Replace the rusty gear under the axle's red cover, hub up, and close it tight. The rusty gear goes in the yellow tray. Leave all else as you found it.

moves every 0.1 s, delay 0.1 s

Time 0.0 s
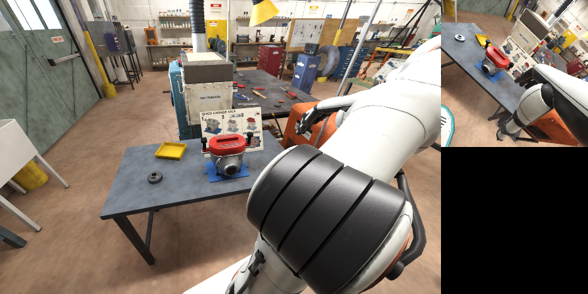C537 R584579360500600500459500591136t521485675i530648677m506649678r482650673l460647646e522534272 E475537

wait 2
Ri501500500m501500500r500485502l500497502
Ri503500500m502500500r501441491l502469509
Ri503500500m503500500r502417458l509424494
Rr503431425l510415454
Rr502470435l506447436
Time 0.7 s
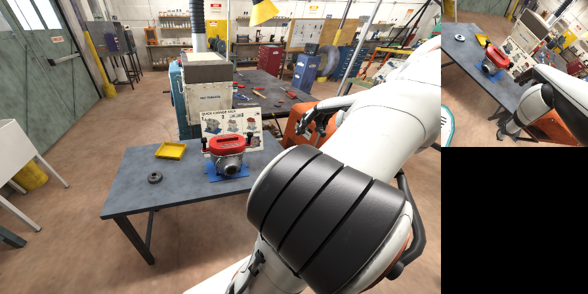C537 R584579360500600500459500591136t521485675i533648677m508649678r484572645l466586649e522534272 E475537

Rr501495467l501487452
Rr501500492l500501479
Rr501500497
Rl501500497 B505501500
Rr500500499l501501498 B517503500
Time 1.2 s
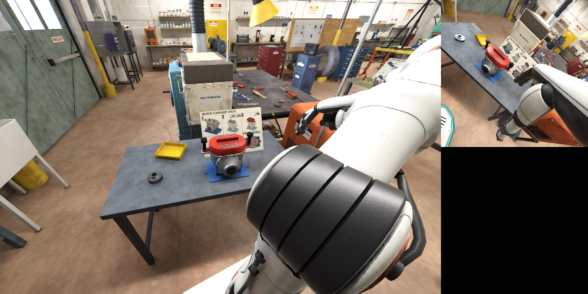C537 R584579360500600500459500591136t521484675i533648677m509649678r486557594l469555587e522534272 E475537

B528504500
R497500503 B529505500
B518503500
Ri501500500
hold
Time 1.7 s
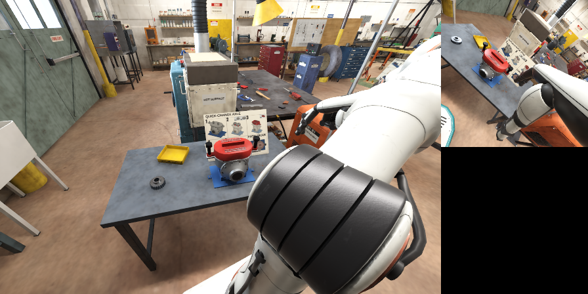C537 R584579360501600499459501591136t521484675i533648677m509649678r486557594l470556585e523534271 E475537

hold
hold
R498499502
R495493508
R491488516500499500500t500503501i500494501m500497500
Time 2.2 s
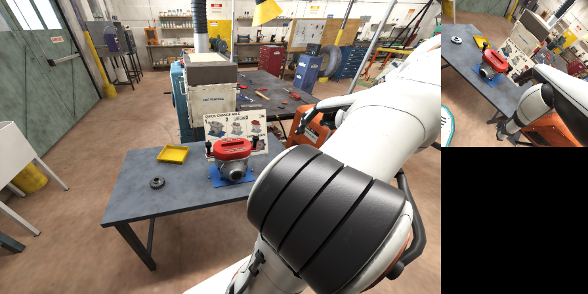C537 R584578361500600500459500591136t521484675i534648677m509649678r486557594l470556585e522534272 E475537

R484489527500498500500t500508501i500489501m500492500
R479494537500497500500t500512501i500486500m500488500
R476499542501496500500t500511500i500489500m500488500
R474505544501496501500t500511500i500489500m500488500
R474511544501495501500t500513500i500487500m500488500
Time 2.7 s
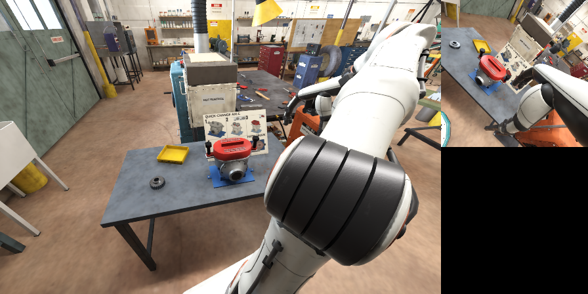C537 R574575379501600499454501589114t522498676i534631678m509635678r486557594l470556585e527535277 E475537

R475516543502494500500t500514500i500488500m500488500
R477521541502494500500t500512500i500488500m500488500
R477524540502494500500t500511500i500488500m500488500
R478527539502494501500t500510500i500488500m500488500
R477530538502494501500t500510500i500488500m500488500
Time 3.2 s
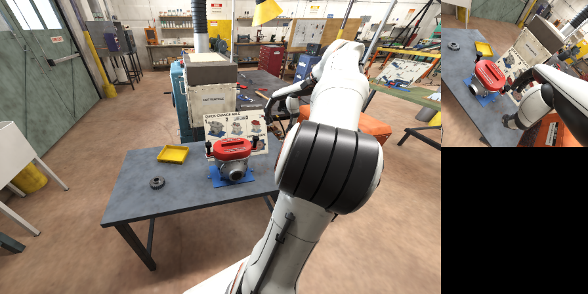C537 R561585402501600498444502583075t521517677i534611678m509616678r486557594l470556585e533537289 E475537

R478532537502494501500t500509500i500489500m500488500
R480530535502494500500t500509500i500495500m500489500
R483527530502494500500t500510500i500497500m500495500
R485522524502495501500t500499500m500499500
R490515516502497500500t500506499i499494499m500496499r500500498l500500498
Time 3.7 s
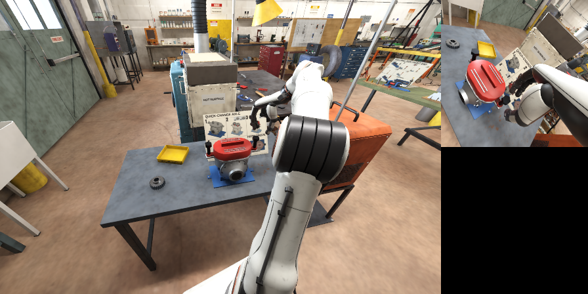C537 R551602421500600498435502576047t521532677i534599678m509600678r486557594l470556585e536542304 E475537

R493509511502498500500t500501500i500499500m500498500r499500500l500500499
R497504505t500505499i500498499m500498499r499500500
Rt501515497i499494499m500493498r500501497l501500498
Rt500502500i500500501m500499500r501500500l501500500
Rt500508499i500497500m500496500r500500498l501500498
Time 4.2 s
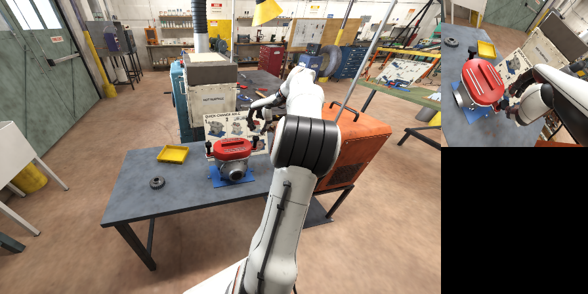C537 R548605426500600499433501574031t522541675i533593677m509594676r486557592l470556583e537544309 E475537

Rt499493502i501505501m500504502r500500502l500500502
hold
R499499498r500500502
R499498498
R500498498t500499500
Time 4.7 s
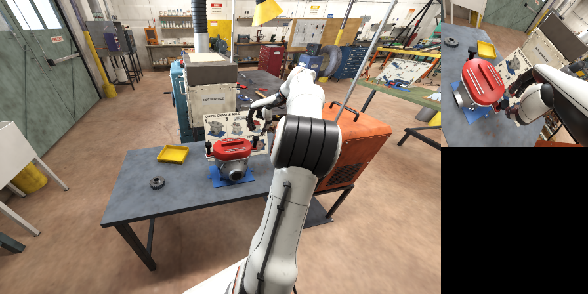C537 R548605426500600500433500574040t521536677i534598678m509597678r486557594l470556585e537543309 E475537

hold
hold
hold
R499509499
R499519500
R499523500
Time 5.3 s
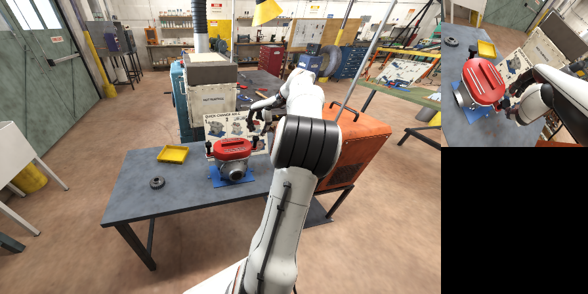C537 R548608426500600500433500574041t521535676i534598678m509598678r486557594l470556585e537543309 E475537

R500523499
R500518499
R500511499
R500504499
hold
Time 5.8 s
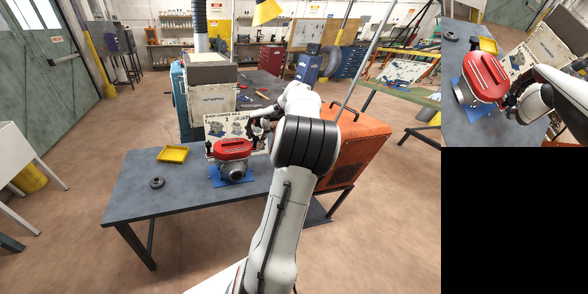C537 R548618426500600500433500574041t521535676i534598678m509598678r486557594l470556585e537544309 E475537

hold
Rt500503500i500496500m500496500
Rt500508500i500491500m500491500
Rt500512500i500487500m500487500
Rt500510500i500494499m500494499
Rt500500499
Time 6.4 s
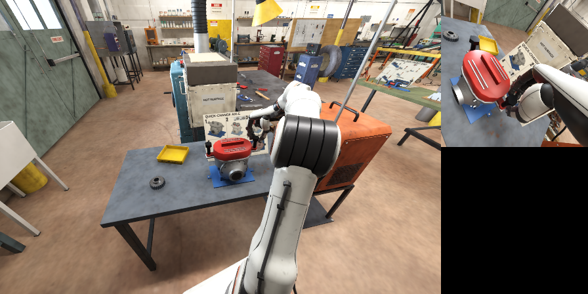C537 R548618426500600500433500574026t521541677i534590679m509587678r486557594l470556585e537544309 E475537

Rt502507497i499495498m500499498r500500498l500500498
Rt502514495i498490497m500494497r500500496l501500496
Rt503520495i498488497m500492497r500500496
Rm500494498r500500496l501501496
R499498499t503519495r500500496l501501496
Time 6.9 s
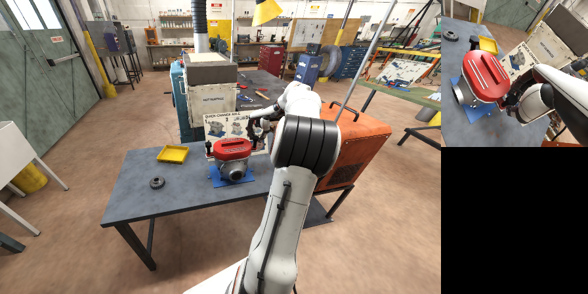C537 R548618426500600500433500574022t521542676i534589678m509583676r486557590l470556581e537544309 E475537

Rt503517495m500497499r500501496
Rt503519495m500496499r500501496l500501497
Rr500501496l500501497
R499499499500496500500t503523493i497487496m500494498r499501496l500501497
R499499499500481500500t505532489i497482494m499490495l500501497
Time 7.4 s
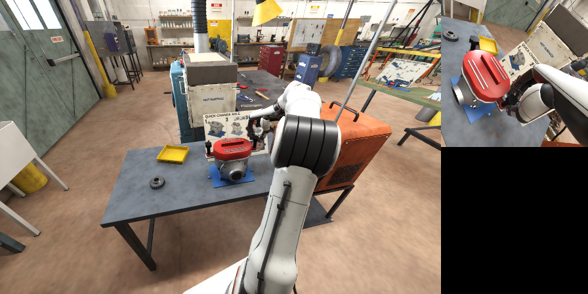C537 R548618426500600500432500574022t520543676i534589678m509583676r486558583l470558575e537544309 E475537

R499499499500467500500t504526491i497485495m499492496
R499499499500475501500t502510498i499495499m500497499r500500501l500500501
Rt501499500i500501500m501501501r501500502
Rt500498500i500501500m501503501
R500499499t500498500i500502500m500503500
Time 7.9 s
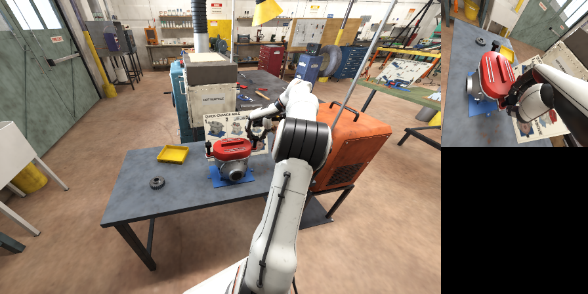C537 R548618426500600501411499547024t520542676i534590679m509583676r486558583l469558575e542550319 E475537

Rt501498500i500502500m500503500
Rt501495500i500506500m500507500r500499501l501499501
Rt501492500i500507500m500511501r500498504l500499502
Rt501495500m500510501r500497504l500500504
Rt501499500r499499503l500500505
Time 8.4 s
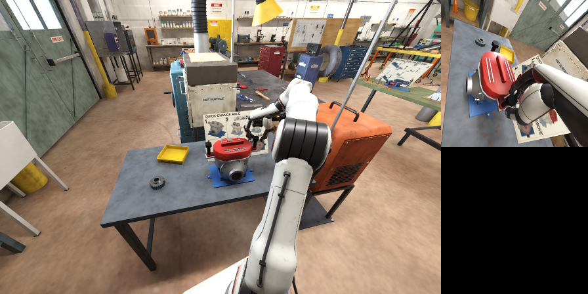C537 R548618426499600500412499547040t521535676i534597679m509594677r487556586l469557577e542550319 E475537

R500499500i499500499r499500503l500500504
R508499514r500500503
R516499525r500500503l500500502
R515501502r500500503
R505500466r500501502l501499502
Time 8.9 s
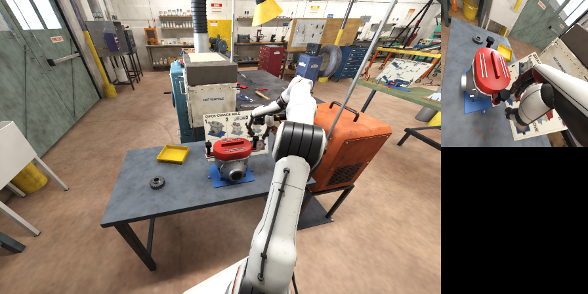C537 R552618432499600500412500547041t521535676i533598678m509598678r486555591l469557582e545556325 E475537

R485496454r500501502
R467497461i501491499
R471500494499499499500l500499501
R488499531i500499500m501497499r500501501
R513501544m500499500
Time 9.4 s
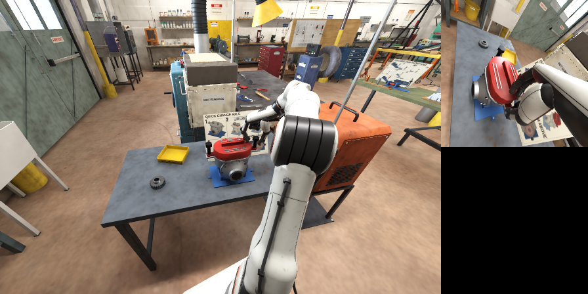C537 R543617422500600501412500547041t522535676i534597678m509598678r486556593l470556584e538545312 E475537

R532501536
R528501504t496507499
R513500467t499502500
R489496454
R468498460
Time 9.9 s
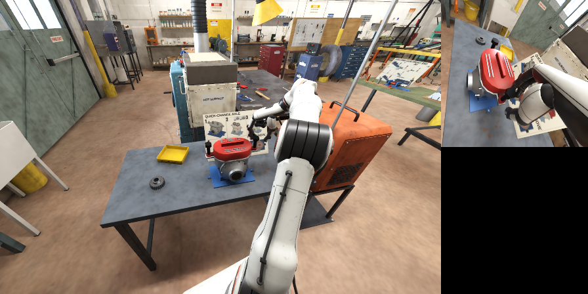C537 R552618424499600500412499547046t521535676i534607679m508598678r486557594l469556584e544552320 E475537

R469500490i500493499
R487499529i500499500
R511501545
R531501537
R529501507t496507499
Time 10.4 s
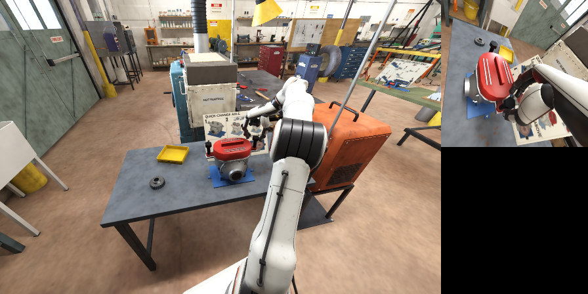C537 R548617430501600500412501547044t523532677i534597678m509597678r486557594l469556584e541551321 E475537

R514500470t499502500
R491496455
R469497459
R469499486i500493499m501495499
R484499525i500499500m501495499
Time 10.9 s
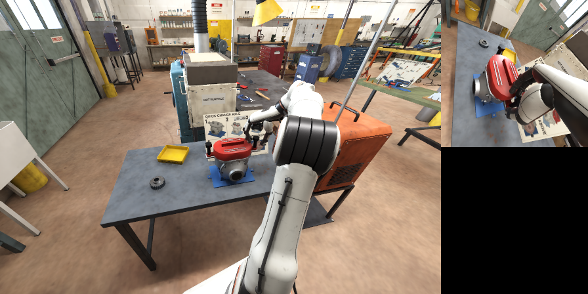C537 R545618418500600501412500547041t521536677i534598678m509599678r486557594l469556584e540546312 E475537

R509501544m500499500
R530502539i500501500
R530501511m500501500
R517500474
R493497456
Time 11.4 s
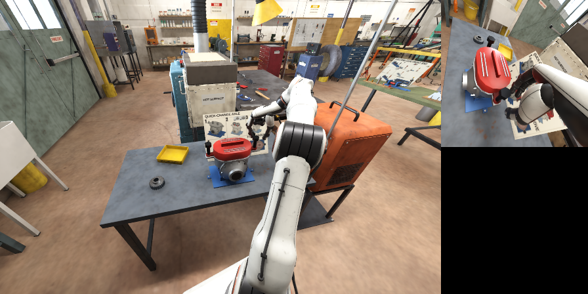C537 R553618429500600499411500547041t521535677i534598678m509597678r486557594l469556584e545556325 E475537

R470497457
R468499483i499492499
R483499522i500498500m500495499
R507500543i499500500
R528502541i500501500
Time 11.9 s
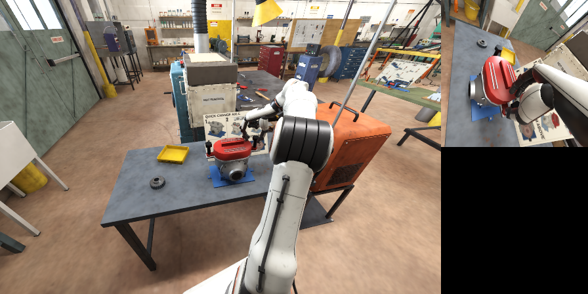C537 R544617425500600500412500547045t525531678i534597678m509598678r486557594l469556584e539547315 E475537

R531501515
R518501477m500501500
R496497456
R472497457
R468499480t501500500i500492499m501496499
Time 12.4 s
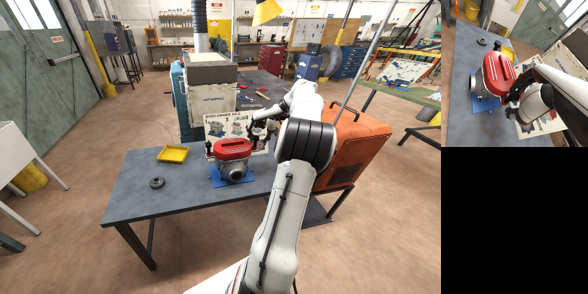C537 R550617421500600501412499547046t521535677i534600678m508605679r486557594l469556584e542549317 E475537

R481499518i500498500m500494499
R504500542i500499500
R527502541i500501500m499500500
R532501530t494506499m500501500
R517501512
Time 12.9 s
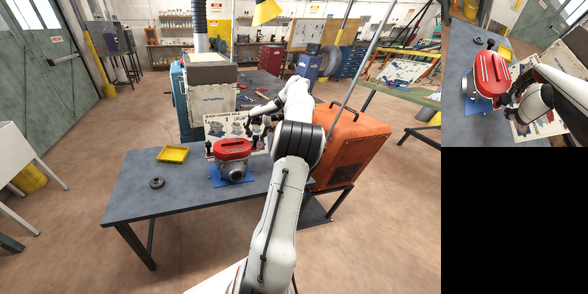C537 R550617432500600499412500547042t522534677i534597678m508597678r486557594l469556584e543554324 E475537

R504499502t499501500
hold
Rt501500500
R500499488
R501499467
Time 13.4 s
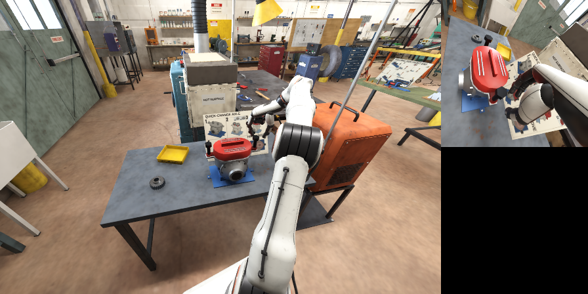C537 R553618434500600500412500547041t521536677i534598678m509598678r486557594l469556584e546558328 E475537

R495497454
R475497458
R467499477i499490499
R479499514i500497500m501493498
R500499541i500499500
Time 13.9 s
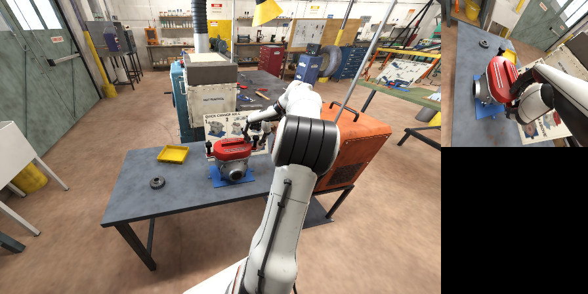C537 R544617419500600501412500547041t522535677i534597678m509599678r486557594l469556584e539545312 E475537

R525501542i500501500m500499500
R533501523t494506499
R521501485
R501498459
R477496456t501500500
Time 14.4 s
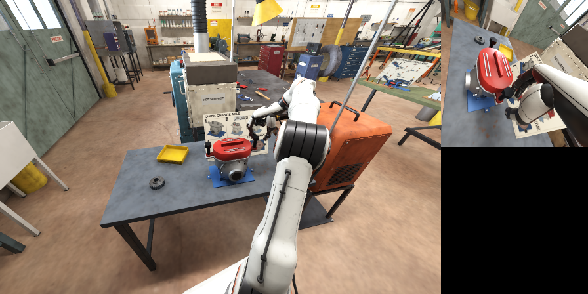C537 R553618426499600500412499547044t521535677i533605679m509597678r486557594l469556584e544554323 E475537

R467499474i500491499m500499500
R477500509m501493498
R498499539i500500499
R523501544i500501500m500500499
R533501527t495505499m500501500
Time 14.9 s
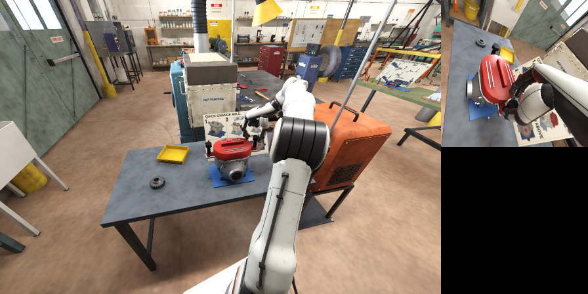C537 R545617428501600500412501547046t526529678i534597678m509597678r486557594l469556584e540549318 E475537

R523501489
R504498459
R478496456
R466498470i500490498
R477499507m500493498
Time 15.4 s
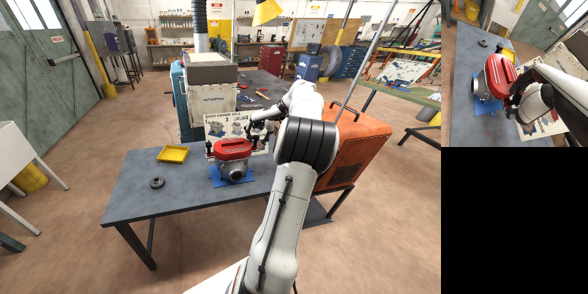C537 R547617419500600501412499547043t521536676i534599678m509601678r486557594l469556584e541547314 E475537

R495499538i500499500m500498500
R520502544t500499500i500501500
R533502529t495505499
R526501493
R508498462t500501500
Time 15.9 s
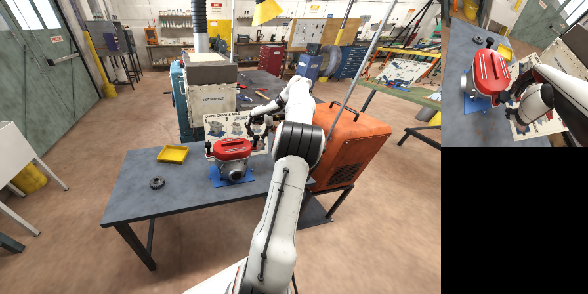C537 R552618431500600499411500547042t521535676i534597678m509598678r486557594l469556584e544556325 E475537

R481495455
R465498469
R473499504
R494500537
R518501545
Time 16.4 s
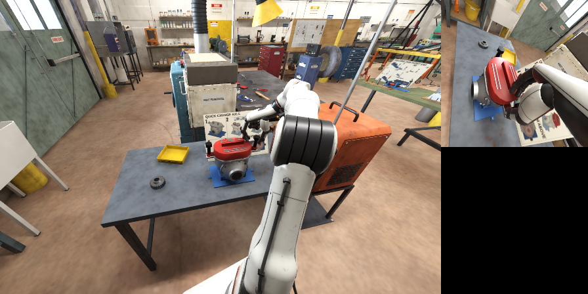C537 R543616423501600501412500547041t521535676i534598678m509598678r486557594l469556584e538545313 E475537

R534501531
R527500495
R509500462
R482497455
R465499468
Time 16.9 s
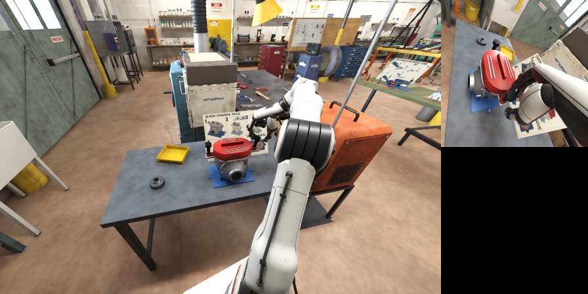C537 R551617422500600501412499547044t521535677i534601678m509599678r486557594l469556584e543551319 E475537

R473500504m500498499
R494500537
R519502544
R534502530
R528501495
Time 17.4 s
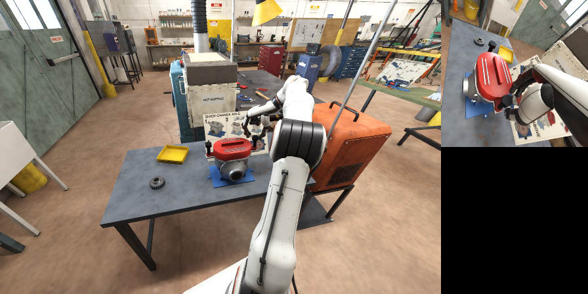C537 R548617431500600500411501546042t521534677i534598678m509598678r486557594l469556584e542552322 E475537

R508500462
R481497454
R465499468
R474501504
R494500537
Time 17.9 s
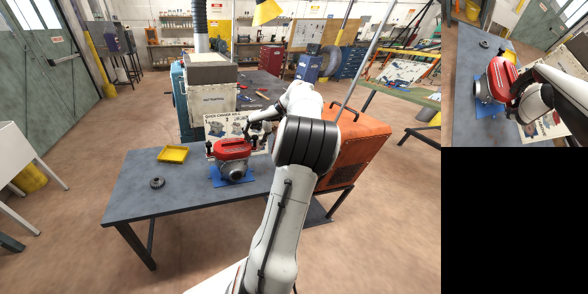C537 R544617418500600501412500547042t521535677i534598678m509598678r486557594l469556584e539545311 E475537

R519502544
R533502534
R526501518
R510501505
hold
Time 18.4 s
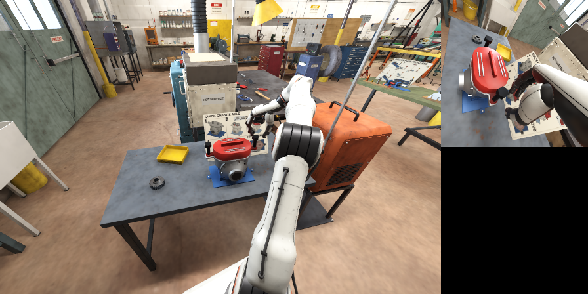C537 R553617434500600500411500546042t521535677i534598678m509598678r486557594l469556584e545558328 E475537

hold
hold
R501499475
R498498453
R481496452
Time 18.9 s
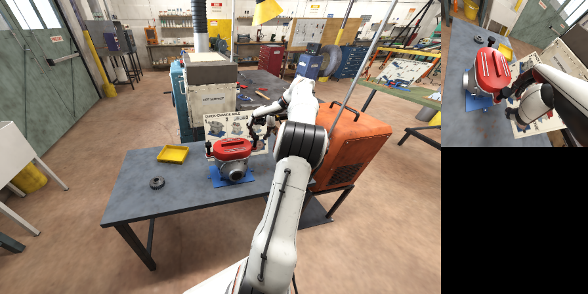C537 R553617427500600500412500547042t521535677i534598678m509598678r486557594l469556584e545555324 E475537

R465498468
R474499504
R493499536
R519501545
R534501531
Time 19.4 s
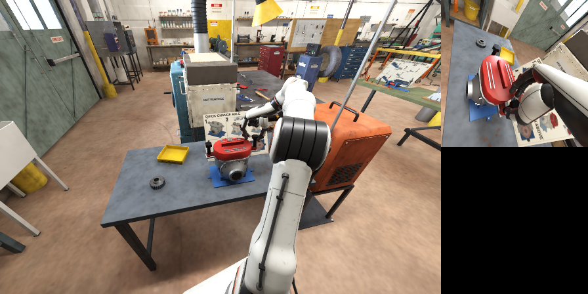C537 R544616427501600500411500547044t522533677i534598678m509598678r486557594l469556584e540548317 E475537

R527500494
R509499462
R482496455
R467498468
R482500500m500499500
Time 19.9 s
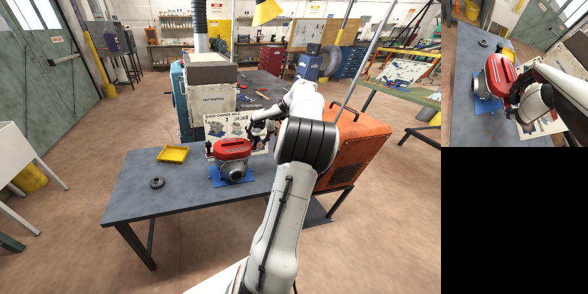C537 R548617419500600501412499547042t521535677i534598678m509598678r486557594l469556584e541547314 E475537

R506502525
R513503524
hold
hold
Rt500502500i500498500m500497500
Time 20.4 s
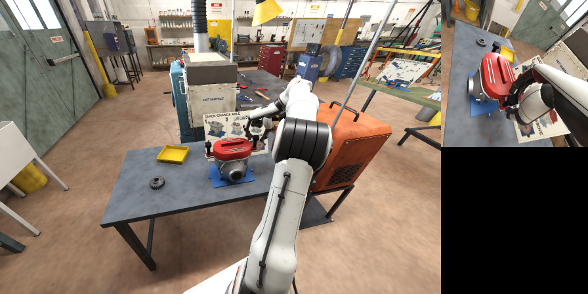C537 R548617425500600500411500547042t521535677i534598678m509598678r486557594l469556584e541550318 E475537

Rt500508500i500493500m500491500
Rt500512500i500489500m500488500
Rt500511500i500489500m500489500
R500499499t500500499i499501500m500499499
Rt501506498i499502500m500498498r500500498l501500499
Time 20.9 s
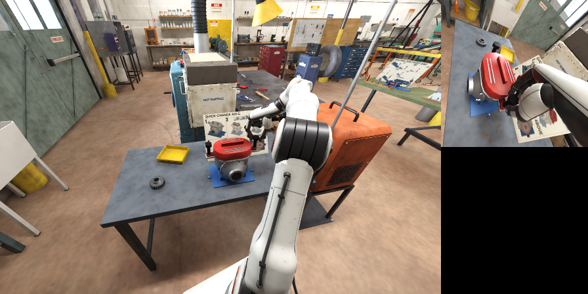C537 R548617425500600500412500547026t521542678i535589678m509589679r486557594l469556584e541550318 E475537

Rt501512496i499499499m499496497r500500496l501501496
Rt501515496i499495498m499494497r500500496
Rt501513496r500500496l501501496
R499495499t501514496i499494498m500492497r500500496l501501497
R499490499r499500496l501501497
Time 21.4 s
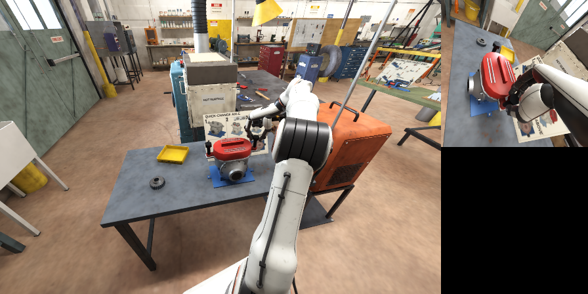C537 R548617425500600500411500547025t522543676i533590677m509590677r486557589l470557580e541550318 E475537

R499484500r499501496l500501497
R501479500t499514497r500501496l500500497
R505477503500502500500r500501496l500501497
R511482506500504500500
R519499511500507500500t499513496r499501497l500501497
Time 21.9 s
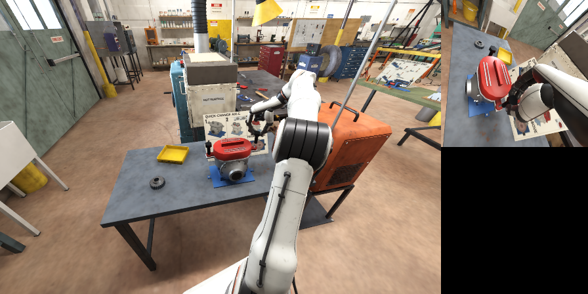C537 R550609426500600500412500548024t522544676i533589677m509589678r486558583l470558575e542550319 E475537

R524517515500510500500
R522533515500511500500r500502498
R517539511501510500500
R513542508501510500500
R511544506501509499500t499513496r499502499
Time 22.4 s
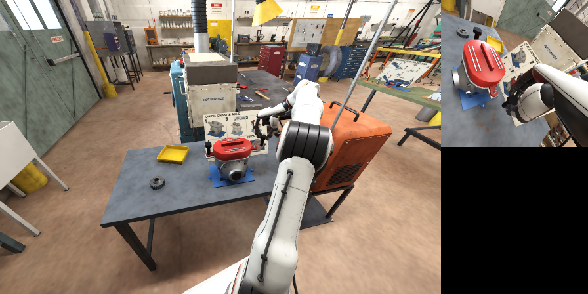C537 R560622433499600499423500563024t522544676i533589677m509589678r486560580l469559572e546555323 E475537

R509545505501508499500
R508545504502507499500
R506545503502505499500
R504545501501504499500
R502537500
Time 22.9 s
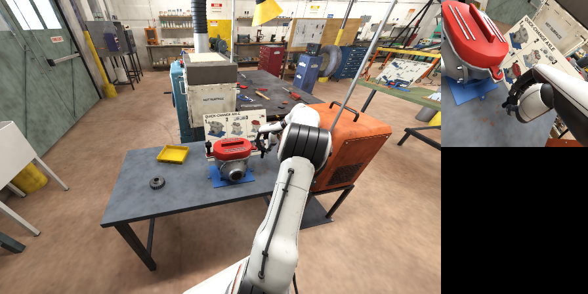C537 R565648437499600499431500573024t522544676i533589677m509590678r485561579l469559572e549557326 E475537

R501529499
R500520499
R499513499
R499506498t498513497i500496499
hold
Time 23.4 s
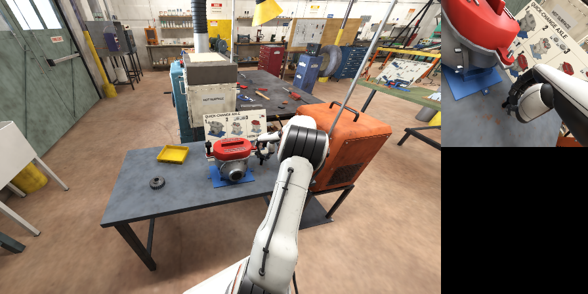C537 R566661437500600500432500573024t522544676i533589677m509590678r485561579l469559572e550561329 E475537

R500498499
hold
hold
R499499499
R499500499
R499502499
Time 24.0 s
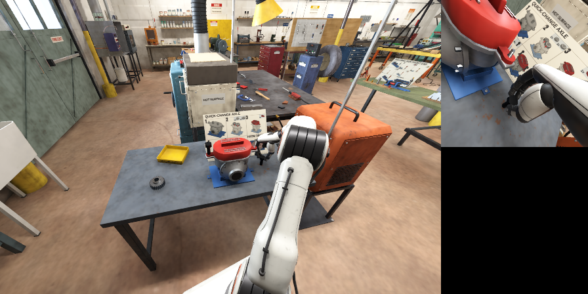C537 R566661437500600500432500573024t520544676i534588677m509590678r485561579l469559572e550561329 E475537

R500503499
R500499499
hold
R499499498
Rt501513497m500491497
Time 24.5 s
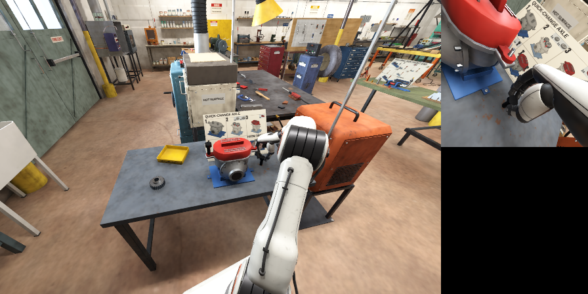C537 R566661437500600500432500573024t520544676i534588677m509590678r485561579l469559572e550561329 E475537

hold
R500499499
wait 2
R500500499
R499502499
R499504499
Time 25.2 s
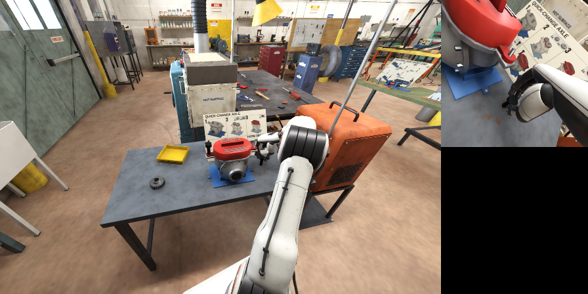C537 R566661437500600500432500573024t521544676i534588677m509590678r485561579l469559572e550561329 E475537

R500498499
hold
R499499499
R499499499
hold
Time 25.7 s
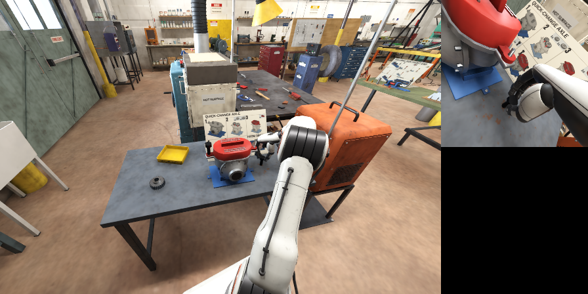C537 R566661437500600500432500573024t521544676i534588677m509590678r485561579l469559572e550561329 E475537

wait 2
R499500498
R499501498
R500503499
R500505499
R499499499
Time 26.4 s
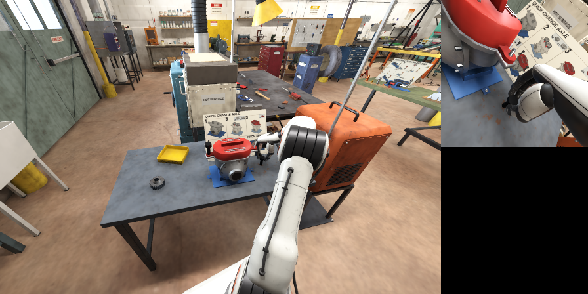C537 R566661437500600500432500573024t521544676i534588677m509590678r485561579l469559572e550561329 E475537

hold
hold
R500499499
Rt501513496i499497500m499490496
hold
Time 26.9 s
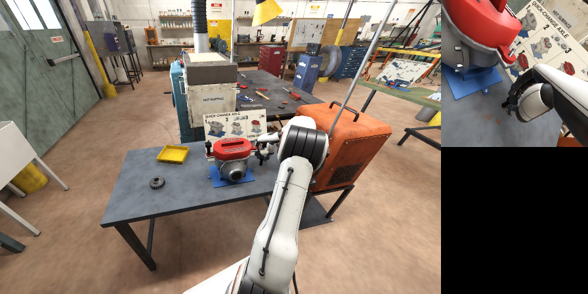C537 R566661437500600500432500573024t521544676i534588677m509590678r485561579l469559572e550561329 E475537

Rt501511497i499498500m499492497
Rt500504499i500499499m500497499
R500499498t499499500i500500499m501500500
Rt499499500i500501499m501501500
Rt500498500i500502500m500502500
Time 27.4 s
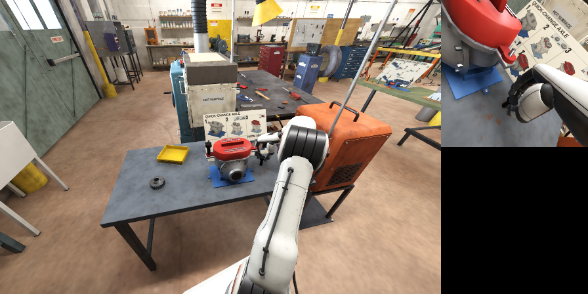C537 R566661437500600500432500573026t521542676i534589677m509591678r485561579l469559572e550561329 E475537

Rt500498500i500503500m500503500
Rt500494500i500505501m500506500r500499501l500499501
Rt500494500i500507501m500506500r500498506l501498505
Ri500505501r500498505l500498504
Rr500498508l501498508
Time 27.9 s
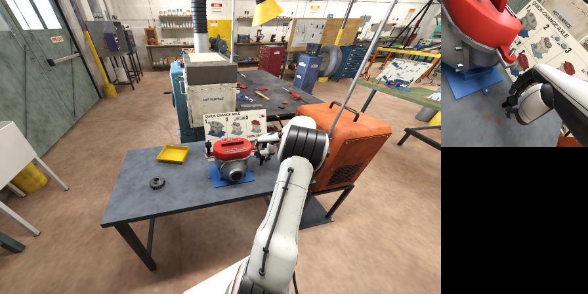C537 R566661437500600500432500573040t521536676i534596678m509598678r486559583l469557575e550561329 E475537

R499497499i500501500r500500506l501499505
R499486499r500500505l501500504
R500472499r500500503l501500502
R500461499r500500503l500500503
R498456498500500501500r500499502
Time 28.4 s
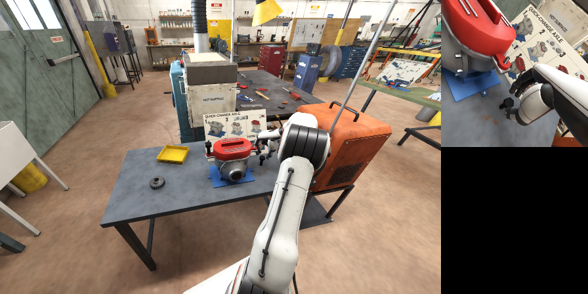C537 R566654437500600500432500573042t521535676i534598678m509598678r486558591l470556582e549559328 E475537

R495452498r500499502l501500502
R493447497
R488447495
R483450493
R474455491
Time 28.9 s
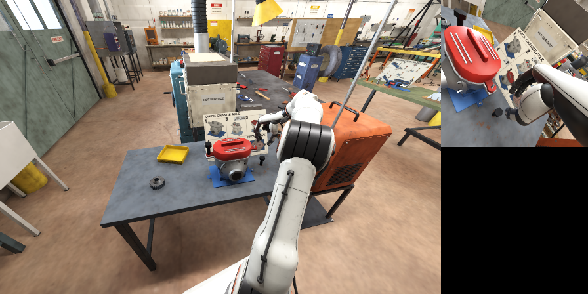C537 R562627436500600501432499574042t521535676i534598678m509598678r486557593l470556585e546553322 E475537

R465464488
R457475485
R452484483
R450488483500501500500
R450489483
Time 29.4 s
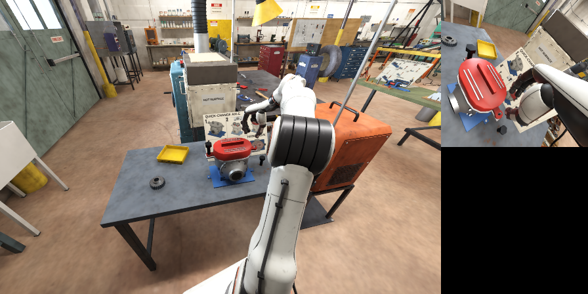C537 R540612429500600500433500574042t521535676i534598678m509598678r486557593l470556585e536544311 E475537

R450490482
R450490482
R451489483
R449489483
R450490483
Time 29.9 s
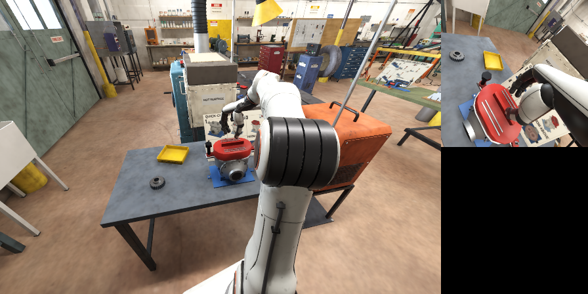C537 R512606420501600501433500574042t521535676i534598678m509598678r486557593l470556585e527538297 E475537

R451491483
R456494484
R464498487
R477504491
R487507495
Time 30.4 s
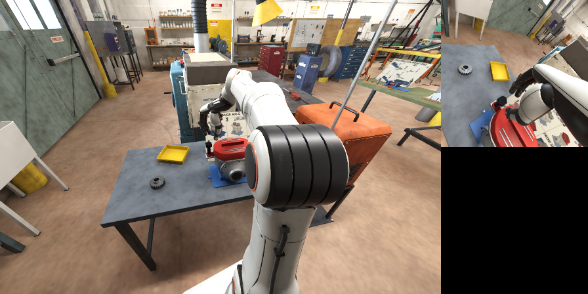C537 R489604412501600501433500574042t521535676i534598678m509598678r486557593l470556585e522536289 E475537

R495505498
R499501499
hold
hold
hold
hold
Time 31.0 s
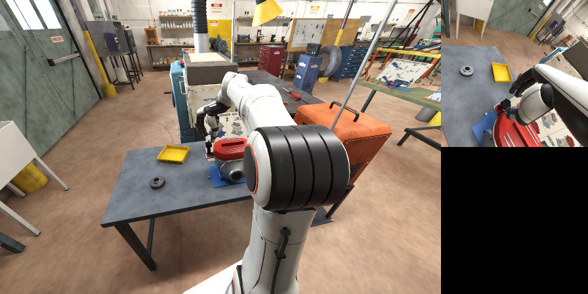C537 R487606412500600501433499574042t521535676i534598678m509598678r486557593l470556585e522536288 E475537

R501500500
hold
R501499499
hold
R501499499
R500500499m500499500
R495506495499500500500
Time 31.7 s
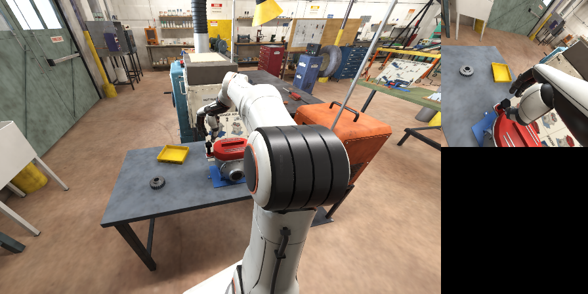C537 R487606412500600501433499574042t521535676i534598678m509598678r486557593l470556585e522536288 E475537

R490513490
R487517486
R486518485500500500500
R489515487
R493511493
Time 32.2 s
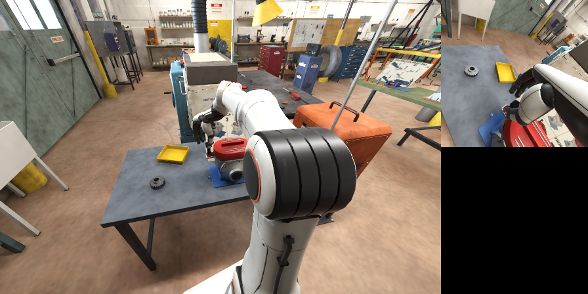C537 R481613407500600500433500574041t521535676i534598678m509597678r486557593l470556585e521535285 E475537

R503505514
R515501537
R533500537
R544500521
R527499490t497507499
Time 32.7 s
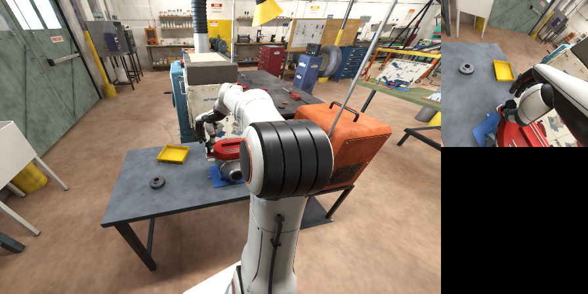C537 R487617416500600499433501574046t523530677i534598678m509597678r486557593l470556585e521537294 E475537

R497499461t500502500
R469498461
R455500477i500488499
R472501505i499492499
R504499534i500499500m500496499
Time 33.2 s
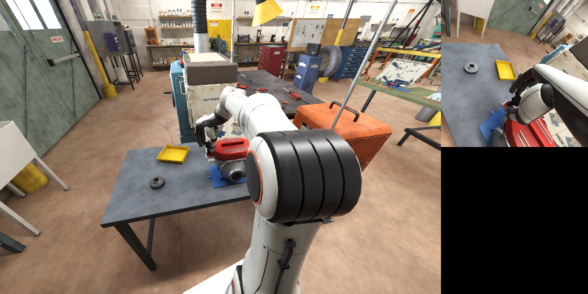C537 R482617406500600500433500575042t521536677i534598678m509600679r486557593l470556585e522535284 E475537

R531500536m500499500
R544500520
R526499489t496506499m500501500
R497499461t499501500
R469497462
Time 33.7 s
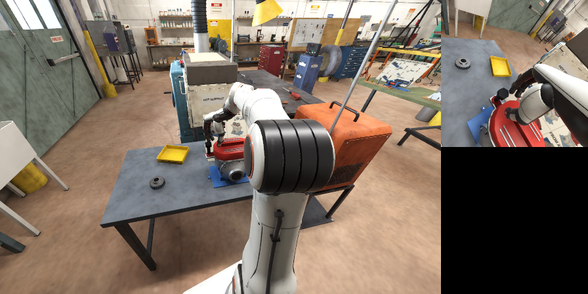C537 R493617415499600499433500574041t521535677i534597678m509597678r486557593l470556585e522537292 E475537

R455500476i500488498
R472501505t501500500i499493499m501492498
R503499534i500499500m500496499
R530500536i500501500m500499500
R544501521
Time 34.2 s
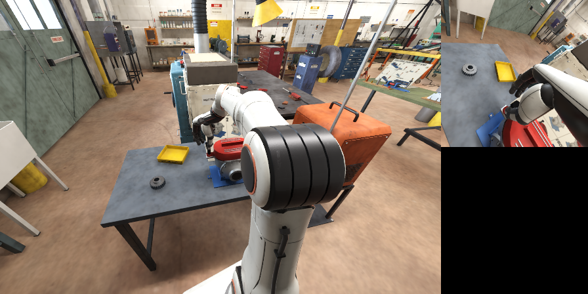C537 R482616413501600499433501574043t524533677i534596678m509598678r486557593l470556585e521536291 E475537

R527499490t496506499
R497499462t499501500
R469497461
R454500476i500489499
R471501504i499492499
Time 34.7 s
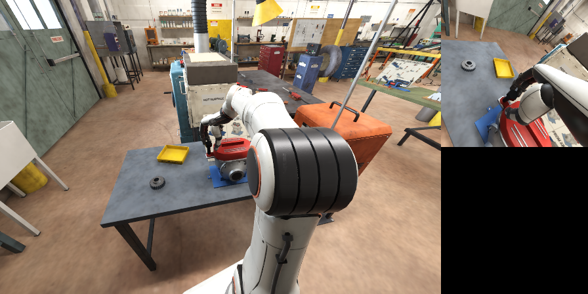C537 R488616408499600501434499575048t521535677i534603679m508605680r486557593l470556585e522535284 E475537

R503499533i500499500m500496499
R531500535m500499500
R543500520
R526498489t499505499
R497499462
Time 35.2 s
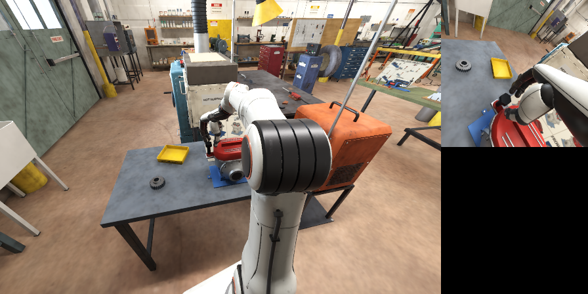C537 R492616417500600499433501574042t521534677i534597678m509597678r486557593l470556585e522537295 E475537

R469498462t500501500m500501500
R454500475i500489499
R471501504i499492499m501493498
R502500533i500499500m500495499
R530501536m500499500
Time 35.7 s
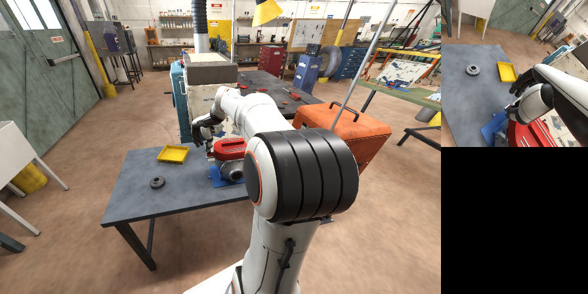C537 R481616408501600500433500574041t521536677i534597678m509599678r486557593l470556585e522535286 E475537

R543500521
R526498490t498505499
R497499461
R469498461t501500500
R454500474
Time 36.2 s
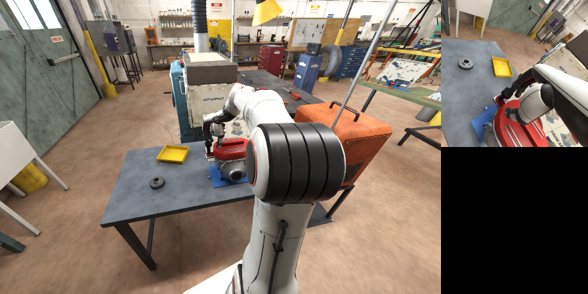C537 R492616410499600500433499575046t521536677i534608680m509597678r486557593l470556585e522536287 E475537

R463501485i499492499m501492498
R487499495i500499500
hold
Ri500501500
Rm500501500
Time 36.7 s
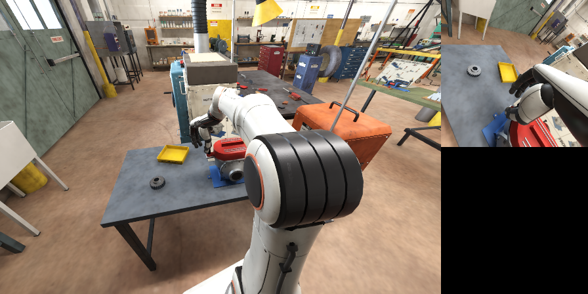C537 R479616404500600500433500574040t522535677i534597678m509597678r486557593l470556585e521535283 E475537

hold
R504499509
R511499530
R524500540
R540501529
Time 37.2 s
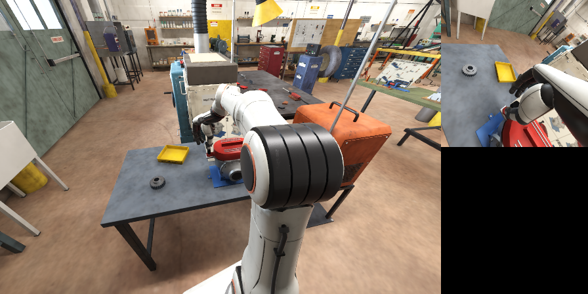C537 R482616412500600499433501574043t524533677i534597678m509598678r486557593l470556585e521536289 E475537

R539500506t495506499
R512499473
R482497459
R458498467
R462500490i500488498
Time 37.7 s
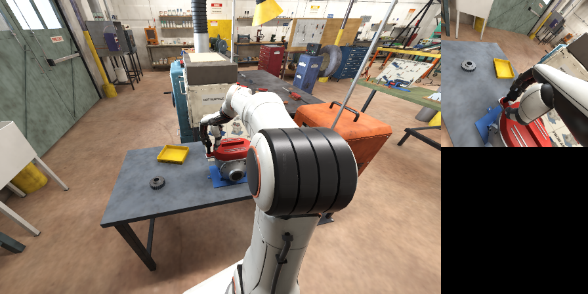C537 R488616408499600501434499575047t521536677i534602679m508605680r486557593l470556585e522535286 E475537

R489501521i500497499m501492498
R518500537i500500499m500498499
R539500529t500499500i500502500
R537498506t498505499m500501500
R511499473
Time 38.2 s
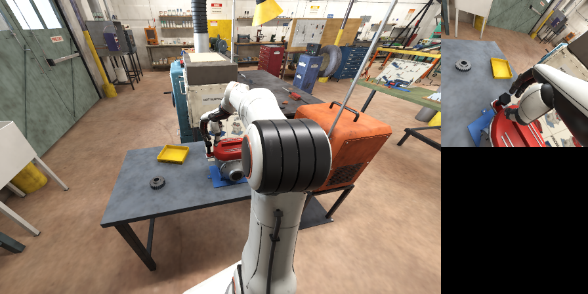C537 R492616417500600499433501574042t521534677i534597678m509597677r486557593l470556585e522537294 E475537

R481498459t500501500
R459499467i500495500
R461500490i499488499
R487501521i500497500m500492499
R517500537m500498500
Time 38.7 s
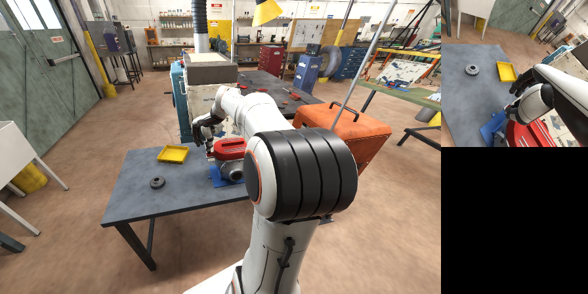C537 R481616408500600500433500574041t521535677i533597678m509598678r486557593l470556585e522535285 E475537

R540501530i500501500
R538499506
R511499473m500501500
R482498458
R458499466
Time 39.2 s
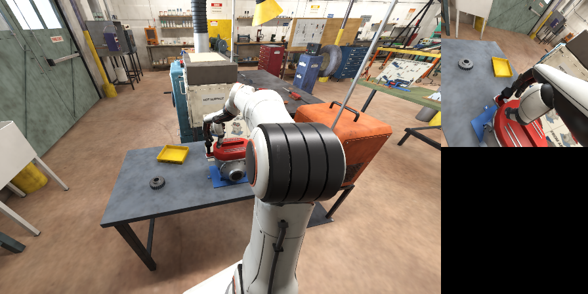C537 R492616411499600500433499575046t521535677i533607679m509598678r486557593l470556585e522536290 E475537

R461500490i500488498
R487500521i500497500m501492498
R518500537i500499500
R539501530i500501500m500499500
R536499506
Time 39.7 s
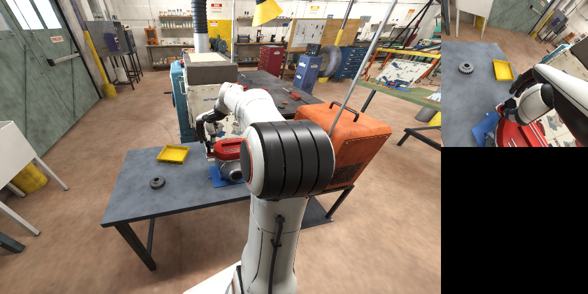C537 R487616416501600499433501574044t523531677i534597678m509597678r486557593l470556585e521537292 E475537

R511499473
R482498458m500501500
R458498466
R461500490i499488498
R488501521i500497500m500492498
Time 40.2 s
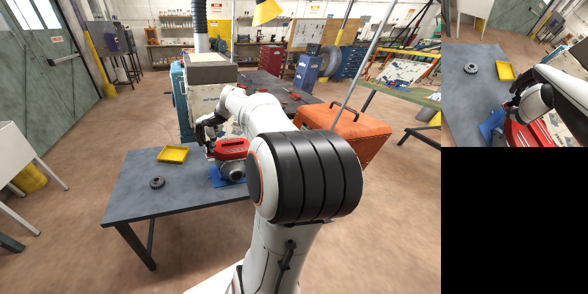C537 R483616406500600500433500575043t521535677i534598678m509601679r486557593l470556585e522535284 E475537

R517500537i500500501m500498500
R539501530i500501500
R538499507
R512499473
R481498459
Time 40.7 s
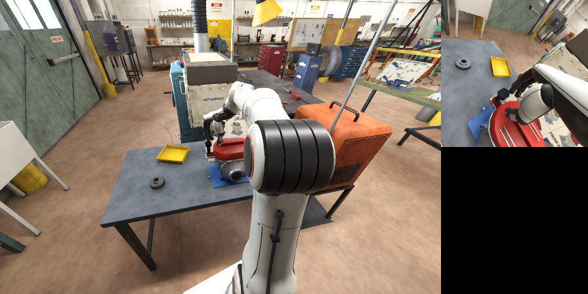C537 R494616415499600499433500574041t521535677i533597678m509597678r486557593l470556585e522537294 E475537

R458498467
R461500491i500492499
R488501523i500498500m500498499
R518500538
R539500529i500501500
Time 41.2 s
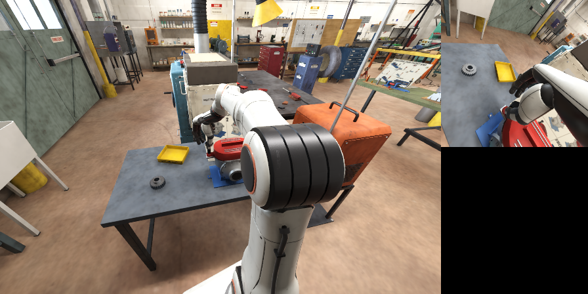C537 R483616413501600500433501574041t521535677i534597678m509598678r486557593l470556585e521536288 E475537

R537499504
R512499473
R482498459
R459498469
R457501482
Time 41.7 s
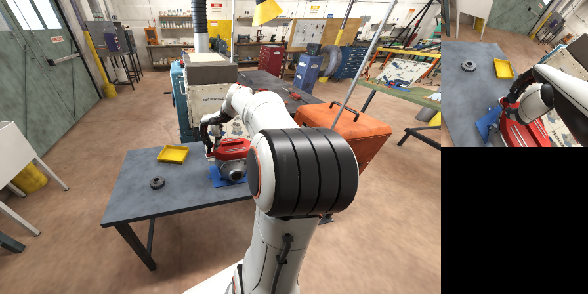C537 R488615407499600500433499575043t521535677i533599678m509599678r486557593l470556585e522535286 E475537

R476500493
R494499498
hold
hold
hold
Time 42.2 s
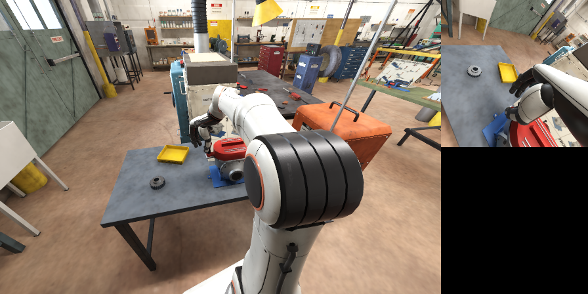C537 R479615404500600500433500574041t521535677i534598678m509598678r486557593l470556585e521535283 E475537

hold
R509500522
R519500541
R535501537
R543499517
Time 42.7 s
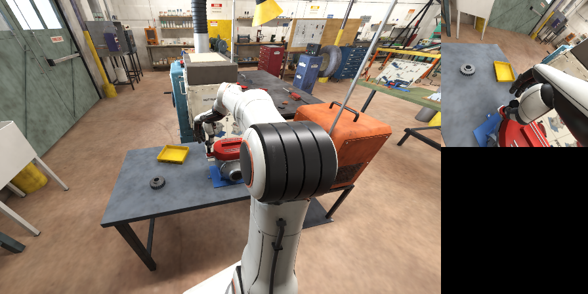C537 R484616415500600499433501574043t522534677i534598678m509598678r486557593l470556585e521536291 E475537

R525498485
R495499461
R467498463
R456500481
R474501510i500495500
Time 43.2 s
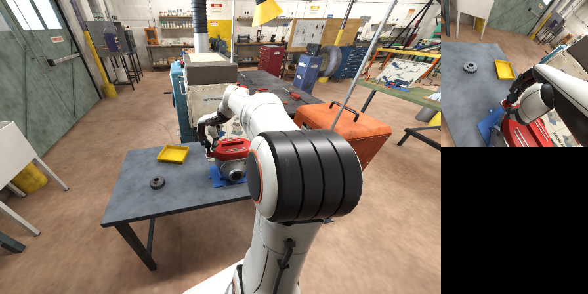C537 R485615406499600500433499575043t521535677i534600678m509600678r486557593l470556585e522535284 E475537

R506500536i500499500
R534500536
R543500516
R524498485
R494498461
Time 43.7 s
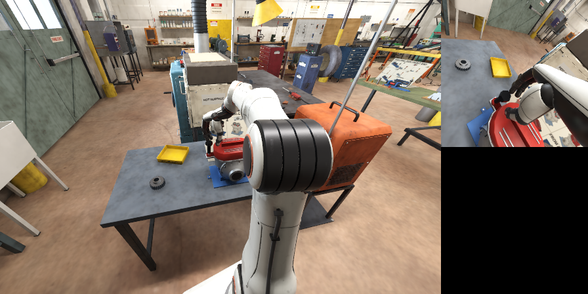C537 R494616416500600499433501574041t521535677i534597678m509598678r486557593l470556585e522537294 E475537

R467498463
R457500480t500499500
R483502504
R516502521
R521501519
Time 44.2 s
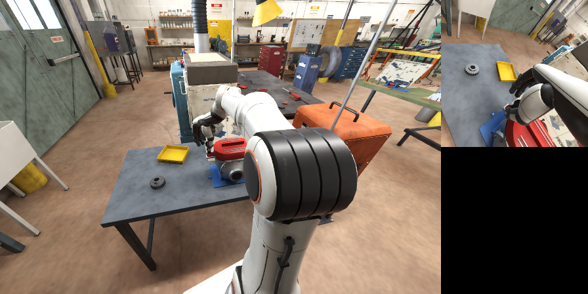C537 R484616408501600500433501574042t521535677i534598678m509598678r486557593l470556585e522535285 E475537

R509500507
hold
Rt500504500i500498500m500497500
Rt500509500i500492500m500492500
Rt500513500i500489500m500488500
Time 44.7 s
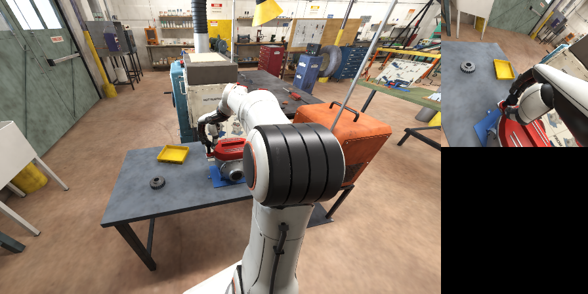C537 R487616412500600499433500574039t521536677i534596678m509596678r486557593l470556585e522536289 E475537

Rt500512500i500488500m500489500
Rt500503498i500500499m500500499l500500499
Rt501509496i499499498m500499497r500500497l500500497
Rt502515495i498496498m499497497r500500496l501500496
R500499499t501513496i499493498m499495498r500500496
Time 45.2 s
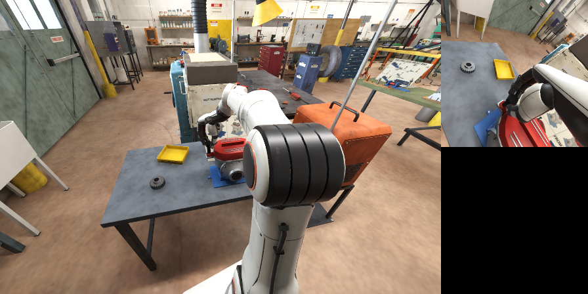C537 R487616411500600499433500574025t521544676i534591678m509590677r486557592l470556583e522536289 E475537

R500498499t501511497i499492498m500494498r500500496l501501496
R500495499t501511497i499491498m500494498r500500496
R501491499r500501496l500501497
R501486499r500501496l500501497
R500483498
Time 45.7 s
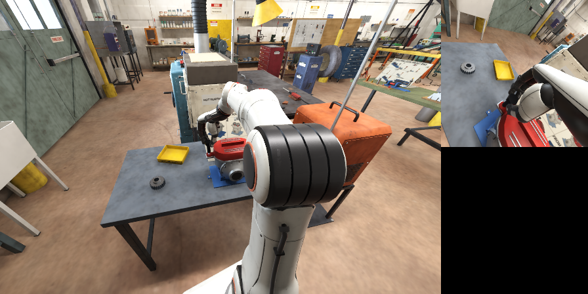C537 R487614411500600500433500574024t522545676i534591678m509589677r486558585l470557577e522536289 E475537

R498480492r500501496l500501497
R495482483
R491494471r499501497l500501497
R488510463
R489526464r499502498
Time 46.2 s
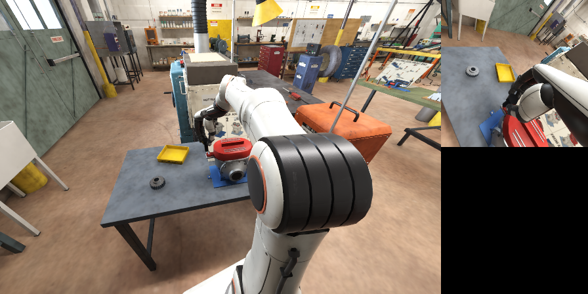C537 R484608402500600500433500574024t521545676i534591678m509589677r486559581l469559573e522535281 E475537

R492537471
R493544476
R494544479
R494546480
R494546482
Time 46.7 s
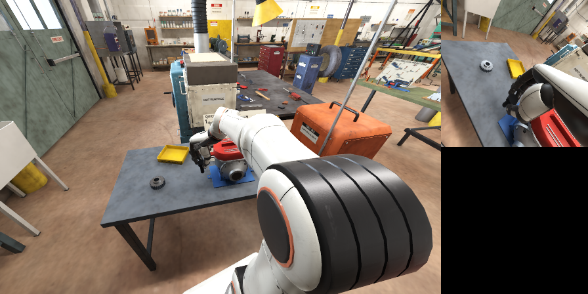C537 R479630388500600500433500574024t522545676i534591678m509589677r485560579l469559572e524534271 E475537

R495548483
R497546486
R499539491500500500500
R499533494
R500521498
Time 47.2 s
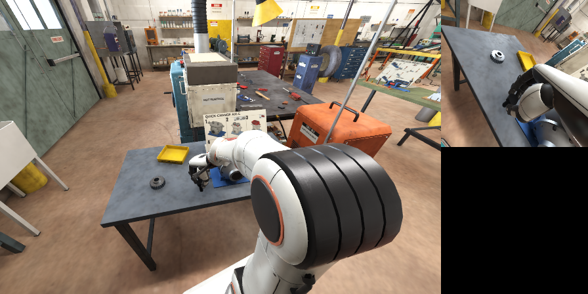C537 R477655381500600499433501574024t521545676i534591678m509589677r485560579l469559572e523534275 E475537

R500513499
R501506499
hold
R500499500
hold
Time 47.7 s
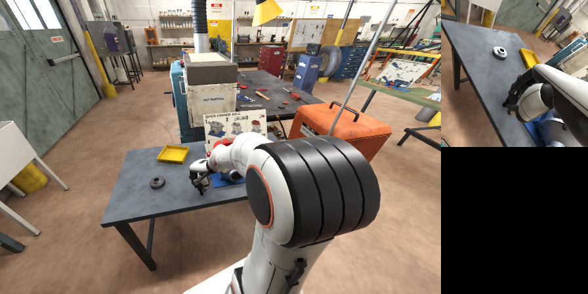C537 R477660380500600499433501574024t521545676i534591678m509589677r485560579l469559572e522535279 E475537

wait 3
R500499500t500511497i498491497m500496499r500501500
hold
R500499500
hold
hold
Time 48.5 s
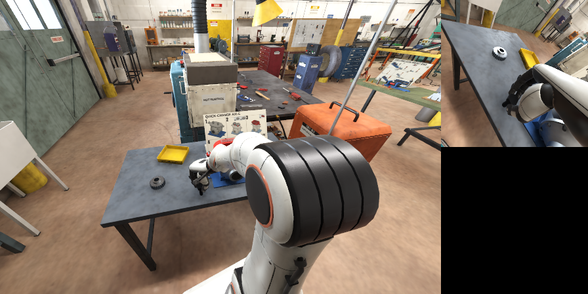C537 R476660380500600499433501574024t521545676i533590678m509589677r486561580l469559572e522535279 E475537

hold
R501500500
R501502500
R500504499
R500504499
R501504500
R501504500
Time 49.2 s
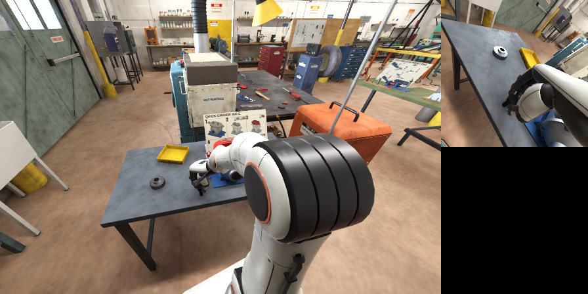C537 R476661380500600499433501574024t521545676i533590678m509589677r486561580l469559572e521535280 E475537

R500504500
R500504500
R500499499
hold
hold
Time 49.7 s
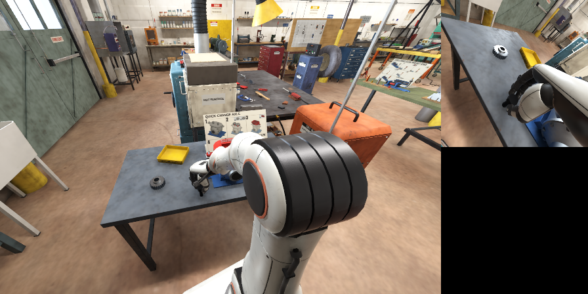C537 R476663381500600499433501574023t520544676i533590677m509588677r486561580l469559572e521535281 E475537

hold
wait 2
Rt501507499i499496499m500498500
Rt500501500i500499500m500499500
Rt500499500i500501500m500501500
Rt500499500i500502500m500502500
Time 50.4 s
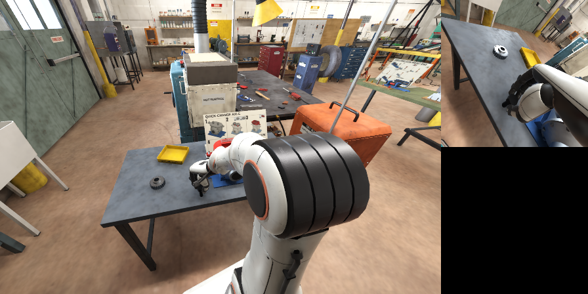C537 R476663380500600499433501574025t520543676i533590678m509588678r486561580l469559572e521535281 E475537

Rt500498500i500502500m500503500
Rt500498500i500503500m500503500
Rt501494500i500506500m500507500r500498503l500499502
Rt501494500i500504500r501495505l501497508
Ri500503500r500498509l500499506
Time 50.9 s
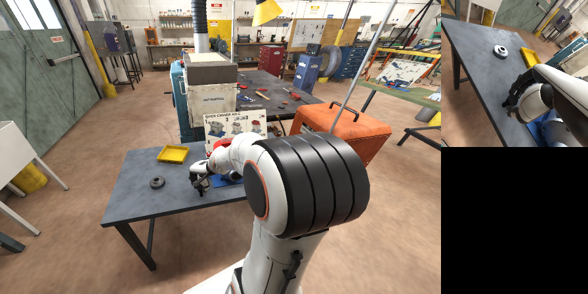C537 R476663380500600499433501574033t520540676i533595678m509593677r486560580l469559573e521535281 E475537

Rt501498500m500502500r500499506l501499503
R501493500r500499504l501498504
R501480500501500500500r500500503l501498504
R502468500r500500503l501499505
R504461502500502500500r500500503
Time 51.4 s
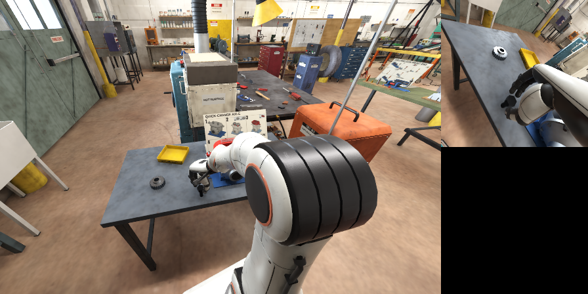C537 R477659380500600500433500574041t521535676i534598678m509598678r486556590l470555582e522535278 E475537

R508458507500504500500t500504500i500496500m500496500r500500503
R512457512500506500500
R517457515499508500500i500496500m500496500
R520458518499509500500t500502500i500499500m500499500
R522458521499510499500t500499500m500499500
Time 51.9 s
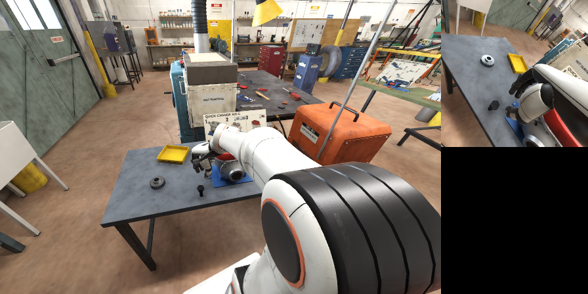C537 R482636385499600501440499580034t521539676i534594678m509594678r486557594l470555585e524534267 E475537

R522460521499511499500t500502500i500499500m500499500
R523461522500511499500t501508498i500496499m500496499r500501497l500501497
R525462523500511499500t500501500i500501500m501500500r500501500l500501500
R526466524500510499500i500501501m500501501r500500501l500500501
R528469526500510499500m500502501
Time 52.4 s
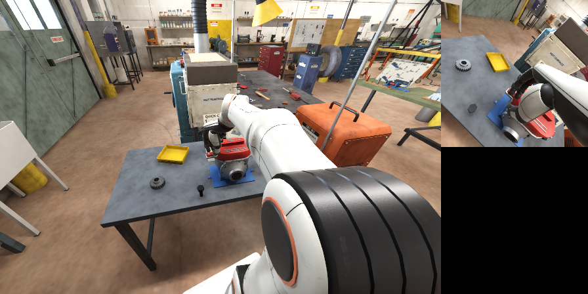C537 R494614397499600500457500590026t522544675i534591677m509591677r486557592l470556583e524534268 E475537

R531476529500510500500
R535486532500509500500
R534496531500508499500
R528503527501506499500
R520507519501504499500
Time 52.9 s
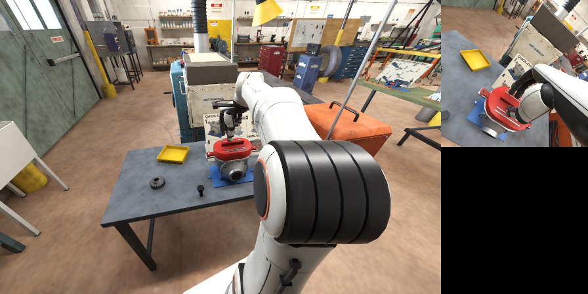C537 R511604413499600499474500596032t521540676i534593678m509593678r486557594l470555585e523535279 E475537

R513510511501503499500
R506509505
hold
hold
hold
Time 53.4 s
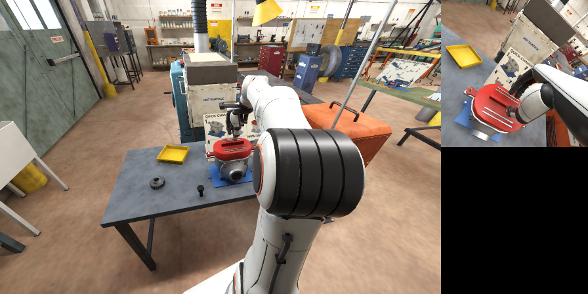C537 R517608419500600500478500598032t521540676i534593678m509593678r486557594l470555585e524535285 E475537

hold
R500508499
R500516498
R500520498
R500519499
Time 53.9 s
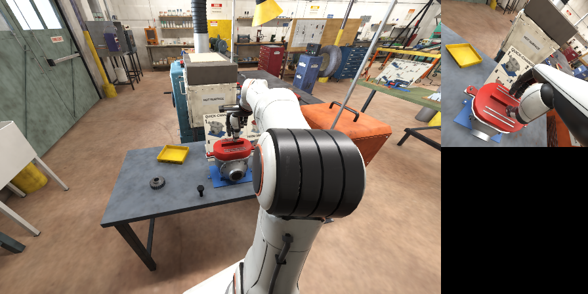C537 R517611418500600500478500598032t521540676i534593678m509593678r486557594l470555585e524535285 E475537

R500515499
R500509499
R500504499
hold
hold
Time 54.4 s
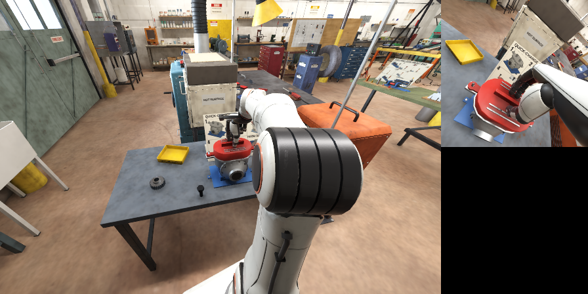C537 R517619418500600500478500598032t521540676i534593678m509593678r486557594l470555585e524535286 E475537

Rt500502501i500496500m500497500
Rt500504501i500493500m500495500
Rt500505500m500495500
Rt500506500i500493500m500495500
Rt500506500i500493500m500495500
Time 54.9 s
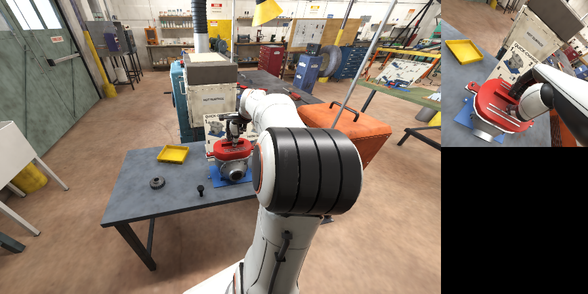C537 R517619418500600500478500598022t522544677i534587679m509588678r486557594l470555585e524535286 E475537

Rt500505500i500493500m500495500
Rt500506500i500493500m500495500
Rt500506500i500498499m500495500
Rt500503500m500494500
Rt500507498i499492498m500497499
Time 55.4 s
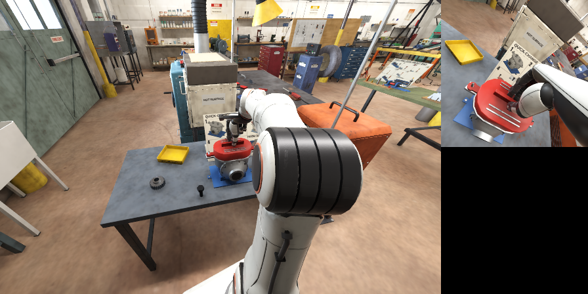C537 R517618419500600500478500598009t522551678i534581679m509581679r486557594l470555585e524535286 E475537

Rt501518493i497486496m499492495r500501497l501501497
Rt503529489i496481494m499487493r500500496l501501496
R500499499t503532487i496481493m499486493r500500496
R501492499r499500496l501501496
R500484499r499500496
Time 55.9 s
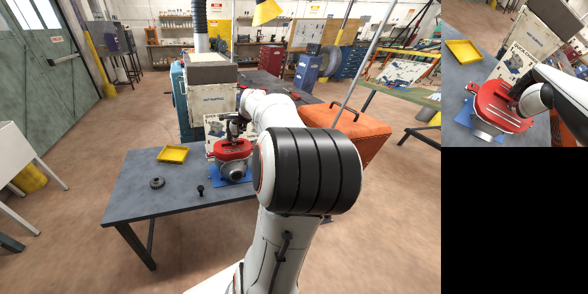C537 R517618418500600500478500598006t522552677i535579679m509580678r486557590l470556581e524535286 E475537

R500471499r500500496l501501497
R500460498r500501496l500501497
R497454498500499500500
R491452497500498500500m499487493r500501496l500501497
R478459495500494500500
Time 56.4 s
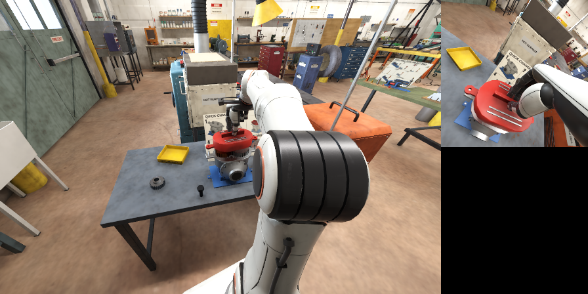C537 R516601418500600501478499597006t521552677i535578679m509580678r486558584l470558576e524535284 E475537

R464466492500491500500t505532487r500501497l500501497
R455481490499488500500
R451494489499486500500r499502498
R452506490500484500500
R455511491500483501500
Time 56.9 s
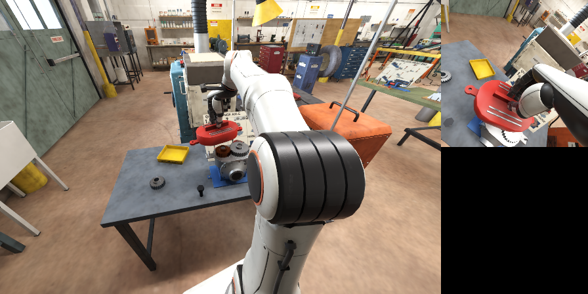C537 R495590414501600500458500591006t521552677i535578679m509581678r486560580l469559573e522535283 E475537

R461515491500482502500
R464517491500482502500
R467518492500483501500
R468520493500482501500
R471521494500482502500
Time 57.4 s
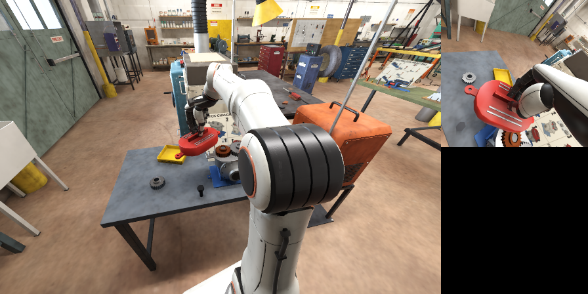C537 R473600410502600500430501572006t521552677i535578679m509581678r486560580l469559573e520536287 E475537

R472522494500483502500
R473525494500483501500
R473531493499483501500
R477538494499486501500
R481544495500488501500
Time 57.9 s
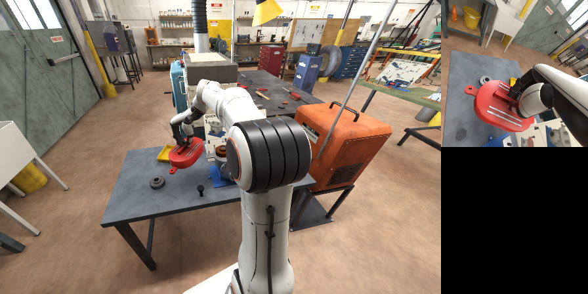C537 R458616407501600500411501545006t521553677i535578679m509581678r486560580l469559573e517538297 E475537

R485548496500490501500
R490550497500493502500
R494550498500496502500
R497548498500498501500
R499543499t506531487i495482492m499485492r500501499
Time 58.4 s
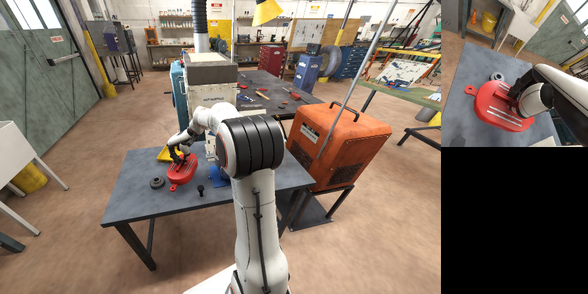C537 R451644405500600500405500531006t521553677i535578679m509581678r486560580l469559573e513542307 E475537

R501532499501500501500
R502522499
R502514499
R501505500
R501500499
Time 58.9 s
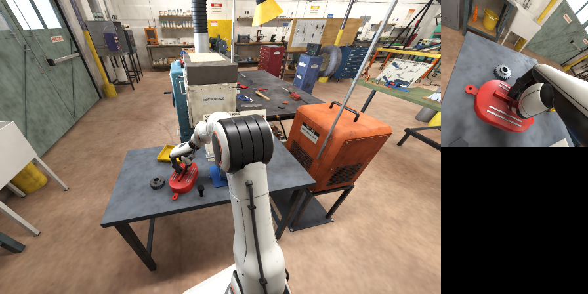C537 R450659405500600500405500530006t521552676i534578679m509580678r486561579l469559572e511545313 E475537

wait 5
R501497499
hold
hold
hold
hold
R501499499
R501500499
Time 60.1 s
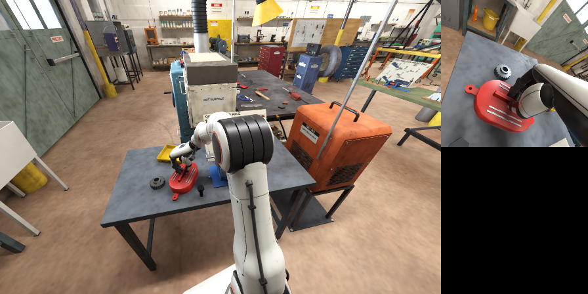C537 R450659405500600500405499531006t521552676i534578679m509580678r486561579l469559572e511545313 E475537

R501501499t507532488
R500502500
R500502500
R501502499
R501502499
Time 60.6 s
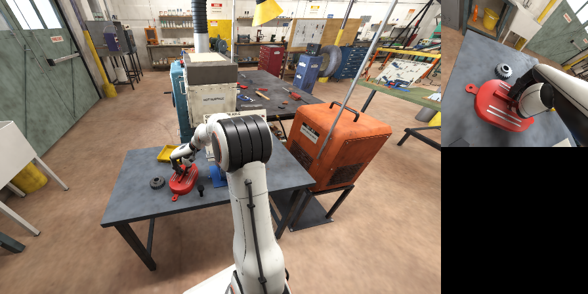C537 R450661405499600500405499531006t521552677i534578679m509580678r486561579l469559572e510546314 E475537

R501503499
R501497499
hold
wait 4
R501499499t504520493i497489496m499491496
Rt501503499i500498499m500498499
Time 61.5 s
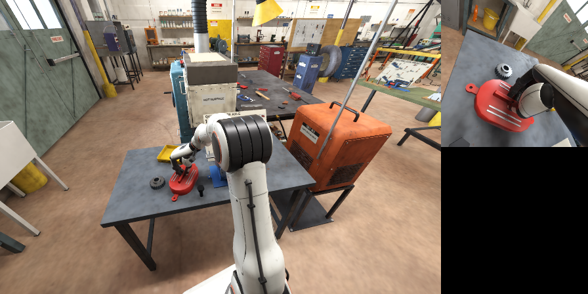C537 R450661405499600500405499531006t521552677i534579679m509580678r486561579l469559572e510546314 E475537

Rt500499500i500501500m500501500
Rt500499500i500501500m500501500
Rt500498500i500502500m500502500
Rt500498500i500502500m500502500
Rt500494499i500509499m500507499r500499502l501498503
Rt500495500i499507500m500506500r500499505l501497504
Rt500497500i499505499m500503500r500496507l501497508
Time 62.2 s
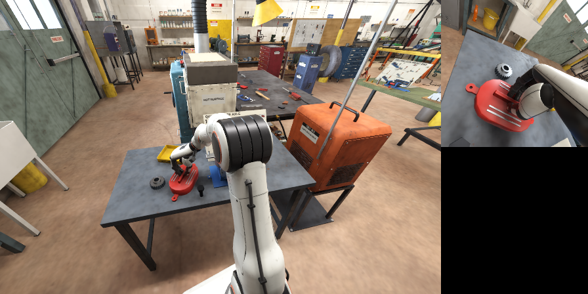C537 R451661405500600500405499531016t521548677i535584679m509585678r486560580l469559573e510546314 E475537

Rr500498508
R500495500r500500506l500499505
R500483500500500499500r500500506
R502471499r500500503l501500503
R505465499500503500500r500500503
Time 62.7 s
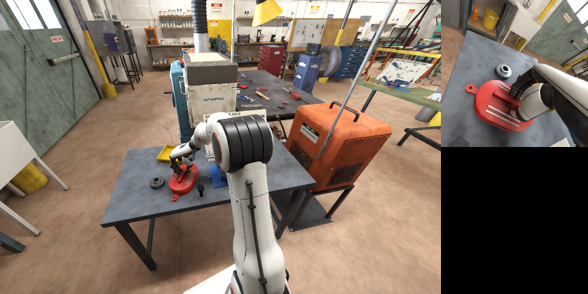C537 R450658405500600500405500531023t521544677i534589678m509588678r486558591l469555582e511545313 E475537

R511463502500506500500t500496500i500504500m500505500l501500502
R518461503499510500500t500490500i500510500m500511500r500500501
R524460505499514500500t500485500i500514500m500515500
R526464505500516499500t500483500i500517500m500517500
R527469505500516499500t500483500i500517500m500517500
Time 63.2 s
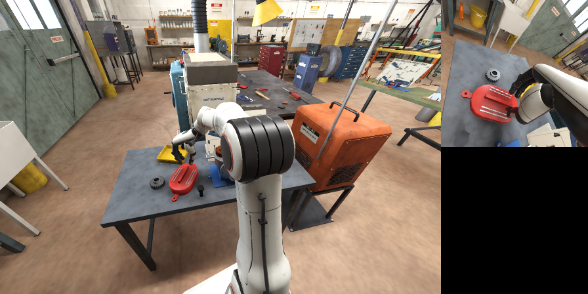C537 R458637407500600500411500545042t521535677i534598678m509599678r486557594l470555584e515540302 E475537

R528471505500516499500t500482500i500517500m500517500
R530471505500516499500t500482500i500517500m500517500
R530474505500516499500
R533475506500516499500
R536478506500515499500
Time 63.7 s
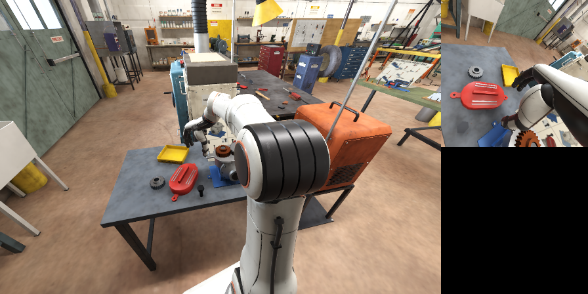C537 R474621410500600500429500571096t521508677i534625678m509625678r486557594l470555584e520536291 E475537

R541482507500515499500
R546488509500515499500
R545495509500513499500
R539503507500510499500
R530508505500507499500
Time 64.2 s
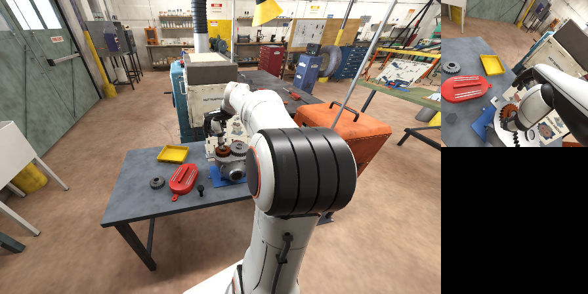C537 R496613414500600500452500588099t521506677i534626678m509627678r486557594l470555584e522535286 E475537

R517510503500504499500
R508510501
hold
hold
hold
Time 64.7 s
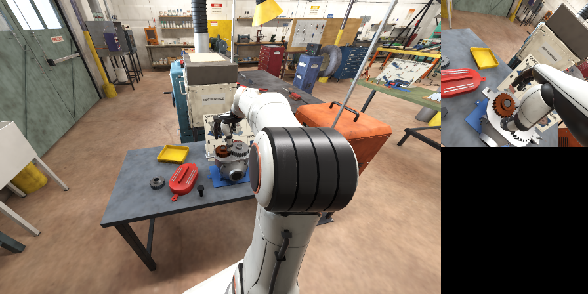C537 R505617416500600500458500591099t521506677i534626678m509627678r486557594l470555584e523536287 E475537

R500509499
R500518499
R501523499500501500500
R501522499
R500517499
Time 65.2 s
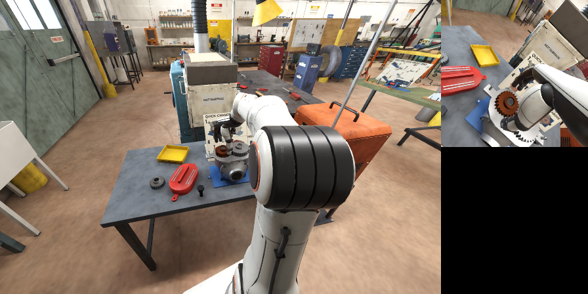C537 R505624416500600500459501591099t521506677i534626678m509627678r486557594l470555584e523536288 E475537

R500510499
R500504499
hold
hold
Rt500505500i500493500m500494500
Rt500510500i500488500m500489500
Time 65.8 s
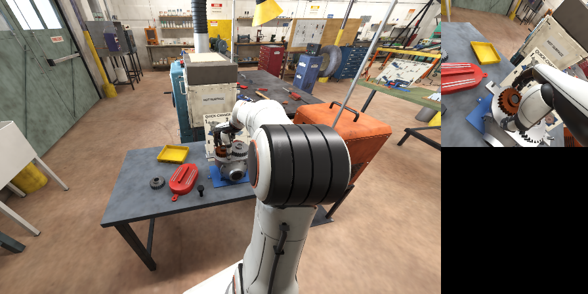C537 R505630416500600500459500591099t521506677i534626678m509627678r486557594l470555584e523536289 E475537

Rt500511500i500487500m500488500
Rt500510500i500487500m500488500
Rt500509500i500488500m500488500
Rt500509500i500501500m500489500
R501500499t501502500i499498500m500498500
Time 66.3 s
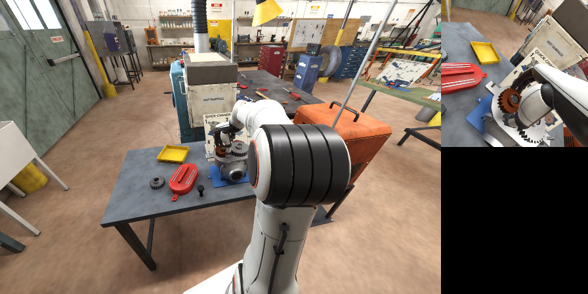C537 R505629416500600500459500591070t521520677i534610678m509610678r486557594l470555584e523536289 E475537

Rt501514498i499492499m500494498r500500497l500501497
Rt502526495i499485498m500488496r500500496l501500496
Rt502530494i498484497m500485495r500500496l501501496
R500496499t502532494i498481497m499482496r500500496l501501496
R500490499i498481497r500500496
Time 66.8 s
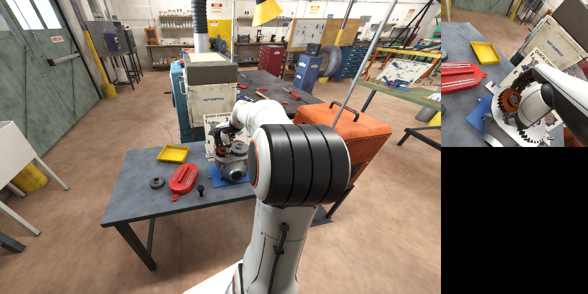C537 R505630416500600500459500591066t522522677i534610678m509609678r486557589l470556580e523536289 E475537

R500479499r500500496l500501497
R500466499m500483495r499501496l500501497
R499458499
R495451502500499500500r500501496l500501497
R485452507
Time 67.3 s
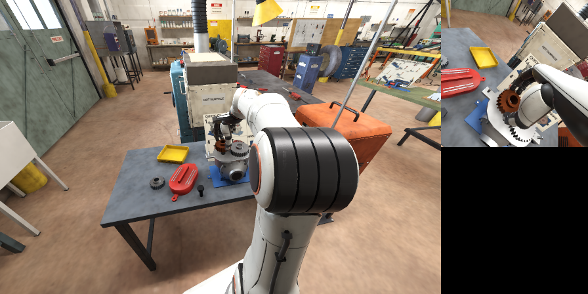C537 R504616416500600500459500591063t522523677i535608678m508607678r486558584l470558575e523535286 E475537

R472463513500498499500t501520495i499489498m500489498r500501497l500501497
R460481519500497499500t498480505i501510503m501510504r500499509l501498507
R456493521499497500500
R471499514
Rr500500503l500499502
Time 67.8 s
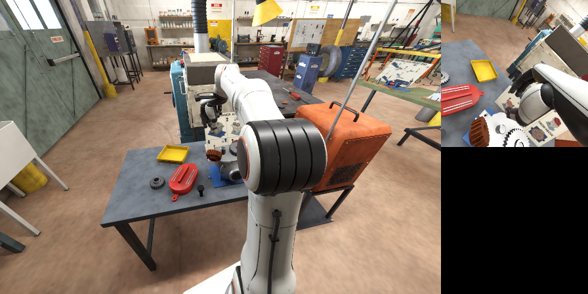C537 R487601425502600499455501589046t521534676i533601678m509602677r486557590l470556580e520537295 E475537

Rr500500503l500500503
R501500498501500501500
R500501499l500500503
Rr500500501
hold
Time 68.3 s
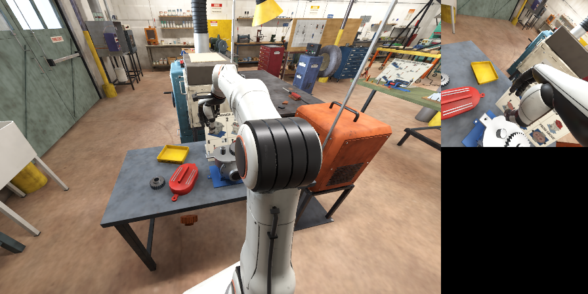C537 R486602425501600500455500589051t521530677i533602678m509603678r486557593l470556584e520538296 E475537

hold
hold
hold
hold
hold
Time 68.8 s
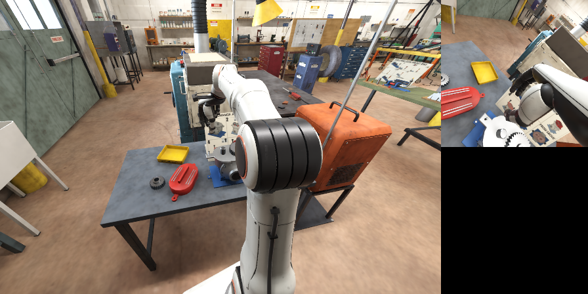C537 R486602425501600500455500589051t521530677i533602678m509603678r486557594l470556585e520538296 E475537

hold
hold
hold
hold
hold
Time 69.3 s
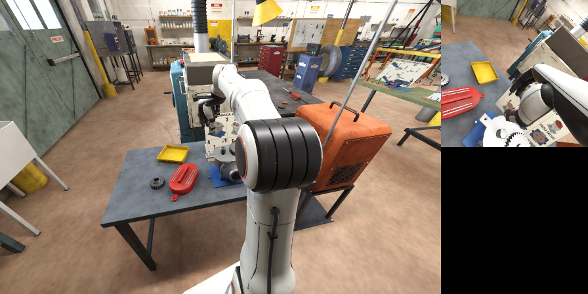C537 R486602425501600500455500589051t521530677i533602678m509603678r486557594l470556585e520538296 E475537

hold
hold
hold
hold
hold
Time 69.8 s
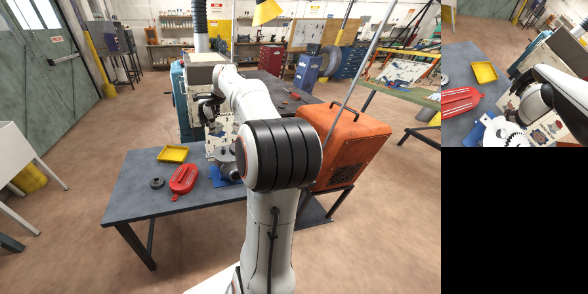C537 R486602425501600500455500589051t521530677i533602678m509603678r486557594l470556585e520538296 E475537

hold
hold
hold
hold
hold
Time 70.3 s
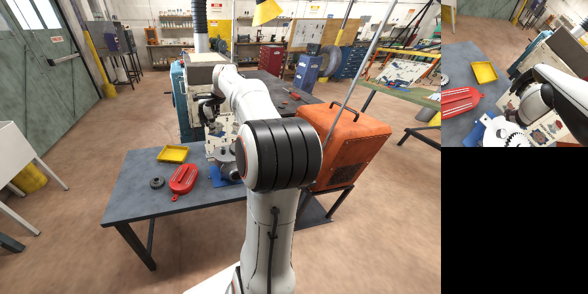C537 R486602425501600500455500589051t521530677i533602678m509603678r486557594l470556585e520538296 E475537

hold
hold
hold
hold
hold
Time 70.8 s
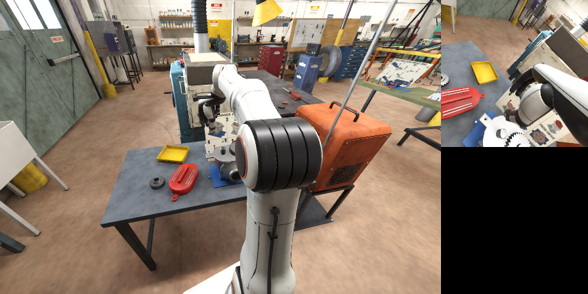C537 R486602425501600500455500589051t521530677i533602678m509603678r486557594l470556585e520538296 E475537

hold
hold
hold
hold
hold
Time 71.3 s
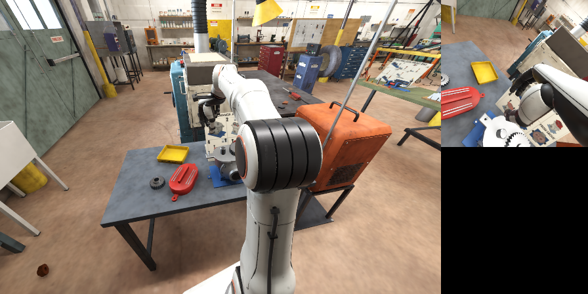C537 R486602425501600500455500589051t521530677i533602678m509603678r486557594l470556585e520538296 E475537

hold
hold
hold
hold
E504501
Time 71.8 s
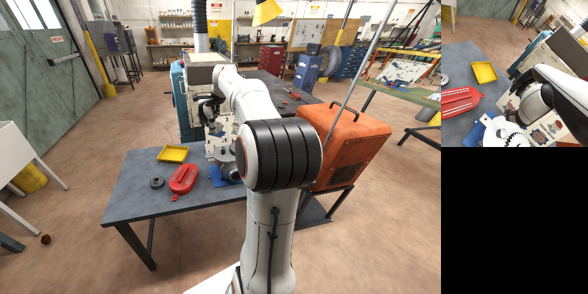C537 R486602425501600500455500589051t521530677i533602678m509603678r486557594l470556585e520538296 E475537

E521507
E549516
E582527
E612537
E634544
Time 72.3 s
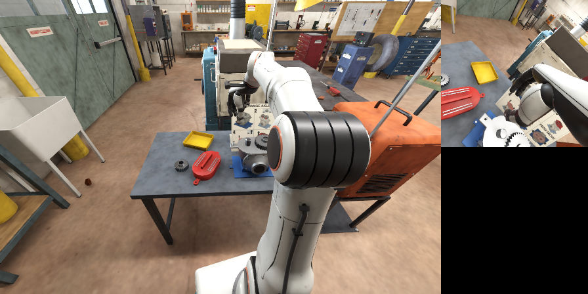C542 R532600424501600500477500597051t521530677i533602678m509603678r486557594l470556585e535536290 E489542

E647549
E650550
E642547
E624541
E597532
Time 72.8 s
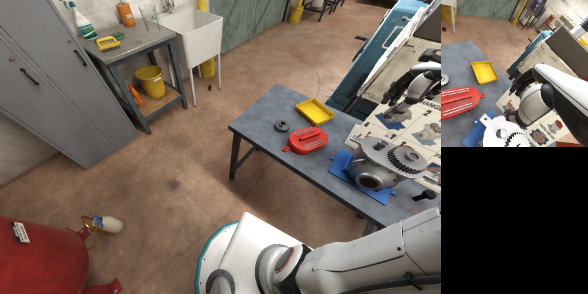C557 R659595349500600499552500585051t521530677i533602678m509603678r486557594l470556585e567531252 E534557

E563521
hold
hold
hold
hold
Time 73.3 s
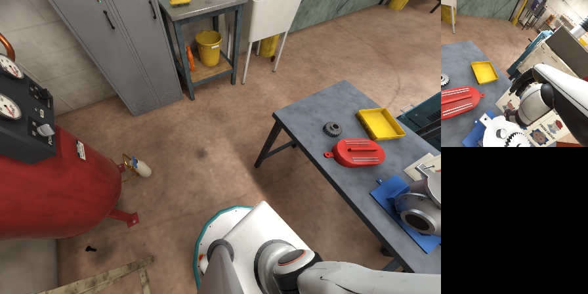C562 R685594301500600499574500567051t521530677i533602678m509603678r486557594l470556585e570530234 E550562

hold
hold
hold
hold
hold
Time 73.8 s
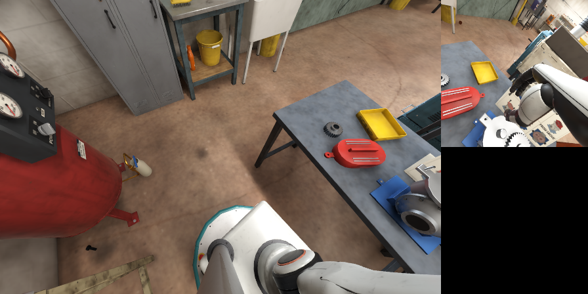C562 R686594300500600499574500567051t521530677i533602678m509603678r486557594l470556585e570530233 E550562

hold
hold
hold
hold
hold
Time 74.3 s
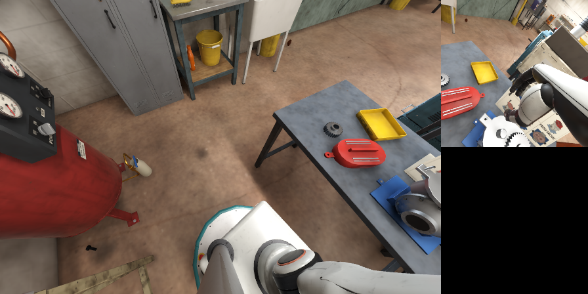C562 R686594300500600499574500567051t521530677i533602678m509603678r486557594l470556585e570530233 E550562

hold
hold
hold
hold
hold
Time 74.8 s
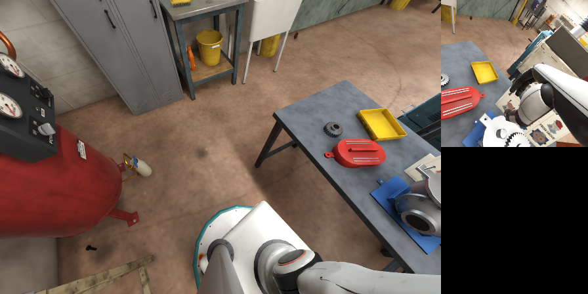C562 R686594300500600499574500567051t521530677i533602678m509603678r486557594l470556585e570530233 E550562

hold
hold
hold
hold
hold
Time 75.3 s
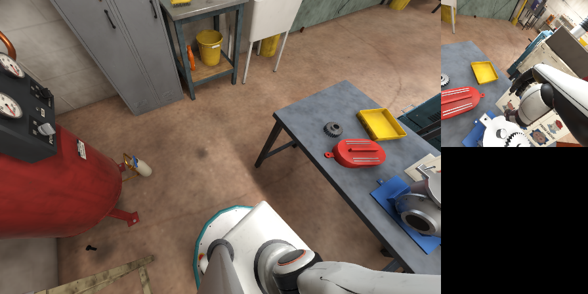C562 R686594300500600499574500567051t521530677i533602678m509603678r486557594l470556585e570530233 E550562

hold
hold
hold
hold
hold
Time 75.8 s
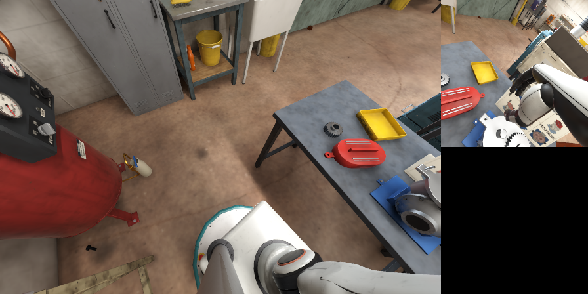C562 R686594300500600499574500567051t521530677i533602678m509603678r486557594l470556585e570530233 E550562

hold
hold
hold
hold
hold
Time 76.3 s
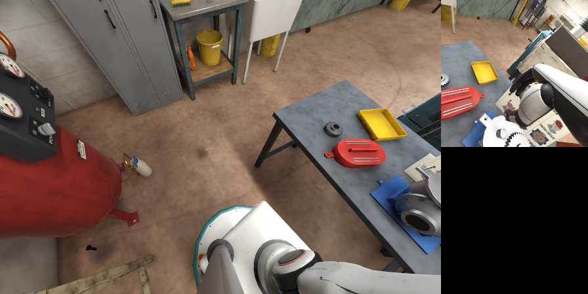C562 R686594300500600499574500567051t521530677i533602678m509603678r486557594l470556585e570530233 E550562

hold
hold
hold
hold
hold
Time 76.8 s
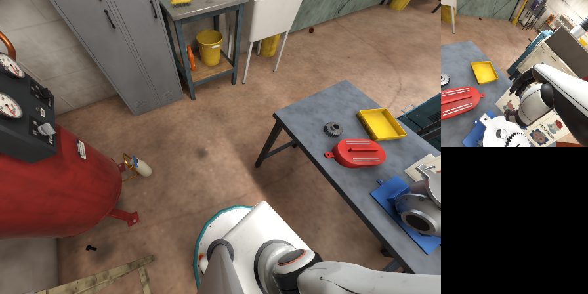C562 R686594300500600499574500567051t521530677i533602678m509603678r486557594l470556585e570530233 E550562

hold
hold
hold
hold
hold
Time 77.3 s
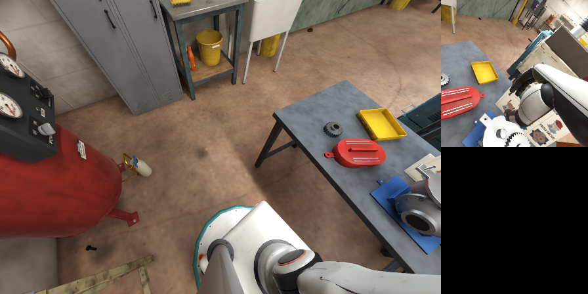C562 R686594300500600499574500567051t521530677i533602678m509603678r486557594l470556585e570530233 E550562

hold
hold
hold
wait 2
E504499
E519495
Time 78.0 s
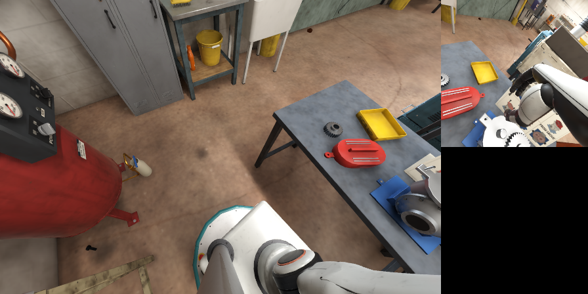C562 R686594300500600499574500567051t521530677i533602678m509603678r486557594l470556585e570530233 E550562

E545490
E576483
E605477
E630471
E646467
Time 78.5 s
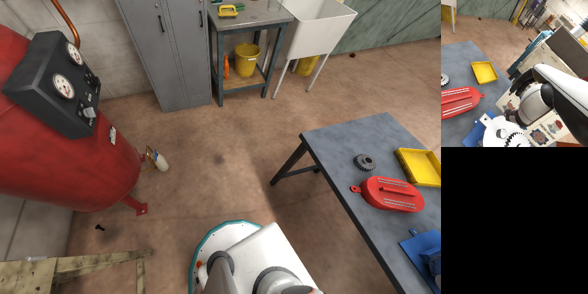C558 R697595245500600499590500543051t521530677i533602678m509603678r486557594l470556585e567531213 E566558

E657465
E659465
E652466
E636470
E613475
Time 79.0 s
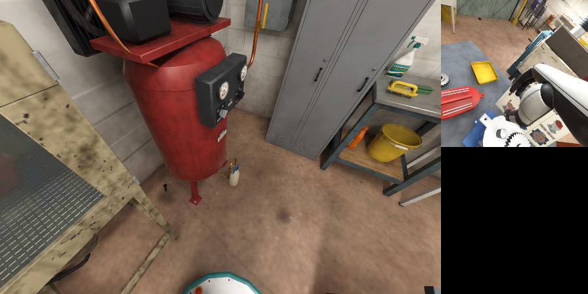C548 R641598093499600500593500463051t521530677i533602678m509603678r486557594l470556585e530534168 E614548

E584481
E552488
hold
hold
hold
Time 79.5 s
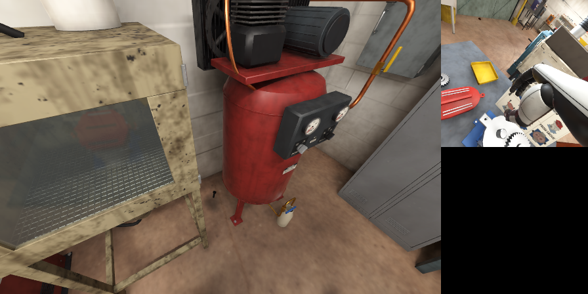C542 R568600045499600500568500426051t521530677i533602678m509603678r486557594l470556585e499536160 E639542

hold
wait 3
E492501
E474502
E448504
E421507
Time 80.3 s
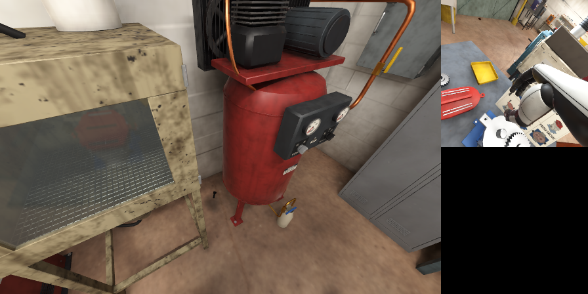C542 R572600047499600500569500428051t521530677i533602678m509603678r486557594l470556585e501536160 E638542

E395509
E372511
E354512
E340513
E332514
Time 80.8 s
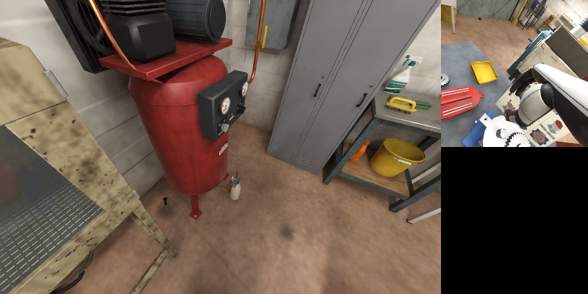C545 R660599116500600499597500478051t521530677i533602678m509603678r486557594l470556585e539535173 E605545

E329514
E331514
E339513
E352512
E372510
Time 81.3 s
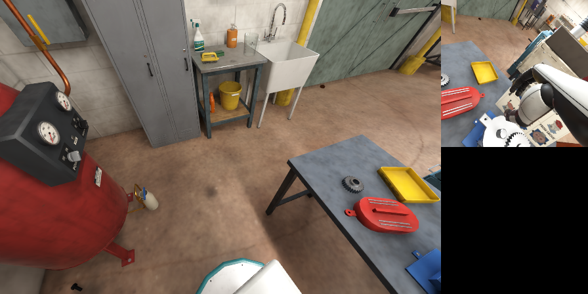C549 R688597290500600499577500564051t521530677i533602678m509603678r486557594l470556585e570534228 E552549

E394509
E421506
E450504
hold
hold
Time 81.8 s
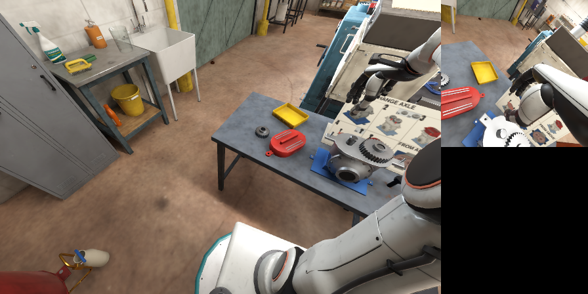C552 R628597382501600500531500595051t521530677i533602678m509603678r486557594l470556585e561533266 E520552

hold
hold
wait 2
R498499498i500501500
R490499493t500495500i500505500m500505500
R479499488
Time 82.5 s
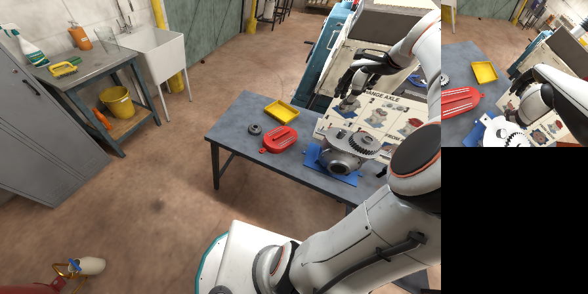C552 R622597386500600500527500596051t521530677i533602678m509603678r486557594l470556585e560533268 E518552

R469499482t500496500
R462501478500499500500
R459504477500498500500
R457506476499497500500
R458509476499496501500
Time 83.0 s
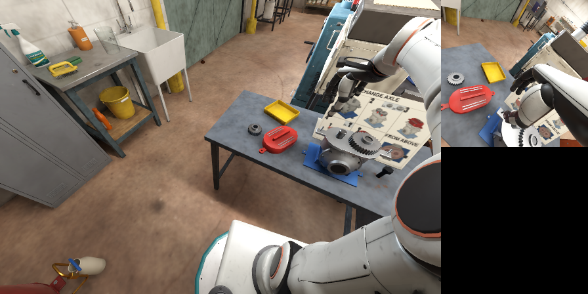C552 R605598377501600501526499596060t521526677i533607678m509608678r486557594l470556585e549530254 E518552

R458513477499495501500
R458517478499494501500
R460519479499492501500
R460523479499491501500
R462525481499490501500
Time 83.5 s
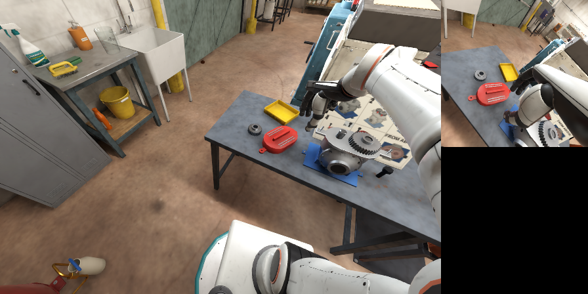C552 R582606365501600500516500599060t521526677i533607678m509608678r486557594l470556585e542530236 E518552

R463528482499489502500
R465530483500489502500
R466533484500488502500
R468534485500488501500
R474529488500489501500
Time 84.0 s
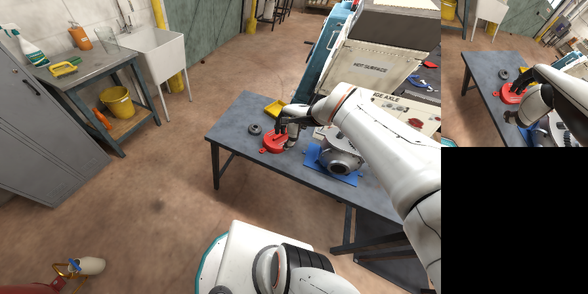C552 R561622355501600500495500600060t521526677i533607678m509608678r486557594l470556585e540532226 E518552

R479524490500491502500
R485517493500494502500
R490511496500496501500
R495505498
R499502499500499501500
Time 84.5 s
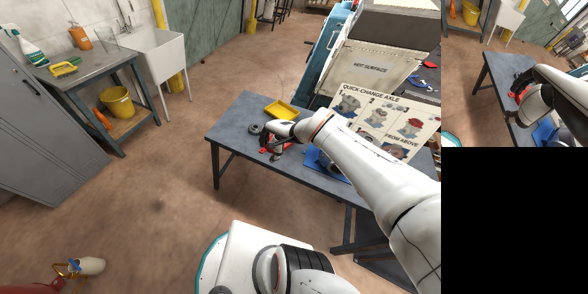C552 R550634350501600500480500598060t521526677i533607678m509608678r486557594l470556585e541533225 E518552

hold
R501499500
hold
B501501505
B503503515
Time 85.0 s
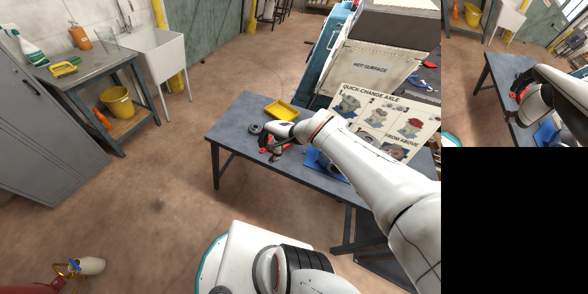C552 R550635350500600500480500598060t521526677i533607678m509608678r486557594l470556585e541533225 E518552

B505505525
B507507535
B508509544
B509510553
B511512560
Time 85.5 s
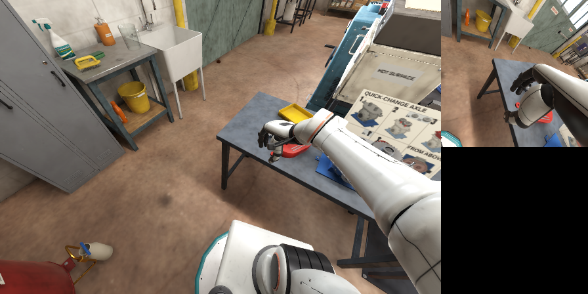C552 R550635350500600500480500598060t521526677i533607678m509608678r486557594l470556585e541533225 E518552

B512513566
B513514572
B514515575
B514516576
B514516579
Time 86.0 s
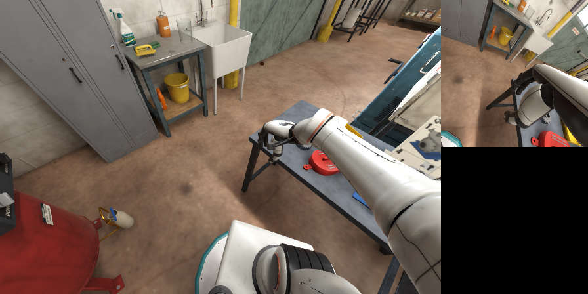C552 R550635350500600500480500598060t521526677i533607678m509608678r486557594l470556585e541532226 E518552

B514516579
B514515574
B513514571
B512513568
B511512560
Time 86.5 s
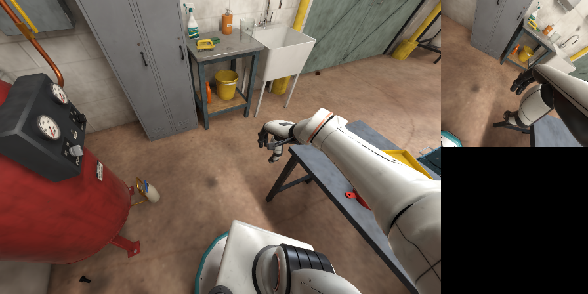C552 R550635350500600500480500598060t521526677i533607678m509608678r486557594l470556585e541532225 E518552

B510511553
B508509545
B507507537
B505505526
B503503516
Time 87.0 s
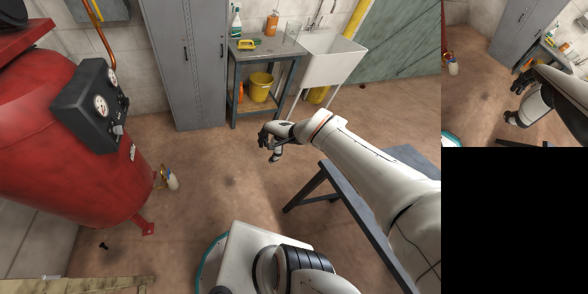C552 R550635350500600500480500598060t521526677i533607678m509608678r486557594l470556585e542532225 E518552

hold
hold
hold
hold
B500500501
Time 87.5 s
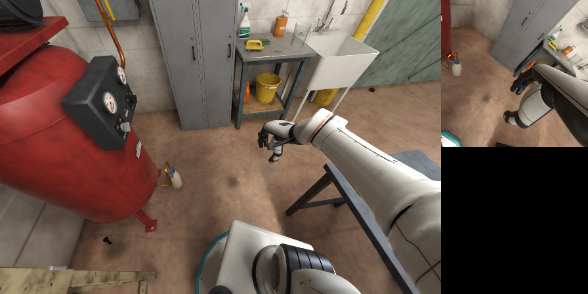C552 R550635350500600500480500598060t521526677i533607678m509608678r486557594l470556585e541533225 E518552

B501500504
B503499509
B505498515
B507497522
B509496528
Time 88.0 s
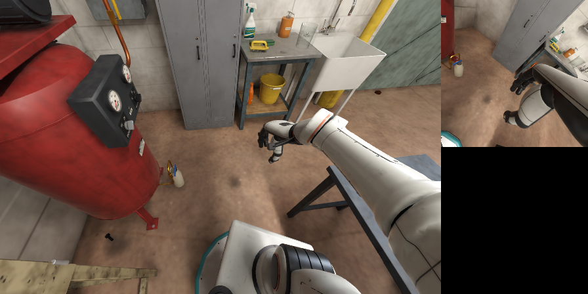C552 R550635350500600500480500598060t521526677i533607678m509608678r486557594l470556585e541533225 E518552

B511496535
B512495540
B514495546
B515494550
B517493555
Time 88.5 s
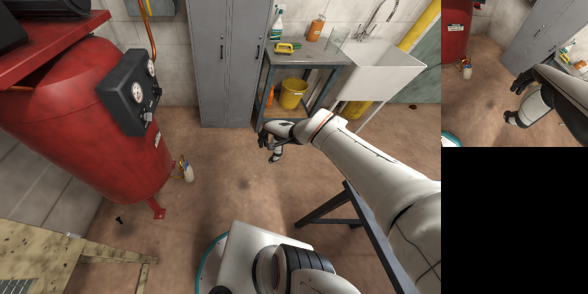C552 R550635350500600500480500598060t521526677i533607678m509608678r486557594l470556585e541533225 E518552

B519493560
B520493564
B521493569
B522492572
B524492575
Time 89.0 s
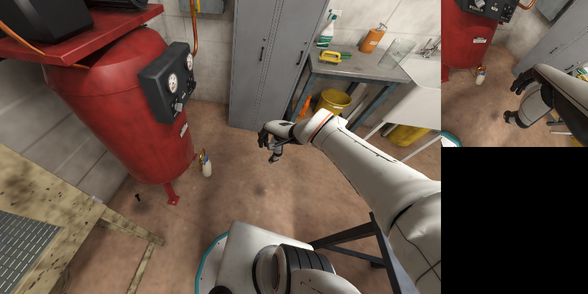C552 R550635350500600500480500598060t521526677i533607678m509608678r486557594l470556585e540532225 E518552

B525491579
B525491581
B525491580
B526491584
B526491584
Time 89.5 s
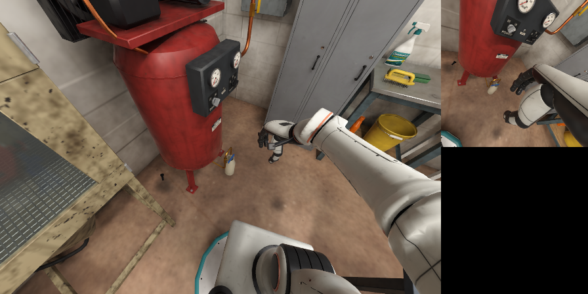C552 R550635350500600500480500598060t521526677i533607678m509608678r486557594l470556585e540532224 E518552

B526492583
B526491584
B526491583
B526491583
B525492578
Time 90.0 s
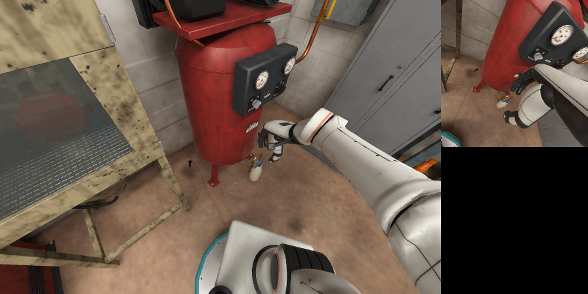C552 R550635350500600500480500598060t521526677i533607678m509608678r486557594l470556585e540533224 E518552

B524492577
B523492575
B522492571
B522492569
B521492567
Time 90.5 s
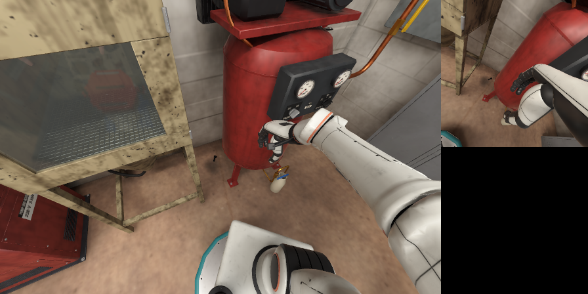C552 R550635350500600500480500598060t521526677i533607678m509608678r486557594l470556585e540532225 E518552

B518493560
B517494555
B516494551
B514495546
B512495542
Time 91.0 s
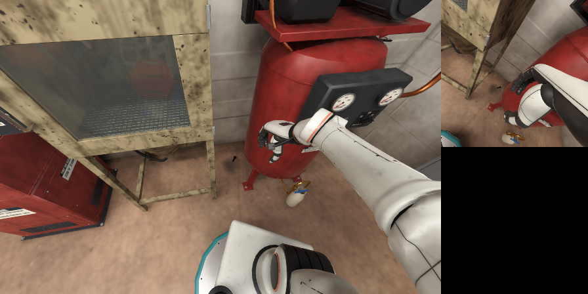C552 R550635350500600500480500598060t521526677i533607678m509608678r486557594l470556585e541532225 E518552

B511496536
B509496529
B507497523
B505498517
B503499511
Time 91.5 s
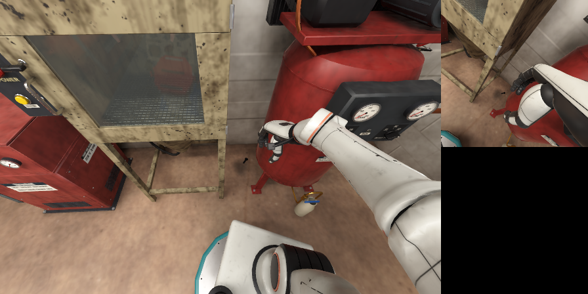C552 R550635350500600500480500598060t521526677i533607678m509608678r486557594l470556585e541532225 E518552

hold
hold
hold
hold
Rt500496501i499505501m499495498
Rt500485502i496519502m498477485
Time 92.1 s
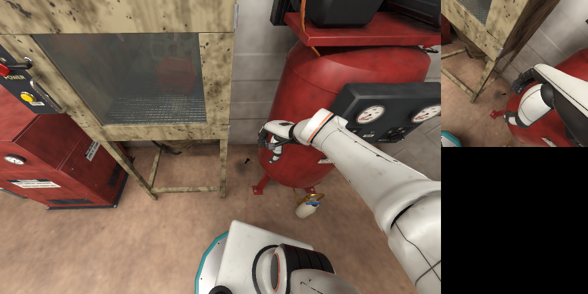C552 R550635350500600500480500598060t521526677i533607678m509607678r486557594l470556585e541533225 E518552

Rt500471501i493532501m498458458
Rt501467498i492531498m500464443
Rt500474497i492521496m501481449
Ri497509497
Rt500495499i498504499m501499489
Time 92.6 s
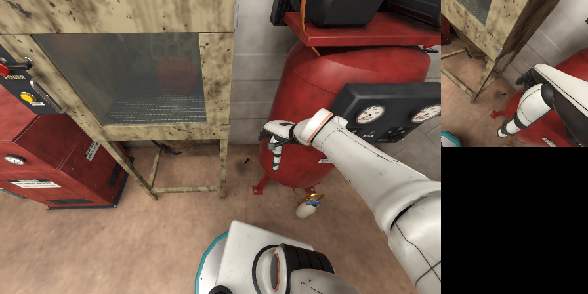C552 R550635350500600500480500598097t521486676i523646677m508562612r486557594l470556585e541533225 E518552

hold
Rm500500498
R500501500
R500504500i499500500e500504500
R501508500e500509500
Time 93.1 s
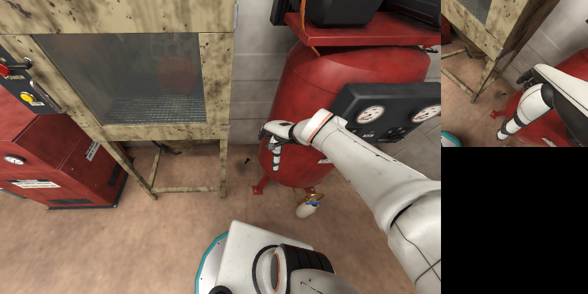C552 R550635350500600500480500598100t521484675i522649676m508562606r486557594l470556585e541532226 E518552

R501511499e500512499
R501513499e500514499
R500516500e500517500
R500520500e500520500
R500522500e500520501
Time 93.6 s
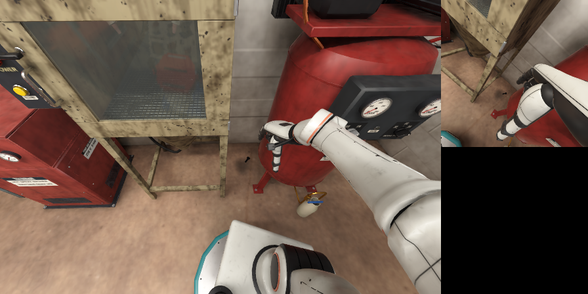C552 R550635350500600500480500598100t521484675i521648676m508562605r486557594l470556585e541531226 E518552

R501525499e500520502
R501523500e500520501
R500521500e500520500
R500520500e500521500
R500520499e500521499
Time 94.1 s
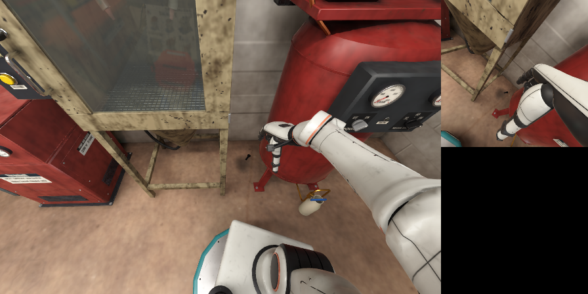C552 R550637350500600500480500598100t521484675i521648676m508562605r486557594l470556585e542531226 E518552

R501520499e500521499
R501520500e500520500
R500519500e500521500
R500519500e500521499
R500520500e500520500
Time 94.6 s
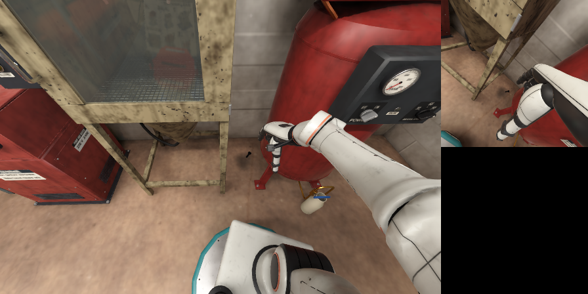C552 R550636350500600500480500598100t521484675i521648676m508562605r486557594l470556585e542531226 E518552

R501520500e500520500
R501519499e500520499
R500518499e500520499
R500521500e500520500
R500520500e500520500
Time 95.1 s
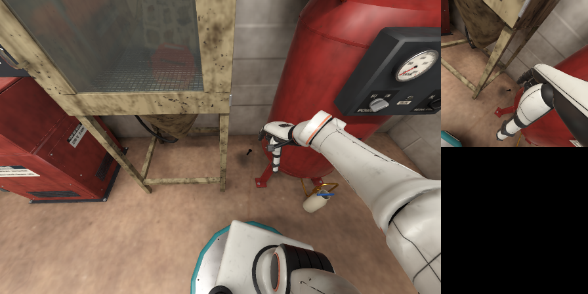C552 R550636350500600500480500598100t521484675i521648676m508562605r486557594l470556585e542531226 E518552

R500520500e500520500
R501519500e500520499
R501520500e500520500
R500520499e500521500
R500519499e500520499
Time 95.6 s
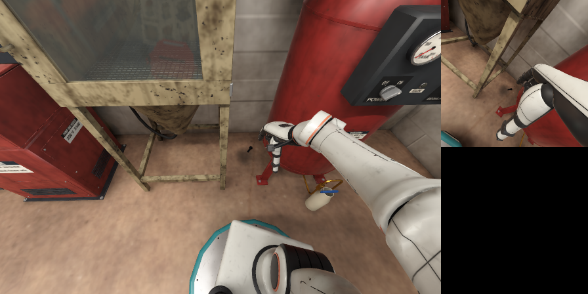C552 R550636350500600500480500598100t521484675i521648676m508562605r486557594l470556585e542531226 E518552

R500519500e500520500
R501520500e500520500
R501520500e500521500
R500519500e500520500
R500521500e500520500
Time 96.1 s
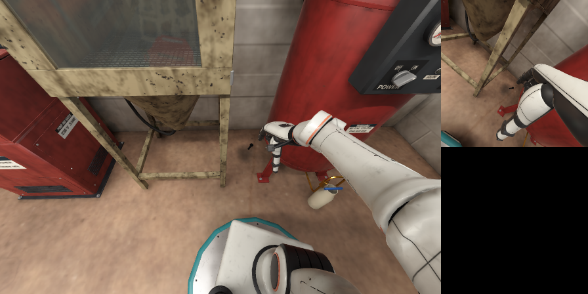C552 R550636350500600500480500598100t521484675i521648676m508562605r486557594l470556585e542531226 E518552

R500520499e500521499
R500520499e500521499
R500520500e500520500
R501519500e500520500
R501519500e500521500
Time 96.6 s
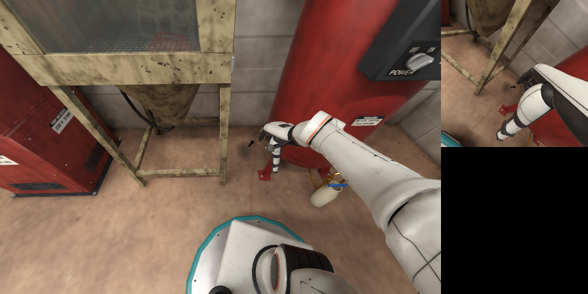C552 R550637350500600500480500598100t521484675i521648676m508562605r486557594l470556585e542531226 E518552

R500519500e500521499
R500522500e500521500
R500521500e500521500
R500520499e500520500
R500519499e500519499
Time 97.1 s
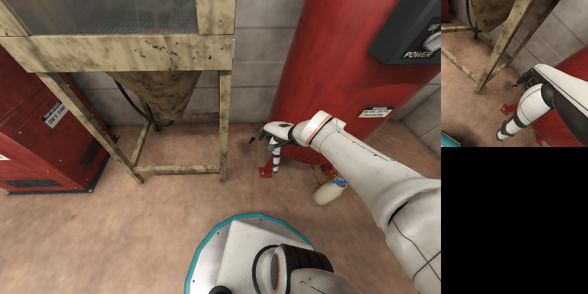C552 R550636350500600500480500598100t521484675i521648676m508562605r486557594l470556585e542531226 E518552

R501517500e500520499
R501513500e499521498
R500510500e500517498
R500507500e500510499
R500504500e500504500
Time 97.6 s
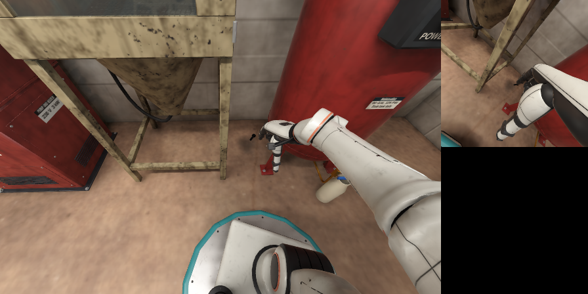C552 R550634350500600500480500598100t521484675i521648676m508562605r486557594l470556585e541532225 E518552

hold
hold
hold
hold
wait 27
B504501500
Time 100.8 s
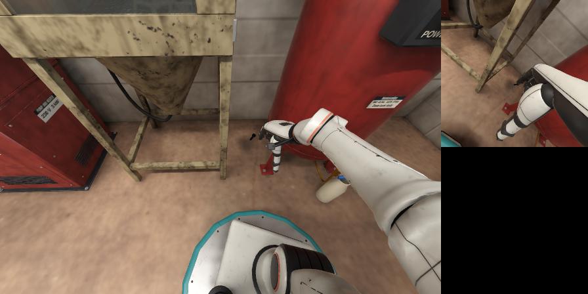C552 R550635350500600500480500598100t521484675i521648676m508562605r486557594l470556585e541533225 E518552

B514504500
B527508500
B539512500
B549515499
B554516499
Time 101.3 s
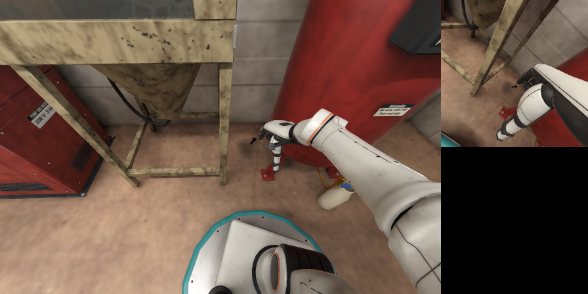C552 R550634350500600500480499598100t521484675i521648676m508562605r486557594l470556585e541533222 E518552

B554516499
B551515499
B544513499
B535511499
B521506500
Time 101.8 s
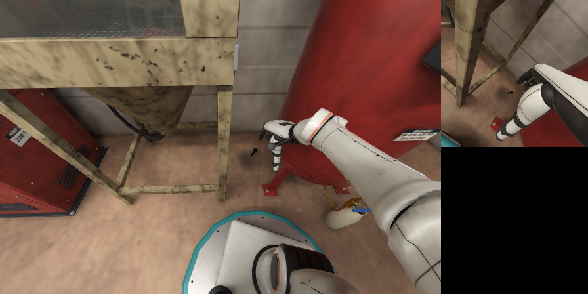C552 R550635350500600500480500598100t521484675i521648676m508562605r486557594l470556585e541532223 E518552

hold
hold
hold
hold
hold
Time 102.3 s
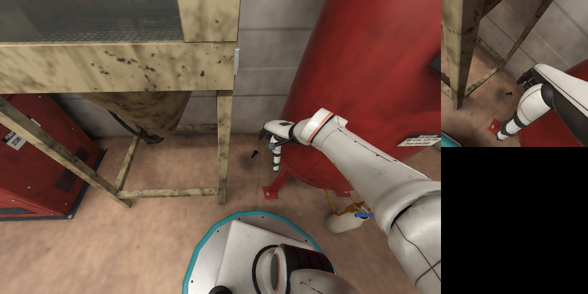C552 R550635350500600500480500598100t521484675i521648676m508562605r486557594l470556585e541532225 E518552

hold
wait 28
R501508510497499499500t500503501i500491502
R501517521495498497500t500508501i500485502
R502525529493498496500t500511501i500483501
R502529535492498496500t500512500i500488500
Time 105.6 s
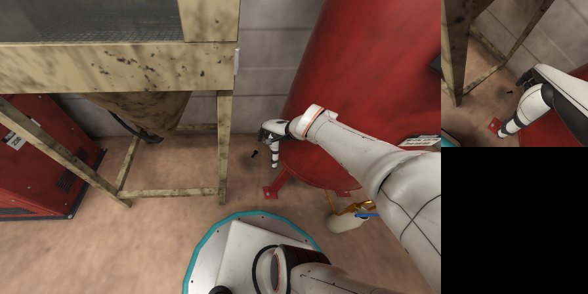C552 R550640356503600494478506597087t521490677i521636678m508562605r486557594l470556585e544531234 E518552

R502531538491497496500t500512500i500488500
R502532539491497495500t500513500i500494500
R503533539492498495500t500512500i500495500
R503534540493498495500t500507500i500493500m500500499r500500499l501500499
R503535540494498495500t500501500i500499500m501500500r499500500l501500500
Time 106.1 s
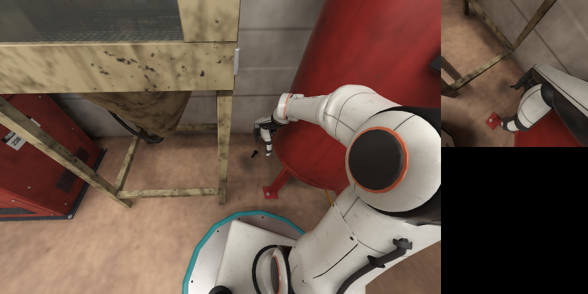C552 R553657376512596476475527593061t521510676i521622678m508562605r486557594l470556585e549532271 E518552

R503535540495499495500t500501500
R504536538496501496500m500500501
R504536537498502497500
R504536536500503497500
R505537535502505497500
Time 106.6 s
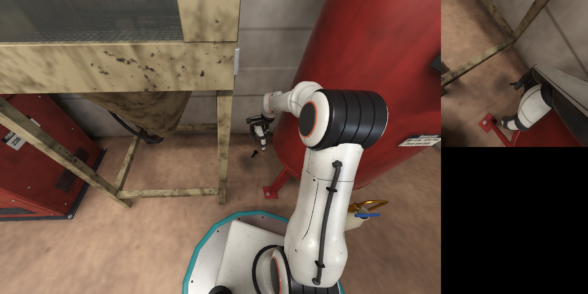C552 R555677397518592465478539589059t521511676i521621678m509562606r485557594l470556585e550548302 E518552

R506536533504506497500
R507537533505507497500
R507538532507509498500
R507539531508510499500
R508539530510511499500
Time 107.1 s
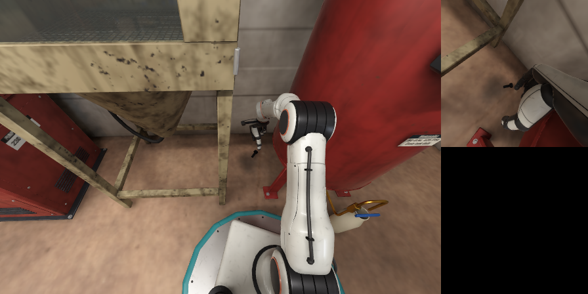C552 R558699415517593466493535593059t521511676i521621678m509562606r485557594l470556585e550566320 E518552

R508538528512512498500
R508538527513513498500
R508539527513514499500
R508535524512513499500
R508534521512513499500
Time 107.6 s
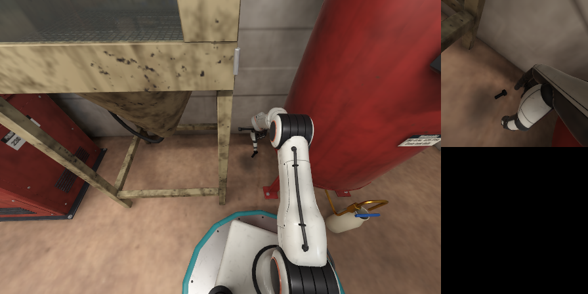C552 R562721431512597480517518597059t521511676i521621678m509562606r485557594l470556585e550584330 E518552

R508531519512512499500
R508529516511511499500
R508527514511512499500
R508527511511512499500
R509529509512513500500
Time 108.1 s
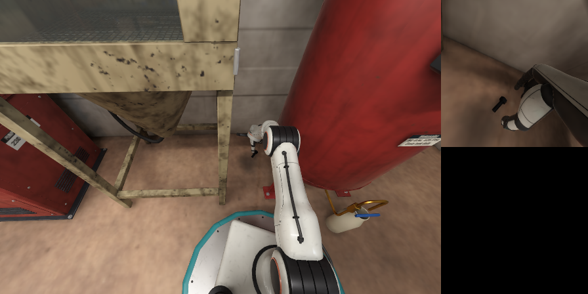C552 R567738440509599495539501592059t521511676i521621678m509562606r485557594l470556585e550601335 E518552

R509526505511512500500
R508521500510511500500
R507515496508509501500
R505509495506506501500
R503504496504504500500
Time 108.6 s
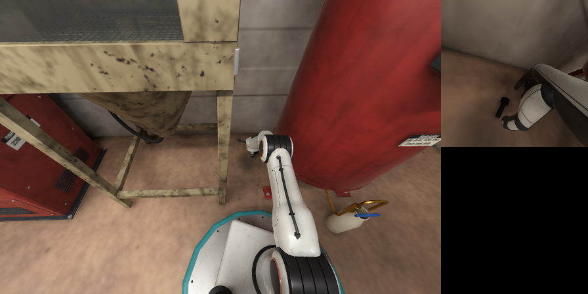C552 R571751441508599509556488582059t521511676i521621678m509562606r485557594l470556585e549613337 E518552

hold
hold
R501499500
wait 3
R500498500
hold
hold
R500500500t500501500i500499500
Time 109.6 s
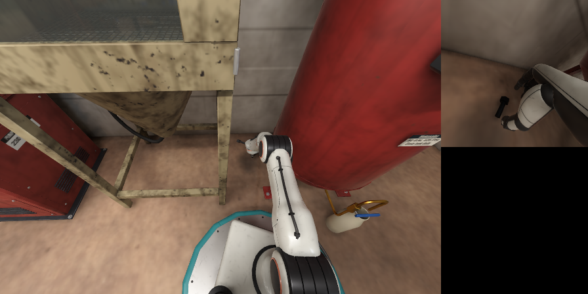C552 R571752440509599511558486580059t521511676i521621678m509562606r485557594l470556585e549614337 E518552

R499506501500500501500t500502500i500498500
R498514502499501501500t500508500i500492500m500500497r500500498l500500498
R499521501499501501500t500503500i500498500m500500499r501500500l500499500
R498523501t500509500i500491500m500500498r500500498l500500498
R499517500t500498500i500502500m500500501r500500501l500500501
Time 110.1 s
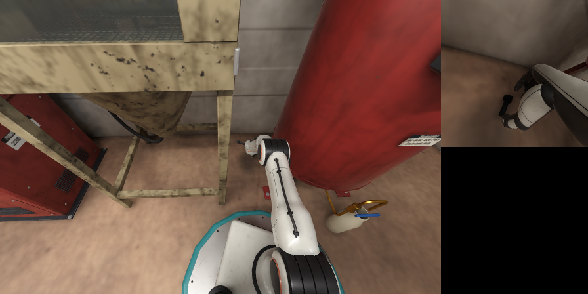C552 R571758441507599510559488580051t522517677i521616678m509562604r486557593l470556584e549621337 E518552

R500510500
R500504500
R500501500m500500501
hold
hold
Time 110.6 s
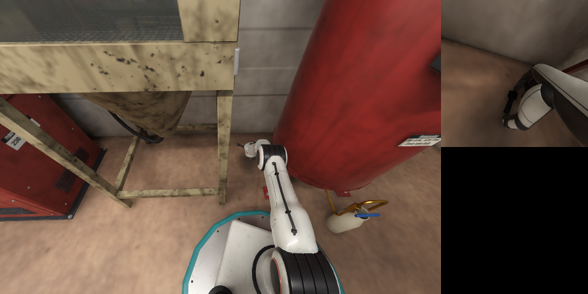C552 R571764441507599510559487580053t521515677i521618678m509562605r486557594l469556585e548627336 E518552

hold
R500500500
R500502500499500501500
R500502499
R500499499500500500500
hold
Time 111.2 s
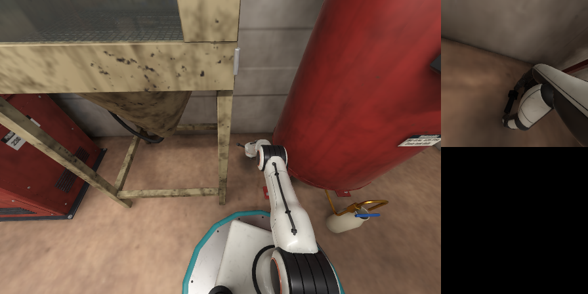C552 R570764441506599509559489580053t522516676i521618678m509562606r486557594l469556585e549628336 E518552

hold
hold
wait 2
R500500500497501502500i500499500
R499502500495501504500t500503500i500497500
Rt500509500i500492500
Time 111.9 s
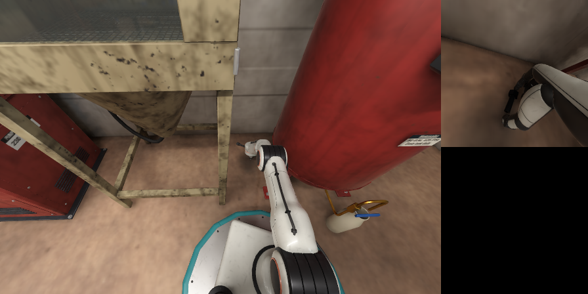C552 R570765441505600506560492580053t522515676i521617678m509562606r486557594l469556585e549628336 E518552

R499499500499500501500t500512500i500488500
Rt500512500i500488500
Rt500504500i500499500
Ri500496499m500500499r500500499l501500499
Rt501508499i501490499m500500495r500500496l501501496
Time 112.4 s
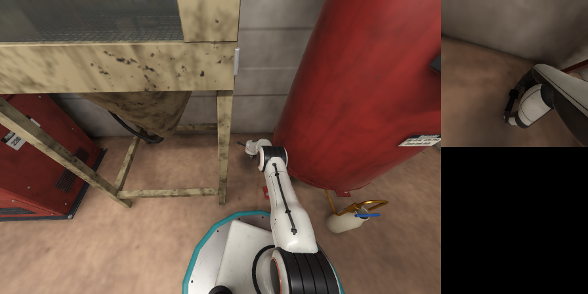C552 R570765441503600504560495580040t521524677i521609678m509562606r486557594l469556585e549629336 E518552

Rt501513498i502485498
Rm500500495r500500496l501501496
R500496500t501516498i502483498m500500496r500500496l501501497
R500492500m500500496r500501496l501501497
R500487500m500500496r500501496l500501497
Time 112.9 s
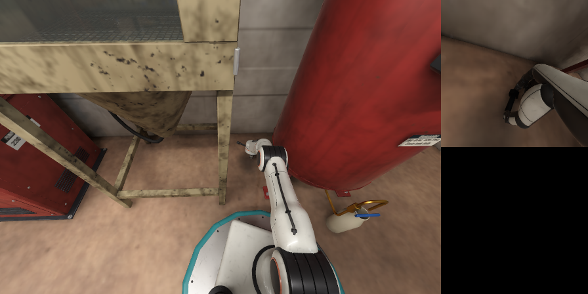C552 R570764441503600504560495580038t522525677i522607678m509562598r486557587l470557579e549628336 E518552

R500484500i501484497m500500496r500501496l500501497
R500482499m500500496r500501496l500501497
R500483500m500500496r500501496l500501497
R500489500m500501496l500501497
R500496499r499502498
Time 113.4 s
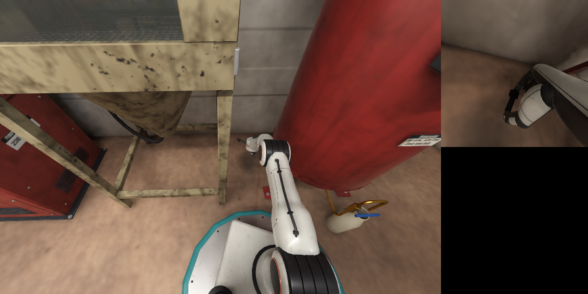C552 R570756441503600505560494580038t522524677i521606678m509562592r486559581l469559574e549620337 E518552

Rm500502498
hold
R500497500
R498491502499497499500
R496483503498494497500
R494473502496491497500
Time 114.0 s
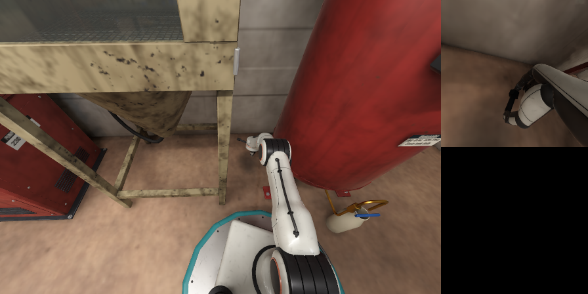C552 R570755441504600504559495581040t522524677i521606678m509564589r486560580l469560572e549618337 E518552

R493467499494488497500
R493460495492486498500
R492458489491485498500
R492458486490485499500
R492460483490486500500
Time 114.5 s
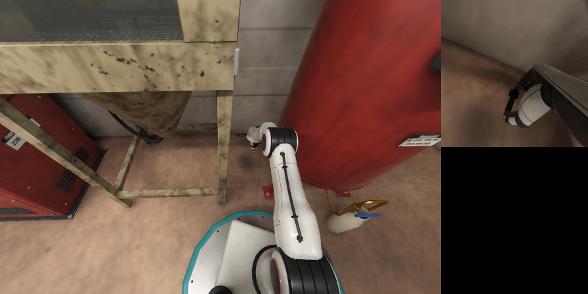C552 R566737439510599494539501592040t522524677i521606678m509564589r486560580l469560572e549601335 E518552

R493461480490486501500
R493462479489487501500
R492461477488487501500
R491461475488486502500
R491460473488486502500
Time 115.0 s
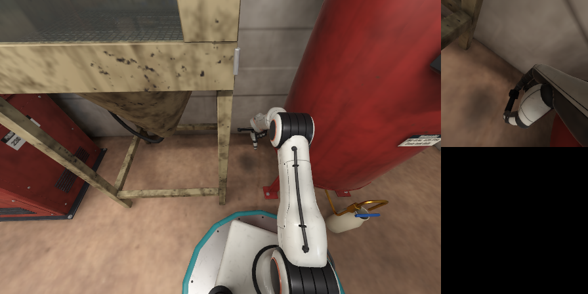C552 R562716428515597480514518597040t522524677i521606678m509564589r486560580l469560572e550581329 E518552

R492458471489487502500
R492458469490488503500
R493459469492490503500
R493460468493491503500
R494461468495493503500
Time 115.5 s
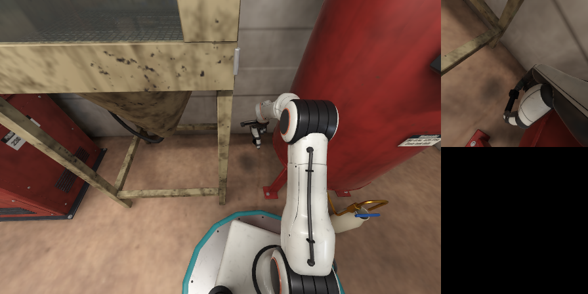C552 R558694411519593469490534594040t522525677i521606678m509564589r486560580l469560572e550562317 E518552

R495462467497494503500
R495460464498495503500
R495462464499497504500
R496463464501498504500
R497463462503499504500
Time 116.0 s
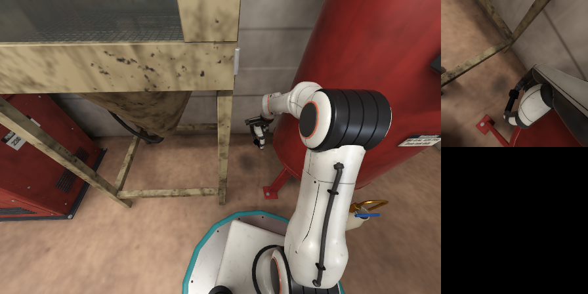C552 R554673393519593469477535591040t522525677i521606678m509564589r486560580l469560572e549545298 E518552

R497463460505500505500
R497465461506502505500
R498465459507503505500
R498465459508503506500
R498467461508503506500
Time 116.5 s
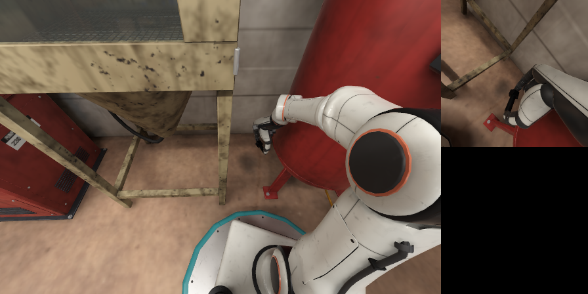C552 R552654372511598482476521595040t522524677i521606678m509564589r486560580l469560572e548531266 E518552

R498468462507503505500
R498471465506502505500
R499475469505502504500
R499481476504501503500
R500488485502501502500
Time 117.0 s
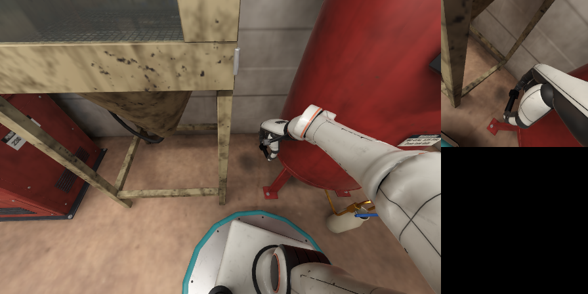C552 R550637354502600498479502598040t522524677i521606678m509564589r486560580l469560572e543531231 E518552

R500494494
hold
hold
hold
hold
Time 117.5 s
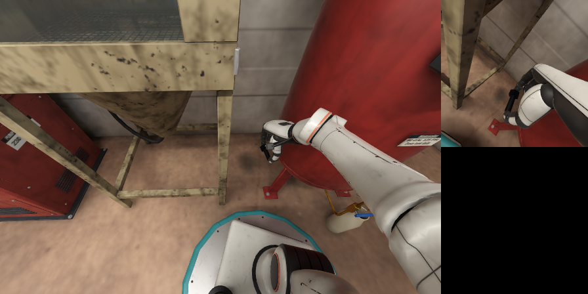C552 R549634350500600500480500598040t522524677i521606678m509564589r486560580l469560572e542533225 E518552

hold
R500498500t500516497r500501499
R500495500e500495500
R501491500e500491500
R501488500e500488500
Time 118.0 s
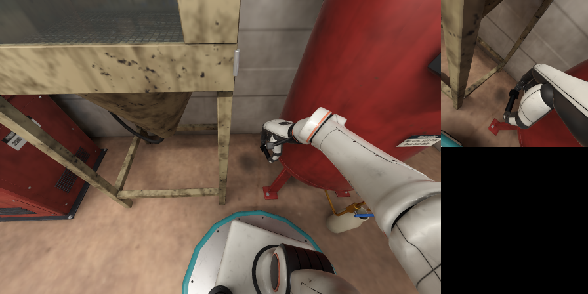C552 R549634350500600500480500598040t521525676i521606678m509564589r486561580l469560572e542533225 E518552

R500486499e500485500
R500482500e500481500
R500479500e500480500
R500476500e499480499
R500474500e499481497
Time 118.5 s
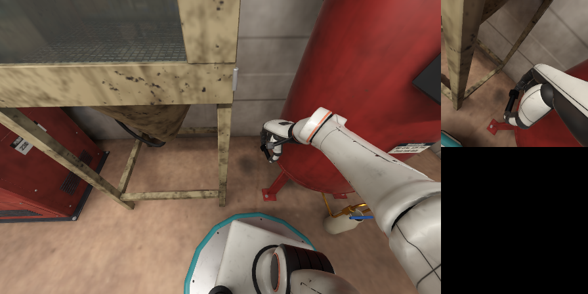C552 R549634350500600500480500598039t521525676i521606678m509564589r486561579l469560572e542534225 E518552

R501477500e499481499
R501479500e499480500
R500480500e500480500
R500480500e500481500
R500481500e500481500
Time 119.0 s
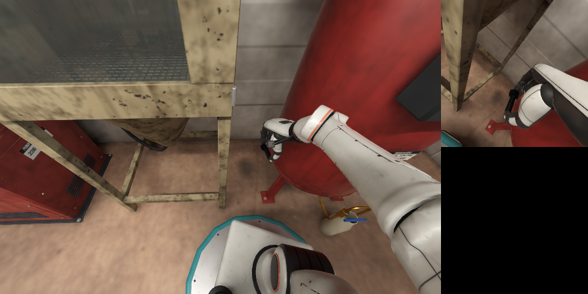C552 R549632350500600500480500598039t521525676i521606678m509564589r486561579l469560572e541534224 E518552

R501482499e500481500
R500480499e500480500
R500478500e500480500
R500479500e500480500
R501481500e500480501
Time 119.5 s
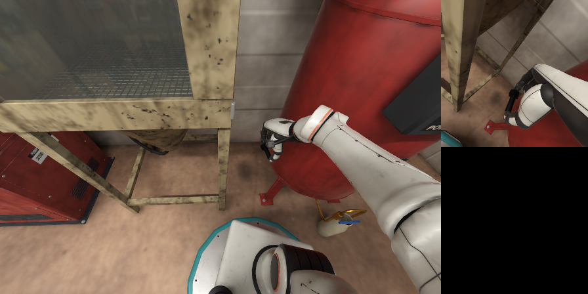C552 R549632350500600500480500598039t521525676i521606678m509564589r486561579l469560572e541534224 E518552

R501482500e500480501
R500479500e500480500
R500479500e500480499
R500479500e500480500
R501480500e500480500
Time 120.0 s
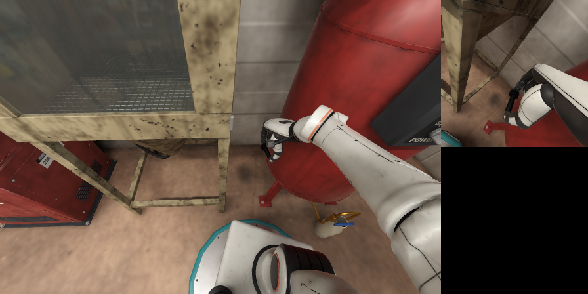C552 R550632350500600500480500598039t521525676i521606678m509564589r486561579l469560572e541534224 E518552

R501480499e499480500
R500481499e500480500
R500479500e500480500
R500479500e500480500
R500480500e500480500
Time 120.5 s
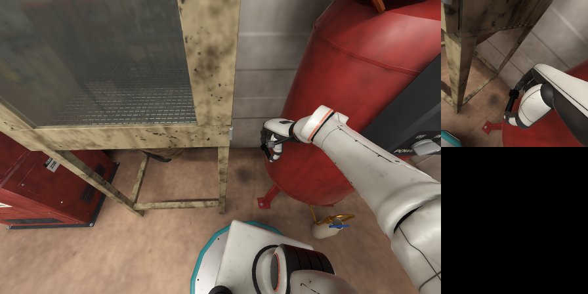C552 R550632350500600500480500598039t521525676i521606678m509564589r486561579l469560572e541534224 E518552

R500480500e500479500
R501479500t502516498e500480500
R501479500e499480500
R500480500e500481500
R500481499e500481500
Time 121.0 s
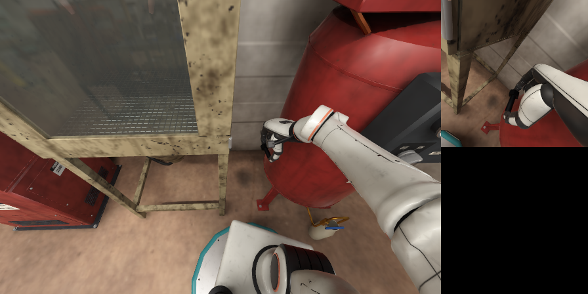C552 R550633350500600500480500598040t522524676i521606678m509564589r486561579l469560572e541534224 E518552

R501480499e499480500
R501479500e500479500
R500479500e500479500
R500480500e500479500
R500480500e500479500
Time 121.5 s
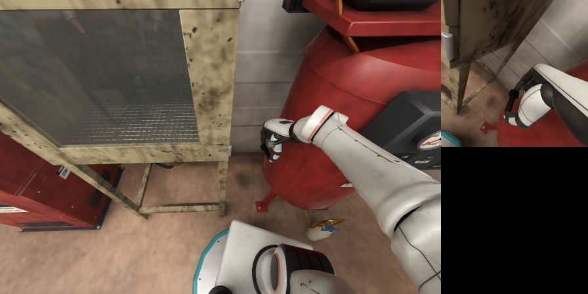C552 R550633350500600500480500598040t522524676i521606678m509564589r486561579l469560572e541534224 E518552

R501479500e500480500
R501478499e499480499
R500479499e500480500
R500480500e500479500
R501481500e500479501
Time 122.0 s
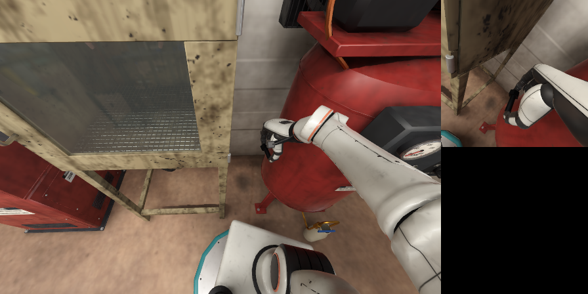C552 R549633350500600500480500598040t522524676i521606678m509564589r486561579l469560572e541534224 E518552

R501484500e500479502
R500487500e500481502
R500490499e500487501
R500492499e499493499
hold
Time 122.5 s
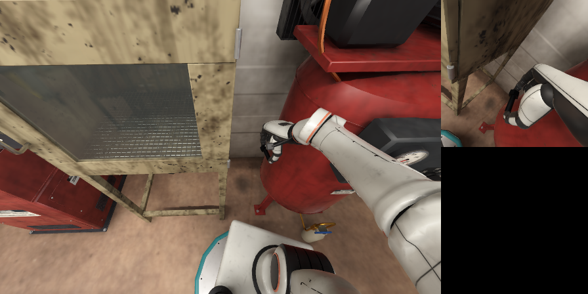C552 R550635350500600499480501598040t522524676i521606678m509564589r486561579l469560572e542533225 E518552

hold
hold
B496500497
B486500490
B473499481
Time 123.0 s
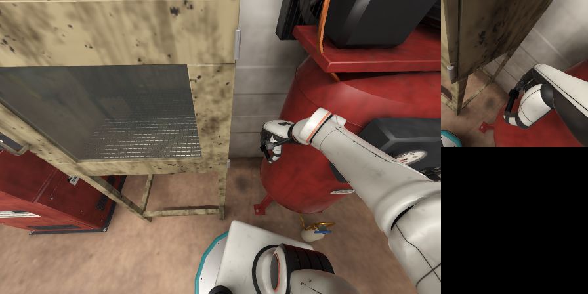C552 R549635350500600499480501598040t522524676i521606678m509564589r486561579l469560572e542533225 E518552

B461499472
B451500465
B444500460
B439500456
R501499499501500500500 B438500454
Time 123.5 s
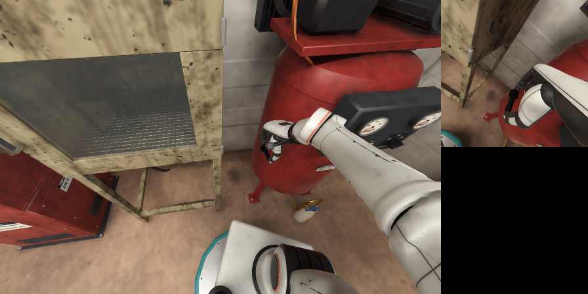C552 R549635350500600499480501598040t522524676i521606678m509564589r486561579l469560572e543533228 E518552

B439500455
B442500457
R500499500 B448500462
B458500469
B468500477
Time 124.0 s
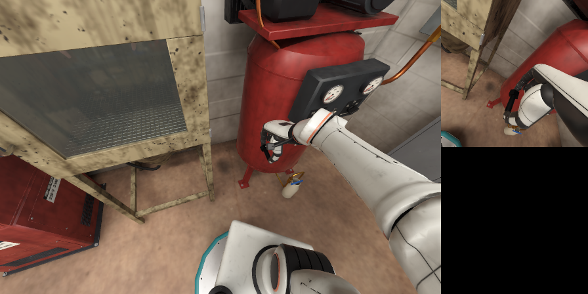C552 R550634350500600500480500598040t522524676i521606678m509564589r486561579l469560572e542533228 E518552

B479499485
B492499493
B500500496
B502501493
B501501487
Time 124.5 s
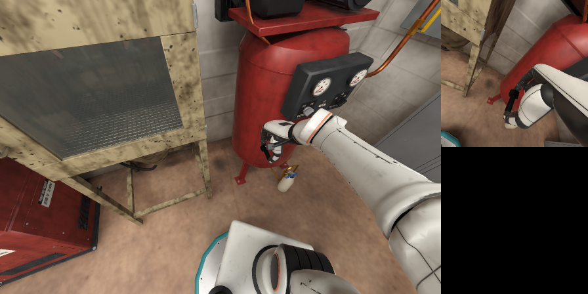C552 R550634350500600500480500598040t522524676i521606678m509564589r486561579l469560572e541533225 E518552

B501500481
B502500475
B502501470
B502501465
B503501459
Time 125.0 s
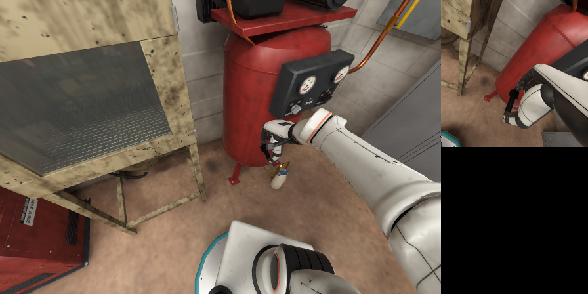C552 R550634350500600500480500598040t522524676i521606678m509564589r486561579l469560572e542533225 E518552

B504501454
B504501449
B504501444
B504501441
B505501437
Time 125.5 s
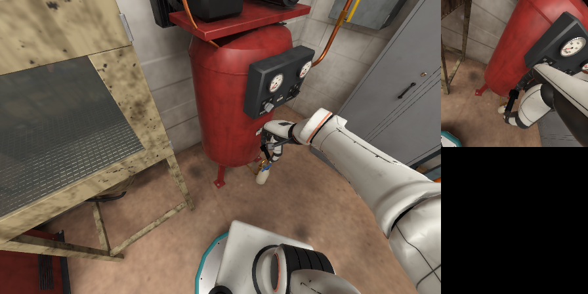C552 R550634350500600500480500598040t522524676i521606678m509564589r486561579l469560572e542533225 E518552

B505502434
B505502430
B505501426
B506501425
B506502421
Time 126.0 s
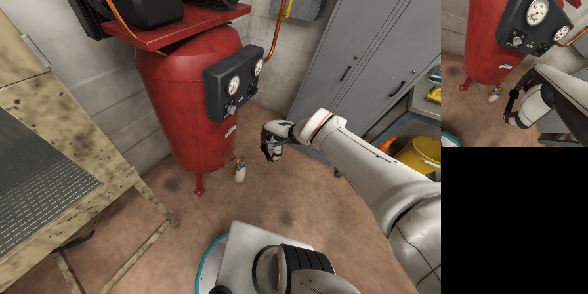C552 R550634350500600500480500598040t522524676i521606678m509564589r486561579l469560572e542533225 E518552

B506502420
B506501419
B506501417
B506502415
B506502417
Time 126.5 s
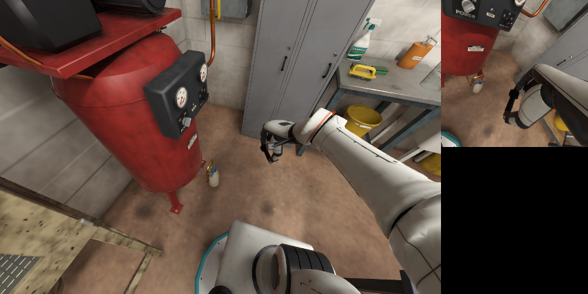C552 R550634350500600500480500598040t522524676i521606678m509564589r486561579l469560572e542533225 E518552

B506502417
B507502416
B507502418
B506501417
B506501419
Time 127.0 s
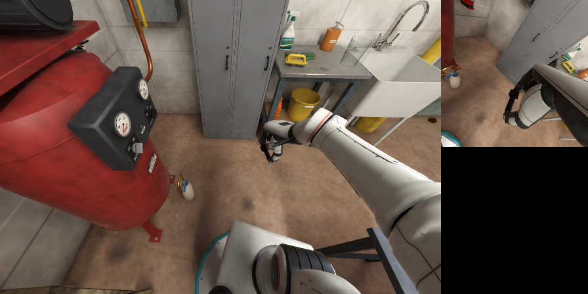C552 R550634350500600500480500598040t522524676i521606678m509564589r486561579l469560572e542533225 E518552

B506502422
B506502422
B505501428
B505501430
B505501433
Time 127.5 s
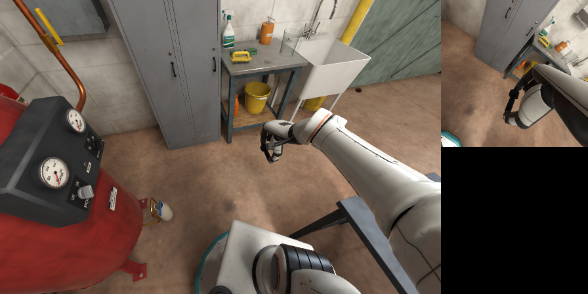C552 R550634350500600500480500598040t522524676i521606678m509564589r486561579l469560572e542533225 E518552

B505502436
B504502439
Rt500516498 B504501445
B504501448
B504501453
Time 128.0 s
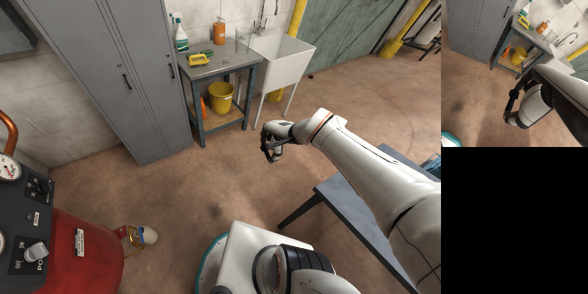C552 R550634350500600500480500598040t521524676i521606678m509564589r486561579l469560572e542533225 E518552

B503501459
B502501464
B502500468
B502500474
B502501479
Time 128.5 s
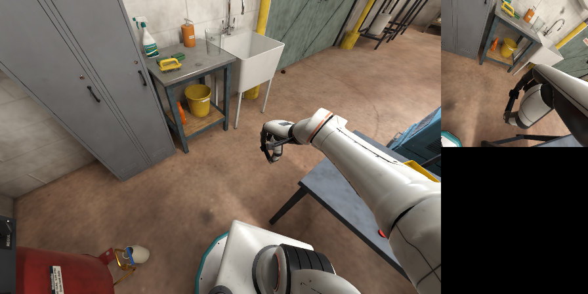C552 R550634350500600500480500598040t521524676i521606678m509564589r486561579l469560572e542533225 E518552

B501501486
B501500491
hold
hold
hold
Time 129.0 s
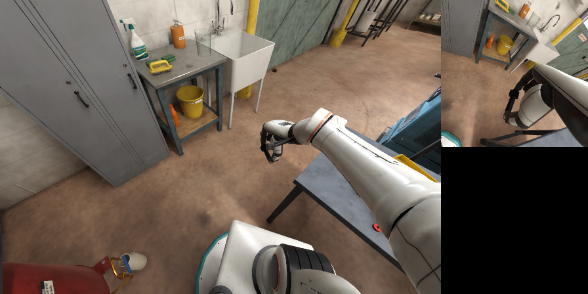C552 R550634350500600500480500598040t521524676i521606678m509564589r486561579l469560572e541533225 E518552

R512501498500499500500
R524504496501498500500
R535506494501496501500
R542508493500495500500
R547509493500496500500
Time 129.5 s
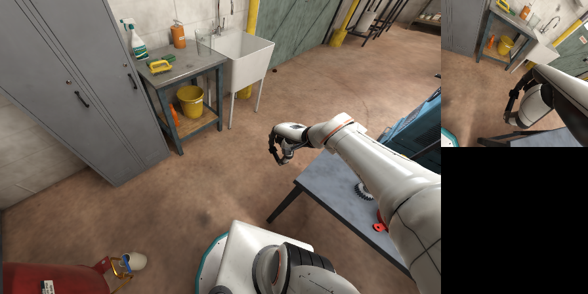C552 R561636348500600501475499597040t521524676i521606678m509564589r486561579l469560572e539532228 E518552

R550509492501495500500
R550509492501495500500
R549510492500495500500
R550510492500495499500
R551510491500495499500
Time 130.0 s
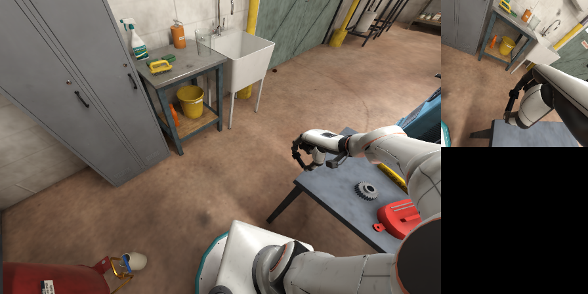C552 R588642344498600504466496594040t521524676i521606678m509564589r486561579l469560572e543530244 E518552

R549509491499495499500
R549510492499495499500
R550511492500495499500
R548514492500495500500
R541522493500496500500
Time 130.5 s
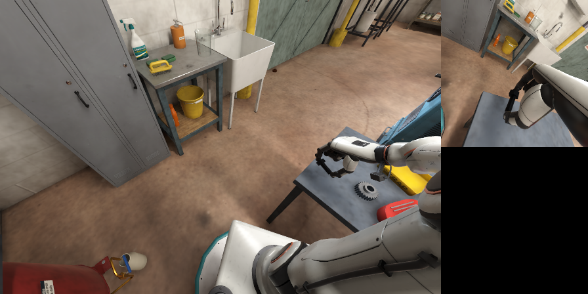C552 R615647339498600505457495590040t521524676i521606678m509564589r486561579l469560572e561531258 E518552

R533531494500497499500t502516498
R520533497
R509529499500499499500
R502522499
R500514499
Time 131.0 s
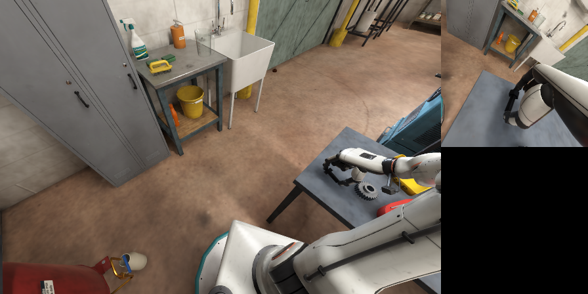C552 R628663337496600505453494588040t521524676i521606678m509564589r486561579l469560572e579538267 E518552

R499506499
hold
hold
R499499500
R499501500
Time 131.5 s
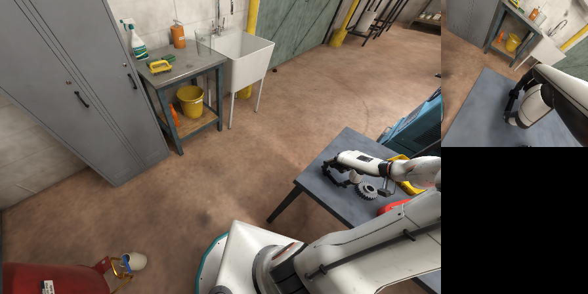C552 R628666337497600505453494588040t522524676i521606678m509564589r486561579l469560572e581539268 E518552

R499502500
R499503500
R499503500
R500503499
R500503499
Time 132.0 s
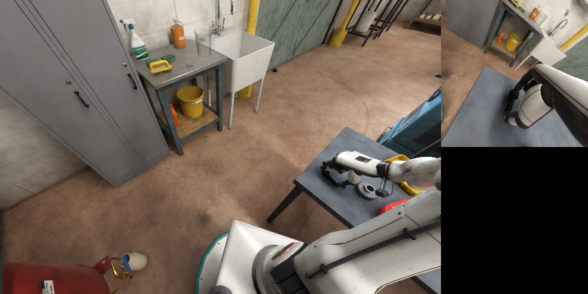C552 R628668337497600505453494588040t522524676i521606678m509564589r486561579l469560572e582539268 E518552

R499499499
R499499499
hold
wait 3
Rt500514499i501487498
Rt500506499i500494499
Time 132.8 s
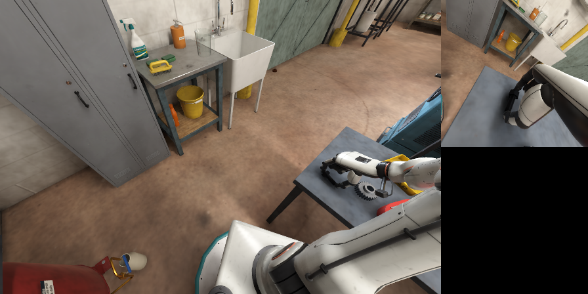C552 R628668337497600505453494588040t522524677i521606678m509564589r486561579l469560572e582539268 E518552

R500499500t500499500i500501500
hold
Rt500498500i500502500
Rt500498500i500502500
Rt500496500i500505500m500500501r500500501l500500501
Rt500494500i500507500m500499507r500496504l500499502
Rt500496500i500505500m500499508r500497509l501497507
Rm500500508r500499506l501498504
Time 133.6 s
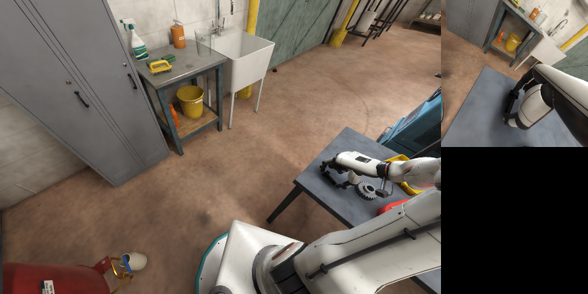C552 R628668337497600505453494588049t521519677i521613678m509564591r486559581l469559573e582539269 E518552

R500499499m500500508r500500504l501498507
Rt500501500m500499507r500500503l501499506
Rm500499506l501499506
R499492500m500499503r500500503
R499482500t500502500i500498500r500500504
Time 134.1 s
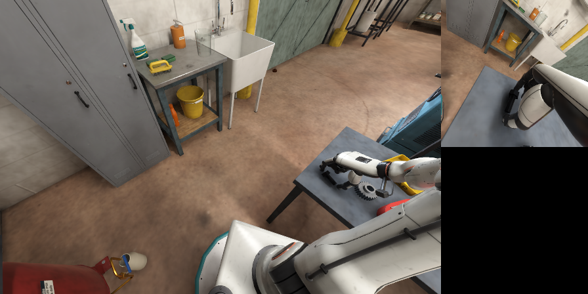C552 R628668337497600505453494588050t521517677i521615678m509562604r486558590l470556583e582539268 E518552

R499476499t500505500i500495500
R500475499t500507500i500494500
R500479500t500511500i500490500
R500484500t500502500i501497500
R499490500i500499500
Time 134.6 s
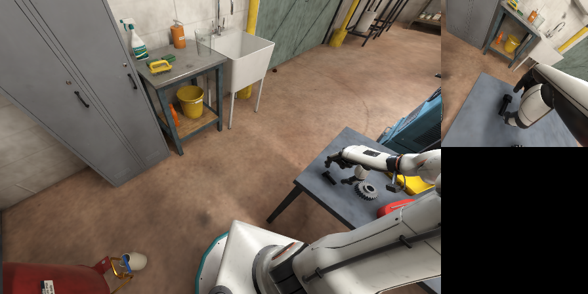C552 R628656337498600505453494588039t521525677i521608678m509562605r486557594l470556585e576536265 E518552

Rt500502500i500496500
Rt500505500
hold
Rt500505499i500495499l500500499
Rt500501500i500499500l501500500
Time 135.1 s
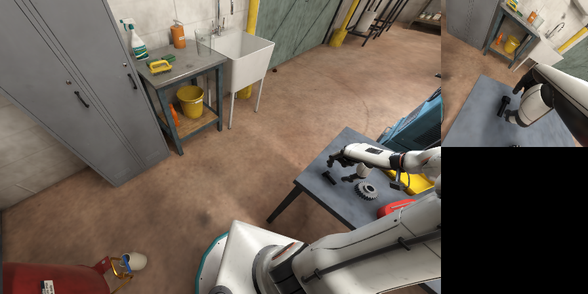C552 R628654337497600505453494588032t522529677i522603678m509562605r486557594l470556585e575536265 E518552

R499500499t500503500i500496500l500500499
Rt500499500i500501500l500500501
R499500499
Rt500499500
Rl501500500
hold
R499499501499503499500t500504500i500497500
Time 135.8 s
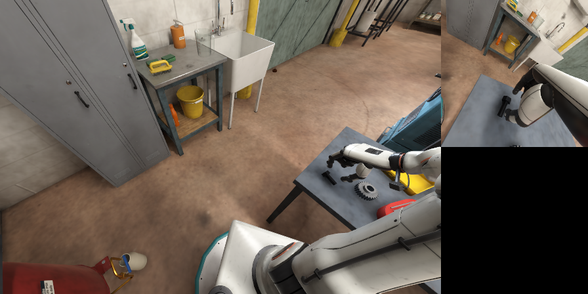C552 R628654337497600505453494588030t521531676i522602678m509562605r486558594l470556585e575536265 E518552

R498498503496509498500i500496500
R497498504495514498500t500504500
R497497504497516499500t499503500i499496500
R498497503499517499500t499503500i499496500
R497497503501517499500t500503499i500496499m500500499r500500499l500500499
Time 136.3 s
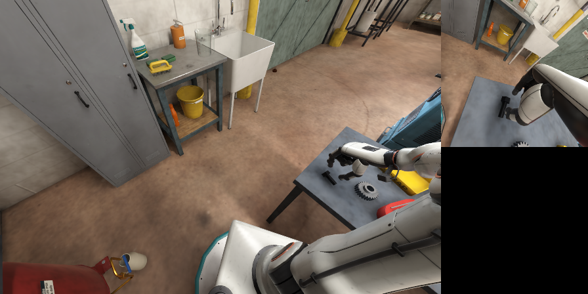C552 R628654338499600499470501595023t521535676i522598678m509562605r486558594l470556585e570534263 E518552

R497497503501517499500t500499500i500499500m500500501r500499500l500500499
R498497503500516499500t500502500i500497500m500501500
R498497504500516499500t501510498i501490498m500500497r500500497l500500498
R497497504501516499500t500499500i499500500m500501500r500501500l500500501
R497497503501516499500t500498501i499503501m500500501r500500501
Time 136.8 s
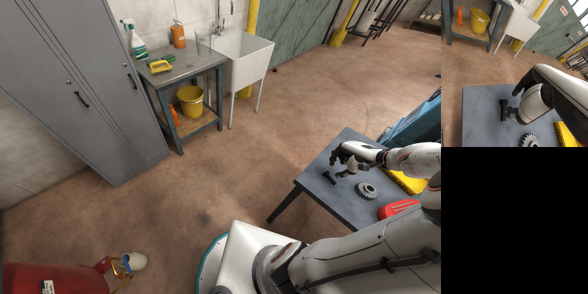C552 R627653341500600499502501600016t521540676i522592677m509562604r486557593l470556584e561531259 E518552

R497497503500517499500
R498497504500517499500
R497498504500516500500
R497498503500516500500
R498498503500516499500
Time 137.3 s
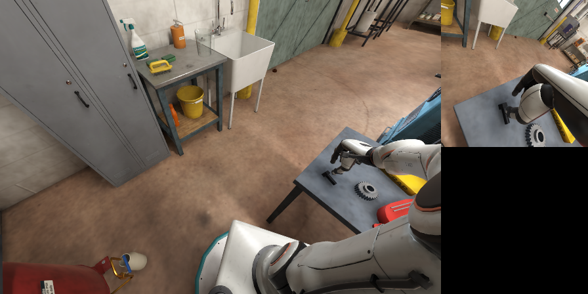C552 R626652343499600500534501594019t521538677i521595678m509562605r486557594l470556585e554530255 E518552

R498497503500515499500
R498498503499513499500
R498498503499512499500
R498499502499510498500
R498501501497506497500
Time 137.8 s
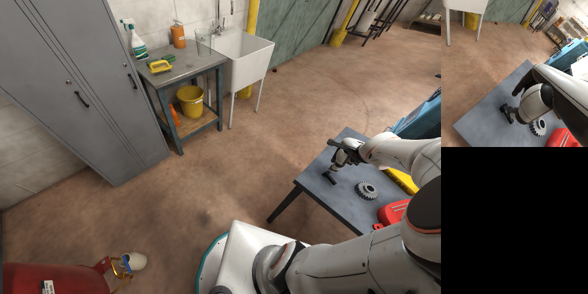C552 R625651345500600499558501581019t521538677i521595678m509562605r486557594l470556585e551530253 E518552

R498502501496504495500
R498503501496503495500
R498502501496503495500
R498503500495503494500
R498504501494504493500
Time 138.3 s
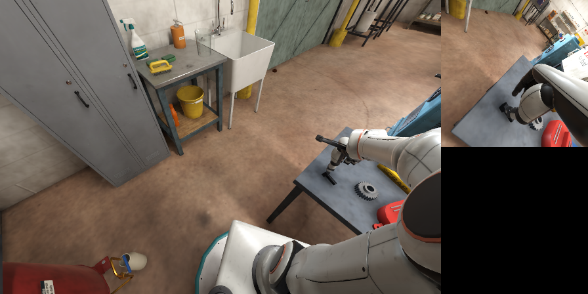C552 R624652345507599493565501576019t521538677i521595678m509562605r486557594l470556585e550530253 E518552

R499504502493505492500
R499504502492505491500
R498506502490506490500
R498507503488507489500
R498508504487508489500
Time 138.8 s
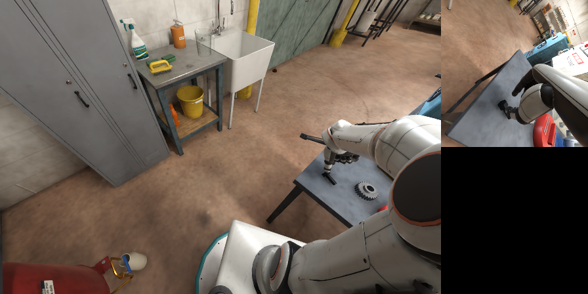C552 R624654345520595478572501569019t521538677i521595678m509562605r486557594l470556585e552530259 E518552

R499508503487507489500
R499508502487507489500
R498508502487507490500
R498509503486507491500
R499510503486508492500
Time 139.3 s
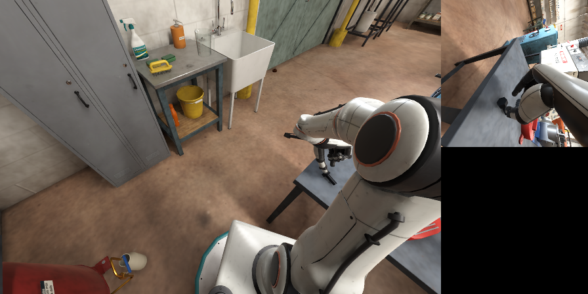C552 R624658346534582453582500558019t521538677i521595678m509562605r486557594l470556585e555535279 E518552

R499510502486508492500
R501511496489505494500
R506514488494502497500
R510515481
R511515479
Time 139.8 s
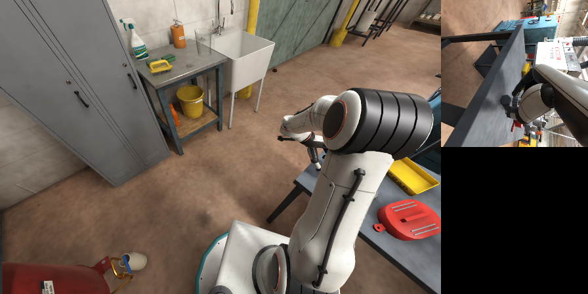C552 R625663344536566434588500548019t521538677i521595678m509562605r486557594l470556585e558544296 E518552

R508512484
R503505493
hold
hold
R500500499
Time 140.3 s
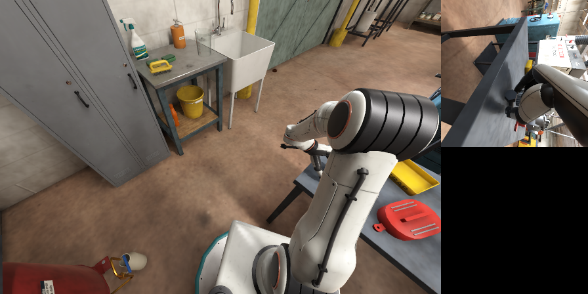C552 R628668338536566434587500549019t521538677i521595678m509562605r486557594l470556585e559544296 E518552

R500501499
R500502499
R500502499
hold
R500500499
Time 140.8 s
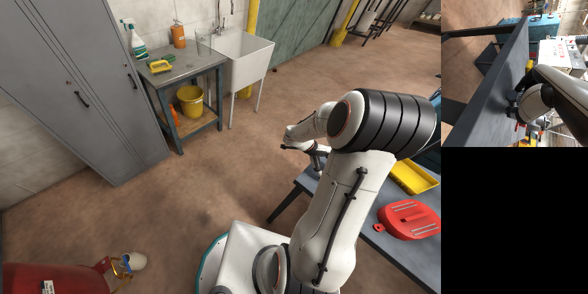C552 R628669338536566434587500549019t521538677i521595678m509562605r486557594l470556585e559545296 E518552

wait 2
Rt500499500
Rt500503500i500496500
Rt500506500i500494500
Ri500493500
Rt501505500i501493500
Rt500504500i501493500
Rt500504500i501492499
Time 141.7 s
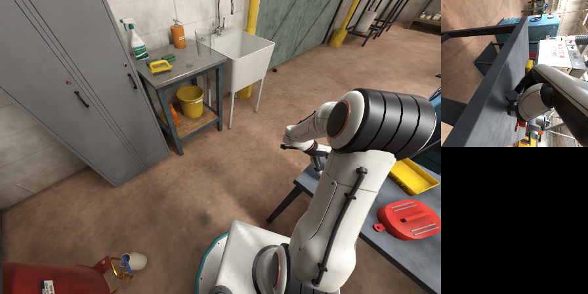C552 R628669338537566434587500549009t521545677i522589679m509562605r486557594l470556585e560545296 E518552

Rt500504500i501492499
Rt500505500i501492500
Rt500504499i501495499l501500499
Rt501512496i502487495m500500497r500501497l501500497
Rt502520493i504480491m500499495r500500496l501500496
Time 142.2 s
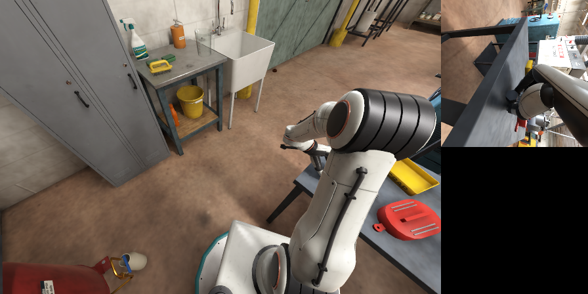C552 R628669338537566434587500549004t521548677i522583679m509562605r486557594l470556585e559545296 E518552

Rt502522492i504477491m500500495r500500496
R500499498t502522492m500500495r500500496l501501496
R500493498t502522493m500500496r500500496
R500485499t501515496i503483495m500500496r500500496l501501497
R500480500t501509498i502489497m500500496r499501496l500501497
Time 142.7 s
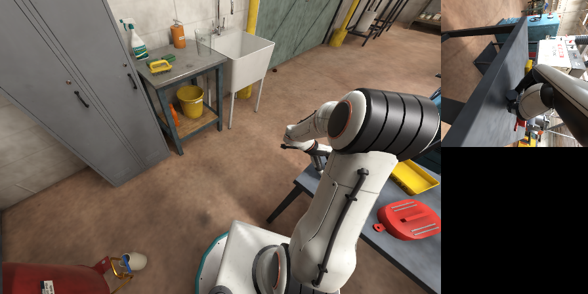C552 R628667338537566434587500549002t521549676i522582678m509562597r486557587l470557578e559544295 E518552

R500480500m500500496r499501496l500501497
R500481499t501513496i502487495m500500496r499501496l500501497
R500481499501500500500t501516495i502485495m500500496r500501497l500501497
R501484498506500503500t502518494i503483494m500501496r500502497
R501486496511499506500t502520494i503481493l500501498
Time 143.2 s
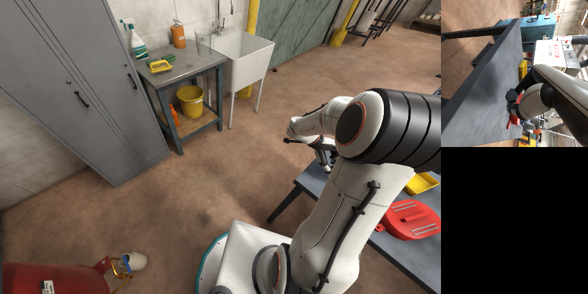C552 R628657338536567436587500549002t521548676i523582678m509562591r486558581l469558574e557540289 E518552

R502486496513498507500t502521493i503478492m500501498r499502499
R501487496513498508500t502522492i503477491r499502499
R502488496513498508500
R502487496514498508500t503522493
R502487496514498509500
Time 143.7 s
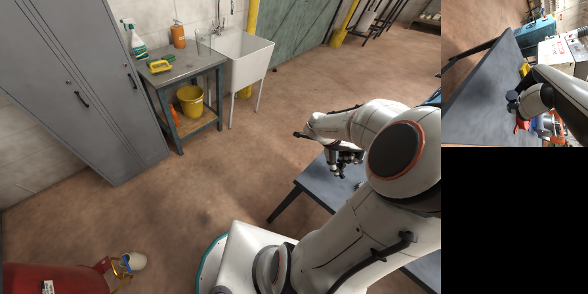C552 R629652337527585455585500552002t521549676i522582678m509564589r485561580l469559572e555533271 E518552

R502488496514498509500
R502488496513498508500
R502488496513498508500
R502489496513498509500
R502490496513498509500
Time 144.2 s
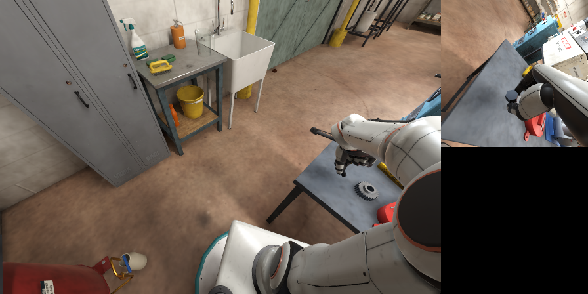C552 R629646337514597479583500556003t521549676i522582678m509564589r485561580l469559572e549530254 E518552

R502497496513498509500
R502504496513499509500
R502507497511499508500
R502506497509499506500
R502505497507499505500
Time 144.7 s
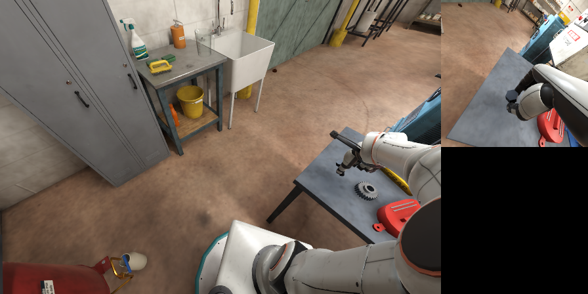C552 R629647337499600501581500559003t521549676i522582678m509564589r485561580l469559572e546529248 E518552

R501505497507499505500
R501505498507499505500
R501505498506499504500
R501505498506499504500
R501505498506500505500
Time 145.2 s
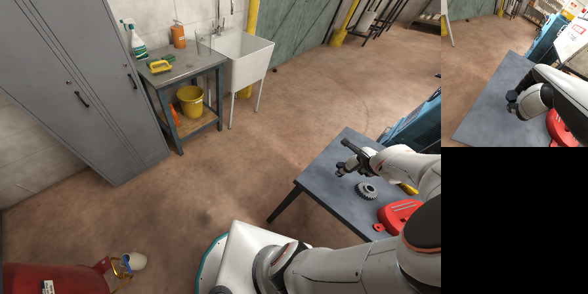C552 R629650336490599513579500561003t521549676i522582678m509564589r485561580l469559572e547529249 E518552

R501505498507499506500
R501506498508499506500
R502507498509499507500
R502508498511498508500
R503509498512498509500
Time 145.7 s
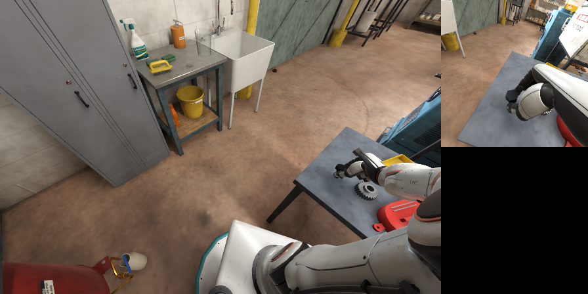C552 R629653336478594527578501562003t521549676i522582678m509564589r485561580l469559572e552530252 E518552

R503510497512498509500
R503512497511499508500
R502516498507500505500
R500517499
R499510500
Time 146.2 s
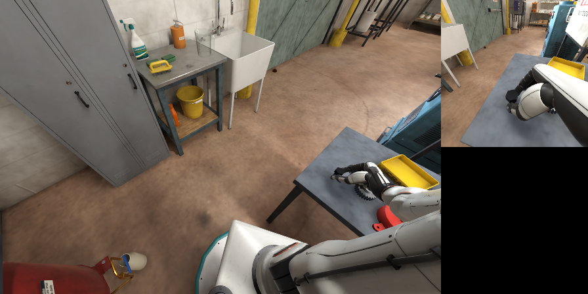C552 R630660336465584542576500564003t521549676i522582678m509564589r485561580l469559572e566532257 E518552

hold
Ri504479492
Rt502515496i502485495r500501499
R499500499t502510498i502490497
R499502500
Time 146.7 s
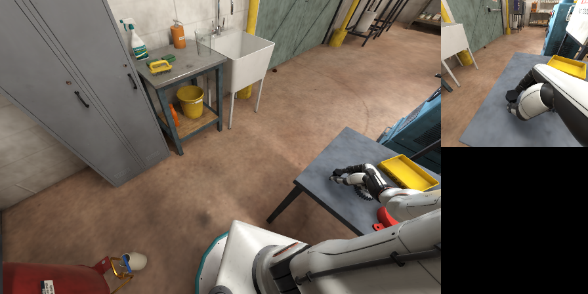C552 R630662336465584542577500564003t521548677i522582678m509564589r486561579l469559572e568533258 E518552

R500503500t502511497
R500503500
R500503500
R499504500
R499504500499499500500
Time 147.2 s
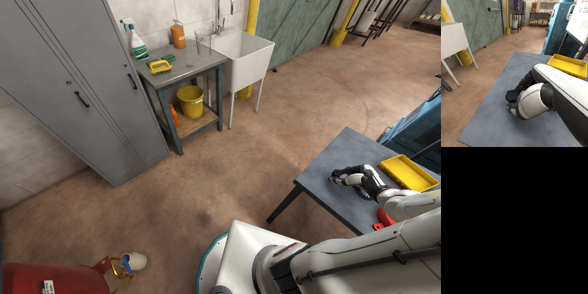C552 R630664336465584542577500564003t522548677i523582679m509564589r486561579l469559572e570533258 E518552

R499503499
R500503499500500500500
R500499500t501513496i501487496
Rt501514495i502486495
Rt501514496i502486495
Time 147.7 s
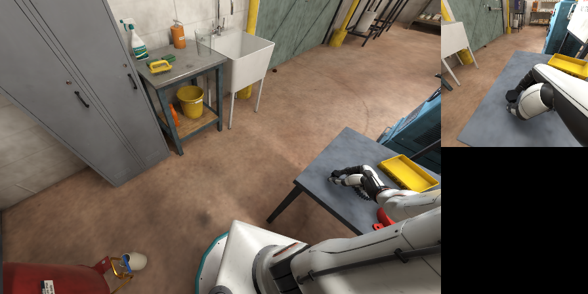C552 R630665336465584541576500565003t522549677i522582679m509564589r486561579l469559572e571533259 E518552

hold
hold
hold
R499500499t501511497i501490497
Rt500504499i500497499
Rt500499500i500501500
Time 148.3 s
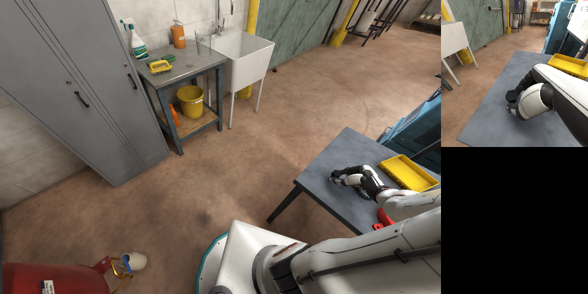C552 R630665336465584541576500565003t522548677i523582678m509564589r486561579l469559572e570533259 E518552

Rt500498500i500501500
Rt500498500i500501500
Rt500498500i500502500
Rt500495500i499507500m500499502r500499502l500499502
Rt500491500i499512499m500500503
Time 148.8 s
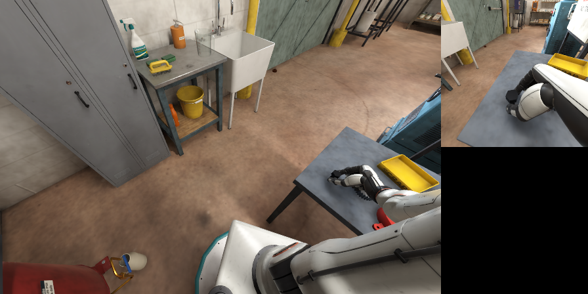C552 R630665336465584541576500565008t521545677i523585679m509564589r486561579l469559572e570533259 E518552

Rt500494500i499509500m500498510r500497508l501497507
R500499500m499499507r500498505l501498504
Ri500501500m499499510r500496506l501498508
Rm499500507r500497505
R500498499m500500507l501499505
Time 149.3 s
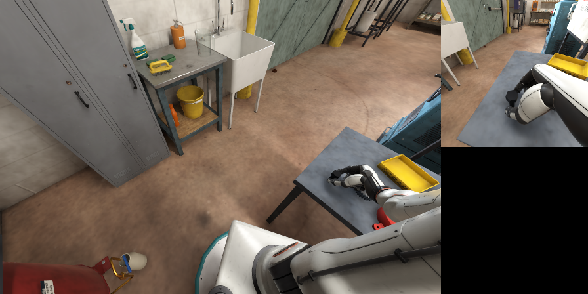C552 R630665336465584541576500565019t521538677i522596678m509561600r486556588l469556581e570533259 E518552

R504489495r500500503
R508480490m500501502r500501502l501500502
R510475488r500501502
R509478489r500501502
R505486494
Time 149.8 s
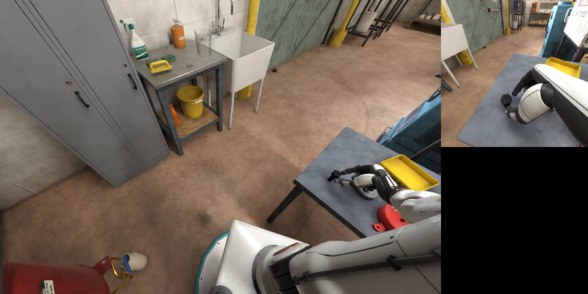C552 R633656332465584541576500564020t521538677i522596678m509562605r486556593l470555585e566532256 E518552

R501495498r500501501
hold
hold
hold
hold
R499488501498500498500t500494500i500505500
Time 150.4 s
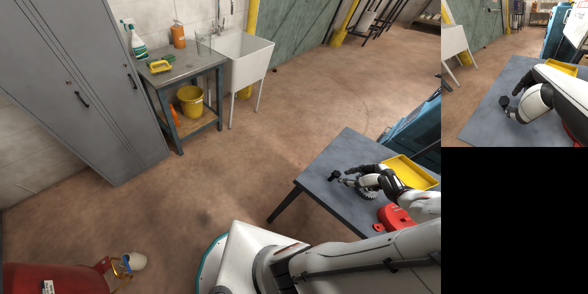C552 R634654331465584541576500565020t521538677i522596678m509562605r486557594l470555585e564531255 E518552

R496475503495500495500t500488500i500510500
R489464505492499493500i499510500
R481461508490498492500t500499500i499500500
R469466512490496491500t500498500i499502500
R458477515491494491500t500493500i500507500
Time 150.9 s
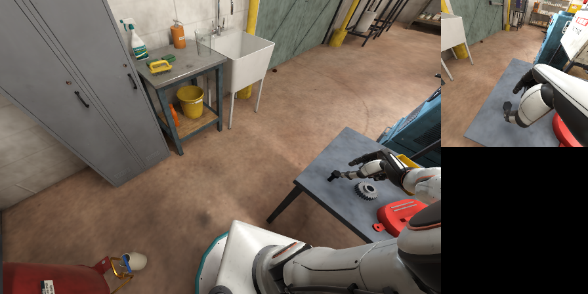C552 R629639333475592530575500566033t521529677i521604678m509562605r486557594l470555585e547529249 E518552

R452487516493493492500t500486500i500514500
R451494517494493493500t500483500i500516500
R450498517495494495500t500484500i500515500
R450498516495494495500t500490500
R451498515495493495500
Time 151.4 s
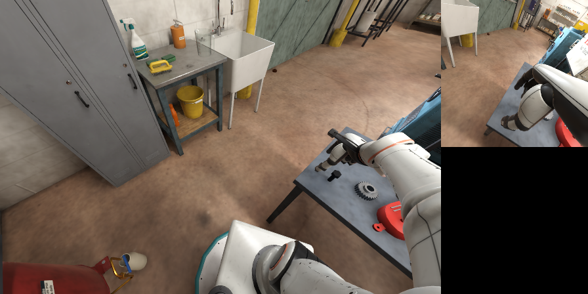C552 R603635341486598515567498574064t521508677i521625678m509562606r486557594l470555585e533532233 E518552

R453498516495494496500
R451499516495494496500
R451499516495494495500
R456499514495494496500
R465500512496495498500
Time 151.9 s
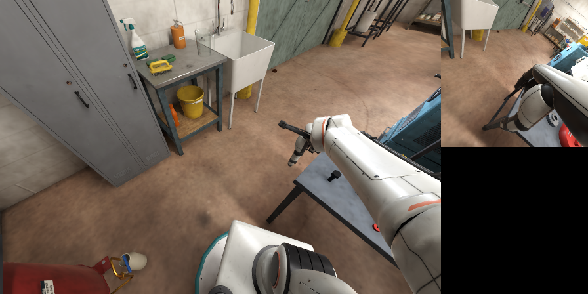C552 R578633349497600504558498581068t521506677i521627678m509562606r486557594l470555585e539533224 E518552

R474501508497497499500
R482501505498498500500
R491500503499498500500
hold
hold
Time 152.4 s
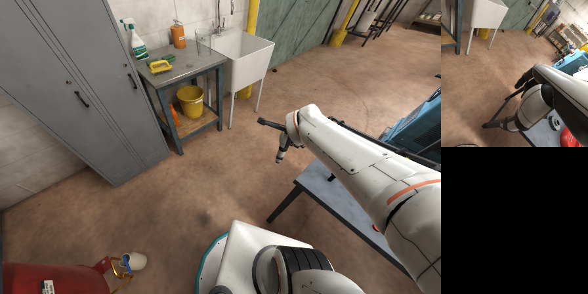C552 R567633353501600500554499584068t521506677i521627678m509562606r486557594l470555585e545532226 E518552

hold
hold
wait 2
R501500500
hold
hold
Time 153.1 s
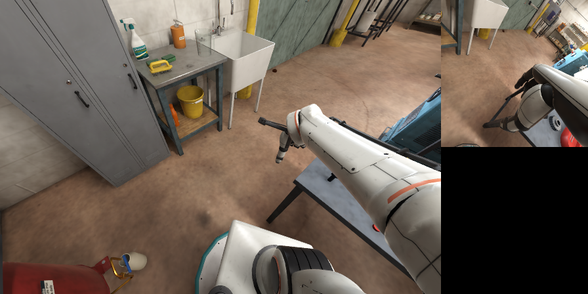C552 R567634353500600500554500584068t521506677i521627678m509562606r486557594l470555585e544532226 E518552

hold
E507499
E529495
E557490
E576486
E577486
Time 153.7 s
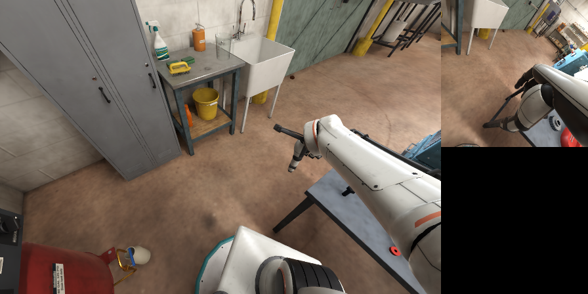C550 R584634341500600500566500575068t521506677i521627678m509562606r486557594l470555585e543533220 E526551

E556490
hold
hold
hold
hold
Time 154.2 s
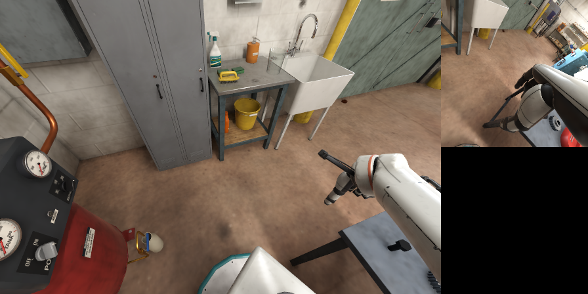C548 R608635318500600500582500557068t521506677i521627678m509562606r486557594l470555585e539533209 E540548

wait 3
B501501499
B502504496
B504507493
B506511490
B508514488
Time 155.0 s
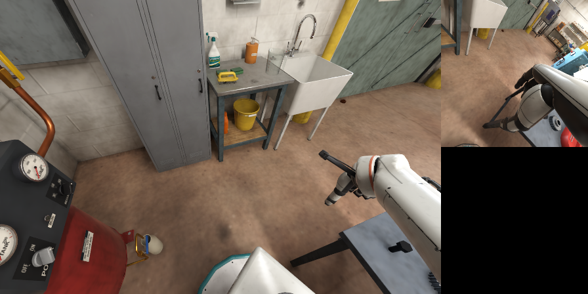C548 R608635318500600500582500557068t521506677i521627678m509562606r486557594l470555585e539533209 E540548

B510517485
B512520481
B514523478
R500500500 B515526475
B517529473
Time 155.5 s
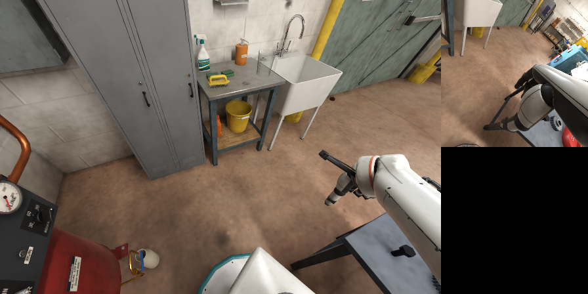C548 R608635318500600500582500557068t521506677i521627678m509562606r486557594l470555585e540533208 E540548

B519531471
B520534468
B522537464
B524539463
B526542460
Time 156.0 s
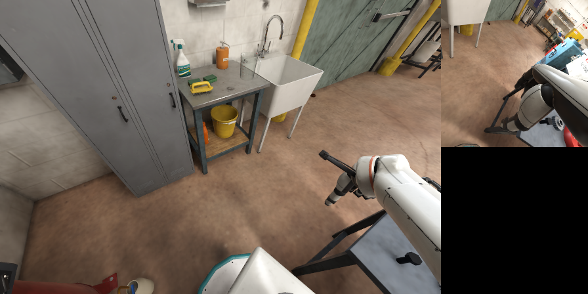C548 R608635318500600500582500557068t521506677i521627678m509562606r486557594l470555585e540533207 E540548

B527544458
B528546456
B530548453
B531550452
B533553449
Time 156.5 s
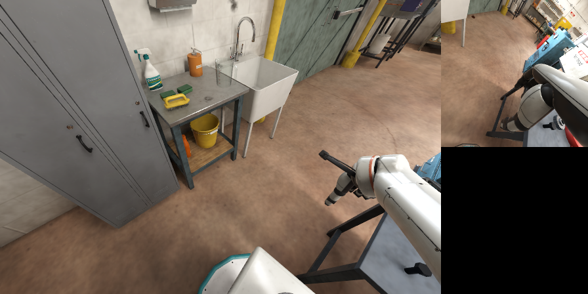C548 R608635318500600500582500557068t521506677i521627678m509562606r486557594l470555585e540533206 E540548

B534554448
B535556446
B536558445
B537559444
B538559443
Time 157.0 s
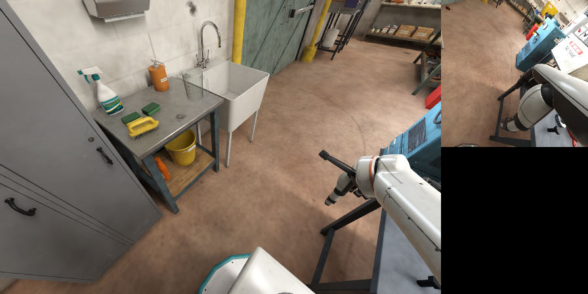C548 R608635318500600500582500557068t521506677i521627678m509562606r486557594l470555585e541533206 E540548

B538559443
B539562440
B539561441
B540562440
B541564439
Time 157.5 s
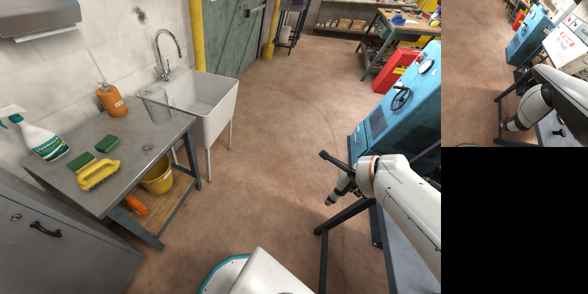C548 R608635318500600500582500557068t521506677i521627678m509562606r486557594l470555585e541533206 E540548

B540564439
B540564438
B541563438
B540562440
B540562440
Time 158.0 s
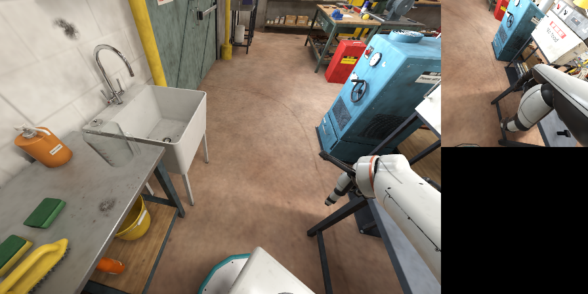C548 R608635317500600500582500557068t521506677i521627678m509562606r486557594l470555585e541533205 E540548

B539561441
B539562440
B539562441
B538560442
B536558444
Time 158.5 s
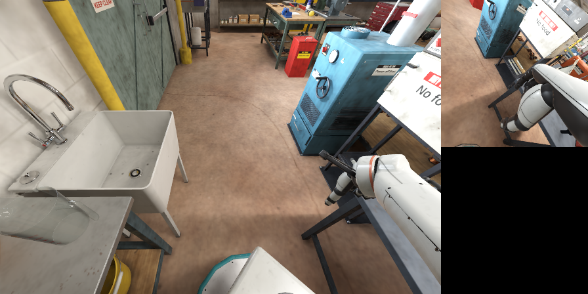C548 R608635317500600500582500557068t521506677i521627678m509562606r486557594l470555585e541533205 E540548

B535556446
B535556446
B534554448
B534553449
B532551452
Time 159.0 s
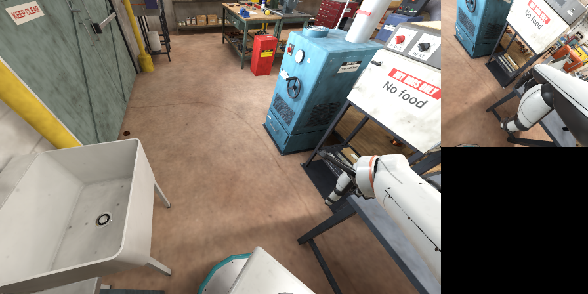C548 R608635317500600500582500557068t521506677i521627678m509562606r486557594l470555585e541533206 E540548

B530549453
B528546455
B527544458
B525541461
B524540462
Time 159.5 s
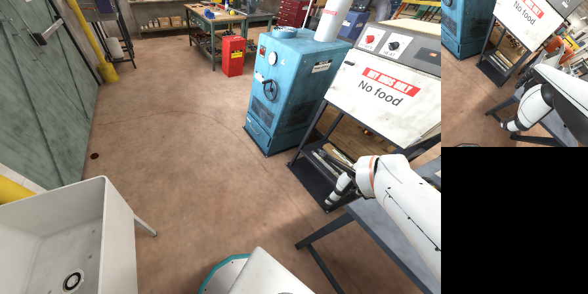C548 R608635317500600500582500557068t521506677i521627678m509562606r486557594l470555585e540533207 E540548

B523538464
B521534468
B519532470
B517529472
B515525476
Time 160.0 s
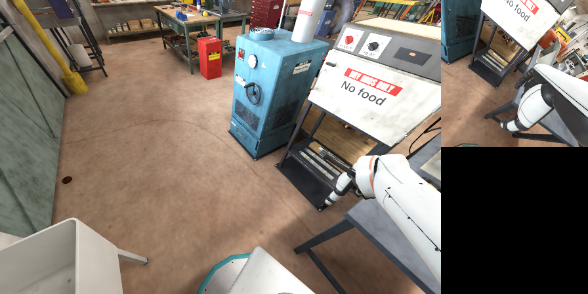C548 R608635317500600500582500557068t521506677i521627678m509562606r486557594l470555585e540533207 E540548

B514523478
B512520481
B510517484
B508514487
B506511490
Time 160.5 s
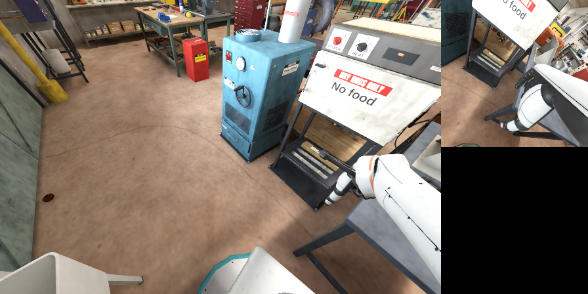C548 R608635317500600500582500557068t521506677i521627678m509562606r486557594l470555585e539533208 E540548

B504508493
B502504496
hold
B502502502
B504505504
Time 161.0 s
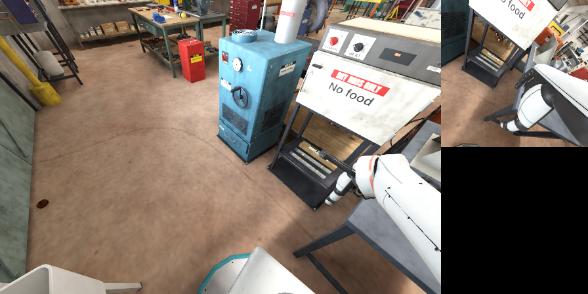C548 R608635318500600500582500557068t521506677i521627678m509562606r486557594l470555585e539533209 E540548

B506507506
B508510508
B510513511
B511516513
B513518515
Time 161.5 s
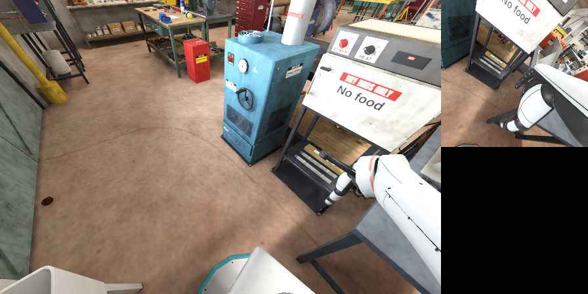C548 R608635317500600500582500557068t521506677i521627678m509562606r486557594l470555585e539533208 E540548

B516521517
B518524519
B519526521
B521529524
B523531525
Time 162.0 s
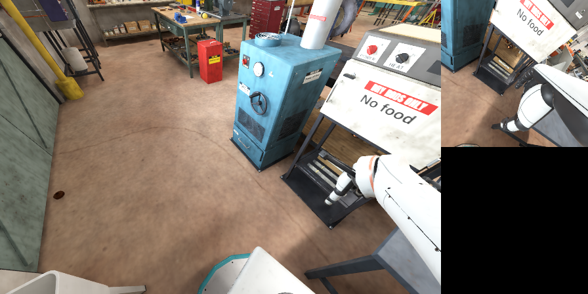C548 R608635318500600500582500557068t521506677i521627678m509562606r486557594l470555585e539533207 E540548

B525533527
B526535529
B528538531
B529540532
B530543534
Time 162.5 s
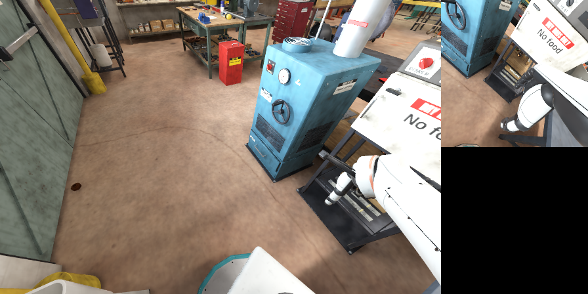C548 R608635318500600500582500557068t521506677i521627678m509562606r486557594l470555585e539533207 E540548

B532544536
B533546537
B534548538
B536550540
B537551541
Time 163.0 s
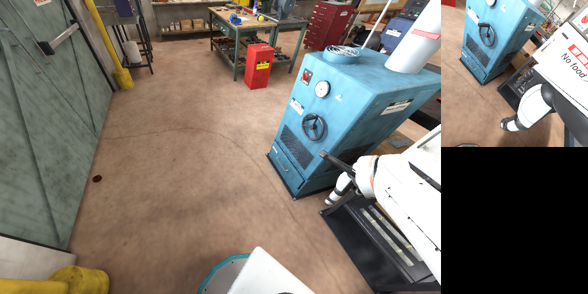C548 R608635317500600500582500557068t521506677i521627678m509562606r486557594l470555585e540533206 E540548

B538553543
B538555544
B539555544
B541557546
B541558546
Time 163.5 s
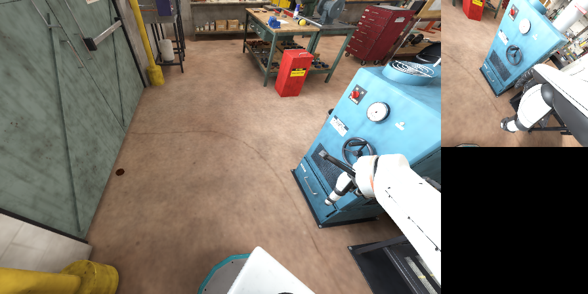C548 R608635318500600500582500557068t521506677i521627678m509562606r486557594l470555585e540533206 E540548

B541559547
B542560548
B543561549
B544561549
B544562549
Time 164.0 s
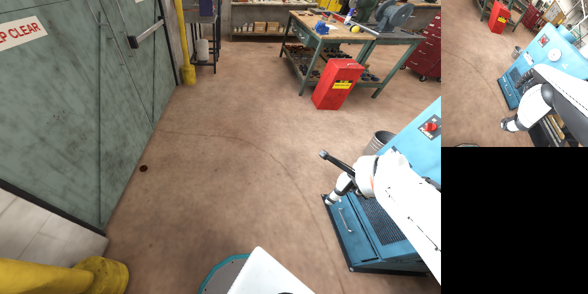C548 R608635318500600500582500557068t521506677i521627678m509562606r486557594l470555585e539533205 E540548

B542560548
B542561549
B543562549
B543561548
B543561549
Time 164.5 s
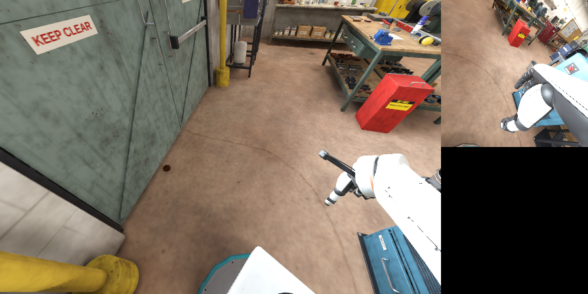C548 R608635318500600500582500557068t521506677i521627678m509562606r486557594l470555585e540533205 E540548

B542560548
B542559548
B542559547
B542559547
B541559547
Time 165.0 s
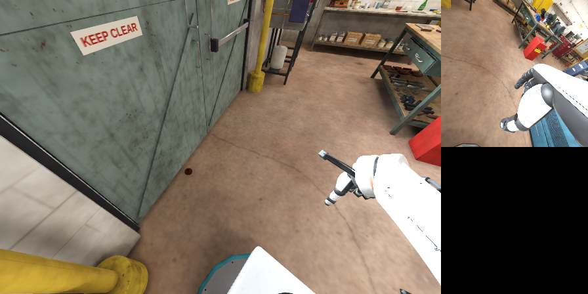C548 R608635318500600500582500557068t521506677i521627678m509562606r486557594l470555585e539533205 E540548

B540557545
B539555544
B538554544
B538554544
B536551541
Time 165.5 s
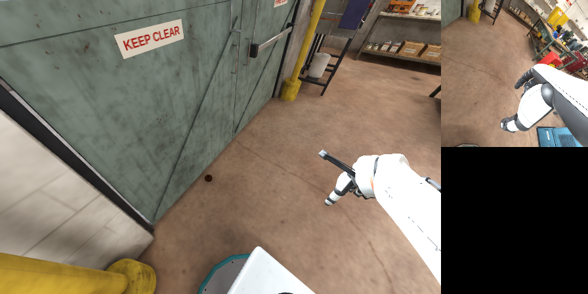C548 R608635317500600500582500557068t521506677i521627678m509562606r486557594l470555585e540533206 E540548

B536550541
B535548539
B534547537
B532545535
B530542534
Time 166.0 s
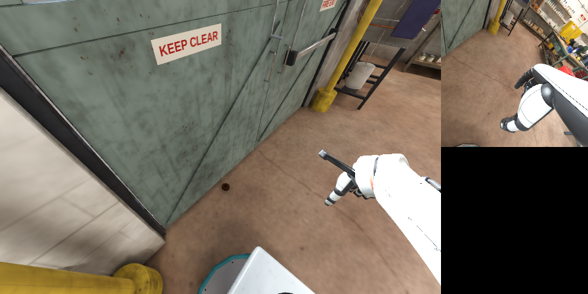C548 R608635317500600500582500557068t521506677i521627678m509562606r486557594l470555585e539533206 E540548

B528539532
B527537530
B526535529
B525534528
B523531525
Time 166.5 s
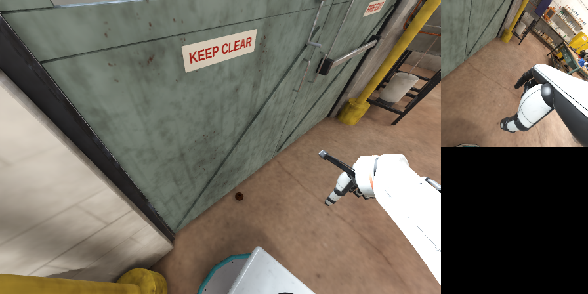C548 R608635317500600500582500557068t521506677i521627678m509562606r486557594l470555585e539533207 E540548

B521528522
B519525521
B517523519
B515521516
B514518515
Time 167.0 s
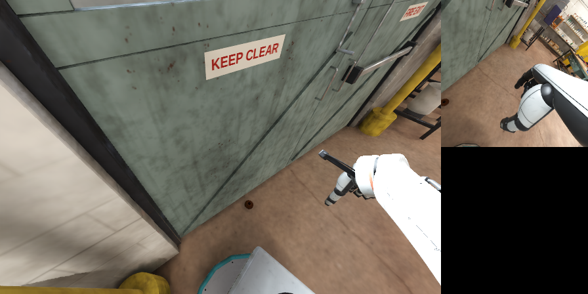C548 R608635317500600500582500557068t521506677i521627678m509562606r486557594l470555585e539533208 E540548

B512516513
B510513511
B508510509
B505507506
B503505503
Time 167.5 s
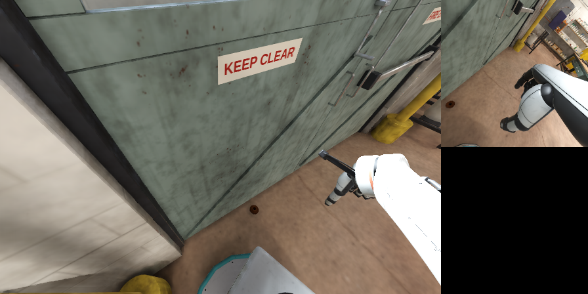C548 R608635317500600500582500557068t521506677i521627678m509562606r486557594l470555585e539533209 E540548

hold
hold
hold
hold
hold
Ri500501500
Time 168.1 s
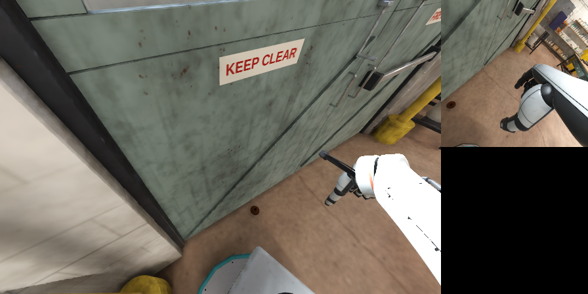C548 R608635317500600500582500557068t521506677i521627678m509562606r486557594l470555585e539533209 E540548

Rt500496500i503506500m499501513
Rt500488500i507512501m498515544
Rt500482499i508514500m499556566
Rt500484498i509514498m501573554
Ri506509498m502567524
Rm502535503
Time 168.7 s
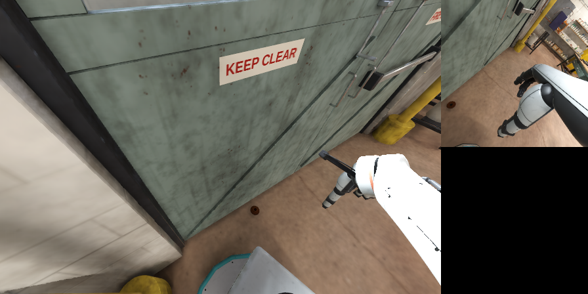C548 R608635317500600500582500557119t521488676i530643678m507612674r486557594l470555585e539533209 E540548

Rm501516500
hold
Rm500502500
R500501500
R500504500e500504500
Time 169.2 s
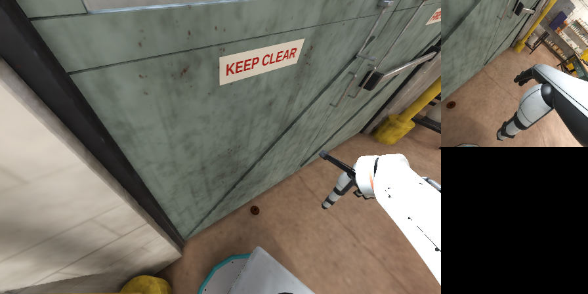C548 R608635318500600500582500557136t521485675i534649677m509649678r486557594l470555585e539533209 E540548

R500507499e500508500
R500510499e500512499
R501513499e500515500
R501517500e500518500
R500520500e500520500
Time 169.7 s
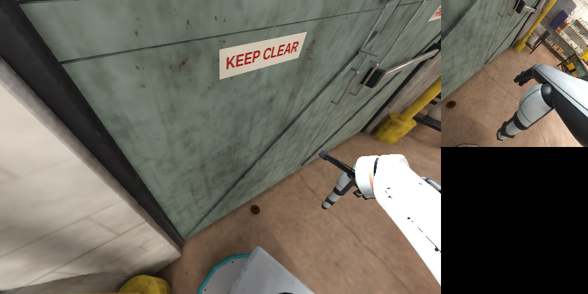C548 R608635317500600500582500557136t521485675i534649677m509649678r486557594l470555585e539532209 E540548

R500522500e500520500
R500524499e501520502
R500523499e501520501
R500522499e500520500
R500520500e500520500
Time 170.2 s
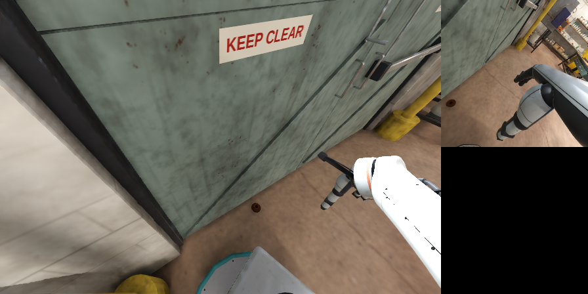C548 R608637317500600500582500557136t521485675i534649677m509649678r486557594l470555585e539532210 E540548

R501518500e500520500
R501519500e500520500
R500520499e500520500
R500519499e500520499
R500519500e500520500
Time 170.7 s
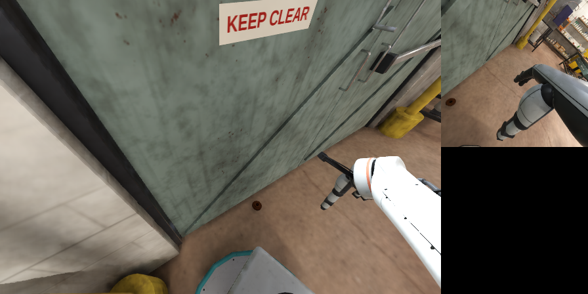C548 R608637317500600500582500557136t521485675i534649677m509649678r486557594l470555585e539532210 E540548

R500519500e500520500
R500519499e500520499
R500520499e500520500
R500520500e500520500
R500519500e500520500
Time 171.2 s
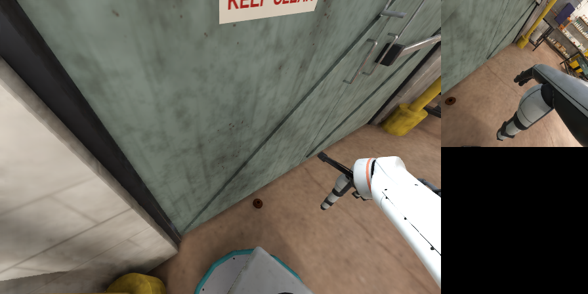C548 R608637317500600500582500557136t521485675i534649677m509649678r486557594l470555585e539532210 E540548

R501519500e500521500
R501520500e500520500
R500520499e500520500
R500520499e500520499
R500518500e500520499
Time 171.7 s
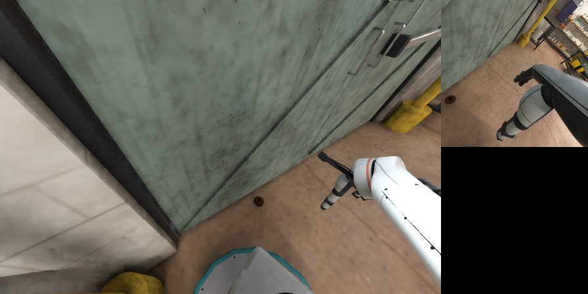C548 R608637317500600500582500557136t521485675i534649677m509649678r486557594l470555585e539532210 E540548

R500518500e500520500
R500518500e500520499
R500520499e500520500
R500520499e500520500
R500520500e500520500
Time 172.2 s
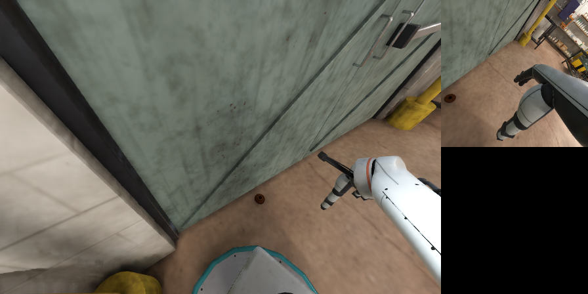C548 R608637317500600500582500557136t521485675i534649677m509649678r486557594l470555585e539532210 E540548

R500520500e500520500
R501519500e500520500
R501521499e500521500
R500521499e500521500
R500518500e500520499
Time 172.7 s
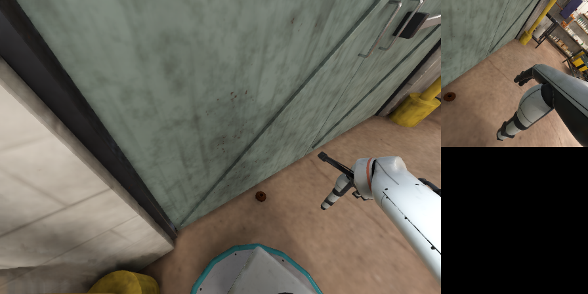C548 R608637317500600500582500557136t521485675i534649677m509649678r486557594l470555585e539532210 E540548

R500518500e500520500
R500520500e500520500
R500521499e500520500
R500519499e500519500
R500519500e500520500
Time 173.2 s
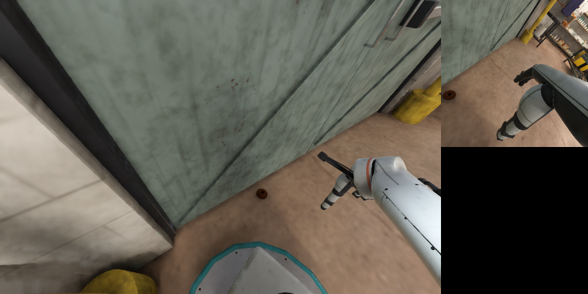C548 R608637317500600500582500557136t521485675i534649677m509649678r486557594l470555585e539532210 E540548

R500518500e500520500
R500517500e500520499
R500515500e499521498
R500512500e499518498
R501507500e499511499
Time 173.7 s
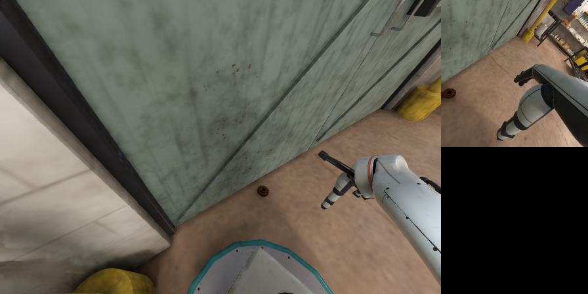C548 R608635317500600500582500557136t521485675i534649677m509649678r486557594l470555585e539532210 E540548

R501505499e500505500
R500503499
hold
hold
hold
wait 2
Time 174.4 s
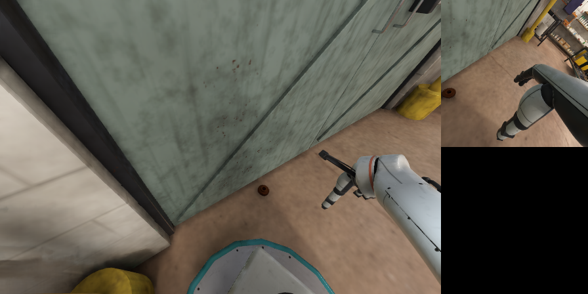C548 R608635317500600500582500557136t521485675i534649677m509649678r486557594l470555585e539533209 E540548

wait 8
R498510506t500505501i500496501m500499500
R495522513499499500500t500512501i500490501m500493500
R492534518498498500500t500516501i500485501m500488500
R490540522498497500500t500514500i500488500m500488500
R489545525499497500500t500506500i500489500m500488500
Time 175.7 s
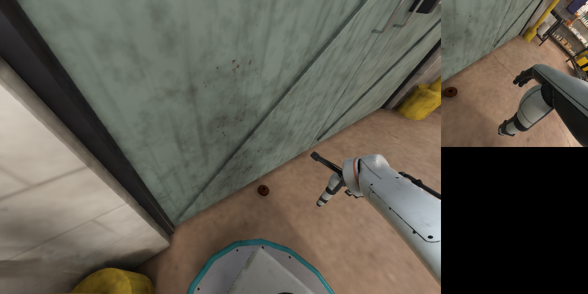C548 R606644322500600498581501559122t521497676i534638678m509642678r486557594l470555585e544532217 E540548

R490546526499497500500t500505500i500496500m500489500
R489547526499497500500i500496500m500495500
R488547527499497500500t500504500i501500500m500501500
R489545526500498500500t500507501i500497500m500499500r500500498l500500498
R489547526500497500500t500500501i500499500r499500500l500500499
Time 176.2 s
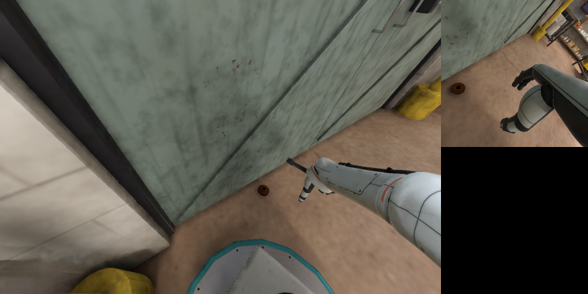C548 R600669337500600493578504563101t521506676i534627678m509629678r486557594l470555585e554532245 E540548

R489546526501496499500t500498500m500497500r500500501
R489546527501497499500r500500501l500500501
R489545527501497500500
R489544527502496500500
R489545527502495500500
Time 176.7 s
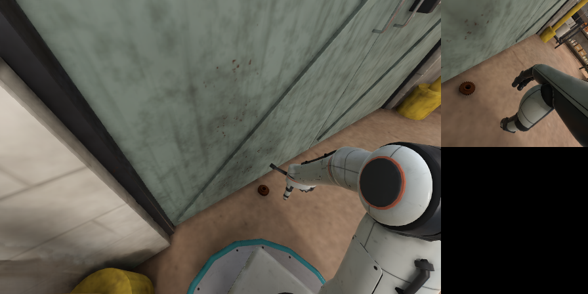C548 R594696351500600491574506567099t521506677i534626678m509627678r486557594l469555585e560544274 E540548

R489545526502496500500
R489546527503496500500
R489545527504495500500
R489545527504495500500
R489544527504495500500
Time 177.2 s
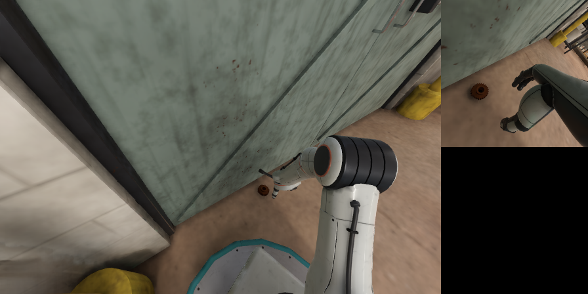C548 R588722365501600492567505574100t521506677i534626678m509627678r486557594l469555585e561564297 E540548

R489544527504495500500
R490543526504495500500
R491538523505495501500
R493531519505496501500
R495520514504497500500
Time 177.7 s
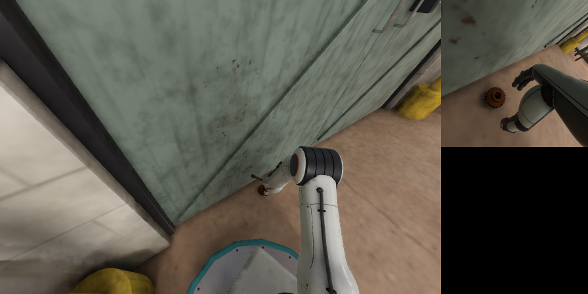C548 R582747379500600496559503581100t521506677i534626678m509627678r486557594l469555585e561588311 E540548

R497513510
R499506506502499500500
hold
hold
hold
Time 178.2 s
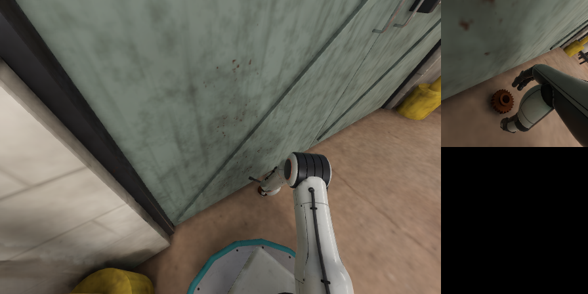C548 R580754384500600499556501583100t521506677i534626678m509627678r486557594l469555585e560595313 E540548

hold
hold
R500498500
R500497501
R500498501
hold
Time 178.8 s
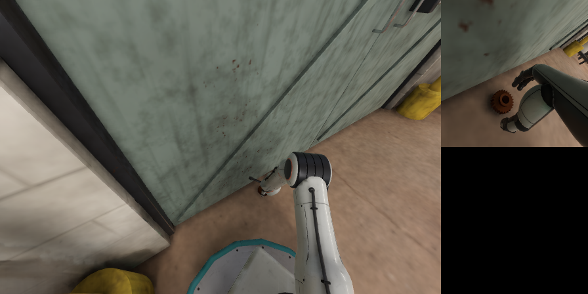C548 R580754384500600500556500583100t521506677i534626678m509627678r486557594l469555585e560595313 E540548

hold
hold
R497507504501498500500
R495515508501497500500
R496521506501498500500
R499523503
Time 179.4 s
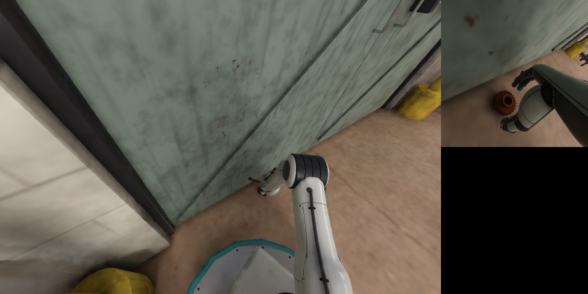C548 R579757386500600500554500584100t521506677i534626678m509627678r486557594l469555585e560599314 E540548

R500518500
R500510500
R500504501
hold
hold
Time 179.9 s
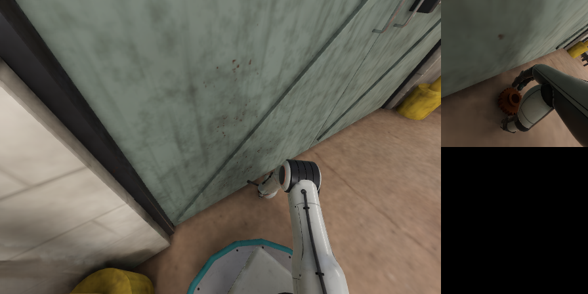C548 R579766387500600500554500584100t521506677i534626678m509627678r486557594l469555585e560607316 E540548

Rt500503500i500498500m500497500
Rt500509500i500492500m500492500
Rt500512500i500488500m500488500
Rt500512500i500488500m500488500
Rt500511500i500488500m500488500
Rt500510500i500488500m500488500
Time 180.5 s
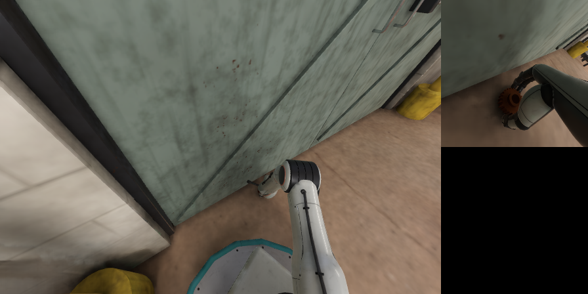C548 R579766387500600501554499584076t521517677i534615678m509615678r486557594l469555585e560607316 E540548

Rt500498500i500499500m500499500
Rt501514498i499494499m500494498r500500498l501500498
Rt502531494i498486497m500487495r500500496l501501496
Rt503543490i498479496m499480494r500500496
R500498499i498479496r500500496l501501496
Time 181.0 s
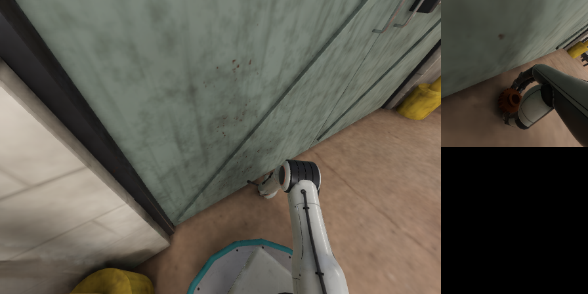C548 R579766387500600501554499584066t521522676i534610678m509610678r486557591l470556582e560607316 E540548

R500493499t504544489i498476495m500477494r500500496l501501497
R500488500m500477494r500500496l501501497
R502480500r500501496l500501497
R503475498
R502480498i497477496r500501496l500501497
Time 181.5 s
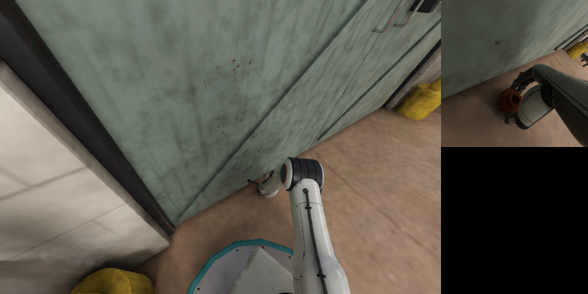C548 R579761386500600501554499584066t521522677i535609678m509609678r486557585l470558577e560604315 E540548

hold
Rr499501497l500501497
hold
R501494500r499502498
R502488496499501500500
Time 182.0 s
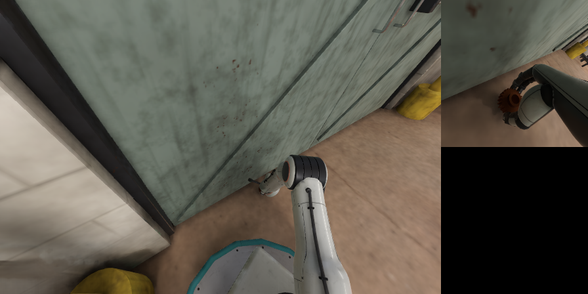C548 R579759385500600501554499584066t521522677i534609678m509609678r486558581l469559573e560600314 E540548

R504480492499502499500
R506470488499503499500r500502499
R507463483497504500500
R509457480497505500500
R510452476497506500500
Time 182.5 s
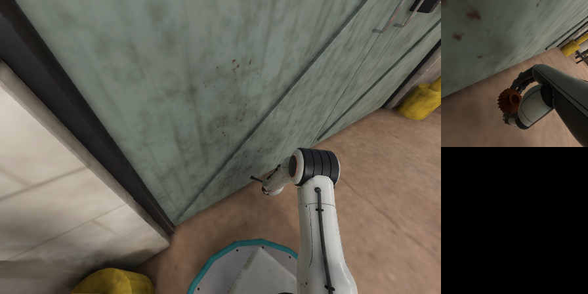C548 R582745379501600498559501581066t522522677i534609678m509609678r486561580l469559573e561588311 E540548

R511451475497506500500
R511451475497505499500
R511452476497505499500
R511452475497505500500
R510453475497505500500
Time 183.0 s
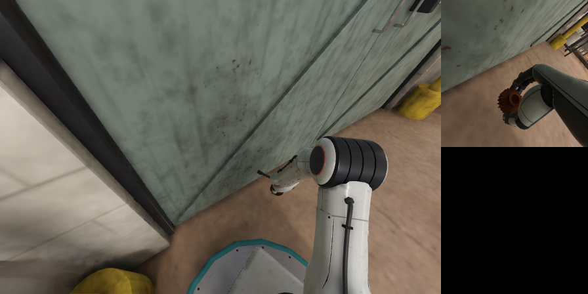C548 R588720365501600495567503574066t522522677i534609678m509609678r486561580l469559573e561564297 E540548

R510453475497504500500
R511452475498504500500
R512451474499504500500
R511452474499504500500
R510453474499504500500
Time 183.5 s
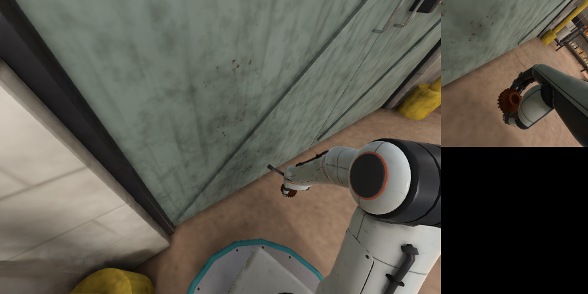C548 R594695352501600494573503568066t522522677i534609678m509609678r486561580l469559573e560545276 E540548

R511452474499503500500
R511451474500503501500
R511453475500503501500
R510453475500503500500
R510452475501503500500
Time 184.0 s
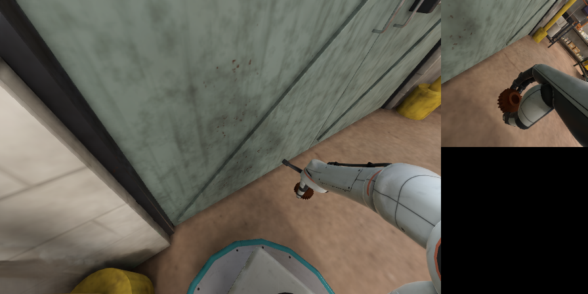C548 R600670338501600495578503563066t522522677i534609678m509609678r486561580l469559573e555533248 E540548

R511451475501503500500
R511452475501502500500
R511452475501502501500
R509456477501502501500
R508461482501502500500
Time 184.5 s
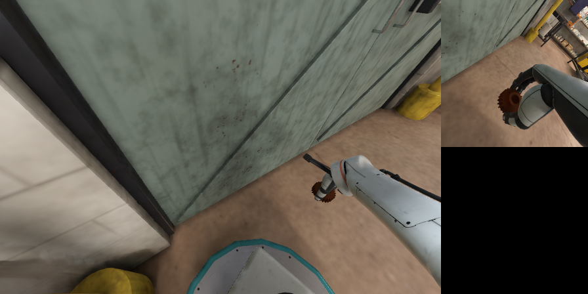C548 R605645324500600499581500559066t522522677i534609678m509609678r486561580l469559573e546531221 E540548

R507470486
R505478491500501500500
R503486495
hold
hold
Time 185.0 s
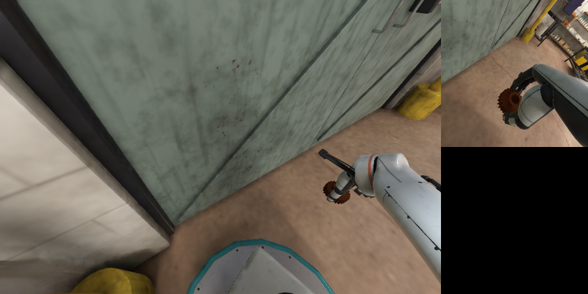C548 R608634318500600500582500557066t522522677i534609678m509609678r486561580l469559573e539533209 E540548

hold
hold
R500497500
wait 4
R500495499
R500491499e500493499
R500487500e500488500
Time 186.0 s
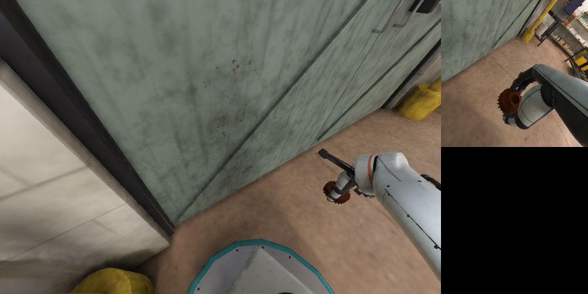C548 R608634318500600500582500557066t522522677i534609678m509609678r486561580l469559573e539533209 E540548

R500484500e500485501
R500482500e500484500
R500478500e500481500
R500475499e500480499
R500472499e499479498
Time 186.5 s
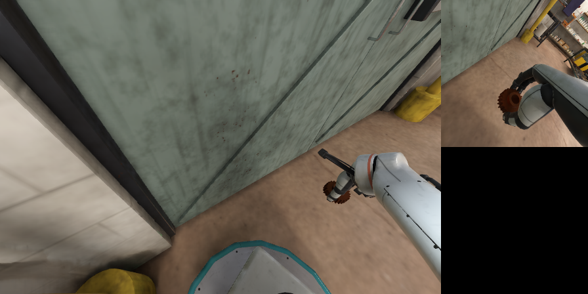C548 R608635318500600500582500557066t522522677i534609678m509609678r486561580l469559573e539533210 E540548

R500470500e499480498
R500473500e500479499
R500476500e500479500
R500477500e500479500
R501476500e500479500
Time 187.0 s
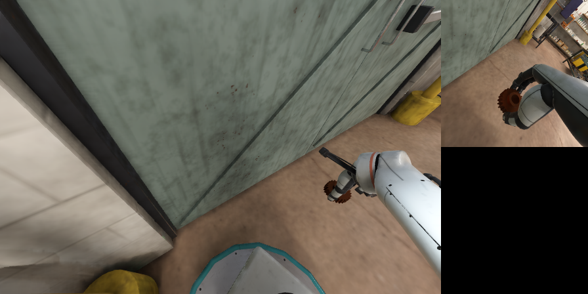C548 R608633318500600500582500557066t522522677i534609678m509609678r486561580l469559573e539533209 E540548

R500477499e500480500
R500476499e500479499
R500476499e500479499
R500474500e500479500
R500476500e500479500
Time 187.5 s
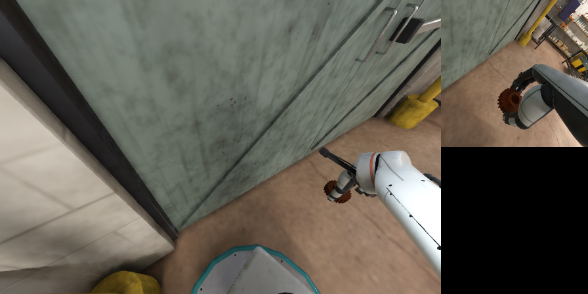C548 R608633318500600500582500557066t522522677i534609678m509609678r486561580l469559573e539533209 E540548

R500477500e500480500
R500477499e500480500
R500475499e500479499
R500477500e500479500
R500476500e500480500
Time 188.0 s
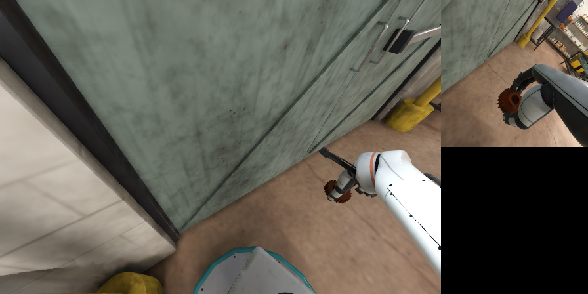C548 R608633318500600500582500557066t522522677i534609678m509609678r486561580l469559573e539533209 E540548

R500476499e500480499
R500477499e500480500
R500476500e500479500
R500477500e500479500
R500476499i496476495m500479494e500480500
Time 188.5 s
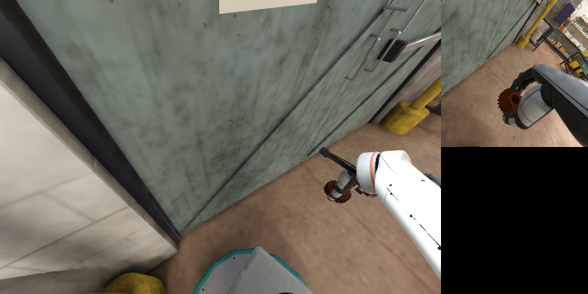C548 R608633318500600500582500557066t522522677i534609678m509609678r486561580l469559573e539533209 E540548

R501475499e500479499
R501476500e500479500
R500478500e500480500
R500476500e500480499
R500476499e500480499
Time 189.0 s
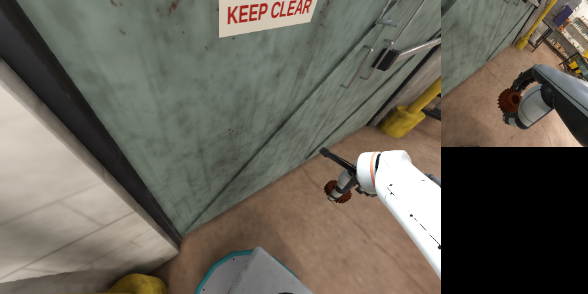C548 R608633318500600500582500557066t522522677i533609678m509609678r486561580l469559573e539533209 E540548

R500477499e500480500
R500477499e500480500
R500476500e500479499
R500477500e500480500
R500478499e500480500
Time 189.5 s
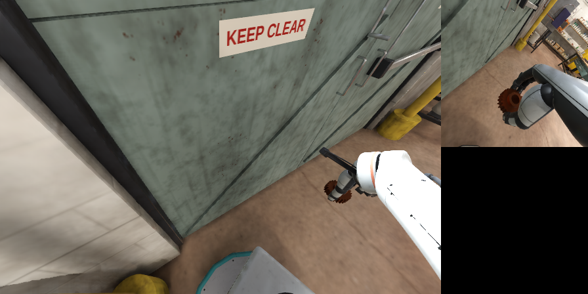C548 R608633318500600500582500557066t522522677i533609678m509609678r486561580l469559573e539533209 E540548

R500477499e500480499
R500476499e500480499
R500477500e500480500
R500480500e501480501
R500482499e501479502
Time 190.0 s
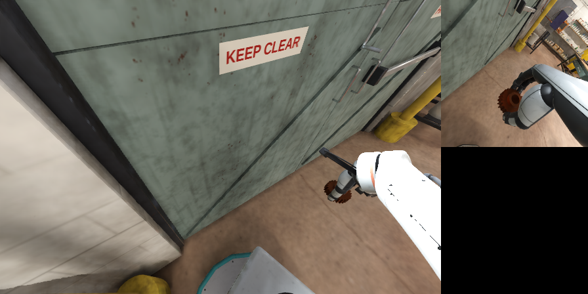C548 R608633318500600500582500557066t522522677i533609678m509609678r486561580l469559573e539533209 E540548

R500486499e500484501
R500489499e501491501
R500492499e500496500
Rt502545488e500499500
hold
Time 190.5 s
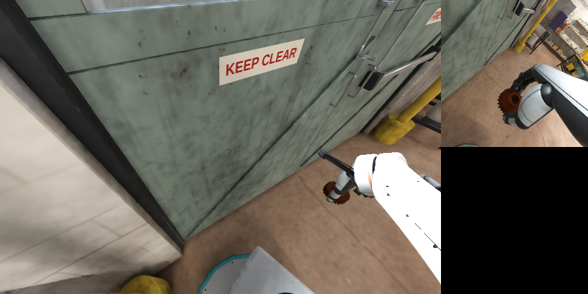C548 R608635318500600500582500557066t522522677i533609678m509609678r486561580l469559573e539533210 E540548

hold
hold
E489499
E465496
E433493
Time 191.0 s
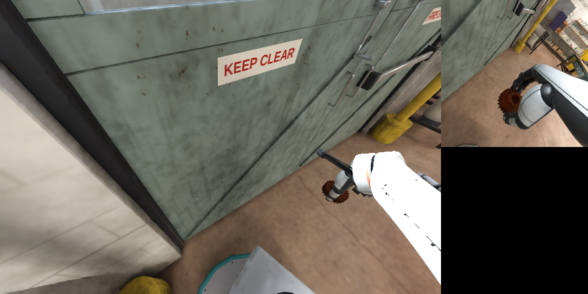C548 R606635321500600500580500559066t521522677i533609678m509609678r486561580l469559573e540533211 E539548

E401490
E376488
E361487
E360487
E372488
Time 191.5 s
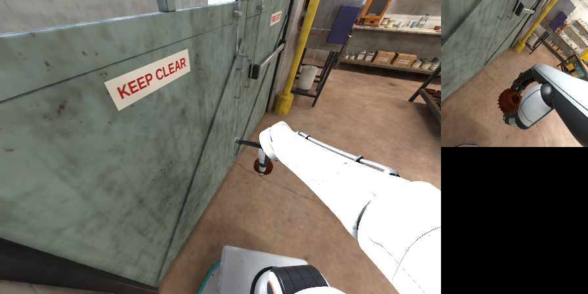C545 R537636364500600500533500594066t521522677i533609678m509609678r486561580l469559573e545534236 E505545

E397490
E430493
hold
hold
hold
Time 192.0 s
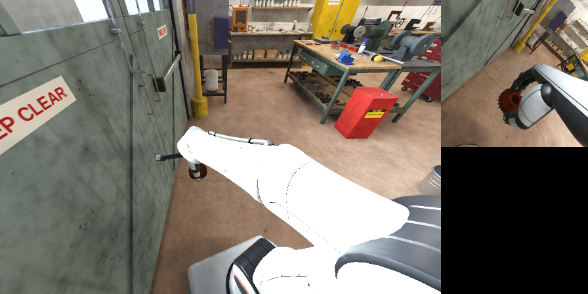C542 R475637366500600500489500599066t521522677i533609678m509609678r486561580l469559573e538535254 E479542

Rr501500500
Rt504545488l499500500
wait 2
Rr499501499l501500500
B498498498
B496494495
B494491493
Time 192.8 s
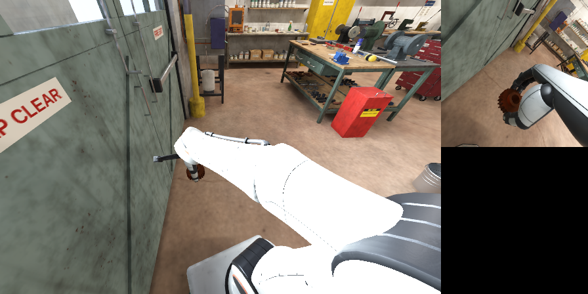C542 R473637366500600500488500599066t521522677i533609678m509609678r486562579l468559572e538535255 E478542

B492489491
B489486489
B487483486
B485480484
B483477482
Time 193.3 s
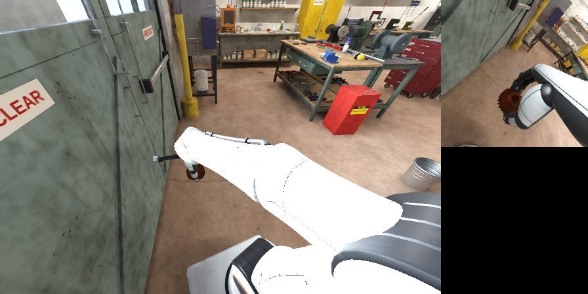C542 R473637366500600500488500599066t521522677i533609678m509609678r486562579l468559572e538535255 E478542

B481475479
B480473477
B477470475
B475468474
B473466472
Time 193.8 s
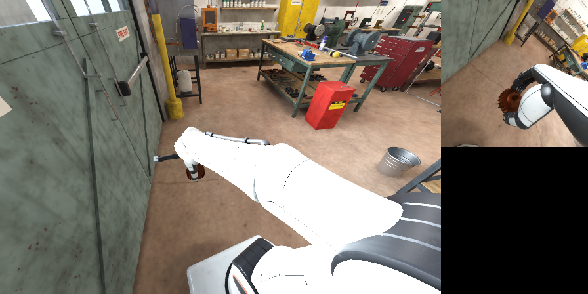C542 R473637366500600500488500599066t521522677i533609678m509609678r486562579l468559572e538535254 E478542

B471463469
B470460467
B469459466
B466457464
B465455463
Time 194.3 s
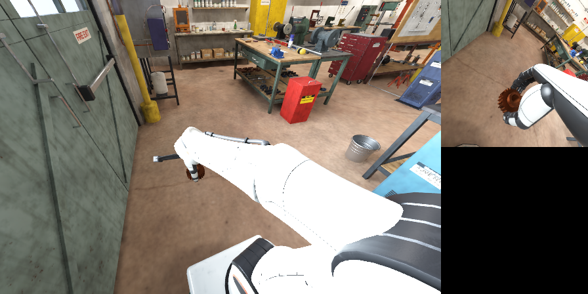C542 R473637366500600500488500599066t521522677i533609678m509609678r486562579l468559572e538535254 E478542

B464454462
B462452459
B461451458
B460449457
B459447456
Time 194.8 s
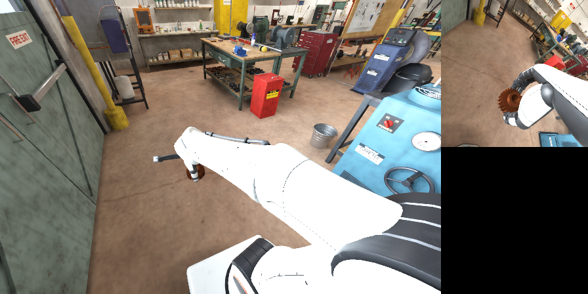C542 R473637366500600500488500599066t521522677i533609678m509609678r486562579l468559572e537535255 E478542

B458447456
B457446455
B455444453
B455444453
B454442452
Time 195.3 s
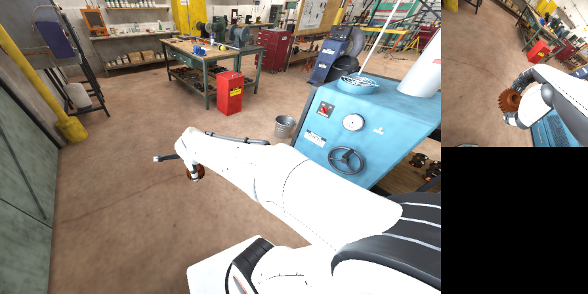C542 R473637366500600500488500599066t521522677i533609678m509609678r486562579l468559572e537535254 E478542

B454442451
B454442451
B454443452
B453442451
B453441450
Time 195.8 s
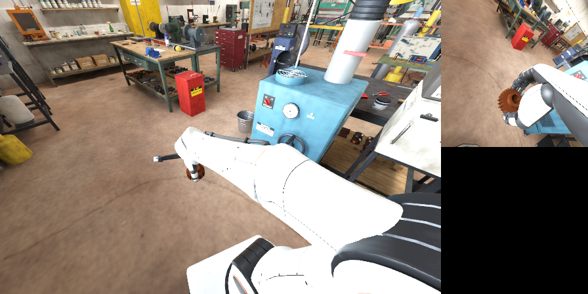C542 R473637366500600500488500599066t521522677i533609678m509609678r486562579l468559572e537535254 E478542

B454442451
B454443452
B453442451
B453441451
B454442451
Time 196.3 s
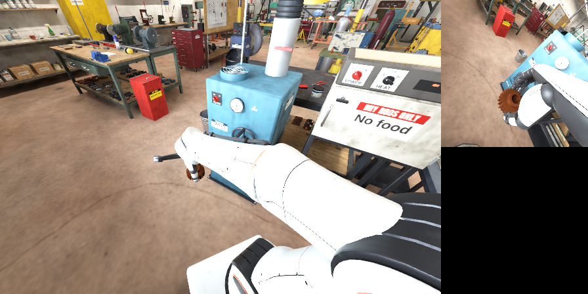C542 R473637366500600500488500599066t521522677i533609678m509609678r486562579l468559572e537535255 E478542

B456444453
B456444453
B457446455
B458448456
B458447455
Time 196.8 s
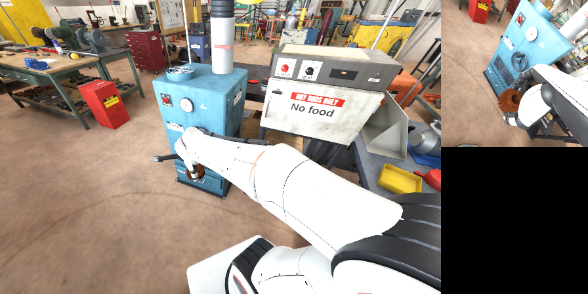C542 R473637366500600500488500599066t521522677i533609678m509609678r486562579l468559572e537535254 E478542

B460448457
B461450459
B462452459
B463454461
B465456463
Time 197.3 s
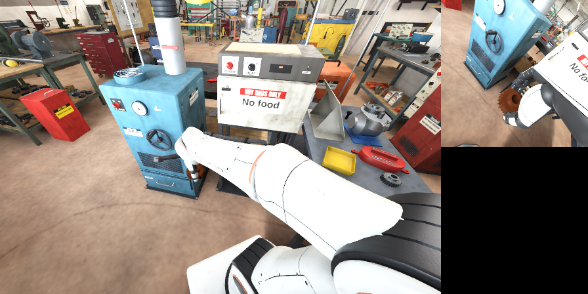C542 R473637366500600500488500599066t521522677i533609678m509609678r486562579l468559572e537535255 E478542

B467458465
B469460467
B470461468
B472463469
B474466471
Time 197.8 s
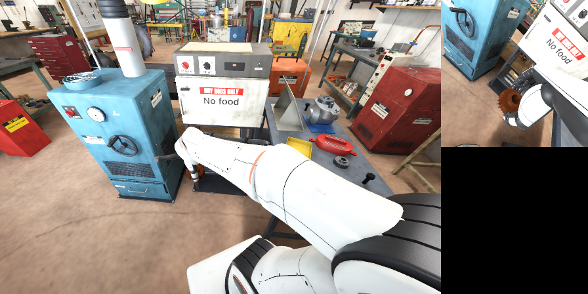C542 R473637366500600500488500599066t521522677i533609678m509609678r486562579l468559572e537535255 E478542

B476469474
B478471477
B480473478
B482476480
B484478482
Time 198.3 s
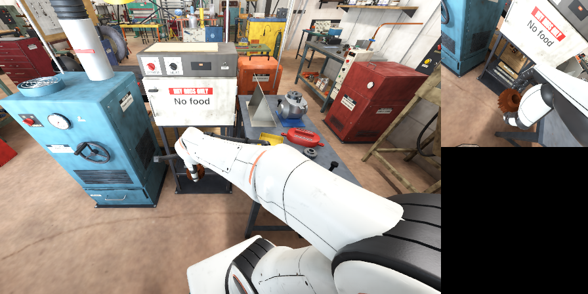C542 R473637366500600500488500599066t521522677i533609678m509609678r486562579l468559572e537535255 E478542

B486481485
B487484487
B490487489
B493490491
B495492493
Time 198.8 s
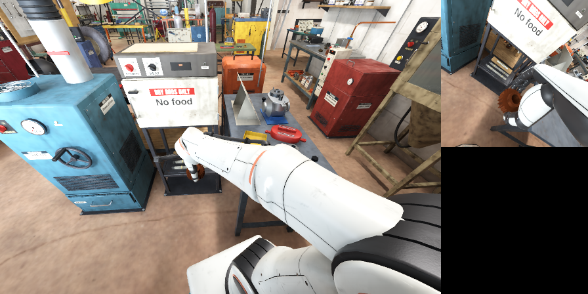C542 R473637366500600500488500599066t521522677i533609678m509609678r486562579l468559572e537535255 E478542

B496495496
hold
hold
hold
hold
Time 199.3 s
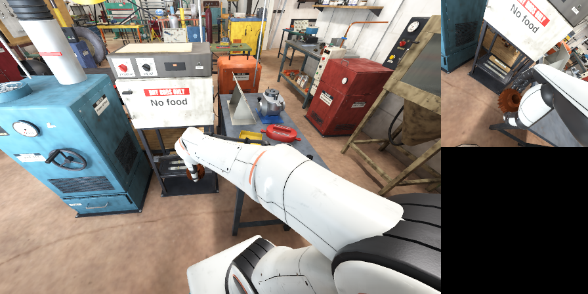C542 R473637366500600500488500599066t521522677i533609678m509609678r486562579l468559572e537535255 E478542

hold
B499499501
B498497502
B496494505
B493491508
B489487511
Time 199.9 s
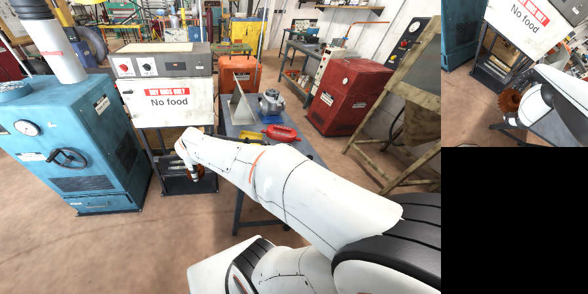C542 R473637366500600500488500599066t521522677i533609678m509609678r486562579l468559572e538535255 E478542

B487483514
B485479517
B483477519
B480474522
B477470525
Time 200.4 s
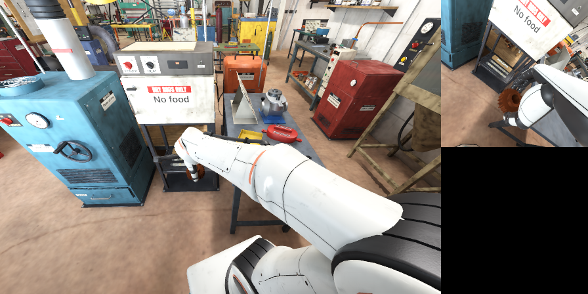C542 R473637366500600500488500599066t521522677i533609678m509609678r486562579l468559572e537535255 E478542

B476468527
B474464530
Rt505545489i497477496 B472461533
B470459534
B468456536
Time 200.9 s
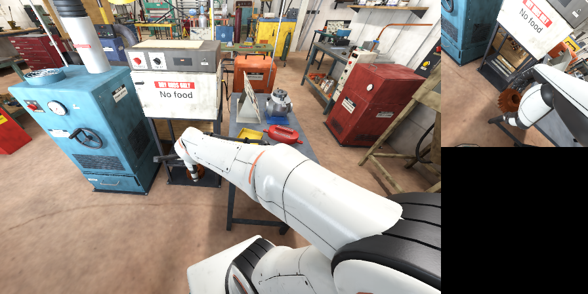C542 R473637366500600500488500599066t521522677i533609678m509609678r486562579l468559572e537535255 E478542

B466453539
B465452540
B463449543
B462448543
B461446545
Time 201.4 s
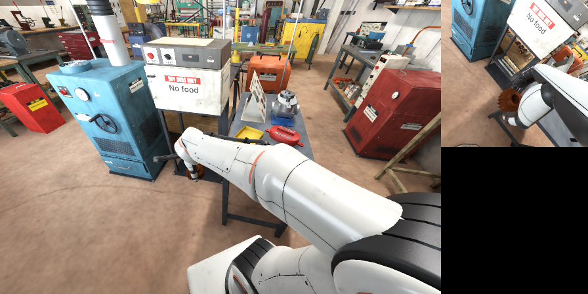C542 R473637366500600500488500599066t522522677i533609678m509609678r486562579l468559572e538535255 E478542

B460444546
B460443547
Rt502545488i498476495 B459442548
B458440549
B457439550
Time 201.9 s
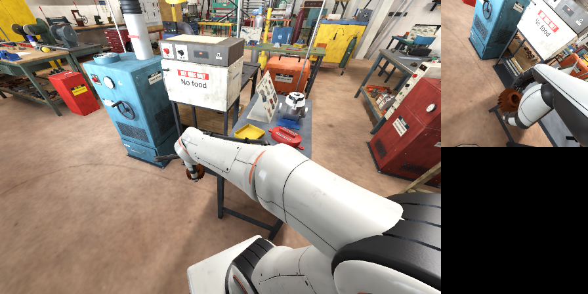C542 R473637366500600500488500599066t522522677i534609678m509609678r486562579l468559572e538535255 E478542

B457440550
B456439551
B457439550
B457440550
B457440550
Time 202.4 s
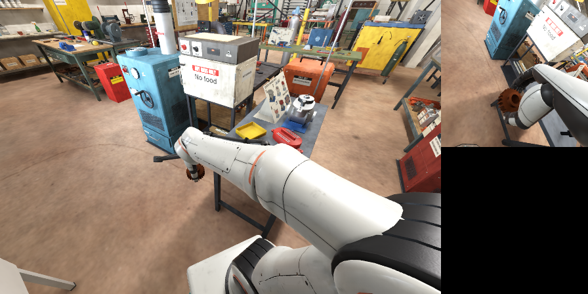C542 R473637366500600500488500599066t521522677i534609678m509609678r486562579l468559572e537535255 E478542

B458441549
B458441549
B459442547
B460444546
B461446545
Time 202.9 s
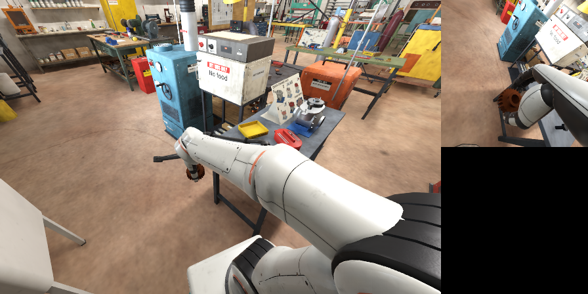C542 R473637366500600500488500599066t521522677i534609678m509609678r486562579l468559572e537535255 E478542

B461446545
B463448543
B465451541
B466453539
B467455537
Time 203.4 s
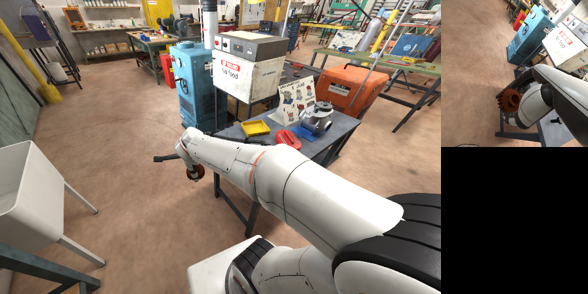C542 R473637366500600500488500599066t521522677i534609678m509609678r486562579l468559572e537535255 E478542

B469458535
B470460534
B473463531
Rt505545488 B475466529
B476468527
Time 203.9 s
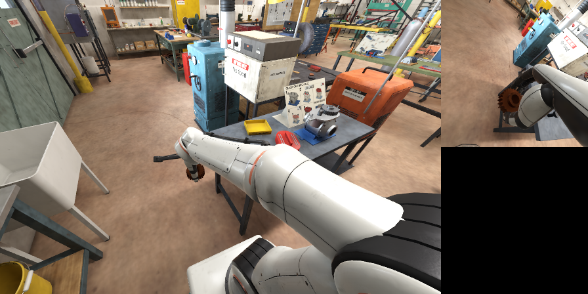C542 R473637366500600500488500599066t521522677i534609678m509609678r486562579l468559572e537535255 E478542

B479472523
B482475520
B484478518
B486482516
B488485513
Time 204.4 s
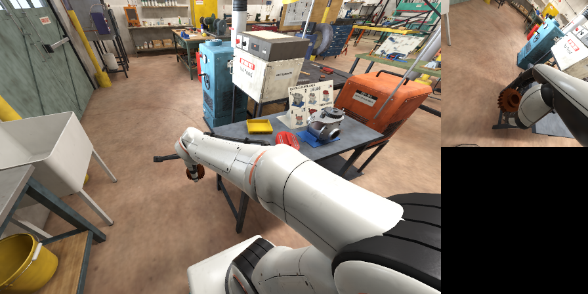C542 R473637366500600500488500599066t522522677i534609678m509609678r486562579l468559572e537535255 E478542

B491488510
B494492507
B497496504
B498498501
B499496500
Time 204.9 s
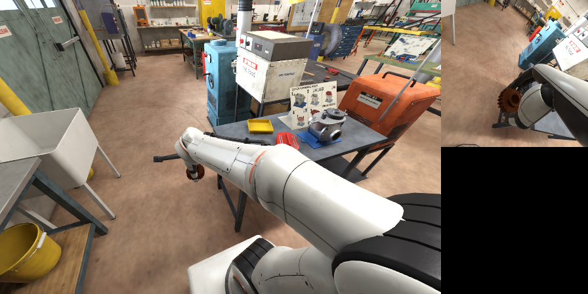C542 R473637366500600500488500599066t522522677i534609678m509609678r486562579l468559572e537535255 E478542

B498490501
B497484502
B496478503
B494473503
B493468504
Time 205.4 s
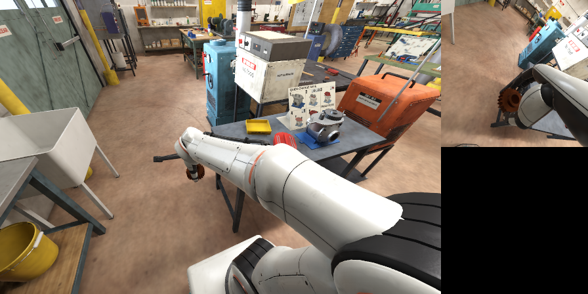C542 R474637366501600500488500599066t522522677i534609678m509609678r486562579l468559572e538535255 E478542

B493462505
B492457505
B490452506
B489448506
B489445507
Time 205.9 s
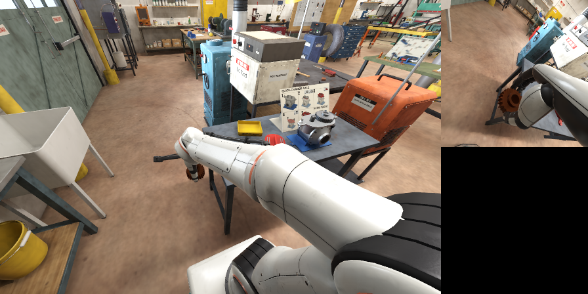C542 R474637366500600500488500599066t522522677i534609678m509609678r486562579l468559572e538535255 E478542

B488440508
B488437508
B487436507
B487433508
B486430509
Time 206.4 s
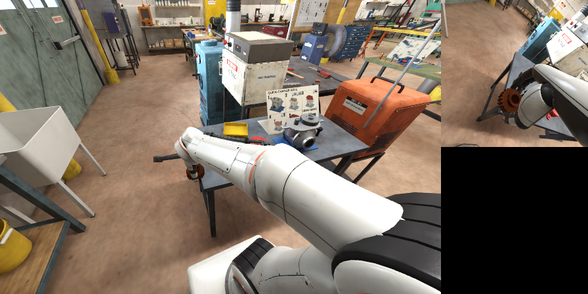C542 R473637366500600500488500599066t522522677i534609678m509609678r486562579l468559572e538535255 E478542

B486430509
Rt503545488 B486430509
B486429509
B486430508
B486429508
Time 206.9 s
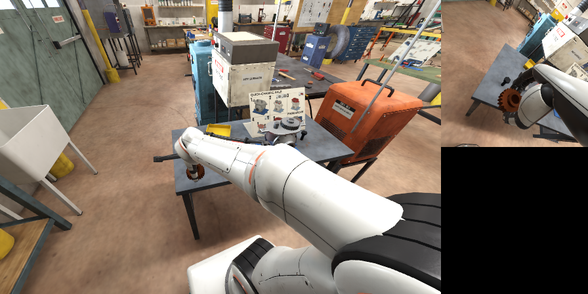C542 R473637366500600500488500599066t522522677i534609678m509609678r486562579l468559572e537535255 E478542

B487431508
B487433508
B487435508
B488440508
B489443507
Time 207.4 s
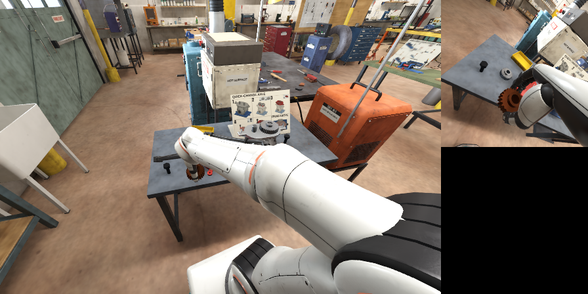C542 R473637366500600500488500599066t522522677i534609678m509609678r486562579l468559572e537535255 E478542

B489445507
B490450506
B491455506
B492458505
B493464504
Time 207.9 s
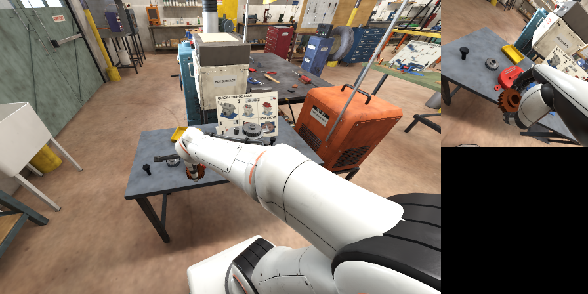C542 R473637366500600500488500599066t522522677i534609678m509609678r486562579l468559572e537535255 E478542

B493470504
B495476503
B496481502
B497487502
B499493501
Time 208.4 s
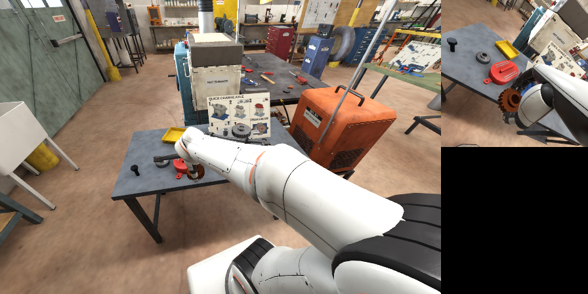C542 R473637366500600500488500599066t522522677i534609678m509609678r486562579l468559572e537535254 E478542

hold
hold
hold
hold
hold
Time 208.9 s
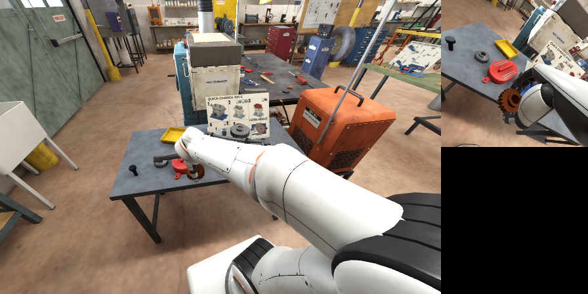C542 R473637366500600500488500599066t522522677i534609678m509609678r486562579l468559572e537535255 E478542

B508499500
B521499500
B531498500
B529498500
B517499500
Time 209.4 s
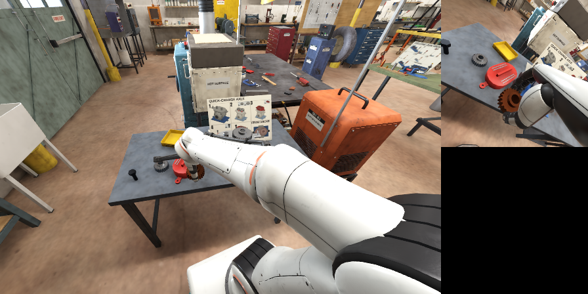C542 R473637366500600500488500599066t522522677i534609678m509609678r486562579l468559572e538535253 E478542

hold
hold
hold
hold
hold
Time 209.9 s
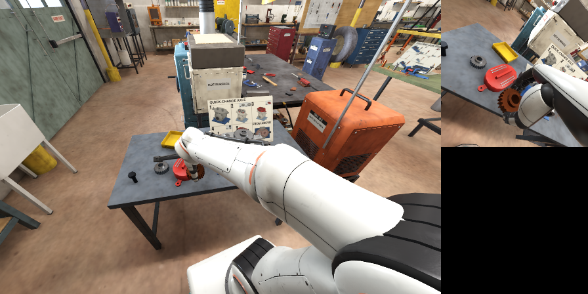C542 R473637366500600500488500599066t522522677i534609678m509609678r486562579l468559572e537535255 E478542

hold
R496499510500498500500
R490502522500496500500
R485505533500495501500
R482507539500494501500
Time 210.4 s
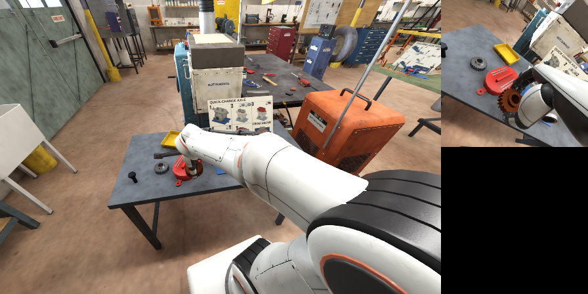C542 R470638372500600500483500599066t522522677i534609678m509609678r486562579l468559572e534534259 E478542

R481507543500493500500
R479507546501492501500
R480507546502492501500
R480507547502492501500
R479507547502492501500
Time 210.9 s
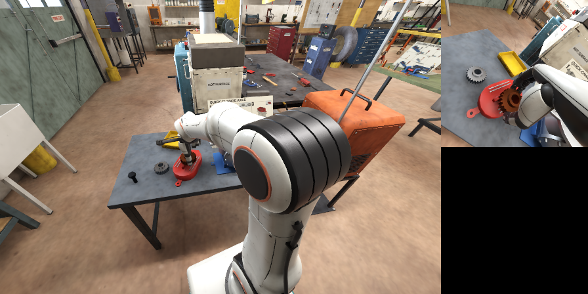C542 R459644397501600498469502595066t522522677i534609678m509609678r486562579l468559572e519534284 E478542

R480506545502492502500
R479506546502492502500
R479506546502493501500
R479506546502493501500
R479506546502492502500
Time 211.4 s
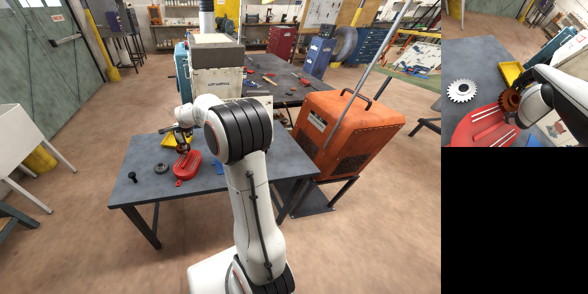C542 R447650422502600498455502589066t522522677i534609678m509609678r486562579l468559572e508542308 E478542

R479507546502492502500
R479507546502492502500
R479506544502493502500
R480505544502493502500t502545488i496476495m500479494
R482504538502494502500
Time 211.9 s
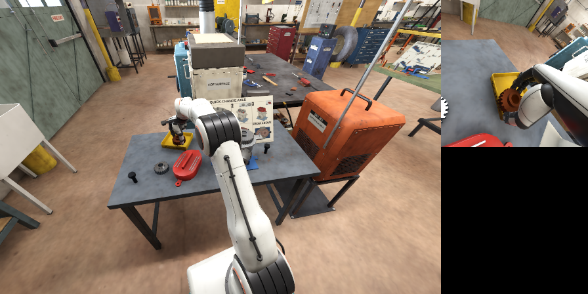C542 R436657448501600498442502581066t522522677i534609678m509609678r486562579l468559572e499561331 E478542

R485502532502495502500
R488500524502496502500
R492499516502497502500
R496497508
hold
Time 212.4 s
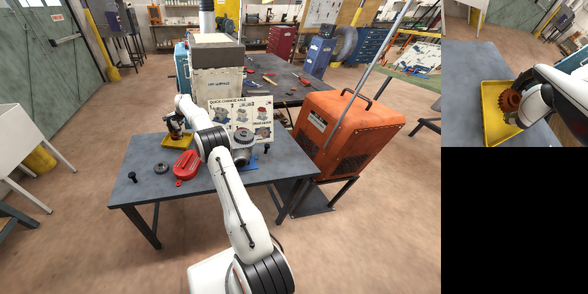C542 R429660461500600499435501576066t521522677i533609678m509609678r486562579l468559572e495582345 E478542

hold
hold
hold
hold
R501495499
R501494498
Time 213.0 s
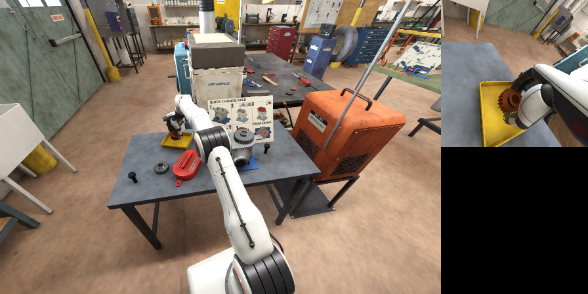C542 R429660462500600500435500576066t521522677i533609678m509609678r486562579l468559572e495582345 E478542

hold
R501496499
hold
hold
R502496499
R503496498
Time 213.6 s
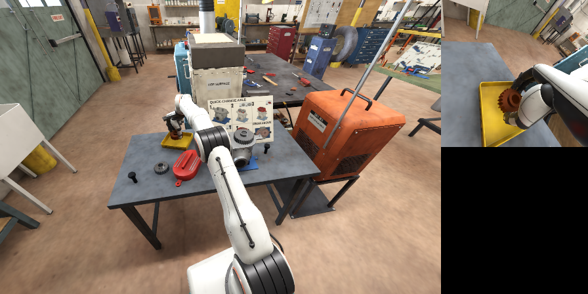C542 R429659462500600500435500576066t521522677i533609678m509609678r486562579l468559572e495582345 E478542

R504497498
R504497499
R503498499
R502499498
R501501498t504545488
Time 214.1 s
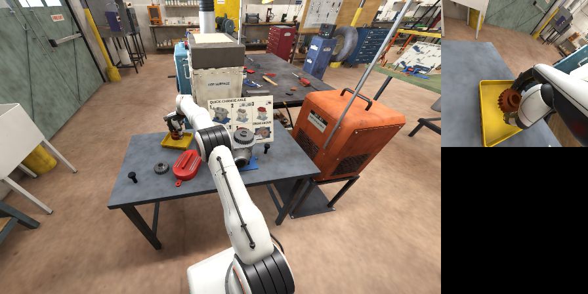C542 R431660461500600500435500576066t521522677i533609678m509609678r486562579l468559572e495581345 E478542

R501502499
R501502499
R501501499
R501501500
R501501500
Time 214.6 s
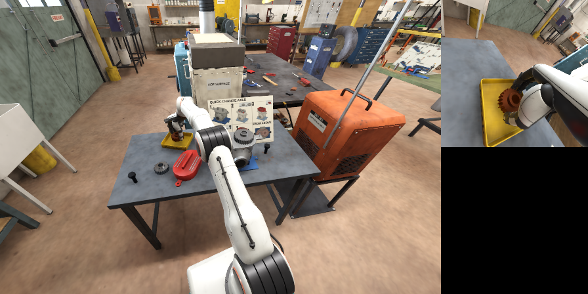C542 R431663461500600500435500576066t521522677i533609678m509609678r486562579l468559572e495581345 E478542

R501501499
R501501499
R501501499
R501501499
R501501499
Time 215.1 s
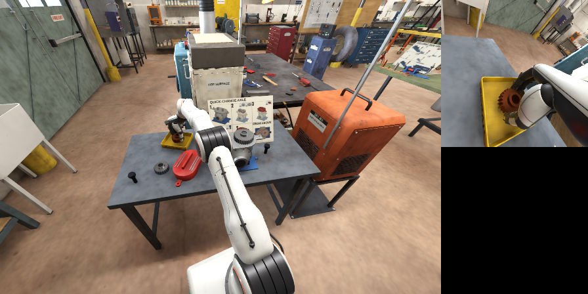C542 R431666461500600500435500576066t521522677i533609678m509609678r486562579l468559572e495582345 E478542

R501501499
R501502499
R501502499
R501502499
R501501499
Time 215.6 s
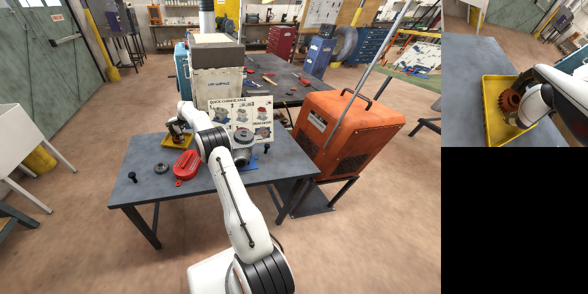C542 R431668461500600500435500576066t521522677i533609678m509609678r486562579l468559572e495583346 E478542

R501501499
R501503499
R501496499t505544488
hold
hold
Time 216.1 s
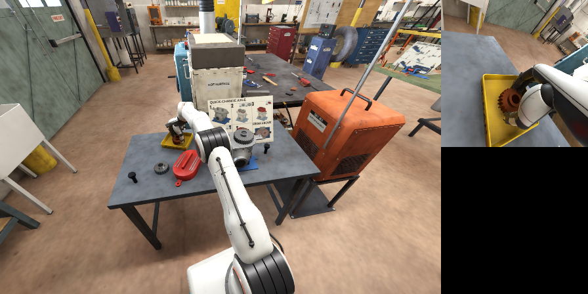C542 R431669462500600500435500576066t521522677i533609678m509609678r486562579l468559572e495584346 E478542

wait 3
R501499499t503538491i498479496m500482495
Rt501516498i499491499m500492498
Rt500499500i500501500m500501500
Rt500499500
Rt500499500i499502500m500502500
Rt500499500i499502500m500502500
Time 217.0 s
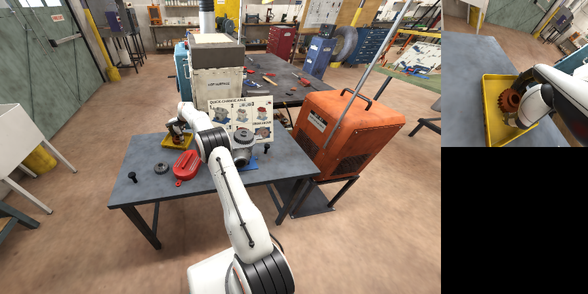C542 R431669462500600500435500576070t522520677i534611678m509611678r486562579l468559572e495584346 E478542

Rt500496500i500504500m500504500r500500501l500500501
Rt500492500i500509500m500508500r500499502l500500504
Rt500495500i500506500m500505500r500497508l501497507
Rt500499500i500501500m500502500r500498505l501498504
Rt500502500r500498508l501498506
R500493499r500498507l501499506
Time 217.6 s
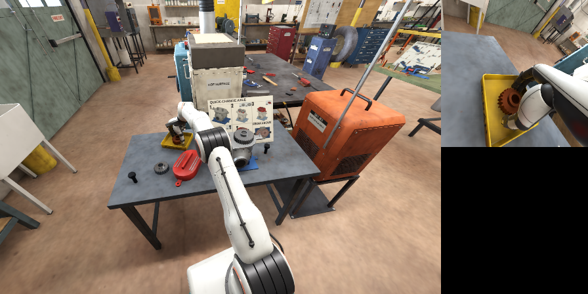C542 R431669462500600500435500576084t522513677i533619678m509618678r486559586l469557578e495584346 E478542

R500486499500500499500l501498504
R501478499l501500502
R501473498r500500502l501500501
R499469492501502500500
R497469483500504500500t500498500i500502500m500502500
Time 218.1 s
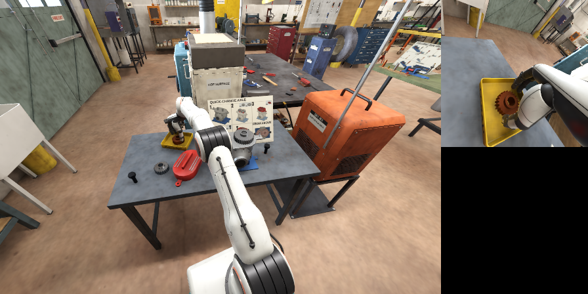C542 R431661461500600500436500576081t522515677i533618678m509618678r486557593l470556584e495581345 E478542

R495478470500507500500t500493500i500508500m500508500
R493490460500509500500t500491500i500509500m500509500
R491499452500511499500
R490504448499512499500
R490507447499512499500t500499500
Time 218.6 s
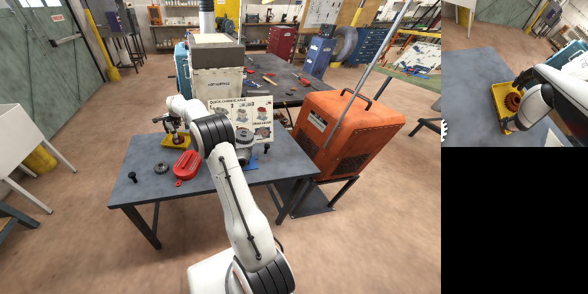C542 R427652445499600501448499585098t522507677i533626678m509626678r486557594l470555584e495561330 E478542

R490508447499512499500
R490508446499513499500
R490509446499513498500
R491508450499511498500
R493506458499509499500
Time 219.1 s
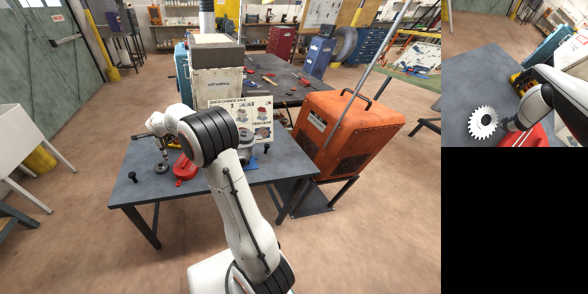C542 R421656416499600501470499595100t522506677i533627678m509627678r486557594l470555584e494548312 E478542

R495505468499507499500
R497504478499505499500
R498502487499503499500
R500501494
hold
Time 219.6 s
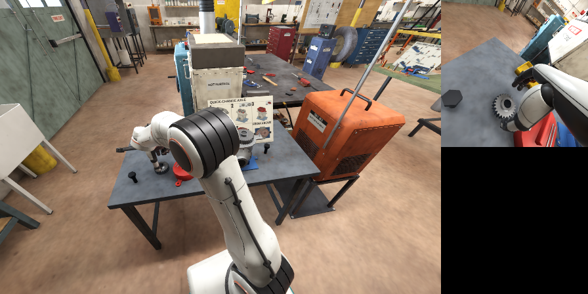C542 R419659401500600501482499598100t522506677i533627678m509627678r486557594l470555584e493545304 E478542

hold
hold
R502503499499496500500
R502508499499493501500
R502517500500494501500
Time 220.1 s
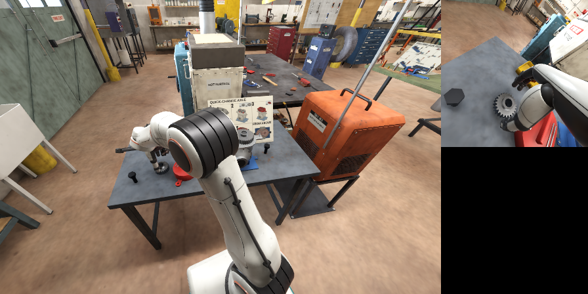C542 R418660400501600500480500598100t522506677i533627678m509627678r486557594l470555584e493545305 E478542

R501523500
R501520499
R502512499
R502504499
hold
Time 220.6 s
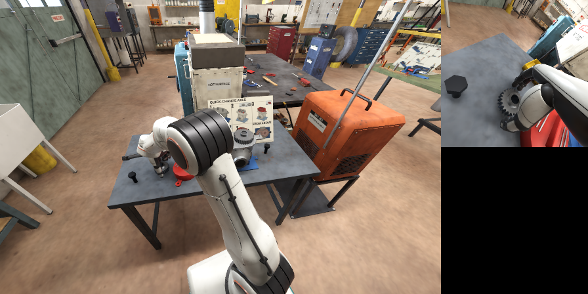C542 R419670400500600500475500597100t522506677i533627678m509627678r486557594l470555584e491548308 E478542

R500499500500499500500
Rt500502500i500499500m500497500
Rt500508500i500493500m500492500
Rt500511500i500490500m500488500
Rt500511500i500490500m500488500
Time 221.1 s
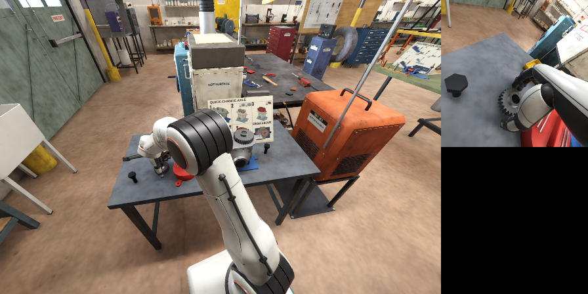C542 R418670400500600500474500597094t522508677i533625678m509623678r486557594l470555584e491548308 E478542

Rt500510500i500489500m500488500
Rt500510500i500489500m500488500
Rt500509500i500488500m500500499
Rt500505499i500497499m500496498
Rt501521497i499491498m500489497r500501496l500501497
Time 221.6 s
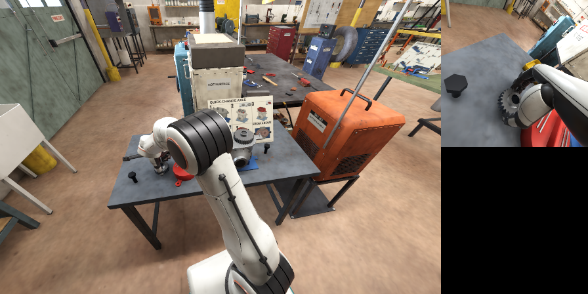C542 R418670400500600500474500597069t522520677i534610679m509611678r486557594l470555585e491548308 E478542

Rt502536492i498483496m500481495r500500496l501500496
R502497499t503540491i498480497m499479495r500500496l501500496
R502486499t503542490i498478496m499477494r499500496l501501496
R504473500r499500496l501501496
R510459503r500501496
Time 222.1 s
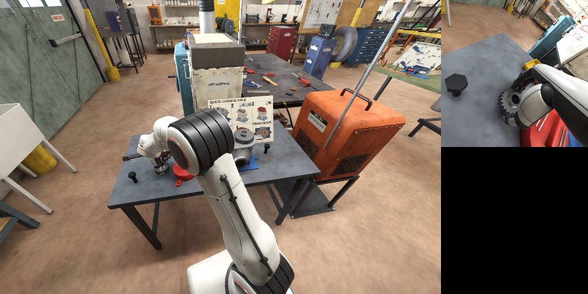C542 R419668400501600499474501597066t522522677i534609678m508609678r486557588l470557579e492547307 E478542

R519451504500499501500r500501496l500501497
R528451505500498501500
R535453506500498500500r499501496l500501497
R539458506499498500500
R540459506499498500500t502542490r500501497l500501497
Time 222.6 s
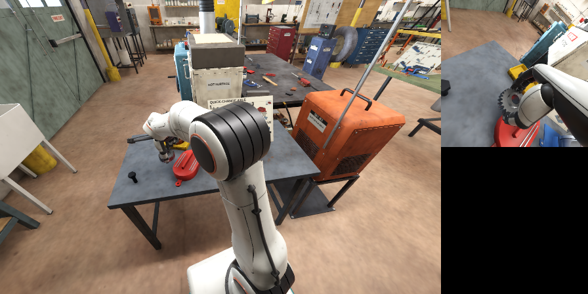C542 R433645402500600500472500596066t522522677i534609678m508609678r486558582l469558574e504540299 E478542

R540460506500498500500
R541459507500498500500r500502499l500501499
R541461507500498499500
R543462508500498499500
R545464508499498500500r499502499
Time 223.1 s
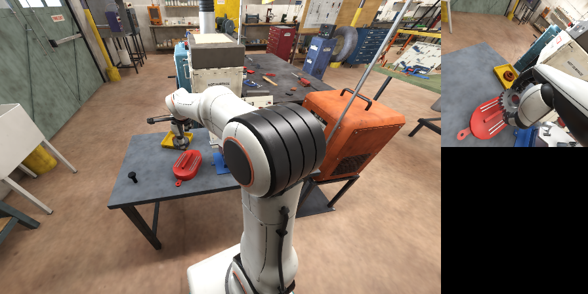C542 R455625406500600500468500595066t522522677i534609678m508609678r486560580l469559572e516535289 E478542

R546468508499498500500
R549473508500498499500
R552477508500498499500
R552484508500498500500
R552490508
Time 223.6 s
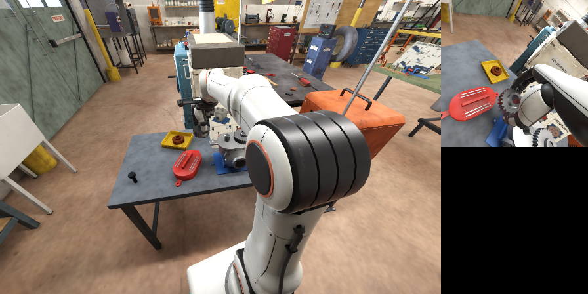C542 R481612410499600500464500593066t522522677i534609678m508609678r485561579l469560572e522533282 E478542

R553496508
R552498508500499499500
R544503506
R532506504
R518509502500500499500
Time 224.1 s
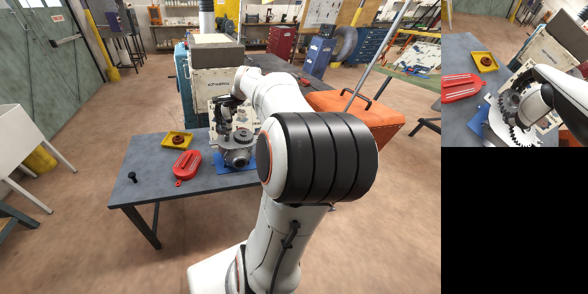C542 R507613414499600500462500592066t522522677i534609678m508609678r485561579l469560572e525533284 E478542

R508508500
R502503499
R500499499
hold
hold
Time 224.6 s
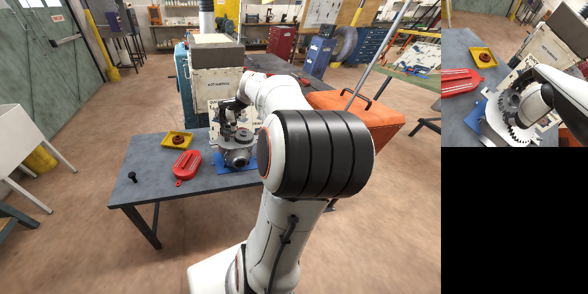C542 R510617415500600500462500592066t522522677i534609678m508609678r485561579l469560572e525534285 E478542

hold
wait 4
R500489498
R500483497
R500488496
R500500494
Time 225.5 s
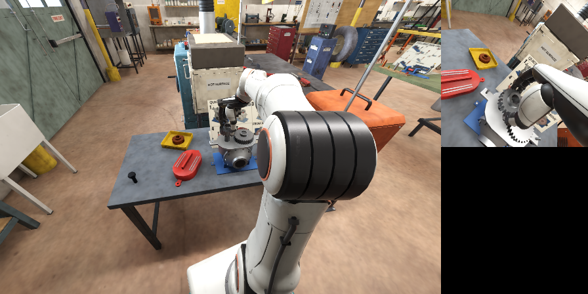C542 R510614415500600500462500592066t522522677i534609678m508609678r485561579l469560572e525534284 E478542

R500506495
R500505498
hold
R500498499
hold
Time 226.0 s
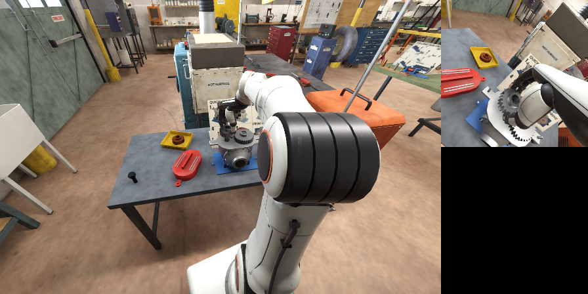C542 R510616413500600500462500592066t522522677i534609678m508609678r485561579l469560572e525533283 E478542

hold
R501497499
R501498500
R501499500
R500500499
R500501499
R500502499
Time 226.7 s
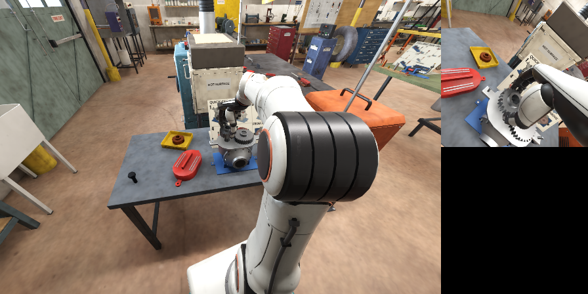C542 R510618414500600500462500592066t522522677i534609678m508609678r485561579l469560572e525534284 E478542

R500502499
R501502499
R501502499
R501502499
R501502499
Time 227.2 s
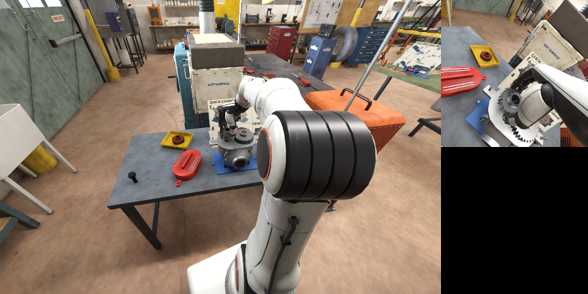C542 R510621414500600499462500592066t522522677i534609678m508609678r485561579l469560572e525534285 E478542

R501502499
R501502499501500500500
R501502499
R501502499
R501502499
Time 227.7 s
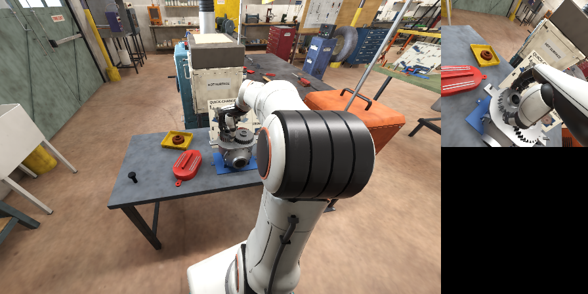C542 R510624414500600500462500592066t522522677i534609678m509609678r485561579l469560572e525534285 E478542

R501502499
R501502499t502542489m500479494
R501502499
R501502499
R501503499
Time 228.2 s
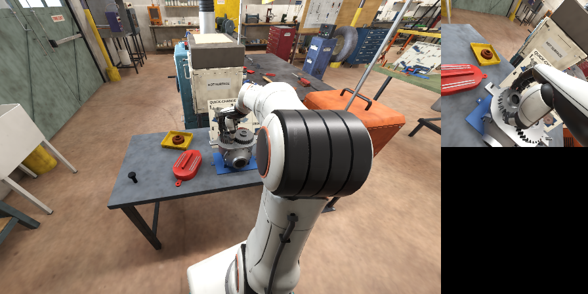C542 R510626414500600500462500592066t522522677i534609678m509610678r485561579l469560572e525534286 E478542

R501503499
R501502499
R501497499
hold
hold
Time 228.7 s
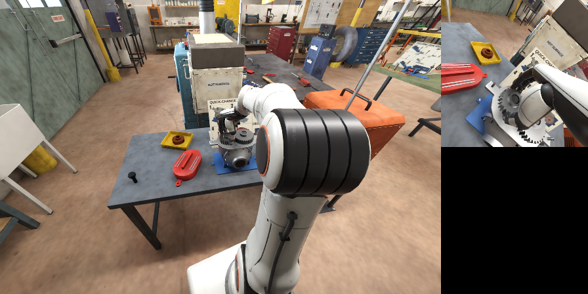C542 R510628414500600500462500592066t522522676i534609678m509610678r485561579l469560572e525534286 E478542

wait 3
R501499499t501530495i498485498m500485497
Rt500509499i499496499m500495499
Rt500499500i500501500m500501500
Rt500499500i500501500m500501500
Rt500499500i500502500m500502500
R500500499t500498500i500502500m500502500
Rt499494500i500506500m500506500r500499502l500499502
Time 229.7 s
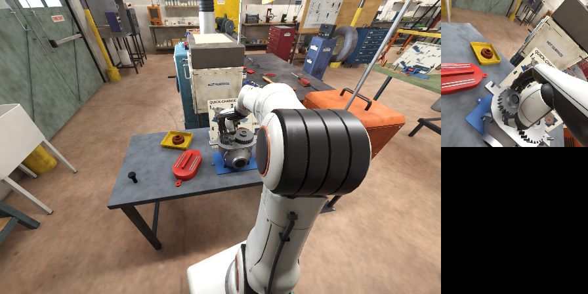C542 R510628414500600500462500592071t522519677i534612678m509612678r485561579l469560572e525534286 E478542

Rt499493500i500507500m500506500r500498506l501497504
Rt499497500i500504500m500504500r501495507l501497508
Rr500498508l501499505
R500498499t500502500r500500505l501500503
R500491499i499499500r500501505l500500502
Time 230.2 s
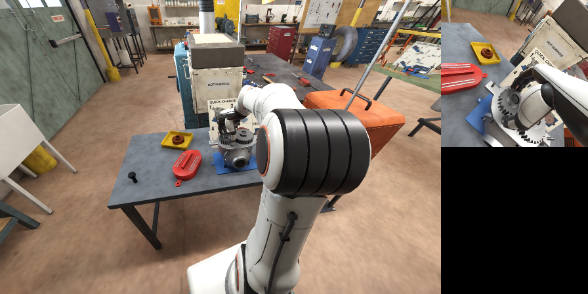C542 R510628414500600500462500592083t521514677i534618678m509618678r486557587l469556579e525534286 E478542

R500483499r500500503l500500502
R501477500r500500503l500500502
R498474499500499500500t500503500i500497500m500496500r500499502l501499504
R487475497500496500500t500509500i500492500m500491500l501499503
R473481494499493500500t500512500i500488500m500487500
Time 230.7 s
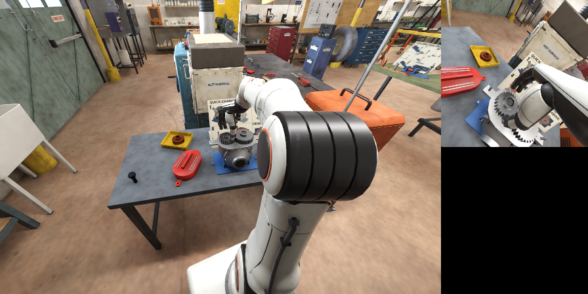C542 R510619414500600501461499592080t522515677i533617678m509617678r486558593l469556583e525534284 E478542

R462490493499490500500t500511500i500488500m500487500
R454499492500487500500t500510500i500488500m500487500
R455507491500485500500t500509500i500488500m500488500
R460512492500484501500t500509500i500494500m500494500
R465516493500483502500t500504500i500499500
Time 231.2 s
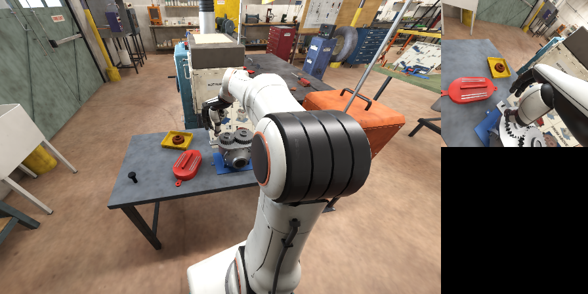C542 R489615410501600500443501582044t522532677i533598678m509597678r486557594l470556584e524534285 E478542

R467518493500483502500t500509498i500494499m499494498r500500498l501500499
R470519494500483501500t500501500i500497500m500499500r500500501l501500500
R472521494500483501500t500505499i500497499m500497499r500501500
R474522495500484502500t501516496i499493498m500493497r500501497l500500497
R475524495500484502500t500501500i500499500m500500499r499500500l500500501
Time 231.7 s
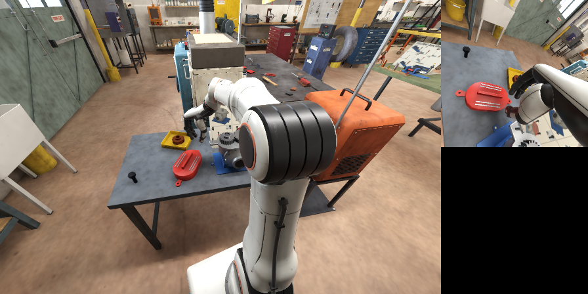C542 R471625407501600500419501559031t522539676i533592678m509592678r486557594l470556584e521535294 E478542

R474528495500483501500i500503501m500504501r500500501l500500501
R475531495500484501500
R481532496500487501500t500496501r500500501
R488529497500491501500
R494522498
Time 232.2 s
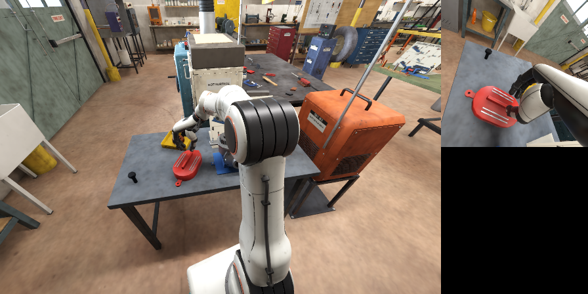C542 R457641405501600500406501533031t522541676i533593678m509593678r486557594l470556585e516540306 E478542

R498515498500499501500
R500508499
hold
hold
hold
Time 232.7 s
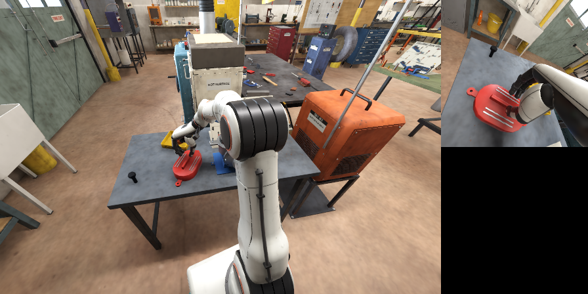C542 R455648404500600500404500529032t522540676i533593678m509593678r486557594l470556585e514542309 E478542

hold
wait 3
R502507500
R502516500
R502522500
R501521500
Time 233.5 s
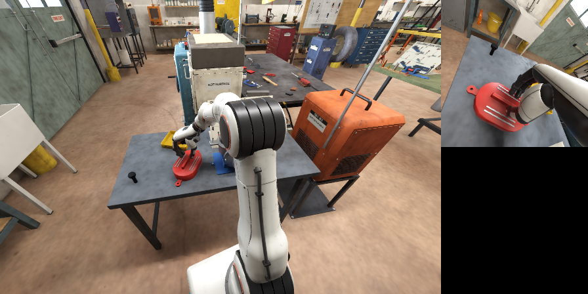C542 R456653405500600500404500529032t522540676i533593678m509593678r486557594l470556585e514542311 E478542

R501516500501499500500
R501509499
R501503499
hold
hold
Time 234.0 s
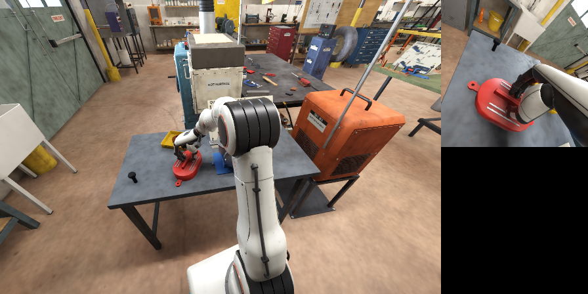C542 R456659405500600500404500529032t522540676i533593678m509593678r486557594l470556585e513544314 E478542

Rt500503500i500498500m500498500
Rt500505500i500495500m500496500
Rm500496500
Rt500504500i500495500m500496500
Rt499503500i500495500m500496500
Rt499503500i500495500m500496500
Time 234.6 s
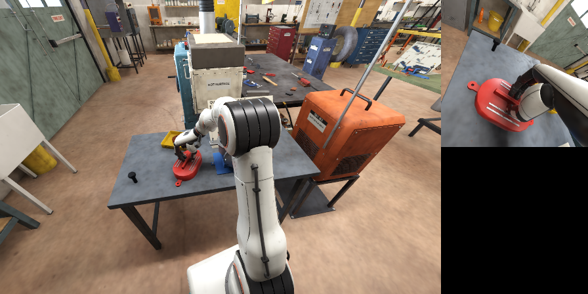C542 R456659405500600500404500529021t522546676i533587678m509588678r486557594l470556585e513544314 E478542

Rt500503500i500495500m500496500
Rt500504500i500495500m500496500
Rt500504500i500499500m500495500
Rt500504500i500500499m500495500
Rt500504500m499500500
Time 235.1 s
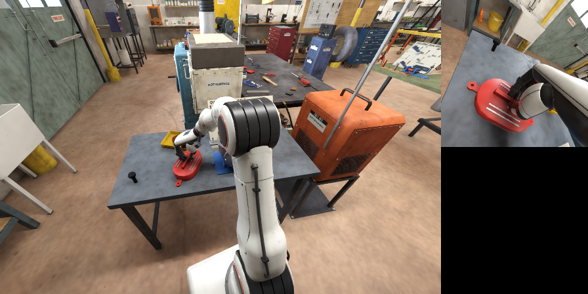C542 R456659405500600500404500529010t521551677i534583679m509582678r486557594l470556585e513544314 E478542

Rt500504499i500495499m500497499r500500499
Rt501515495i499490498m499492496r500500496l500500497
Rt503525490i497485495m499486493l501500496
R501498499t503529488i497484494m499485492r500500496l501501496
R501487499i497484494m499485493r500500496l501501496
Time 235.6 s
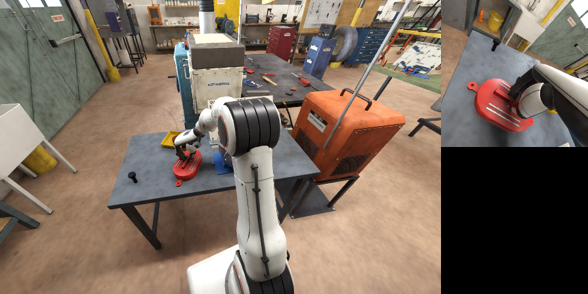C542 R456659405500600500404500529006t521553676i534581678m508581678r486557590l470556581e513544314 E478542

R501474499r500500496
R501459500r500501496l501501497
R502451500500501500500r500501496l500501497
R503446500
R504445500499502500500r500501496l500501497
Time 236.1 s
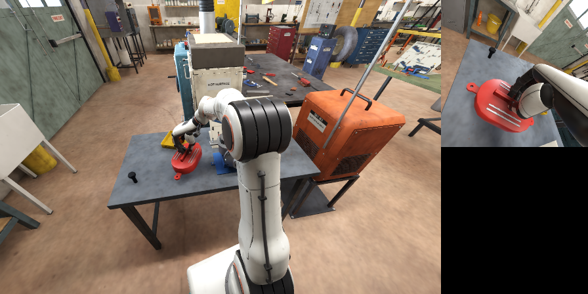C542 R456642405500600501404499530006t521554676i534581678m508581678r486558584l470558576e515541308 E478542

R506445501499503500500
R508445501500503500500
R512446501500505500500r499502498l500501498
R516447502499507500500
R523452503499510500500
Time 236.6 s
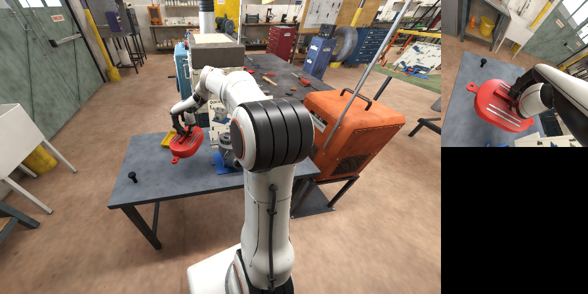C542 R461613405499600501407499537006t521554676i534580678m508581678r486559580l469559573e518537299 E478542

R529461505500514500500
R534474505500516500500
R537489505500516499500
R538497506500517499500
R538497506500517499500
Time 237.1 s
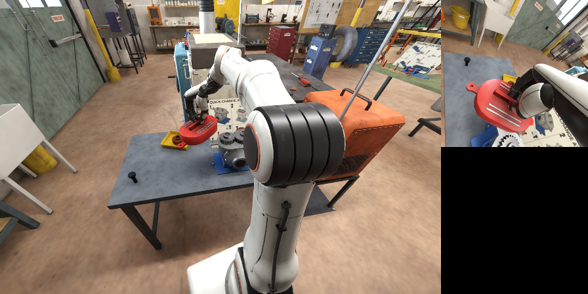C542 R478600409499600500421499561006t521554676i534580678m508581678r486560580l469559572e522535291 E478542

R538497505500518499500
R538498505500518499500
R537498505500517499500
R536498506500516499500
R537498506501517499500
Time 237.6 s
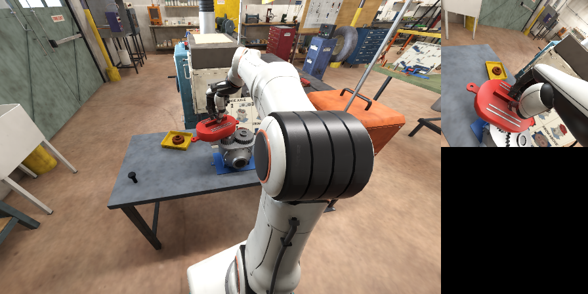C542 R499600412499600500446500584006t521554676i534580678m508581678r486560580l469559572e525534284 E478542

R537499505501517499500
R537501505500517499500
R536502506500516499500
R529507504500513499500
R522512502500510498500
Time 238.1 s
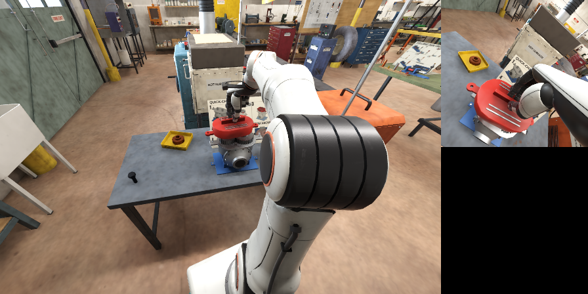C542 R519602415498600500474500597006t521554676i534580678m508581678r486560580l469559572e526533282 E478542

R511513501501506498500
R503510500501502499500
R499504499
R500500499
hold
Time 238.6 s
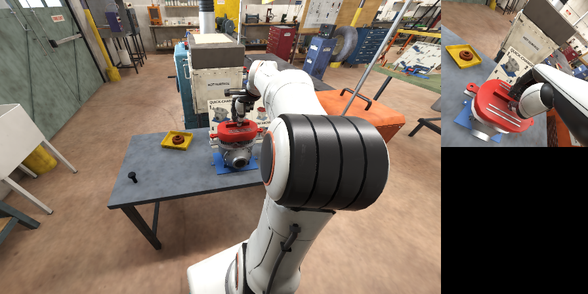C542 R523608416499600500482500598006t521554676i534580678m508581678r486560580l469559572e526533282 E478542

hold
hold
R500498500i496483494r500501499
R499499501
R499501500500501500500
R500502499
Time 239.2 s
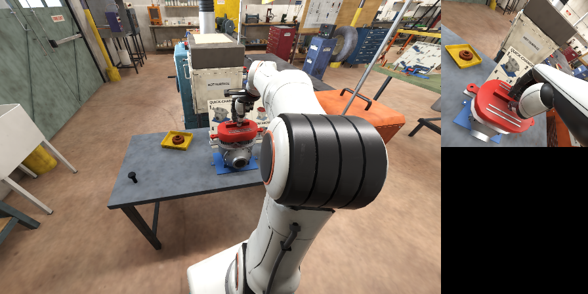C542 R523608416500600500482500598006t521553676i533580678m508581678r486561579l469559572e526533282 E478542

R500503499
R500503499
R501503499
R501502499
R500502499
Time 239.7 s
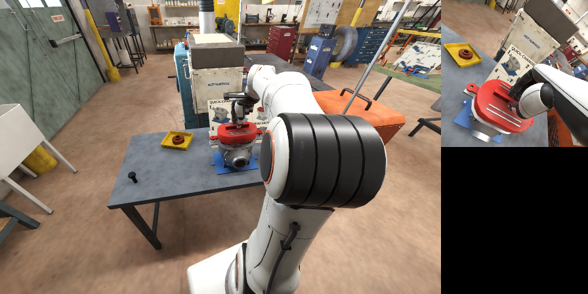C542 R523611416500600500482500598006t521553676i533580678m508581678r486561579l469559572e526533283 E478542

R500503499
R500503499
R501503499
R500503499
R500503499
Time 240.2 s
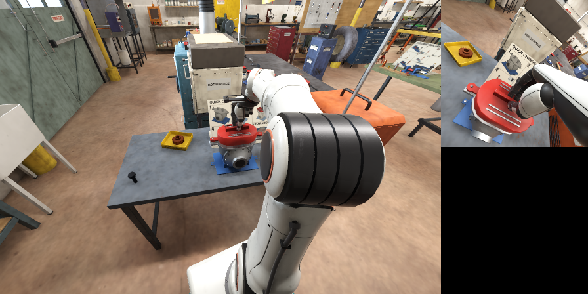C542 R523614416500600500482500598006t521553676i533580678m508581678r486561579l469559572e526533283 E478542

R500503499
R501502499
R501503499
R500503499
R500503499
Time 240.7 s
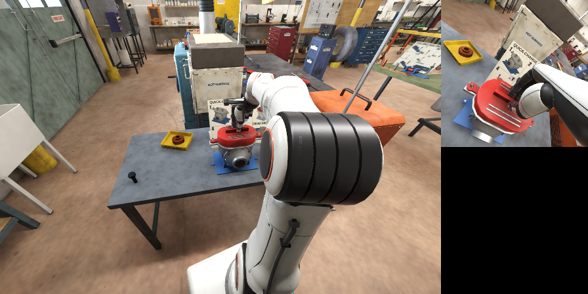C542 R523617416500600500482500598006t521553676i533580678m508580678r486561579l469559572e526533284 E478542

R500504499
R500498500
hold
hold
R500498499
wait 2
R500500499t504527489i497486494m500488494
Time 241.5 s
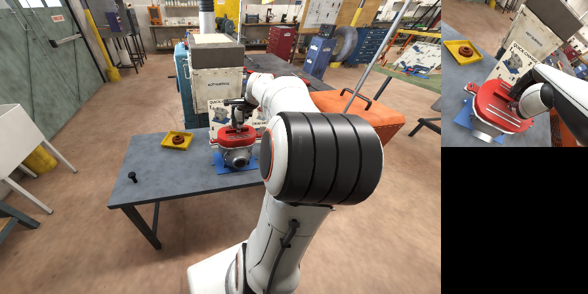C542 R523617416499600500482499598006t521552676i533579678m508580677r486561579l469559572e526533283 E478542

Rt502513496i499494497m500495497
Rt500499500i500501500m499500500
Rt500499500m499501500
Rt500498500i500501500m500501500
Rt500498500i500502500m500502500
Rt500497500i500504500m500504500
Rt501495500i500507500m500506500r500500504l501498505
Rt501496500m501505500r500498505l500498504
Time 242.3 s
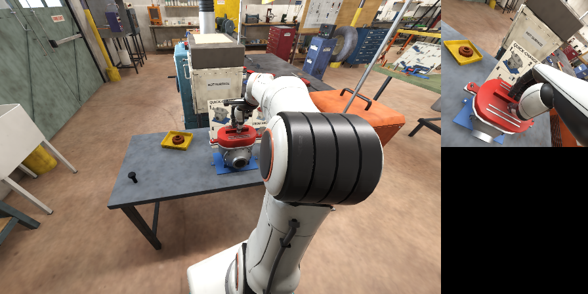C542 R523617416500600500482500598014t520548676i533583678m508583678r486561579l469559572e526533284 E478542

Ri500503500r500497510l501497508
Rr500499506l500499505
R500490500r500500505l500500505
R500478500r500500503l501500502
R504469500500499499500r500500503l501500502
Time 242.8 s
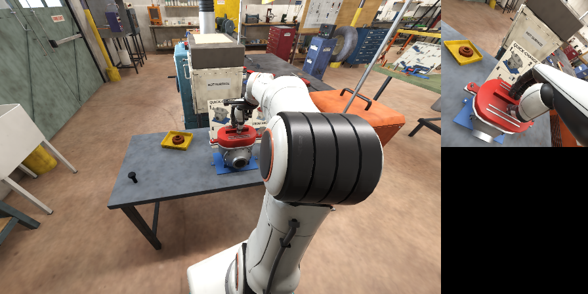C542 R523616416499600500482500598022t521545676i533588678m509588678r486558589l469556581e526533283 E478542

R510466502500498499500t500499500i500501500m500502500r500500503l501500502
R523473507500496500500t500493500i500507500m500507500r500499502l500500502
R537483513499493500500t500489500i500511500m500511500l500499502
R544498515499491500500t500491500r500499501
R544512515500490501500
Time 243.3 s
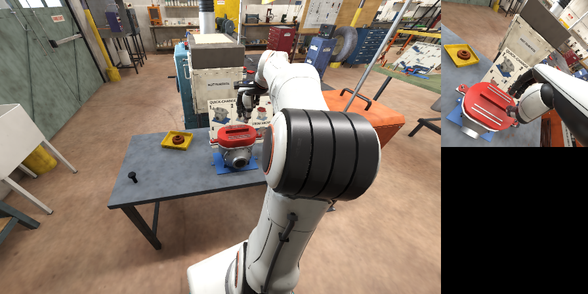C542 R532601420501600500476500597035t521538676i533595678m509595678r486557593l469556584e528534287 E478542

R541524513500490500500m500501500l501500500
R537531512500489500500
R532535510500489500500
R530538509501489500500
R528538509501489500500
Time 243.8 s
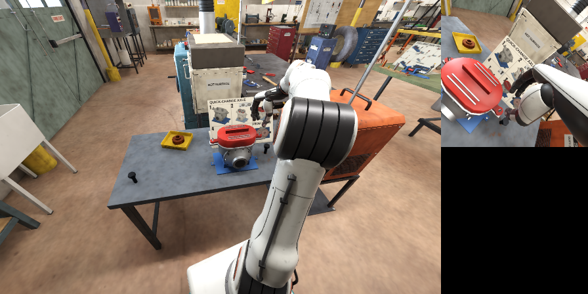C542 R554614427500600499456501590045t521534676i533599678m509599678r486557594l470556585e537539304 E478542

R527539508500489500500
R525541507500490500500
R523543507501491500500
R517538505501493500500
R511533502500496499500
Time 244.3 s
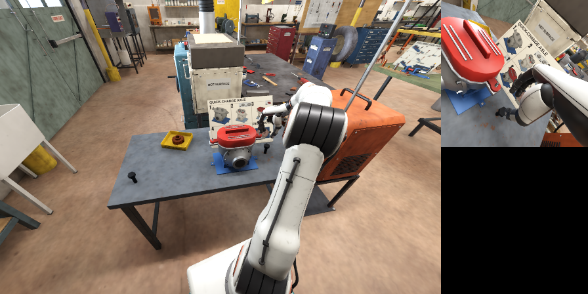C542 R568637432500600500438500579045t521534676i533599678m509599678r486557594l470556585e548550319 E478542

R505525501500498499500
R502518500501499500500
R501508499
hold
hold
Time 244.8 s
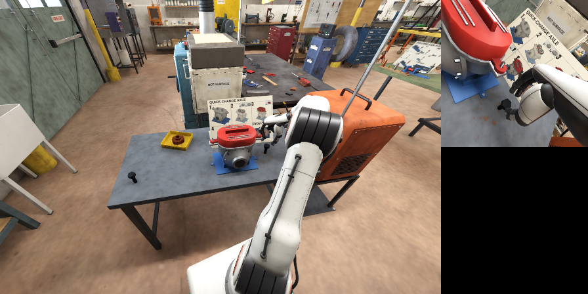C542 R572650433500600500435500576045t521534676i533599678m509599678r486557594l470556585e552555324 E478542

R499499499
hold
hold
R498499498
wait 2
R500501499500504499500
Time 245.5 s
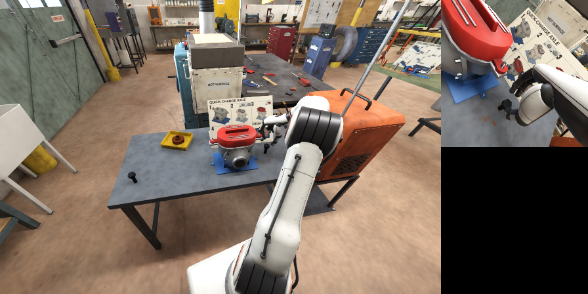C542 R571650433500600500435500576045t521534676i533599678m509599678r486557594l470556585e552555324 E478542

R501504499500508499500
R501507499500511500500
R501509500500513500500
R500514499501512500500
R500517499501509499500
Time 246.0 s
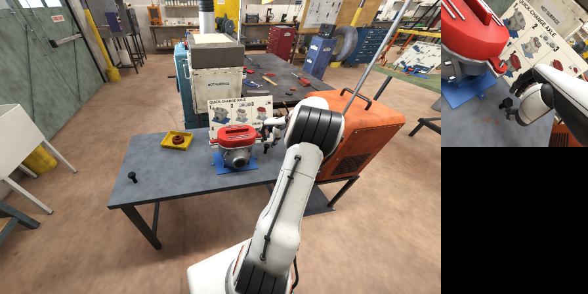C542 R572654433500600499448501585045t521534676i533599678m509599678r486557594l470556585e550553322 E478542

R500514499500505499500
R499510499
R499505499
R500501499
hold
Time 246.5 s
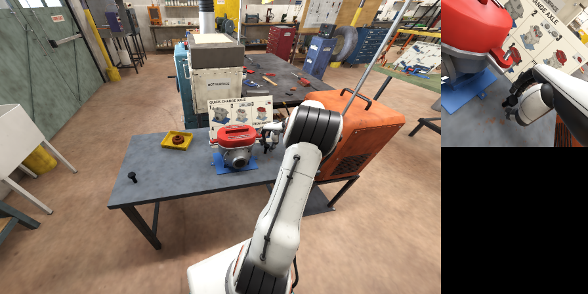C542 R572661433500600499456501590045t521534676i533599678m509599678r486557594l470556585e550553322 E478542

Rt500503500i500497500m500497500
Rt500508500i500491500m500492500
Rt500512500i500488500m500488500
Rt500511500i500487500m500488500
Rt500502500i500499500m500495500
Rt501502499i500497498m500500499
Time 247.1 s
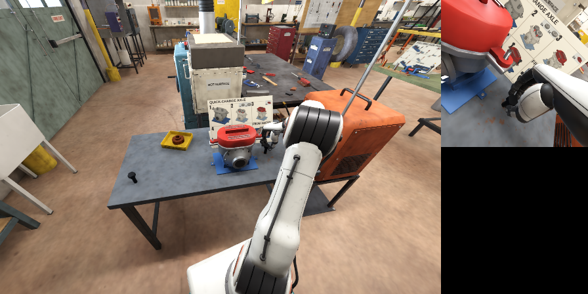C542 R572661433500600499455501590026t521542677i534590679m509588678r486557594l470556585e550553322 E478542

Rt502508497i499495497m500499498r500500497l500500498
Rt502514496i499491498m500496498r500500496l501500496
R499497499t502515496m500495498r500500496
R499487499t502513497i498490498r500500496l501501496
R499475499i498489497m500495499r500500496l501501496
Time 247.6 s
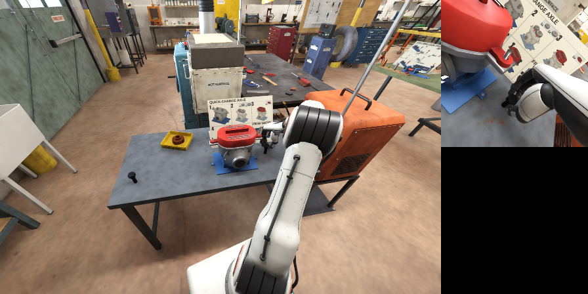C542 R572661433500600499455501590023t520544676i534590679m509586677r486557590l470556581e550553322 E478542

R498463498501499500500r500500496
R497455497t503513497r500501496l500501497
R495452496500498500500r500501496l500501497
R492450495499496500500
R489450493499495500500r499501497l500501497
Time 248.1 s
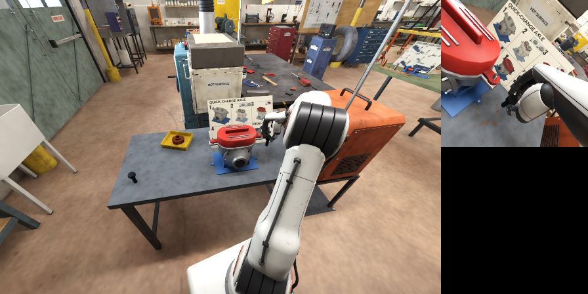C542 R571641432501600501454500589022t521544676i534589679m509585677r487557584l470557576e547548316 E478542

R488449492499494500500
R486451490499493501500
R484452489499493501500r500502498l500501499
R480456487499492500500
R475463485499491500500
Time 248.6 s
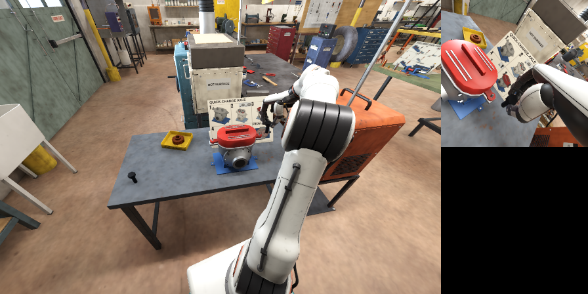C542 R564615428501600500444500583022t521544676i534589679m509585677r486559581l469559573e543543310 E478542

R475484484499493501500r499502499
R479504486499495501500
R488513492
R496511497
R500507499
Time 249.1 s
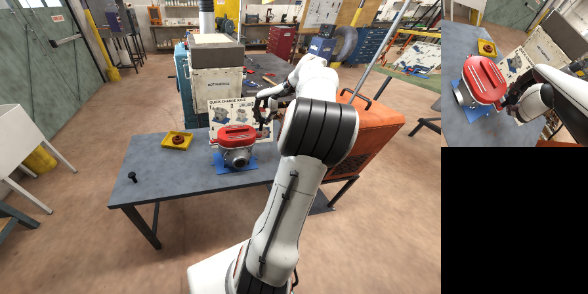C542 R554608421501600500436501576022t521544676i534589679m509585677r485561579l469559572e539540304 E478542

hold
hold
R499499498
hold
hold
R500499501
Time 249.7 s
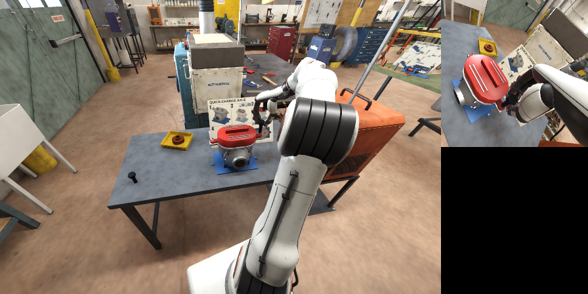C542 R553611421500600500436501576022t521544676i534589679m509585677r485561579l469559572e539540305 E478542

R500500503
R500503502
R500504500
R500504498
R500504498
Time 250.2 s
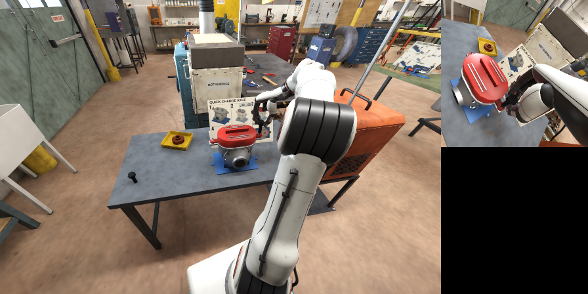C542 R553612422500600500435501576022t521544676i534589679m509585677r485561579l469559572e539541306 E478542

R500504499t504513497m500496498
R500504499
R499504499
R499503499
R499504499
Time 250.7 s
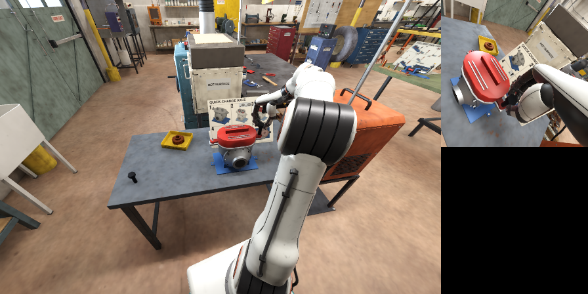C542 R554615422501600500436501576022t522543677i534589678m509584676r485561579l469559572e539541306 E478542

R499505499
R499499499
hold
hold
Rt503515496m500499499
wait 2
Rt501509498i499494499m500499500
Rt500501500i500499500
Rt500499500i500501500m500501500
Rt500499500i500501500m500502500
Rt500498500i500502500m500503500
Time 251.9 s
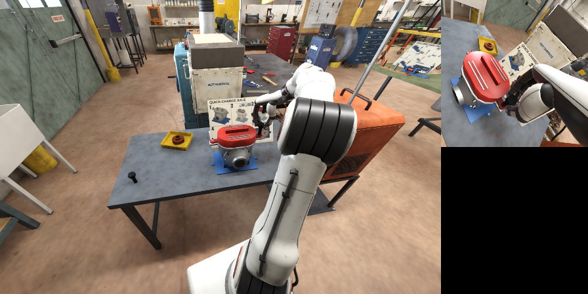C542 R554615422500600500436500576025t521541677i534589679m509584676r485561579l469559572e539541306 E478542

Rt501498500i500503500m500503500
Rt501493499i500508499m500509500r500498503l501498503
Rm500510501r500499505l501497504
Rt500497500m500508501r501496507l501497508
Rm500504501r500498508
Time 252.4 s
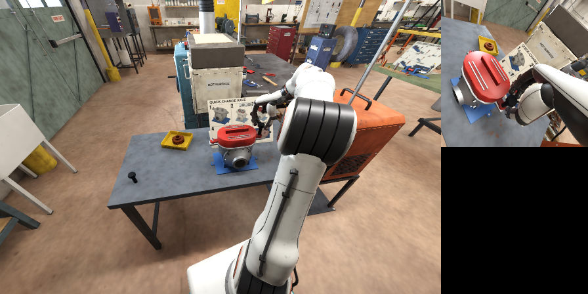C542 R553615422500600500436501576040t522535676i534597678m509594677r486559582l469557575e539541306 E478542

R505499504i499500500r500500505l500500505
R519498515t499501500r500500506l500500502
R518498517501500501500r500500503l501500502
R487499505r500500503l501500502
R462498485r500500502l501500502
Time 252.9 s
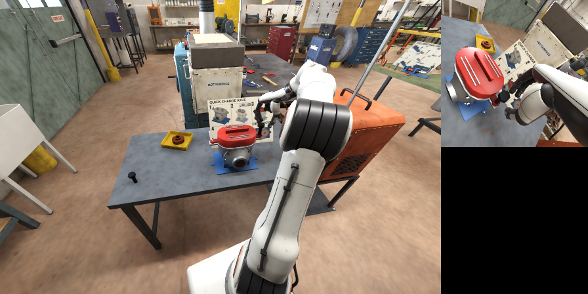C542 R559615427500600500436500576042t521535677i533598678m509598678r486557592l469556582e542544311 E478542

R463497464
R483498460t506506500
R519499482500500500500
R540500509t501501500
R537502533
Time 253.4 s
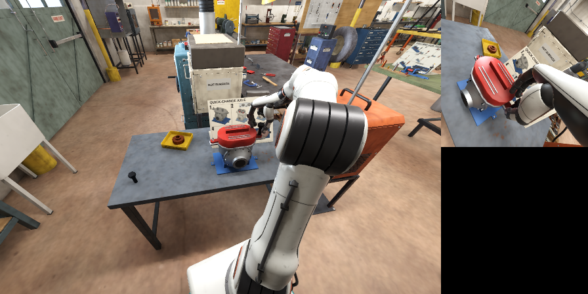C542 R551614416500600502436499576043t522535677i533598678m509601678r486557594l470556584e537538299 E478542

R516502536m499492498
R482501516i499494499m500498500
R459498488i500498500
R463497465
R484498461i500501500
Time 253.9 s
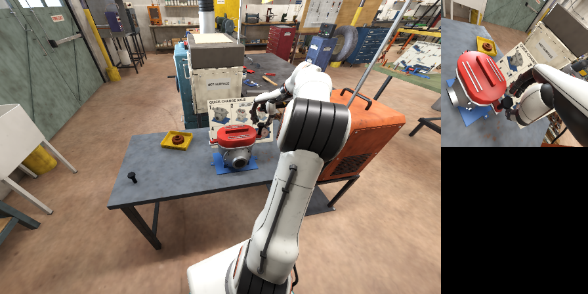C542 R551615424500600499435500576047t516529677i533597678m509597678r486557594l470556584e539541307 E478542

R519499481t503505499
R541500508t500501500
R537501534
R517502538i500499500m499492498
R482501517
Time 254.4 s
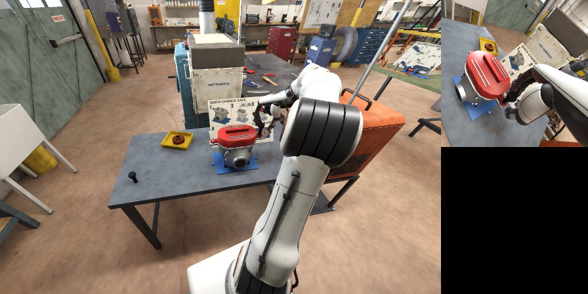C542 R558614422499600501435499576044t522535677i534602678m509599678r486557594l470556584e541541307 E478542

R460499489
R464497464m500501500
R484498461t506506499
R520499482t503505499
R542500509t501501500
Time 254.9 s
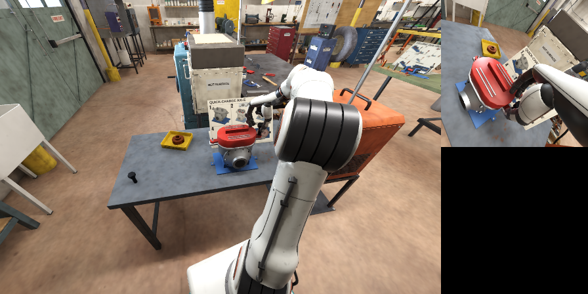C542 R547615417500600501435500576042t521534677i533597678m509598678r486557594l470556584e536537299 E478542

R537501534
R515502537i500499500m499491498
R482501516i499495499m500498500
R460499488i500499500
R465497465
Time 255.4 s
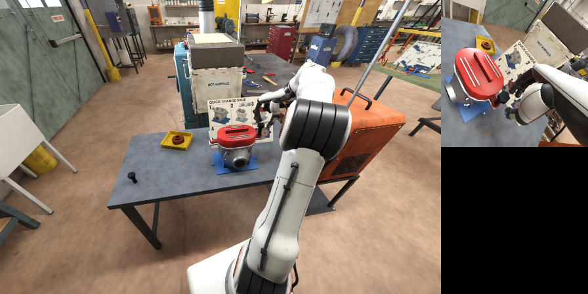C542 R555615427499600499435500576041t522535677i534598678m509597678r486557594l470556584e541543310 E478542

R484498461
R519499481t503505499
R541500509t500501500
R538501534
R517502537m499492498
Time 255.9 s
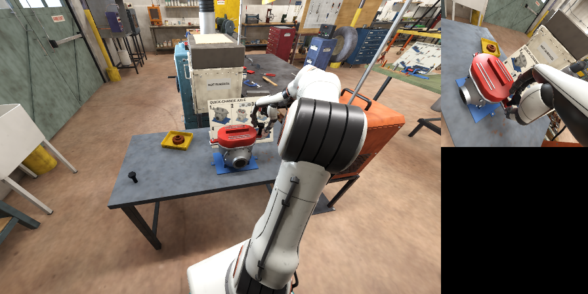C542 R555614418500600501435499576044t522536677i534598678m510605680r486557594l470556584e539539302 E478542

R483501517m500498499
R460499489
R463497465m500501500
R484498461
R520499482t503505499
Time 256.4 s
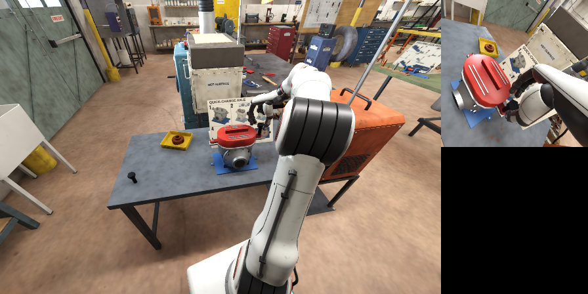C542 R548615420500600500435500576045t519531677i534597678m509597678r486557594l470556584e536539303 E478542

R542500509
R538501534t500500499
R525503539t500499500m499492498
R512502523
Rm500499500
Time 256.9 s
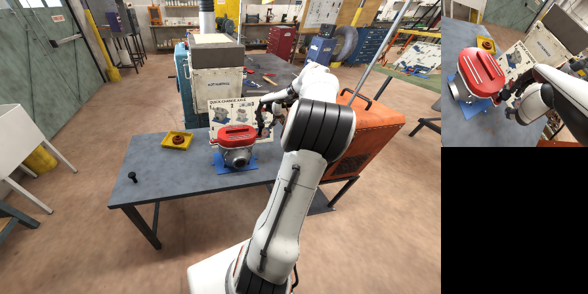C542 R560615426499600500435500576041t522536676i534598678m509598678r486557594l470556584e543544311 E478542

R500498499
Rm500501500
hold
hold
R501498499
hold
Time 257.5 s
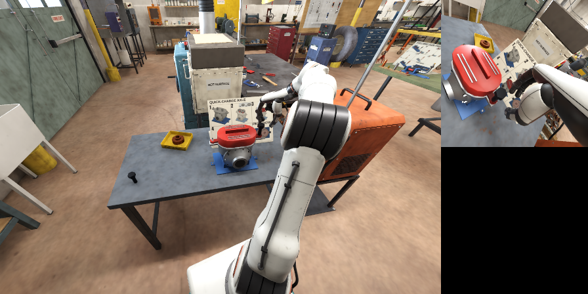C542 R561615428500600500435500576042t522535676i534597678m509598678r486557594l470556584e544545313 E478542

hold
hold
R477499494
R456499486
R458498469
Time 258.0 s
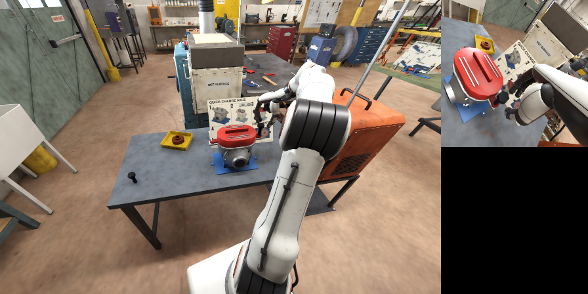C542 R555615427499600500435500576042t521535677i534597678m509598678r486557594l470556584e542544311 E478542

R475498458
R508498473t505508499
R539499500t501502500
R541501528
R525502540t499499500m499491498
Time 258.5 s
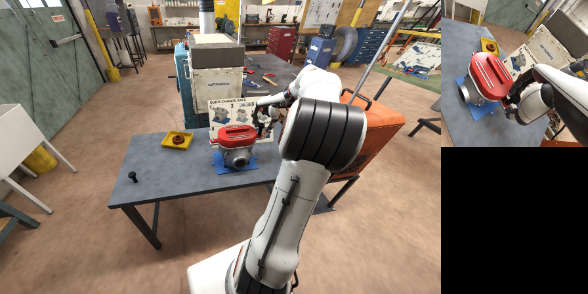C542 R556614419499600501435499576046t522536676i535601679m509604679r486557594l470556584e538539301 E478542

R492501523t499500500
R463499498m500499500
R460497471
R476498458
R509498474t505507499
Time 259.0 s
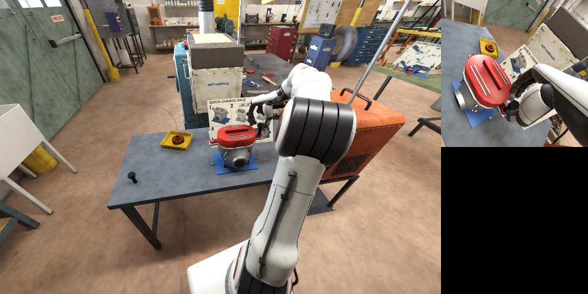C542 R547615419500600500435500576044t519532677i534597678m509597678r486557594l470556584e537540304 E478542

R539499501t501502500
R540501528
R525502540t500499500m499491498
R493501524
R463500496
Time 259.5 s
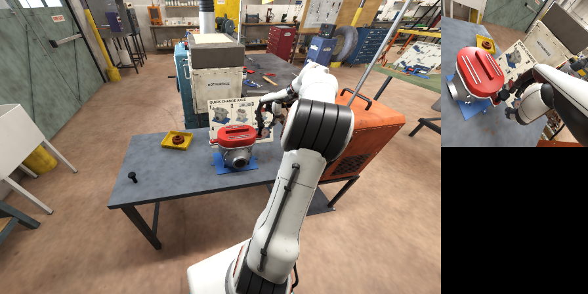C542 R559615427499600500435500576041t522535677i534598678m509597678r486557594l470556584e542544310 E478542

R460497470
R475497458
R509498475t504507500
R539500500t501502500
R540501528
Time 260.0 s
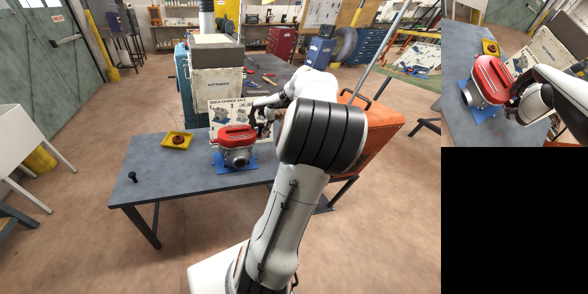C542 R551615416500600501435499576043t522535677i534597678m509602679r486557594l470556584e536537299 E478542

R526502540t499499500
R493501524
R463499497
R461497471
R476498459t505504500
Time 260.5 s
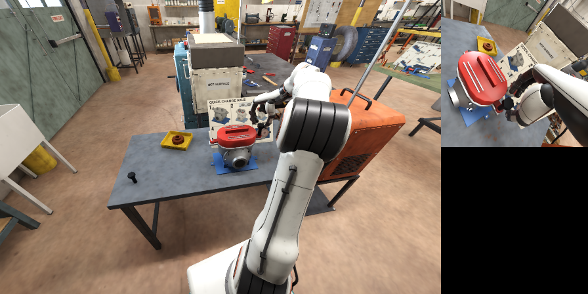C542 R551616424500600500435500576048t516528677i534598678m509597678r486557594l470556584e540542309 E478542

R509498474t505507499
R539499500t501502500
R541501527
R525502540
R493501524
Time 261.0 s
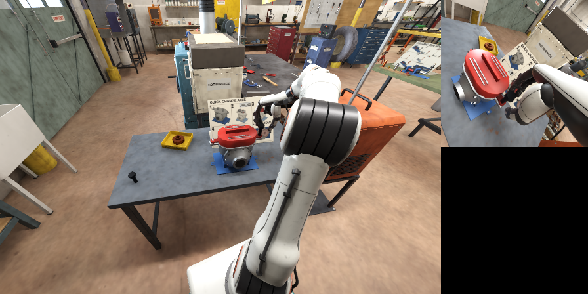C542 R559615423499600501435499576043t522535677i535601679m509598678r486557594l470556584e540541306 E478542

R463499498
R460497471
R476497458
R509498474t505507499
R539499500t501502499
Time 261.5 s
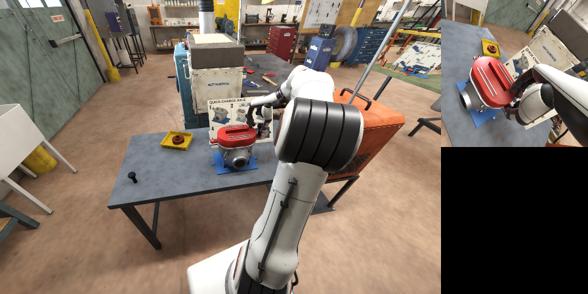C542 R547615416500600501435500576041t521535677i534597678m509597678r486557594l470556584e536538300 E478542

R540501527
R525502540t499499500
R493501524
R463500497
R461497470
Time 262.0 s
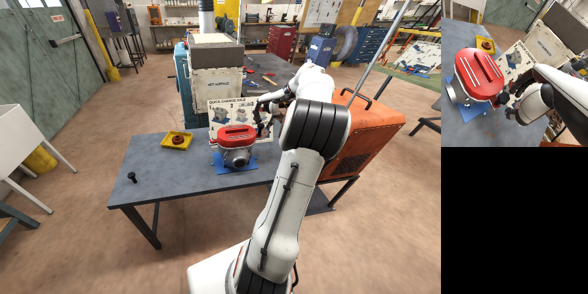C542 R554616426499600499435500576041t521535676i534598678m509597678r486557594l470556584e542544311 E478542

R476497458t505504500
R507498474t506508500
R538499501t501502500
R541501527m500501500
R529502541m499491498
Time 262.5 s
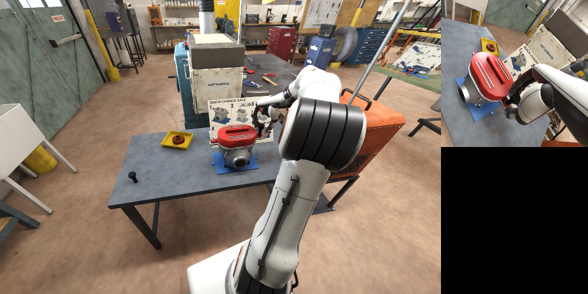C542 R556615418499600501435499576046t522536677i535601679m509604679r486557594l470556584e538539301 E478542

R517502530
R505500510m500499500
hold
hold
R477499493
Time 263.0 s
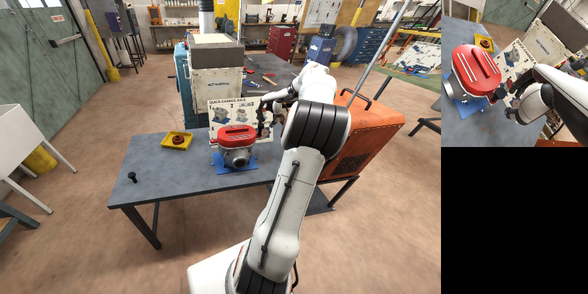C542 R562615428500600500435500576040t521536677i534597678m509597678r486557594l470556584e544545313 E478542

R456499486
R457498470
R476498459
R508499473t507508499
R539499500t501502500
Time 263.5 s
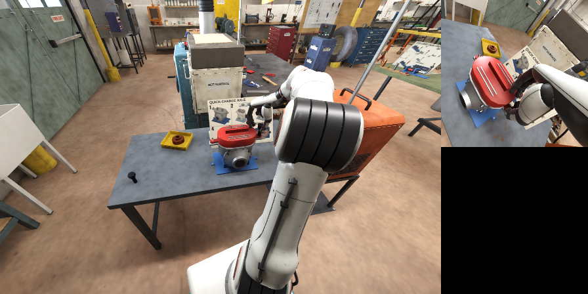C542 R547615416500600501435499576041t521535677i534597678m509597678r486557594l470556584e536538300 E478542

R540500528
R527502541t500499500
R494502524m500497499
R463500497
R461496471
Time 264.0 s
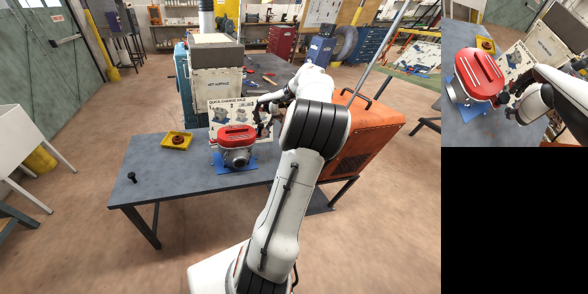C542 R555616426499600499435500576041t521535676i534598678m509597678r486557594l470556584e542544311 E478542

R475497460i500501500m500501500
R500498483t505508500
R524500513t501502500
R522502517
hold
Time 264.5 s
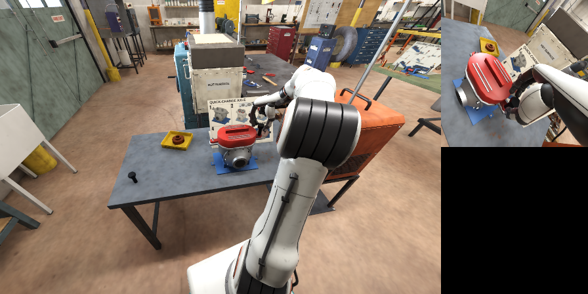C542 R553616421500600501435500576041t522535677i534598678m509598678r486557594l470556584e537539303 E478542

hold
Rt500502500i500497500m500498500
Rt500508500i500492500m500492500
Rt500512500i500488500m500489500
Rt499511500i500488500m500488500
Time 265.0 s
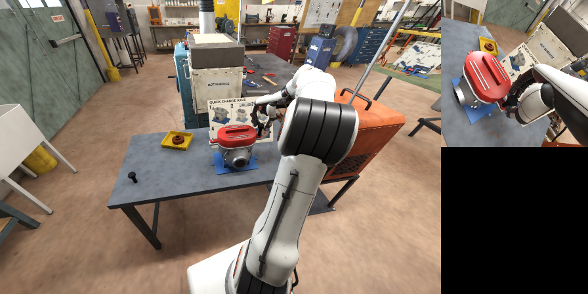C542 R553616421500600500435500576032t522539677i534593678m509593678r486557594l470556584e539540305 E478542

Rt500503498i500500499m500501499r500500499
R500500500t501516494i498496497m500498497r500500496l500500498
Rt503530489i497490495m499491494l500500496
Rt503535487i498486495m499487494r500500496l501501496
R499498500500502500500t503533488i498485495r500500496l501501496
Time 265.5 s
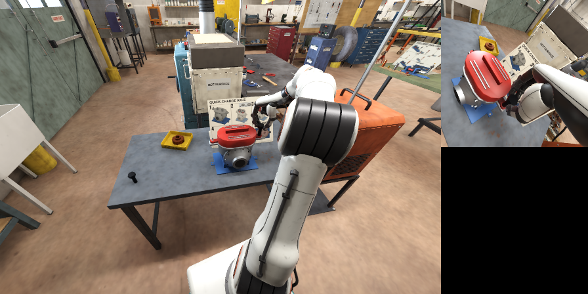C542 R553616421500600500435500576024t522543676i533589677m509588676r486557590l470556581e539540305 E478542

R499498500500513500500t504534488i498483495m500487495r500500496l501501497
R499498500500525500500r500501496l500501497
R499498500501531499500r499501496l500501497
R500498501501531499500
R500498501501529499500t510535487i497487495r499501496l500501497
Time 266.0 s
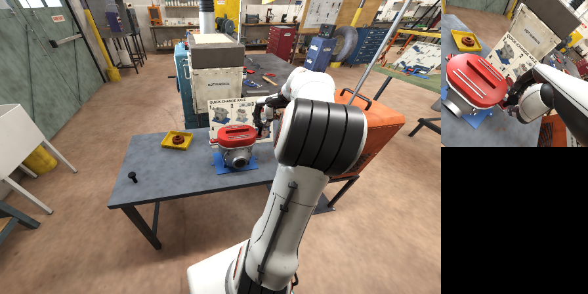C542 R553616421499600500467500594023t516543676i535586677m509589676r486558584l470558576e535537298 E478542

R501498501501528499500
R502498501500526499500t514535488m498485494r500501497l500501497
R503499500500525498500i497489496m498483494r500502498
R503499500500524498500
R504498500500519499500
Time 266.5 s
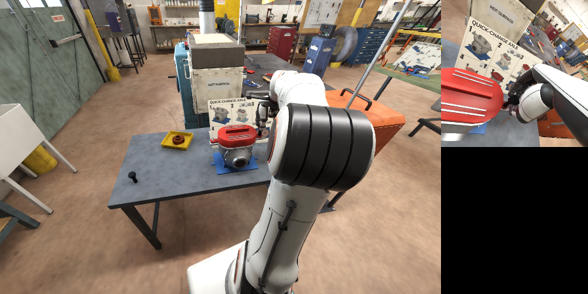C542 R553616421499600500516500599021t518545675i534585676m509591677r486560580l469559572e530535290 E478542

R504499500500513499500
R505499500500511499500
R501499499500496500500t512533488m499481492r500501499
hold
hold
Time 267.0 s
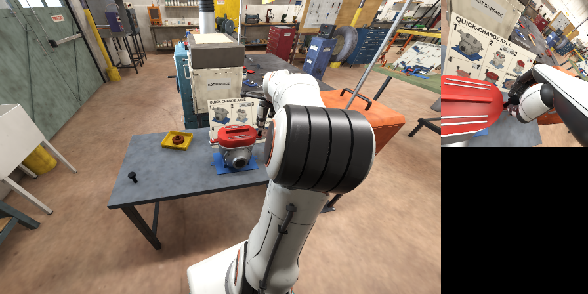C542 R552616421499600500524500597021t519545675i534584676m509591677r486561579l469559572e528534288 E478542

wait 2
Rt506517495i498495498m500490496
Rt499500500i500499500m500499500
Rt500499500i500501500m500501500
Rt500499500i500502500m500501500
Rt501499500i500502500m500502500
Rt500498500i500502500m500502500
R501500499t501491500i500510501m500508500r500498505l501498505
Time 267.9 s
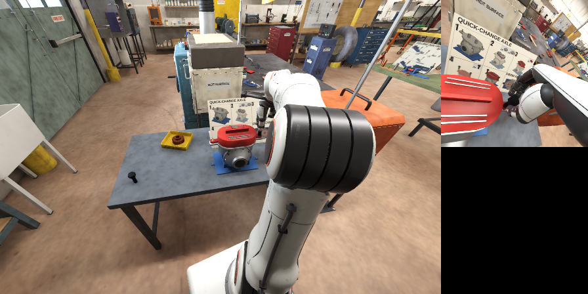C542 R552616421499600500525500597027t519542676i534588677m509594678r486561579l469559572e528534288 E478542

Rt502491500i499512501m500506500l500498505
Rt502494500i499511501m500503500r500496506l501497508
Ri500503500r500498507l500499505
R500492499r500499506l500500504
R500478499i500499500r500501505l501500502
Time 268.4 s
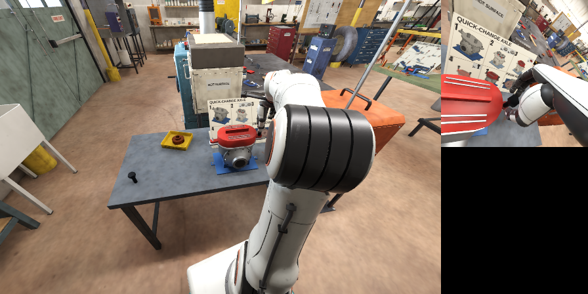C542 R552616421499600500525500597045t521533676i534600678m509599678r486557588l469556580e528534288 E478542

R494468498r500500503l501500502
R484466495500498499500r500500503l501500502
R470474492500495499500l500500502
R457489488499492500500l500499502
R449502486499491500500
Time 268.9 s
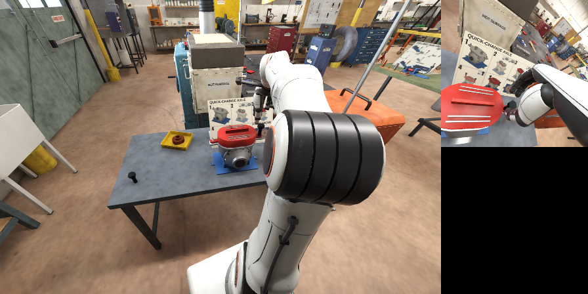C542 R543602419500600500520500598045t521533676i534599678m509599678r486557593l469556584e527534284 E478542

R449507487500492500500
R449509487500492501500l501500500
R448510486499491501500
R450510486500491501500
R449511486500491502500
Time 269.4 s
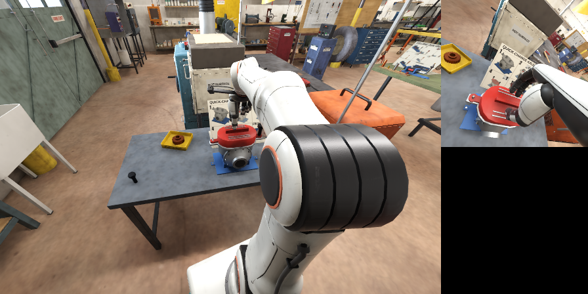C542 R515606412501600500504500600045t521533676i534599678m509599678r486557594l470555585e525533277 E478542

R449510486500492502500
R449510487499492501500
R450510487499491501500
R449511487500491501500
R449510486500492502500
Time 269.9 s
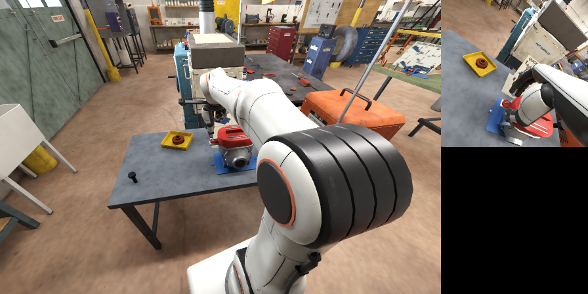C542 R486612405501600500488500599045t521533676i534599678m509599678r486557594l470555585e524533275 E478542

R449510486500492502500
R449510486500491501500
R450510487499491501500
R450510487499492502500
R449511486500492502500
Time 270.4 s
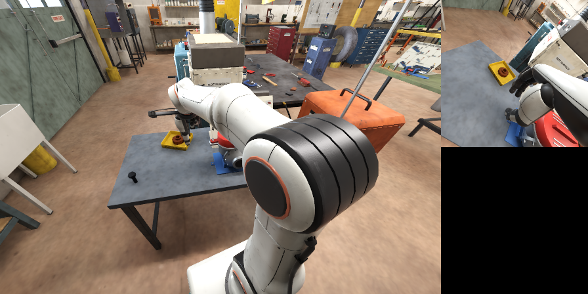C542 R458618398501600500472501596045t521533676i534599678m509599678r486557594l470555585e522533279 E478542

R449510487500491502500
R449510487500491502500
R449510487500491501500
R449510486500491501500
R450510487500492502500
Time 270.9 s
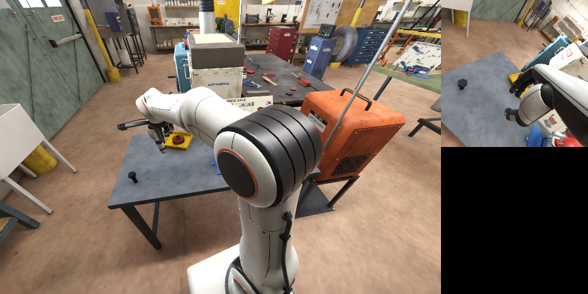C542 R430624391501600500457501590045t521533676i534599678m509599678r486557594l470555585e514535286 E478542

R450510487500492502500
R450510487500492502500
R450512487500492502500
R453518488500492502500
R460527490500493501500
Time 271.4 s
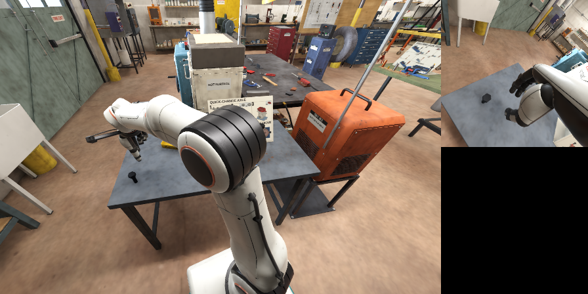C542 R402630384501600500443501582045t521533676i534599678m509599678r486557594l470555585e501539294 E478542

R470534492500495501500
R482535495500497502500
R493528499
R498520500
R500512500
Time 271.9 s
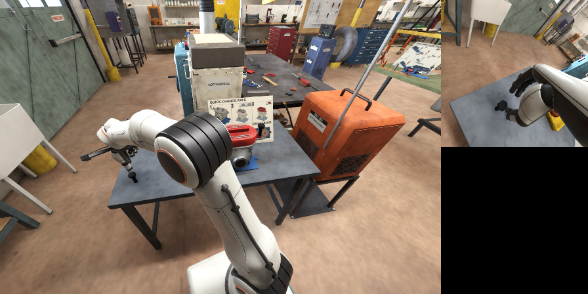C542 R389647381501600499438501578045t521533676i534599678m509599678r486557594l470555585e490545299 E478542

hold
R502500500
hold
hold
R501499499500499500500
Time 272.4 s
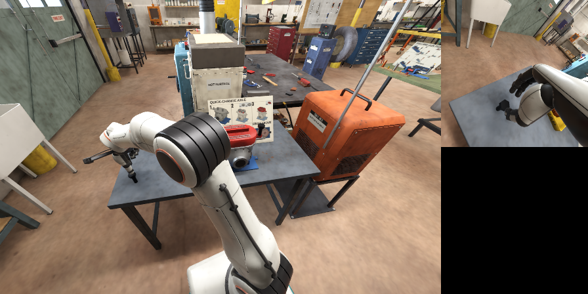C542 R389649381500600500438500578045t521533676i534599678m509599678r486557594l470555585e489545300 E478542

R501500499
R502508498
R502516496501499500500
R502521496
R502520497
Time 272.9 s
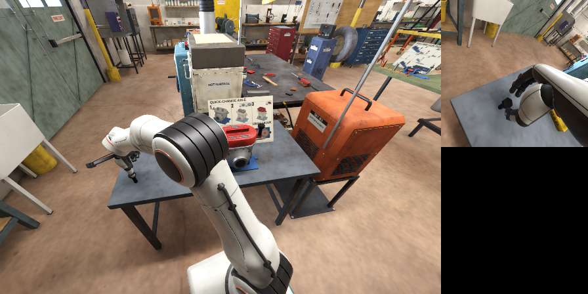C542 R389655380500600500436500577045t521533676i534599678m509599678r486557594l470555585e489546300 E478542

R502516498
R501509499
R501503500
hold
hold
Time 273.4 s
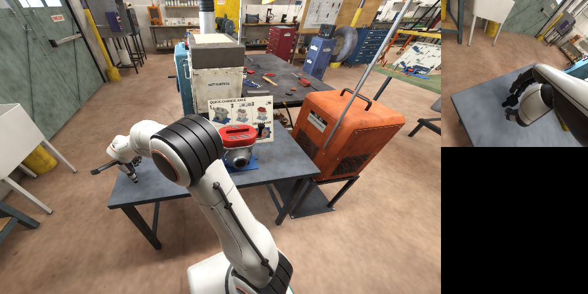C542 R389661380500600500436500577045t521533676i534599678m509599678r486557594l470555585e487547302 E478542

Rt500501500i500498500m500498500
Rt500507500i500493500m500492500
Rt500510500i500489500m500489500
Rt500510500i500489500m500488500
Rt500509501i500490500m500495500
Rt501500500i500499500m500500499
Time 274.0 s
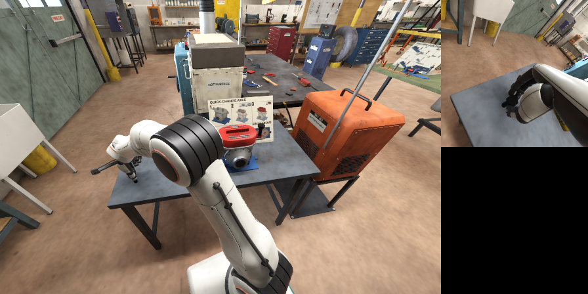C542 R389661380500600500436500577027t521541677i534589678m509588678r486557594l470555585e487547302 E478542

Rt502506497i499498498m500499498r500500497l500500498
Rt502512496i498496498m500495498r500500496l501500496
R502497500t502513496i498494498m500495498r500500496
R504487500t501512497i499492498m500495499r500500496l501501496
R507476501t501512497i499490497m500495498r500500496l501501496
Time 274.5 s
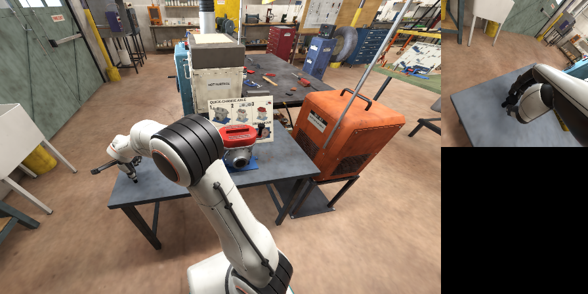C542 R390660380500600500436500577024t521544675i534590678m509587677r486557590l470556581e487547302 E478542

R517467505r500500496
R527464508r500501496l500501497
R535463510t502512497i498491498m500496499r499501496l500501497
R538464511499499500500
R539465512t503512497r499501497l500501497
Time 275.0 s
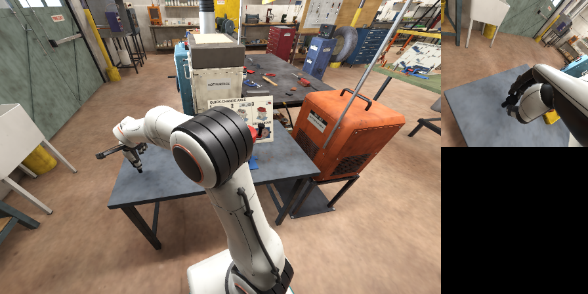C542 R402643383499600501436499577023t520543676i534589678m509586677r486557583l470558575e497541297 E478542

R539464512
R539465511
R541464511r500502499l500501499
R541464512
R541465513
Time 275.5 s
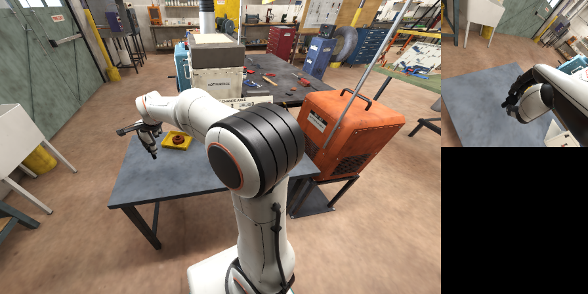C542 R424623390499600501436499577023t521543676i534589678m509586677r486559580l469559573e511536290 E478542

R543469513r500502499
R545471513
R547474514
R548479515500499499500
R550484516
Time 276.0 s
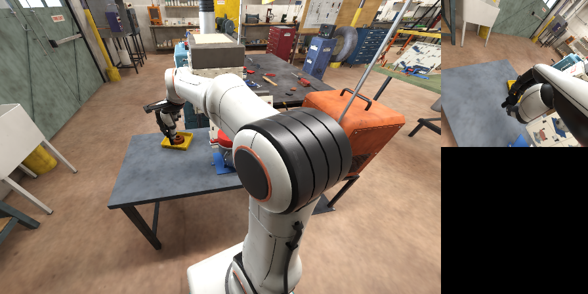C542 R447608397499600501436499576023t521543676i534589678m509586677r486561580l469559572e519534284 E478542

R550488515
R551493515
R552497515
R552500516
R550502515
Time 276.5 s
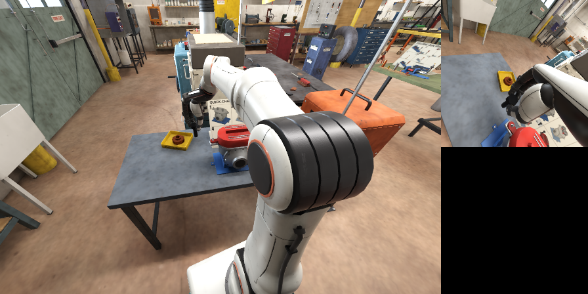C542 R475604405499600501435499576023t521543676i534589678m509586677r486561580l469559572e523533282 E478542

R541506512
R532510509
R518512505
R507511501
R501507500
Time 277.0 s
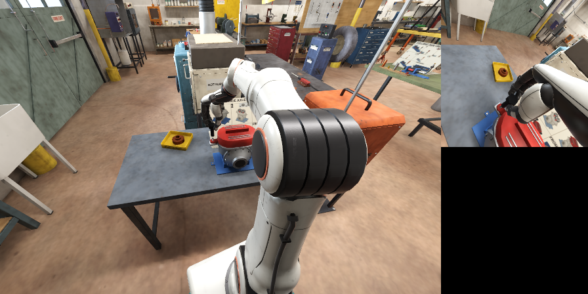C542 R492609410499600500435499576023t521543676i534589678m509586677r486561580l469559572e524534286 E478542

hold
hold
hold
R500499499
R499500499
R499502500
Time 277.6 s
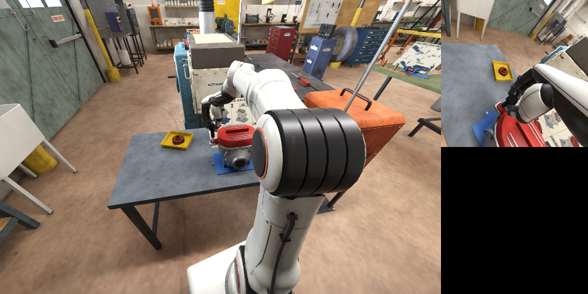C542 R492610411500600500435500576023t521543676i534589678m509586677r486561580l469559572e524534286 E478542

R500503500
R501504499
R501504499
R500504499
R500504499
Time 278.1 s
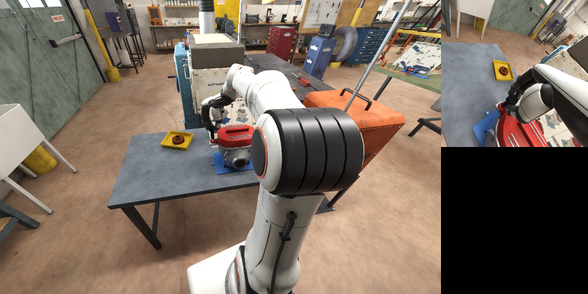C542 R492612411500600500435500576023t521543676i534589678m509586677r486561580l469559572e524534287 E478542

R501505499
R500499499
hold
hold
hold
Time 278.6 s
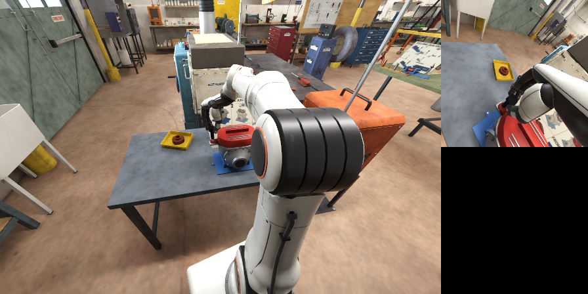C542 R491612411500600500435500576023t521543676i534589678m509586677r486561580l469559572e524534287 E478542

R501499500t503512497i498490496m499497499
hold
hold
R501498499
R501497499
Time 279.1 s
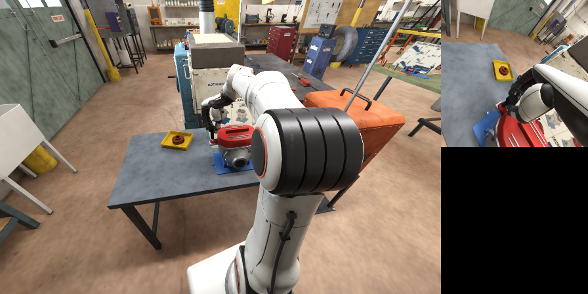C542 R492612411500600500435500576023t521543676i534589678m508585677r486561580l469559572e524534287 E478542

R501499499
R501502499
R500504499
R500504499
R500506499
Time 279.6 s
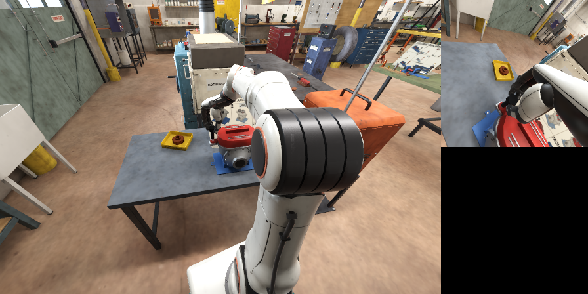C542 R492613411500600500435500576023t521543676i534589677m508585677r486561580l469559572e524534287 E478542

R500497500i499490498m501499500
hold
R501495499
hold
hold
hold
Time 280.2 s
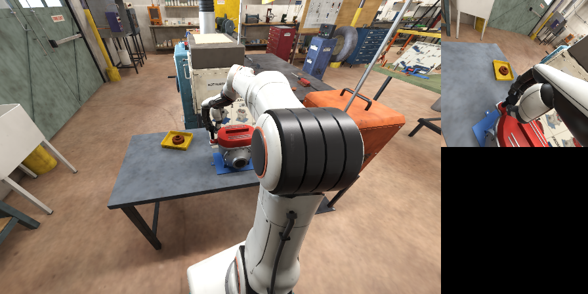C542 R492613411500600500435500576023t521543676i534589678m509586677r486561580l469559572e524534287 E478542

hold
R501497499
R501498499
R501501499
R500504499
R500504499
R500499499
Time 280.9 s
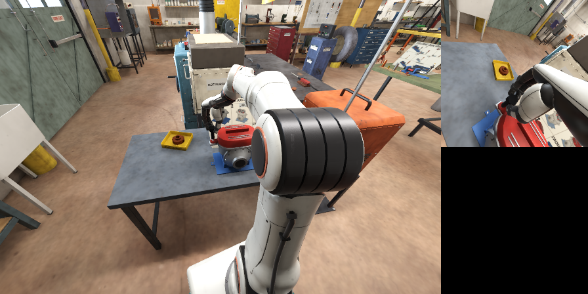C542 R492613411500600500435500576023t521543676i534589678m509586677r486561580l469559572e524534287 E478542

hold
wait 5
R501500499
R501501499
hold
hold
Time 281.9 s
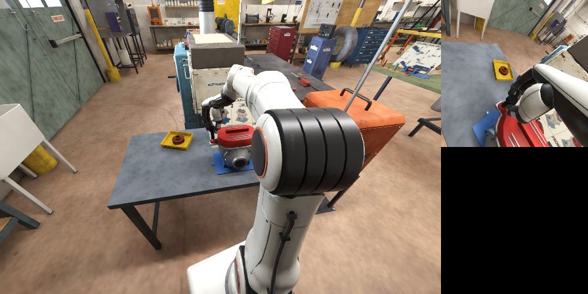C542 R492613411500600500435500576023t521543676i534589678m509586677r486561580l469559572e524534287 E478542

R500502499
R500501499
R500500500
hold
R501499499
R502498499i497489496
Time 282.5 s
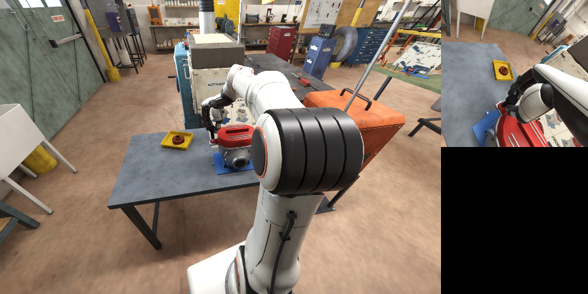C542 R492612411500600500435500576023t521543676i534589678m509586677r486561580l469559572e524534287 E478542

hold
R501498499
R500498498
R500499498
hold
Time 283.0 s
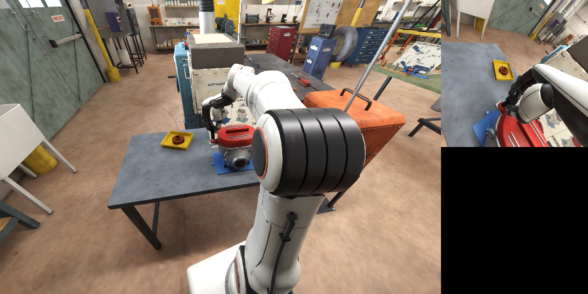C542 R492612410500600500435500576023t521543676i533589678m509586677r486561580l469559572e524534287 E478542

R500501499
R500502499
R500502499
R501502499
hold
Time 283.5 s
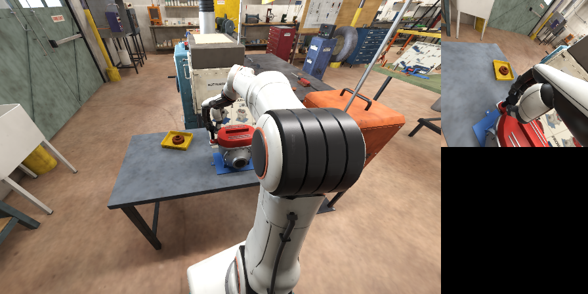C542 R492613410500600500435500576023t521543676i533589678m509585677r486561580l469559572e524534287 E478542

R499501500
R499500499
R501501498
hold
R501502499
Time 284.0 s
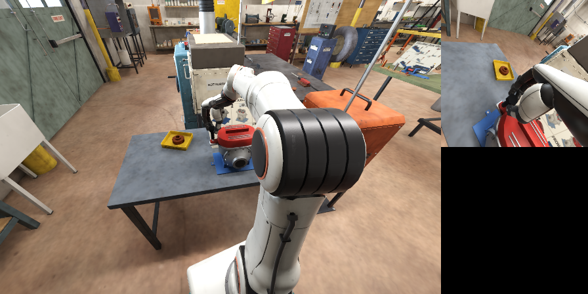C542 R492613410500600500435500576023t521543676i533589678m509585677r486561580l469559572e524534286 E478542

hold
hold
R499501501
R499501500
R500501499
hold
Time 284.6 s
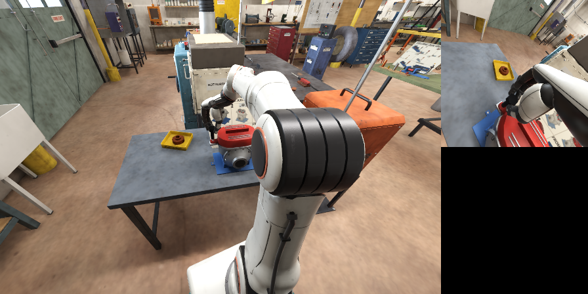C542 R492613410500600500435500576023t521543676i533589678m509585677r486561580l469559572e524534287 E478542

hold
R501502499
R500501500
R500500501
hold
R501501500
R501501499
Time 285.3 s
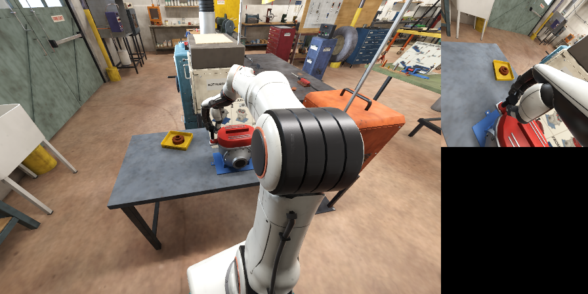C542 R492613411500600500435500576023t521543676i533589678m509585677r486561580l469559572e524534287 E478542

R501502499
hold
R501501501
R501500501
R501500499
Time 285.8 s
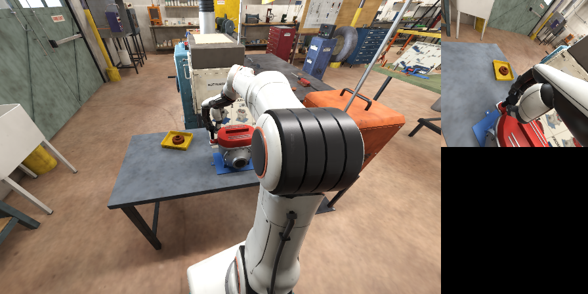C542 R492613411500600500435500576023t521543676i533589678m509585677r486561580l469559572e524534287 E478542

R501501499
hold
R500502499
R500502500
R502501500
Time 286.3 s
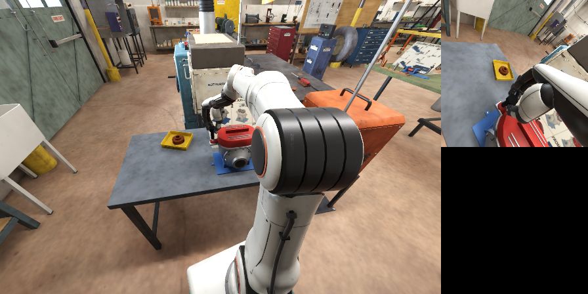C542 R492613411500600500435500576023t521543676i533589678m509585677r486561580l469559572e524534287 E478542

R502500499
R500500499
R500501499
hold
R501500499
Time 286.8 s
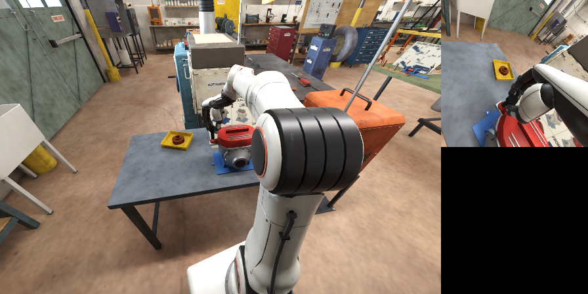C542 R492613411500600500435500576023t521543676i533589678m509585677r486561580l469559572e524534287 E478542

R500500499
R500501499
R501502499
R501502499
hold
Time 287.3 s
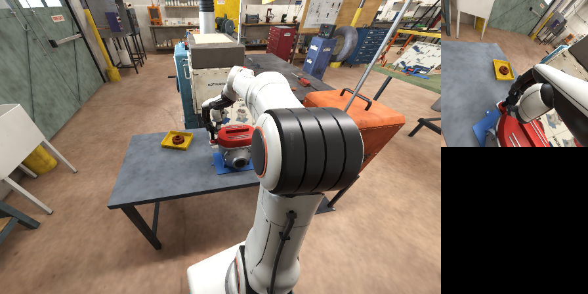C542 R492614411500600500435500576023t521543676i533589678m509585677r486561580l469559572e524534287 E478542

R500501499
R500502499500500501500
R501502499
R501501499
R500501499501500500500
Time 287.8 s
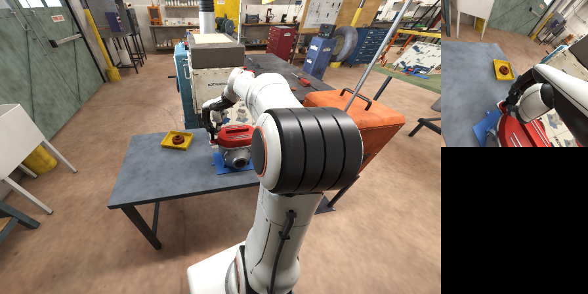C542 R492615411499600500435499576023t521543676i533589678m509586677r486561580l469559572e524534287 E478542

R500502499
R501503499t502512497i499490497
hold
R500502499
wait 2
R501501499500500501500
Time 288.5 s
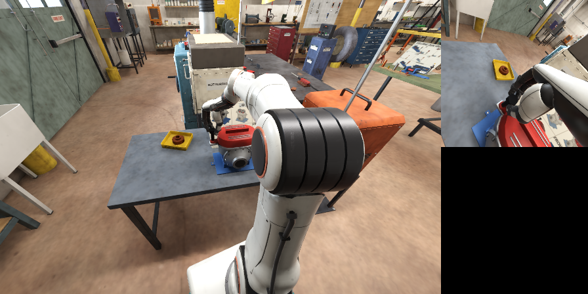C542 R492615411499600501435498576023t521543676i534589678m509585677r486561580l469559572e524534287 E478542

hold
R500499499
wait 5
Rt501505499i499495499m500499500
Rt500499500i500501500m500501500
hold
Rt500499500i500502500m500502500
Rt500498500i500502500m500503500
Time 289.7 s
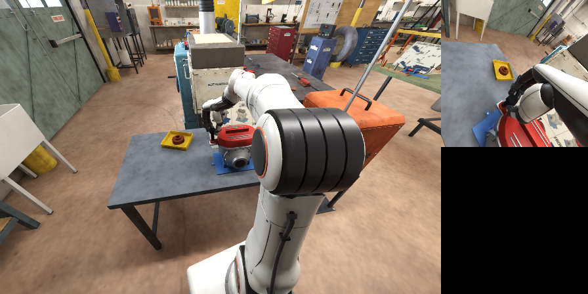C542 R492615411498600501435498576026t521541676i534591678m509587678r486561580l469559572e524534287 E478542

Rt500497500i500503500m500504500
Rt501493500i500506500m500511500r500500504l500499502
Rm500509500r500499506l501497507
Rt501497501r500497510l501498505
Rt500500501m500501500l501498508
R490498491500500499500r499500504
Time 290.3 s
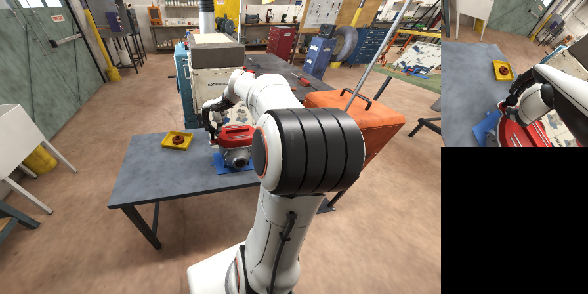C542 R492615411498600501435498576042t521534676i534597678m509598678r486559586l469557578e524534287 E478542

R475495476499500498500r500500503l501499505
R488494478
R525496495r500499502
R542500519r500499502l500500501
R534501540m499493499
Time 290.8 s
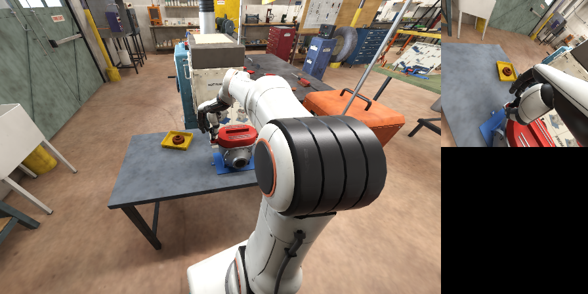C542 R491614405500600501435499576045t521535677i534598678m510605679r486558592l470555584e525533281 E478542

R508502534499501499500i498495499m499491498
R473501508m500498500
R459499480
R468498460m500501500
R496499466t506507499m500501500
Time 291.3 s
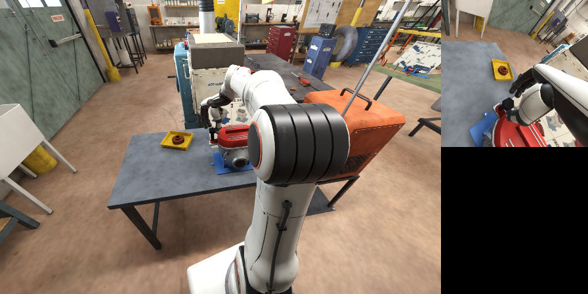C542 R488614412501600499435501576047t516529677i534597678m509597678r486557594l470555585e523534289 E478542

R531499490
R542500519
R535501541
R509502534m499491498
R474501509m500498500
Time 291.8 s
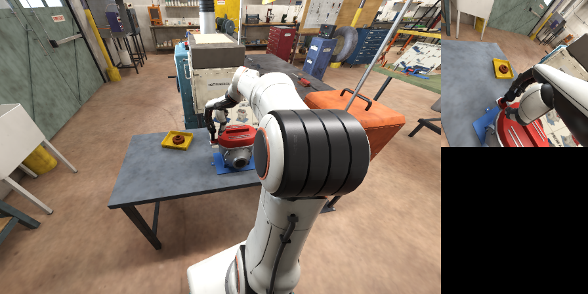C542 R497614413500600501435499576043t522536676i534601678m509599678r486557594l470555585e525534289 E478542

R460499481t500499500
R469498461m500501500
R495499466t506507500
R531499490t502503500
R543500518t500501500
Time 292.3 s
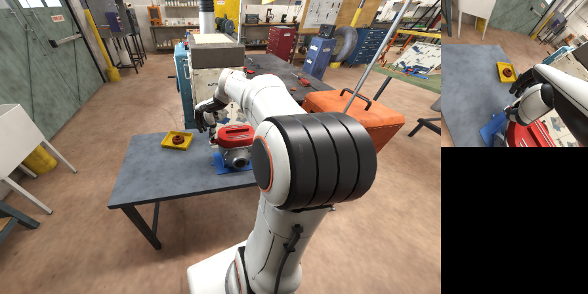C542 R486614405501600501436500576041t522535676i534597678m509597678r486557594l470555585e524533282 E478542

R535501540
R509502535m499491498
R474502509m500498500
R460499481m501500500
R469498460m500501500
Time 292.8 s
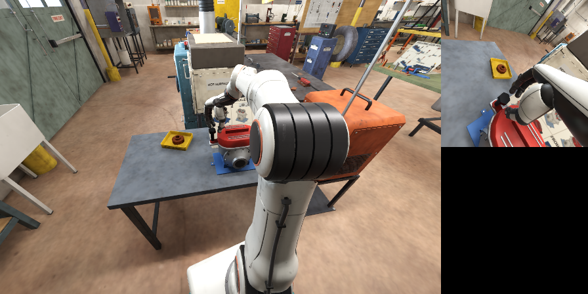C542 R492615415500600499435500576041t521535677i534597678m509596678r486557594l470555585e524535292 E478542

R495499466m500501500
R531499490
R543500519
R535501541
R509502535m499491498
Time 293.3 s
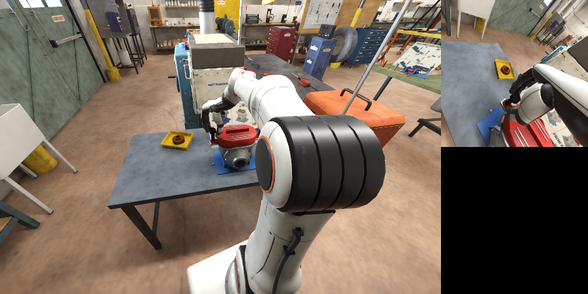C542 R494614408499600501435499576046t522535676i535601678m510605679r486557594l470555585e525533284 E478542

R474501510m500498499
R460499481
R470499460t501501500m500501500
R495499466t506507500
R530499490
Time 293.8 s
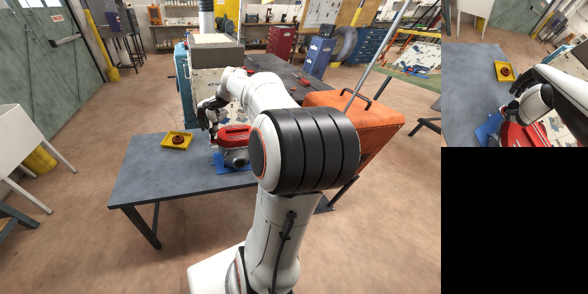C542 R485614407500600500435500576043t520533677i534597678m509597677r486557594l470555585e523534284 E478542

R543500519t500501500
R535502541t499499500
R509503535m499491498
R475501510m500498500
R460498481m500500501
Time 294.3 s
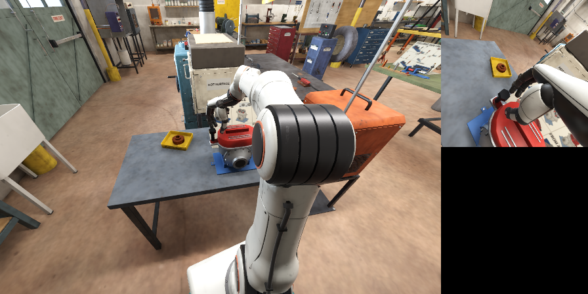C542 R497615415499600499435500576041t521535677i534598678m509597678r486557594l470555585e524535291 E478542

R468498461
R481499464t506507499m500501500
R495499484
Rt501501500
hold
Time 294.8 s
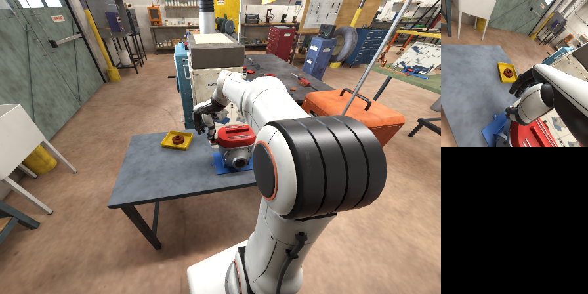C542 R483614403501600501436500577041t522536676i533597678m509598678r486557594l470555585e524533280 E478542

hold
hold
hold
hold
hold
R524500504
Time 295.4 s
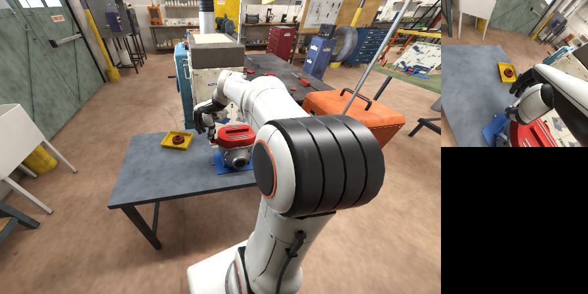C542 R484614403500600500436500576041t522535677i533597678m509598678r486557594l470555585e524533281 E478542

R546500512
R541499529
R526501540m499490498
R493502524
R464500498m500499500
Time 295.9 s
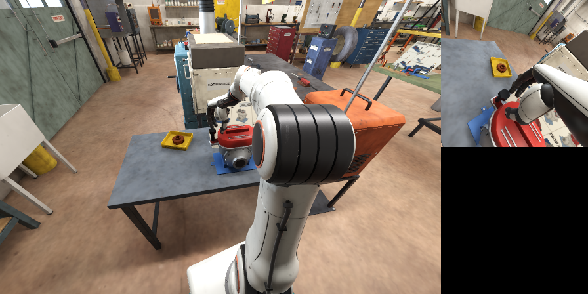C542 R498615416500600500435500576041t522535677i534598678m509598678r486557594l470555585e525535291 E478542

R461498471
R476498457
R509498474t504507499
R538499500t501502500
R540500527
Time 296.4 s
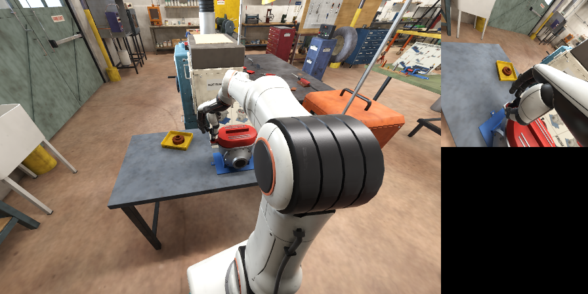C542 R490614405500600501436499576043t522536677i533597678m509603680r486557594l470555585e524533282 E478542

R525501540t499499500m499490497
R494502525
R464501497m500499500
R460498470m500501500
R477498458t504504500
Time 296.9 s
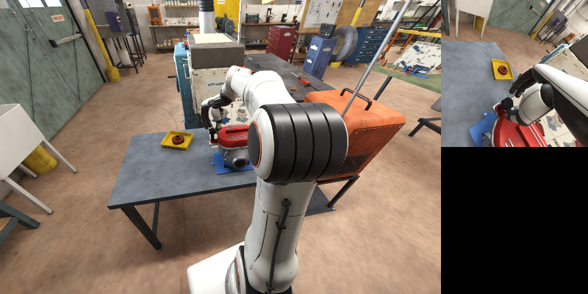C542 R489615413500600499435501576047t516529677i534597678m509597678r486557594l470555585e524535292 E478542

R508498473t505507499
R538499501t501502500
R540500528m500499500
R526501541m500490498
R493502524
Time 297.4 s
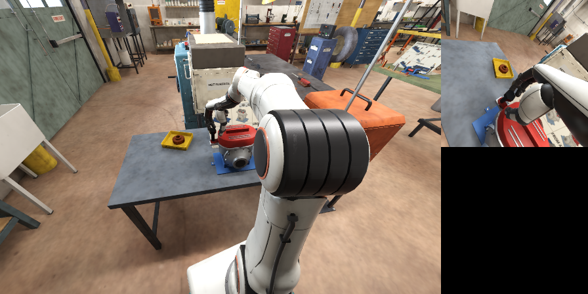C542 R498614412500600501435499576044t521535677i534602678m509599678r486557594l470555585e525534286 E478542

R464500497m500499500
R461498471
R476498458
R508499473t505507499
R538499500t501502499
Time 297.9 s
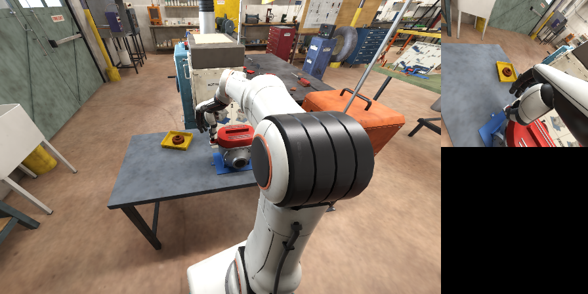C542 R486615405501600501435500576041t521535677i534597678m509597678r486557594l470555585e524533284 E478542

R540500528
R525501541t500499500m499489497
R495502526
R465500497m500499500
R461498470m500501500
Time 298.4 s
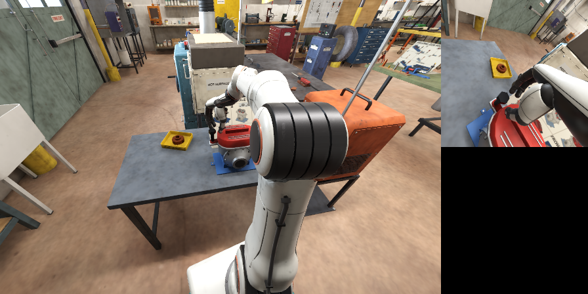C542 R494615416500600499435501576041t521535676i534597678m509597677r486557594l470555585e524535292 E478542

R475498458
R509498475t503507499m500501500
R538499500t500502500
R541500528
R526502541m499489498
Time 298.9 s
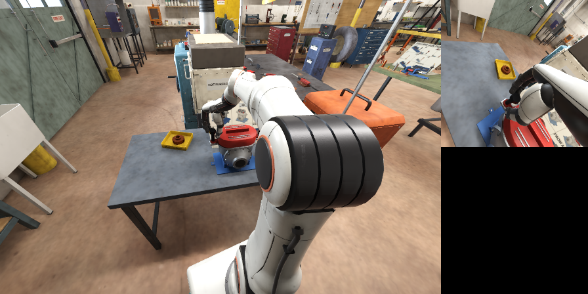C542 R494614407499600501435499576047t521536676i535601678m510606680r486557594l470555585e525533282 E478542

R495502526
R465500498m500499500
R460498471
R477498459t503503500
R509498475t506507499
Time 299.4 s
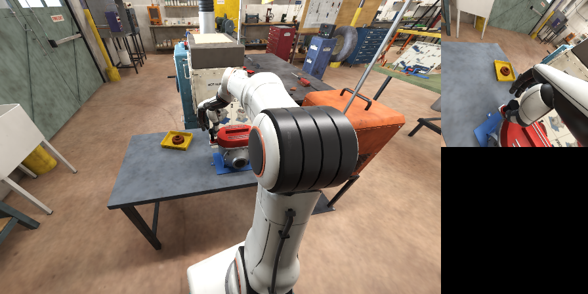C542 R486615408500600500435500576043t519533677i534597678m509597678r486557594l470555585e523534288 E478542

R538499500t501501500
R540500527
R526501541
R496502527m499494498
R465501499m500499500
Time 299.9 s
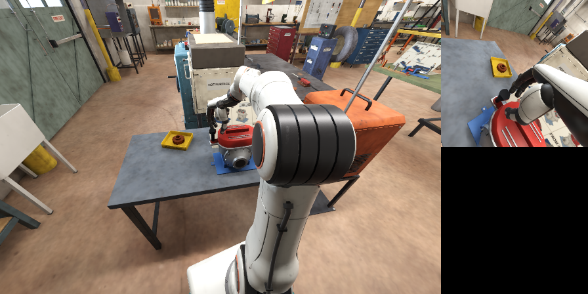C542 R498615416500600500435500576041t521535677i534598678m509598678r486557594l470555585e525535290 E478542

R461498471
R473498457m500501501
R484499469t507508499
R496499490t501502500
hold
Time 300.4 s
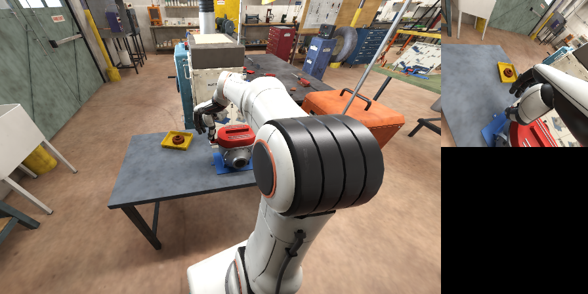C542 R484615404501600501436500577041t522535676i533597678m509598678r486557594l470555585e524533281 E478542

R501500500
hold
hold
R524499504
R545499511
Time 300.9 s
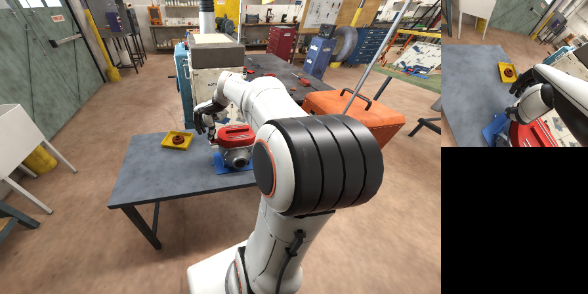C542 R485615404500600500435500576041t521536677i534597678m509598678r486557594l470555585e524533281 E478542

R542499528
R527500541m498488497
R494501525
R464500497m500500499
R461499470m500501500
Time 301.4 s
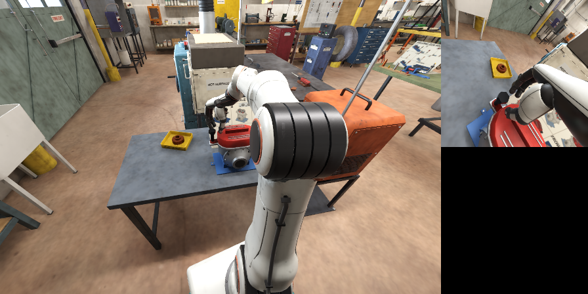C542 R494615416499600499435501576040t521535677i534597678m509597678r486557594l470555585e524535293 E478542

R475498458
R508498474t506507499
R538499500
R540500527t500500499
R529501541t499499500i500501500m498489497
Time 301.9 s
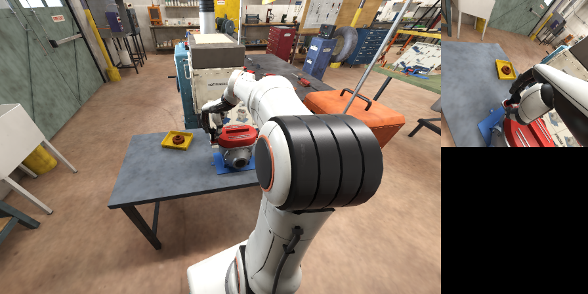C542 R494615407499600501435499576047t522536676i535601678m510608680r486557594l470555585e525533282 E478542

R502502518i498494499
R478501487m500499500
R479498481
R491498491m500501500
hold
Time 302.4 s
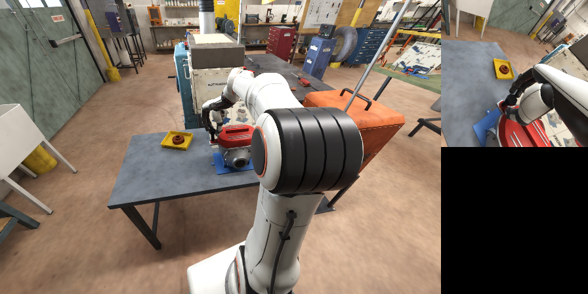C542 R492615411500600500436500577042t521535677i533598678m509598678r486557594l470555585e524534287 E478542

Rt500502500i500498500m500497500
Rt500508500i500493500m500491500
Rt500512500i500489500m500489500
Rt500511500i500489500m500489500
Rt501502499i500500499m500500499
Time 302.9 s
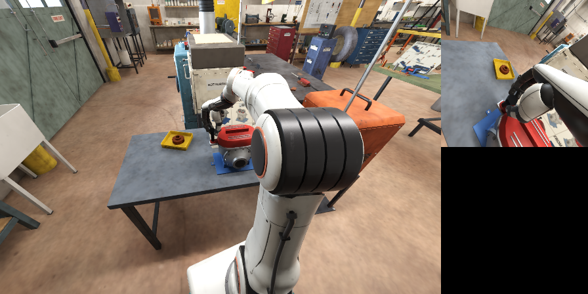C542 R492615410500600500436500576026t521542677i534590678m509589678r486557594l470555585e524534287 E478542

Rt502515495i499495497m500496497r500500497l500500497
Rt504528489i498489495m500490494r500500496l501500496
Rt504534487i497484495m499486494r500500496l501501496
R500499500500502500500r500500496l501501496
R499498500500511500500t504533488i497483495m499486494r500500496l501501496
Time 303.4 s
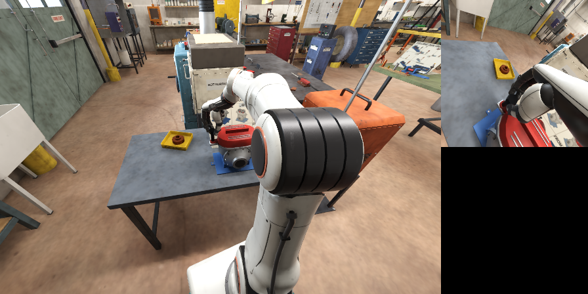C542 R492616410500600500436500577022t521545675i533590677m508587676r486557590l470556581e524534287 E478542

R500498500501521500500t505533488r500501496
R500499500501525500500i498484495r500501496l500501497
R500499500500525499500
R500499500500524499500t508533488r499501496l500501497
R500499500501524499500
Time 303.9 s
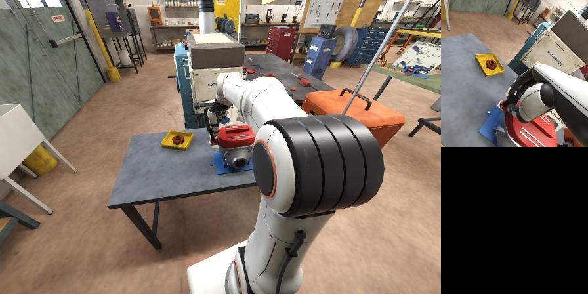C542 R492616410500600499470501595021t518545676i534589677m508587676r486558584l470558576e524533281 E478542

R501499500501524499500t510533487r499501497l500501497
R501499501500525499500
R501499501500528499500t515533488m500484494r500502498l500501499
R501499501500527499500t518533488
R501499499500500500500t521534488r500502499
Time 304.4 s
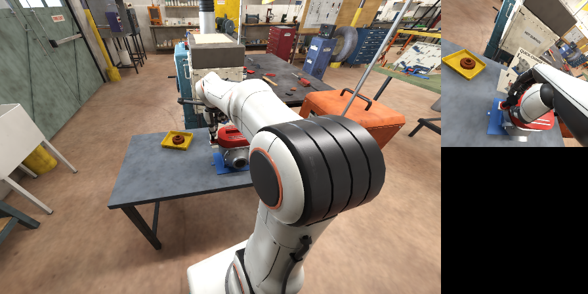C542 R492616410499600500516500599021t509546674i535587677m509589677r486560580l469559572e523533279 E478542

Rt524534488m499482492
hold
Rt522534487i495484494
hold
Rt520534488i496484495m499484493
Rt512516496i498492498m499492497
Rt500499500i501500500m501500500
Ri500501500m500501500
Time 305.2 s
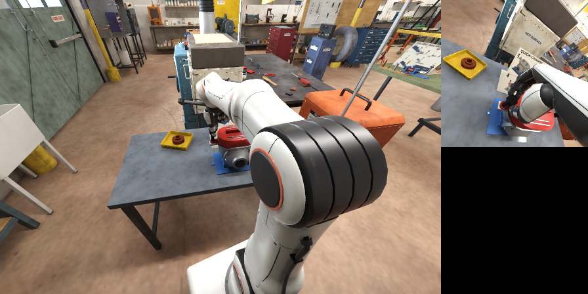C542 R492615410499600500510500600022t511545675i535589677m508589677r486561579l469559572e523533279 E478542

Rt501498500i500502500m500501500
Ri499502500m500502500
Rt501497500i500503500m500503500
Rt505490501i499510500m500509500r500497504l500500503
Rt508490501i498510500r500497509l500499505
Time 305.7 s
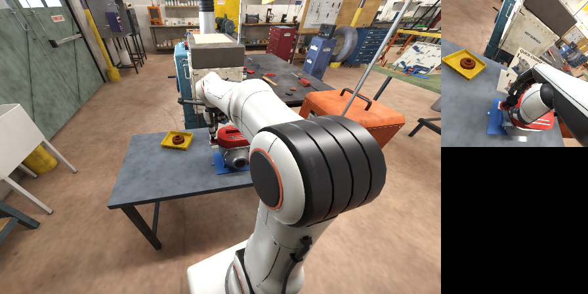C542 R492615410499600500511500599030t511541675i536592677m509592678r486561579l469559572e523533279 E478542

Rt508494501i498505500m500504500r500498506l502495506
Rt505500500i499500500r500499503l501497507
R500491500t502501500r500500503l500500504
R500477500500500499500l500501504
R501466498500499499500r500500503
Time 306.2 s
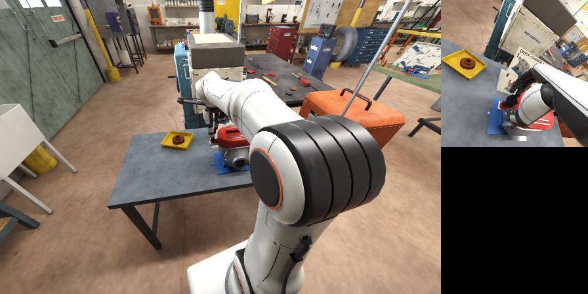C542 R491614410499600500512500599045t520533676i534600677m509599678r486557588l469556581e523533279 E478542

R501460495500498499500t501498500i500502500m500502500r500500503
R503457489500495500500t501493500i500507500m500508500r500500503l501499502
R504455482499491500500t501487500i500512500m500513500r500500503
R505457474499488500500t500484500i500516500m500516500
R505462467500486500500t500484500i500515500m500516500
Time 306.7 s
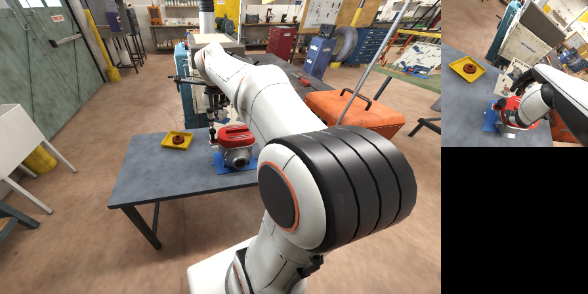C542 R493593406500600500504500600059t521527676i534607678m509607678r486557593l470555585e525533273 E478542

R506475465500487500500m500510500
R507491467499491500500
R505505476498494501500
R503511487
R501511496
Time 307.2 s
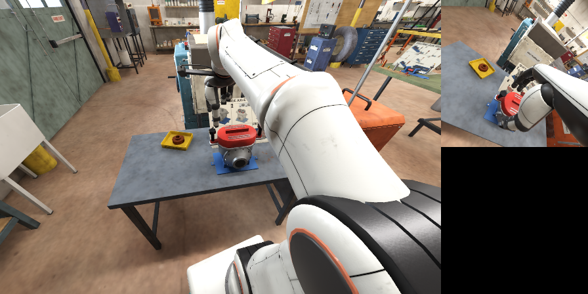C542 R495583389500600501484499599090t521511676i534621678m509622678r486557594l470555585e528534258 E478542

hold
hold
R501500499
hold
hold
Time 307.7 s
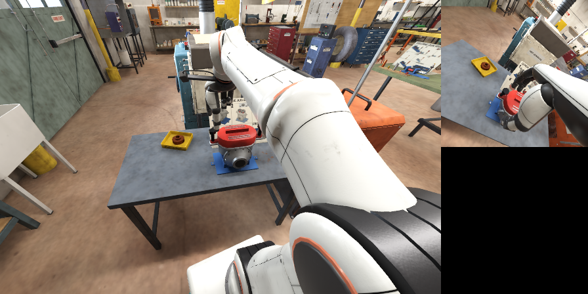C542 R495585388500600500484500599090t521511676i534621678m509622678r486557594l470555585e529534257 E478542

hold
hold
hold
hold
hold
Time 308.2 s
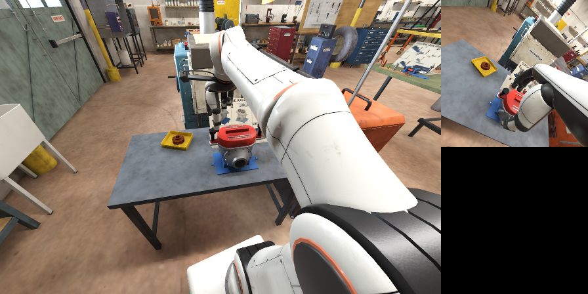C542 R495585388500600500484500599090t521511676i534621678m509622678r486557594l470555585e529534257 E478542

done
